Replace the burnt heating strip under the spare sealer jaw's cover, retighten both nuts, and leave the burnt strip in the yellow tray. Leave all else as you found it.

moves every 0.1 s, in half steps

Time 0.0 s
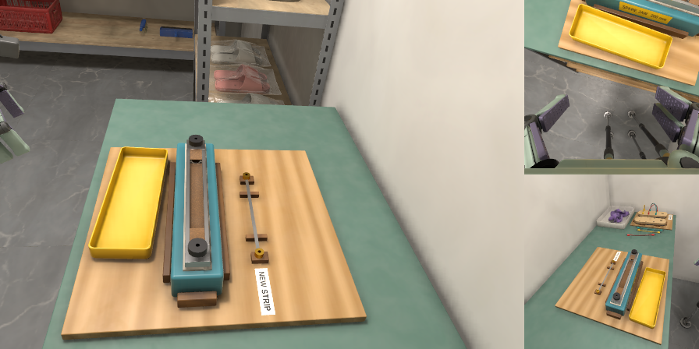C538 R414595389534593511539497408120e317583399

hold
Re507508511
Re517522526
Re527526533
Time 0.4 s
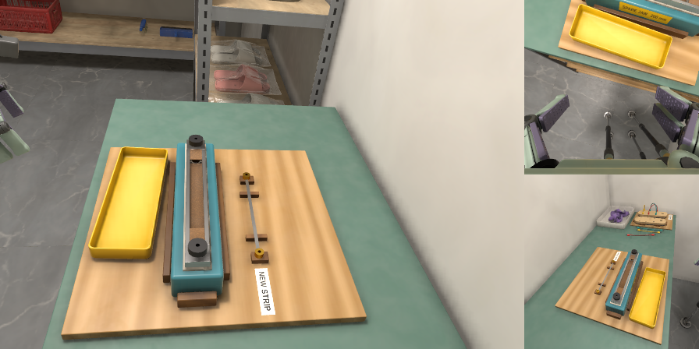C538 R414595389534593511539497408120e318586402

R506500500500500500460e529516530
R529498501503500503460e521464506
R552496499506500508460e531424501
R573494499508504515460e565404513
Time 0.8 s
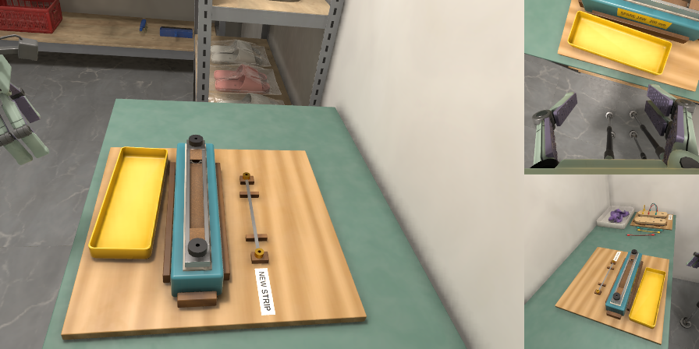C538 R422595389530594514538501408098e325580405

R587492502511506518460e601412533
R594492501510510514460e625444549
R594492499508512509461e631482557
R594492499506514502500e614492543
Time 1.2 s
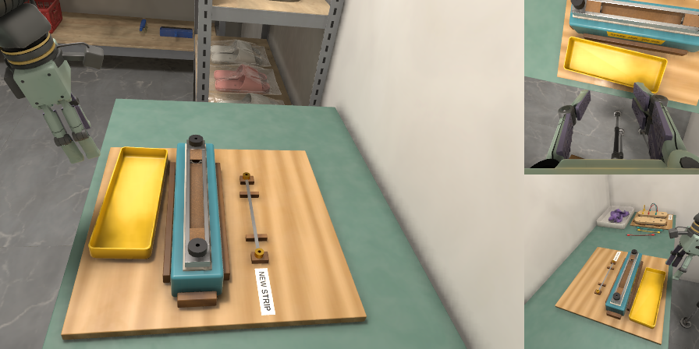C538 R442593389522596518531510405062e350567414

R598492501503518497500e603502533
R597492502502518494500e589504523
R596494502502516492500e578500513
R594492501502514492500
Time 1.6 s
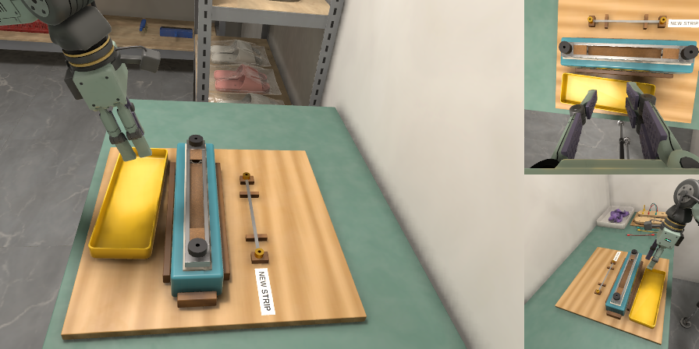C538 R464591389527595516519511402046e371566419

R590492500502510494500
R575494502501506498500
R558496503
R529498501
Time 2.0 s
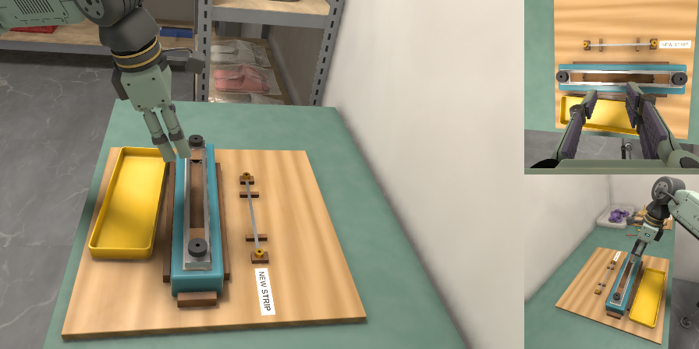C538 R477590390528595515515511402046e384563418

hold
hold
hold
R508500481505518504500
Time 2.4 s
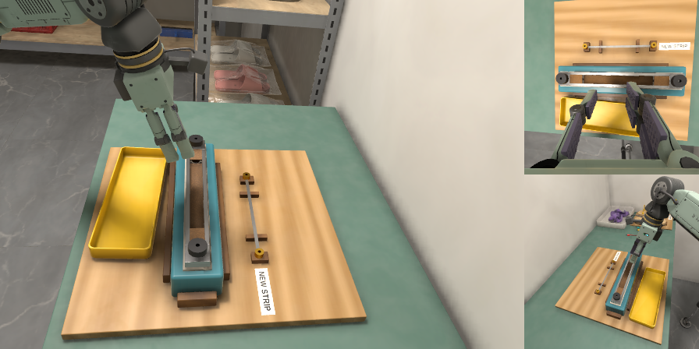C538 R478590389529595515515511402046e385563418

R516500461510540507500
R518500453515562513500
R515500457519582518500
R514500462519592520500
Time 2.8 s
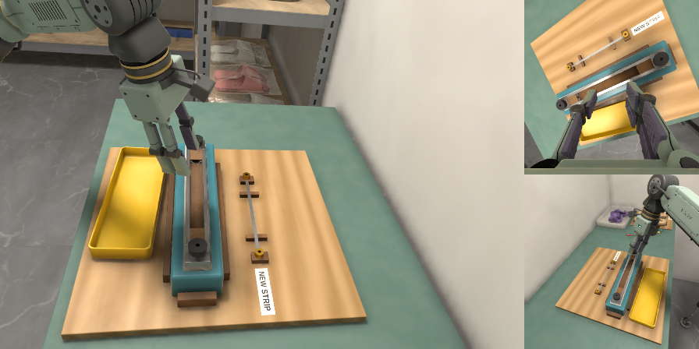C538 R482590379525596513461522411046e394564417

R514500467519596520500
R511500470518594518500
R511500470517598520500
R511500472516596517500
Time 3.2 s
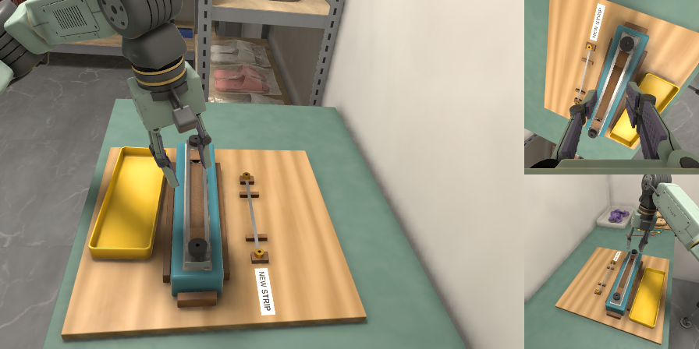C538 R485590373519598509409521464046e406567416

R510500474514596517500e536506490
R508502475512594516500e529498488
R508502473510596516500e529498486
R511504472508598515500e526494485
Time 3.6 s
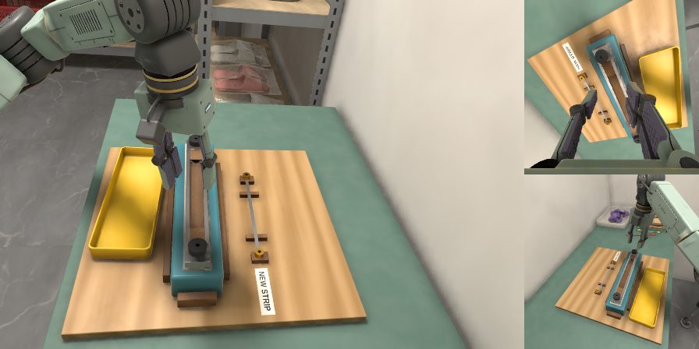C538 R487590367513599506407510535046e413568414

R510504474509600513500e531502487
R510506474507600512500e529502488
R510510474505598512500e527502487
R510514474503598511500e523498486
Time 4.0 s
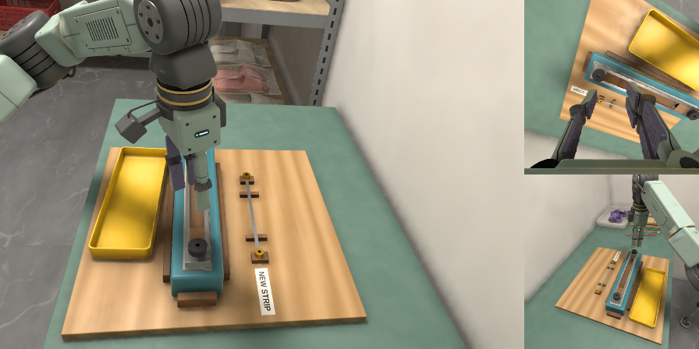C538 R489592361507600503456500590046e420568411

R510518474501598511500e524504489
R508526473499596510500e531522493
R508536475500590508500e523518494
R507542483498568506500e511514499
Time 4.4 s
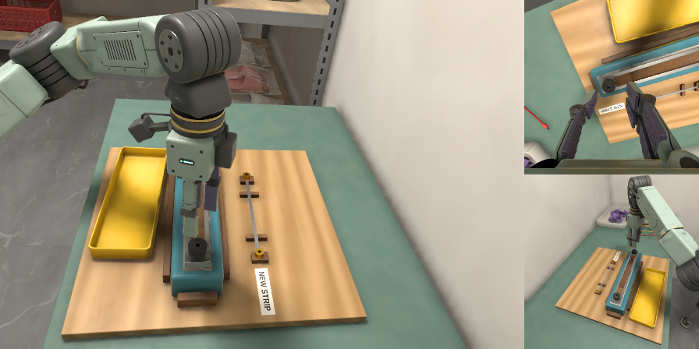C538 R491599356501600501524499597046e425571408

R503538490499544504500e509520505
R501526496499522502500e505516506
Re501506502
hold
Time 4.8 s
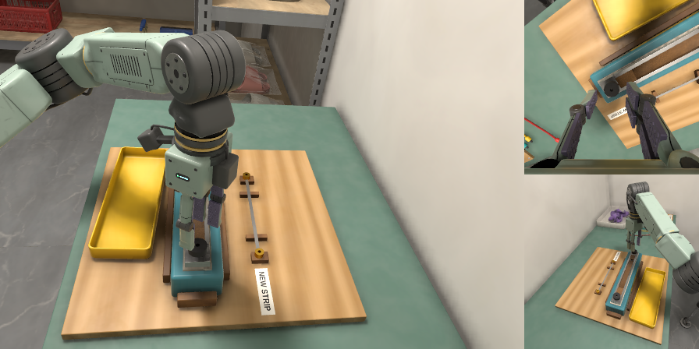C538 R491603355499600500538500593046e427574409

R500498500
R500502500500502500500
R502516501500512500500
R502532501498522499500
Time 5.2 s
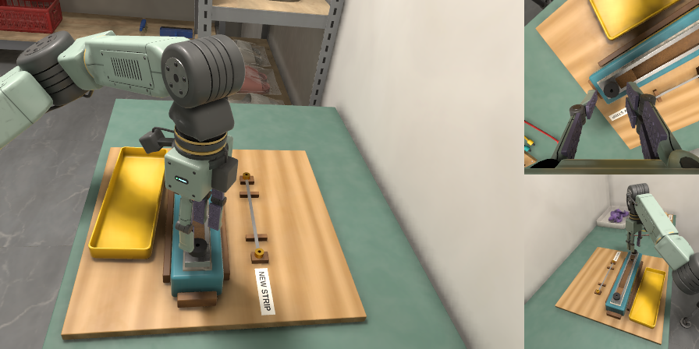C538 R491606355500600500543500590046e427575409

R500540500498516499500
R500540500500506500476
R500526500
R501512498
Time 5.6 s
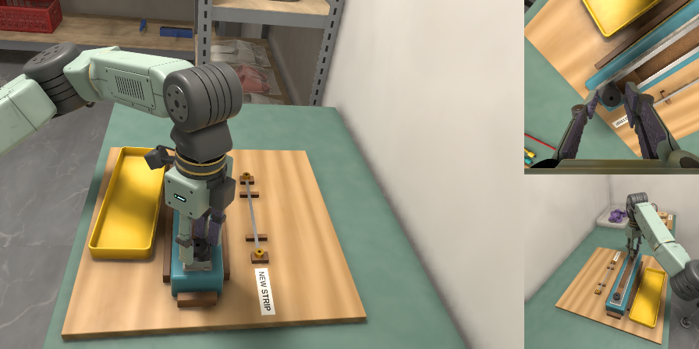C538 R491613355500600500548500588038e427580411

hold
R500500500
hold
hold
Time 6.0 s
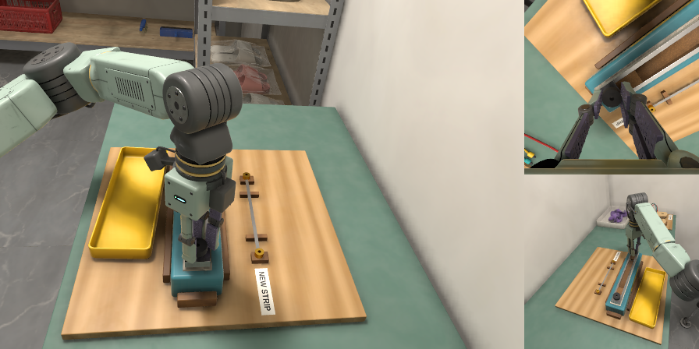C538 R491613354500600500548500588028e427580411

hold
R500500500500500500490
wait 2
R500498500500454500500
R499498502500406500500
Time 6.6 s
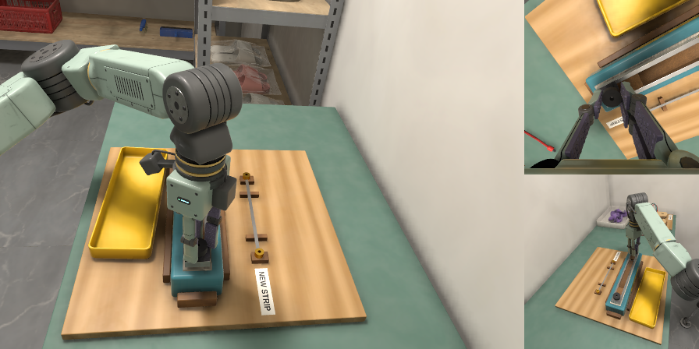C538 R491613354500600500536500593028e427579411

R499498502500390500500
R499498502500390500500
R499498502502388501500e478452491
R499498502502388501500
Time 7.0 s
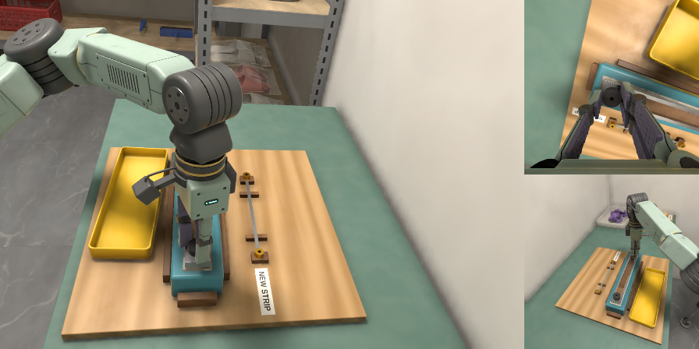C538 R491613354500600499446500584027e423570410

R499498502502390501500e491480495
R499498502502390501500e498496499
R499498502502388501500e500502500
R499498502502388501500e499494498
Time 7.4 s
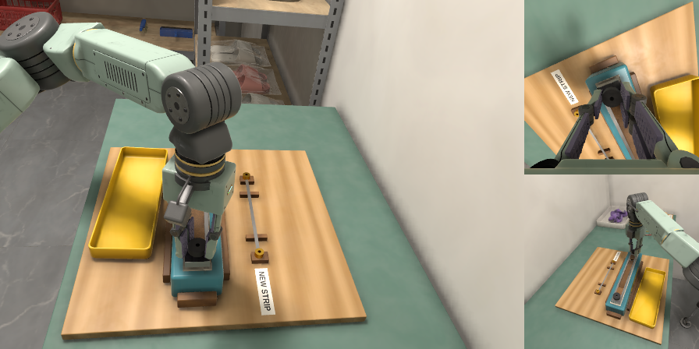C538 R491613354500600500401500516027e421568410

R499498502500390500500e501496498
R498498501500390500500e502504501
R498498501499390502500e501500498
R498498501499390502500e501498498
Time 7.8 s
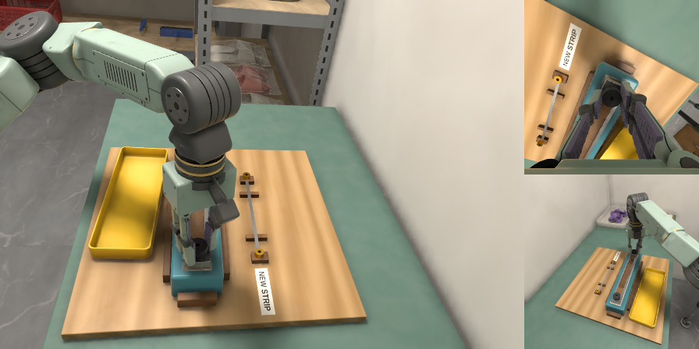C538 R492613354501600500422500438027e421568409

R498498501499390502500e501496498
R498498501499388502500e500498500
R498498501499390502500e501496498
R498498499499390502500e504506501
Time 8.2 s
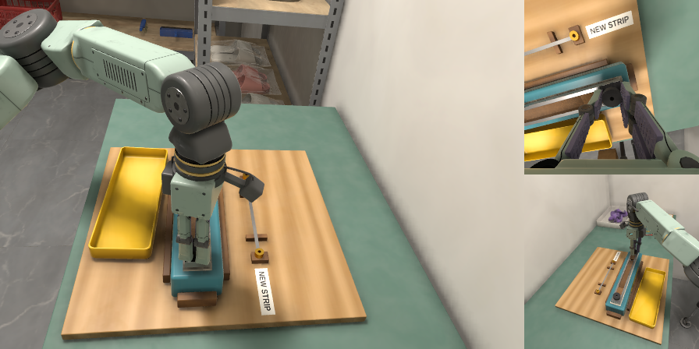C538 R492613355500600500495500400027e421567409

R498498499500390500500e501498498
R498498499500390500500e500500500
R498498499500388500500e500500500
R498498499500390500500e502504501
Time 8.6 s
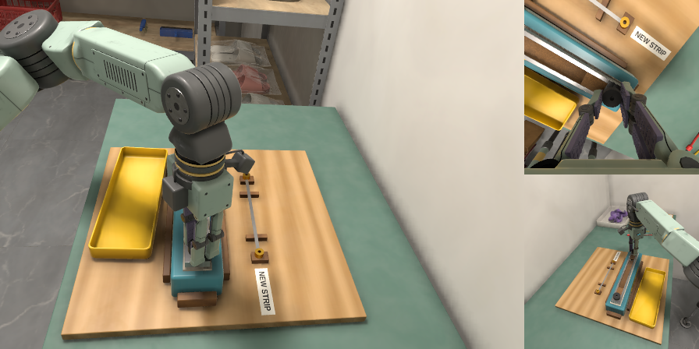C538 R491613355500600500570500429027e421567409

R500498500500388500500e498496499
R500498500500388500500e498498499
R500498500500388500500e501506502
R500498500500398500500e501504502
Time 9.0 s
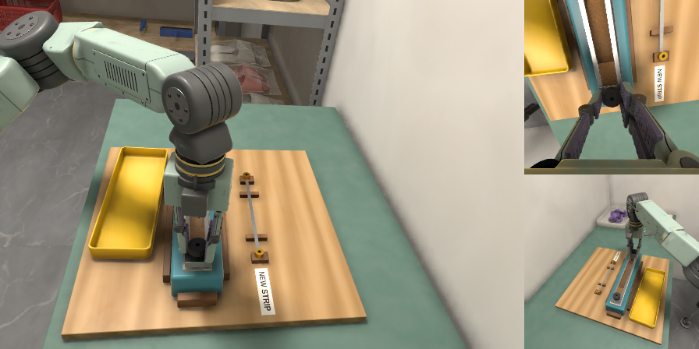C538 R491613355500600500600500496027e421568409

R500498500500434500500
R500498500500478500510
R500498500500538500508
R500498500500586500500
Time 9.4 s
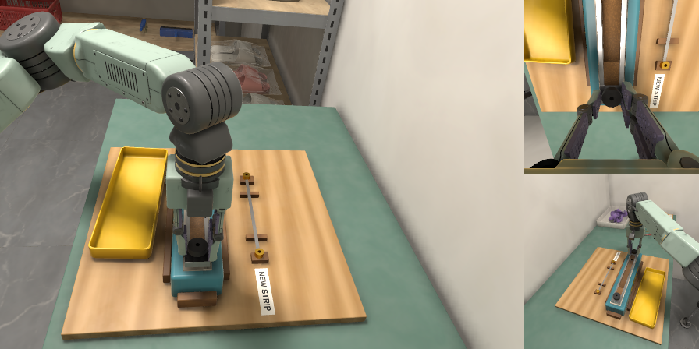C538 R491612355500600500600500502034e422568409

R500498500498608499500e518544510
R500500500500608500500
R500502500500610500500e511524503
R500500500500610500500e504508501
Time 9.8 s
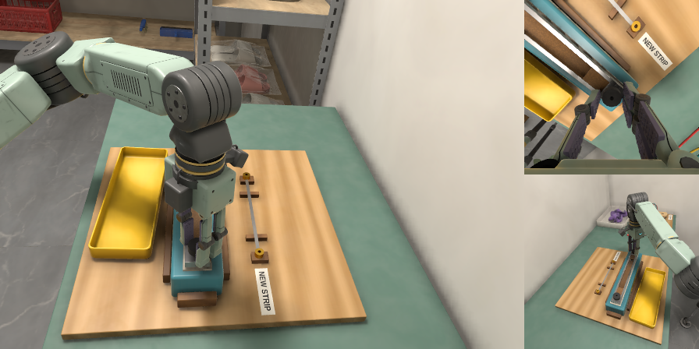C538 R491612355500600500570500428036e425576411

R500500500500610500500e500500500
R500500500500612500500e500500500
R500500500500610500500e502506501
R500500500500608500500e500500500
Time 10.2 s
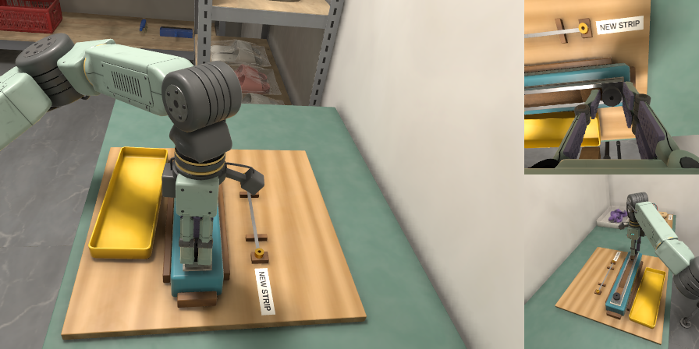C538 R491612355500600500492500400036e425576411

R500500500500610500500e500500500
R500500500500610500500e498496499
R500500500500612500500e500500500
R500500500500610500500e498496499
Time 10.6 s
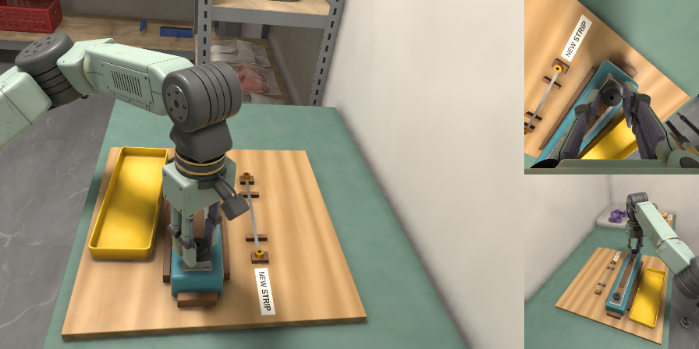C538 R491612355500600500428500431036e425576411

R500500500500610500500
R500500500500608500500e499502502
R500500500500610500500e500500500
R500498500500610500500e496492499
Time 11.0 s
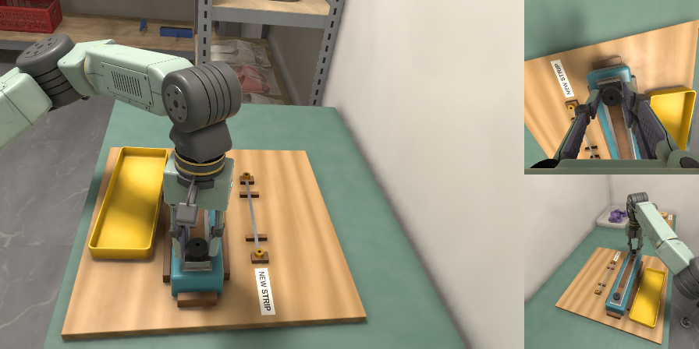C538 R491612354500600500402500518036e426576411

R500500500500608500500e500500500
R500500500500610500500e498494499
R500502500500610500500e500500500
R499500502500612500500e498496499
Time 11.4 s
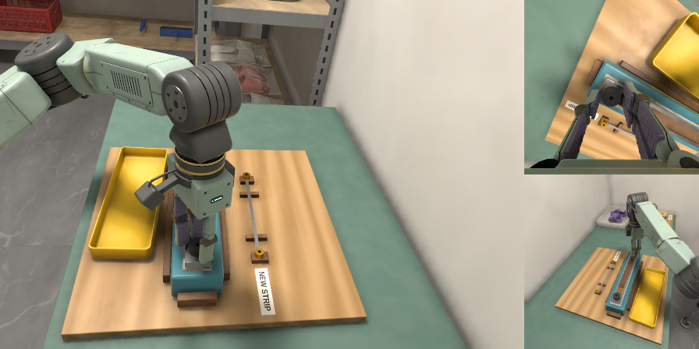C538 R491612355500600500447500585036e425576411

R500500500500610500500e502504501
R500500500500604500486e504508501
R500500500500566500500
R500500500500522500500e498496499
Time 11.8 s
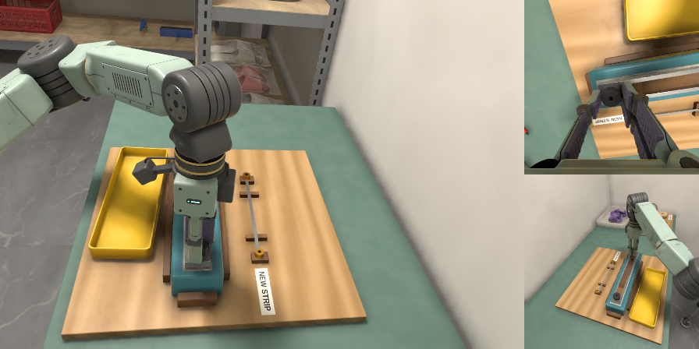C538 R491612354500600500506500600029e426577411

R500500500500464500500
R499500502500416500500
R499500502500394500500
R499500502500392500500
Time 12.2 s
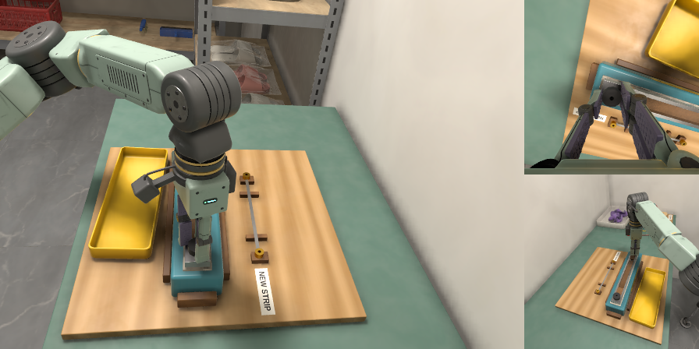C538 R491612354500600500457500590028e423572410

R499500502500392500490
R499500502500392500500e493484496
R499500502500390500500e502504501
R499500502499392502500e502502501
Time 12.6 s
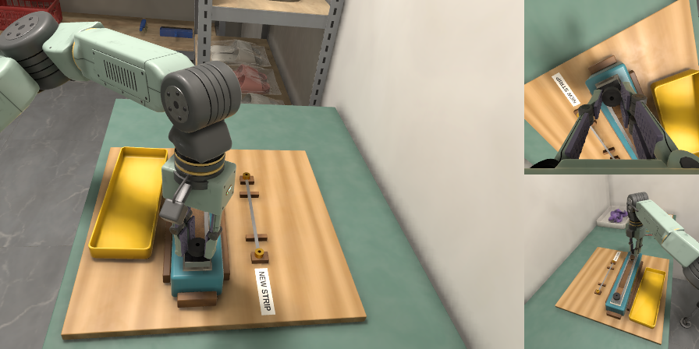C538 R491612354500600500402500521028e421568409

R499500502499390502500e500500500
R499500502500392500500e498498499
R499500502500390500500e500500500
R498500501499392502500e500498500
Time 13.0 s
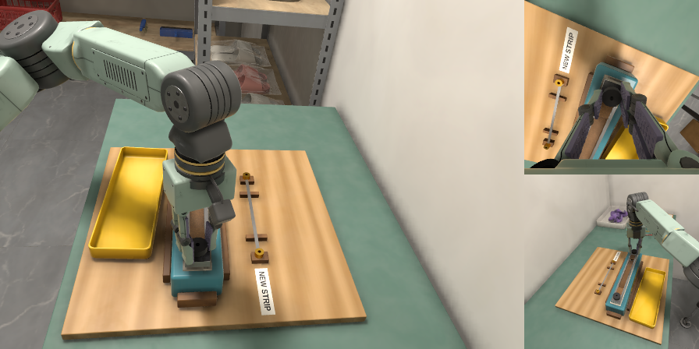C538 R491612354501600500412500452028e421567409

R498500501499392502500e504506501
R498500501500392500500e498498499
R498500501499392502500e502504501
R498500499499390502500e499494498
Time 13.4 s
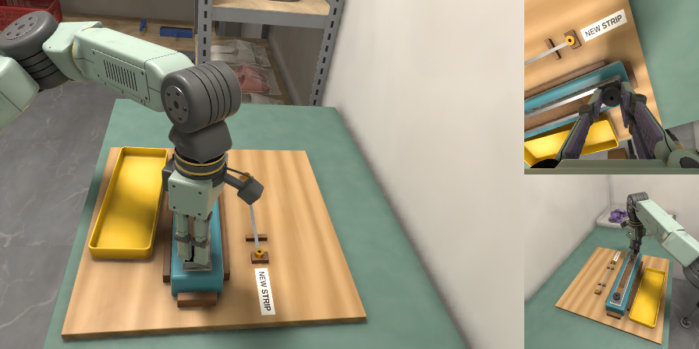C538 R491612355500600500484500401028e421568409

R498500499500392500500e500500500
R498500499500392500500e498498499
R500500500499392502500e502504501
R500500500500394500500e502502501
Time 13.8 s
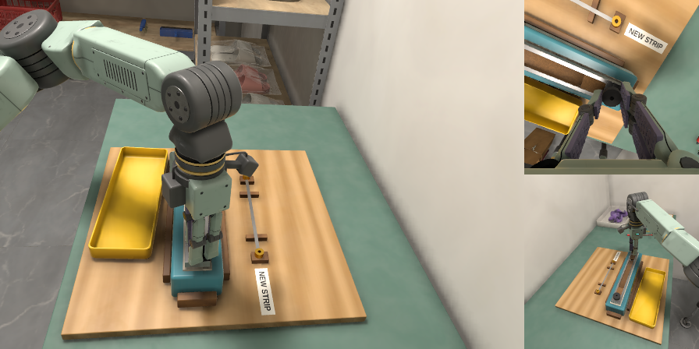C538 R491612355500600500561500421028e421567409

R500500500500392500500e501506502
R500500500500392500500e498498499
R500500500500394500500e499502502
R500500500500394500500
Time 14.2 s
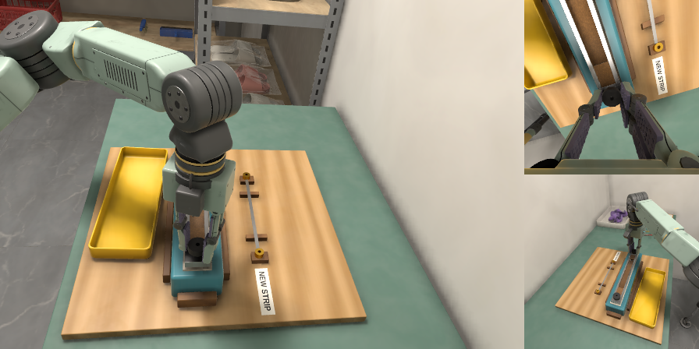C538 R491612355500600500598500479028e421567409

R500500500500392500500e496494499
R500500500500400500500e498498499
R500500500500438500500
R500500500500478500500
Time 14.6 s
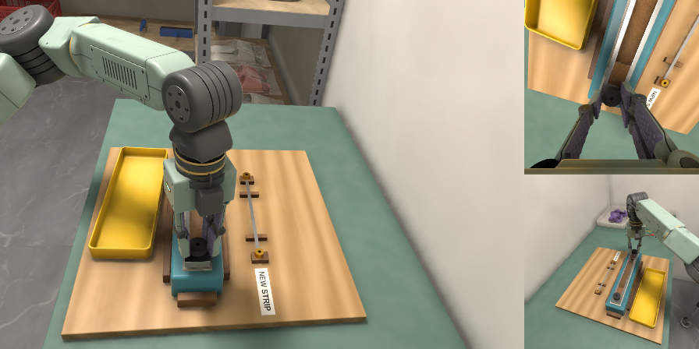C538 R491612355500600500589500546028e421565409

hold
hold
R500500500500546500510
R500500500500594500508
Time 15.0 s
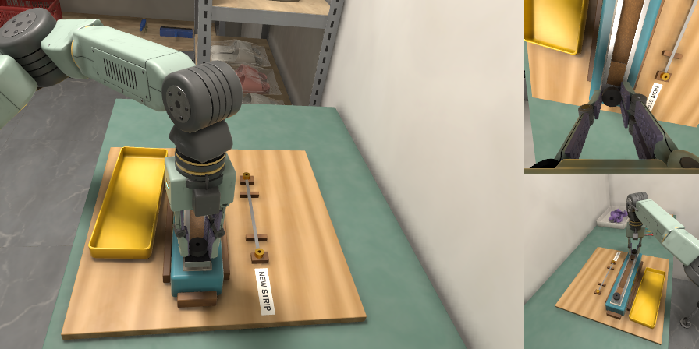C538 R491612355500600500594500534028e421567409

R500500500500610500500e519546512
R500500500500608500500
R500500500500610500500
R500500500500612500500e506512502
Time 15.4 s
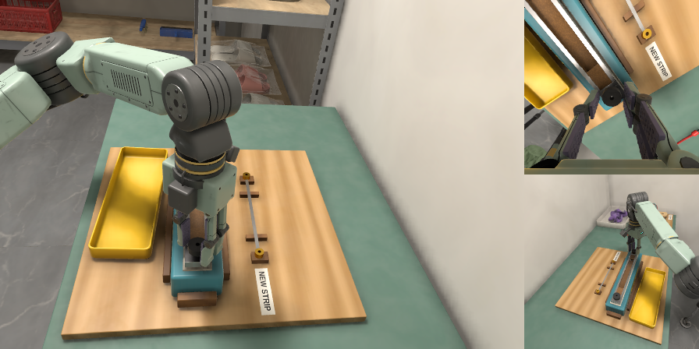C538 R491612355500600500582500443038e425576411

R500502500500610500500
R500500500500608500500e498496499
R500500500500608500500
R499498502500608500500e496492499
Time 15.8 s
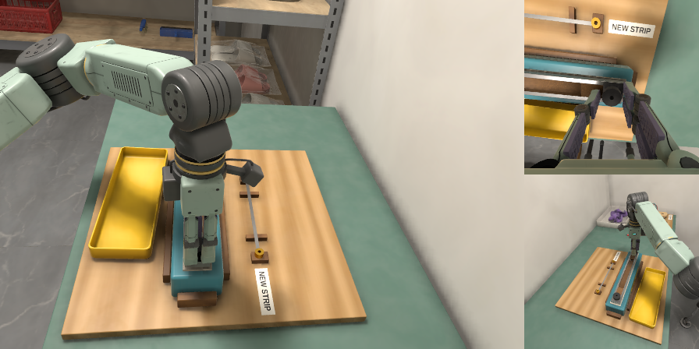C538 R491612354500600500514500401036e426576411

R500500500500610500500
R500500500500612500500e500500500
R500502500500610500500e500500500
R500500500500608500500e498498501
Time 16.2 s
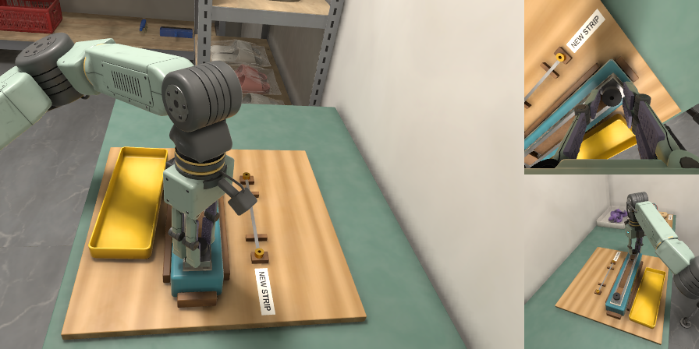C538 R491612355500600500435500424036e425576411

R500500500500610500500e500500500
R500500500500610500500e498496499
R500500500500612500500e500498500
R500500500500610500500e498496499
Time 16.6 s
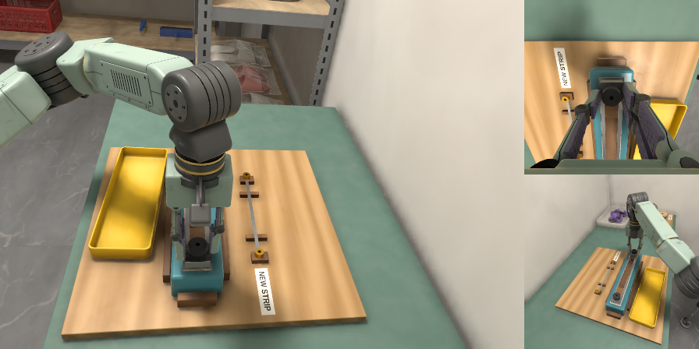C538 R491612355500600500401500487036e425576411

R500500500500610500500e500500500
R500500500500608500500e504508501
R500500500500610500500e502504501
R500500500500610500500e500500500
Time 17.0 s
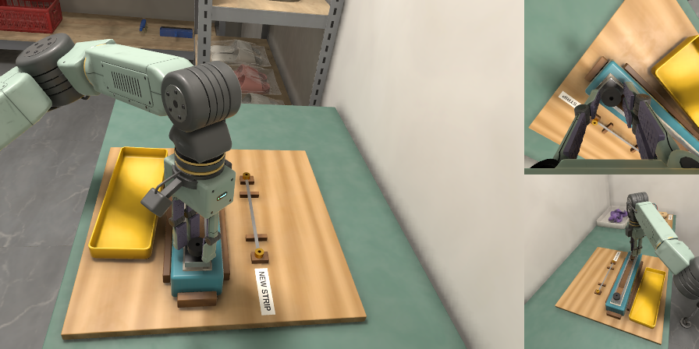C538 R491612355500600500431500572036e425576411

R500498500500610500500e498496499
R500500500500612500500e500500500
R500500500500612500500e498496499
R500500500500602500486
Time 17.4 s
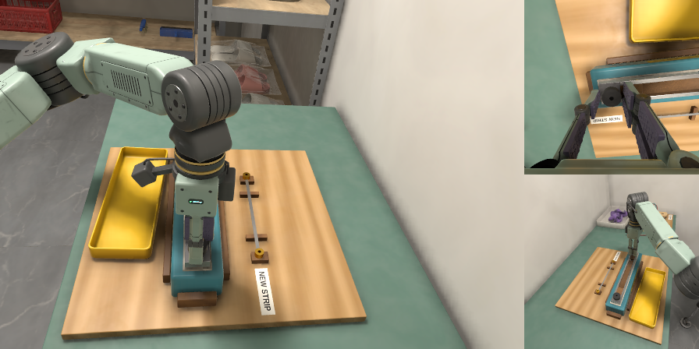C538 R491612355500600500507500600036e425576411

R500500500500566500500
R500500500500520500500
R500500500502462501500
R500500500502414501500e485464495
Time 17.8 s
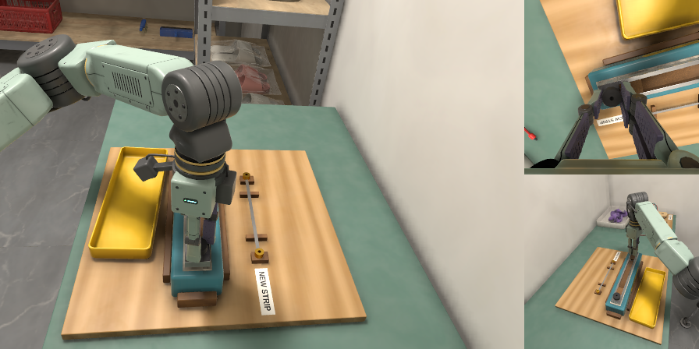C538 R491612354500600500504500600028e426577411

R499500502500394500500
R499500502500392500490
R499500502500390500500
R499500502500388500500e489478495
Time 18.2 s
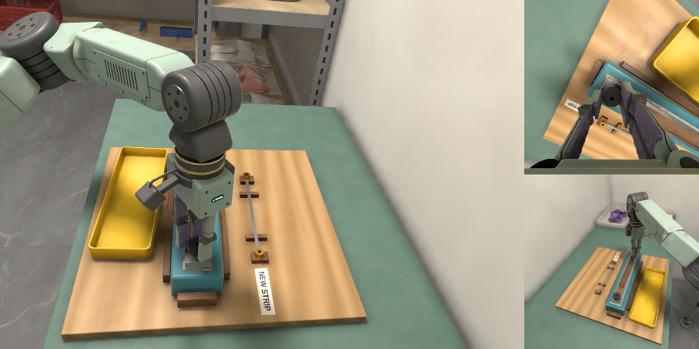C538 R491612354500600500437500577028e422568409

R499500502500392500500e497492497
R499500502500388500500e500502500
R499500502500390500500e498498499
R499500502500390500500e500500500
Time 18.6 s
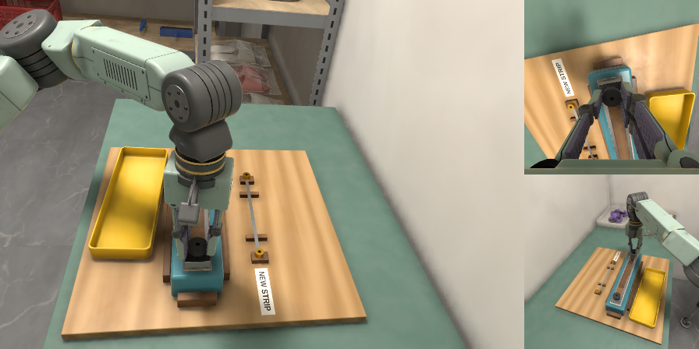C538 R491612354500600500400500506028e421567409

R499500502500388500500e501506502
R499500502500392500500e500500500
R498500501500392500500e498498499
R498500501500392500500e498496499
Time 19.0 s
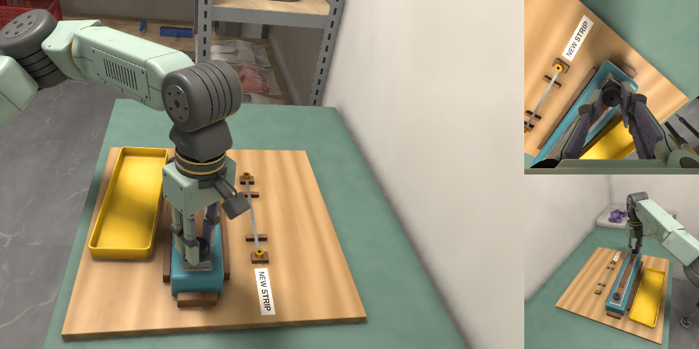C538 R492612354500600500437500423028e421567409

R498500501500390500500e501506502
R498500501500388500500e498498499
R498500501500392500500e500500500
R498500499500388500500e500500500
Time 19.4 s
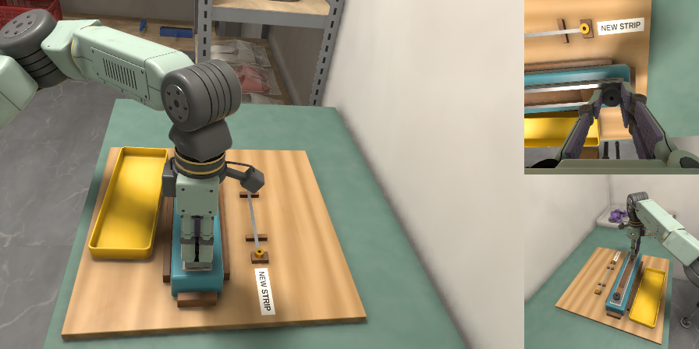C538 R491612355500600500515500401028e421567409

R498500499500388500500e502504501
R498500499500388500500e501496498
R498500499500392500500e500498500
R498500499500390500500e504506501
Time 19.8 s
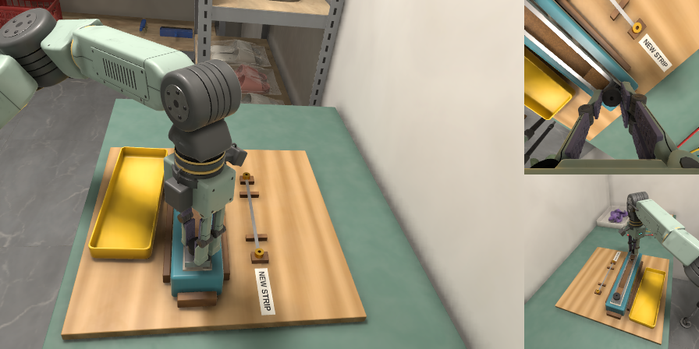C538 R491612355500600500577500437028e421567409

R500500500500390500500e500502500
R500500500500396500500e499496498
R500500500500432500500e502504501
R500500500500480500510e507516504
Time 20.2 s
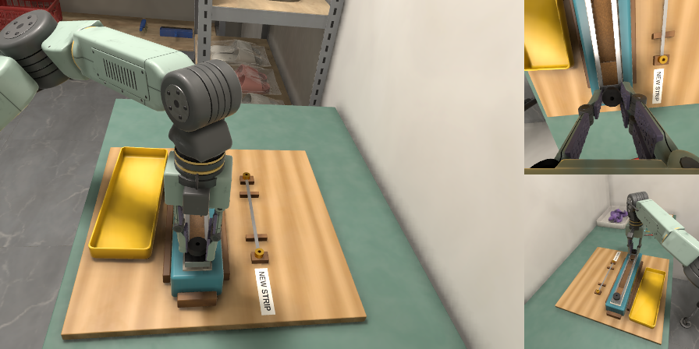C538 R491612355500600500600500503028e421567409

R500500500500538500508
R500500500500586500500
R500500500500608500500
R500502500500612500500
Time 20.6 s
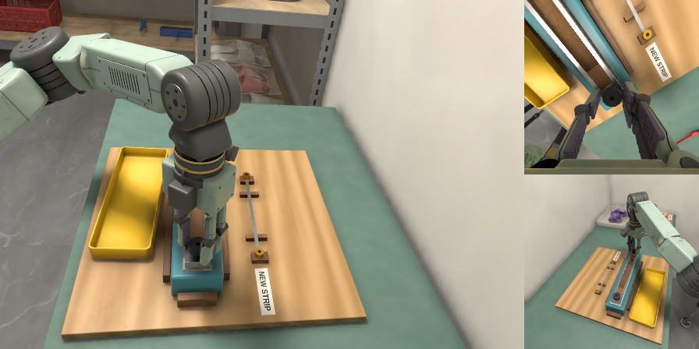C538 R491612355500600500583500444036e424574411

R500500500500612500500e508514502
R500500500500610500500e502502501
R500500500500608500500e498494499
R500500500500610500500e501498498
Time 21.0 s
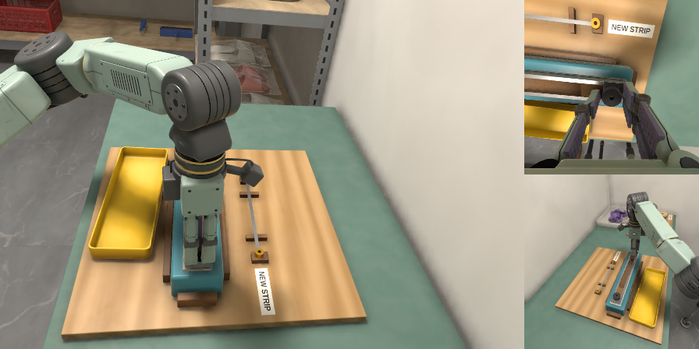C538 R491612355500600500514500401036e425576411

R500500500500608500500e499494498
R500500500500612500500
R500500500500610500500e502502501
R500500500500610500500e502502501
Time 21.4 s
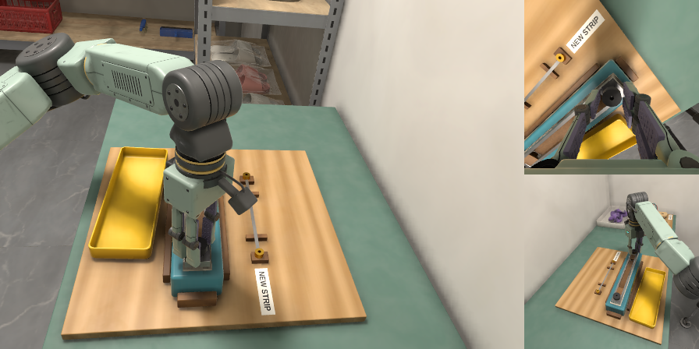C538 R491612355500600500436500423036e425576411

R498498499500610500500e498496499
R500500500500612500500e500502500
R500500500500610500500e496494499
R500500500500608500500e500500500
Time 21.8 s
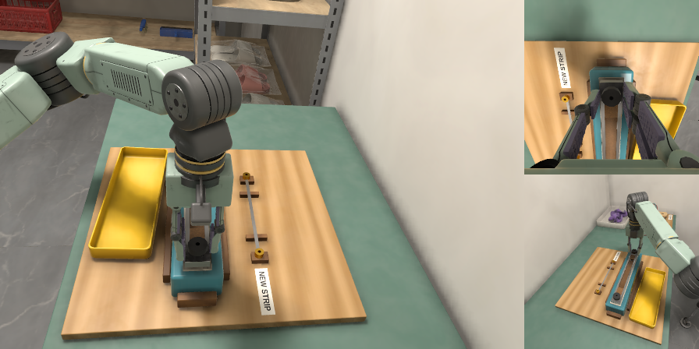C538 R491612355500600500400500496036e425576411

R500500500500610500500e498496499
R500502500500612500500e502504501
R500500500500610500500e502502501
R500500500500610500500e502502501
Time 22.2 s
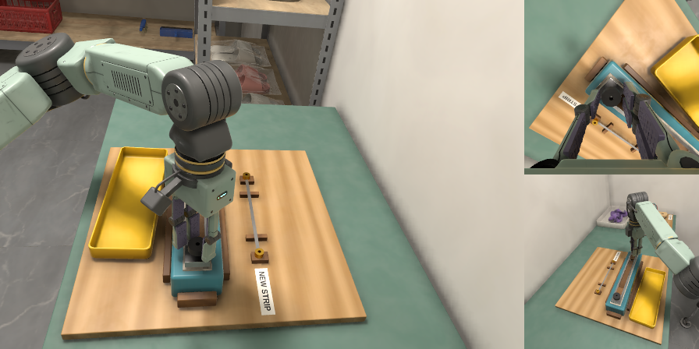C538 R491612355500600500431500572036e425576411

R500500500500610500500e498496499
R500500500500610500500e500500500
R500500500500610500500e498498499
R500500500500604500486e498498499
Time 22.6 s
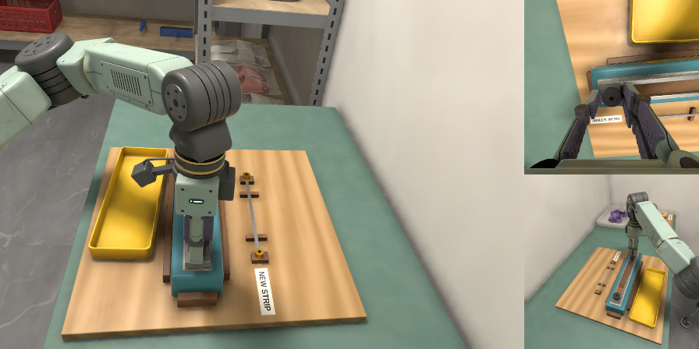C538 R491612355500600500497500600036e425576411

R500500500500568500500
R500500500500528500500
hold
hold
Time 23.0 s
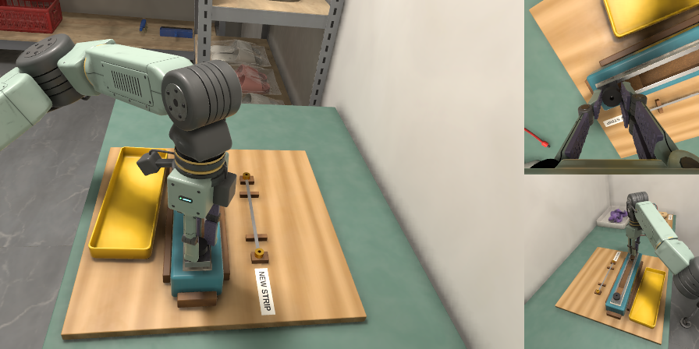C538 R491612354500600500529500596028e425576411

R500500500500454500500
R500500500500408500490
R499500502500392500500e480456492
R499500502500390500500
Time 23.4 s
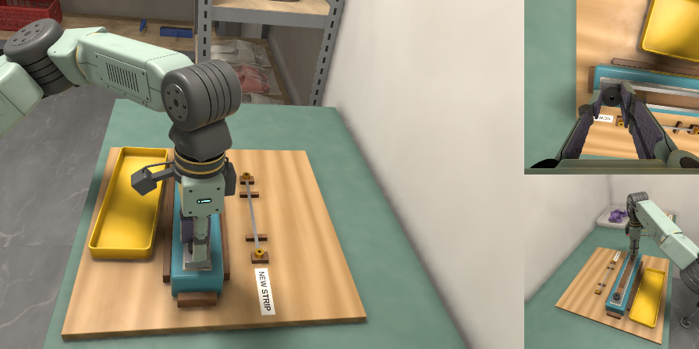C538 R491612354500600500464500593028e423571410

R499500502500390500500e489474495
R499500502500390500500e497490497
R499500502500392500500e502504501
R499500502500392500500e498498499
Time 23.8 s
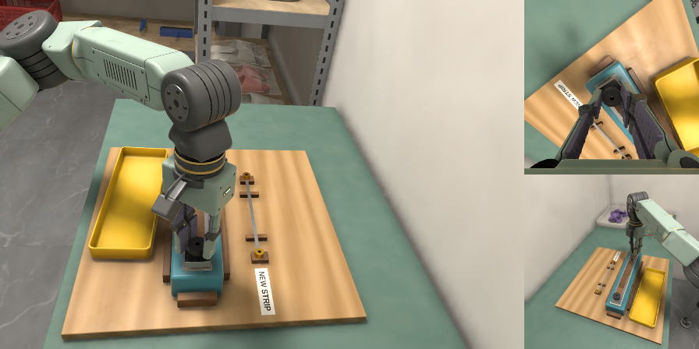C538 R491612354500600500407500536028e421567409

R499500502500390500500e500500500
R499500502500390500500e500500500
R499500502500390500500e502504501
R499500502500390500500e498498499
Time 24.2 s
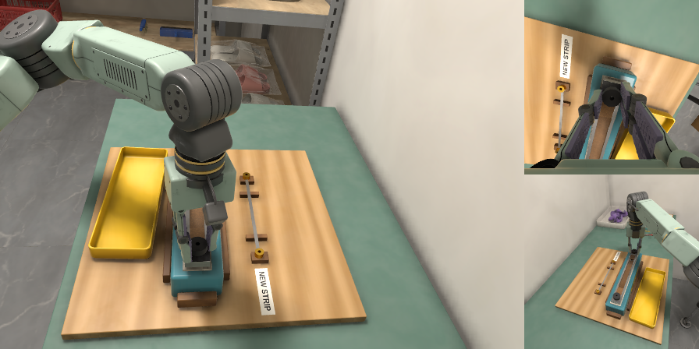C538 R492612354500600500407500464028e421567409

R498500501500390500500e500500500
R498500501500388500500e501506502
R498500501500390500500e500500500
R498500501500390500500e500498500
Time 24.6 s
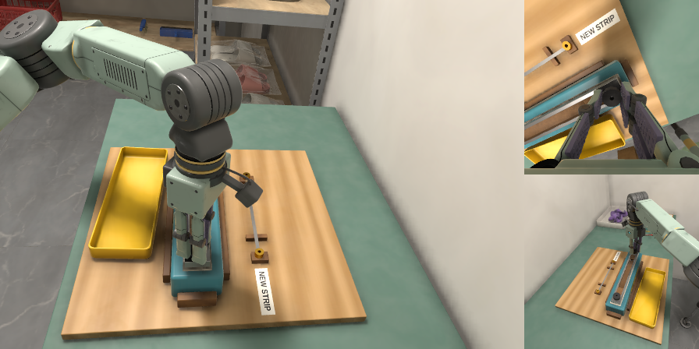C538 R492612355500600500464500407028e421567409

R498500499500390500500e498496499
R498500499500388500500e501506502
R498500499500390500500e498498499
R498500499500390500500e500500500
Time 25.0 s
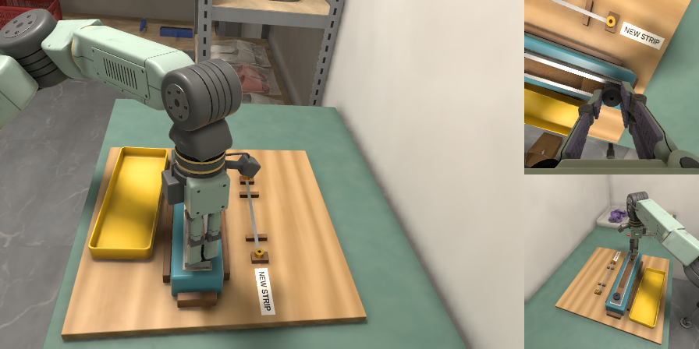C538 R491612355500600500555500416028e421567409

R498500499500388500500e500500500
R500500500500392500500e502504501
R500500500500390500500e498496499
R500500500500396500500e499502502
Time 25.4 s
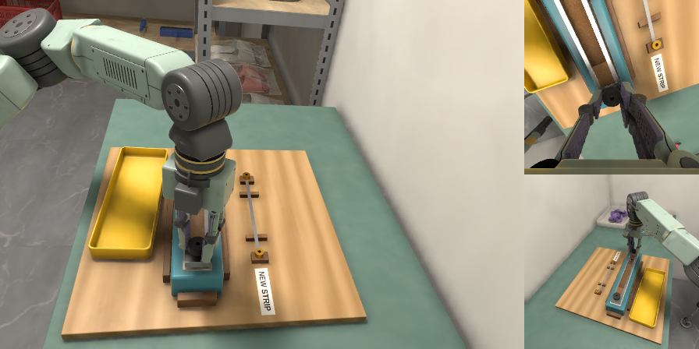C538 R491612355500600500599500484028e421567409

R500500500500432500500
R500500500500478500510
R500500500500538500508
R500500500500586500500e518538510
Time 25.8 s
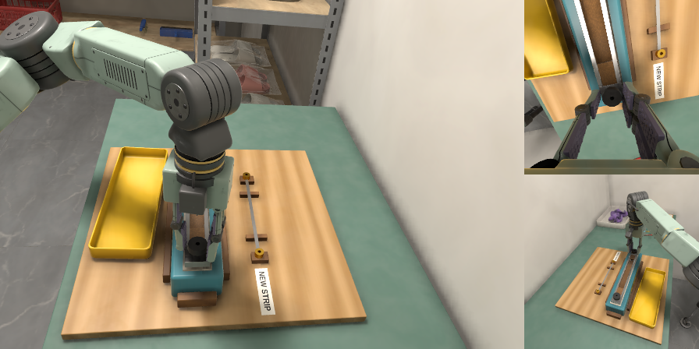C538 R491612355500600500600500491035e422568409

R500502500500608500500
R500500500500612500500
R500500500500608500500e510520501
R500500500500610500500e504508499
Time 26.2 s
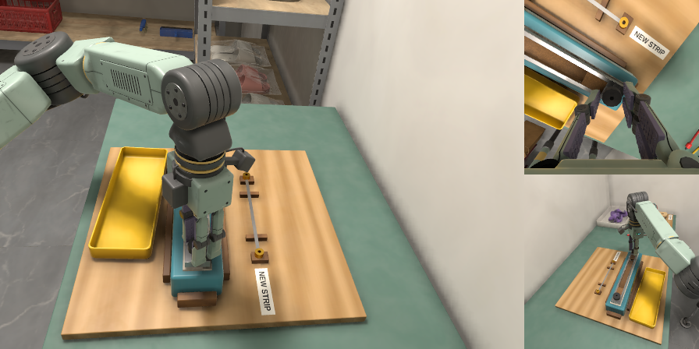C538 R491612355500600500562500421036e425576411

R500500500500612500500e500498500
R500500500500608500500e500498500
R500500500500612500500e498496499
R500500500500612500500e500500500
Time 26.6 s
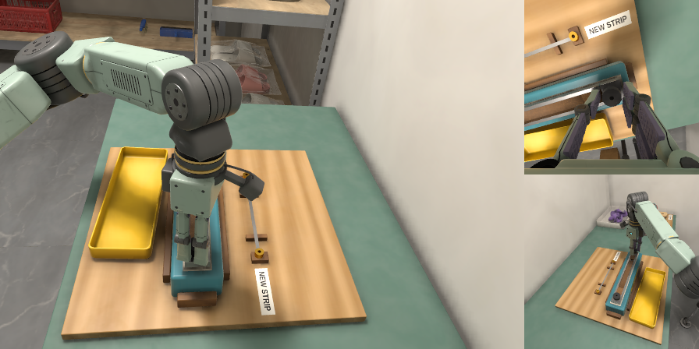C538 R491612355500600500472500404036e425575411

R500500500500610500500e498496499
R500500500500610500500e500500500
R500500500500610500500e504508501
R500500500500608500500e502504501
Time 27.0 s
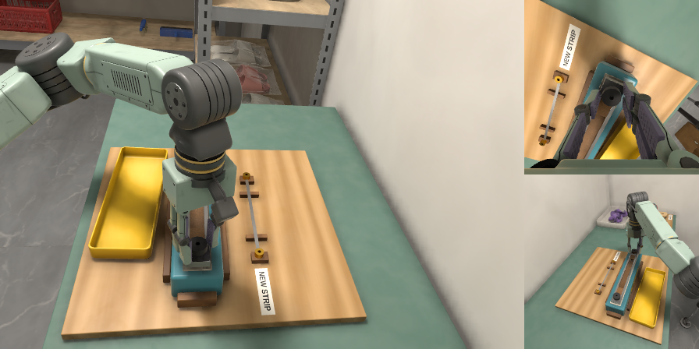C538 R491612355500600500410500456036e425576411

R500500500500610500500e500502500
R500500500500612500500e498496499
R500500500500610500500e500500500
R500500500500608500500e498496499
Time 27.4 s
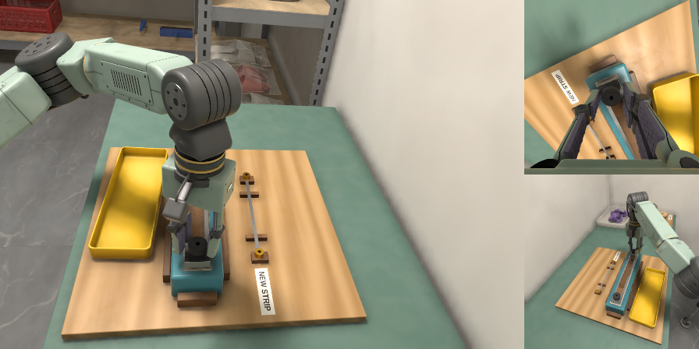C538 R491612355500600500404500527036e425576411

R500500500500612500500e500500500
R500500500500612500500e498496499
R500500500500612500500
R500500500500610500500e500500500
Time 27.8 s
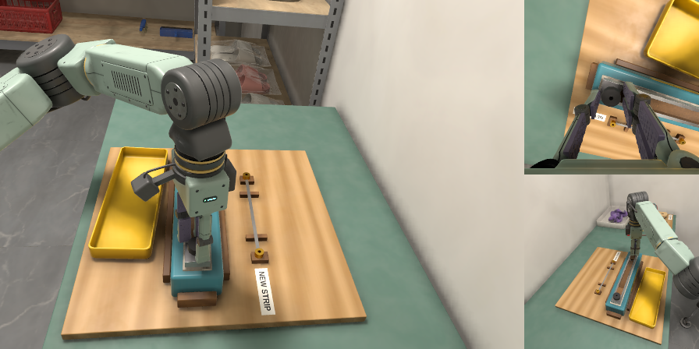C538 R491612355500600500467500594036e426577411

R500500500500608500500e500500500
R500500500500604500486
R500500500500570500500
R500500500500520500500
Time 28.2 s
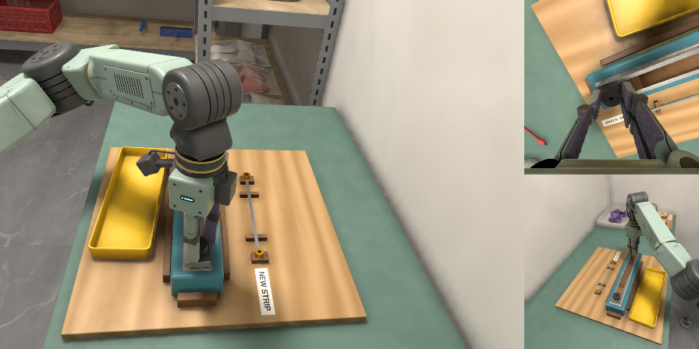C538 R491612354500600500526500596029e427579411

R498500499502462501500
R499498502500414500500
R499498502500394500500
R499498502502386501500e480454492
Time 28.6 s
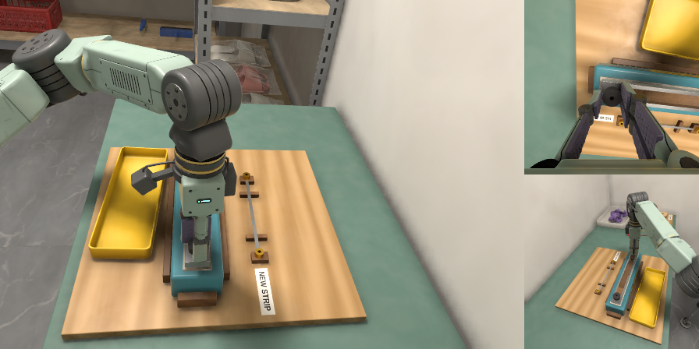C538 R491612354500600500465500594028e425575411

R499498502500388500490
R499498502500388500500
R499498502499388502500e493482496
R498498501500388500500e498494499
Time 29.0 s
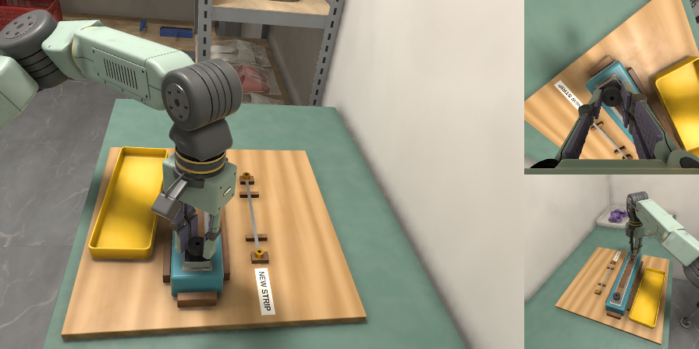C538 R492612354500600500407500536028e421567409

R498498501500388500500e500498500
R498498501499388502500e502504501
R498498499500390500500e501500498
R498498499500388500500e501498498
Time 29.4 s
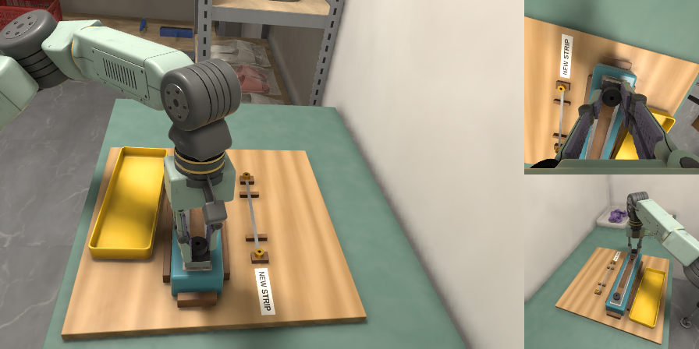C538 R491612355501600500411500455028e421567409

R498498499499390502500e498496499
R498498499500388500500e502504501
R498498499500390500500e498496499
R500498500499390502500e500500500
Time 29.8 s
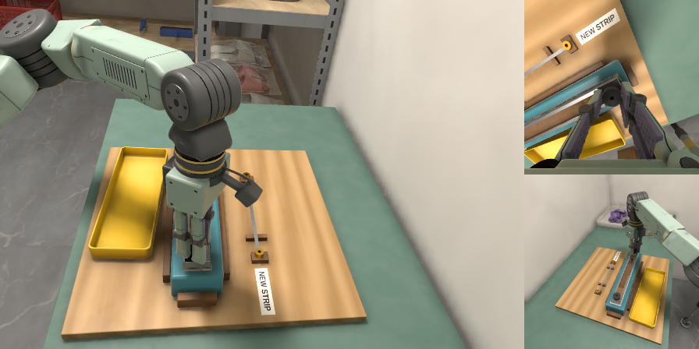C538 R491612355500600500464500407028e421567409

R500498500500390500500e500500500
R500498500500388500500e502504501
R500498500500390500500e498496499
R500498500500392500500e498496499
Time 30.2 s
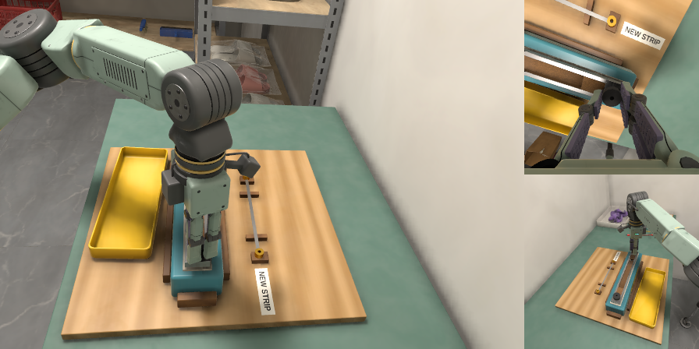C538 R491612355500600500554500416028e421567409

R500498500500392500500e501504502
R500498500500388500500e500500500
R500498500500390500500e501506502
R500498500500390500500e498496499
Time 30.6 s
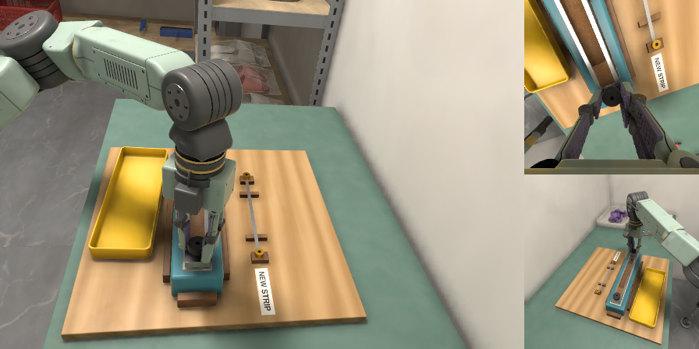C538 R491612355500600500597500474028e422567409

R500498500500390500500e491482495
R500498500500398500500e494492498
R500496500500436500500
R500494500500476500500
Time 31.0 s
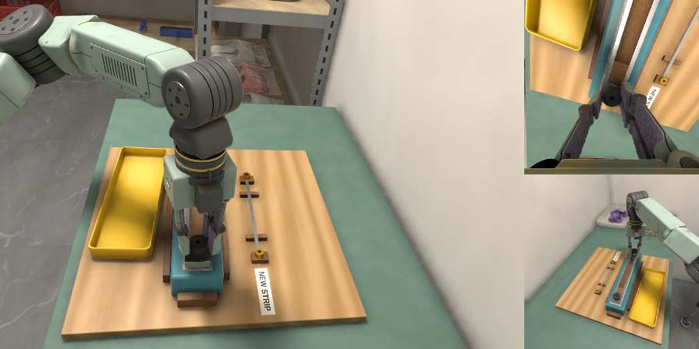C538 R491611355500600500590500543028e421565408

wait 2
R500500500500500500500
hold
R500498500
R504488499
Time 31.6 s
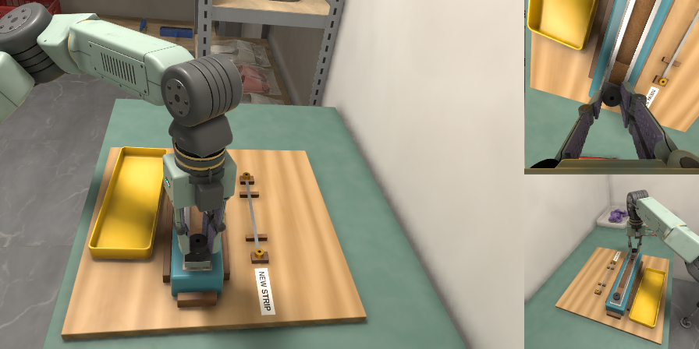C538 R491610355500600500590500544028e420565408

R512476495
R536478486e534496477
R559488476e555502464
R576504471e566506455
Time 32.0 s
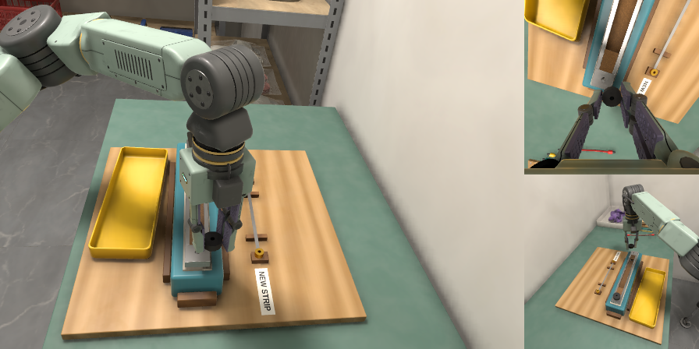C538 R499606352499600500590501544029e427564403

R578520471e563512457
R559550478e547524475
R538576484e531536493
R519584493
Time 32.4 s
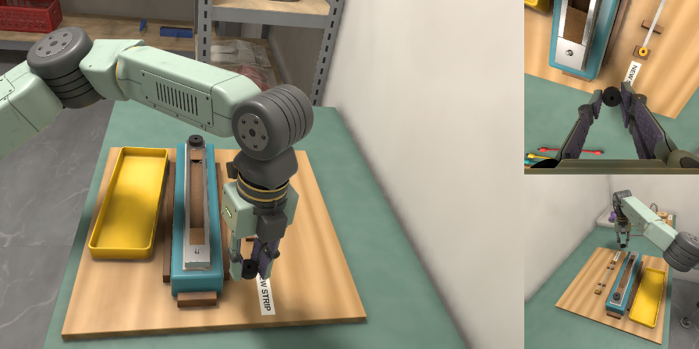C538 R512616346499600500590501544028e439569397

R504576499
R499556502
R499536502
R500518500
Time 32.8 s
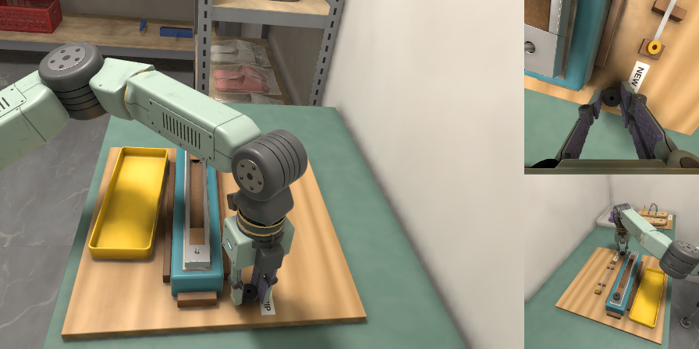C538 R513629346500600500590500544028e439574399

R500508500500500500514
hold
hold
hold
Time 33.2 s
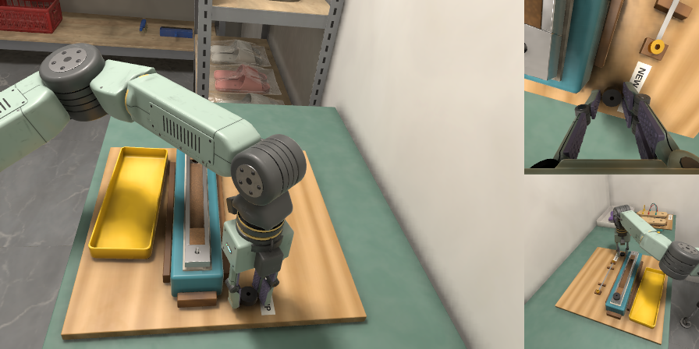C538 R513630346500600500590500544039e439575399

hold
hold
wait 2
R500470500
R499436502501504498504
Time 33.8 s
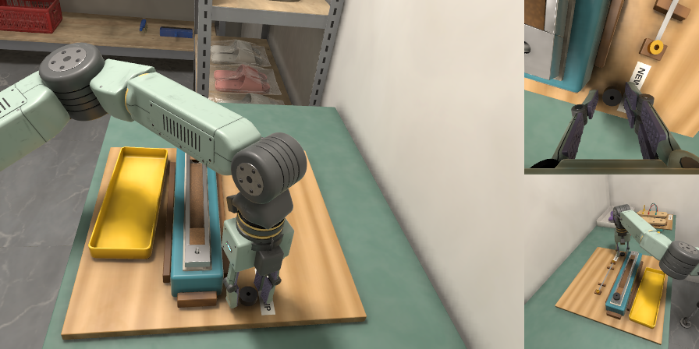C538 R513627347500600500590500544042e439574399

R496412507503526490500
R491404516505550483500
R483414528509574478500
R480428540516590476500e446494540
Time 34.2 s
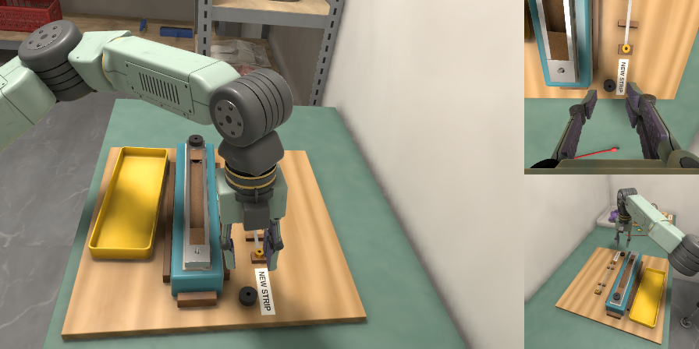C538 R511610349509600501598490519046e432566401

R477450547522596477500e447510544
R478470552526598483500e449518543
R477484554533598489500e452522540
R477494554536598492500
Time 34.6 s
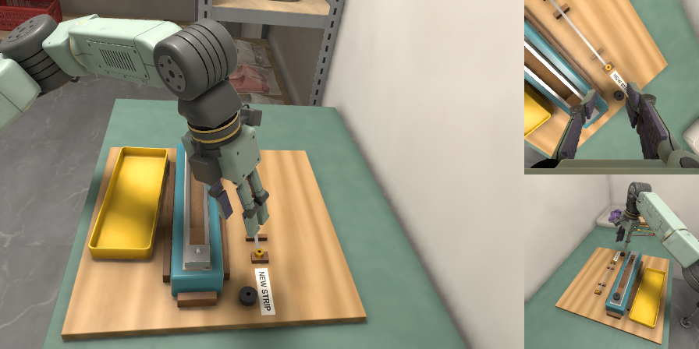C538 R506600360528596505582479446046e420570411

R479500548536596498500
R479500548539596503500
R481500549540596506500
R482500547539594510500
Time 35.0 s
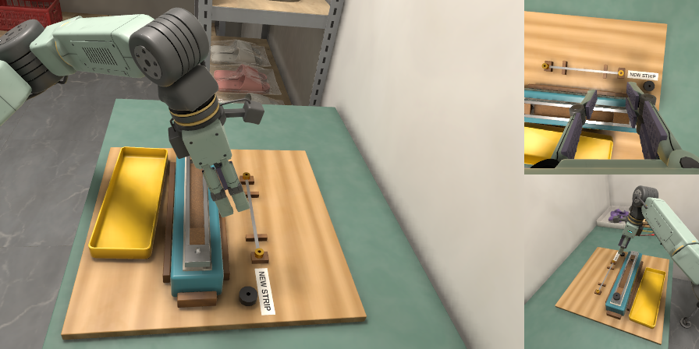C538 R501600372534593509513505401046e412575417

R482502545538594514500
R482502547538596514500
R484500547538594514500e481522515
R482500547538594514500e478512512
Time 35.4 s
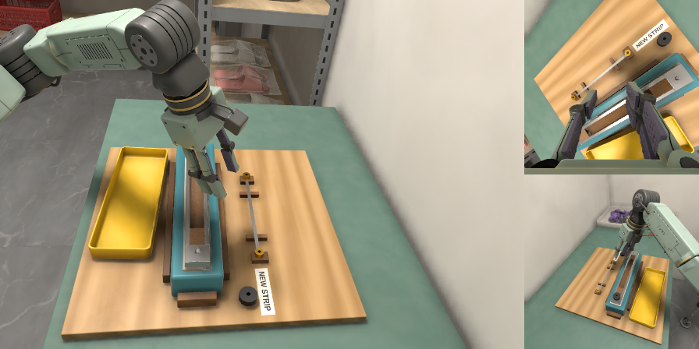C538 R497600381533594511453527416046e407579420

R482500547537596517500e462486507
R482500547534596519500e467486505
R482498551533598523500e482502505
R482500553528598525500e483494501
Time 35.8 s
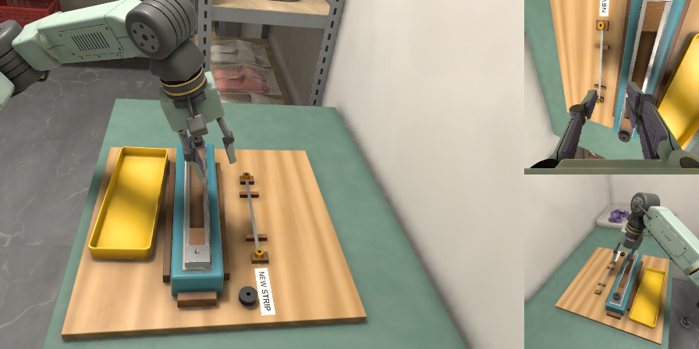C538 R493600392530594514408533479046e401578422

R481500555522598530500e482484499
R480498559518598531500e494492498
R478500566512600531500e502500501
R476502572505598533500e501488496
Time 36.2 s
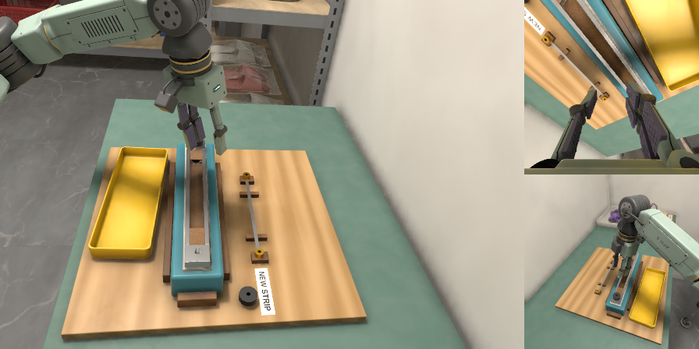C538 R489600404518598510415510552046e399577422

R474502578498586529500e497472491
R473504582493574523500e498482493
R475514570493550515500e498502501
R483522549498526508500
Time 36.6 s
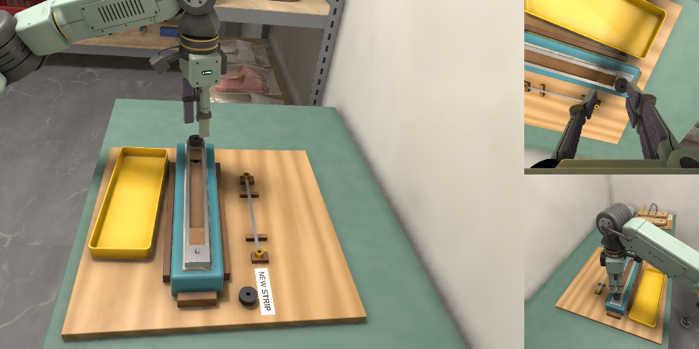C538 R483601423502600500461501592046e398574421

R490516526
R498504508500502500500
hold
R500500500
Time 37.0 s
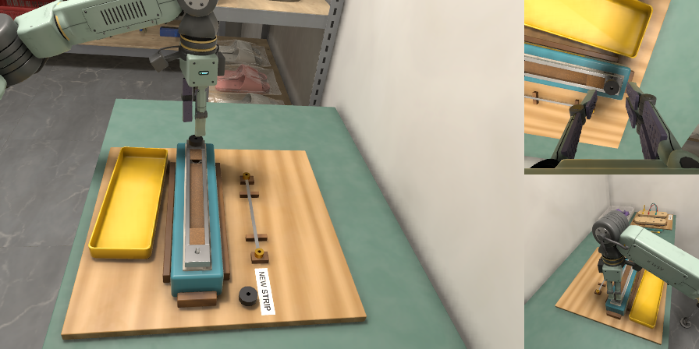C538 R482603426500600499466501594046e398575422

R500502500502502501500
R498518499502512501500
R499534498500520500500
R500542500500514500500
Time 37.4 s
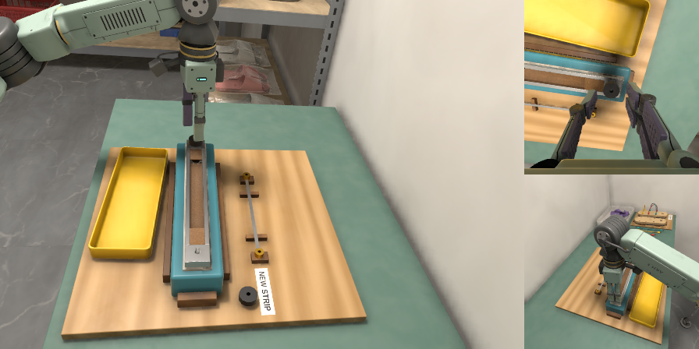C538 R482607426500600500473500596046e397577423

R500540500500506500476e490510505
R500526500e491500501
R500508500
R500502500
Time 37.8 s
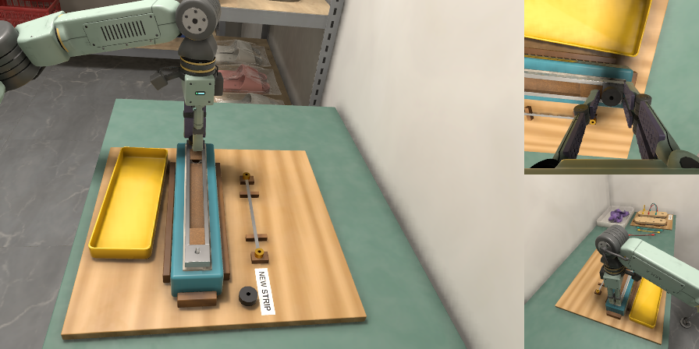C538 R482613426500600500476500597037e396579423

hold
hold
hold
hold
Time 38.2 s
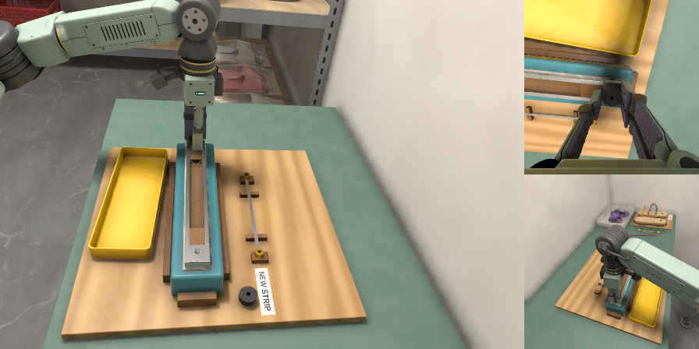C538 R482613426500600500476500597028e396579423

R500500500500452500490
R500500500500406500500
R498500499500390500500
R498500499500392500500
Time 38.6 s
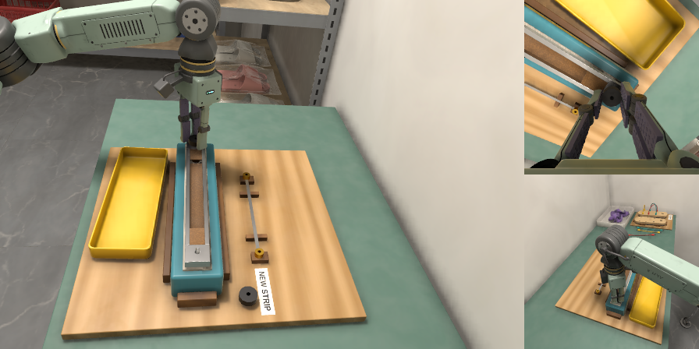C538 R482613426500600500428500570028e395576423

R498500499500390500500
R498500499500388500500
R498500499500388500500
R498500499500392500500
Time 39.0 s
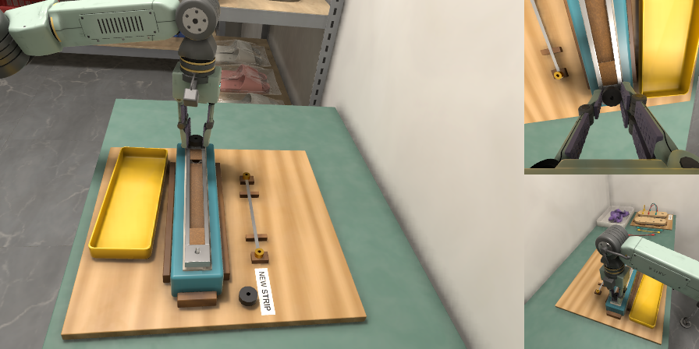C538 R482613426500600500400500493028e394571421

R500500500500392500500e496468486
R500500500500390500500e498482493
R500500500500390500500e500498500
R500500500500390500500
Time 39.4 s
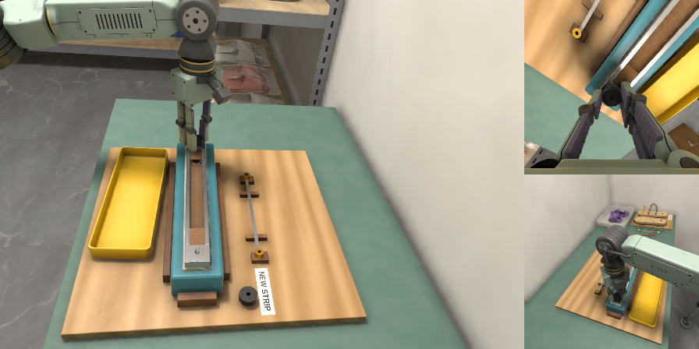C538 R482613426500600500438500422028e393568420

R501500498500390500500e500500500
R501500498500388500500
R501500498500388500500e502502501
R500500500500388500500e501506502
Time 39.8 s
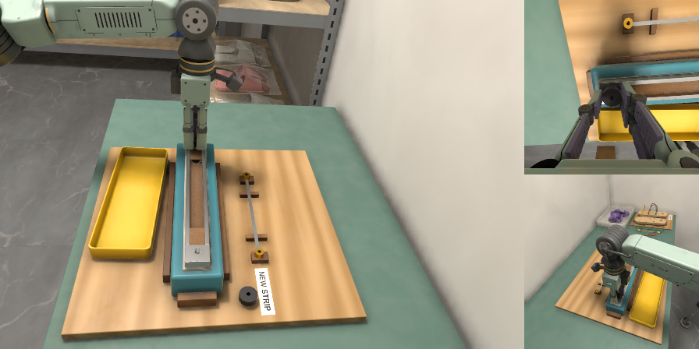C538 R481613426500600500516500401028e393567419

R502500501500388500500e500500500
R502500501500392500500e502502501
R502500501500390500500
R502500501500390500500e502504501
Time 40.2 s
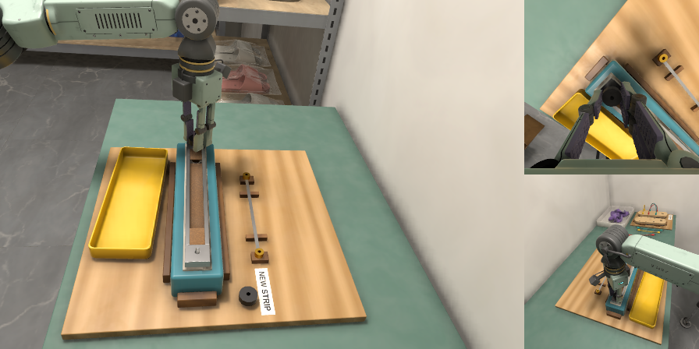C538 R481613426500600500578500438028e393567419

R502500501500390500500
R502500501500392500500e499504502
R502500501500390500500e501506502
R501500502500390500500
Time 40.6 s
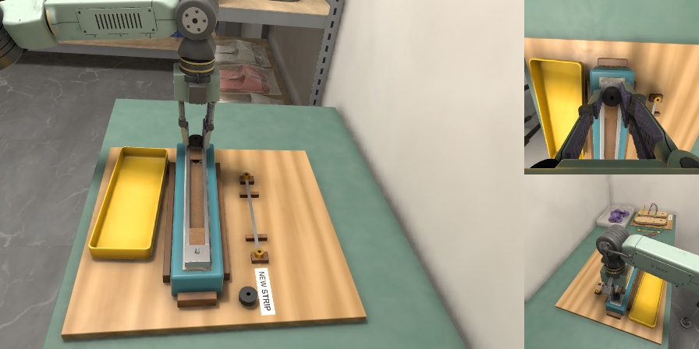C538 R481612426500600500599500517028e393568420

R501500502500390500500e500498500
R499500502500396500500e501504502
R499500502500430500500
R499500502500478500510
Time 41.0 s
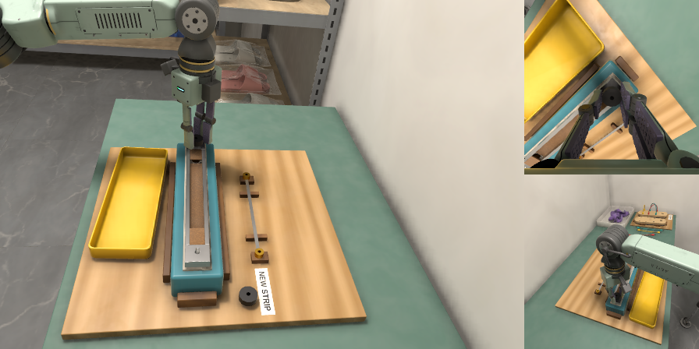C538 R482612426500600500559500581028e393567419

R499500502500538500508
R499500502500586500500
R500500500500606500500
R501500498500610500500
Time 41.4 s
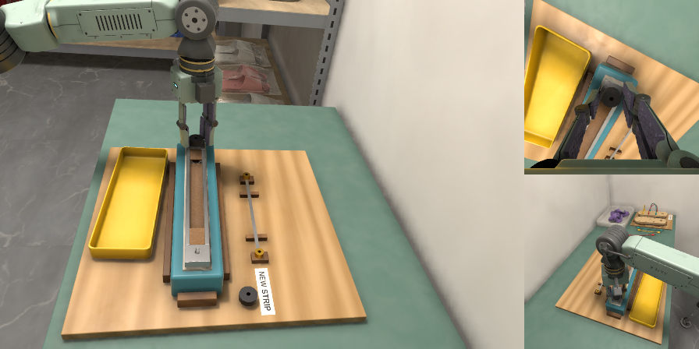C538 R481612426500600500589500545036e393570421

R500500500502612501500
R500500500500612500500
R500500500500612500500
R500500500500610500500
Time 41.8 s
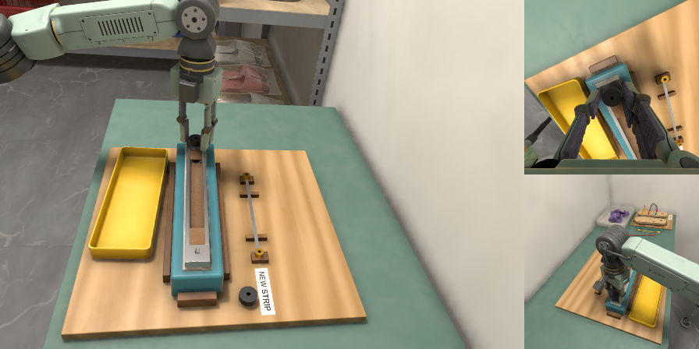C538 R481612426500600500596500472036e394575422

R501500498500608500500e503510503
R501500498500610500500e502500501
R500500500500610500500
R500500500500610500500e504506501
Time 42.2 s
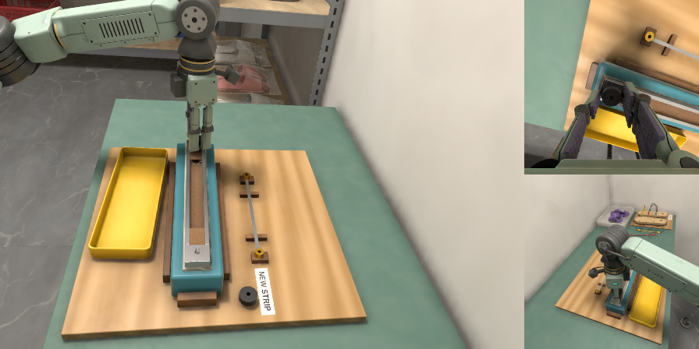C538 R481612426500600500535500406036e395577423

R502502501500612500500e499494498
R500500500500610500500
R499498502500612500500
R500500500500610500500e496498499
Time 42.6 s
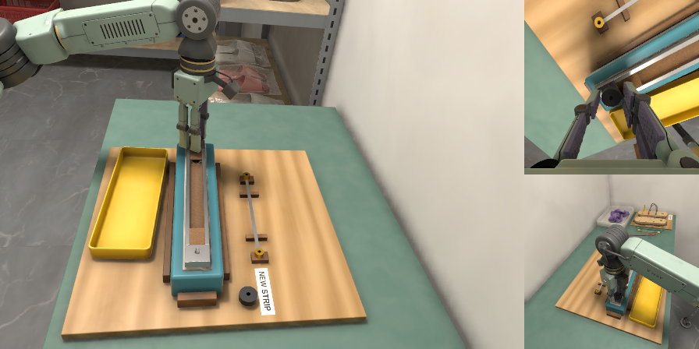C538 R482612426500600500454500411036e396578423

R500500500500610500500e497490497
R500500500500608500500
R500500500500612500500e500500500
R500500500500608500500e497490497
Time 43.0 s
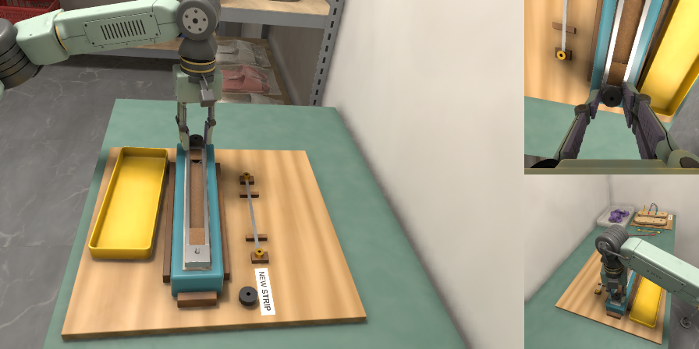C538 R482612426500600500406500466036e395577423

R500498500500610500500
R500500500500610500500e503510503
R500502500500610500500e498494499
R500500500500602500486
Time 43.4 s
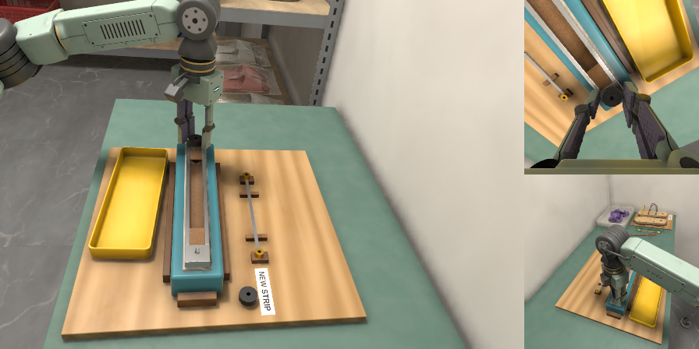C538 R482612426500600500417500556036e395577423

R500500500500566500500
R500502500500520500500
R500500500500464500500
R500500500500416500500
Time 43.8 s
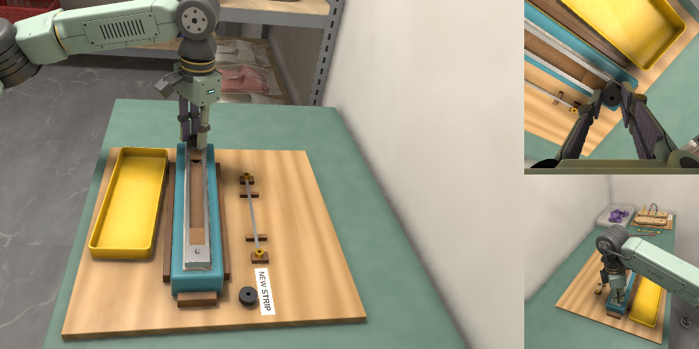C538 R482612426500600500433500575028e395577423

R500500500500396500500
R500500500500394500490e495472490
R500500500500392500500
R500500500500392500500
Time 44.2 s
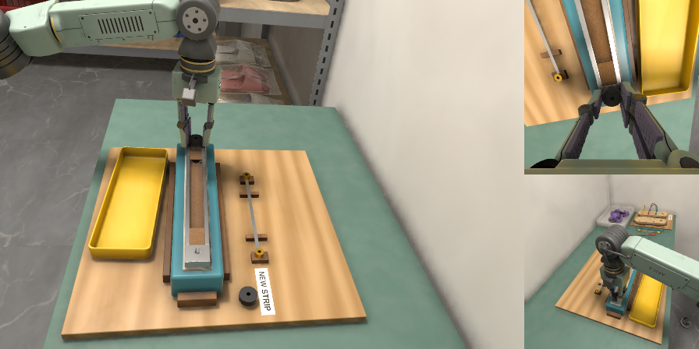C538 R482612426500600500400500497028e394572421

R500500500500392500500
R500500500500394500500
R500500500500396500500
R500500500500394500500e498498499
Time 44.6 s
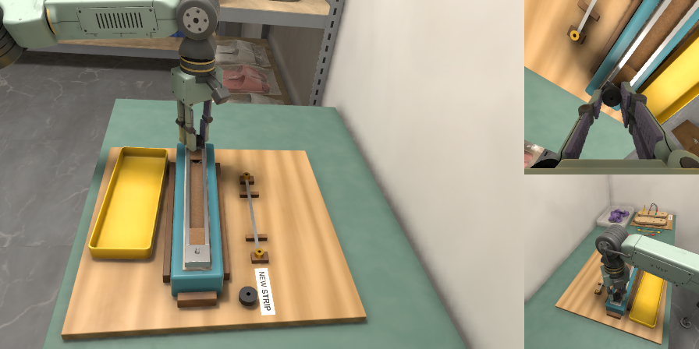C538 R482612426500600500434500425028e393567419

R500500500500394500500
R500500500500392500500e499506502
R500500500500394500500
R500500500500392500500e499504502
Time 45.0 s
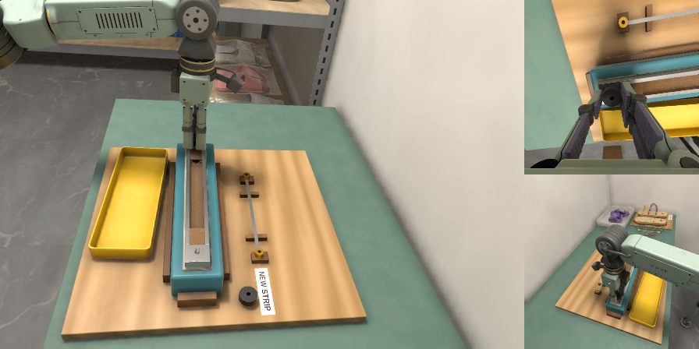C538 R482612426500600500508500400028e393567419

R500500500500394500500e501508504
R500500500500394500500
R500500500500394500500e500500500
R500500500500394500500
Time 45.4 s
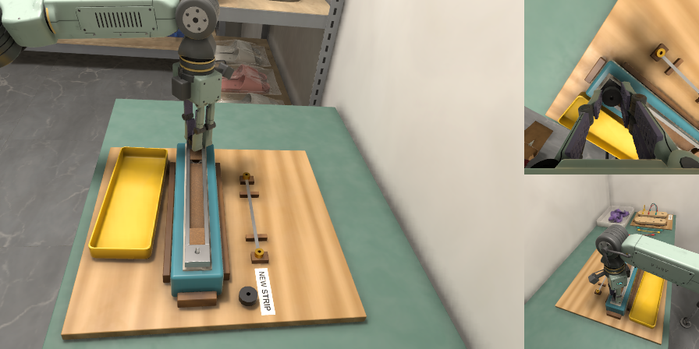C538 R481612426500600500578500438028e393567419

R500500500500394500500e499502502
R500500500500392500500e501506502
R500500500500394500500
R500500500500394500500e502500501
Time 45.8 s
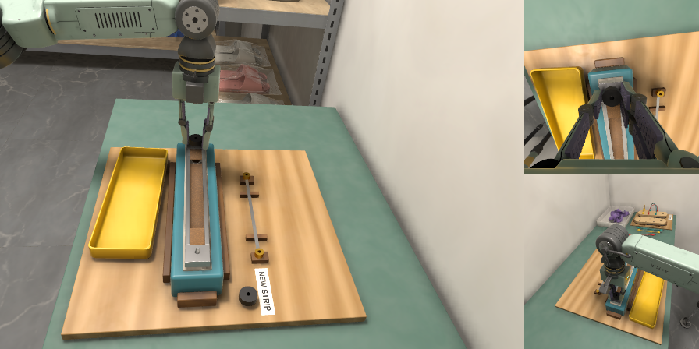C538 R481612426500600500599500513028e393567419

R500500500500392500500e501502502
R500500500500394500500
R500500500500394500500e502498499
R500500500500400500500
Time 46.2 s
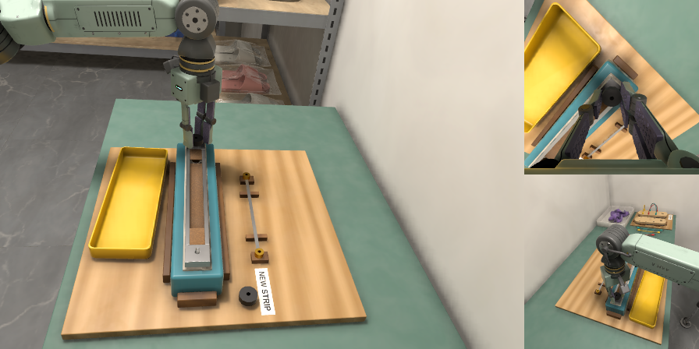C538 R482612426500600500566500575028e393566419

R500500500500440500500e502498499
R500500500500478500500
hold
hold
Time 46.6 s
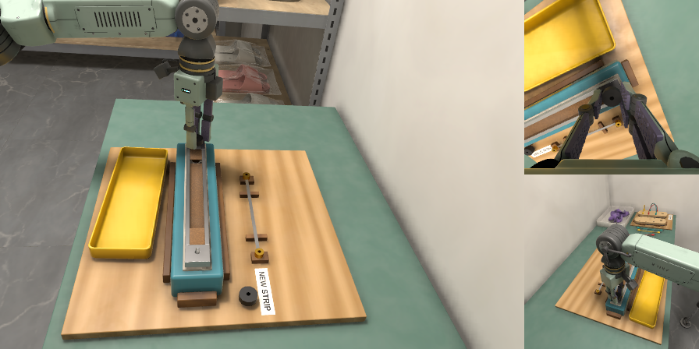C538 R482612426500600500534500594028e393566419

R500500500500546500510
R500500500500594500508
R500500500500612500500
R500500500500610500500
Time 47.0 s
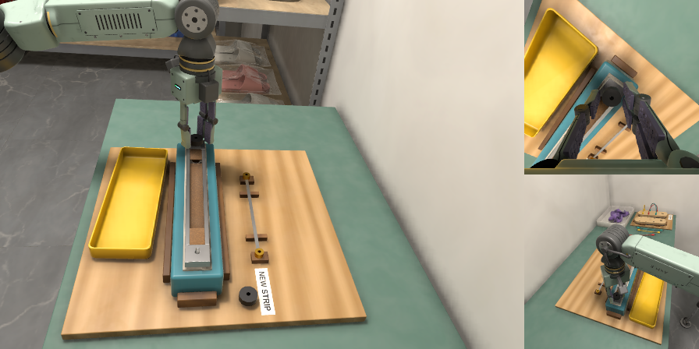C538 R482612426500600500579500562036e393570420

R500500500500610500500
R500500500502610501500
R500500500502612501500
R500500500500608500500
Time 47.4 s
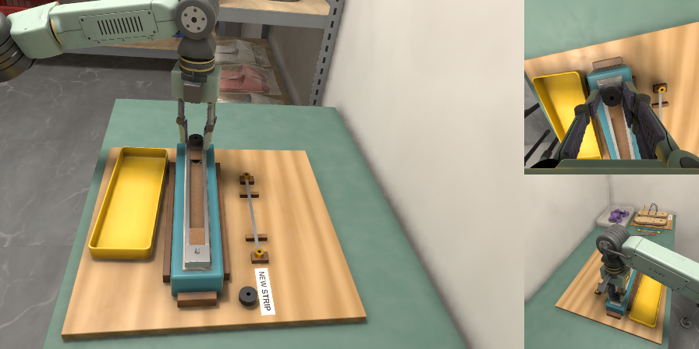C538 R481612426500600500599500483036e394575422

R502502501500610500500
R500500500500610500500e504504501
R500500500500612500500
R500500500500608500500
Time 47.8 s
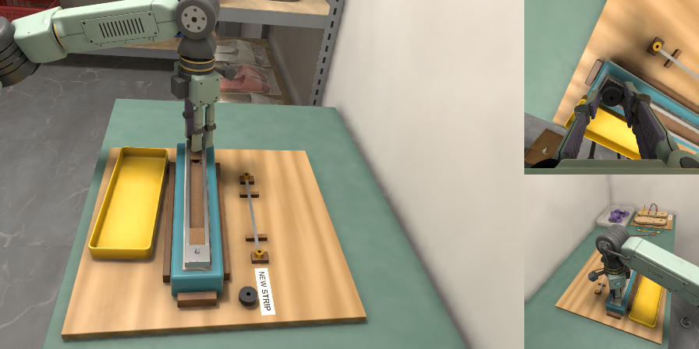C538 R481612426500600500553500415036e395577423

R500502500500610500500e501492498
R500500500500612500500
R500498500500610500500
R500500500500610500500e500498500
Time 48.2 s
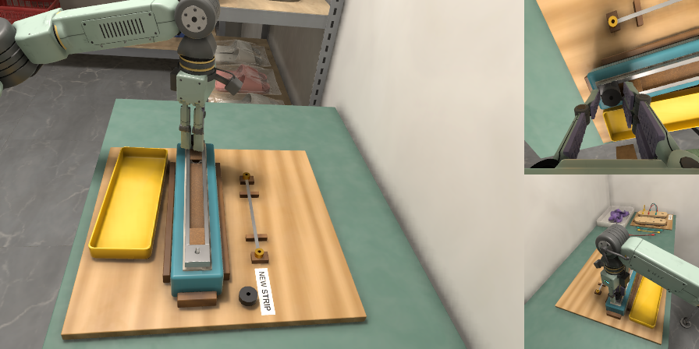C538 R482612426500600500473500404036e395578423

R500500500500610500500e497488497
R498498499500612500500
R500500500500610500500e504506501
R501502502500608500500e499492498
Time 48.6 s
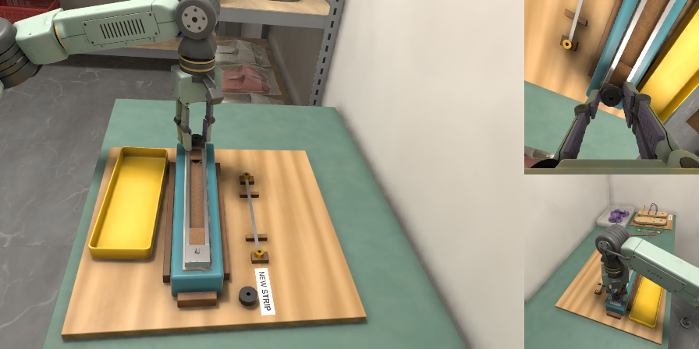C538 R482612426500600500410500455036e395577423

R500500500500610500500
R500500500500610500500
R500502500500610500500e499492498
R500500500500610500500
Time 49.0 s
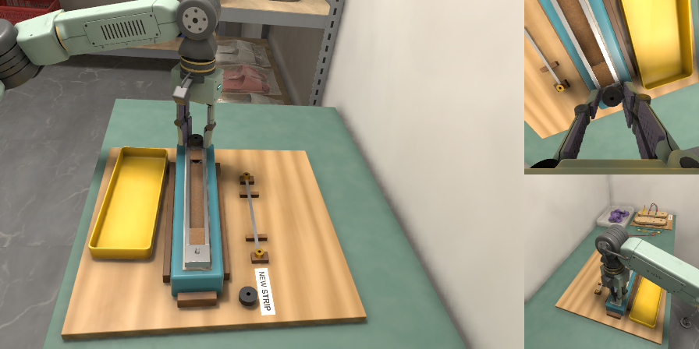C538 R482612426500600500407500538036e395577423

R500498500500608500500
R500502500500602500485
R500500500500566500500
R500498500500520500500
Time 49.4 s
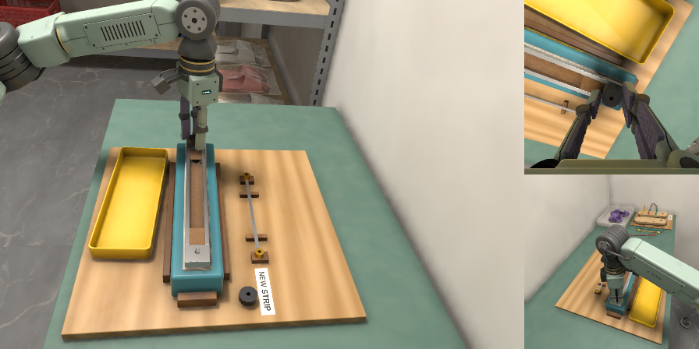C538 R482612426500600500453500588031e396579424

R500500500500462500500
R500500500500414500500
R500500500500394500500
R500500500500388500500e494472492
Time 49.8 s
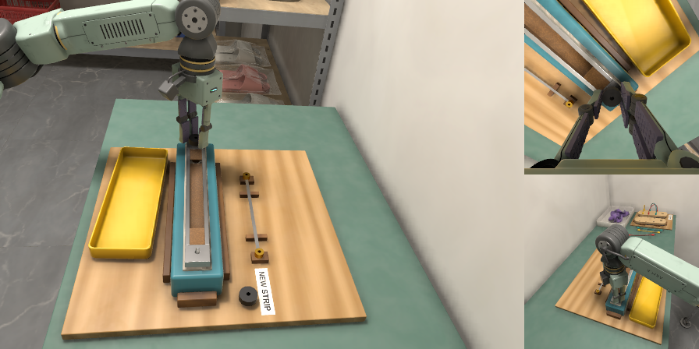C538 R482612426500600500415500553028e395577423

R500500500500390500490
R500500500500390500500
R500500500500390500500
R500500500500388500500
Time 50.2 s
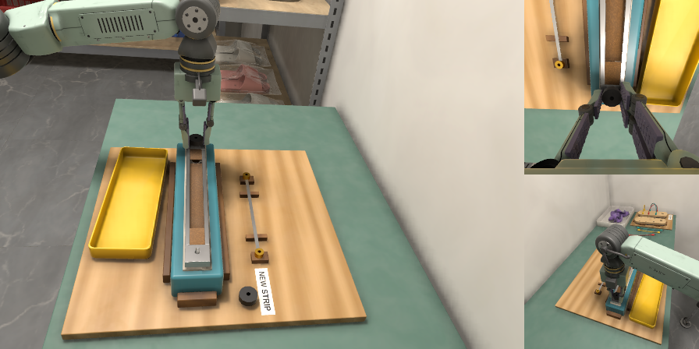C538 R482612426500600500404500473028e394571421

R500500500500390500500
R500500500500390500500
R500500500500390500500e499490496
R500500500500388500500
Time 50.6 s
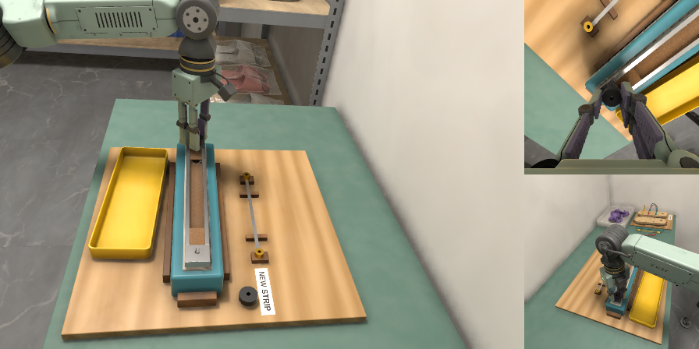C538 R482612426500600500446500416028e393567419

R500500500500390500500e500500500
R500500500500392500500e501508504
R500500500500388500500e500500500
R500500500500388500500e498504501
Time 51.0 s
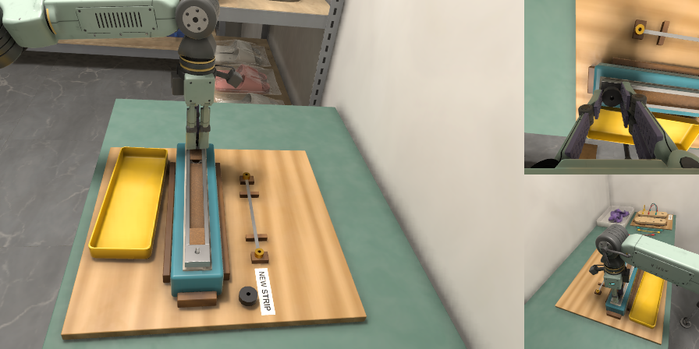C538 R482612426500600500536500407028e393567419

R500500500500388500500
R500500500500390500500e501504502
R500500500500390500500
R500500500500388500500e502502501
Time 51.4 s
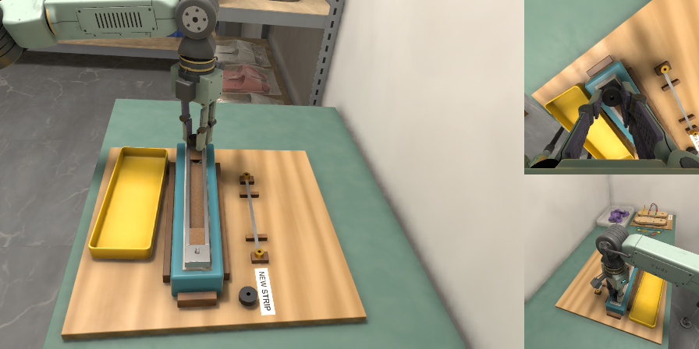C538 R481612426500600500589500455028e393567419

R500500500500388500500e501506502
R500500500500390500500
R500500500500388500500e500498500
R500500500500394500500e502502501
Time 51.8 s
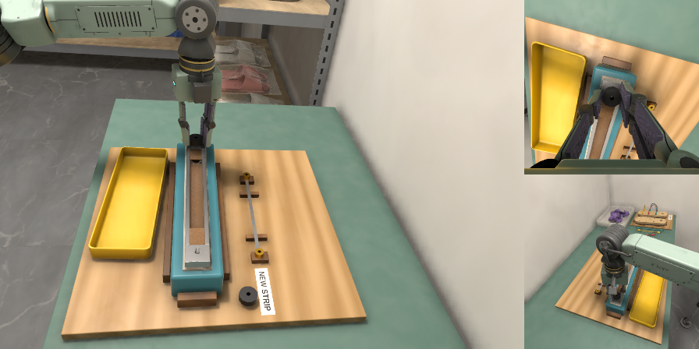C538 R481612426500600500593500536028e393567419

R500500500500432500500
R500500500500480500510
R500500500500538500508
R500500500500586500500
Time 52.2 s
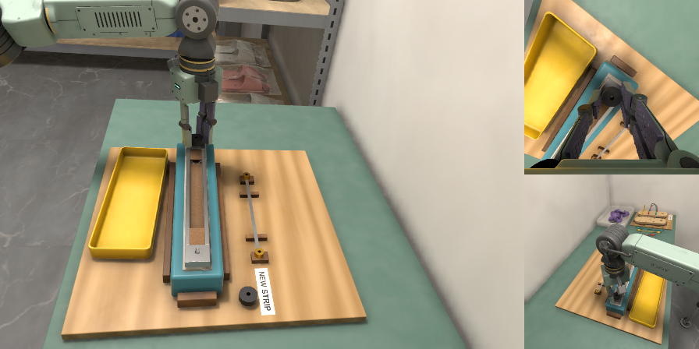C538 R482612426500600500579500561032e393567419

R500500500500608500500
R500500500500610500500
R500500500500610500500
R500500500500610500500
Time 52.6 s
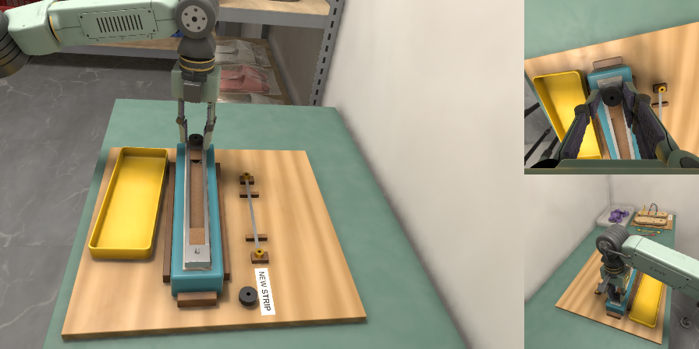C538 R481612426500600500599500483036e394573422

R502500501500610500500
R500500500500612500500
R500500500500612500500
R500502500500608500500e500500500
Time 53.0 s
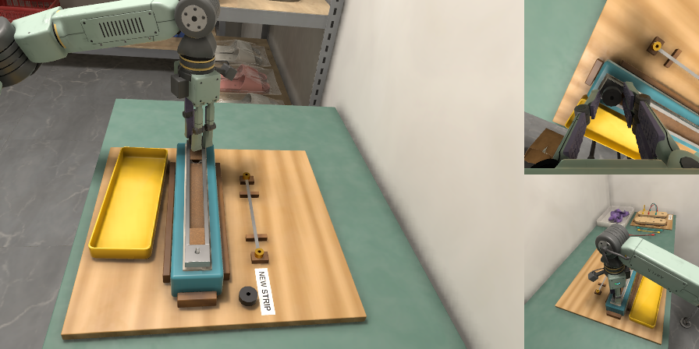C538 R481612426500600499553500415036e395577423

R500500500500610500500
R500498500500612500500e502502501
R502500501500608500500e499494498
R500500500500612500500
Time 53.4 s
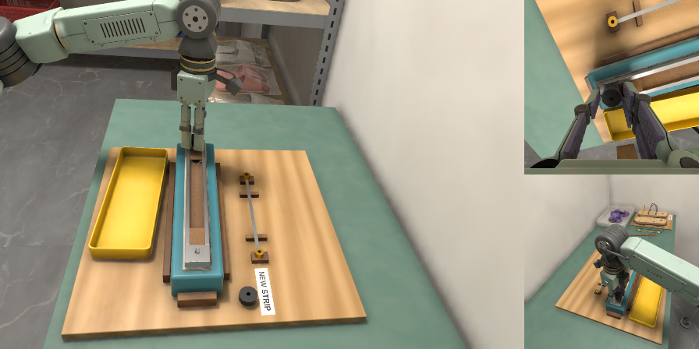C538 R482612426500600499483499402036e395576423

R498500499500608500500
R500502500500610500500e496496499
R500500500500610500500
R500498500500610500500e502504501
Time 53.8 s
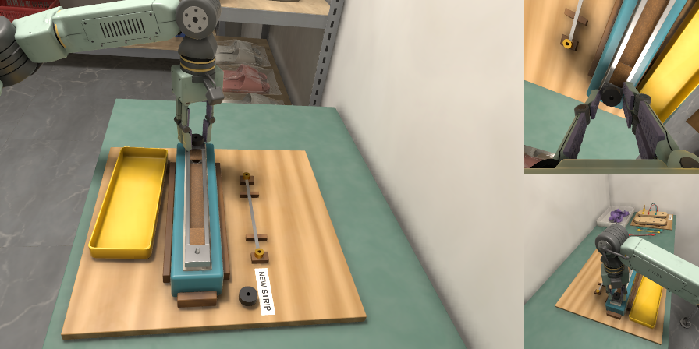C538 R481612426500600500410500456036e395577423

R502502501500610500500e500500500
R500500500500610500500e497490497
R498498499500612500500
R500500500500610500500e501508502
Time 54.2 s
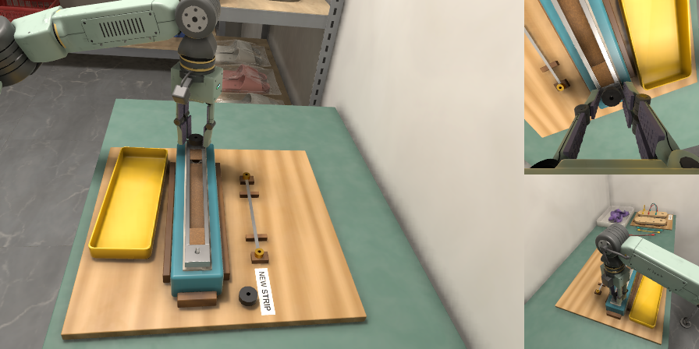C538 R481612426500600500407500537036e395577423

R502502501500610500500e498496499
R500500500500604500486
R500498500500568500500
R500500500500528500500
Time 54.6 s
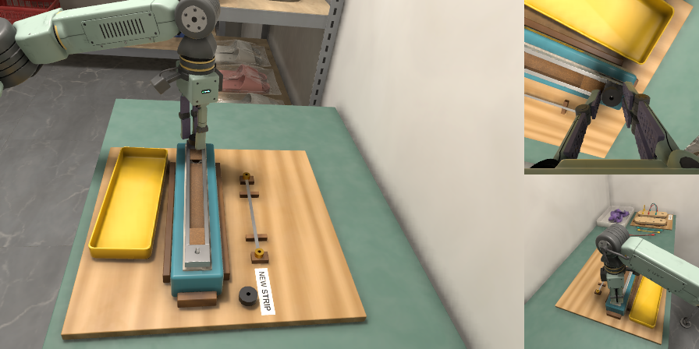C538 R482612426500600500453500588031e395578423

hold
R498500499500502500500
hold
hold
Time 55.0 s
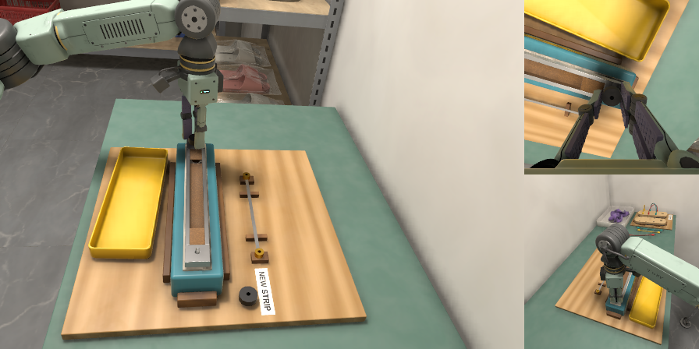C538 R482612426500600500457500590028e395578423

R498500499499500502490
hold
hold
R498500499500452500500
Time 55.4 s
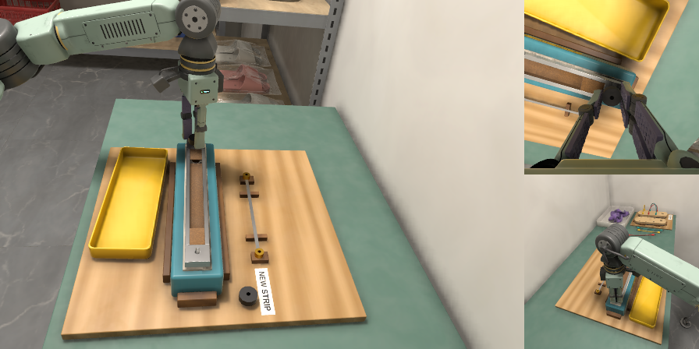C538 R482612426500600500452500588028e395578423

R498500499500406500500e492478493
R498500499500392500500
R498500499500388500500
R498500499500388500500
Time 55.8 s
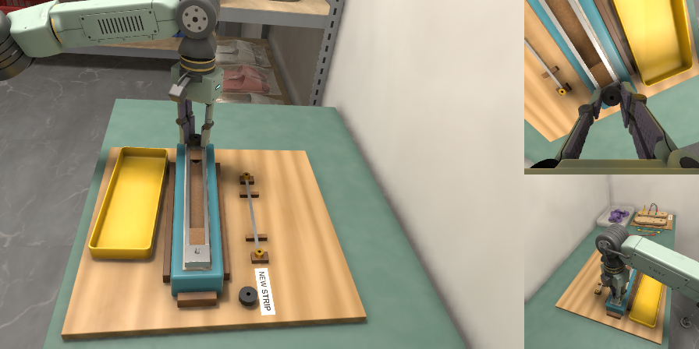C538 R482612426500600500403500526028e394573422

R498500499500386500500
R500500500500388500500
R500500500500386500500
R500500500500388500500e496484493
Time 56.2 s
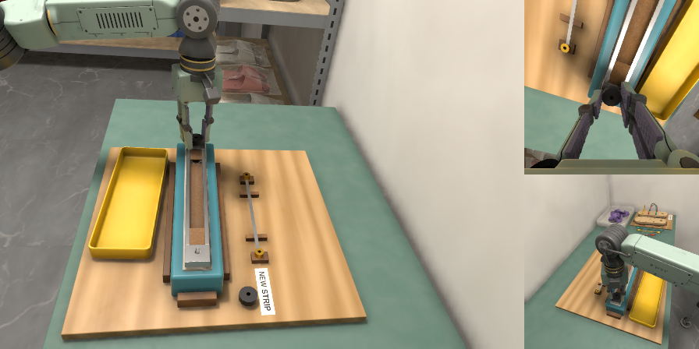C538 R482612426500600500416500445028e393568420

R500500500500388500500e497494497
R500500500500388500500
R501500498500390500500e499502502
R501500498500390500500
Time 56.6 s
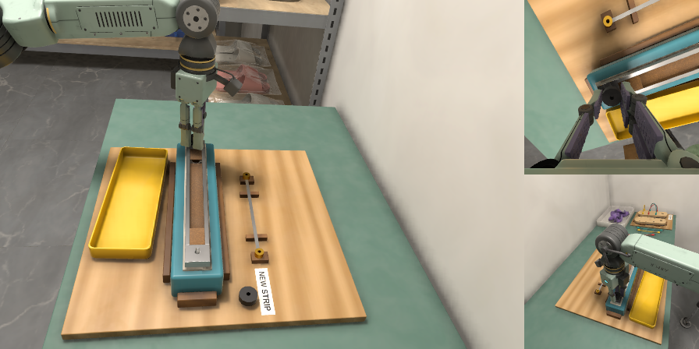C538 R481612426500600500486500401028e393567419

R500500500500390500500e499506502
R500500500500392500500
R502500501500388500500e499504502
R502500501500390500500e501506504
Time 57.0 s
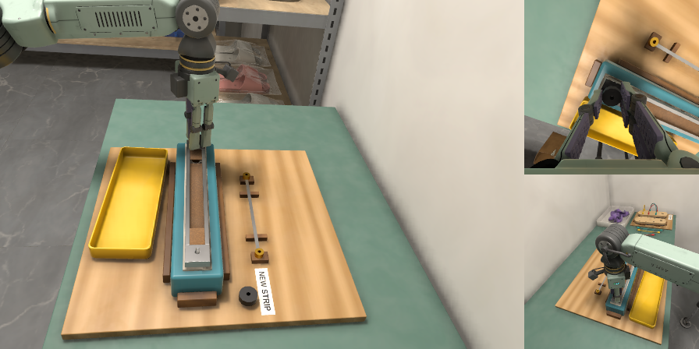C538 R481612426500600500555500416028e393567419

R502500501500388500500e500500500
R502500501502392501500e500504500
R502500501502388501500
R502500501500390500500e501496498
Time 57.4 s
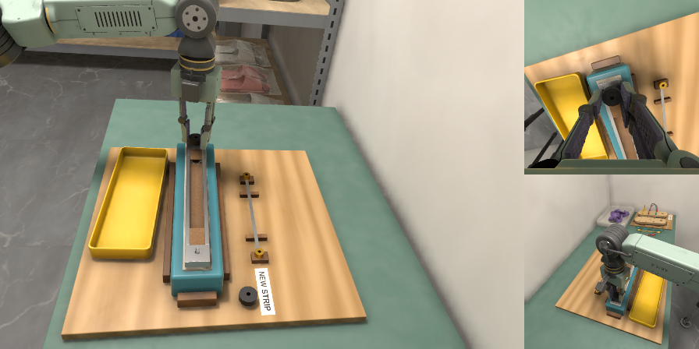C538 R481612426500600500600500496028e393567419

R501500502500390500500e502500501
R501500502502390501500e501496498
R499500502502396501500e501504502
R499500502500432500500
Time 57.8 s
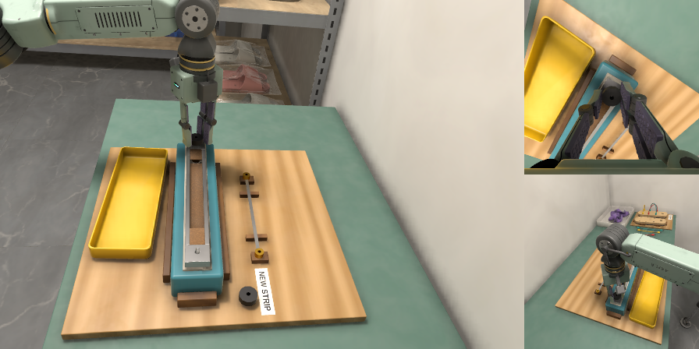C538 R482612426500600500575500567028e393567419

R499500502500478500510
R499500502500536500508
R499500502500586500500
R500500500500608500500
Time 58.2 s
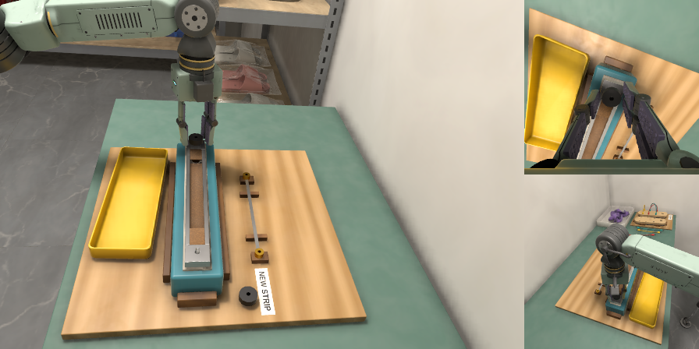C538 R481612427500600500594500535036e393570420

R501502498500610500500
R501500498500610500500
R500500500500610500500
R500500500500612500500
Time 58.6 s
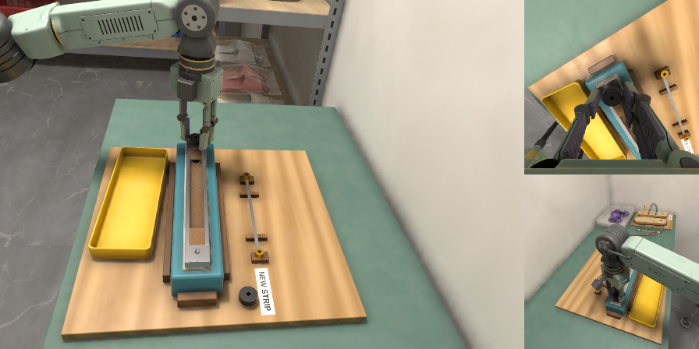C538 R481612426500600499588499453036e394575422

R500500500500612500500
R500500500502608501500e502504501
R500500500500612500500
R500500500500610500500e504504501
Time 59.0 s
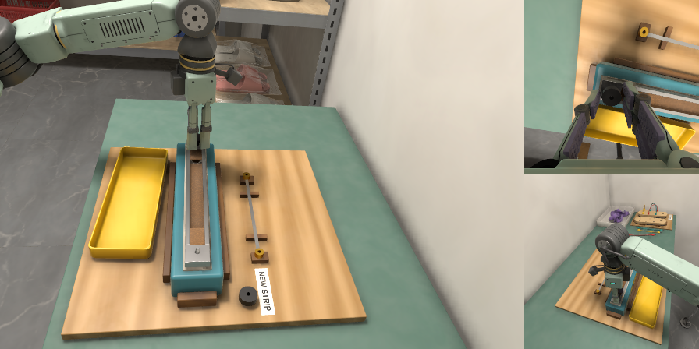C538 R481612426500600500524500403036e395577423

R502502501500610500500e497490497
R500500500500608500500
R500498500500608500500
R500502500500612500500e500500500
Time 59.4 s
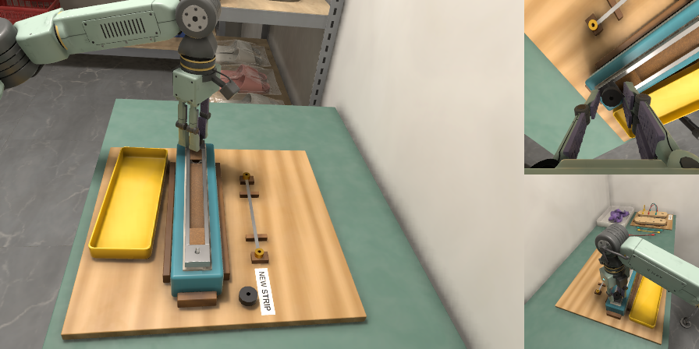C538 R482612426500600500444500417036e396577423

R500500500500610500500e497490497
R500498500500608500500
R500500500500608500500e501508502
R500502500500610500500e499490498
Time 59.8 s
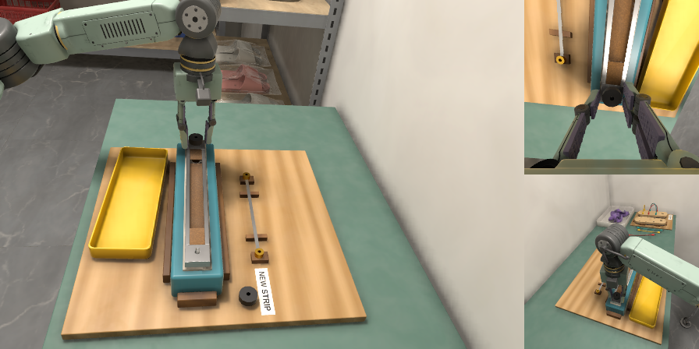C538 R482612426500600500401500486036e395577423

R500500500500612500500
R500498500500608500500
R500502500500608500500e498496499
R500500500500612500500
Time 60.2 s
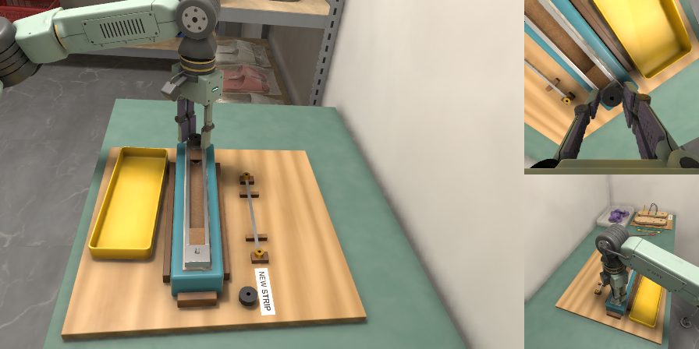C538 R482612426500600500423500564036e395577423

R498498499500604500485
R500502500499568502500
R500502500499520502500
R500500500500462500500e495488496
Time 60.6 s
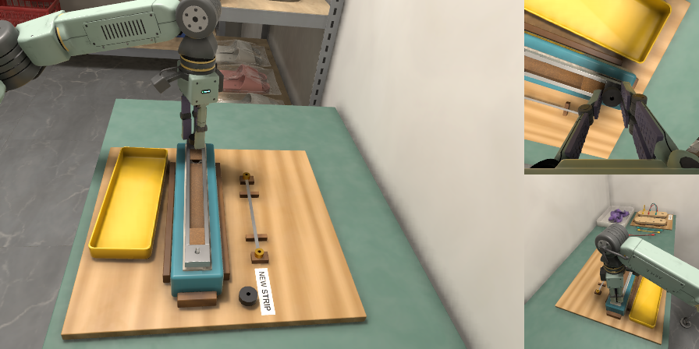C538 R482612426500600500450500587028e396579423

R499500502500414500500
R499500502500392500500
R500500500500390500500
R500500500500390500490
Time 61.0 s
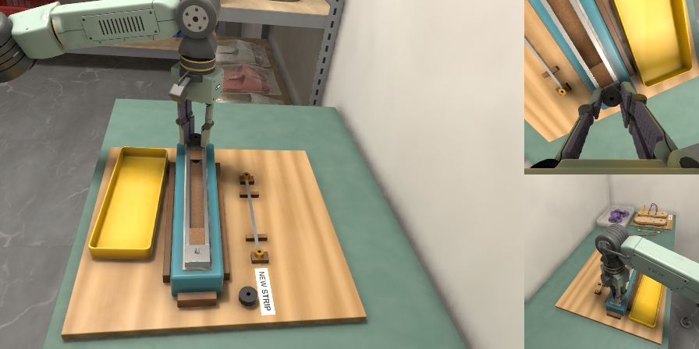C538 R482612426500600500406500535028e395574422

R500500500500388500500
R500498500500390500500
R500498500500390500500
R500498500500390500500
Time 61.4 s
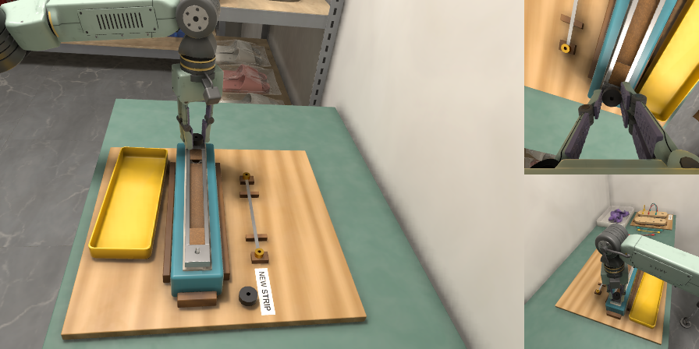C538 R482612426500600500417500445028e393569420

R500500500500390500500e497488495
R500500500500388500500
R500498500500390500500e500498500
R500498500500390500500e501504502
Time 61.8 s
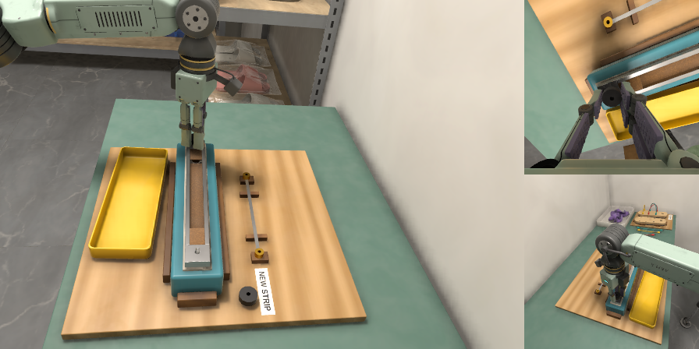C538 R482612426500600500485500401028e393567419

R500498500500390500500e500500500
R500500500500388500500e502502501
R500500500500390500500
R500500500500388500500e502502501
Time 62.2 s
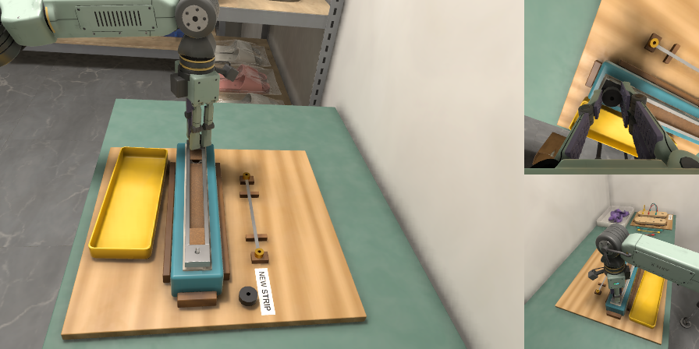C538 R482612426500600500564500423028e393566419

R500500500500390500500e501504502
R500498500500390500500e501504502
R500498500500390500500e502502501
R500498500500392500500
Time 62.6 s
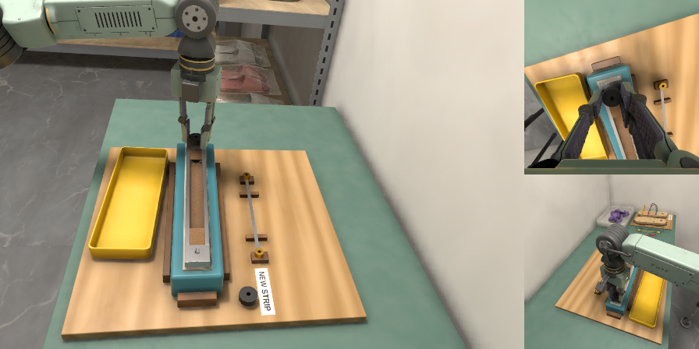C538 R481612426500600500600500496028e393568419

R500500500500390500500e502502501
R500500500500390500500
R502498501500390500500e502498499
R500498500500392500500e501506502
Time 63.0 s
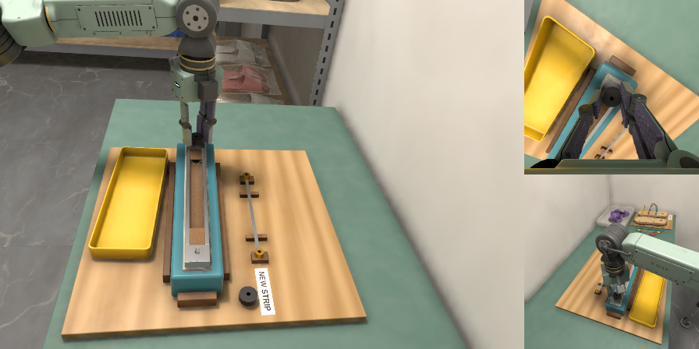C538 R482611426500600500570500571028e393567419

R500500500500398500500
R500496500500432500500
R500492500500474500500
hold
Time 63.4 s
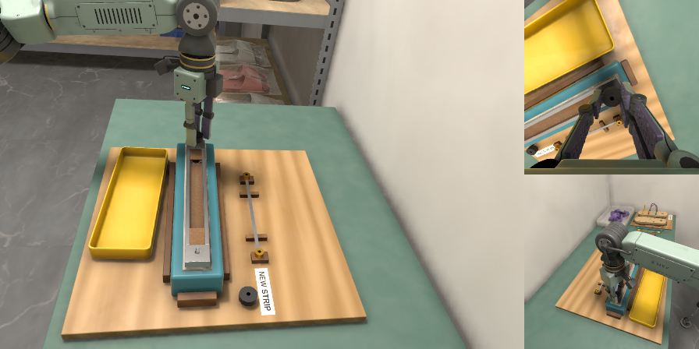C538 R482611426500600500536500593028e393565418

hold
hold
R504486501
R513474504
R538476512
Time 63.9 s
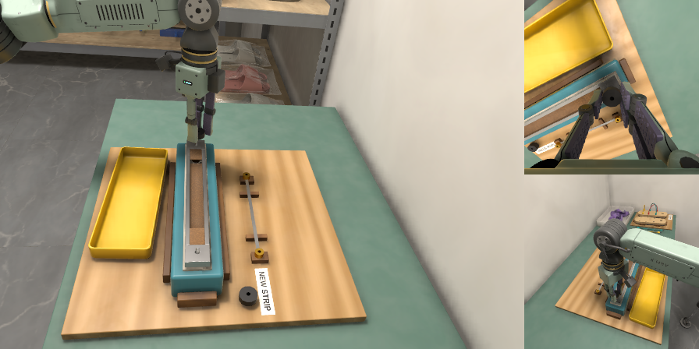C538 R483608427500600500536500593028e395564417

R563488521
R580504526
R582522527
R563550521
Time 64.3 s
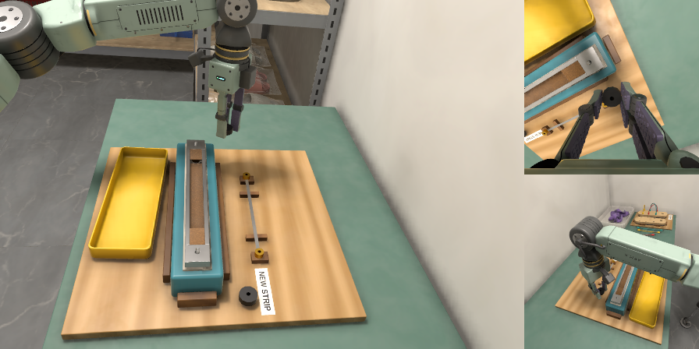C538 R498608432499600499536501593028e413567414

R540574514
R519582508
R506578502
R500558500
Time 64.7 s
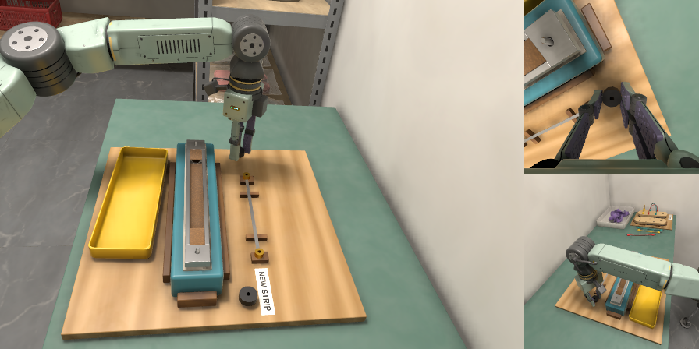C538 R504625434499600500536500593028e416575415

R500536500
R498518499
R500508500500500500514
hold
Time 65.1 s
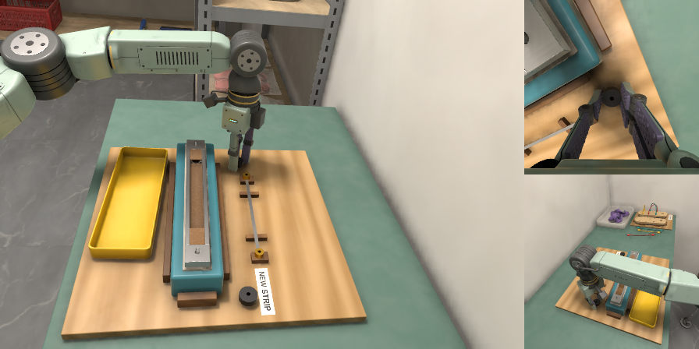C538 R504630434500600500536500593029e416577417

hold
R500500500
hold
hold
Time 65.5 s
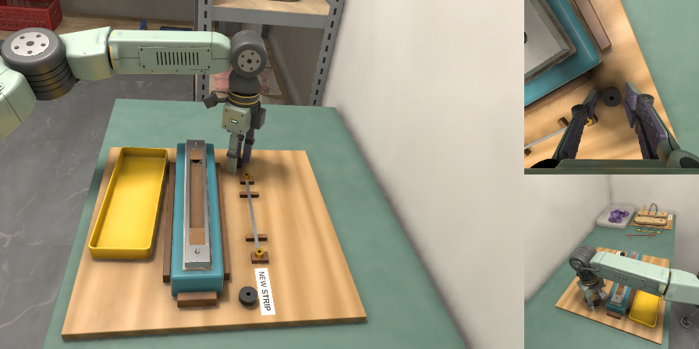C538 R504630434500600500536500593042e416577417

R498470499501502498500
R499440498503508497514
R496426493509538492500
R494428486514570488500
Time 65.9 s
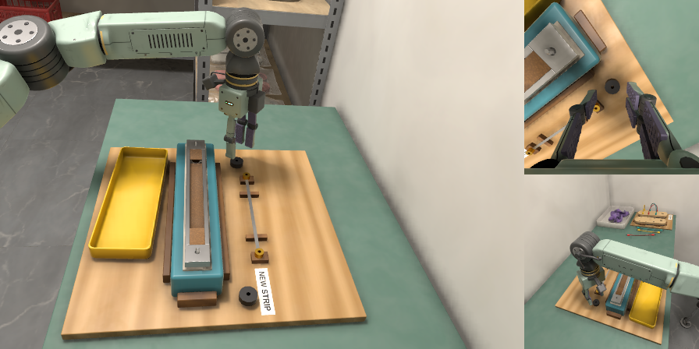C538 R504619433503600503548496588046e413572416

R491440483519588487500
R490452478522596490500e455500516
R489464476524596497500e465518519
R489470476525598501500e471512514
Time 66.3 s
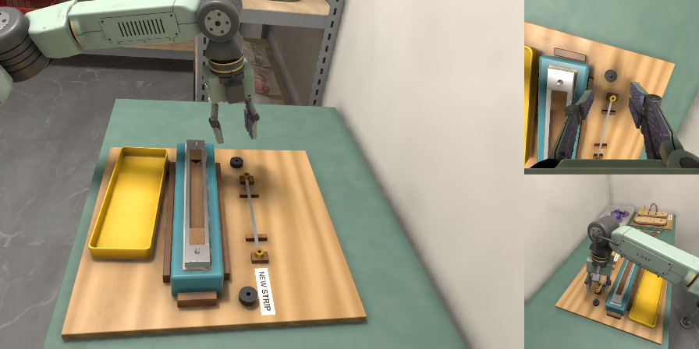C538 R501608428516598512592480534056e404571418

R487476473524596505500
R488482471520596508500
R488488469519598512500
R488492469519594514500
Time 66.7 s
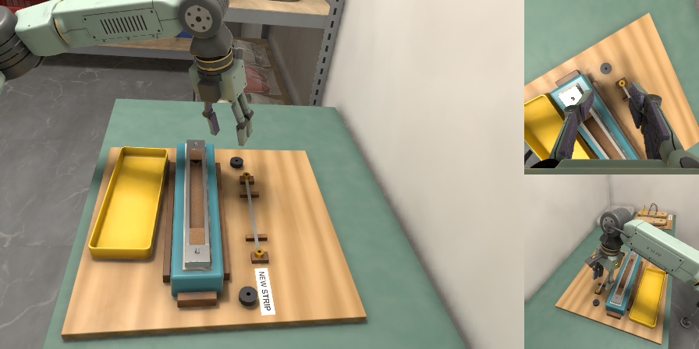C538 R498603421522597515587488452056e399571420

R489494467521598515500
R488496469521598515500
R488498471519594514500
R488500469518596516500
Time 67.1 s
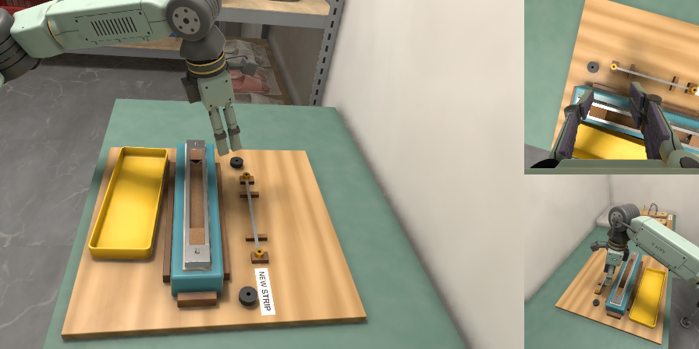C538 R495603414522597514532506405056e398572421

R488502469518594516500
R487502467518598518500
R487500467513596519500
R487498467511596520500
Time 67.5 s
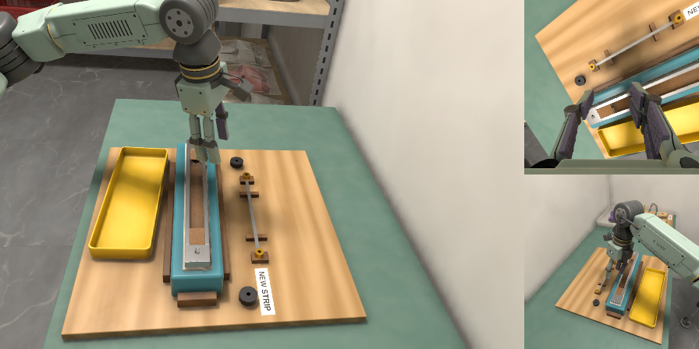C538 R493603408519598511467517407056e399574421

R488500463506596521500
R488502459503598524500
R485502454499596525500e526496491
R482504449496590522500e521484487
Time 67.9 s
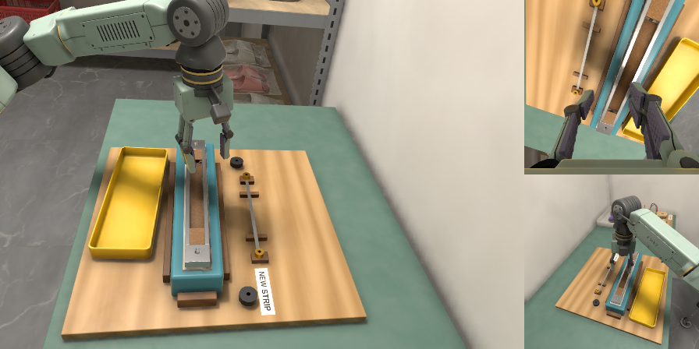C538 R489603398506600503408507462056e404575420

R481510452495564515500e507480490
R483516459495538511500e504490495
R491512476496516505500
hold
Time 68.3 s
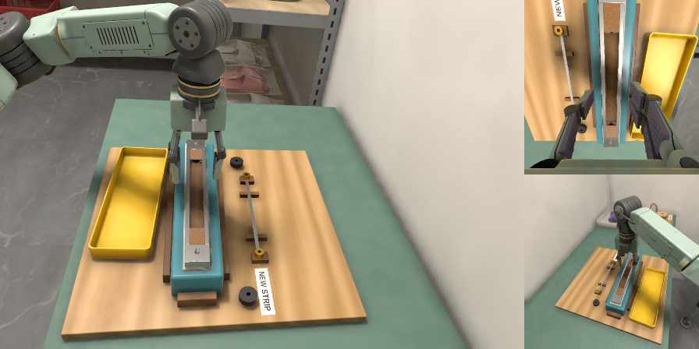C538 R486605390500600500401500487056e405573419

R500500500500500500500
hold
R500504500
R502524501
R502544501
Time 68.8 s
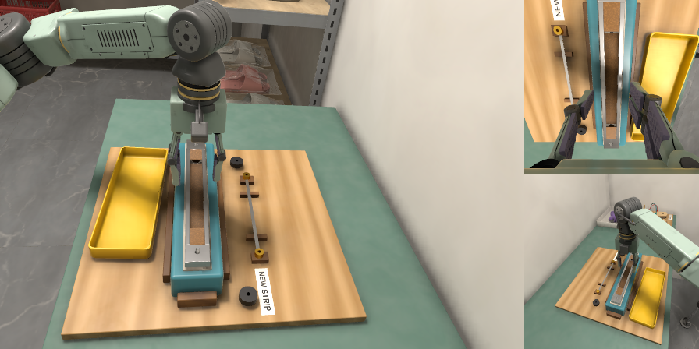C538 R487608390500600500401500487056e405574419

R500548500
R500538500500500500475
R500522500
R500510500
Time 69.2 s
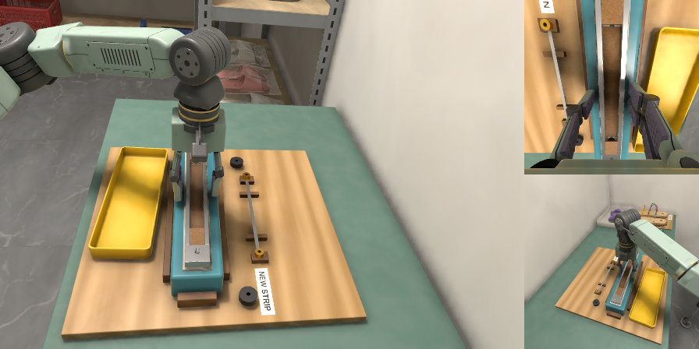C538 R487616390499600500401499487049e405578421

hold
hold
hold
R500486500
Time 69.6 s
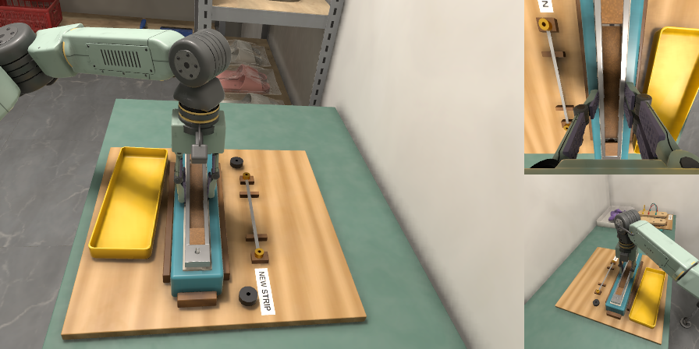C538 R486616390500600500401500487038e405578421

R500472500
R502462501500500500490
R508460500
R538464505
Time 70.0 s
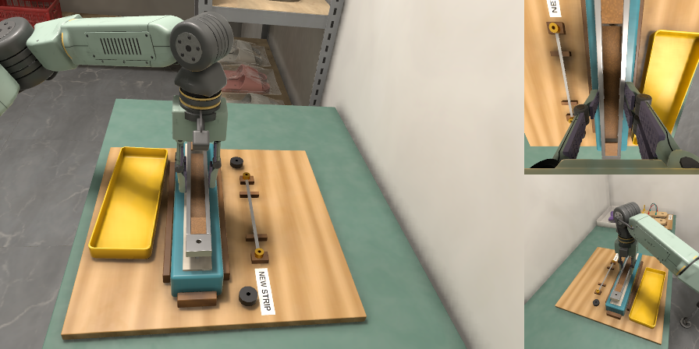C538 R487609391499600500401499487037e406574419

R572472509
R596486513
R604498515
R604508515
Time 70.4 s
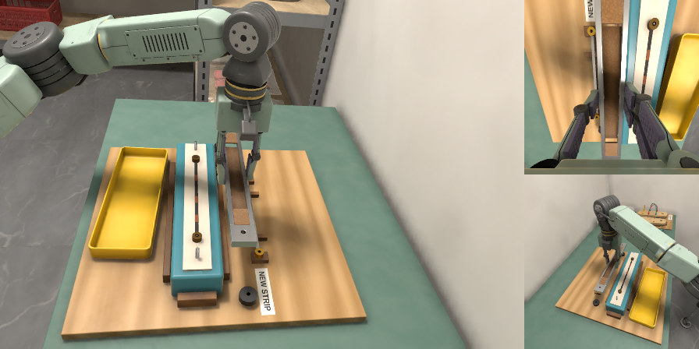C538 R506606393499600499401498487037e423573411

R604516515
R594538514
R576558511
R550566507
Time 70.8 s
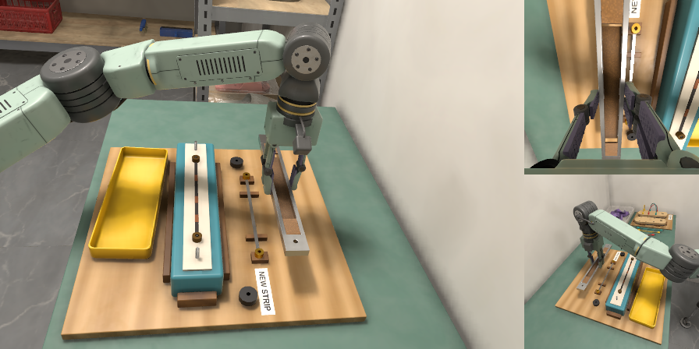C538 R526613396499600499401499487037e440577400

R524560503
R508534502
hold
R500500500
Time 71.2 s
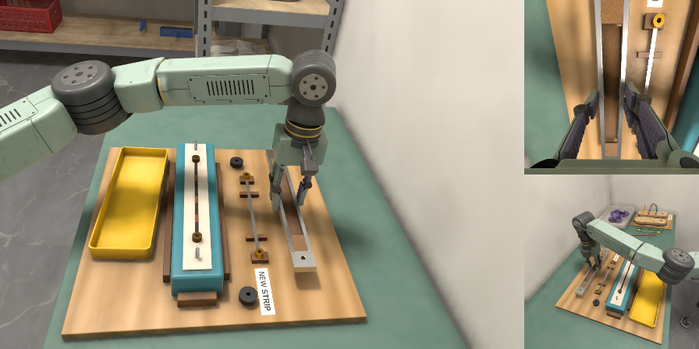C538 R529622396499600500401499487037e442581400

hold
hold
hold
R498516499
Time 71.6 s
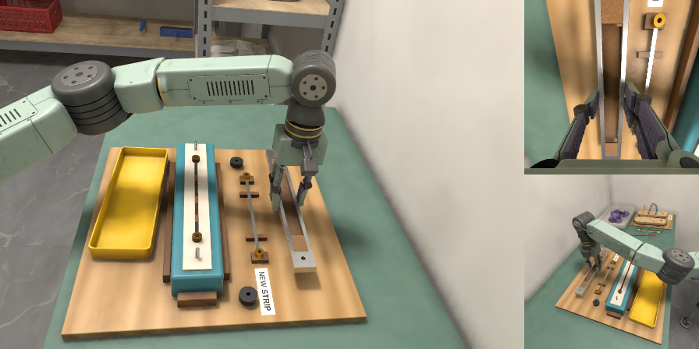C538 R530622396500600500401499487037e442581400

R498536499
R498538501
R500528500
R500514500
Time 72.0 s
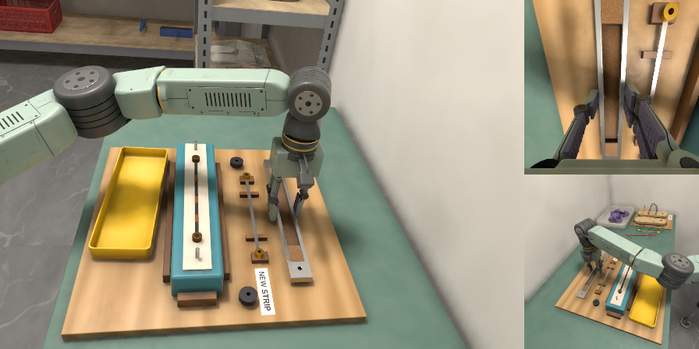C538 R529629396499600500401499487037e441585402

R500508500501500498514
hold
R500500500500500500500
hold
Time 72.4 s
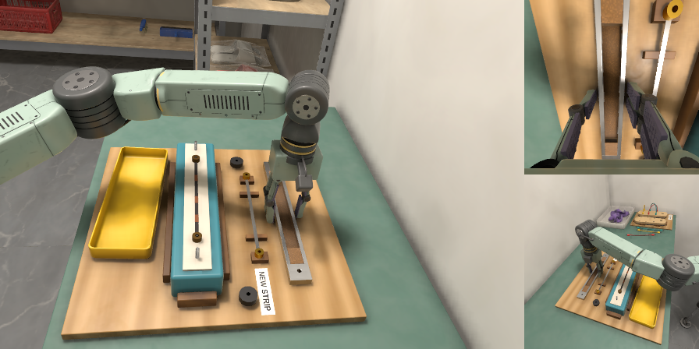C538 R529630396500600500401500487048e440585403

hold
hold
R500472500
R499442498501500498476
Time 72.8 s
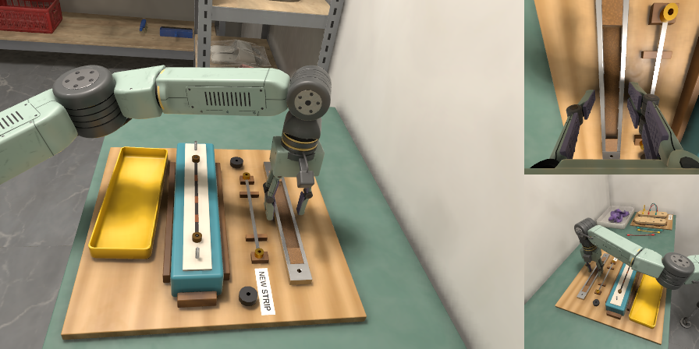C538 R529626396500600500401500486052e441584402

R492422493503500489500
R485418489508500480500
R476422484511500472500
R466434473511500470500
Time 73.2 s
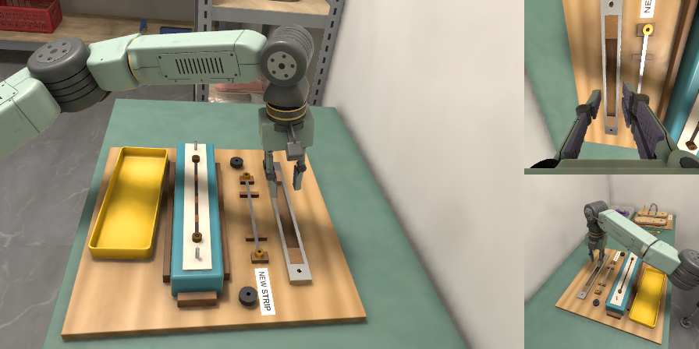C538 R525609393517598507402518487029e432575406

R450452460508500475500
R435464447503500482500
R428480441
R425494437497500503500
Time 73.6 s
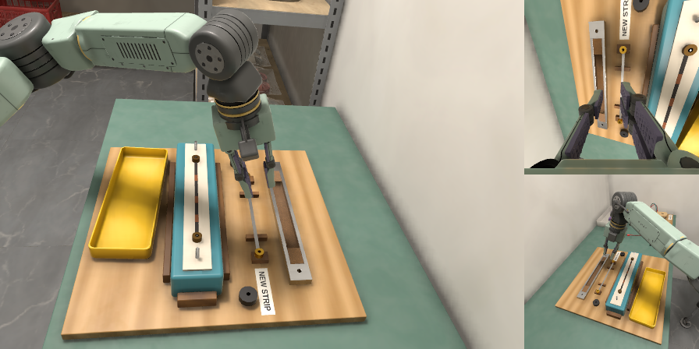C538 R511603382528596510405529488028e417570413

R429500439491500516500
R431502444487500528500
R437504445488500534500
R444508450490500533500
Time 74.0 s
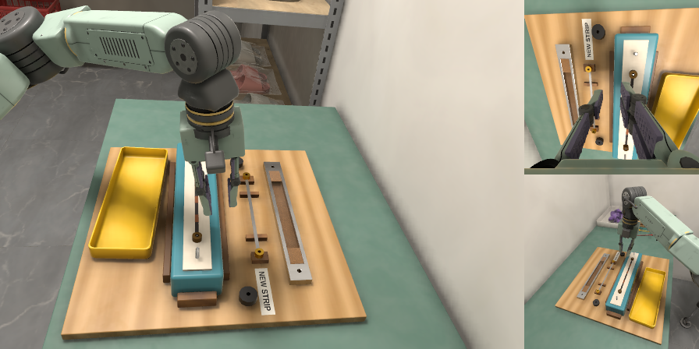C538 R496603369510599503401510486028e415568413

R454516459492500525500
R466524469495500515500
R480518483498500508500
hold
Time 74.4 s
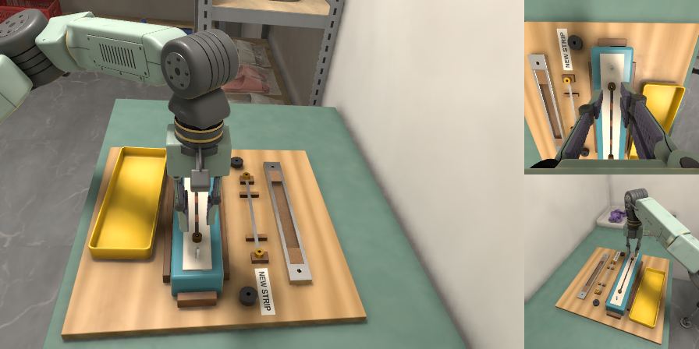C538 R490607364501600500401501486028e417568412

hold
hold
R502522499
R502544499499502502500
R502546501
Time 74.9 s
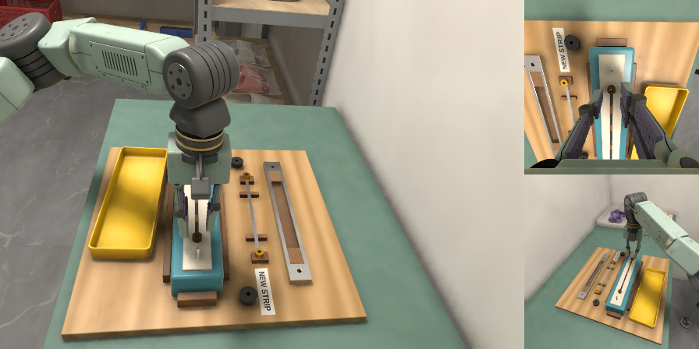C538 R490611364500600500401500487028e417570413

R502536501500500500482
R500518500
R500508500
hold
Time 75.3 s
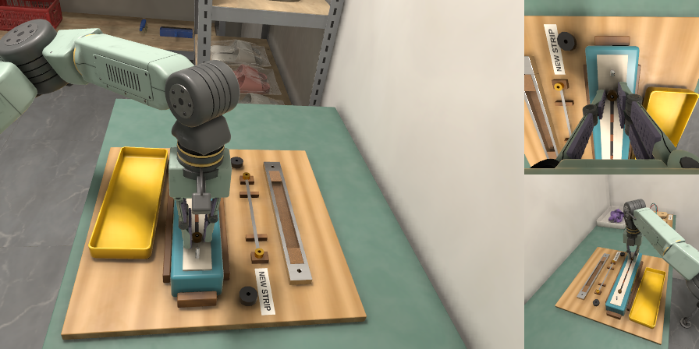C538 R490616364500600500401500487015e417573414

hold
hold
R500500500500500500494
hold
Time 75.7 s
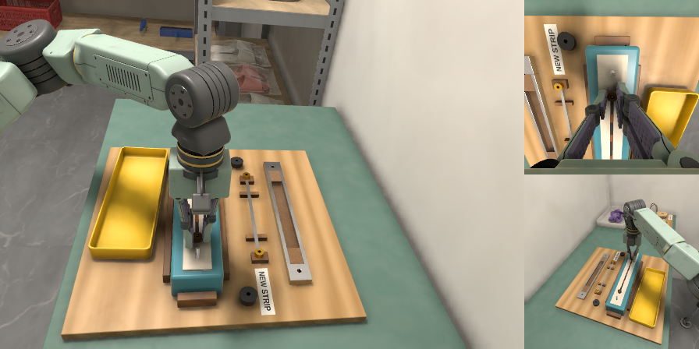C538 R490616364500600500401500487014e417573414

hold
R500490500
R498478501500500500504
R489464503
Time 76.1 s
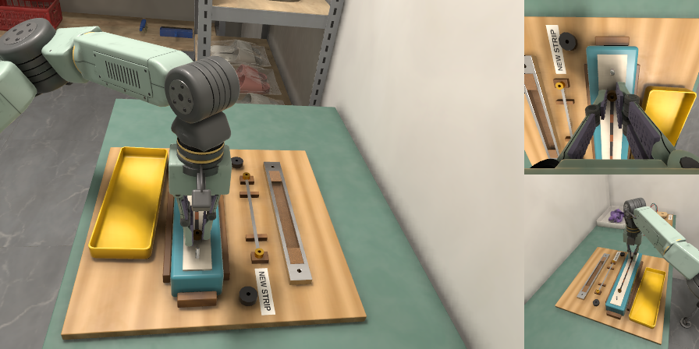C538 R490615364500600500401500486013e417572414

R475458505
R448468513500502500500
R420484522500504500500
R404494525499504502500
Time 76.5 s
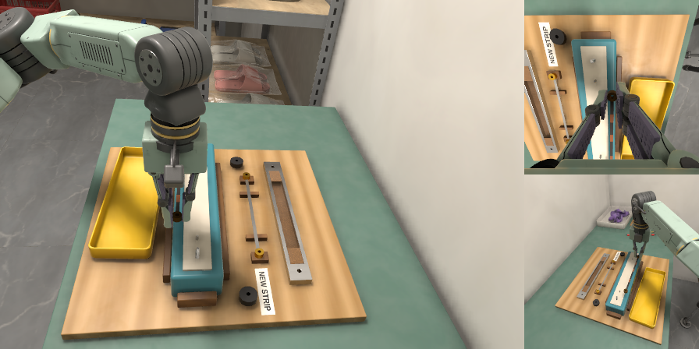C538 R479607367501600500401501488013e407570417

R401504524499504502500
R414528522499504502500
R428550518499504502500
R455558511
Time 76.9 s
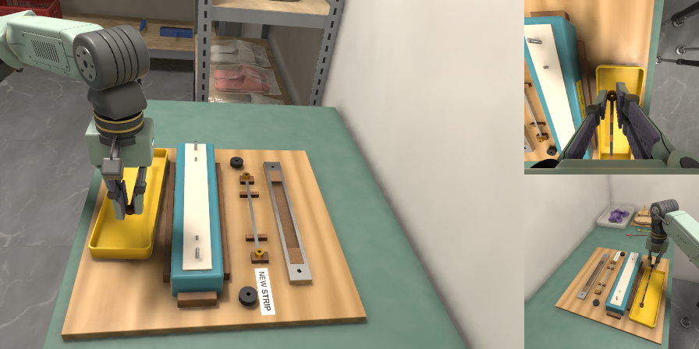C538 R462611371501600500400501490013e390576423

R480554504499502502500
R496532501
R500510500
hold
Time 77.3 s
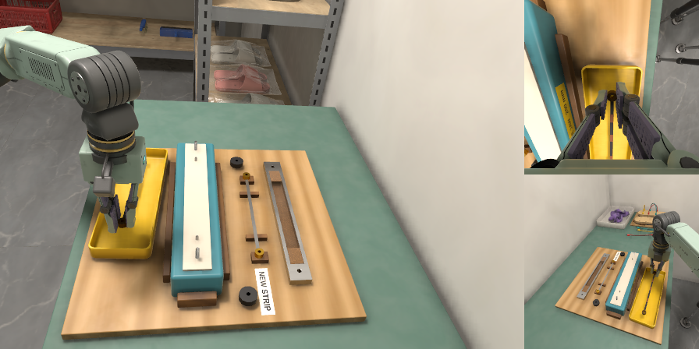C538 R458620372500600500400500492013e387580425

hold
R500520500
R500540500
R500542500
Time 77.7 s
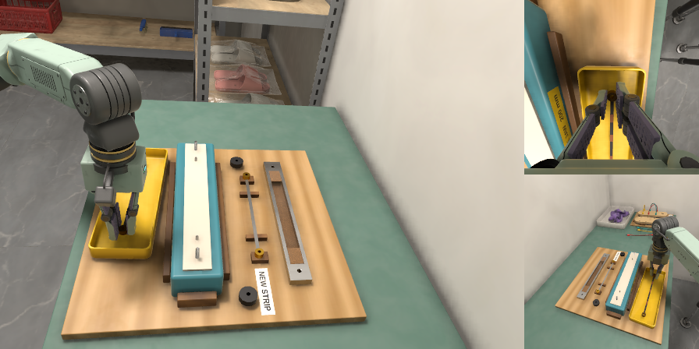C538 R458626372500600500400500492013e387582425

R500532500
R500518500
R500508500502500501514
hold
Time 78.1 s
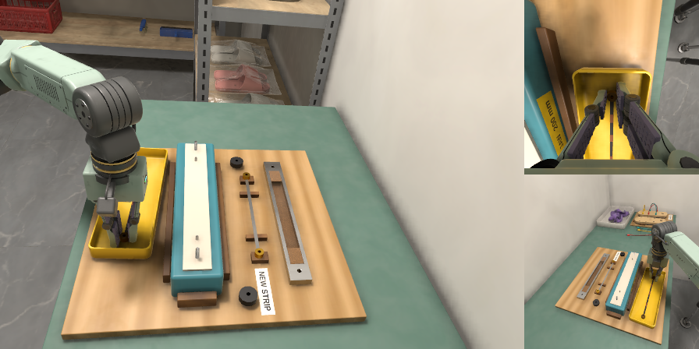C538 R458630372500600500400500492018e387584426

R500500500500500500500
hold
hold
hold
R500472500
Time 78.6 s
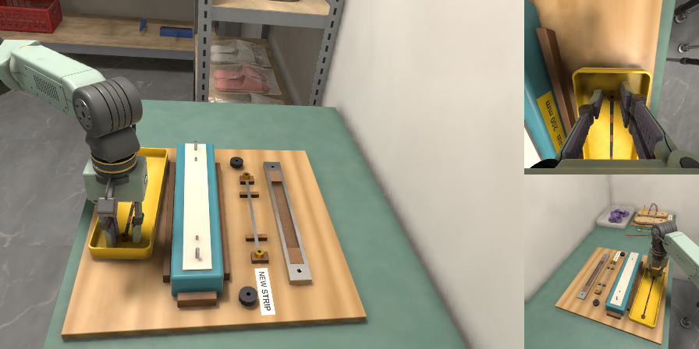C538 R458629372500600500400500492028e387584426

R502442501501500498500
R509420499502500492500
R521412498507498485500
R539422495509498476500
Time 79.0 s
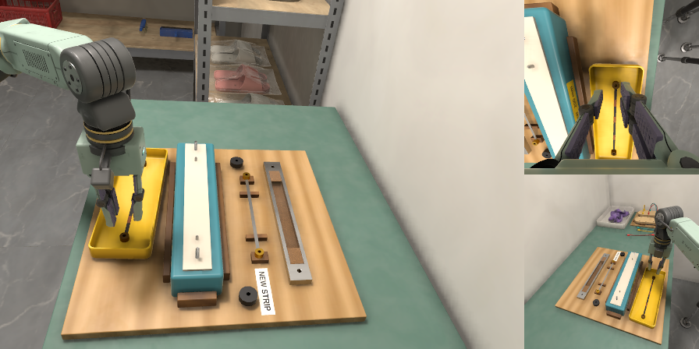C538 R460614372506600502401506491028e388577424

R556444494511498470500
R573468493509500469500
R586484493506498473500
R594496493503498482500
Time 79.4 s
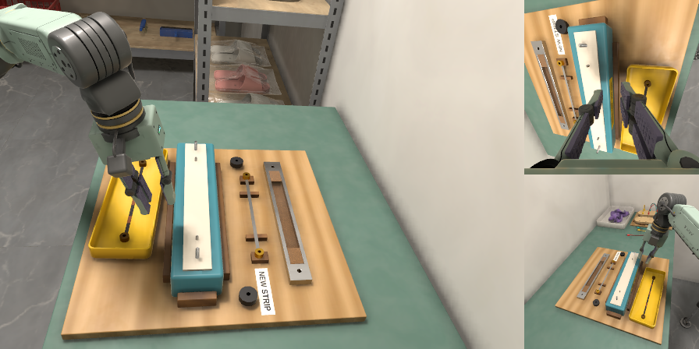C538 R475605371527596509404527491028e393572421

R600500493499498489500
R602502494496498499500
R600502495493498508500
R591506496492498519500
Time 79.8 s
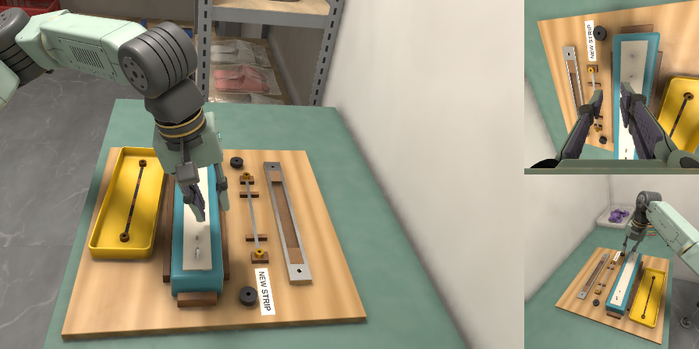C538 R497605369527596507404527489028e410570416

R585514497492498527500
R576530496493498529500
R566544497494500527500
R542550498496500522500
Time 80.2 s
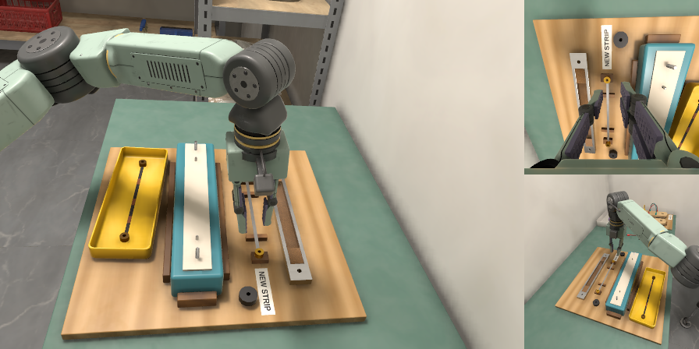C538 R514610368506600501401506487028e431572405

R521550498498500512500
R506532500499500504500
hold
hold
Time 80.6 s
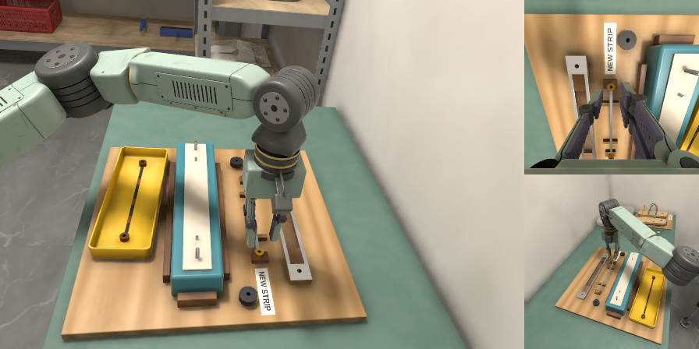C538 R517617368500600500401500487028e436576403

R500502500
hold
R500500500
R502512501
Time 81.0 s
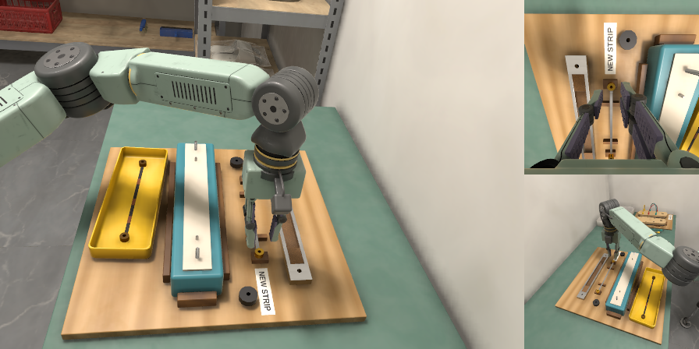C538 R517617368500600500401500487028e436576403

R502536501
R502550501
R502544501
R500528500500500500482
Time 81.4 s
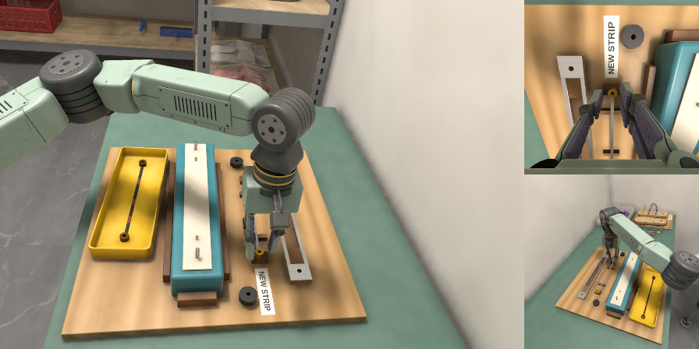C538 R517626368500600500401500487028e436580405

R498516499
hold
hold
hold
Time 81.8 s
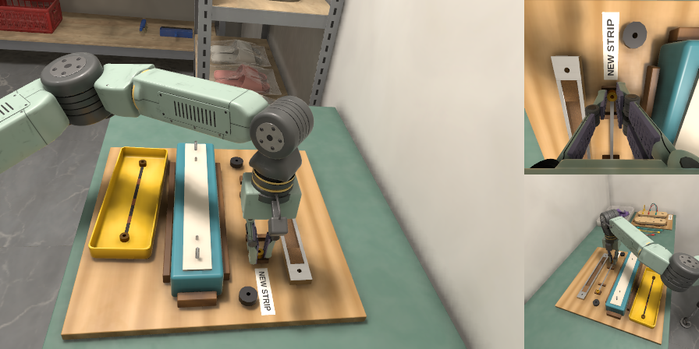C538 R517628368500600500401500487014e436581405

R500500500500500500494
hold
hold
R500474500500500500504
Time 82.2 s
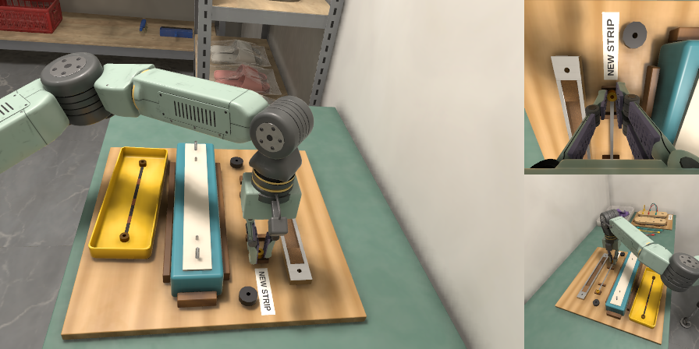C538 R517628368500600500401500487013e436581405

R498444499
R487424496
R470420495
R446438492
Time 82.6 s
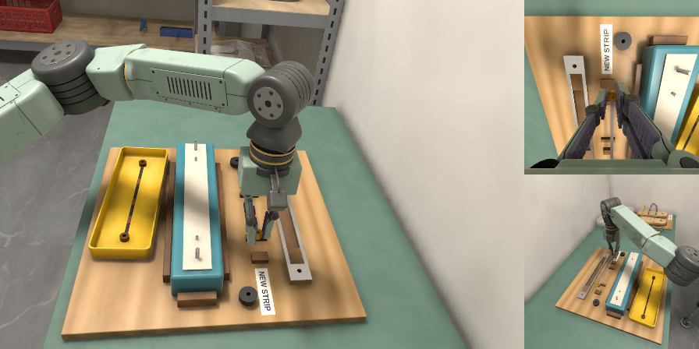C538 R514613367500600500401500487013e434574404

R424460489
R414484486
R412502486
R430520489
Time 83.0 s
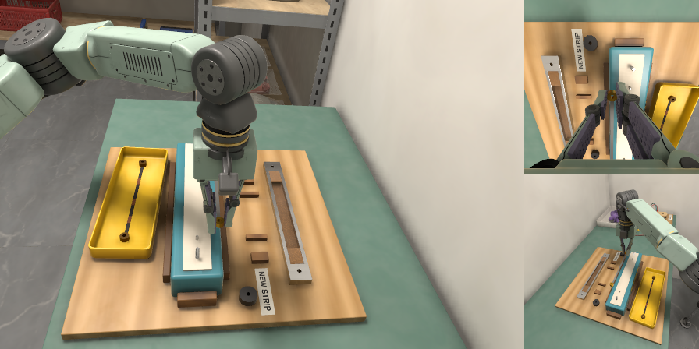C538 R496608365501600500401501487013e422570410

R454528494
R480522496
R494508498
hold
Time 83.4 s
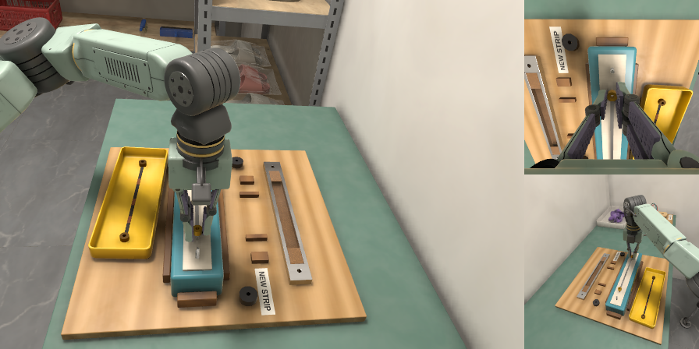C538 R490612364500600500401500487013e418572413

hold
R500506500
R500510500
R500510500
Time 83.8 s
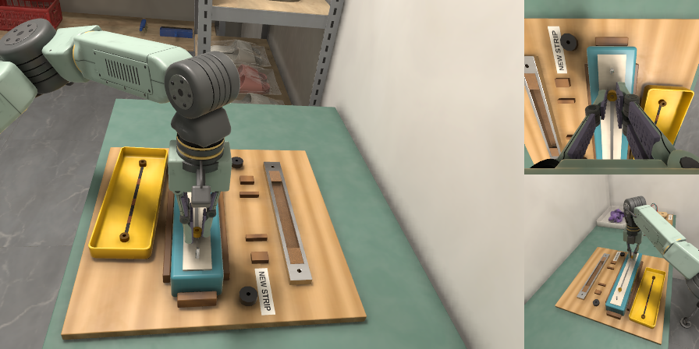C538 R490613364500600500401500487013e418572414

R500510500
R500510500
R502508501
R502508501
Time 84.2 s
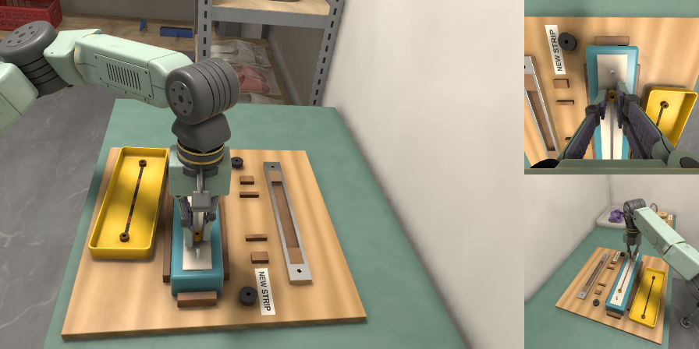C538 R490616364500600500401500487013e418573414

R500508500
hold
R500502500
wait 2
R500500500500500500515
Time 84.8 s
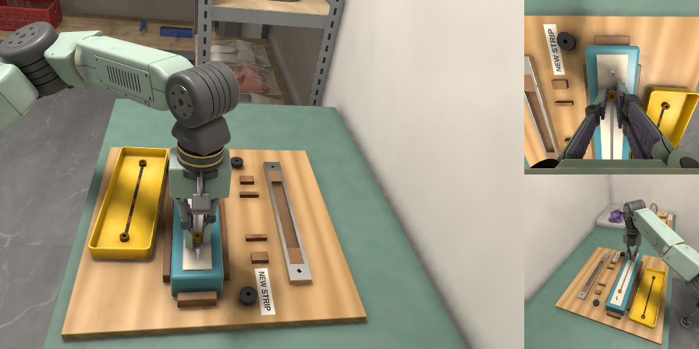C538 R490617364500600500401500487013e418574414

hold
hold
hold
hold
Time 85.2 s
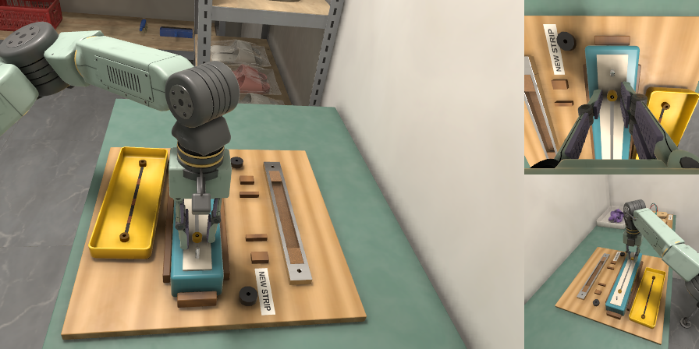C538 R490617364500600500401500487029e418574414

hold
R503484503501500498500
R508456509
R523446522503500490527
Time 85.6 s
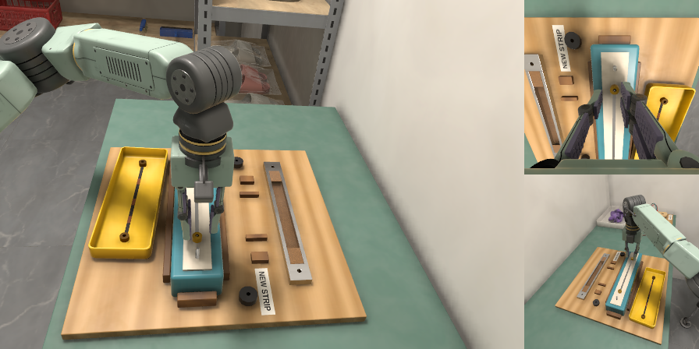C538 R492610365501600500401502487029e418572413

R545460539506500479500
R558476551509500469500
R563490555510498466500
R568498558511498472500
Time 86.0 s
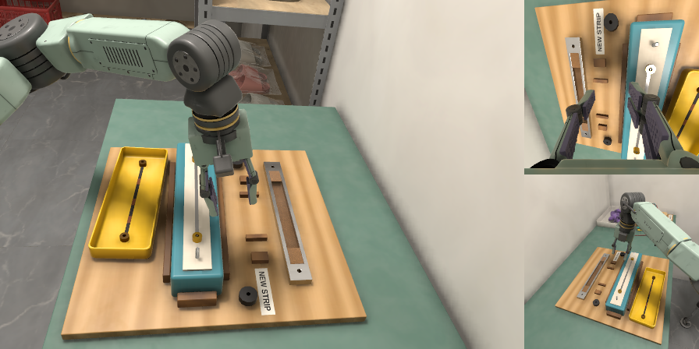C538 R505606376523597507404524487056e415571414

R578500566507500483500
R580504566502500499500
R578512566498500514500
R570526557492500525500
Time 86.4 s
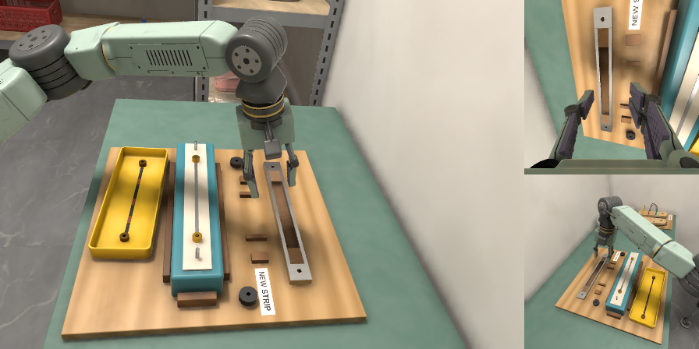C538 R520607389522597508403523487056e424573411

R559540545491500531500
R539552529491500529500
R521556515494500519500
R508544507497500510500
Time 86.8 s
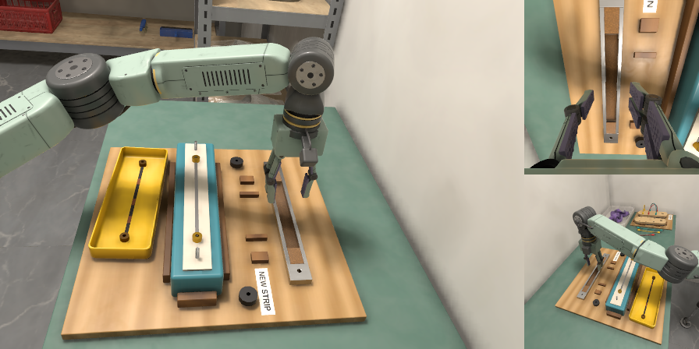C538 R529618396501600500401501486056e441579400

R504522501
hold
hold
hold
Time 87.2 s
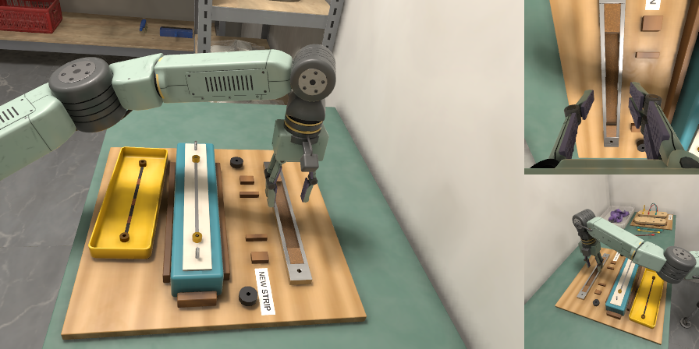C538 R529620396500600500401500486056e442580400

R500524500
R500548500
R500552500
R500538500500500500475
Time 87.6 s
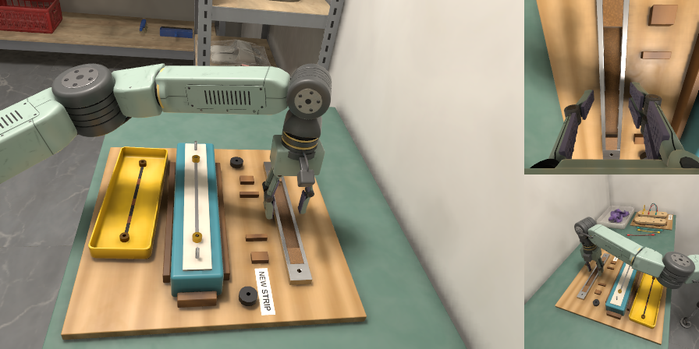C538 R529627396500600500401500486056e441584402

R500520500
R500508500
hold
hold
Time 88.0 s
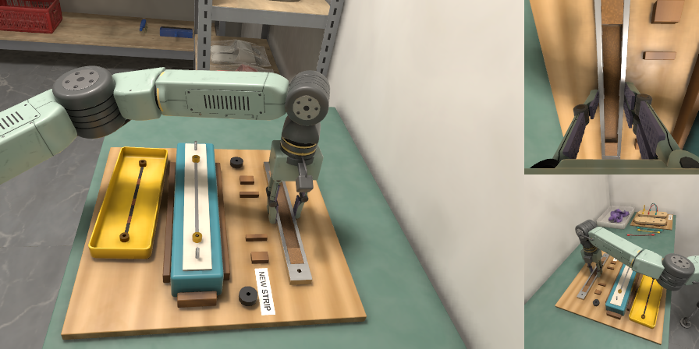C538 R529630396500600500401500486038e440585402

hold
R500468500
R498436499
R485414495500500500490
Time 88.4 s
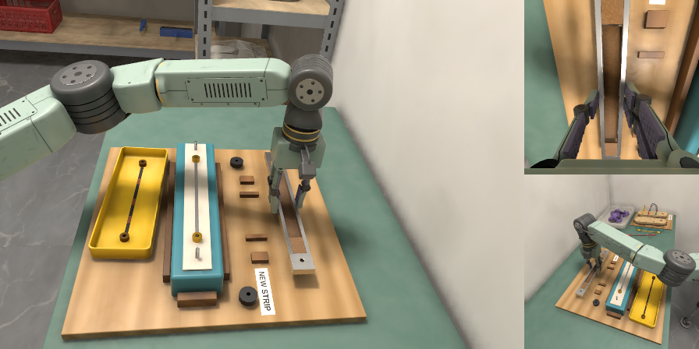C538 R529621396500600500401500486037e441582401

R466408494
R440422492
R417444490
R403468489
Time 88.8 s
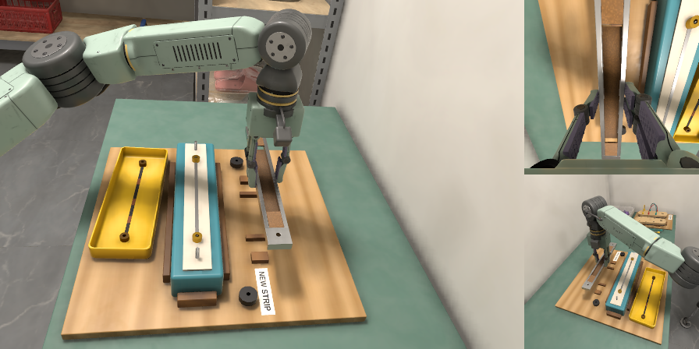C538 R514606394501600501401501486037e431573406

R397488488
R396498485
R398504486e420510543
R416514489e433516534
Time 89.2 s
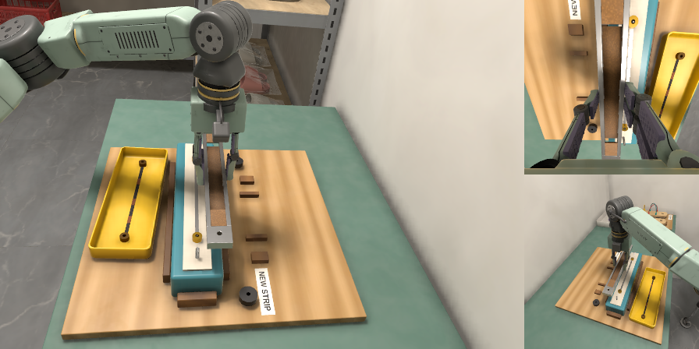C538 R492606391501600501401501486037e412573416

R442520493
R470516495
hold
hold
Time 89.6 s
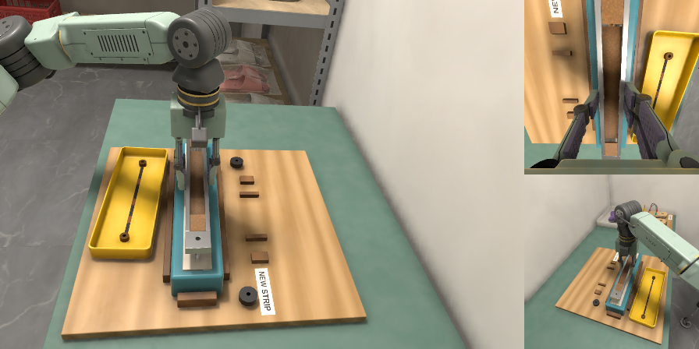C538 R486609391500600501401500486037e405574420

R500500500
hold
R500506500
R500514500
R500516500
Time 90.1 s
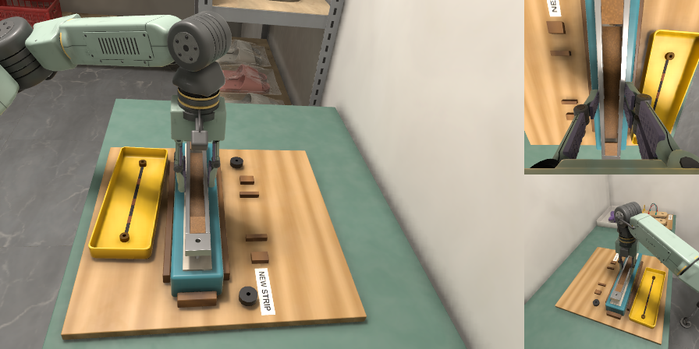C538 R486611391500600501401500486037e405575420

R500516500
R500516500
R500516500
R500516500
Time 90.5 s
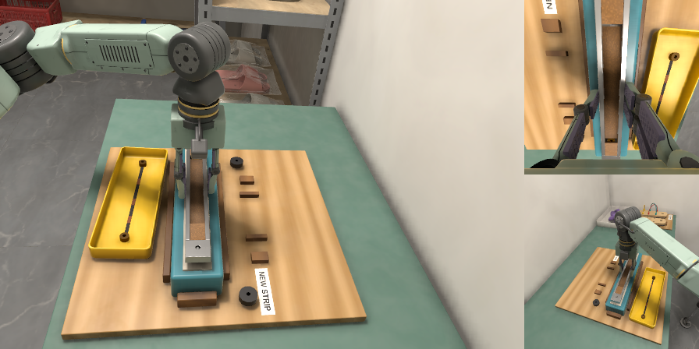C538 R486614391500600500401500486037e405577421

R500514500
R500508500
hold
hold
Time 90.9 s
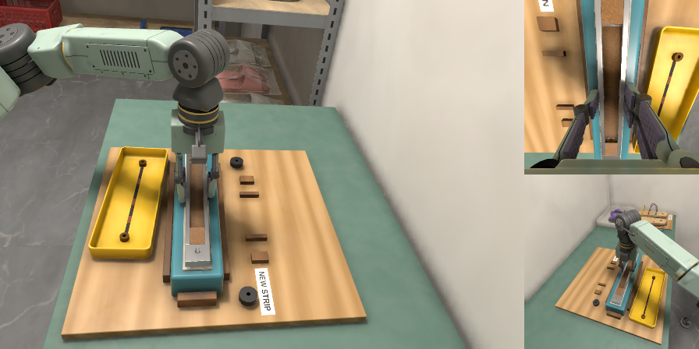C538 R486616391500600501401500486037e405578421

R500502500498500499514
hold
hold
hold
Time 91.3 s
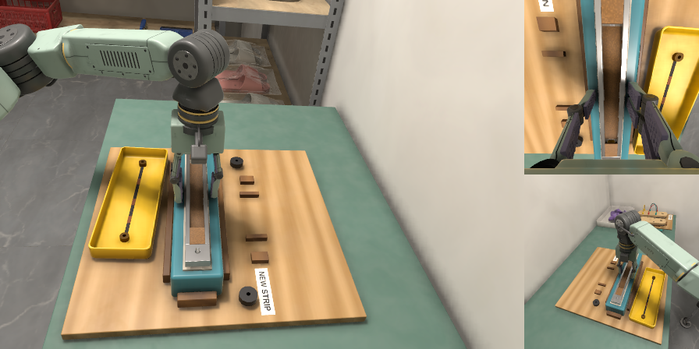C538 R486617391500600500401500486052e404578421

hold
hold
R501484498500498500500
R502454494
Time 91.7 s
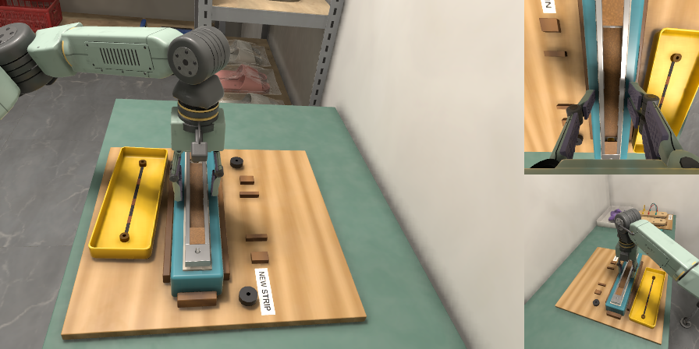C538 R487615390500600500401500486052e405578421

R510438480502478492494
R521442458506446481500
R526458447504420474500
R527476446496406472500e500474487
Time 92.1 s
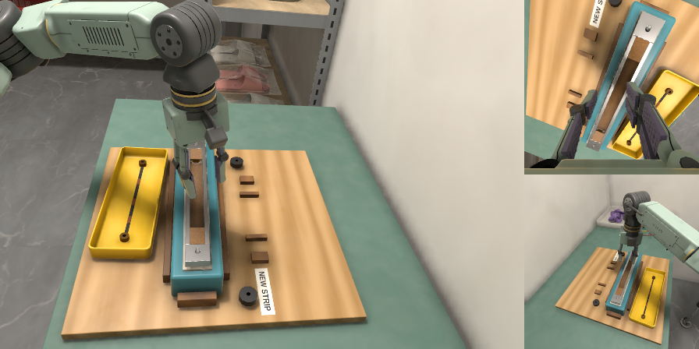C538 R491603381514599505418514444046e405568417

R528490450490400472500e507496496
R527498454482400476500e519512500
R524500457477400480500e521510498
R522500463473402486500e530514497
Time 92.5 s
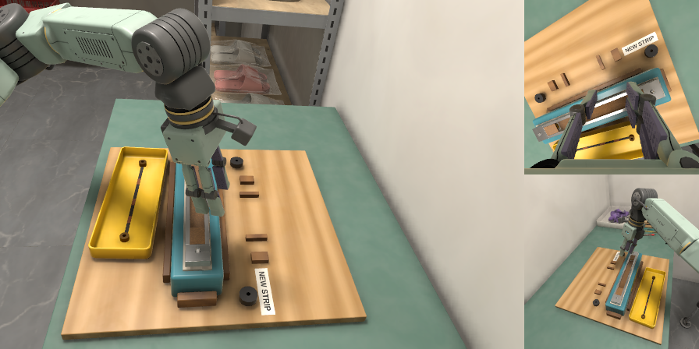C538 R496602372525597507472514405046e408568416

R522500463472400487500e530504490
R522502463471402491500e531500487
R522500463469402493500e535506488
R523500465469402493500e532498485
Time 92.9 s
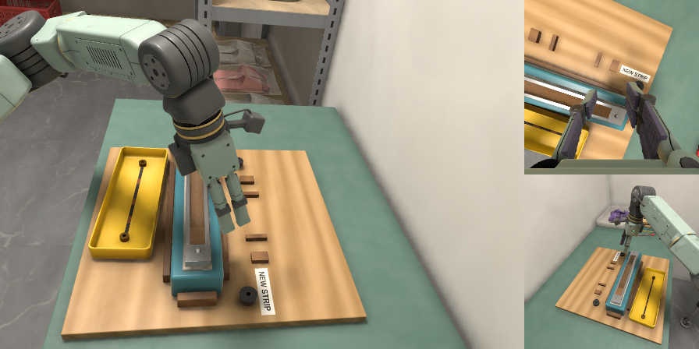C538 R501602363527596505554489416046e416569413

R523502465470402495500e533496481
R524502461470402501500e547506477
R527508458470400508500e554500468
R527516458474400515500e552486459
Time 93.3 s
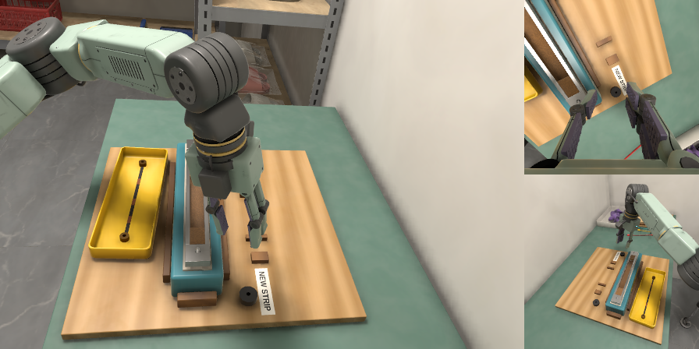C538 R507604355520598503596481478046e425569408

R527526458479400521500e554484452
R529542461484406524500e559496451
R521552471491426522500
R512554483495454515500
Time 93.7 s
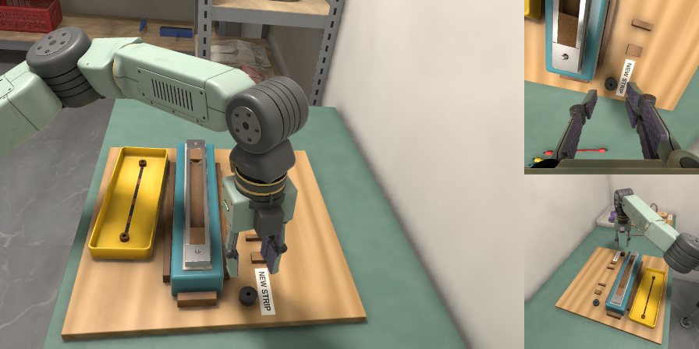C538 R512612347503600501593497537046e437568398

R504540493498478508500
R502518499499492502500
hold
hold
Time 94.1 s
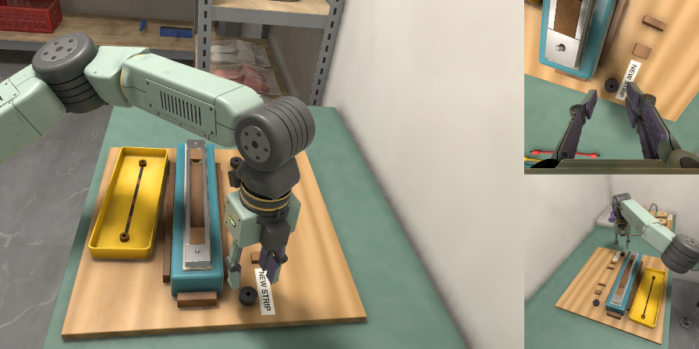C538 R513617347500600500589500546046e439570397

hold
hold
R500530500
R500560500
R500564500
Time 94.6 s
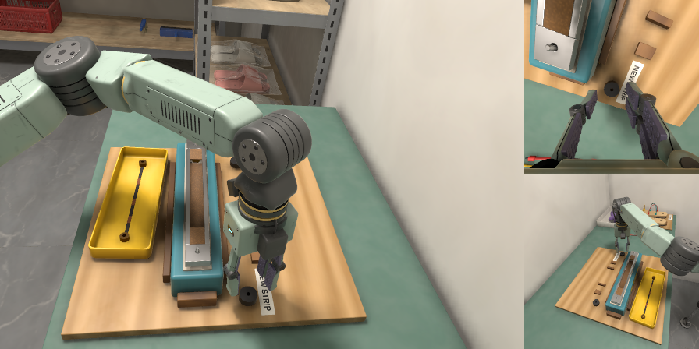C538 R513623347500600500589500546046e439572398

R500548500500500500476
R500524500
R500510500
hold
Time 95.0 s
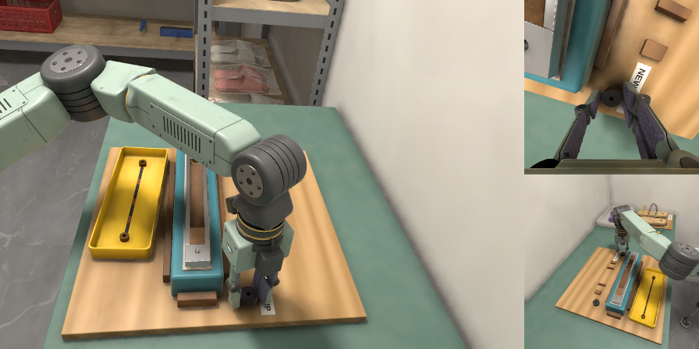C538 R513630347500600500589500546031e440575399

hold
R500500500
hold
R500496500
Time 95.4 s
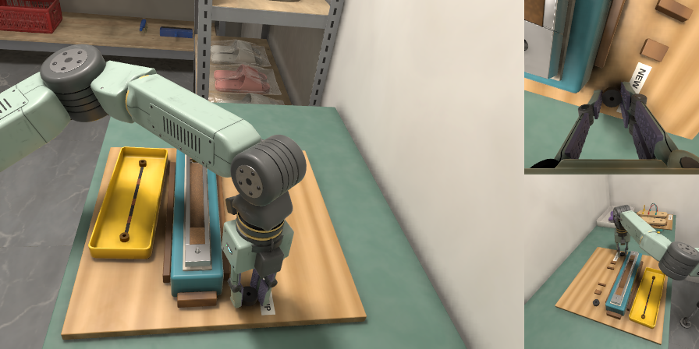C538 R513630347500600500589500546028e440575399

R500474500500500500490
R500446500
R500420500
R496408501
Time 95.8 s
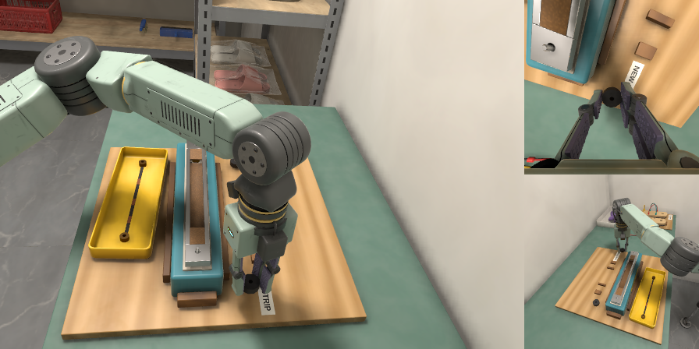C538 R513620347500600500589500546028e439570397

R472420510e476470503
R446440521
R424466529
R420492530
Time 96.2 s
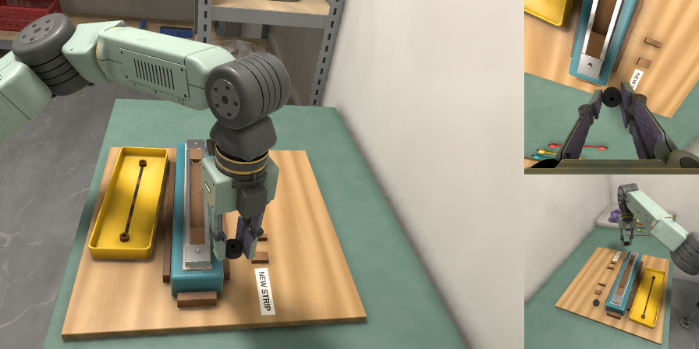C538 R502606351501600500589499546028e430564402

R432512525
R451522518
R475518507
R493508502
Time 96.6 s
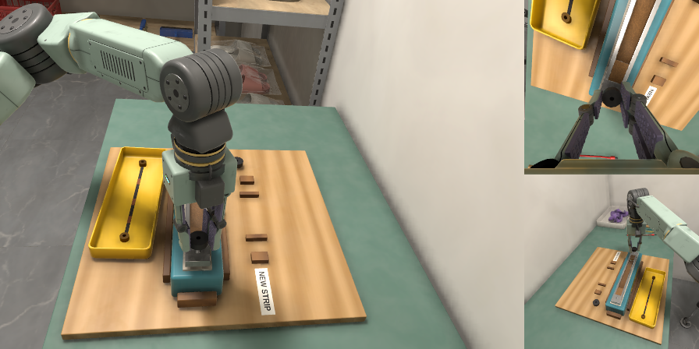C538 R491609354500600500589499546028e421565408

hold
hold
R500504500
R500508500
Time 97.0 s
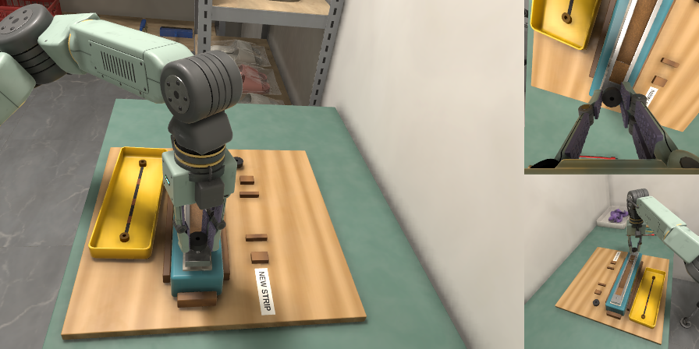C538 R491609355500600500589500546028e421565408

R500510500
R500510500
R500510500
R500508500
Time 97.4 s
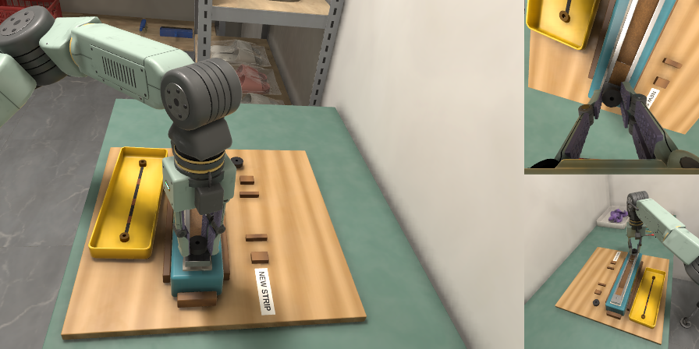C538 R491612355500600500589500546028e421566409

R500504500
hold
hold
R500504500500546500500
R500504500500592500500e517544512
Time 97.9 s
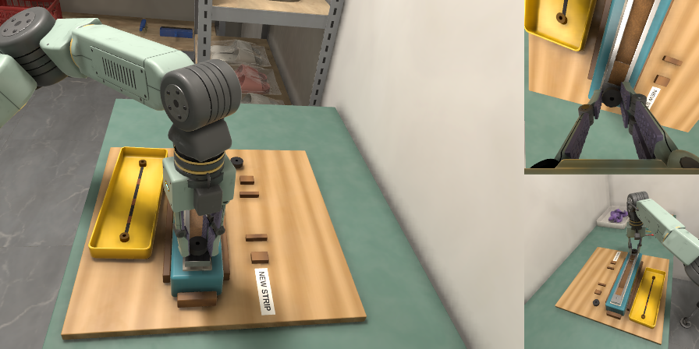C538 R491612355500600500591500542028e421567409

R500504500498610499500
R500504500500612500500
R500504500500612500500e511522503
R500504500499612502500e506512502
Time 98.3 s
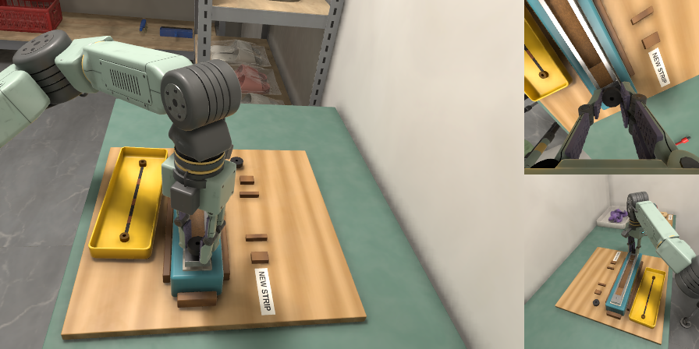C538 R491612355500600500589500454028e425575411

R500504500499614502500e506512502
R500504500500612500500e502504501
R500504500500610500500e500500500
R500504500499612502500e498496499
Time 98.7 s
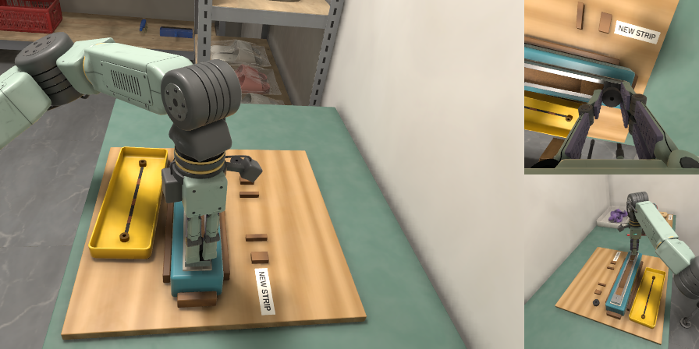C538 R491612355500600500525500403028e425576411

R500504500499612502500e502502501
R500504500500612500500e500500500
R500504500500612500500e500502500
R500504500500612500500e498498499
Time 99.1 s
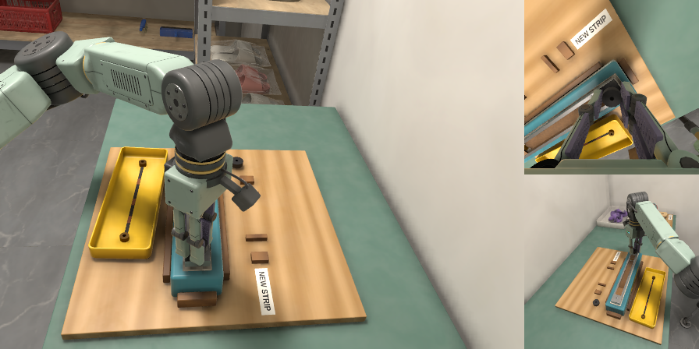C538 R492612355500600500444500417028e425576411

R500504500500610500500
R500504500500612500500e502500499
R500504500500612500500e500500500
R500504500500612500500e498494499
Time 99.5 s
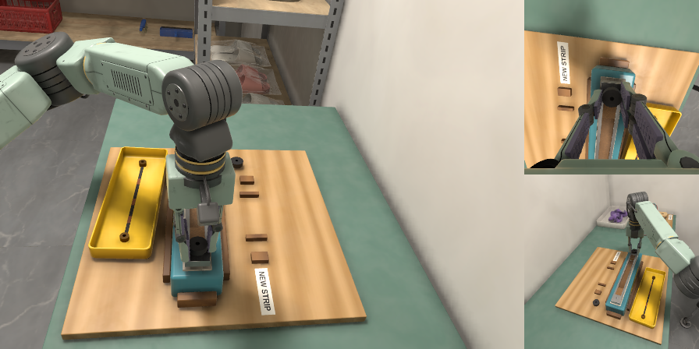C538 R491612354500600500401500486028e426576411

R500504500500610500500e500500500
R500504500500612500500e498496499
R500504500500610500500
R500504500500612500500e499504502
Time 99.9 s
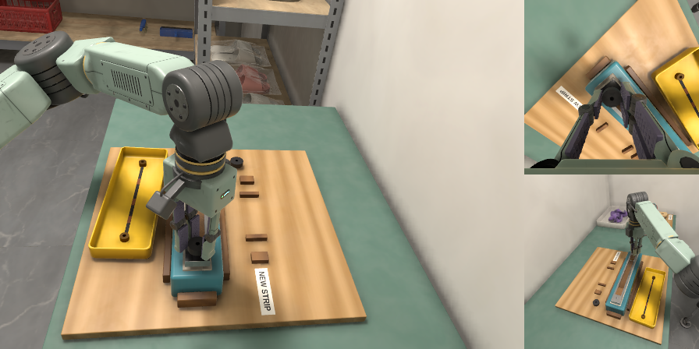C538 R491612354500600500423500563028e426576411

R500504500500614500500e498500501
R500504500500612500500e495498503
R500504500500612500500e499502502
R500504500500604500500
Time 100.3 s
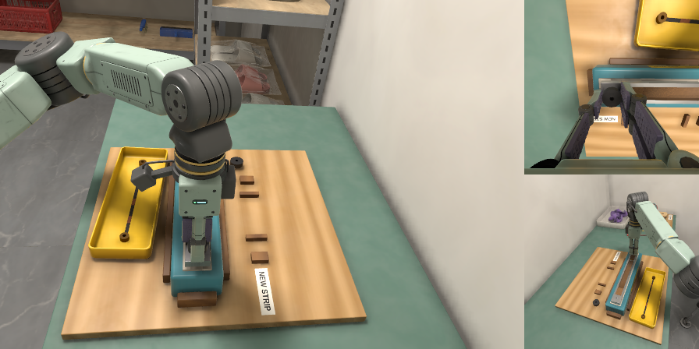C538 R491612354500600500497500600028e425576411

R500504500500568500500
R500504500500524500510
R500504500500462500508
R502504501500414500500
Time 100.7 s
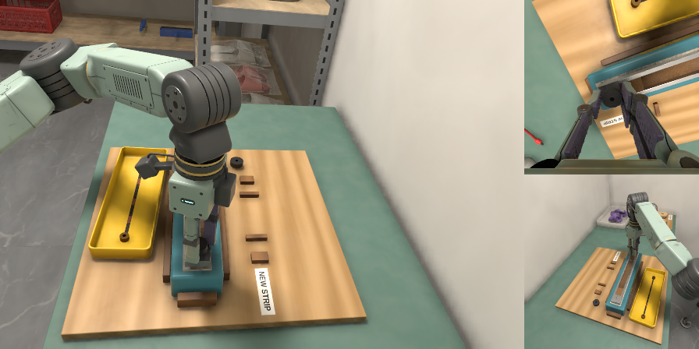C538 R491613354500600500514500599033e426577411

R502498501500394500500e478458496
R500498500500388500500
R500498500501390498500
R500500500501392498500e489480497
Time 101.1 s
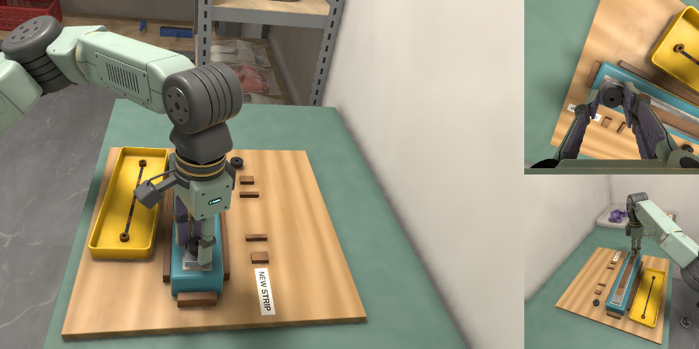C538 R491612354500600501437500577036e422568409

R499500502500390500500e494492498
R500500500498388499500e502504501
R500498500500388500500e498496499
R500498500500390500500e502502501
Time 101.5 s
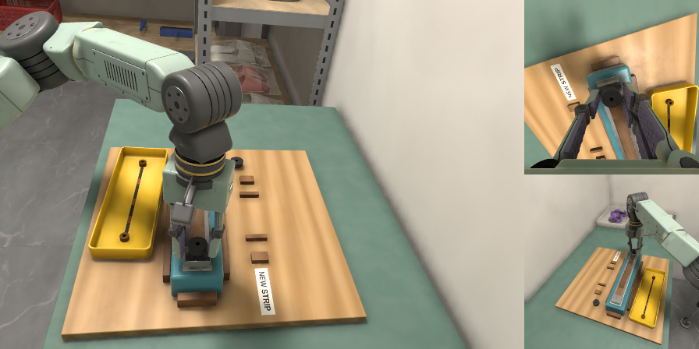C538 R491612354500600500400500505036e421567409

R502500501500390500500e500502500
R502500501500390500500e502504501
R500500500500392500500e498496499
R498500499500388500500e498500501
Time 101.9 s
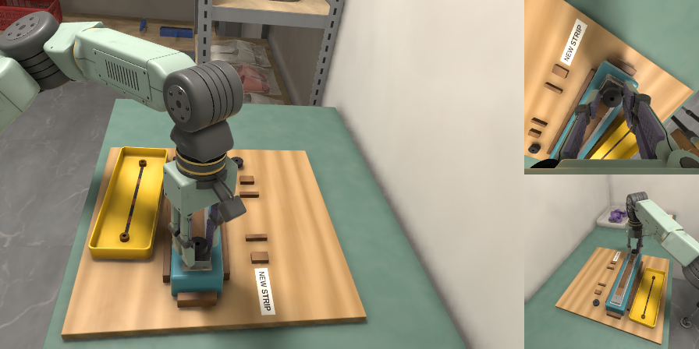C538 R492612354500600500429500430036e422567409

R498500501500388500500e496494499
R500500500500392500500e500498500
R500498500500392500500e504506501
R500500500500390500500e500502500
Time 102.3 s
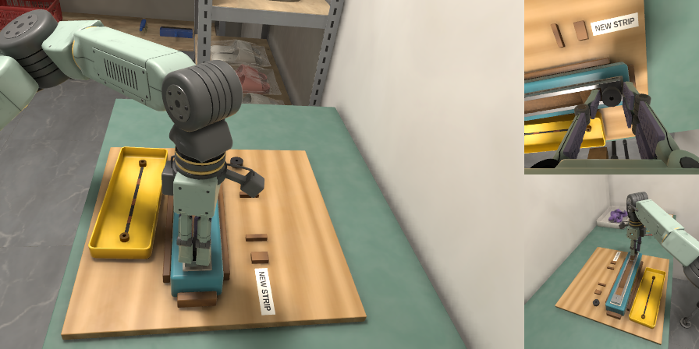C538 R491612354500600500505500400036e421567409

R500500500500388500500e501498498
R500498500500390500500e501496498
R500500500500390500500e504504501
R500500500500388500500e499496498
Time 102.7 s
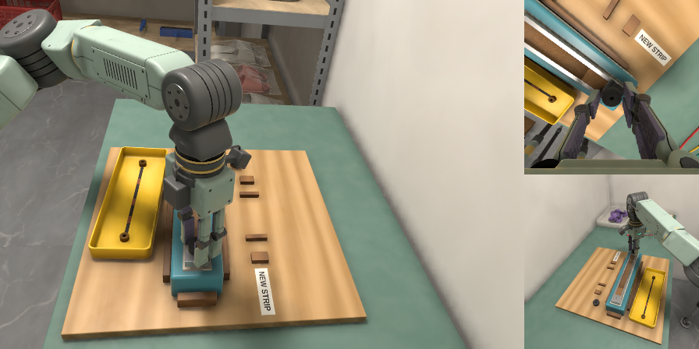C538 R491612355500600500571500429036e421567409

R500500500500388500500e501500498
R500500500500398500486e499494498
R500500500500432500500
R500500500500480500500
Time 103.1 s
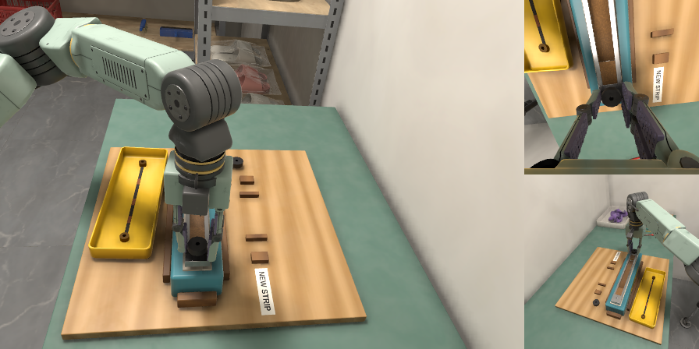C538 R491612355500600500600500500032e420566409

R501500498500538500500
R501500498500584500500
R501500498500604500500e522544509
R500500500500606500490
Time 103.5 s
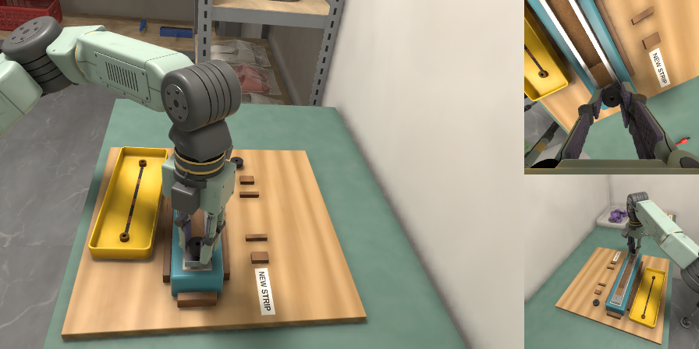C538 R491612355500600500589500455028e423571410

R501500498500608500500
R501500498500608500500e508512500
R501500498499606502500
R500500500500606500500e502504501
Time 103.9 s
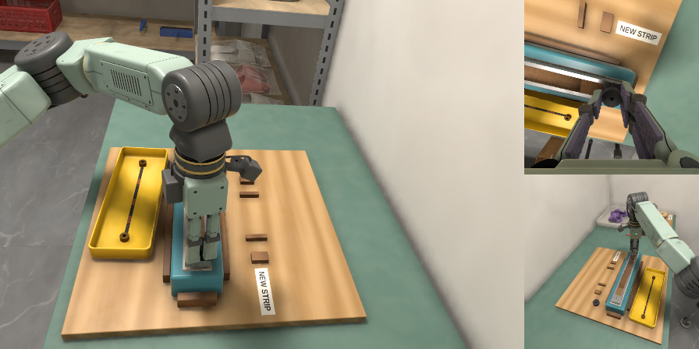C538 R491612355500600500528500404028e426576411

R500500500500606500500e498496499
R498500499500608500500e499492498
R498500499500604500500e500500500
R498500499500608500500e504506499
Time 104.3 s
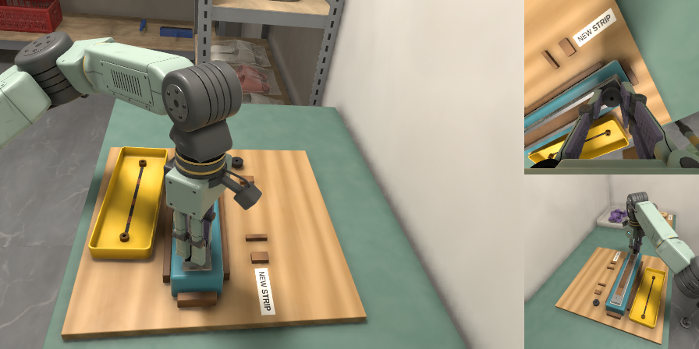C538 R492612355500600500450500413028e425576411

R500500500500606500500e501498498
R500500500500606500500e500498500
R500500500500608500500e498496499
R500500500500608500500
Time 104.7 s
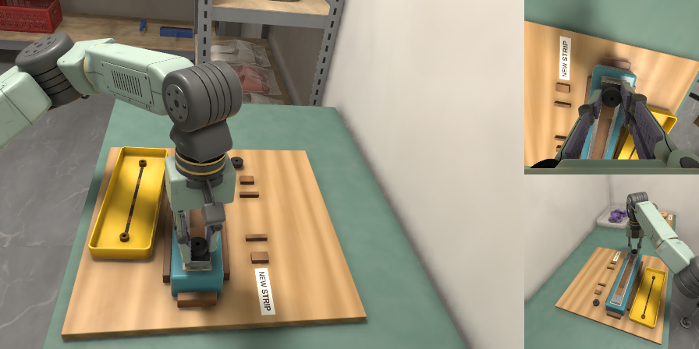C538 R492612354500600500403500477028e425576411

R499500502500606500500e500500500
R499500502500610500500e500498500
R499500502500606500500e496492499
R499500502500608500500
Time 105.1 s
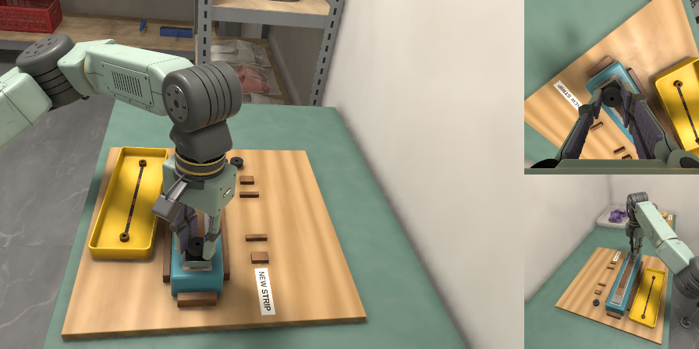C538 R491612354500600500416500554028e425576411

R499500502500608500500e500500500
R500500500500606500500e498496499
R500500500500604500500e496494501
R501500502500608500500e500498500
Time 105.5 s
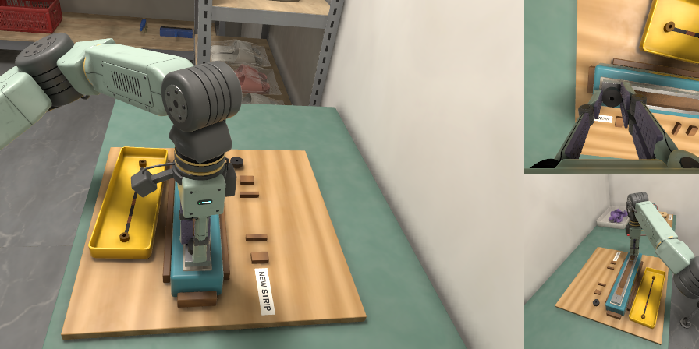C538 R491612354500600500482500598028e425576411

R502500501500606500500
R502500501500600500500
R502500501498564499500
hold
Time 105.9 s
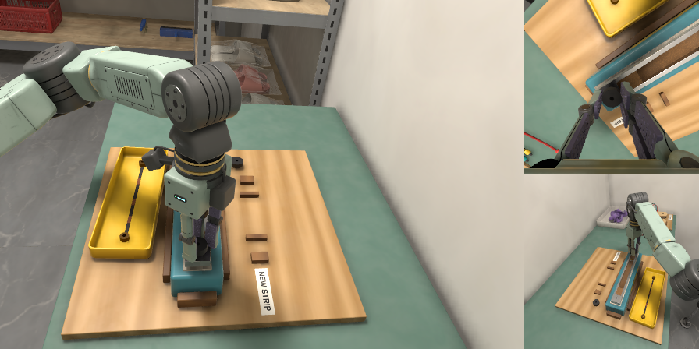C538 R491612354500600500547500588028e427580411

hold
hold
R502500501500454500510
R502500501500406500508
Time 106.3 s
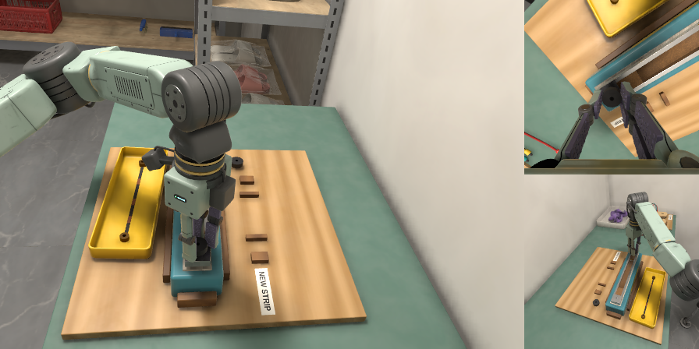C538 R491612355500600500537500593030e427579411

R502500501500386500500e478458496
R500500500498390499500
R498498499500392500500
R500498500500392500500
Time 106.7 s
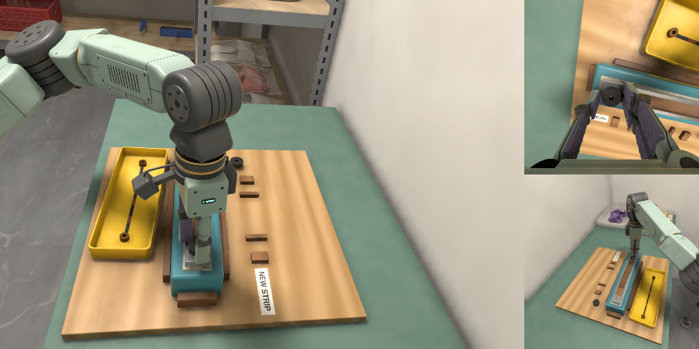C538 R491612355500600500463500593036e423570410

R500500500501390498500e490482497
R500500500500390500500e498498501
R500500500500390500500e501504502
R500500500500388500500e498498499
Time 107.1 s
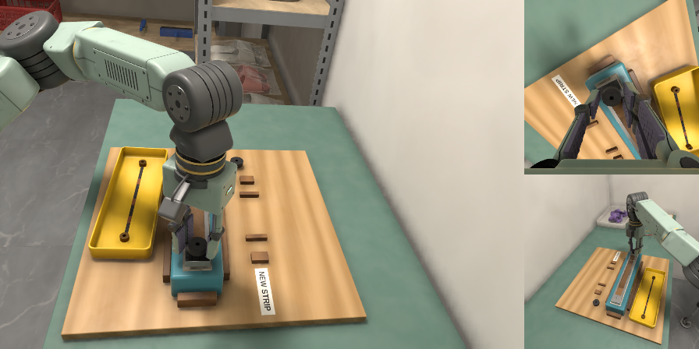C538 R491612355500600500403500526036e422568409

R500500500500390500500e498498499
R500500500500390500500e496496499
R500500500500390500500e500500500
R500500500500390500500e501506502
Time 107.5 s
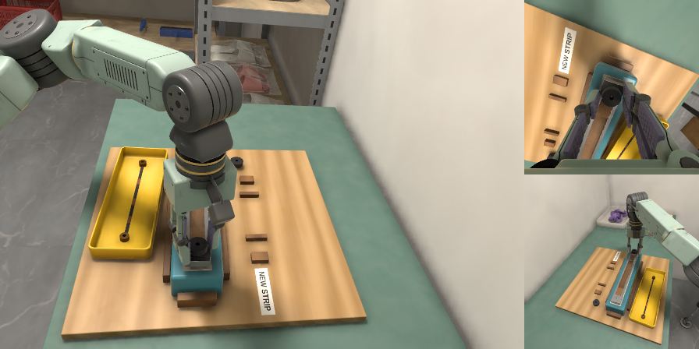C538 R491612355499600500417500445036e421567409

R500500500500392500500e500500500
R500500500500392500500e500498500
R500500500500390500500e498496499
R500500500500390500500e501506502
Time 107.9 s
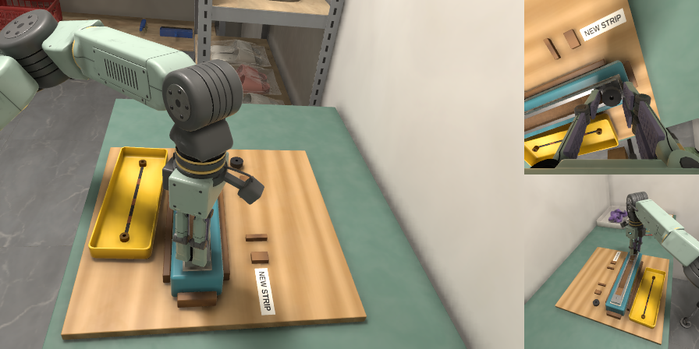C538 R491612355500600500484500401036e421567409

R500500500500390500500e498498499
R500500500500390500500e500500500
R500500500502390501500e500500500
R501500498500388500500e504506501
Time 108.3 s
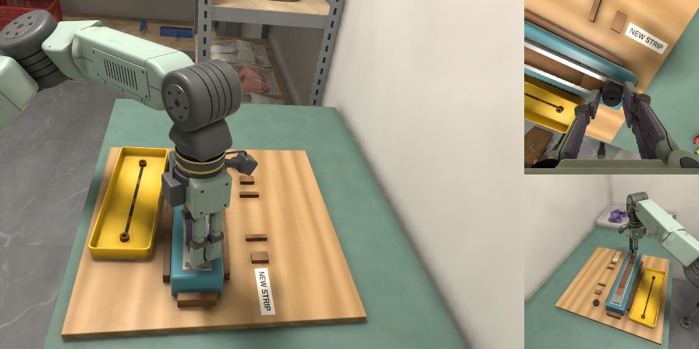C538 R491612355500600500562500422036e421567409

R500500500500388500500e498496499
R500500500500392500500e498496499
R500500500500388500500e502504501
R500500500500396500486e502504501
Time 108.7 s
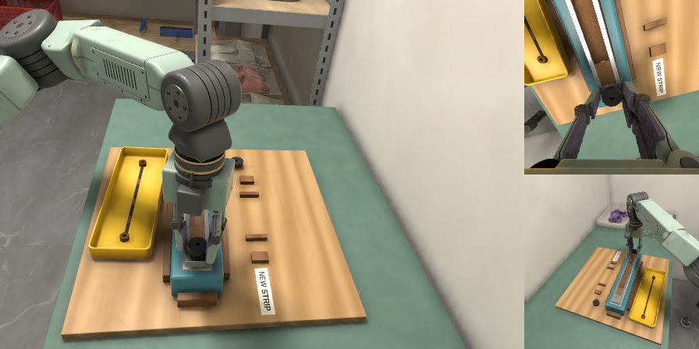C538 R491612354500600500599500484036e421567409

R500500500500432500500
R500500500500478500500
R500500500500538500500
R502500501500586500500
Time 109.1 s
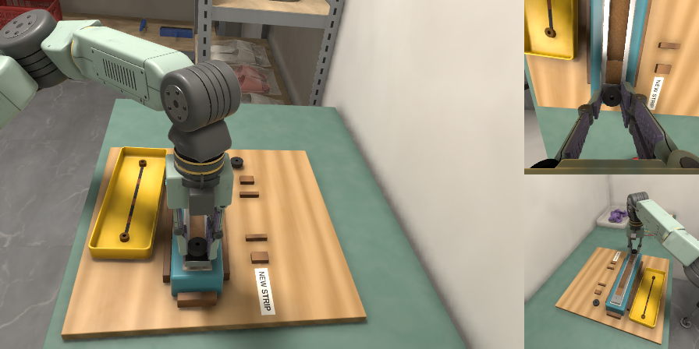C538 R491612354500600500598500520028e421568409

R502500501500608500500e522544509
R502500501500612500500
R502500501500614500490e511524503
R500500500500612500500e504508499
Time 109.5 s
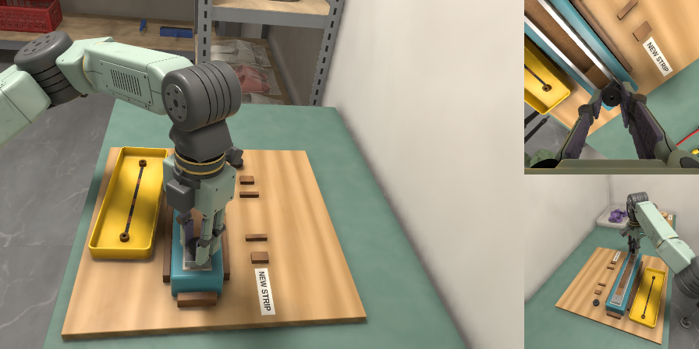C538 R491612355500600500577500436028e425575411

R500500500500612500500e501498498
R500500500500610500500e500500500
R500500500500610500500e504504499
R500500500500612500500e502500499
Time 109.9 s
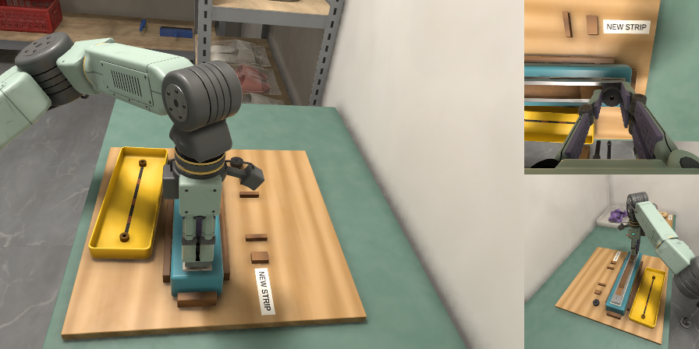C538 R491612355500600500504500400028e425576411

R501500498500612500500e502502499
R500500500500612500500e500500500
R500500500500612500500e500500500
R500500500500610500500e498494499
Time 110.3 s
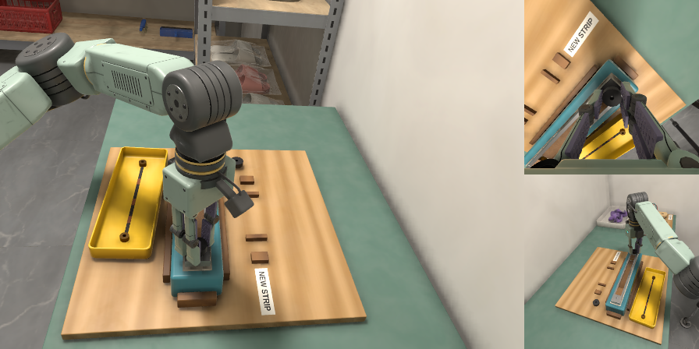C538 R491612355500600500428500431028e425576411

R500500500500610500500e500500500
R500500500500608500500e498496499
R500500500500610500500
R500500500500610500500e500500500
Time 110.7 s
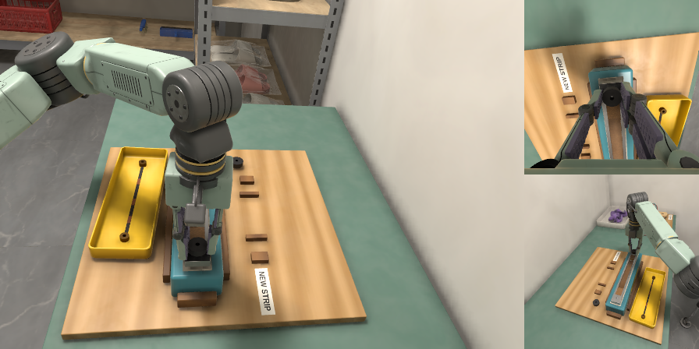C538 R492612355500600500400500496028e426577411

R500500500500610500500e500500500
R500500500500610500500e496492499
R500500500500612500500
R500500500500612500500e498496499
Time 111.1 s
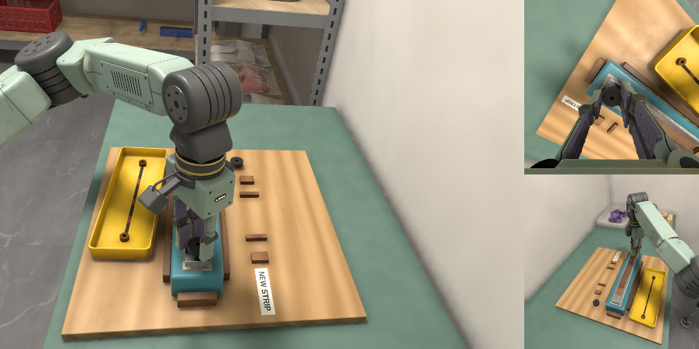C538 R491612354500600500430500572028e426576411

R500500500500612500500e498500501
R499500502500604500500e499504502
R499500502500568500500e496496501
R499500502500520500510e492484500
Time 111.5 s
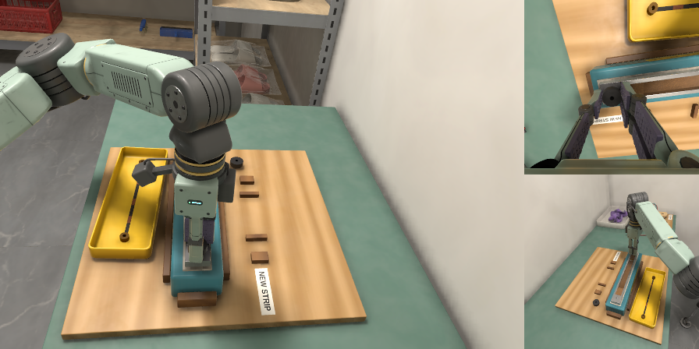C538 R491612354500600500501500600028e425576411

R499500502500462500508
R500500500500414500500
R501500498500392500500e480456490
R500500500500388500500e485472493
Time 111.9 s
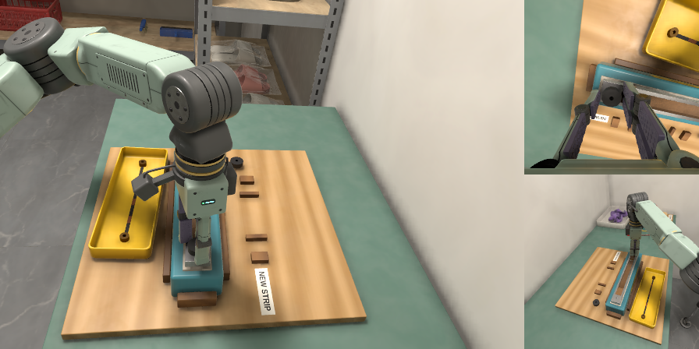C538 R491612354500600500454500589036e422569409

R500498500500392500500e492490498
R500500500500388500500e498498501
R500500500500388500500e498498501
R500500500500390500500e501506502
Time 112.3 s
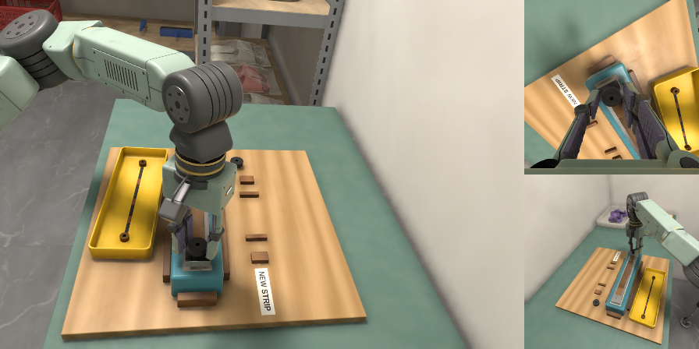C538 R491612354500600500403500525036e421567409

R502500501500392500500e498498499
R502500501501390498500e500502500
R500500500501390498500e499502502
R498500499500390500500e501504502
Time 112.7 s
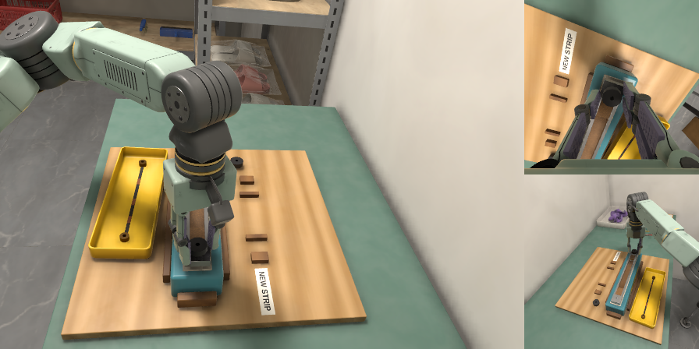C538 R491612355500600500411500454036e421568409

R500500500500390500500e498496499
R500500500500388500500e500500500
R500500500500388500500e502504501
R500500500500390500500e500500500
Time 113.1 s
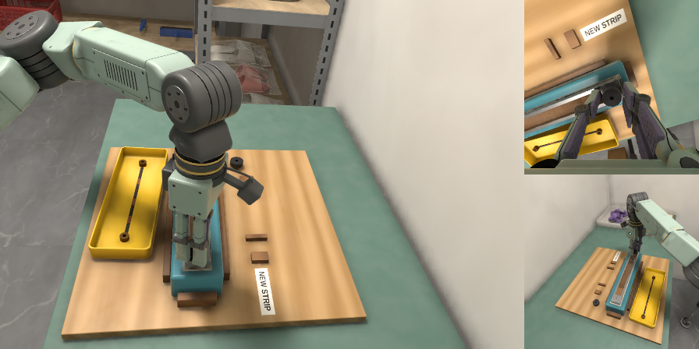C538 R491612355500600500484500401036e422568409

R500500500500390500500e500500500
R500500500500390500500e498498499
R500500500500390500500e502504501
R500500500500392500500e498498499
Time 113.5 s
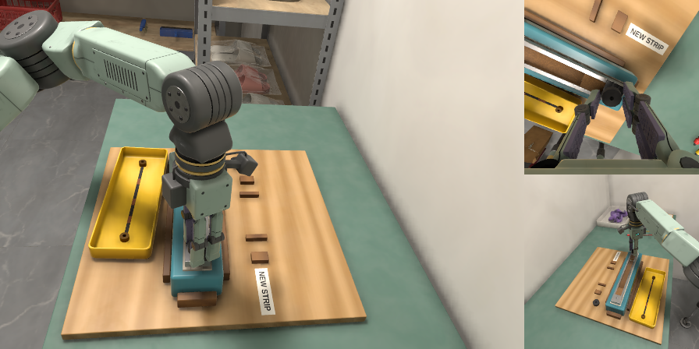C538 R491612355500600500563500423036e421568409

R500500500500390500500e499502502
R500500500500390500500e496494499
R500500500500390500500e500500500
R500500500500396500486e499494498
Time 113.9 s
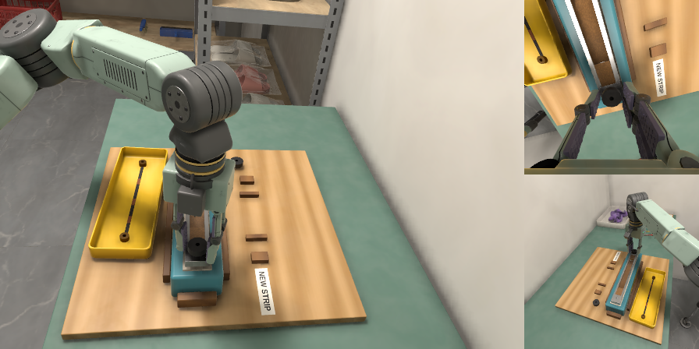C538 R491612355500600500600500494036e421567409

R500500500500430500500
R500500500500468500500
hold
hold
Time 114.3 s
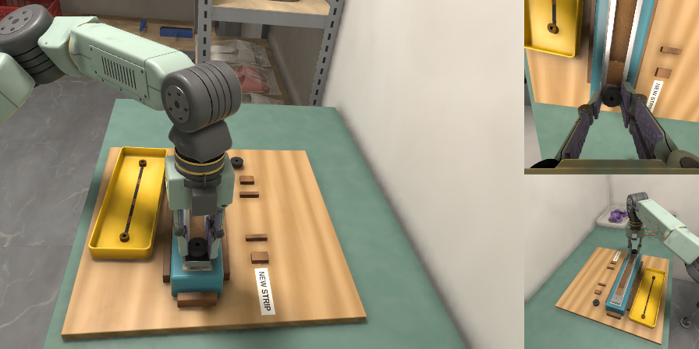C538 R491612355500600500596500527029e420565409

hold
hold
R501500498500546500490
R501500498500594500500
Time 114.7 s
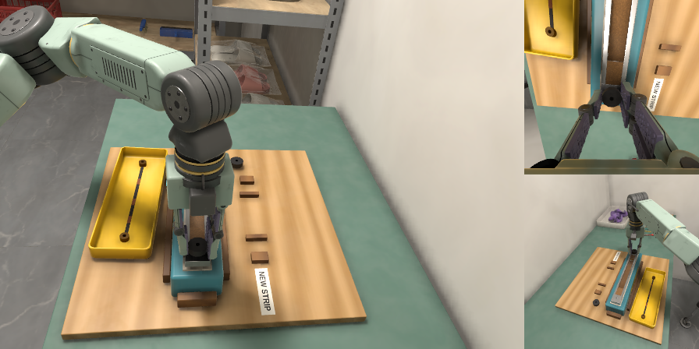C538 R491612355500600500599500513028e421567409

R501500498500610500500e522546511
R501500498500612500500
R501500498500612500500
R501500498500610500500e508516502
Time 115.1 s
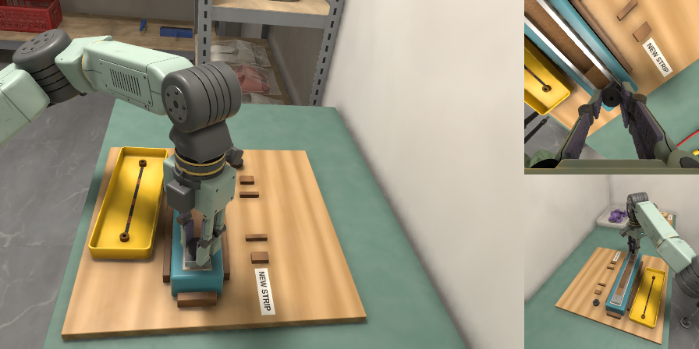C538 R491612355500600500577500436028e425576411

R500500500499612502500e504508501
R500500500499610502500e498496499
R500500500500612500500e500500500
R498500499500610500500e498496499
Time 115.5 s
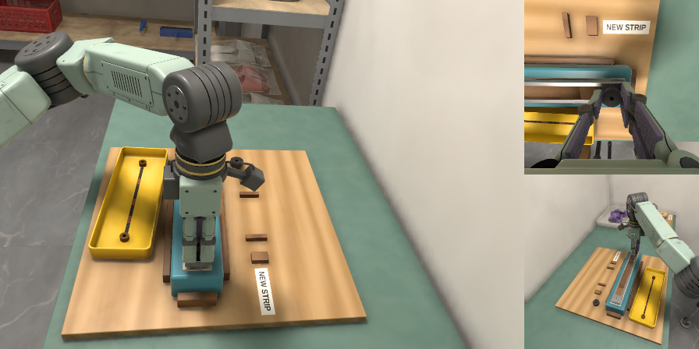C538 R492612355500600500514500401028e425576411

R498500499500610500500
R498500499500612500500e500502500
R500500500500610500500e500500500
R500500500500608500500e498496499
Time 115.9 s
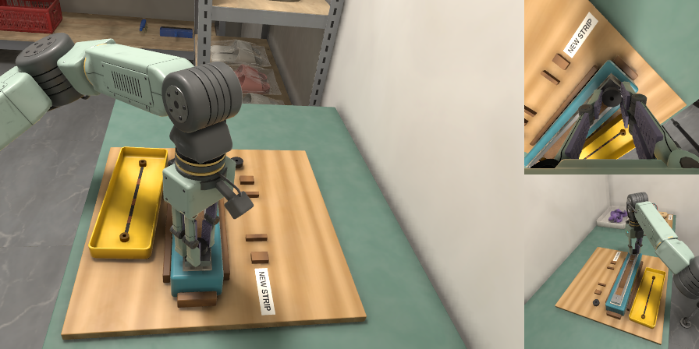C538 R492612354500600500428500431028e426576411

R500500500500610500500e500498500
R499500502500612500500e498496499
R499500502500608500500e500500500
R499500502500612500500e498496499
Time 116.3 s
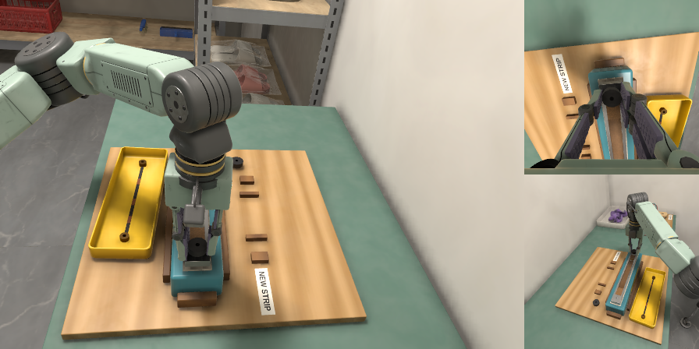C538 R491612354500600500400500508028e425576411

R499500502500610500500e500500500
R499500502500608500500e504508501
R499500502500608500500e500500500
R500500500500612500500e500500500
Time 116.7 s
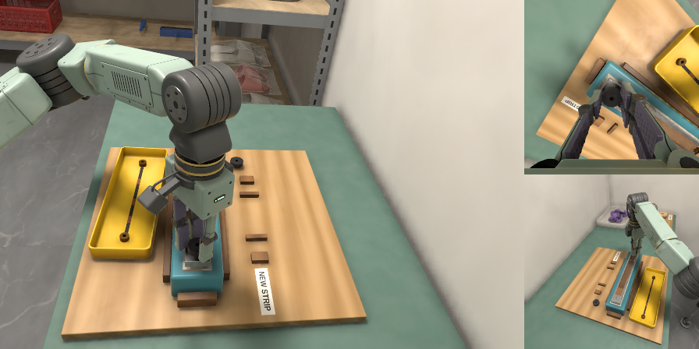C538 R491612354500600500438500579028e425576411

R502500501500610500500e498496499
R502500501500608500500
R502500501500610500500e501508502
R502500501500602500500e498498499
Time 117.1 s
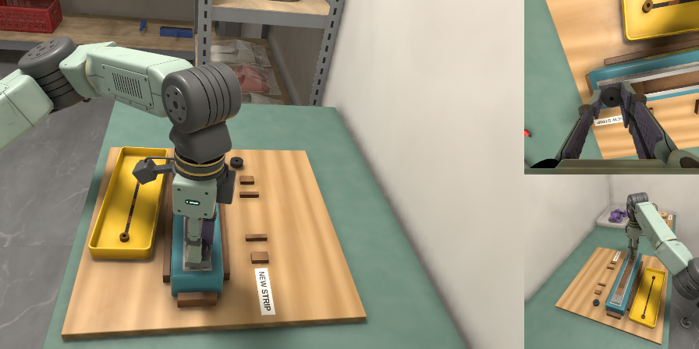C538 R491612354500600500507500600028e426577411

R502500501500568500500
R502500501500524500510
R502500501500464500508
R502500501500416500500
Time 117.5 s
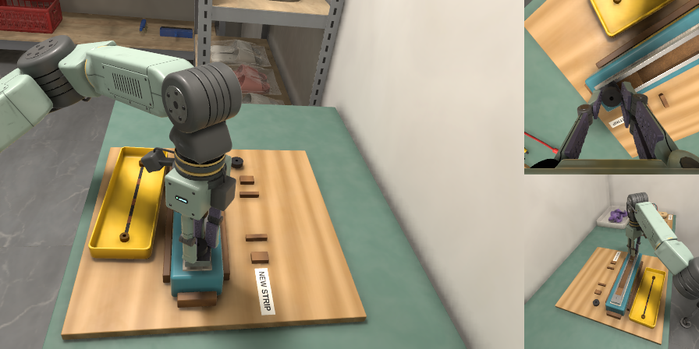C538 R491613355500600500535500594033e425576411

R500500500500398500500
R498500499500394500500e479458494
R498500499500394500500
R500500500500394500500e490482497
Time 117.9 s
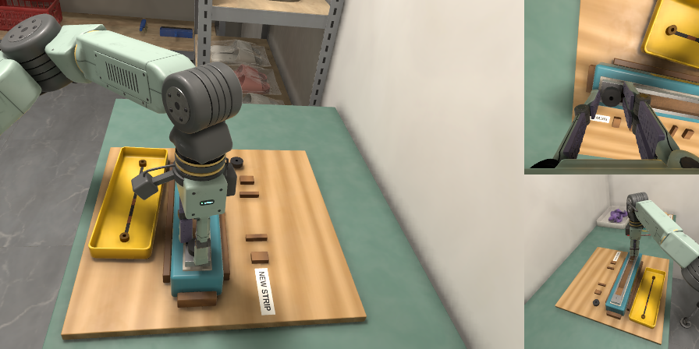C538 R491613355500600500467500594036e422568409

R500500500500394500500e496492499
R502500501500392500500e500500500
R500500500501392498500e499504502
R500500500501394498500e501508502
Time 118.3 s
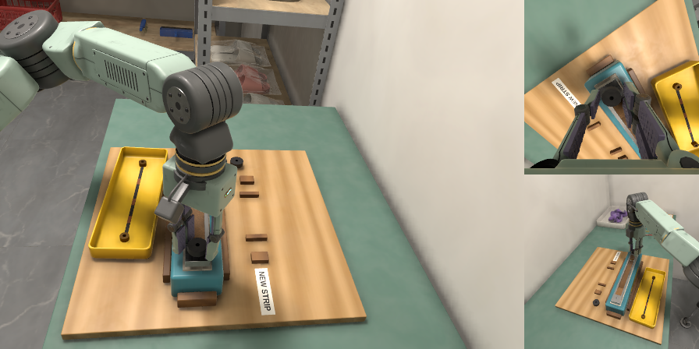C538 R491613355500600500405500532036e421567409

R500500500500394500500e500500500
R500500500500392500500e502502501
R500500500500392500500e498496499
R500500500500394500500e500500500
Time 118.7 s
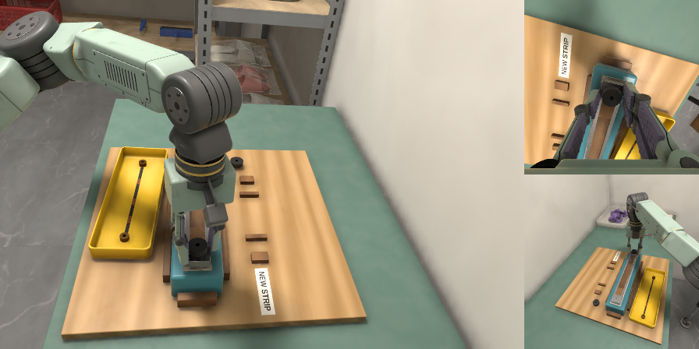C538 R491613355500600500411500454036e421567409

R500500500500394500500e498496499
R501500498500394500500e500500500
R500500500500394500500e501508502
R500500500500394500500e499504502
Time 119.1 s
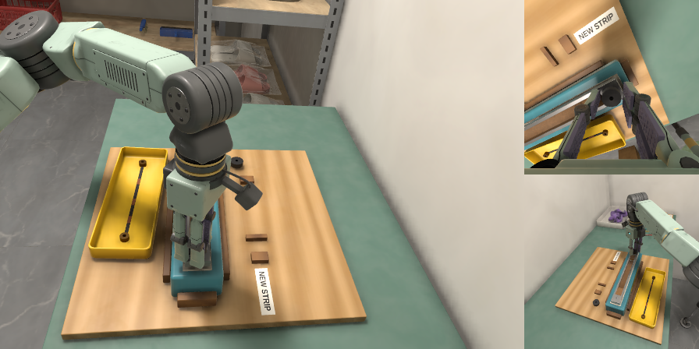C538 R491613354500600500463500407036e422568409

R500500500500394500500e499500502
R500500500500396500500e498496499
R500500500500392500500e500500500
R500500500500394500500e498498499
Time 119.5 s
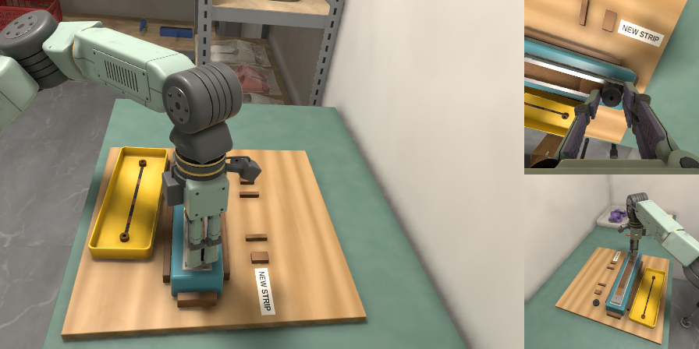C538 R491613355500600500551500414036e421568409

R500500500500394500500e500500500
R500500500500394500500e501498498
R500500500500392500500e504506501
R500500500500394500500e500498500
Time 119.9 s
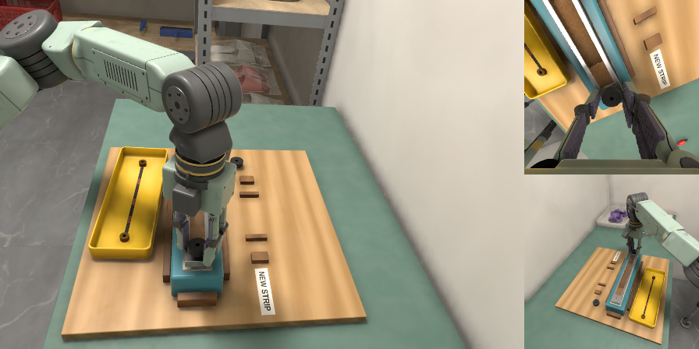C538 R491613355500600500597500477036e421568409

R500500500500394500500
R500500500500400500485e495488496
R500498500500436500500e504508501
R500500500500472500500
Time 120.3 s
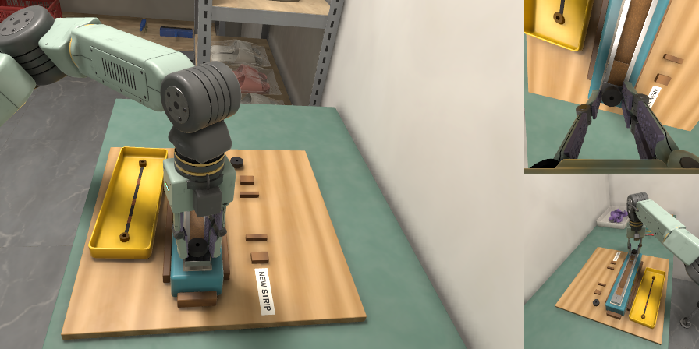C538 R491613355500600500590500543030e421566409

R500500500500492500500
hold
hold
R500500500500544500490
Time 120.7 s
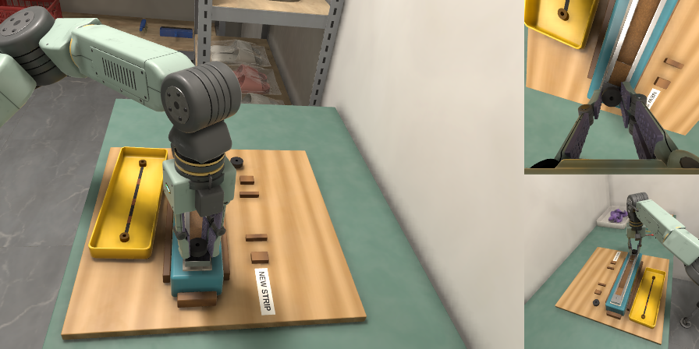C538 R491613355500600500589500546028e420566409

R500500500500590500500
R500500500500606500500e520544510
R500500500500606500500
R500500500500606500500
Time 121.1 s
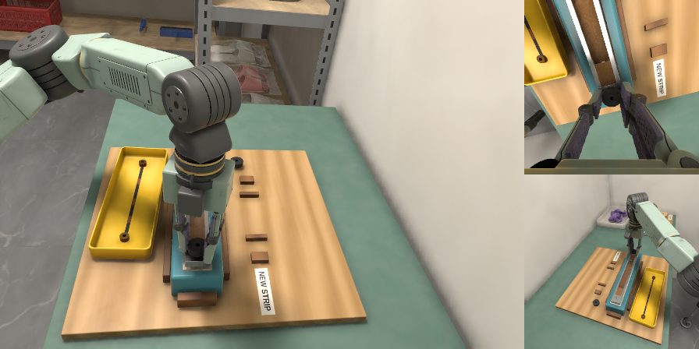C538 R491613355500600500597500475028e424574411

R500500500500604500500e506510500
R500500500500604500500
R500500500500604500500e502502501
R500500500500606500500e500498500
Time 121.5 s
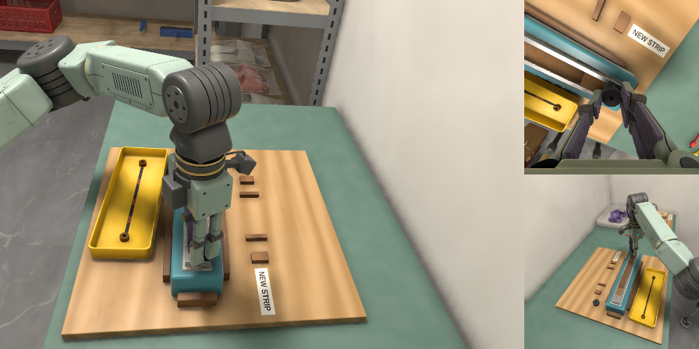C538 R491613355500600500550500413028e425576411

R500500500500604500500e496492499
R500500500500606500500e498496499
R500500500500606500500e504506499
R500500500500606500500e500500500
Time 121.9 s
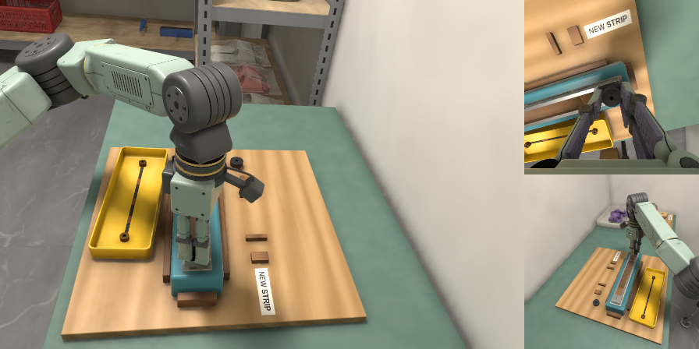C538 R491613355500600500482500402028e425576411

R500500500500606500500e500500500
R500500500500606500500e498494499
R500500500500606500500
R500500500500606500500e498498499
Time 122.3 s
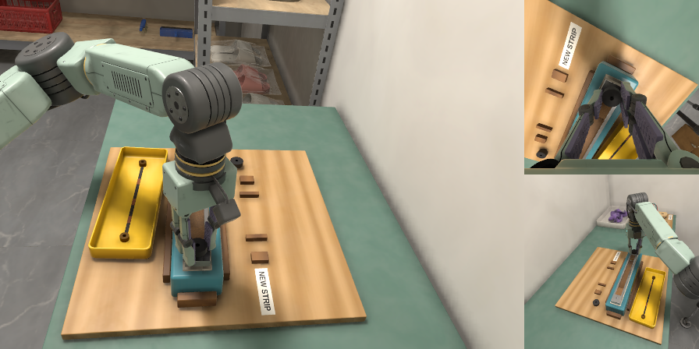C538 R491613355500600500417500444028e426577411

R500500500500604500500
R500500500500604500500e500500500
R500500500500604500500e498494499
R500500500500606500500e496492499
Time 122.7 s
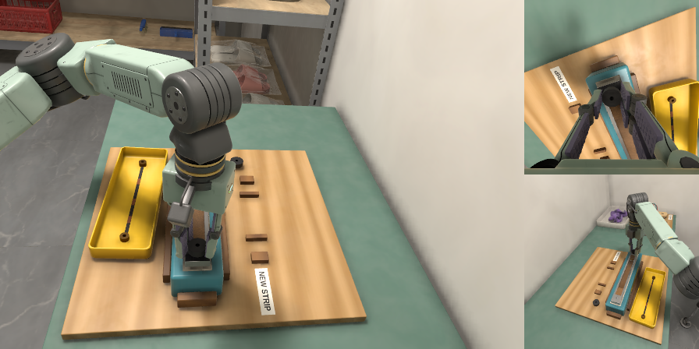C538 R491613354500600500404500530028e425576411

R500500500500606500500e498496499
R500500500500606500500e502504501
R500500500500606500500e499502502
R500500500500608500500e500500500
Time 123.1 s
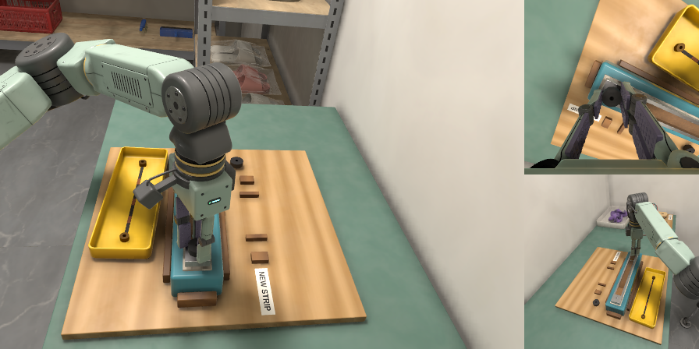C538 R491613354500600500445500584028e425576411

R500500500500608500500e498496499
R502500501500612500500
R500500500500602500500
R500500500500566500500
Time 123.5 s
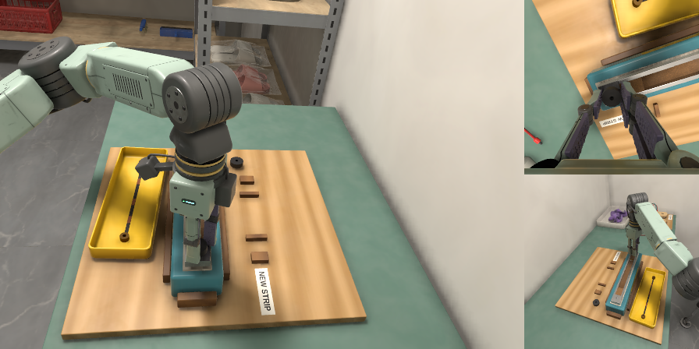C538 R491613354500600500529500596029e426578411

hold
hold
R499500502500504500500
hold
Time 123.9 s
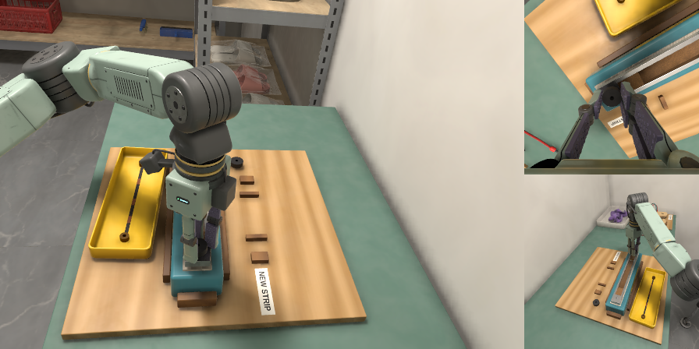C538 R491613354500600500538500592028e427580411

hold
R500500500500502500515
hold
hold
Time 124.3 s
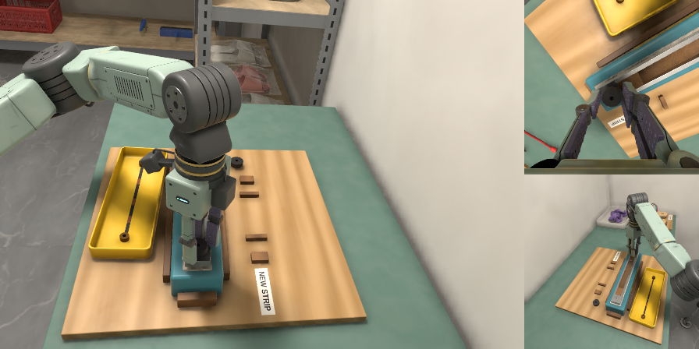C538 R491613355500600500539500592037e427580411

hold
R500500500
hold
R499496502
R502472507
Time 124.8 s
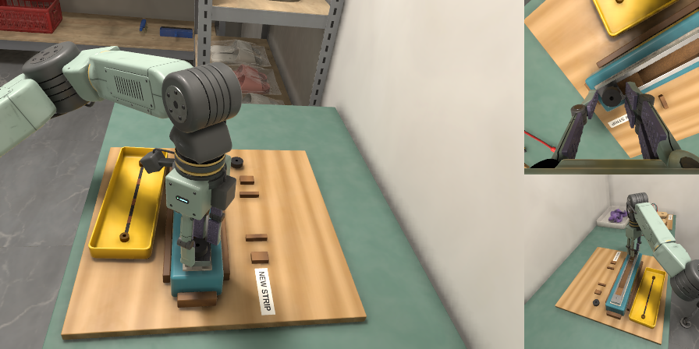C538 R491613355500600500539500592043e427580411

R503448518501492498503
R504450543501464490500
R507466567501436484500e442468520
R508484569500418479500e435472522
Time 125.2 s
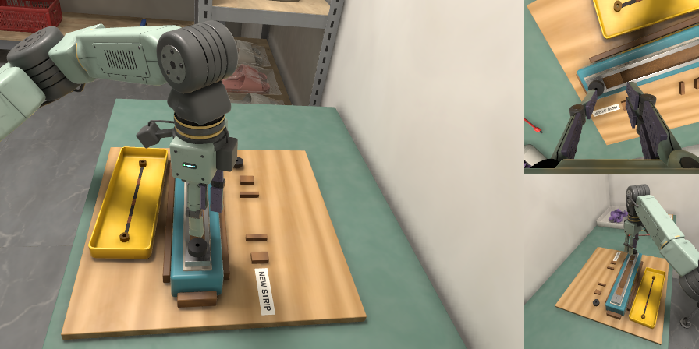C538 R492603364507600501514498599046e420573413

R507494561499406477500
R505498552492404477500
R505500545488402478500
R504500541486404479500
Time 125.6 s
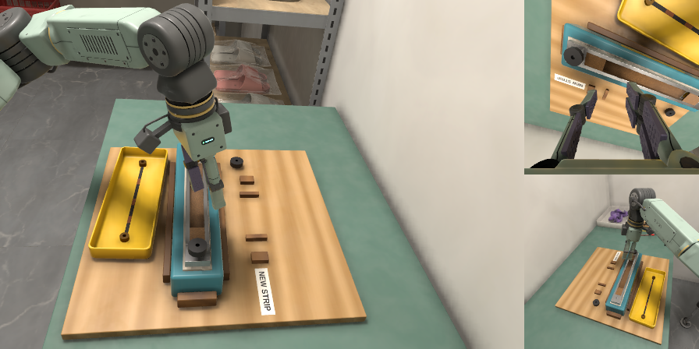C538 R494602376521598506445507583046e407569417

R503500539486406479500e467502511
R503500539481404480500e477516514
R504502535479404481500e478510510
R504502535477404480500
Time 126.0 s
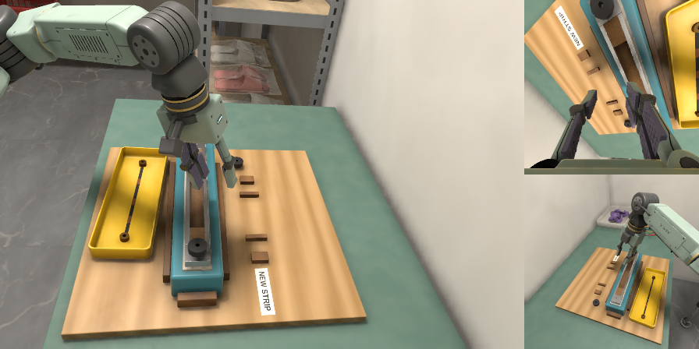C538 R495602384529595512406526524046e401570419

R505500533476408482500e480496504
R505500533474408484500e495518509
R505500531471408485500e498518508
R505500531471408485500e493502502
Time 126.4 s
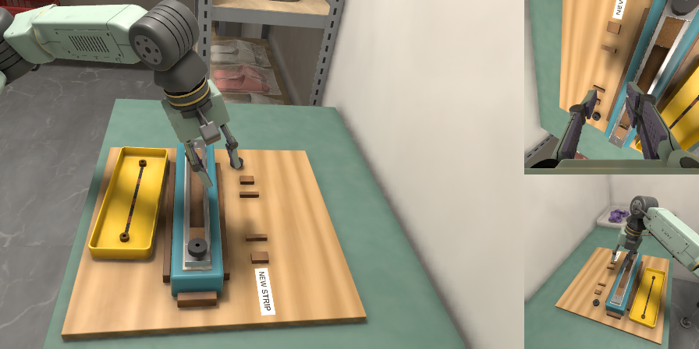C538 R496602391532594514419535453046e399572420

R505498533471406485500
R505500533471408485500
R505502533472406483500
R505500531472406483500e494498500
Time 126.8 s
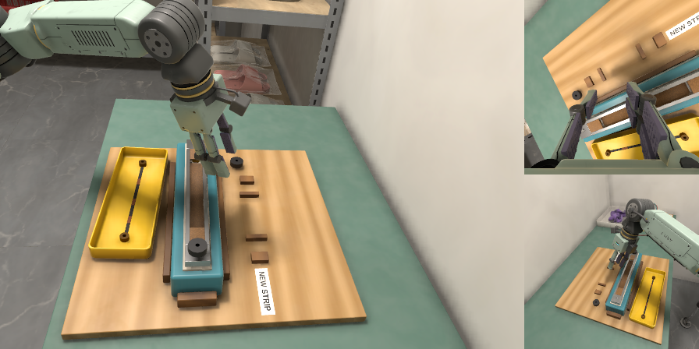C538 R497602397532594516466527410046e397570420

R505498531470406482500e506520508
R505500531472408483500e504520507
R505502533471408485500
R505500533471408485500
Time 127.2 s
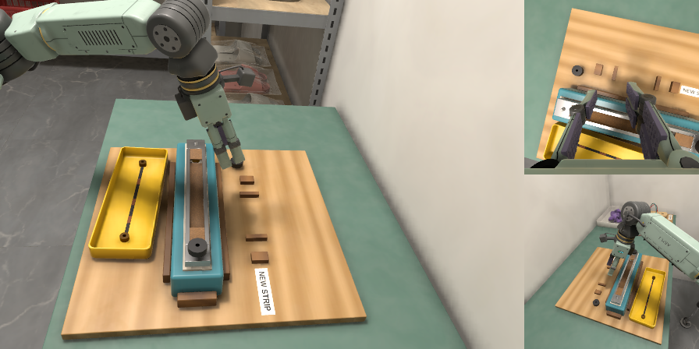C538 R498602405531593518544502410046e397573421

R505500533471406485500
R506500535471406487500
R506500535469408491500
R508498536469406493500
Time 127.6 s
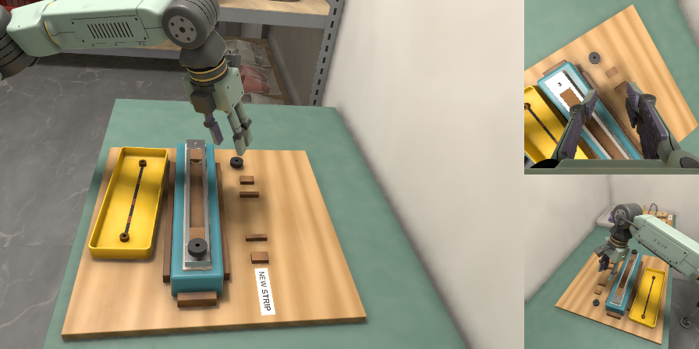C538 R499602413527595517591480463046e398570420

R507500538470406495500
R508502542471406498500
R507506544474404503500e536498490
R509512547475404507500
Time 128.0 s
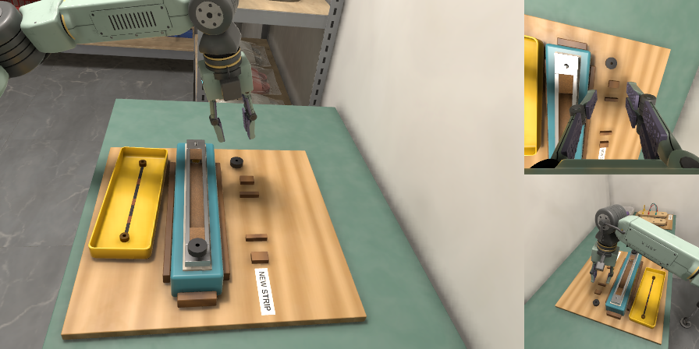C538 R501603421519597513594478527046e404569418

R510520549476404509500
R511534547480408511500
R509548540484420512500
R506554527488446511500
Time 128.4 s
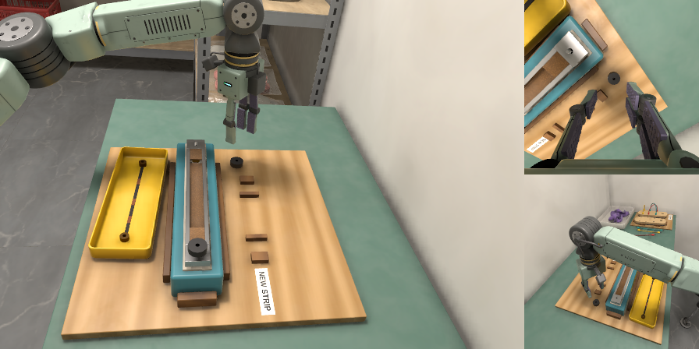C538 R503610432504600502547496588046e415572415

R502550513494470506500
R501530504499486502500e504504501
hold
hold
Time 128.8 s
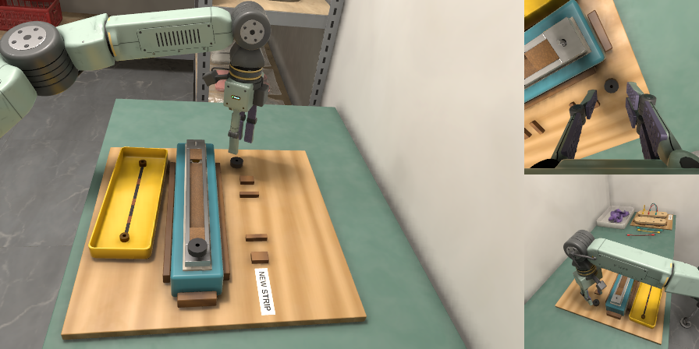C538 R504617434500600500533500594046e417574414

R500500500
R500506500
R500530500
R500556500
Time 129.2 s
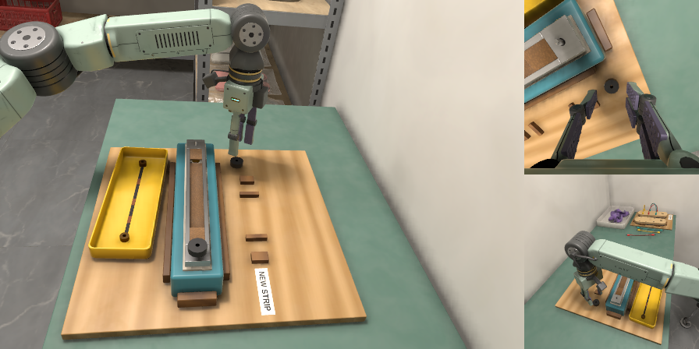C538 R504618434501600500534500594046e417575415

R500560500
R500550500500500500476
R500526500
R500510500
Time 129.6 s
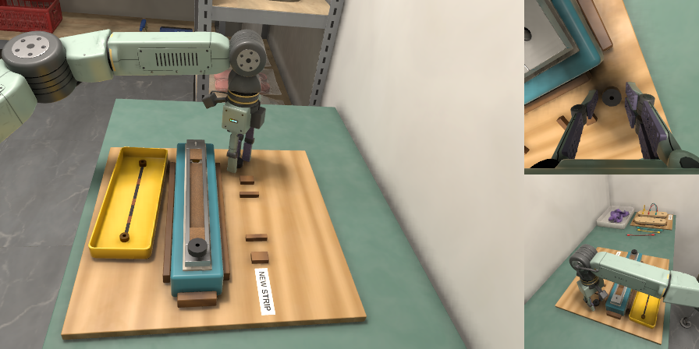C538 R504630434500600500534500594040e415579417

hold
hold
hold
hold
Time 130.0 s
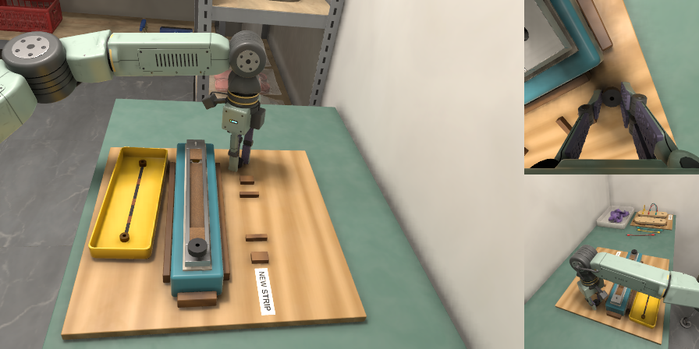C538 R504630434500600500534500594028e415579417

hold
R500474500500500500490
R498446499
R494422498
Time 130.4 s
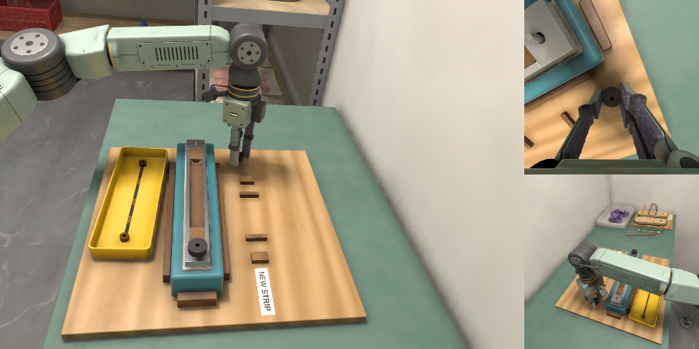C538 R504626434500600500534500594028e416577416

R487414496
R466420490
R445436481
R428464476
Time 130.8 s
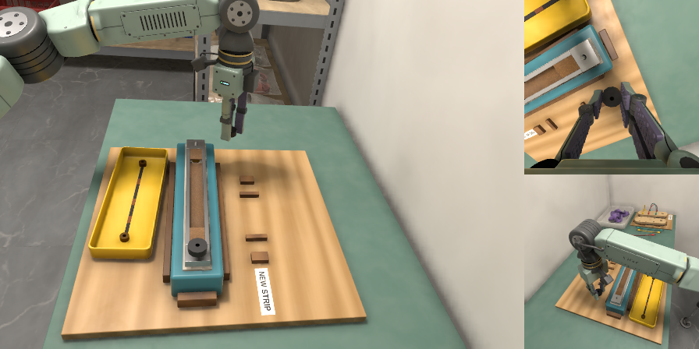C538 R497608431501600501534499594027e410568415

R420492474
R434514478
R453522484
R476516491
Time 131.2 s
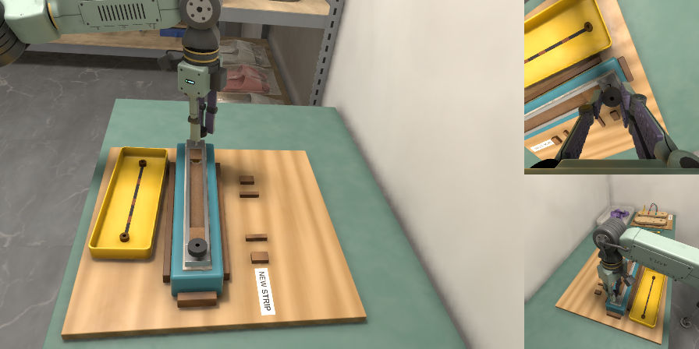C538 R482608427501600501534499594027e394566418

hold
hold
R500502500
hold
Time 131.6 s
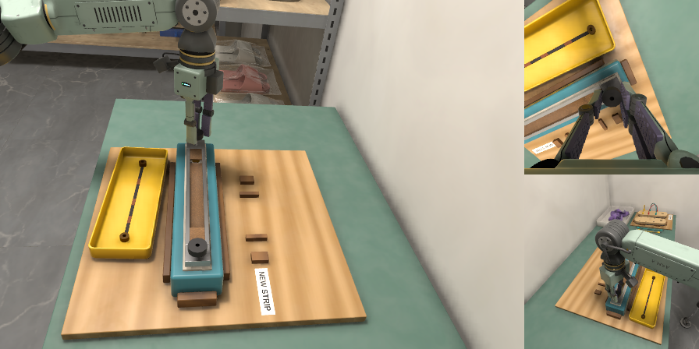C538 R482609426500600500534500594027e393566419

R500506500
R500508500499502502500
R500510500e503512505
R500510500
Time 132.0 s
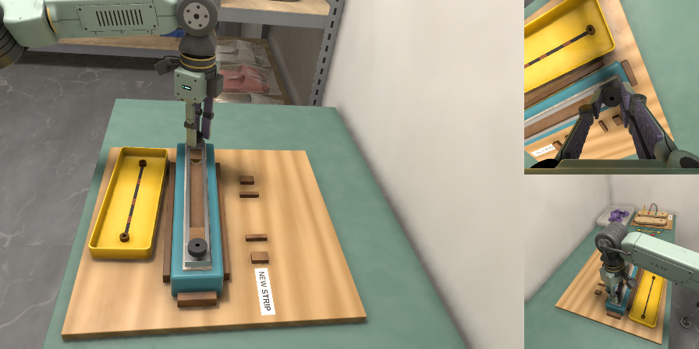C538 R482611426499600500535500594027e394567419

R500510500
R500508500
hold
hold
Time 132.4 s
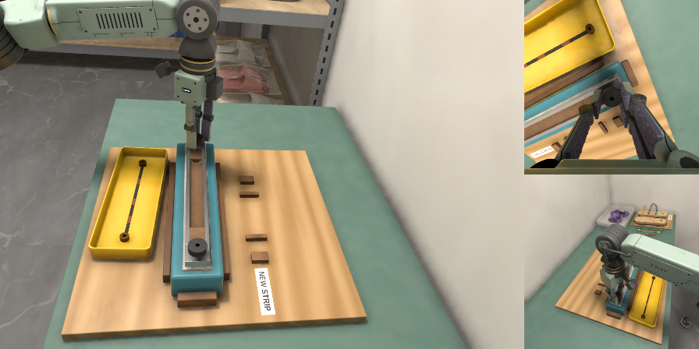C538 R482612426500600500535500594027e393568420

R500504500500546500500
R500504500498592499500
R500504500498608499500
R500504500500612500500
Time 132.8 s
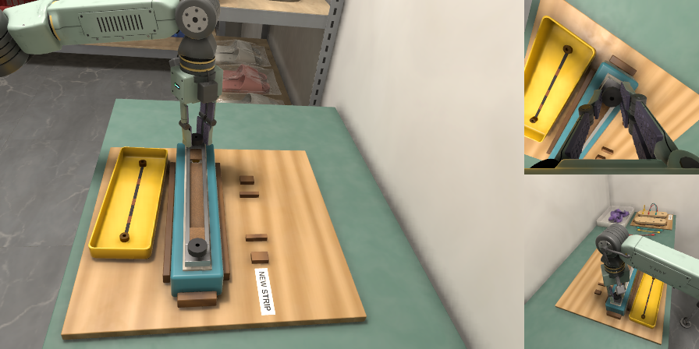C538 R481612426500600500584500554027e394571421

R500504500500614500500
R500504500500612500500
R500504500500610500500
R500504500500614500500
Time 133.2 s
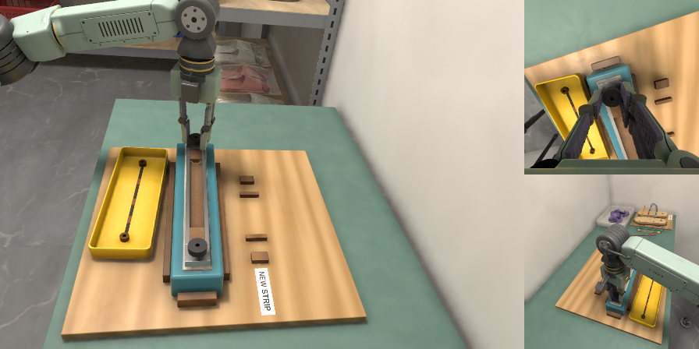C538 R481612426500600500599500484027e395576423

R500504500500612500500e504502501
R500504500500612500500
R500504500500612500500
R500504500499612502500e502496499
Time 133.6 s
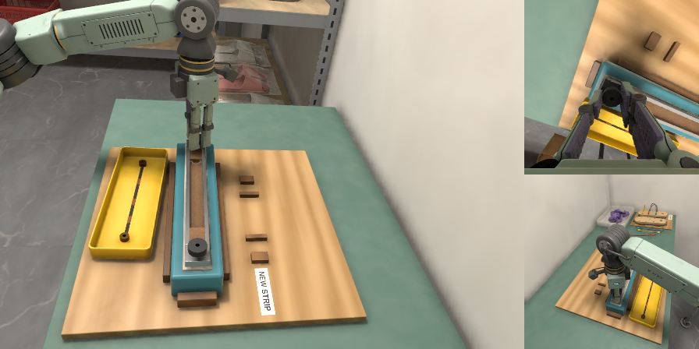C538 R481612426500600500553500415027e395578423

R500504500500610500500
R500504500500610500500
R500504500499612502500e500502500
R500504500500610500500e497488497
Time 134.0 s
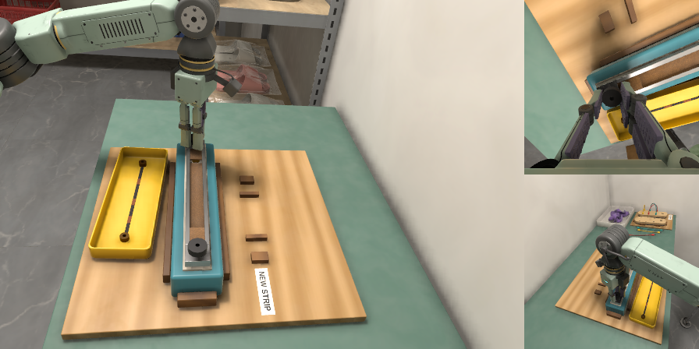C538 R481612426500600500472500404027e395577423

R500504500500608500500
R500504500500612500500e503510503
R500504500500610500500e499492498
R500504500502610501500
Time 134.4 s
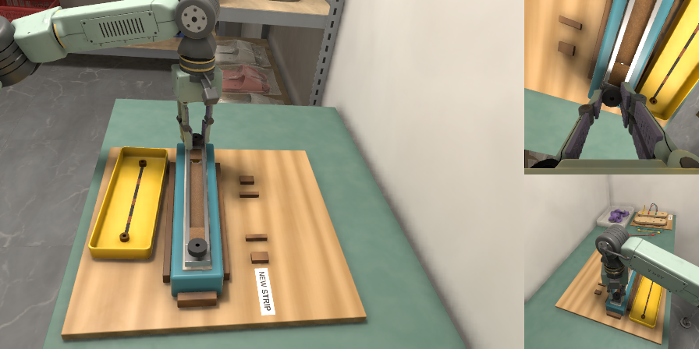C538 R482612426500600500406500465027e395577423

R500504500500610500500e501506502
R500504500500612500500e498496499
R500504500500612500500
R500504500500610500500
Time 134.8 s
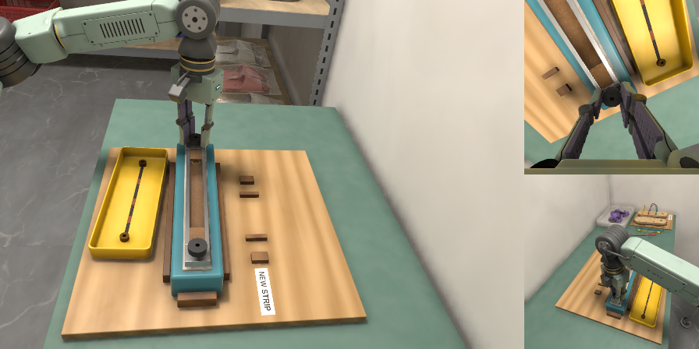C538 R482612426500600500411500546027e395577423

R500504500500610500500e498496499
R500504500500604500500
R500504500500568500500e498498499
R500504500500522500510
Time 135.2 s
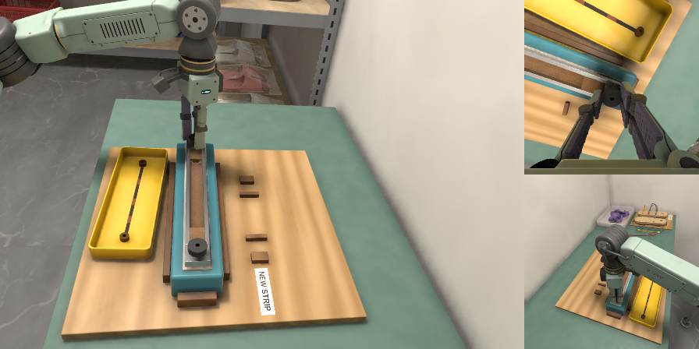C538 R482612426500600500453500588027e395577423

R500504500500464500508
R499504502500414500500
R499500502500392500500
R500498500500390500500
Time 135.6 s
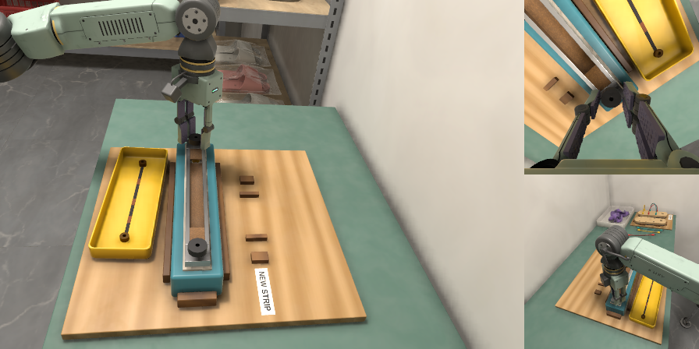C538 R482613427500600500411500545036e394574422

R500498500500390500500
R500498500500388500500
R500498500500390500500
R500500500500392500500
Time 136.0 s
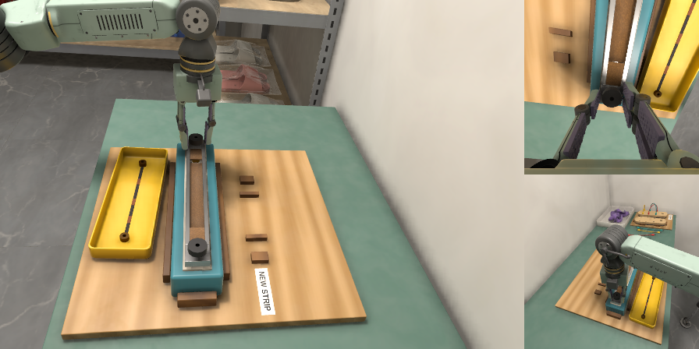C538 R482613426500600500407500464036e393569420

R500500500500390500500e497492497
R500498500500388500500
R500500500500388500500e499504502
R500500500502390501500
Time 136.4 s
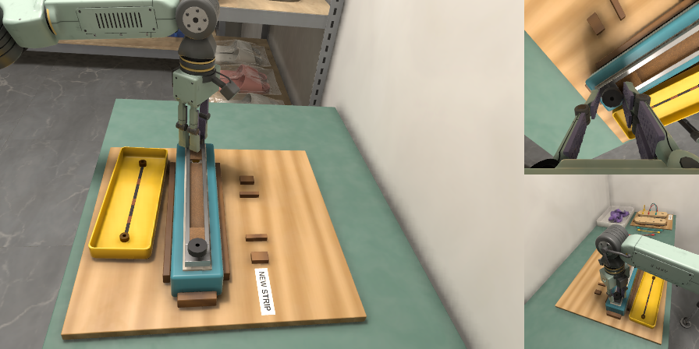C538 R482612426500600500465500406036e393568420

R500500500500390500500e499494498
R500498500500388500500e499506502
R500500500500390500500
R500500500500388500500e500502500
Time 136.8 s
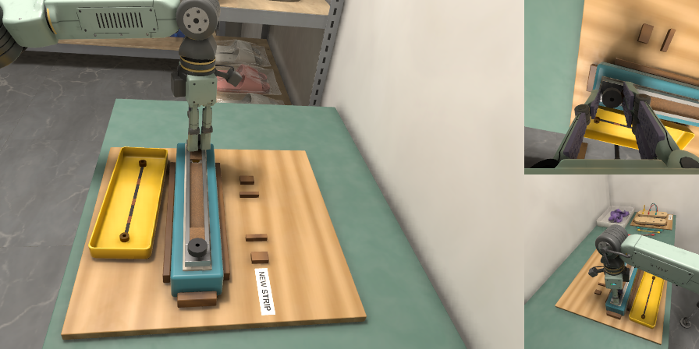C538 R482612426500600500547500412036e393567419

R498498499500390500500e500500500
R500500500500392500500e499504502
R500500500500392500500e501502502
R500500500500390500500e502496499
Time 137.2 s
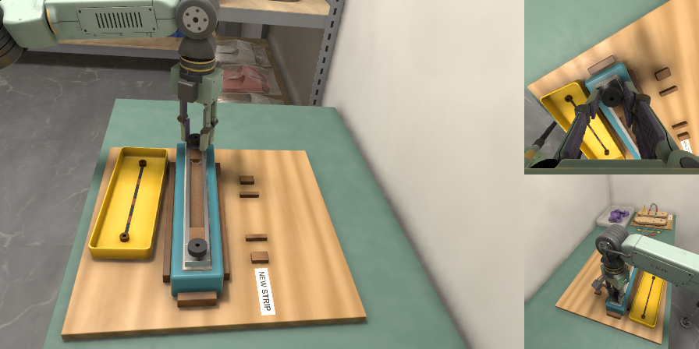C538 R482612426500600500597500474036e393568420

R500500500500390500500e502502501
R500498500500388500500
R500500500500390500500e501496498
R500498500500394500486e501506502
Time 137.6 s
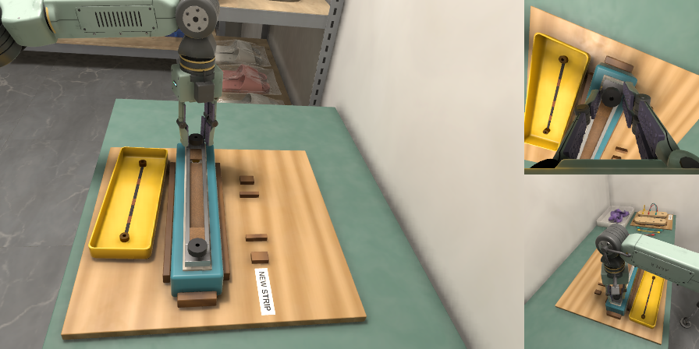C538 R482612426500600500584500555036e393567419

R500500500500432500500
R500500500500478500500
R500500500500538500500
R502500501500584500500
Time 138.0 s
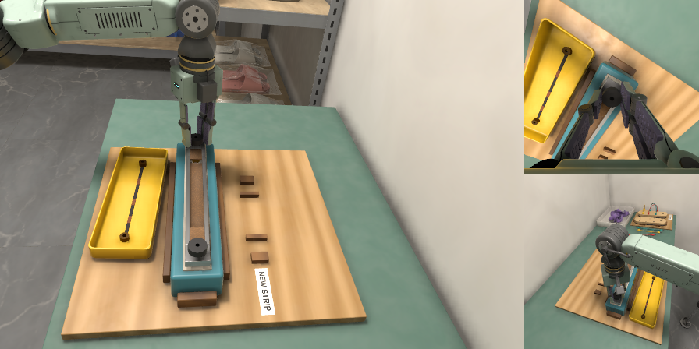C538 R481612426500600500584500554028e393568420

R502500501500602500500
R502500501500610500500
R502500501500610500490
R500500500500610500500
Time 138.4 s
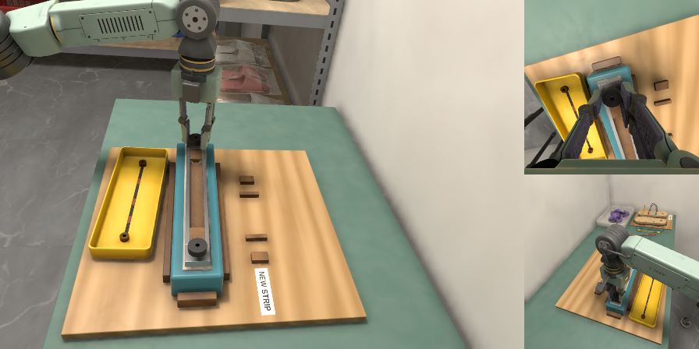C538 R481612426500600500597500477028e394573421

R500500500500608500500
R500500500500608500500
R500500500500608500500
R500500500500606500500e502500501
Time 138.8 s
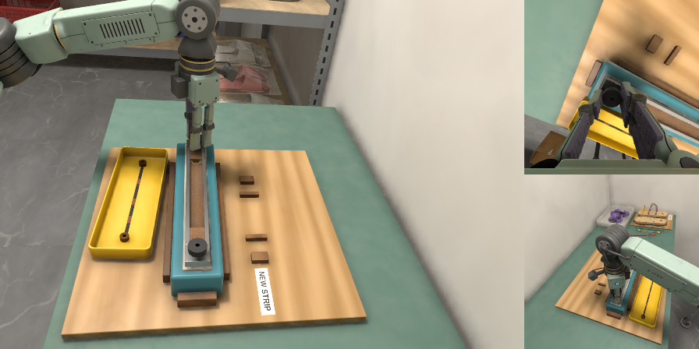C538 R482612426500600500549500413028e395577423

R500500500500604500500
R500500500500606500500
R500500500500608500500e499494498
R500500500500608500500
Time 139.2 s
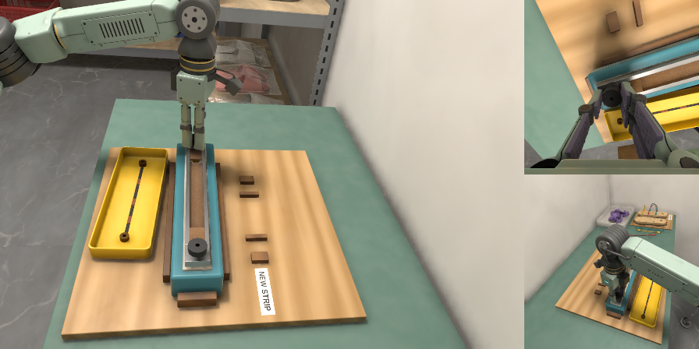C538 R482612426500600500482500402028e395577423

R500500500500608500500
R500500500500606500500e500498500
R500500500500608500500e497486497
R499500502500606500500
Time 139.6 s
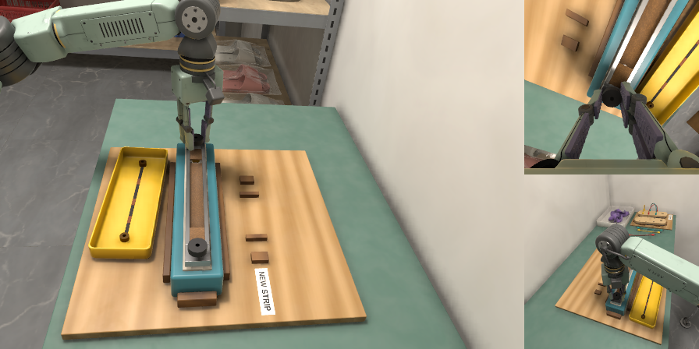C538 R482612426500600500411500455028e395576423

R499500502500606500500e501508502
R499500502500606500500e499494498
R499500502500606500500
R499500502500608500500
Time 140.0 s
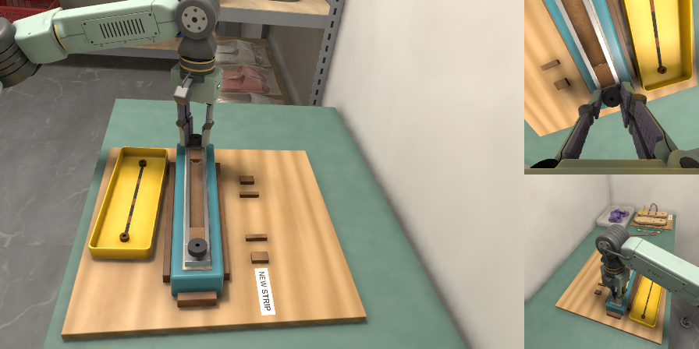C538 R482612426500600500406500534028e395577423

R499500502500606500500e499492498
R499500502500608500500
R499500502500608500500
R501500502500596500500
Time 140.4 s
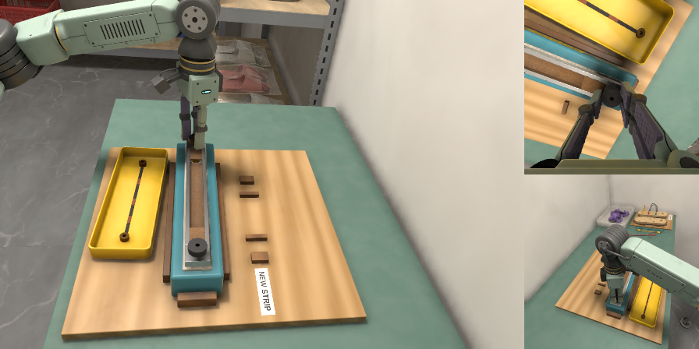C538 R481612426500600500459500591028e395578423

R501500502500562500500
R501500502500522500500
hold
hold
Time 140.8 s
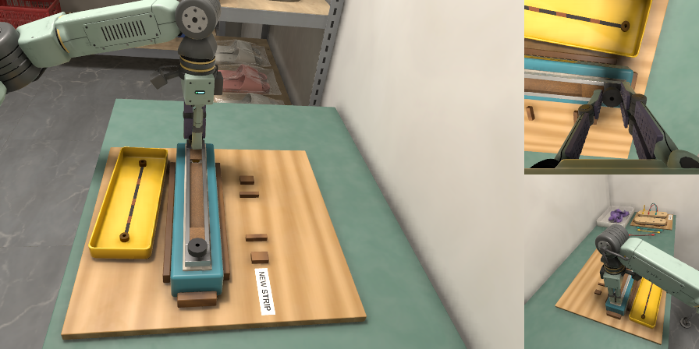C538 R481612426500600500476500597028e396580423

R501500502500452500510e495484496
R501500502500406500508
R499500502500392500500
R500500500500388500500
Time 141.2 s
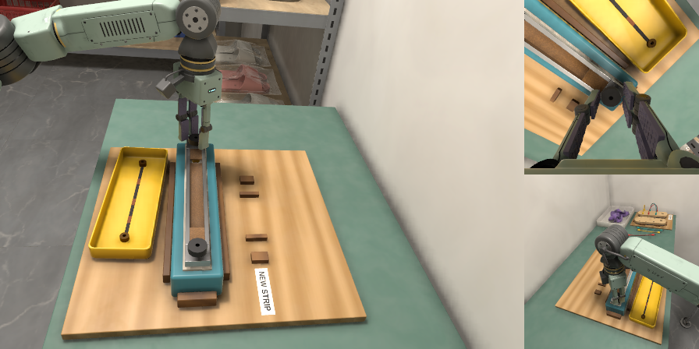C538 R481612427500600500422500563036e395576423

R501500498500390500500
R500500500500388500500
R500500500501388498500
R500500500500390500500
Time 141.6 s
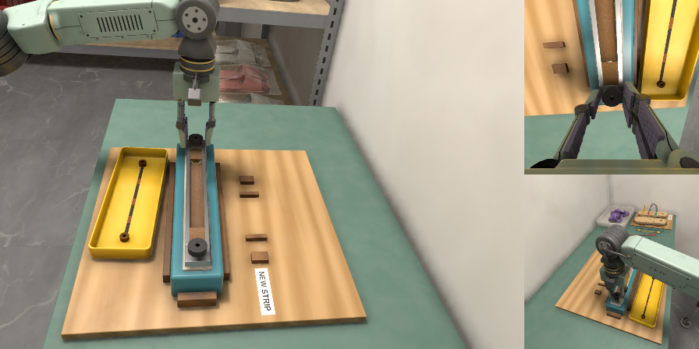C538 R482612426500600500401500483036e394571421

R500500500500390500500
R500500500500390500500e496484493
R500498500500388500500e497494497
R499498502500390500500
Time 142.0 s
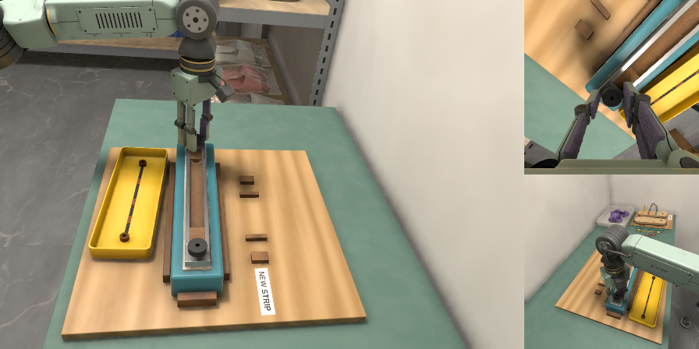C538 R482612426500600500446500416036e393568420

R500500500500390500500e500500500
R500500500500388500500
R500502500500392500500e500502500
R500500500500390500500e501506502
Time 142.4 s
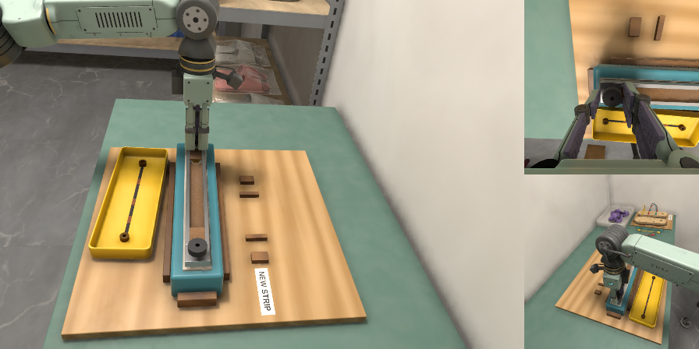C538 R482612426500600500527500404036e393567419

R500500500500392500500e500500500
R500500500500390500500e501502502
R500500500500390500500
R500500500500390500500e501506502
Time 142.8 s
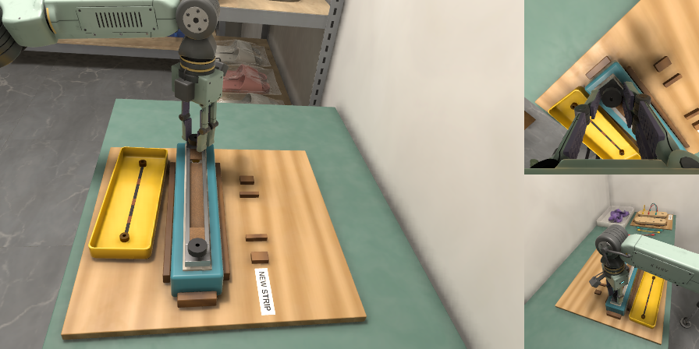C538 R482612427500600500590500456036e393567419

R500498500500392500500
R500502500500392500500e501492496
R498500499500388500500e502500501
R501500498500390500500
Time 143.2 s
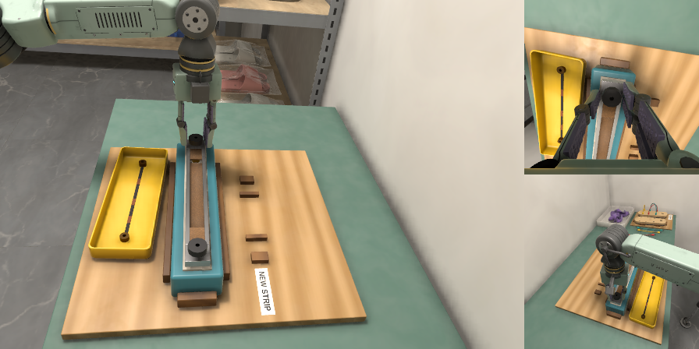C538 R482612426500600500596500527036e393567419

R500500500500390500500e503506503
R500498500500398500486
R500502500500434500500
R500500500500476500500
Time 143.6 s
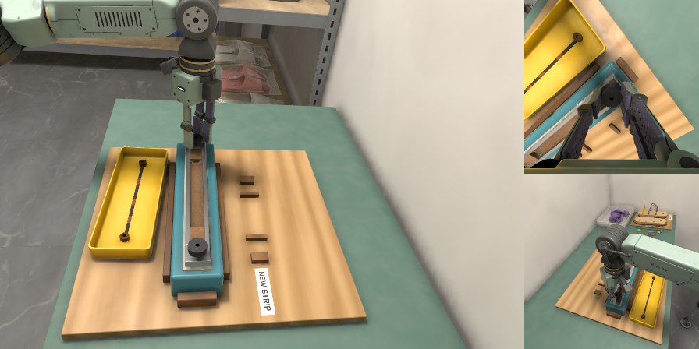C538 R481612426500600500555500583029e393566419

R502500501500538500500e504516507
R502500501500588500500
R502500501500608500500
R502500501500612500490
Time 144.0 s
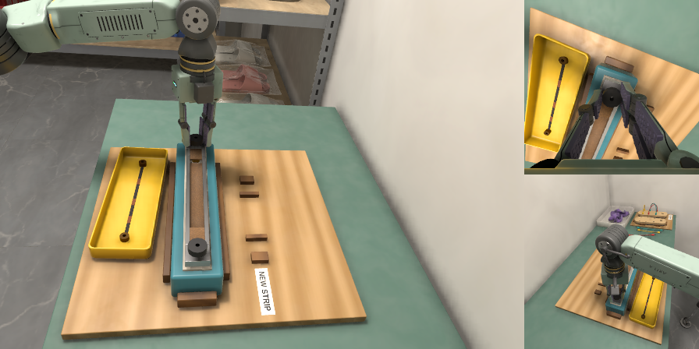C538 R481612426500600500593500536028e394570421

R502500501500612500500
R502500501498614499500
R500500500500612500500
R501500498500612500500
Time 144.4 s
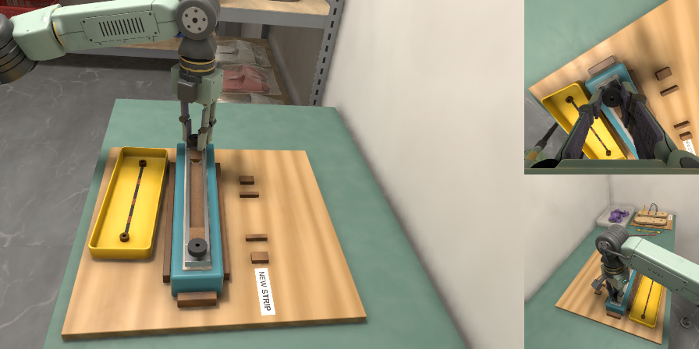C538 R481612427500600500593500463028e395575422

R501500498500610500500e503510503
R501500498500610500500e500500500
R500500500500612500500
R500500500500610500500e501508502
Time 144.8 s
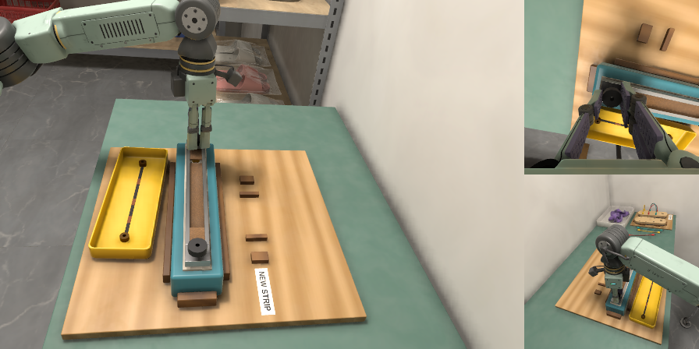C538 R482612426500600500535500406028e395577423

R500500500500612500500e499494498
R500500500500610500500
R498500499500608500500
R498500499500612500500e498494499
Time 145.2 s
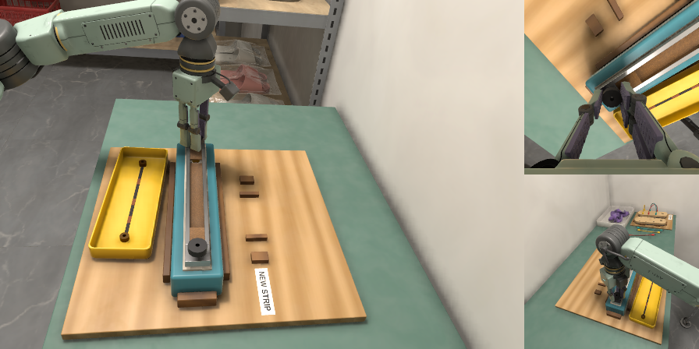C538 R482612426501600500444500417028e395578423

R498500499500610500500
R500500500500610500500
R499500502500612500500e500500500
R499500502500610500500e499484496
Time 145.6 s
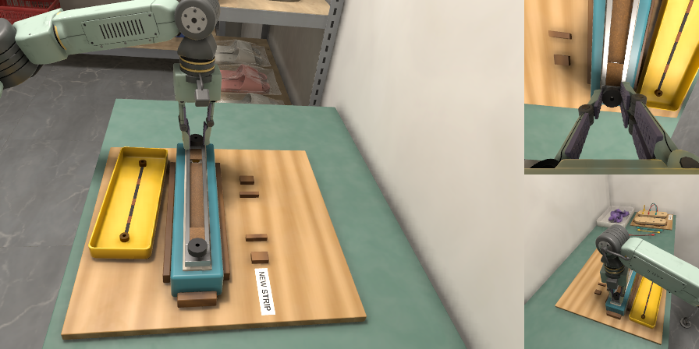C538 R482612426501600500403500477028e395578423

R499500502500608500500
R499500502500608500500
R499500502500610500500e499494498
R499500502500602500500
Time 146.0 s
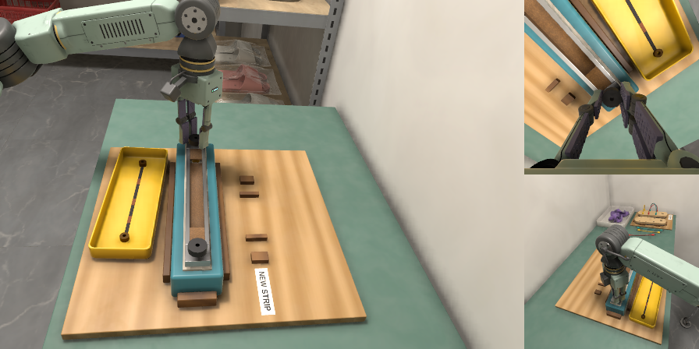C538 R482612426500600499417500555028e395577423

R499500502500570500500
R501500502500520500510
R501500502500460500508
R501500502500412500500
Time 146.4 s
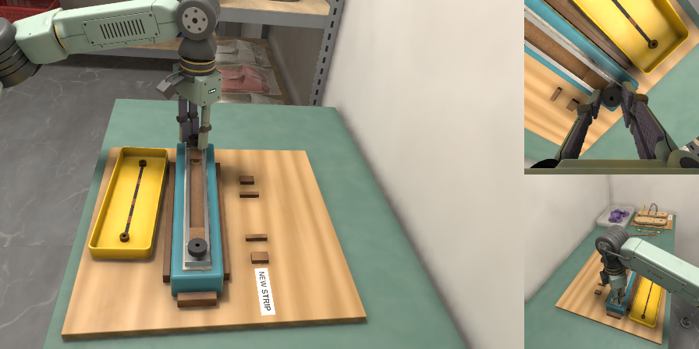C538 R482612426500600500422500562034e395577423

R500498500500394500500
R500500500500388500500
R500500500500388500500
R500500500500388500500e493470489
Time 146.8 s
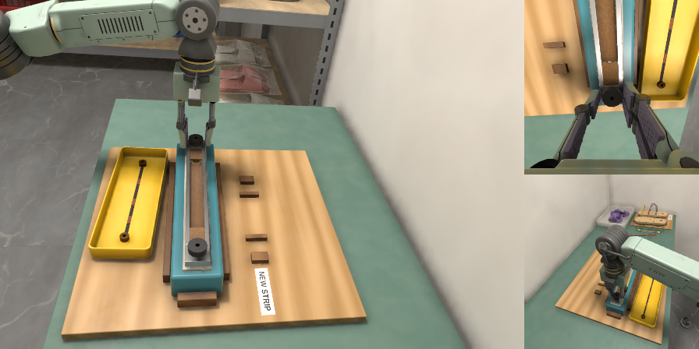C538 R482612426500600500401500484036e394573421

R500500500500390500500
R498500499500390500500
R500500500500392500500e499494498
R500500500500390500500
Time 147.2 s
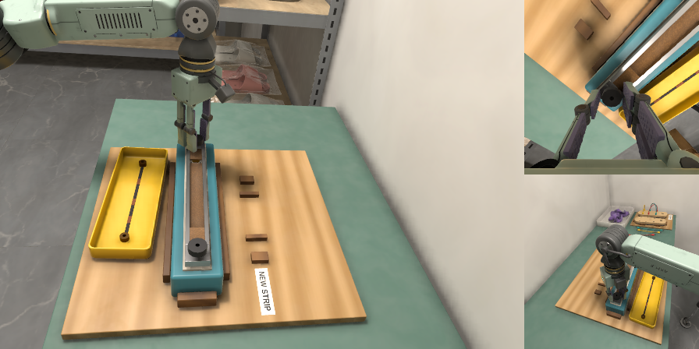C538 R482612426500600500446500416036e393568420

R500500500500390500500e499494498
R500498500500390500500e499504502
R500500500500390500500
R500502500500390500500e504502501
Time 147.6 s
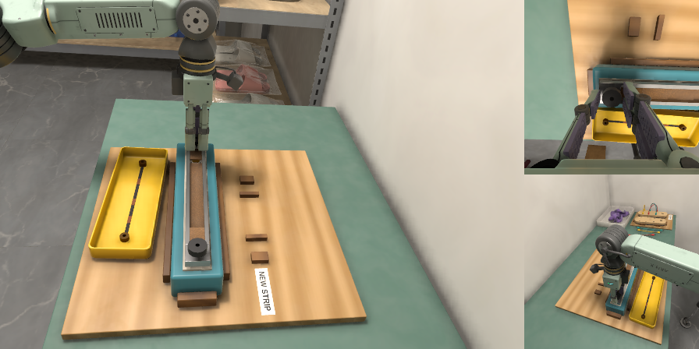C538 R482612426500600500527500404036e393567419

R500500500500390500500e501504502
R500500500500392500500e501504502
R500500500500390500500e500502500
R500500500500390500500
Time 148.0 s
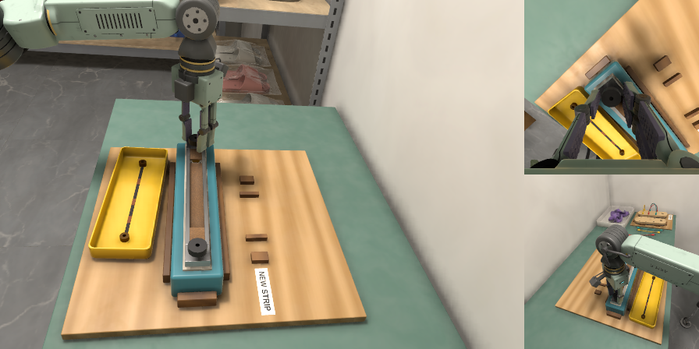C538 R482613426500600500590500456036e393568420

R499500502500390500500e500500500
R500498500500392500500e501504502
R500502500500392500500e501504502
R500500500500388500500e502502501
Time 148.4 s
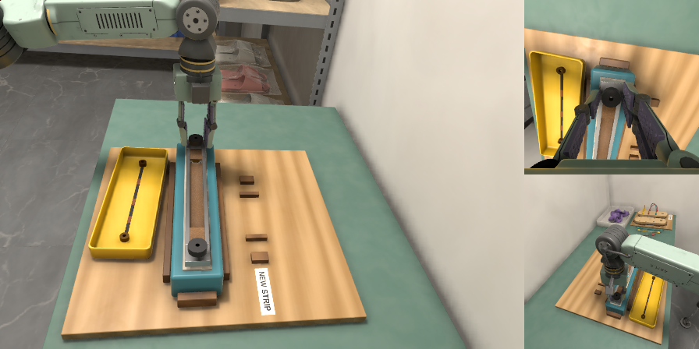C538 R482612426500600500593500537036e393568419

R500500500500388500500
R500500500500398500486
R500498500500432500500
R498500499500470500500
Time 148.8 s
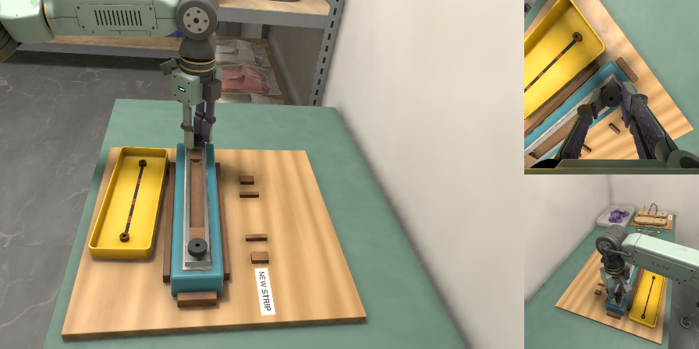C538 R481612426500600500554500584029e393564418

R500500500
hold
hold
hold
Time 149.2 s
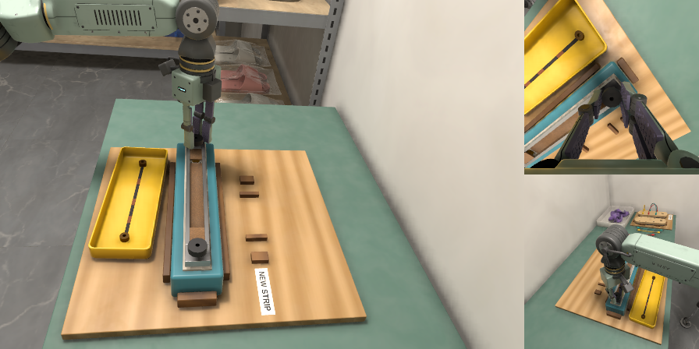C538 R481612426500600500553500585028e392564418

R502500501500500500490
hold
hold
R502500501500548500500
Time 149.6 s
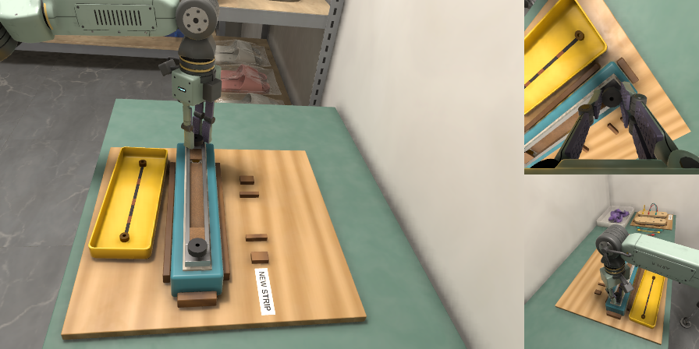C538 R481612426500600500553500585028e392564418

R502500501500594500500
R502500501500608500500
R500500500500612500500
R500500500500612500500
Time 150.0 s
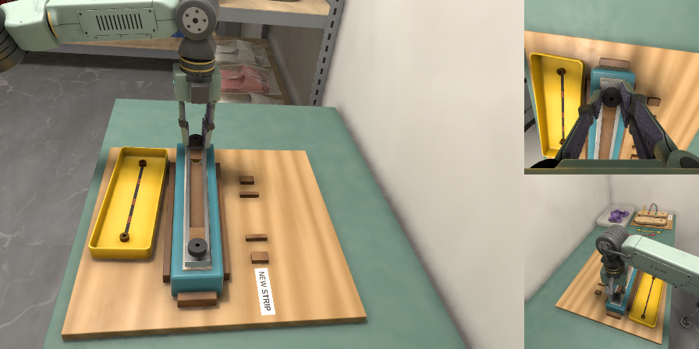C538 R481612426500600500599500514028e393569420

R500500500500610500500
R500500500500610500500
R500500500500610500500e507530511
R500500500500610500500
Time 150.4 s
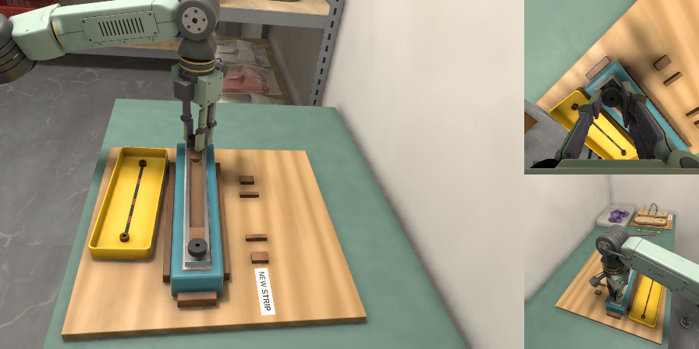C538 R482612426500600500577500436028e394575422

R500500500500612500500
R500500500500612500500e500498500
R500500500500610500500
R500500500500610500500
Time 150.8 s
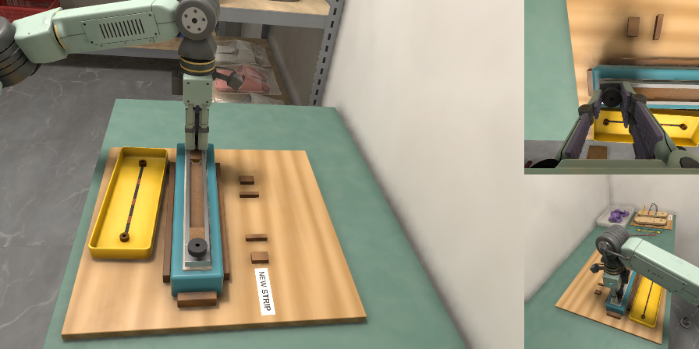C538 R482612426500600500505500400028e395577423

R500500500500612500500e498500499
R500500500500612500500e497490497
R499500502500612500500
R499500502500612500500e499508502
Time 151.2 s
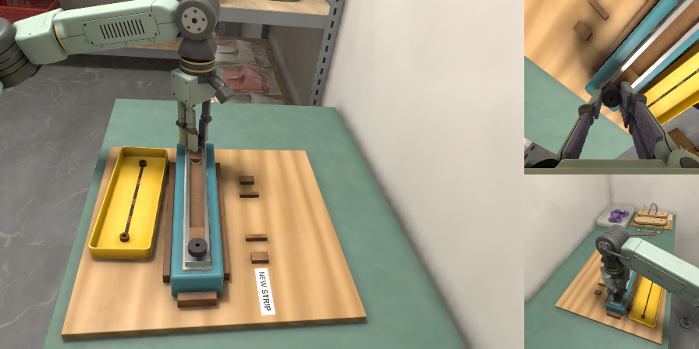C538 R482612426500600500428500430028e395577423

R499500502500610500500e497492497
R499500502500610500500
R499500502500612500500
R499500502500612500500e498496499
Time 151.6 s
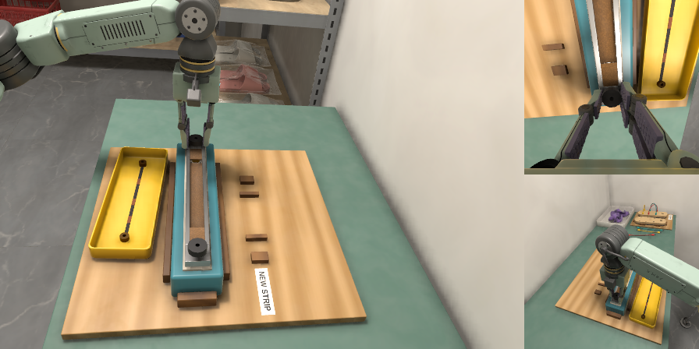C538 R482613426500600500400500496028e395578423

R499500502500610500500e497488497
R499500502500610500500
R501500502500610500500e500502500
R501500502501608498500e496494499
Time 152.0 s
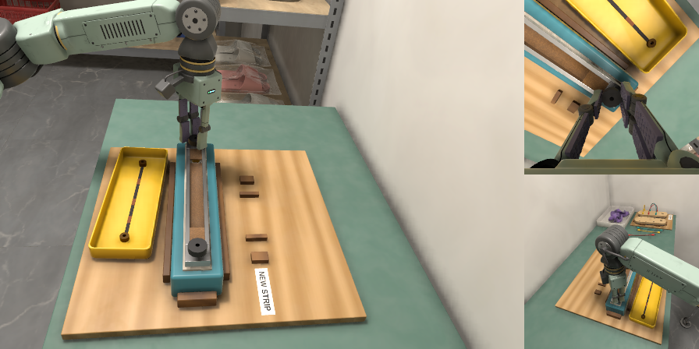C538 R481613426500600500430500571028e395577423

R501500502501604498500
R501500502500568500500
R502500501500522500510
R502500501501464498508
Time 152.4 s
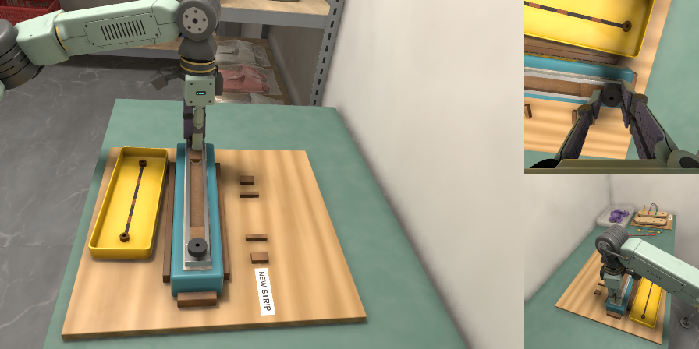C538 R482613426500600500470500595032e396578423

R500500500500416500500
R498500499500396500500
R500500500500396500500e492474491
R500500500500396500500
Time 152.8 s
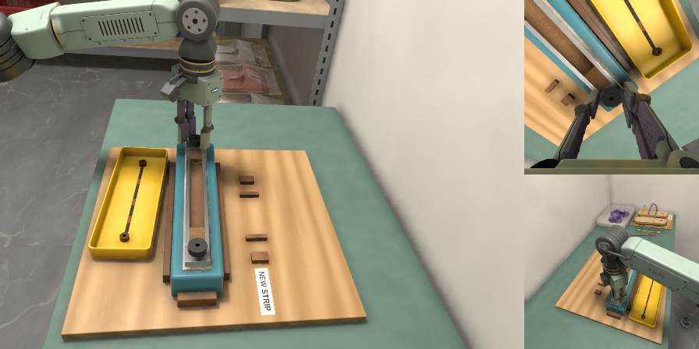C538 R482613426500600500412500547036e394574422

R500500500500392500500
R500500500500394500500
R500500500500392500500
R500498500501392498500
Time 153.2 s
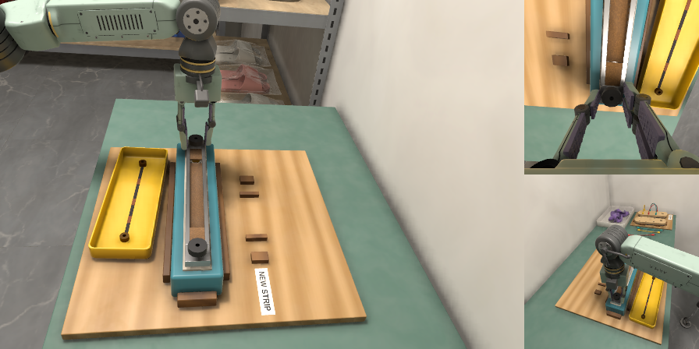C538 R482613426500600500402500478036e393569420

R500500500501394498500e497492497
R499500502500394500500
R502500501500396500500e502502501
R500498500500394500500e501504502
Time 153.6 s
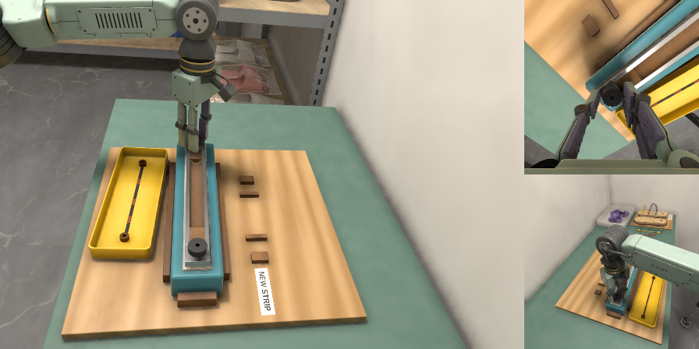C538 R482612426500600500457500410036e393567419

R500502500500392500500
R500500500500394500500e499504502
R501498498500394500500
R500502500500394500500e499504502
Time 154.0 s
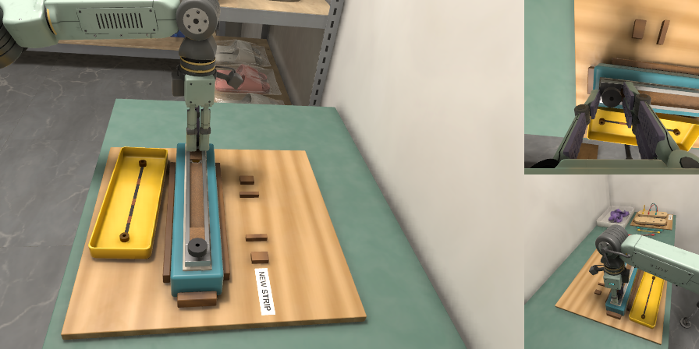C538 R482613426500600500534500406036e393567419

R500500500500392500500e499506502
R500500500500392500500
R499500502500396500500e500500500
R500498500500396500500e499504502
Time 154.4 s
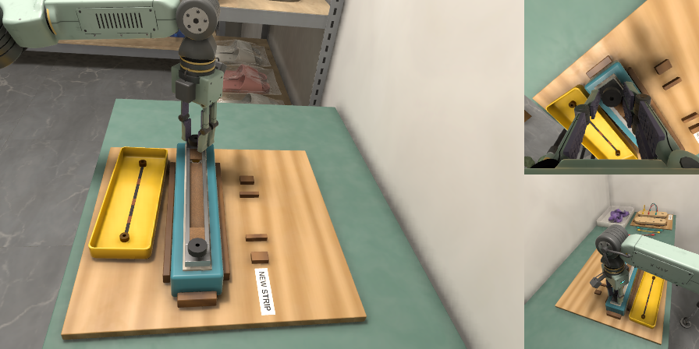C538 R482613426500600500592500461036e393567419

R500502500500394500500e501506502
R500500500500394500500e499502502
R500500500500392500500
R500500500500392500500e500500500
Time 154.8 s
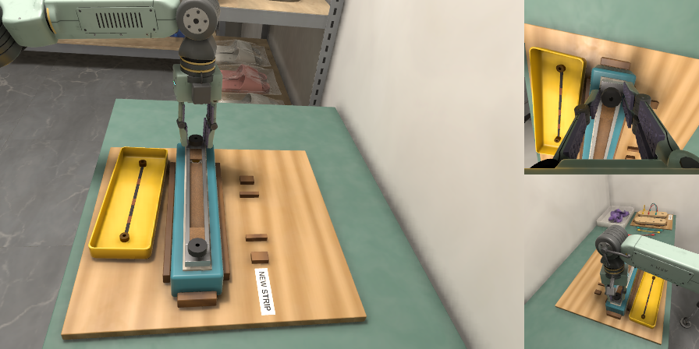C538 R482613427500600500591500540036e393567419

R501500498500396500500e501506502
R500500500500396500500
R500498500500400500485
R498500499500434500500
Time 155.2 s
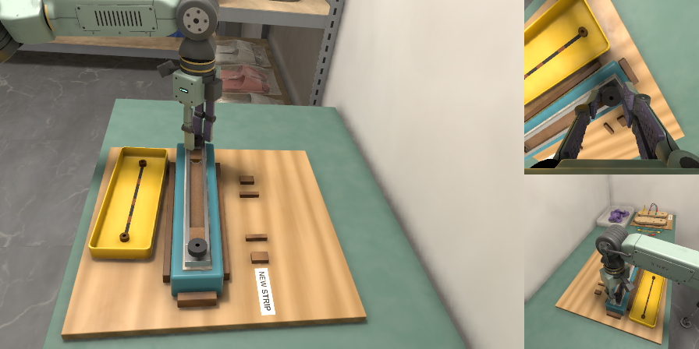C538 R482612426500600500546500589035e393565418

R500500500500472500500
R500500500
hold
hold
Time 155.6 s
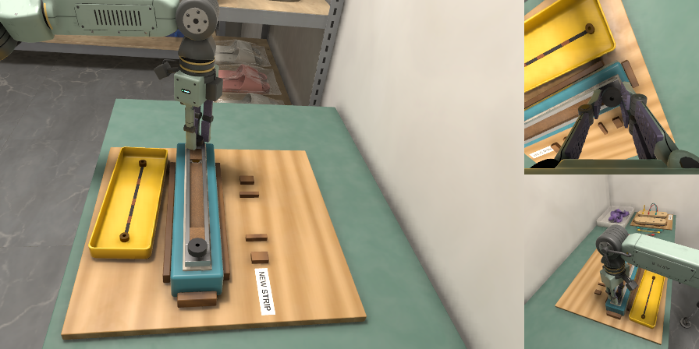C538 R481613426500600500534500594028e392564418

R502500501500500500500
R502500501500500500490
hold
hold
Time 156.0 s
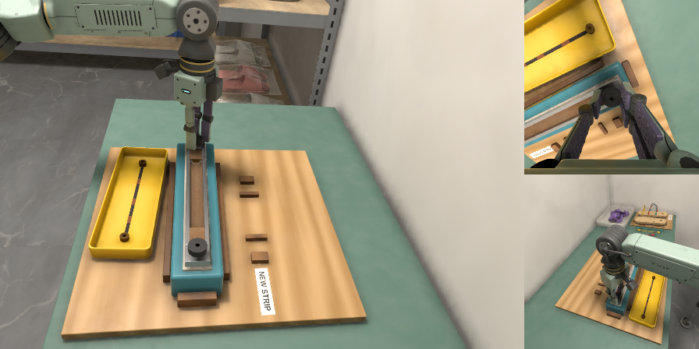C538 R481613426500600500534500594028e392564418

R502500501500546500500
R502500501500590500500
R502500501500606500500
R502500501500608500500
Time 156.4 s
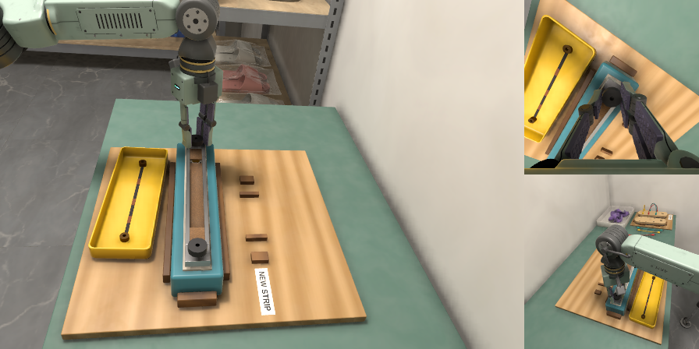C538 R481613426500600500583500556028e393567419

R502500501500608500500
R502500501500610500500
R500500500500608500500e507530511
R500500500500610500500
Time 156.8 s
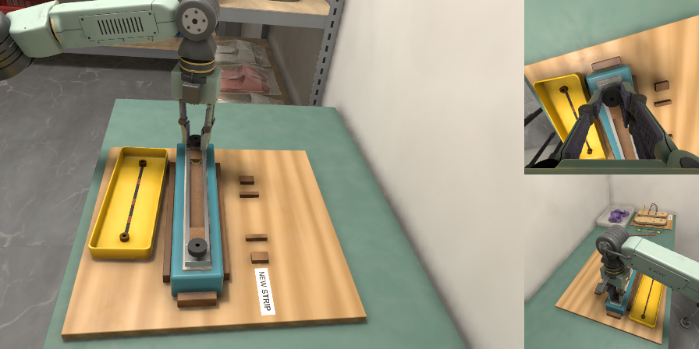C538 R481613426500600500597500478028e394573422

R500500500500608500500
R500500500500608500500
R500500500500608500500
R500500500500608500500e500498500
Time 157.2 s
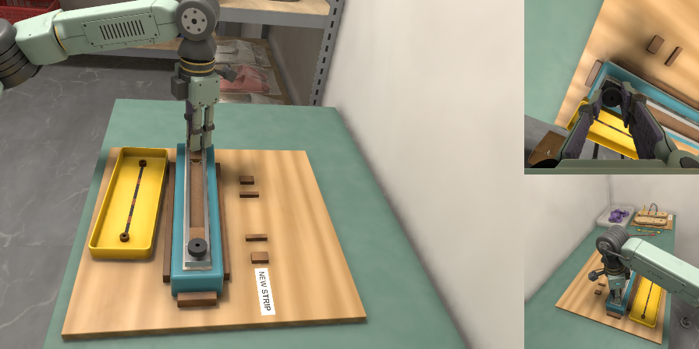C538 R482613426500600500551500414028e395578423

R500500500500606500500
R500500500500610500500
R500500500500608500500e499492498
R500500500500606500500
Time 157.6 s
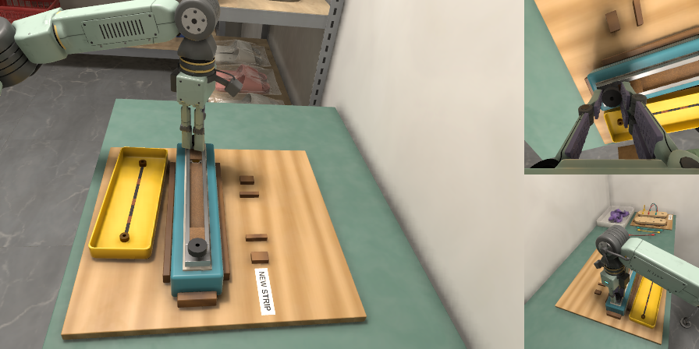C538 R482613426500600500472500404028e395577423

R500500500500606500500
R500500500500608500500e500498500
R500500500500608500500e495488496
R500500500500606500500
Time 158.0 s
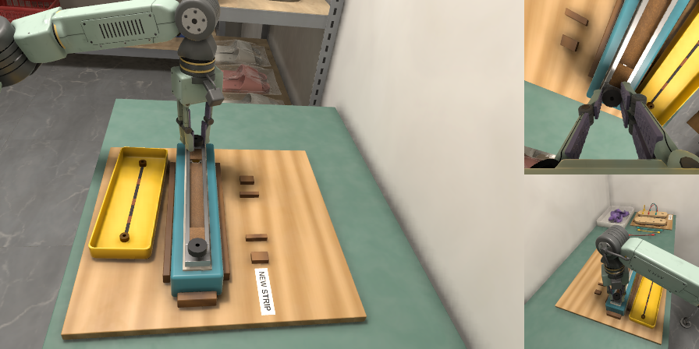C538 R482613426500600500411500455028e395577423

R500500500500606500500e499508502
R500500500500606500500e499492498
R499500502500606500500
R499500502500606500500
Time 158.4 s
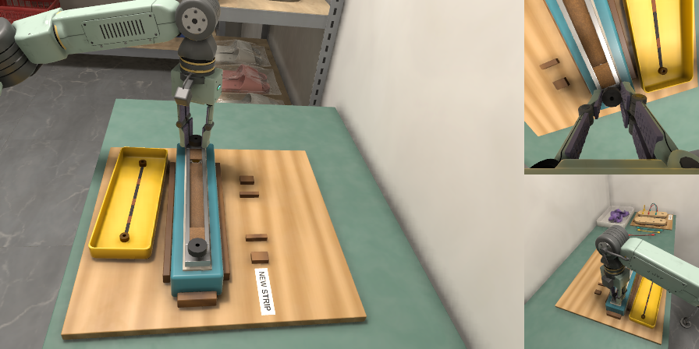C538 R482613426500600499405500532028e395577423

R500500500500610500500e499494498
R500500500500610500500
R500500500501610498500e499504502
R500500500500602500500
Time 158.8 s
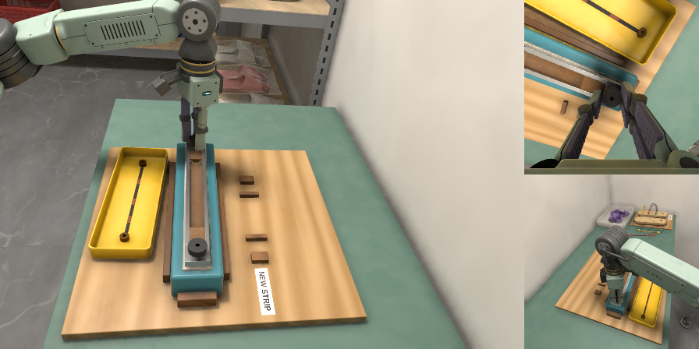C538 R482613426500600499449500586029e395578423

R500498500500566500500
hold
hold
hold
R500498500501504498518
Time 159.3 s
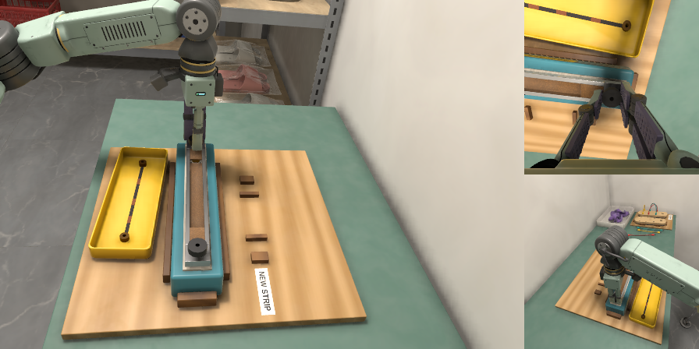C538 R482613426499600499475500597027e396579423

hold
hold
hold
hold
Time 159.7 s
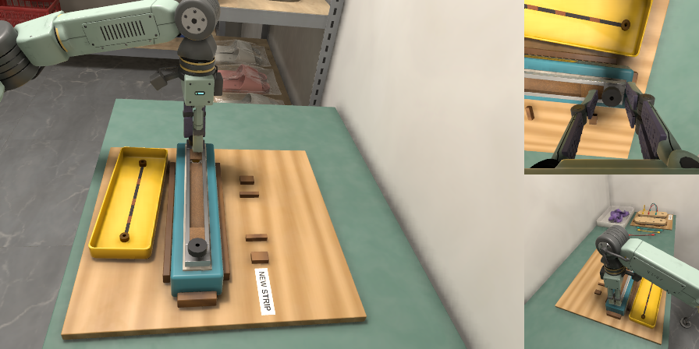C538 R482613426500600500476500597046e395579423

hold
R500484500
R500456500500498500500
R495430496504482495534
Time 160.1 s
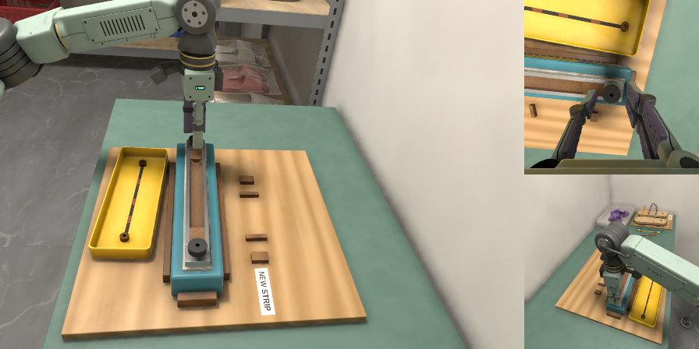C538 R482608426500600499476501597046e396576423

R486418490510458488500
R477418480512434481500
R469432472511420472500
R459448464507418469500
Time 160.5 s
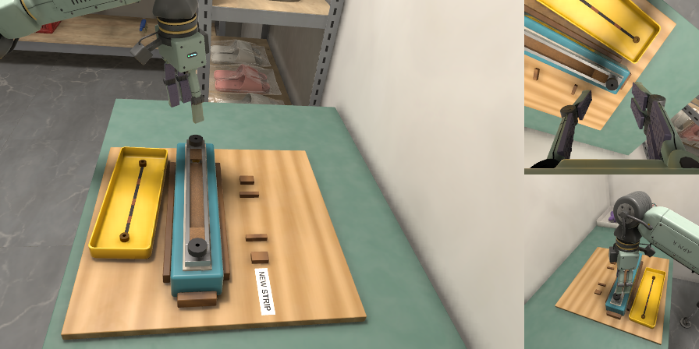C538 R477592422513599511436500577067e386566420

R449462455504422468500
R451478456502440473500e430498496
R455490461499462483500e456518506
R469498472499480491500
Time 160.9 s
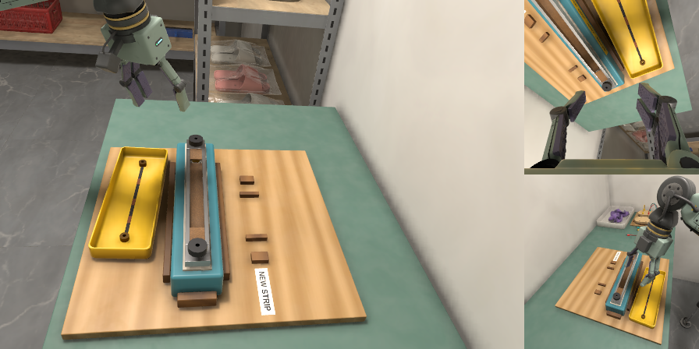C538 R466586413525594522410514541080e370564418

R485500487
hold
R501500502498500501500
hold
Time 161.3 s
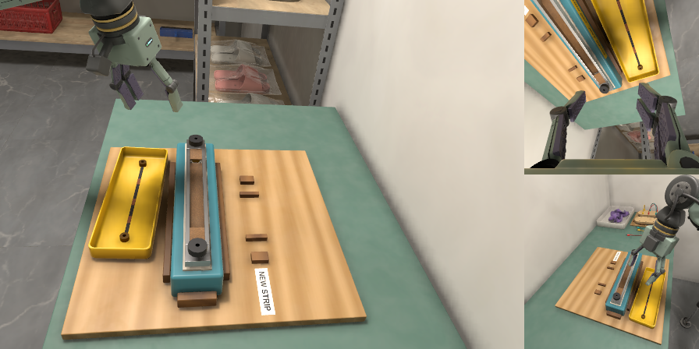C538 R464585412525594522409516538080e369564418

R500500500
hold
hold
hold
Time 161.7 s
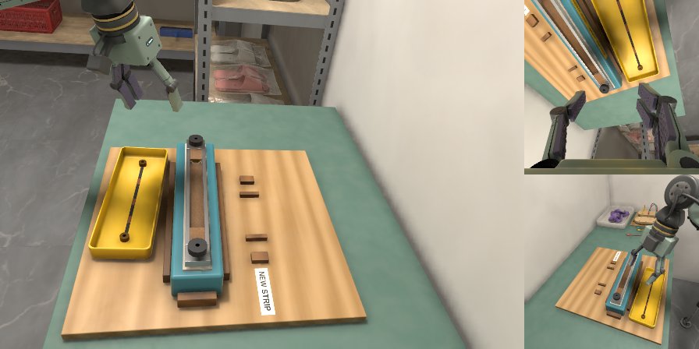C538 R464585412525594522409516538080e369564418

hold
hold
hold
hold
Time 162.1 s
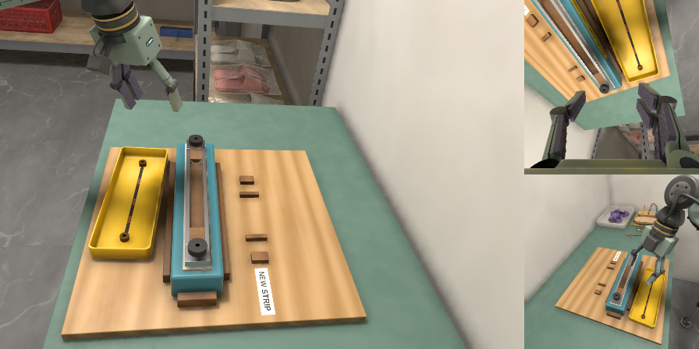C538 R464585412525594522409516538080e369564418

done
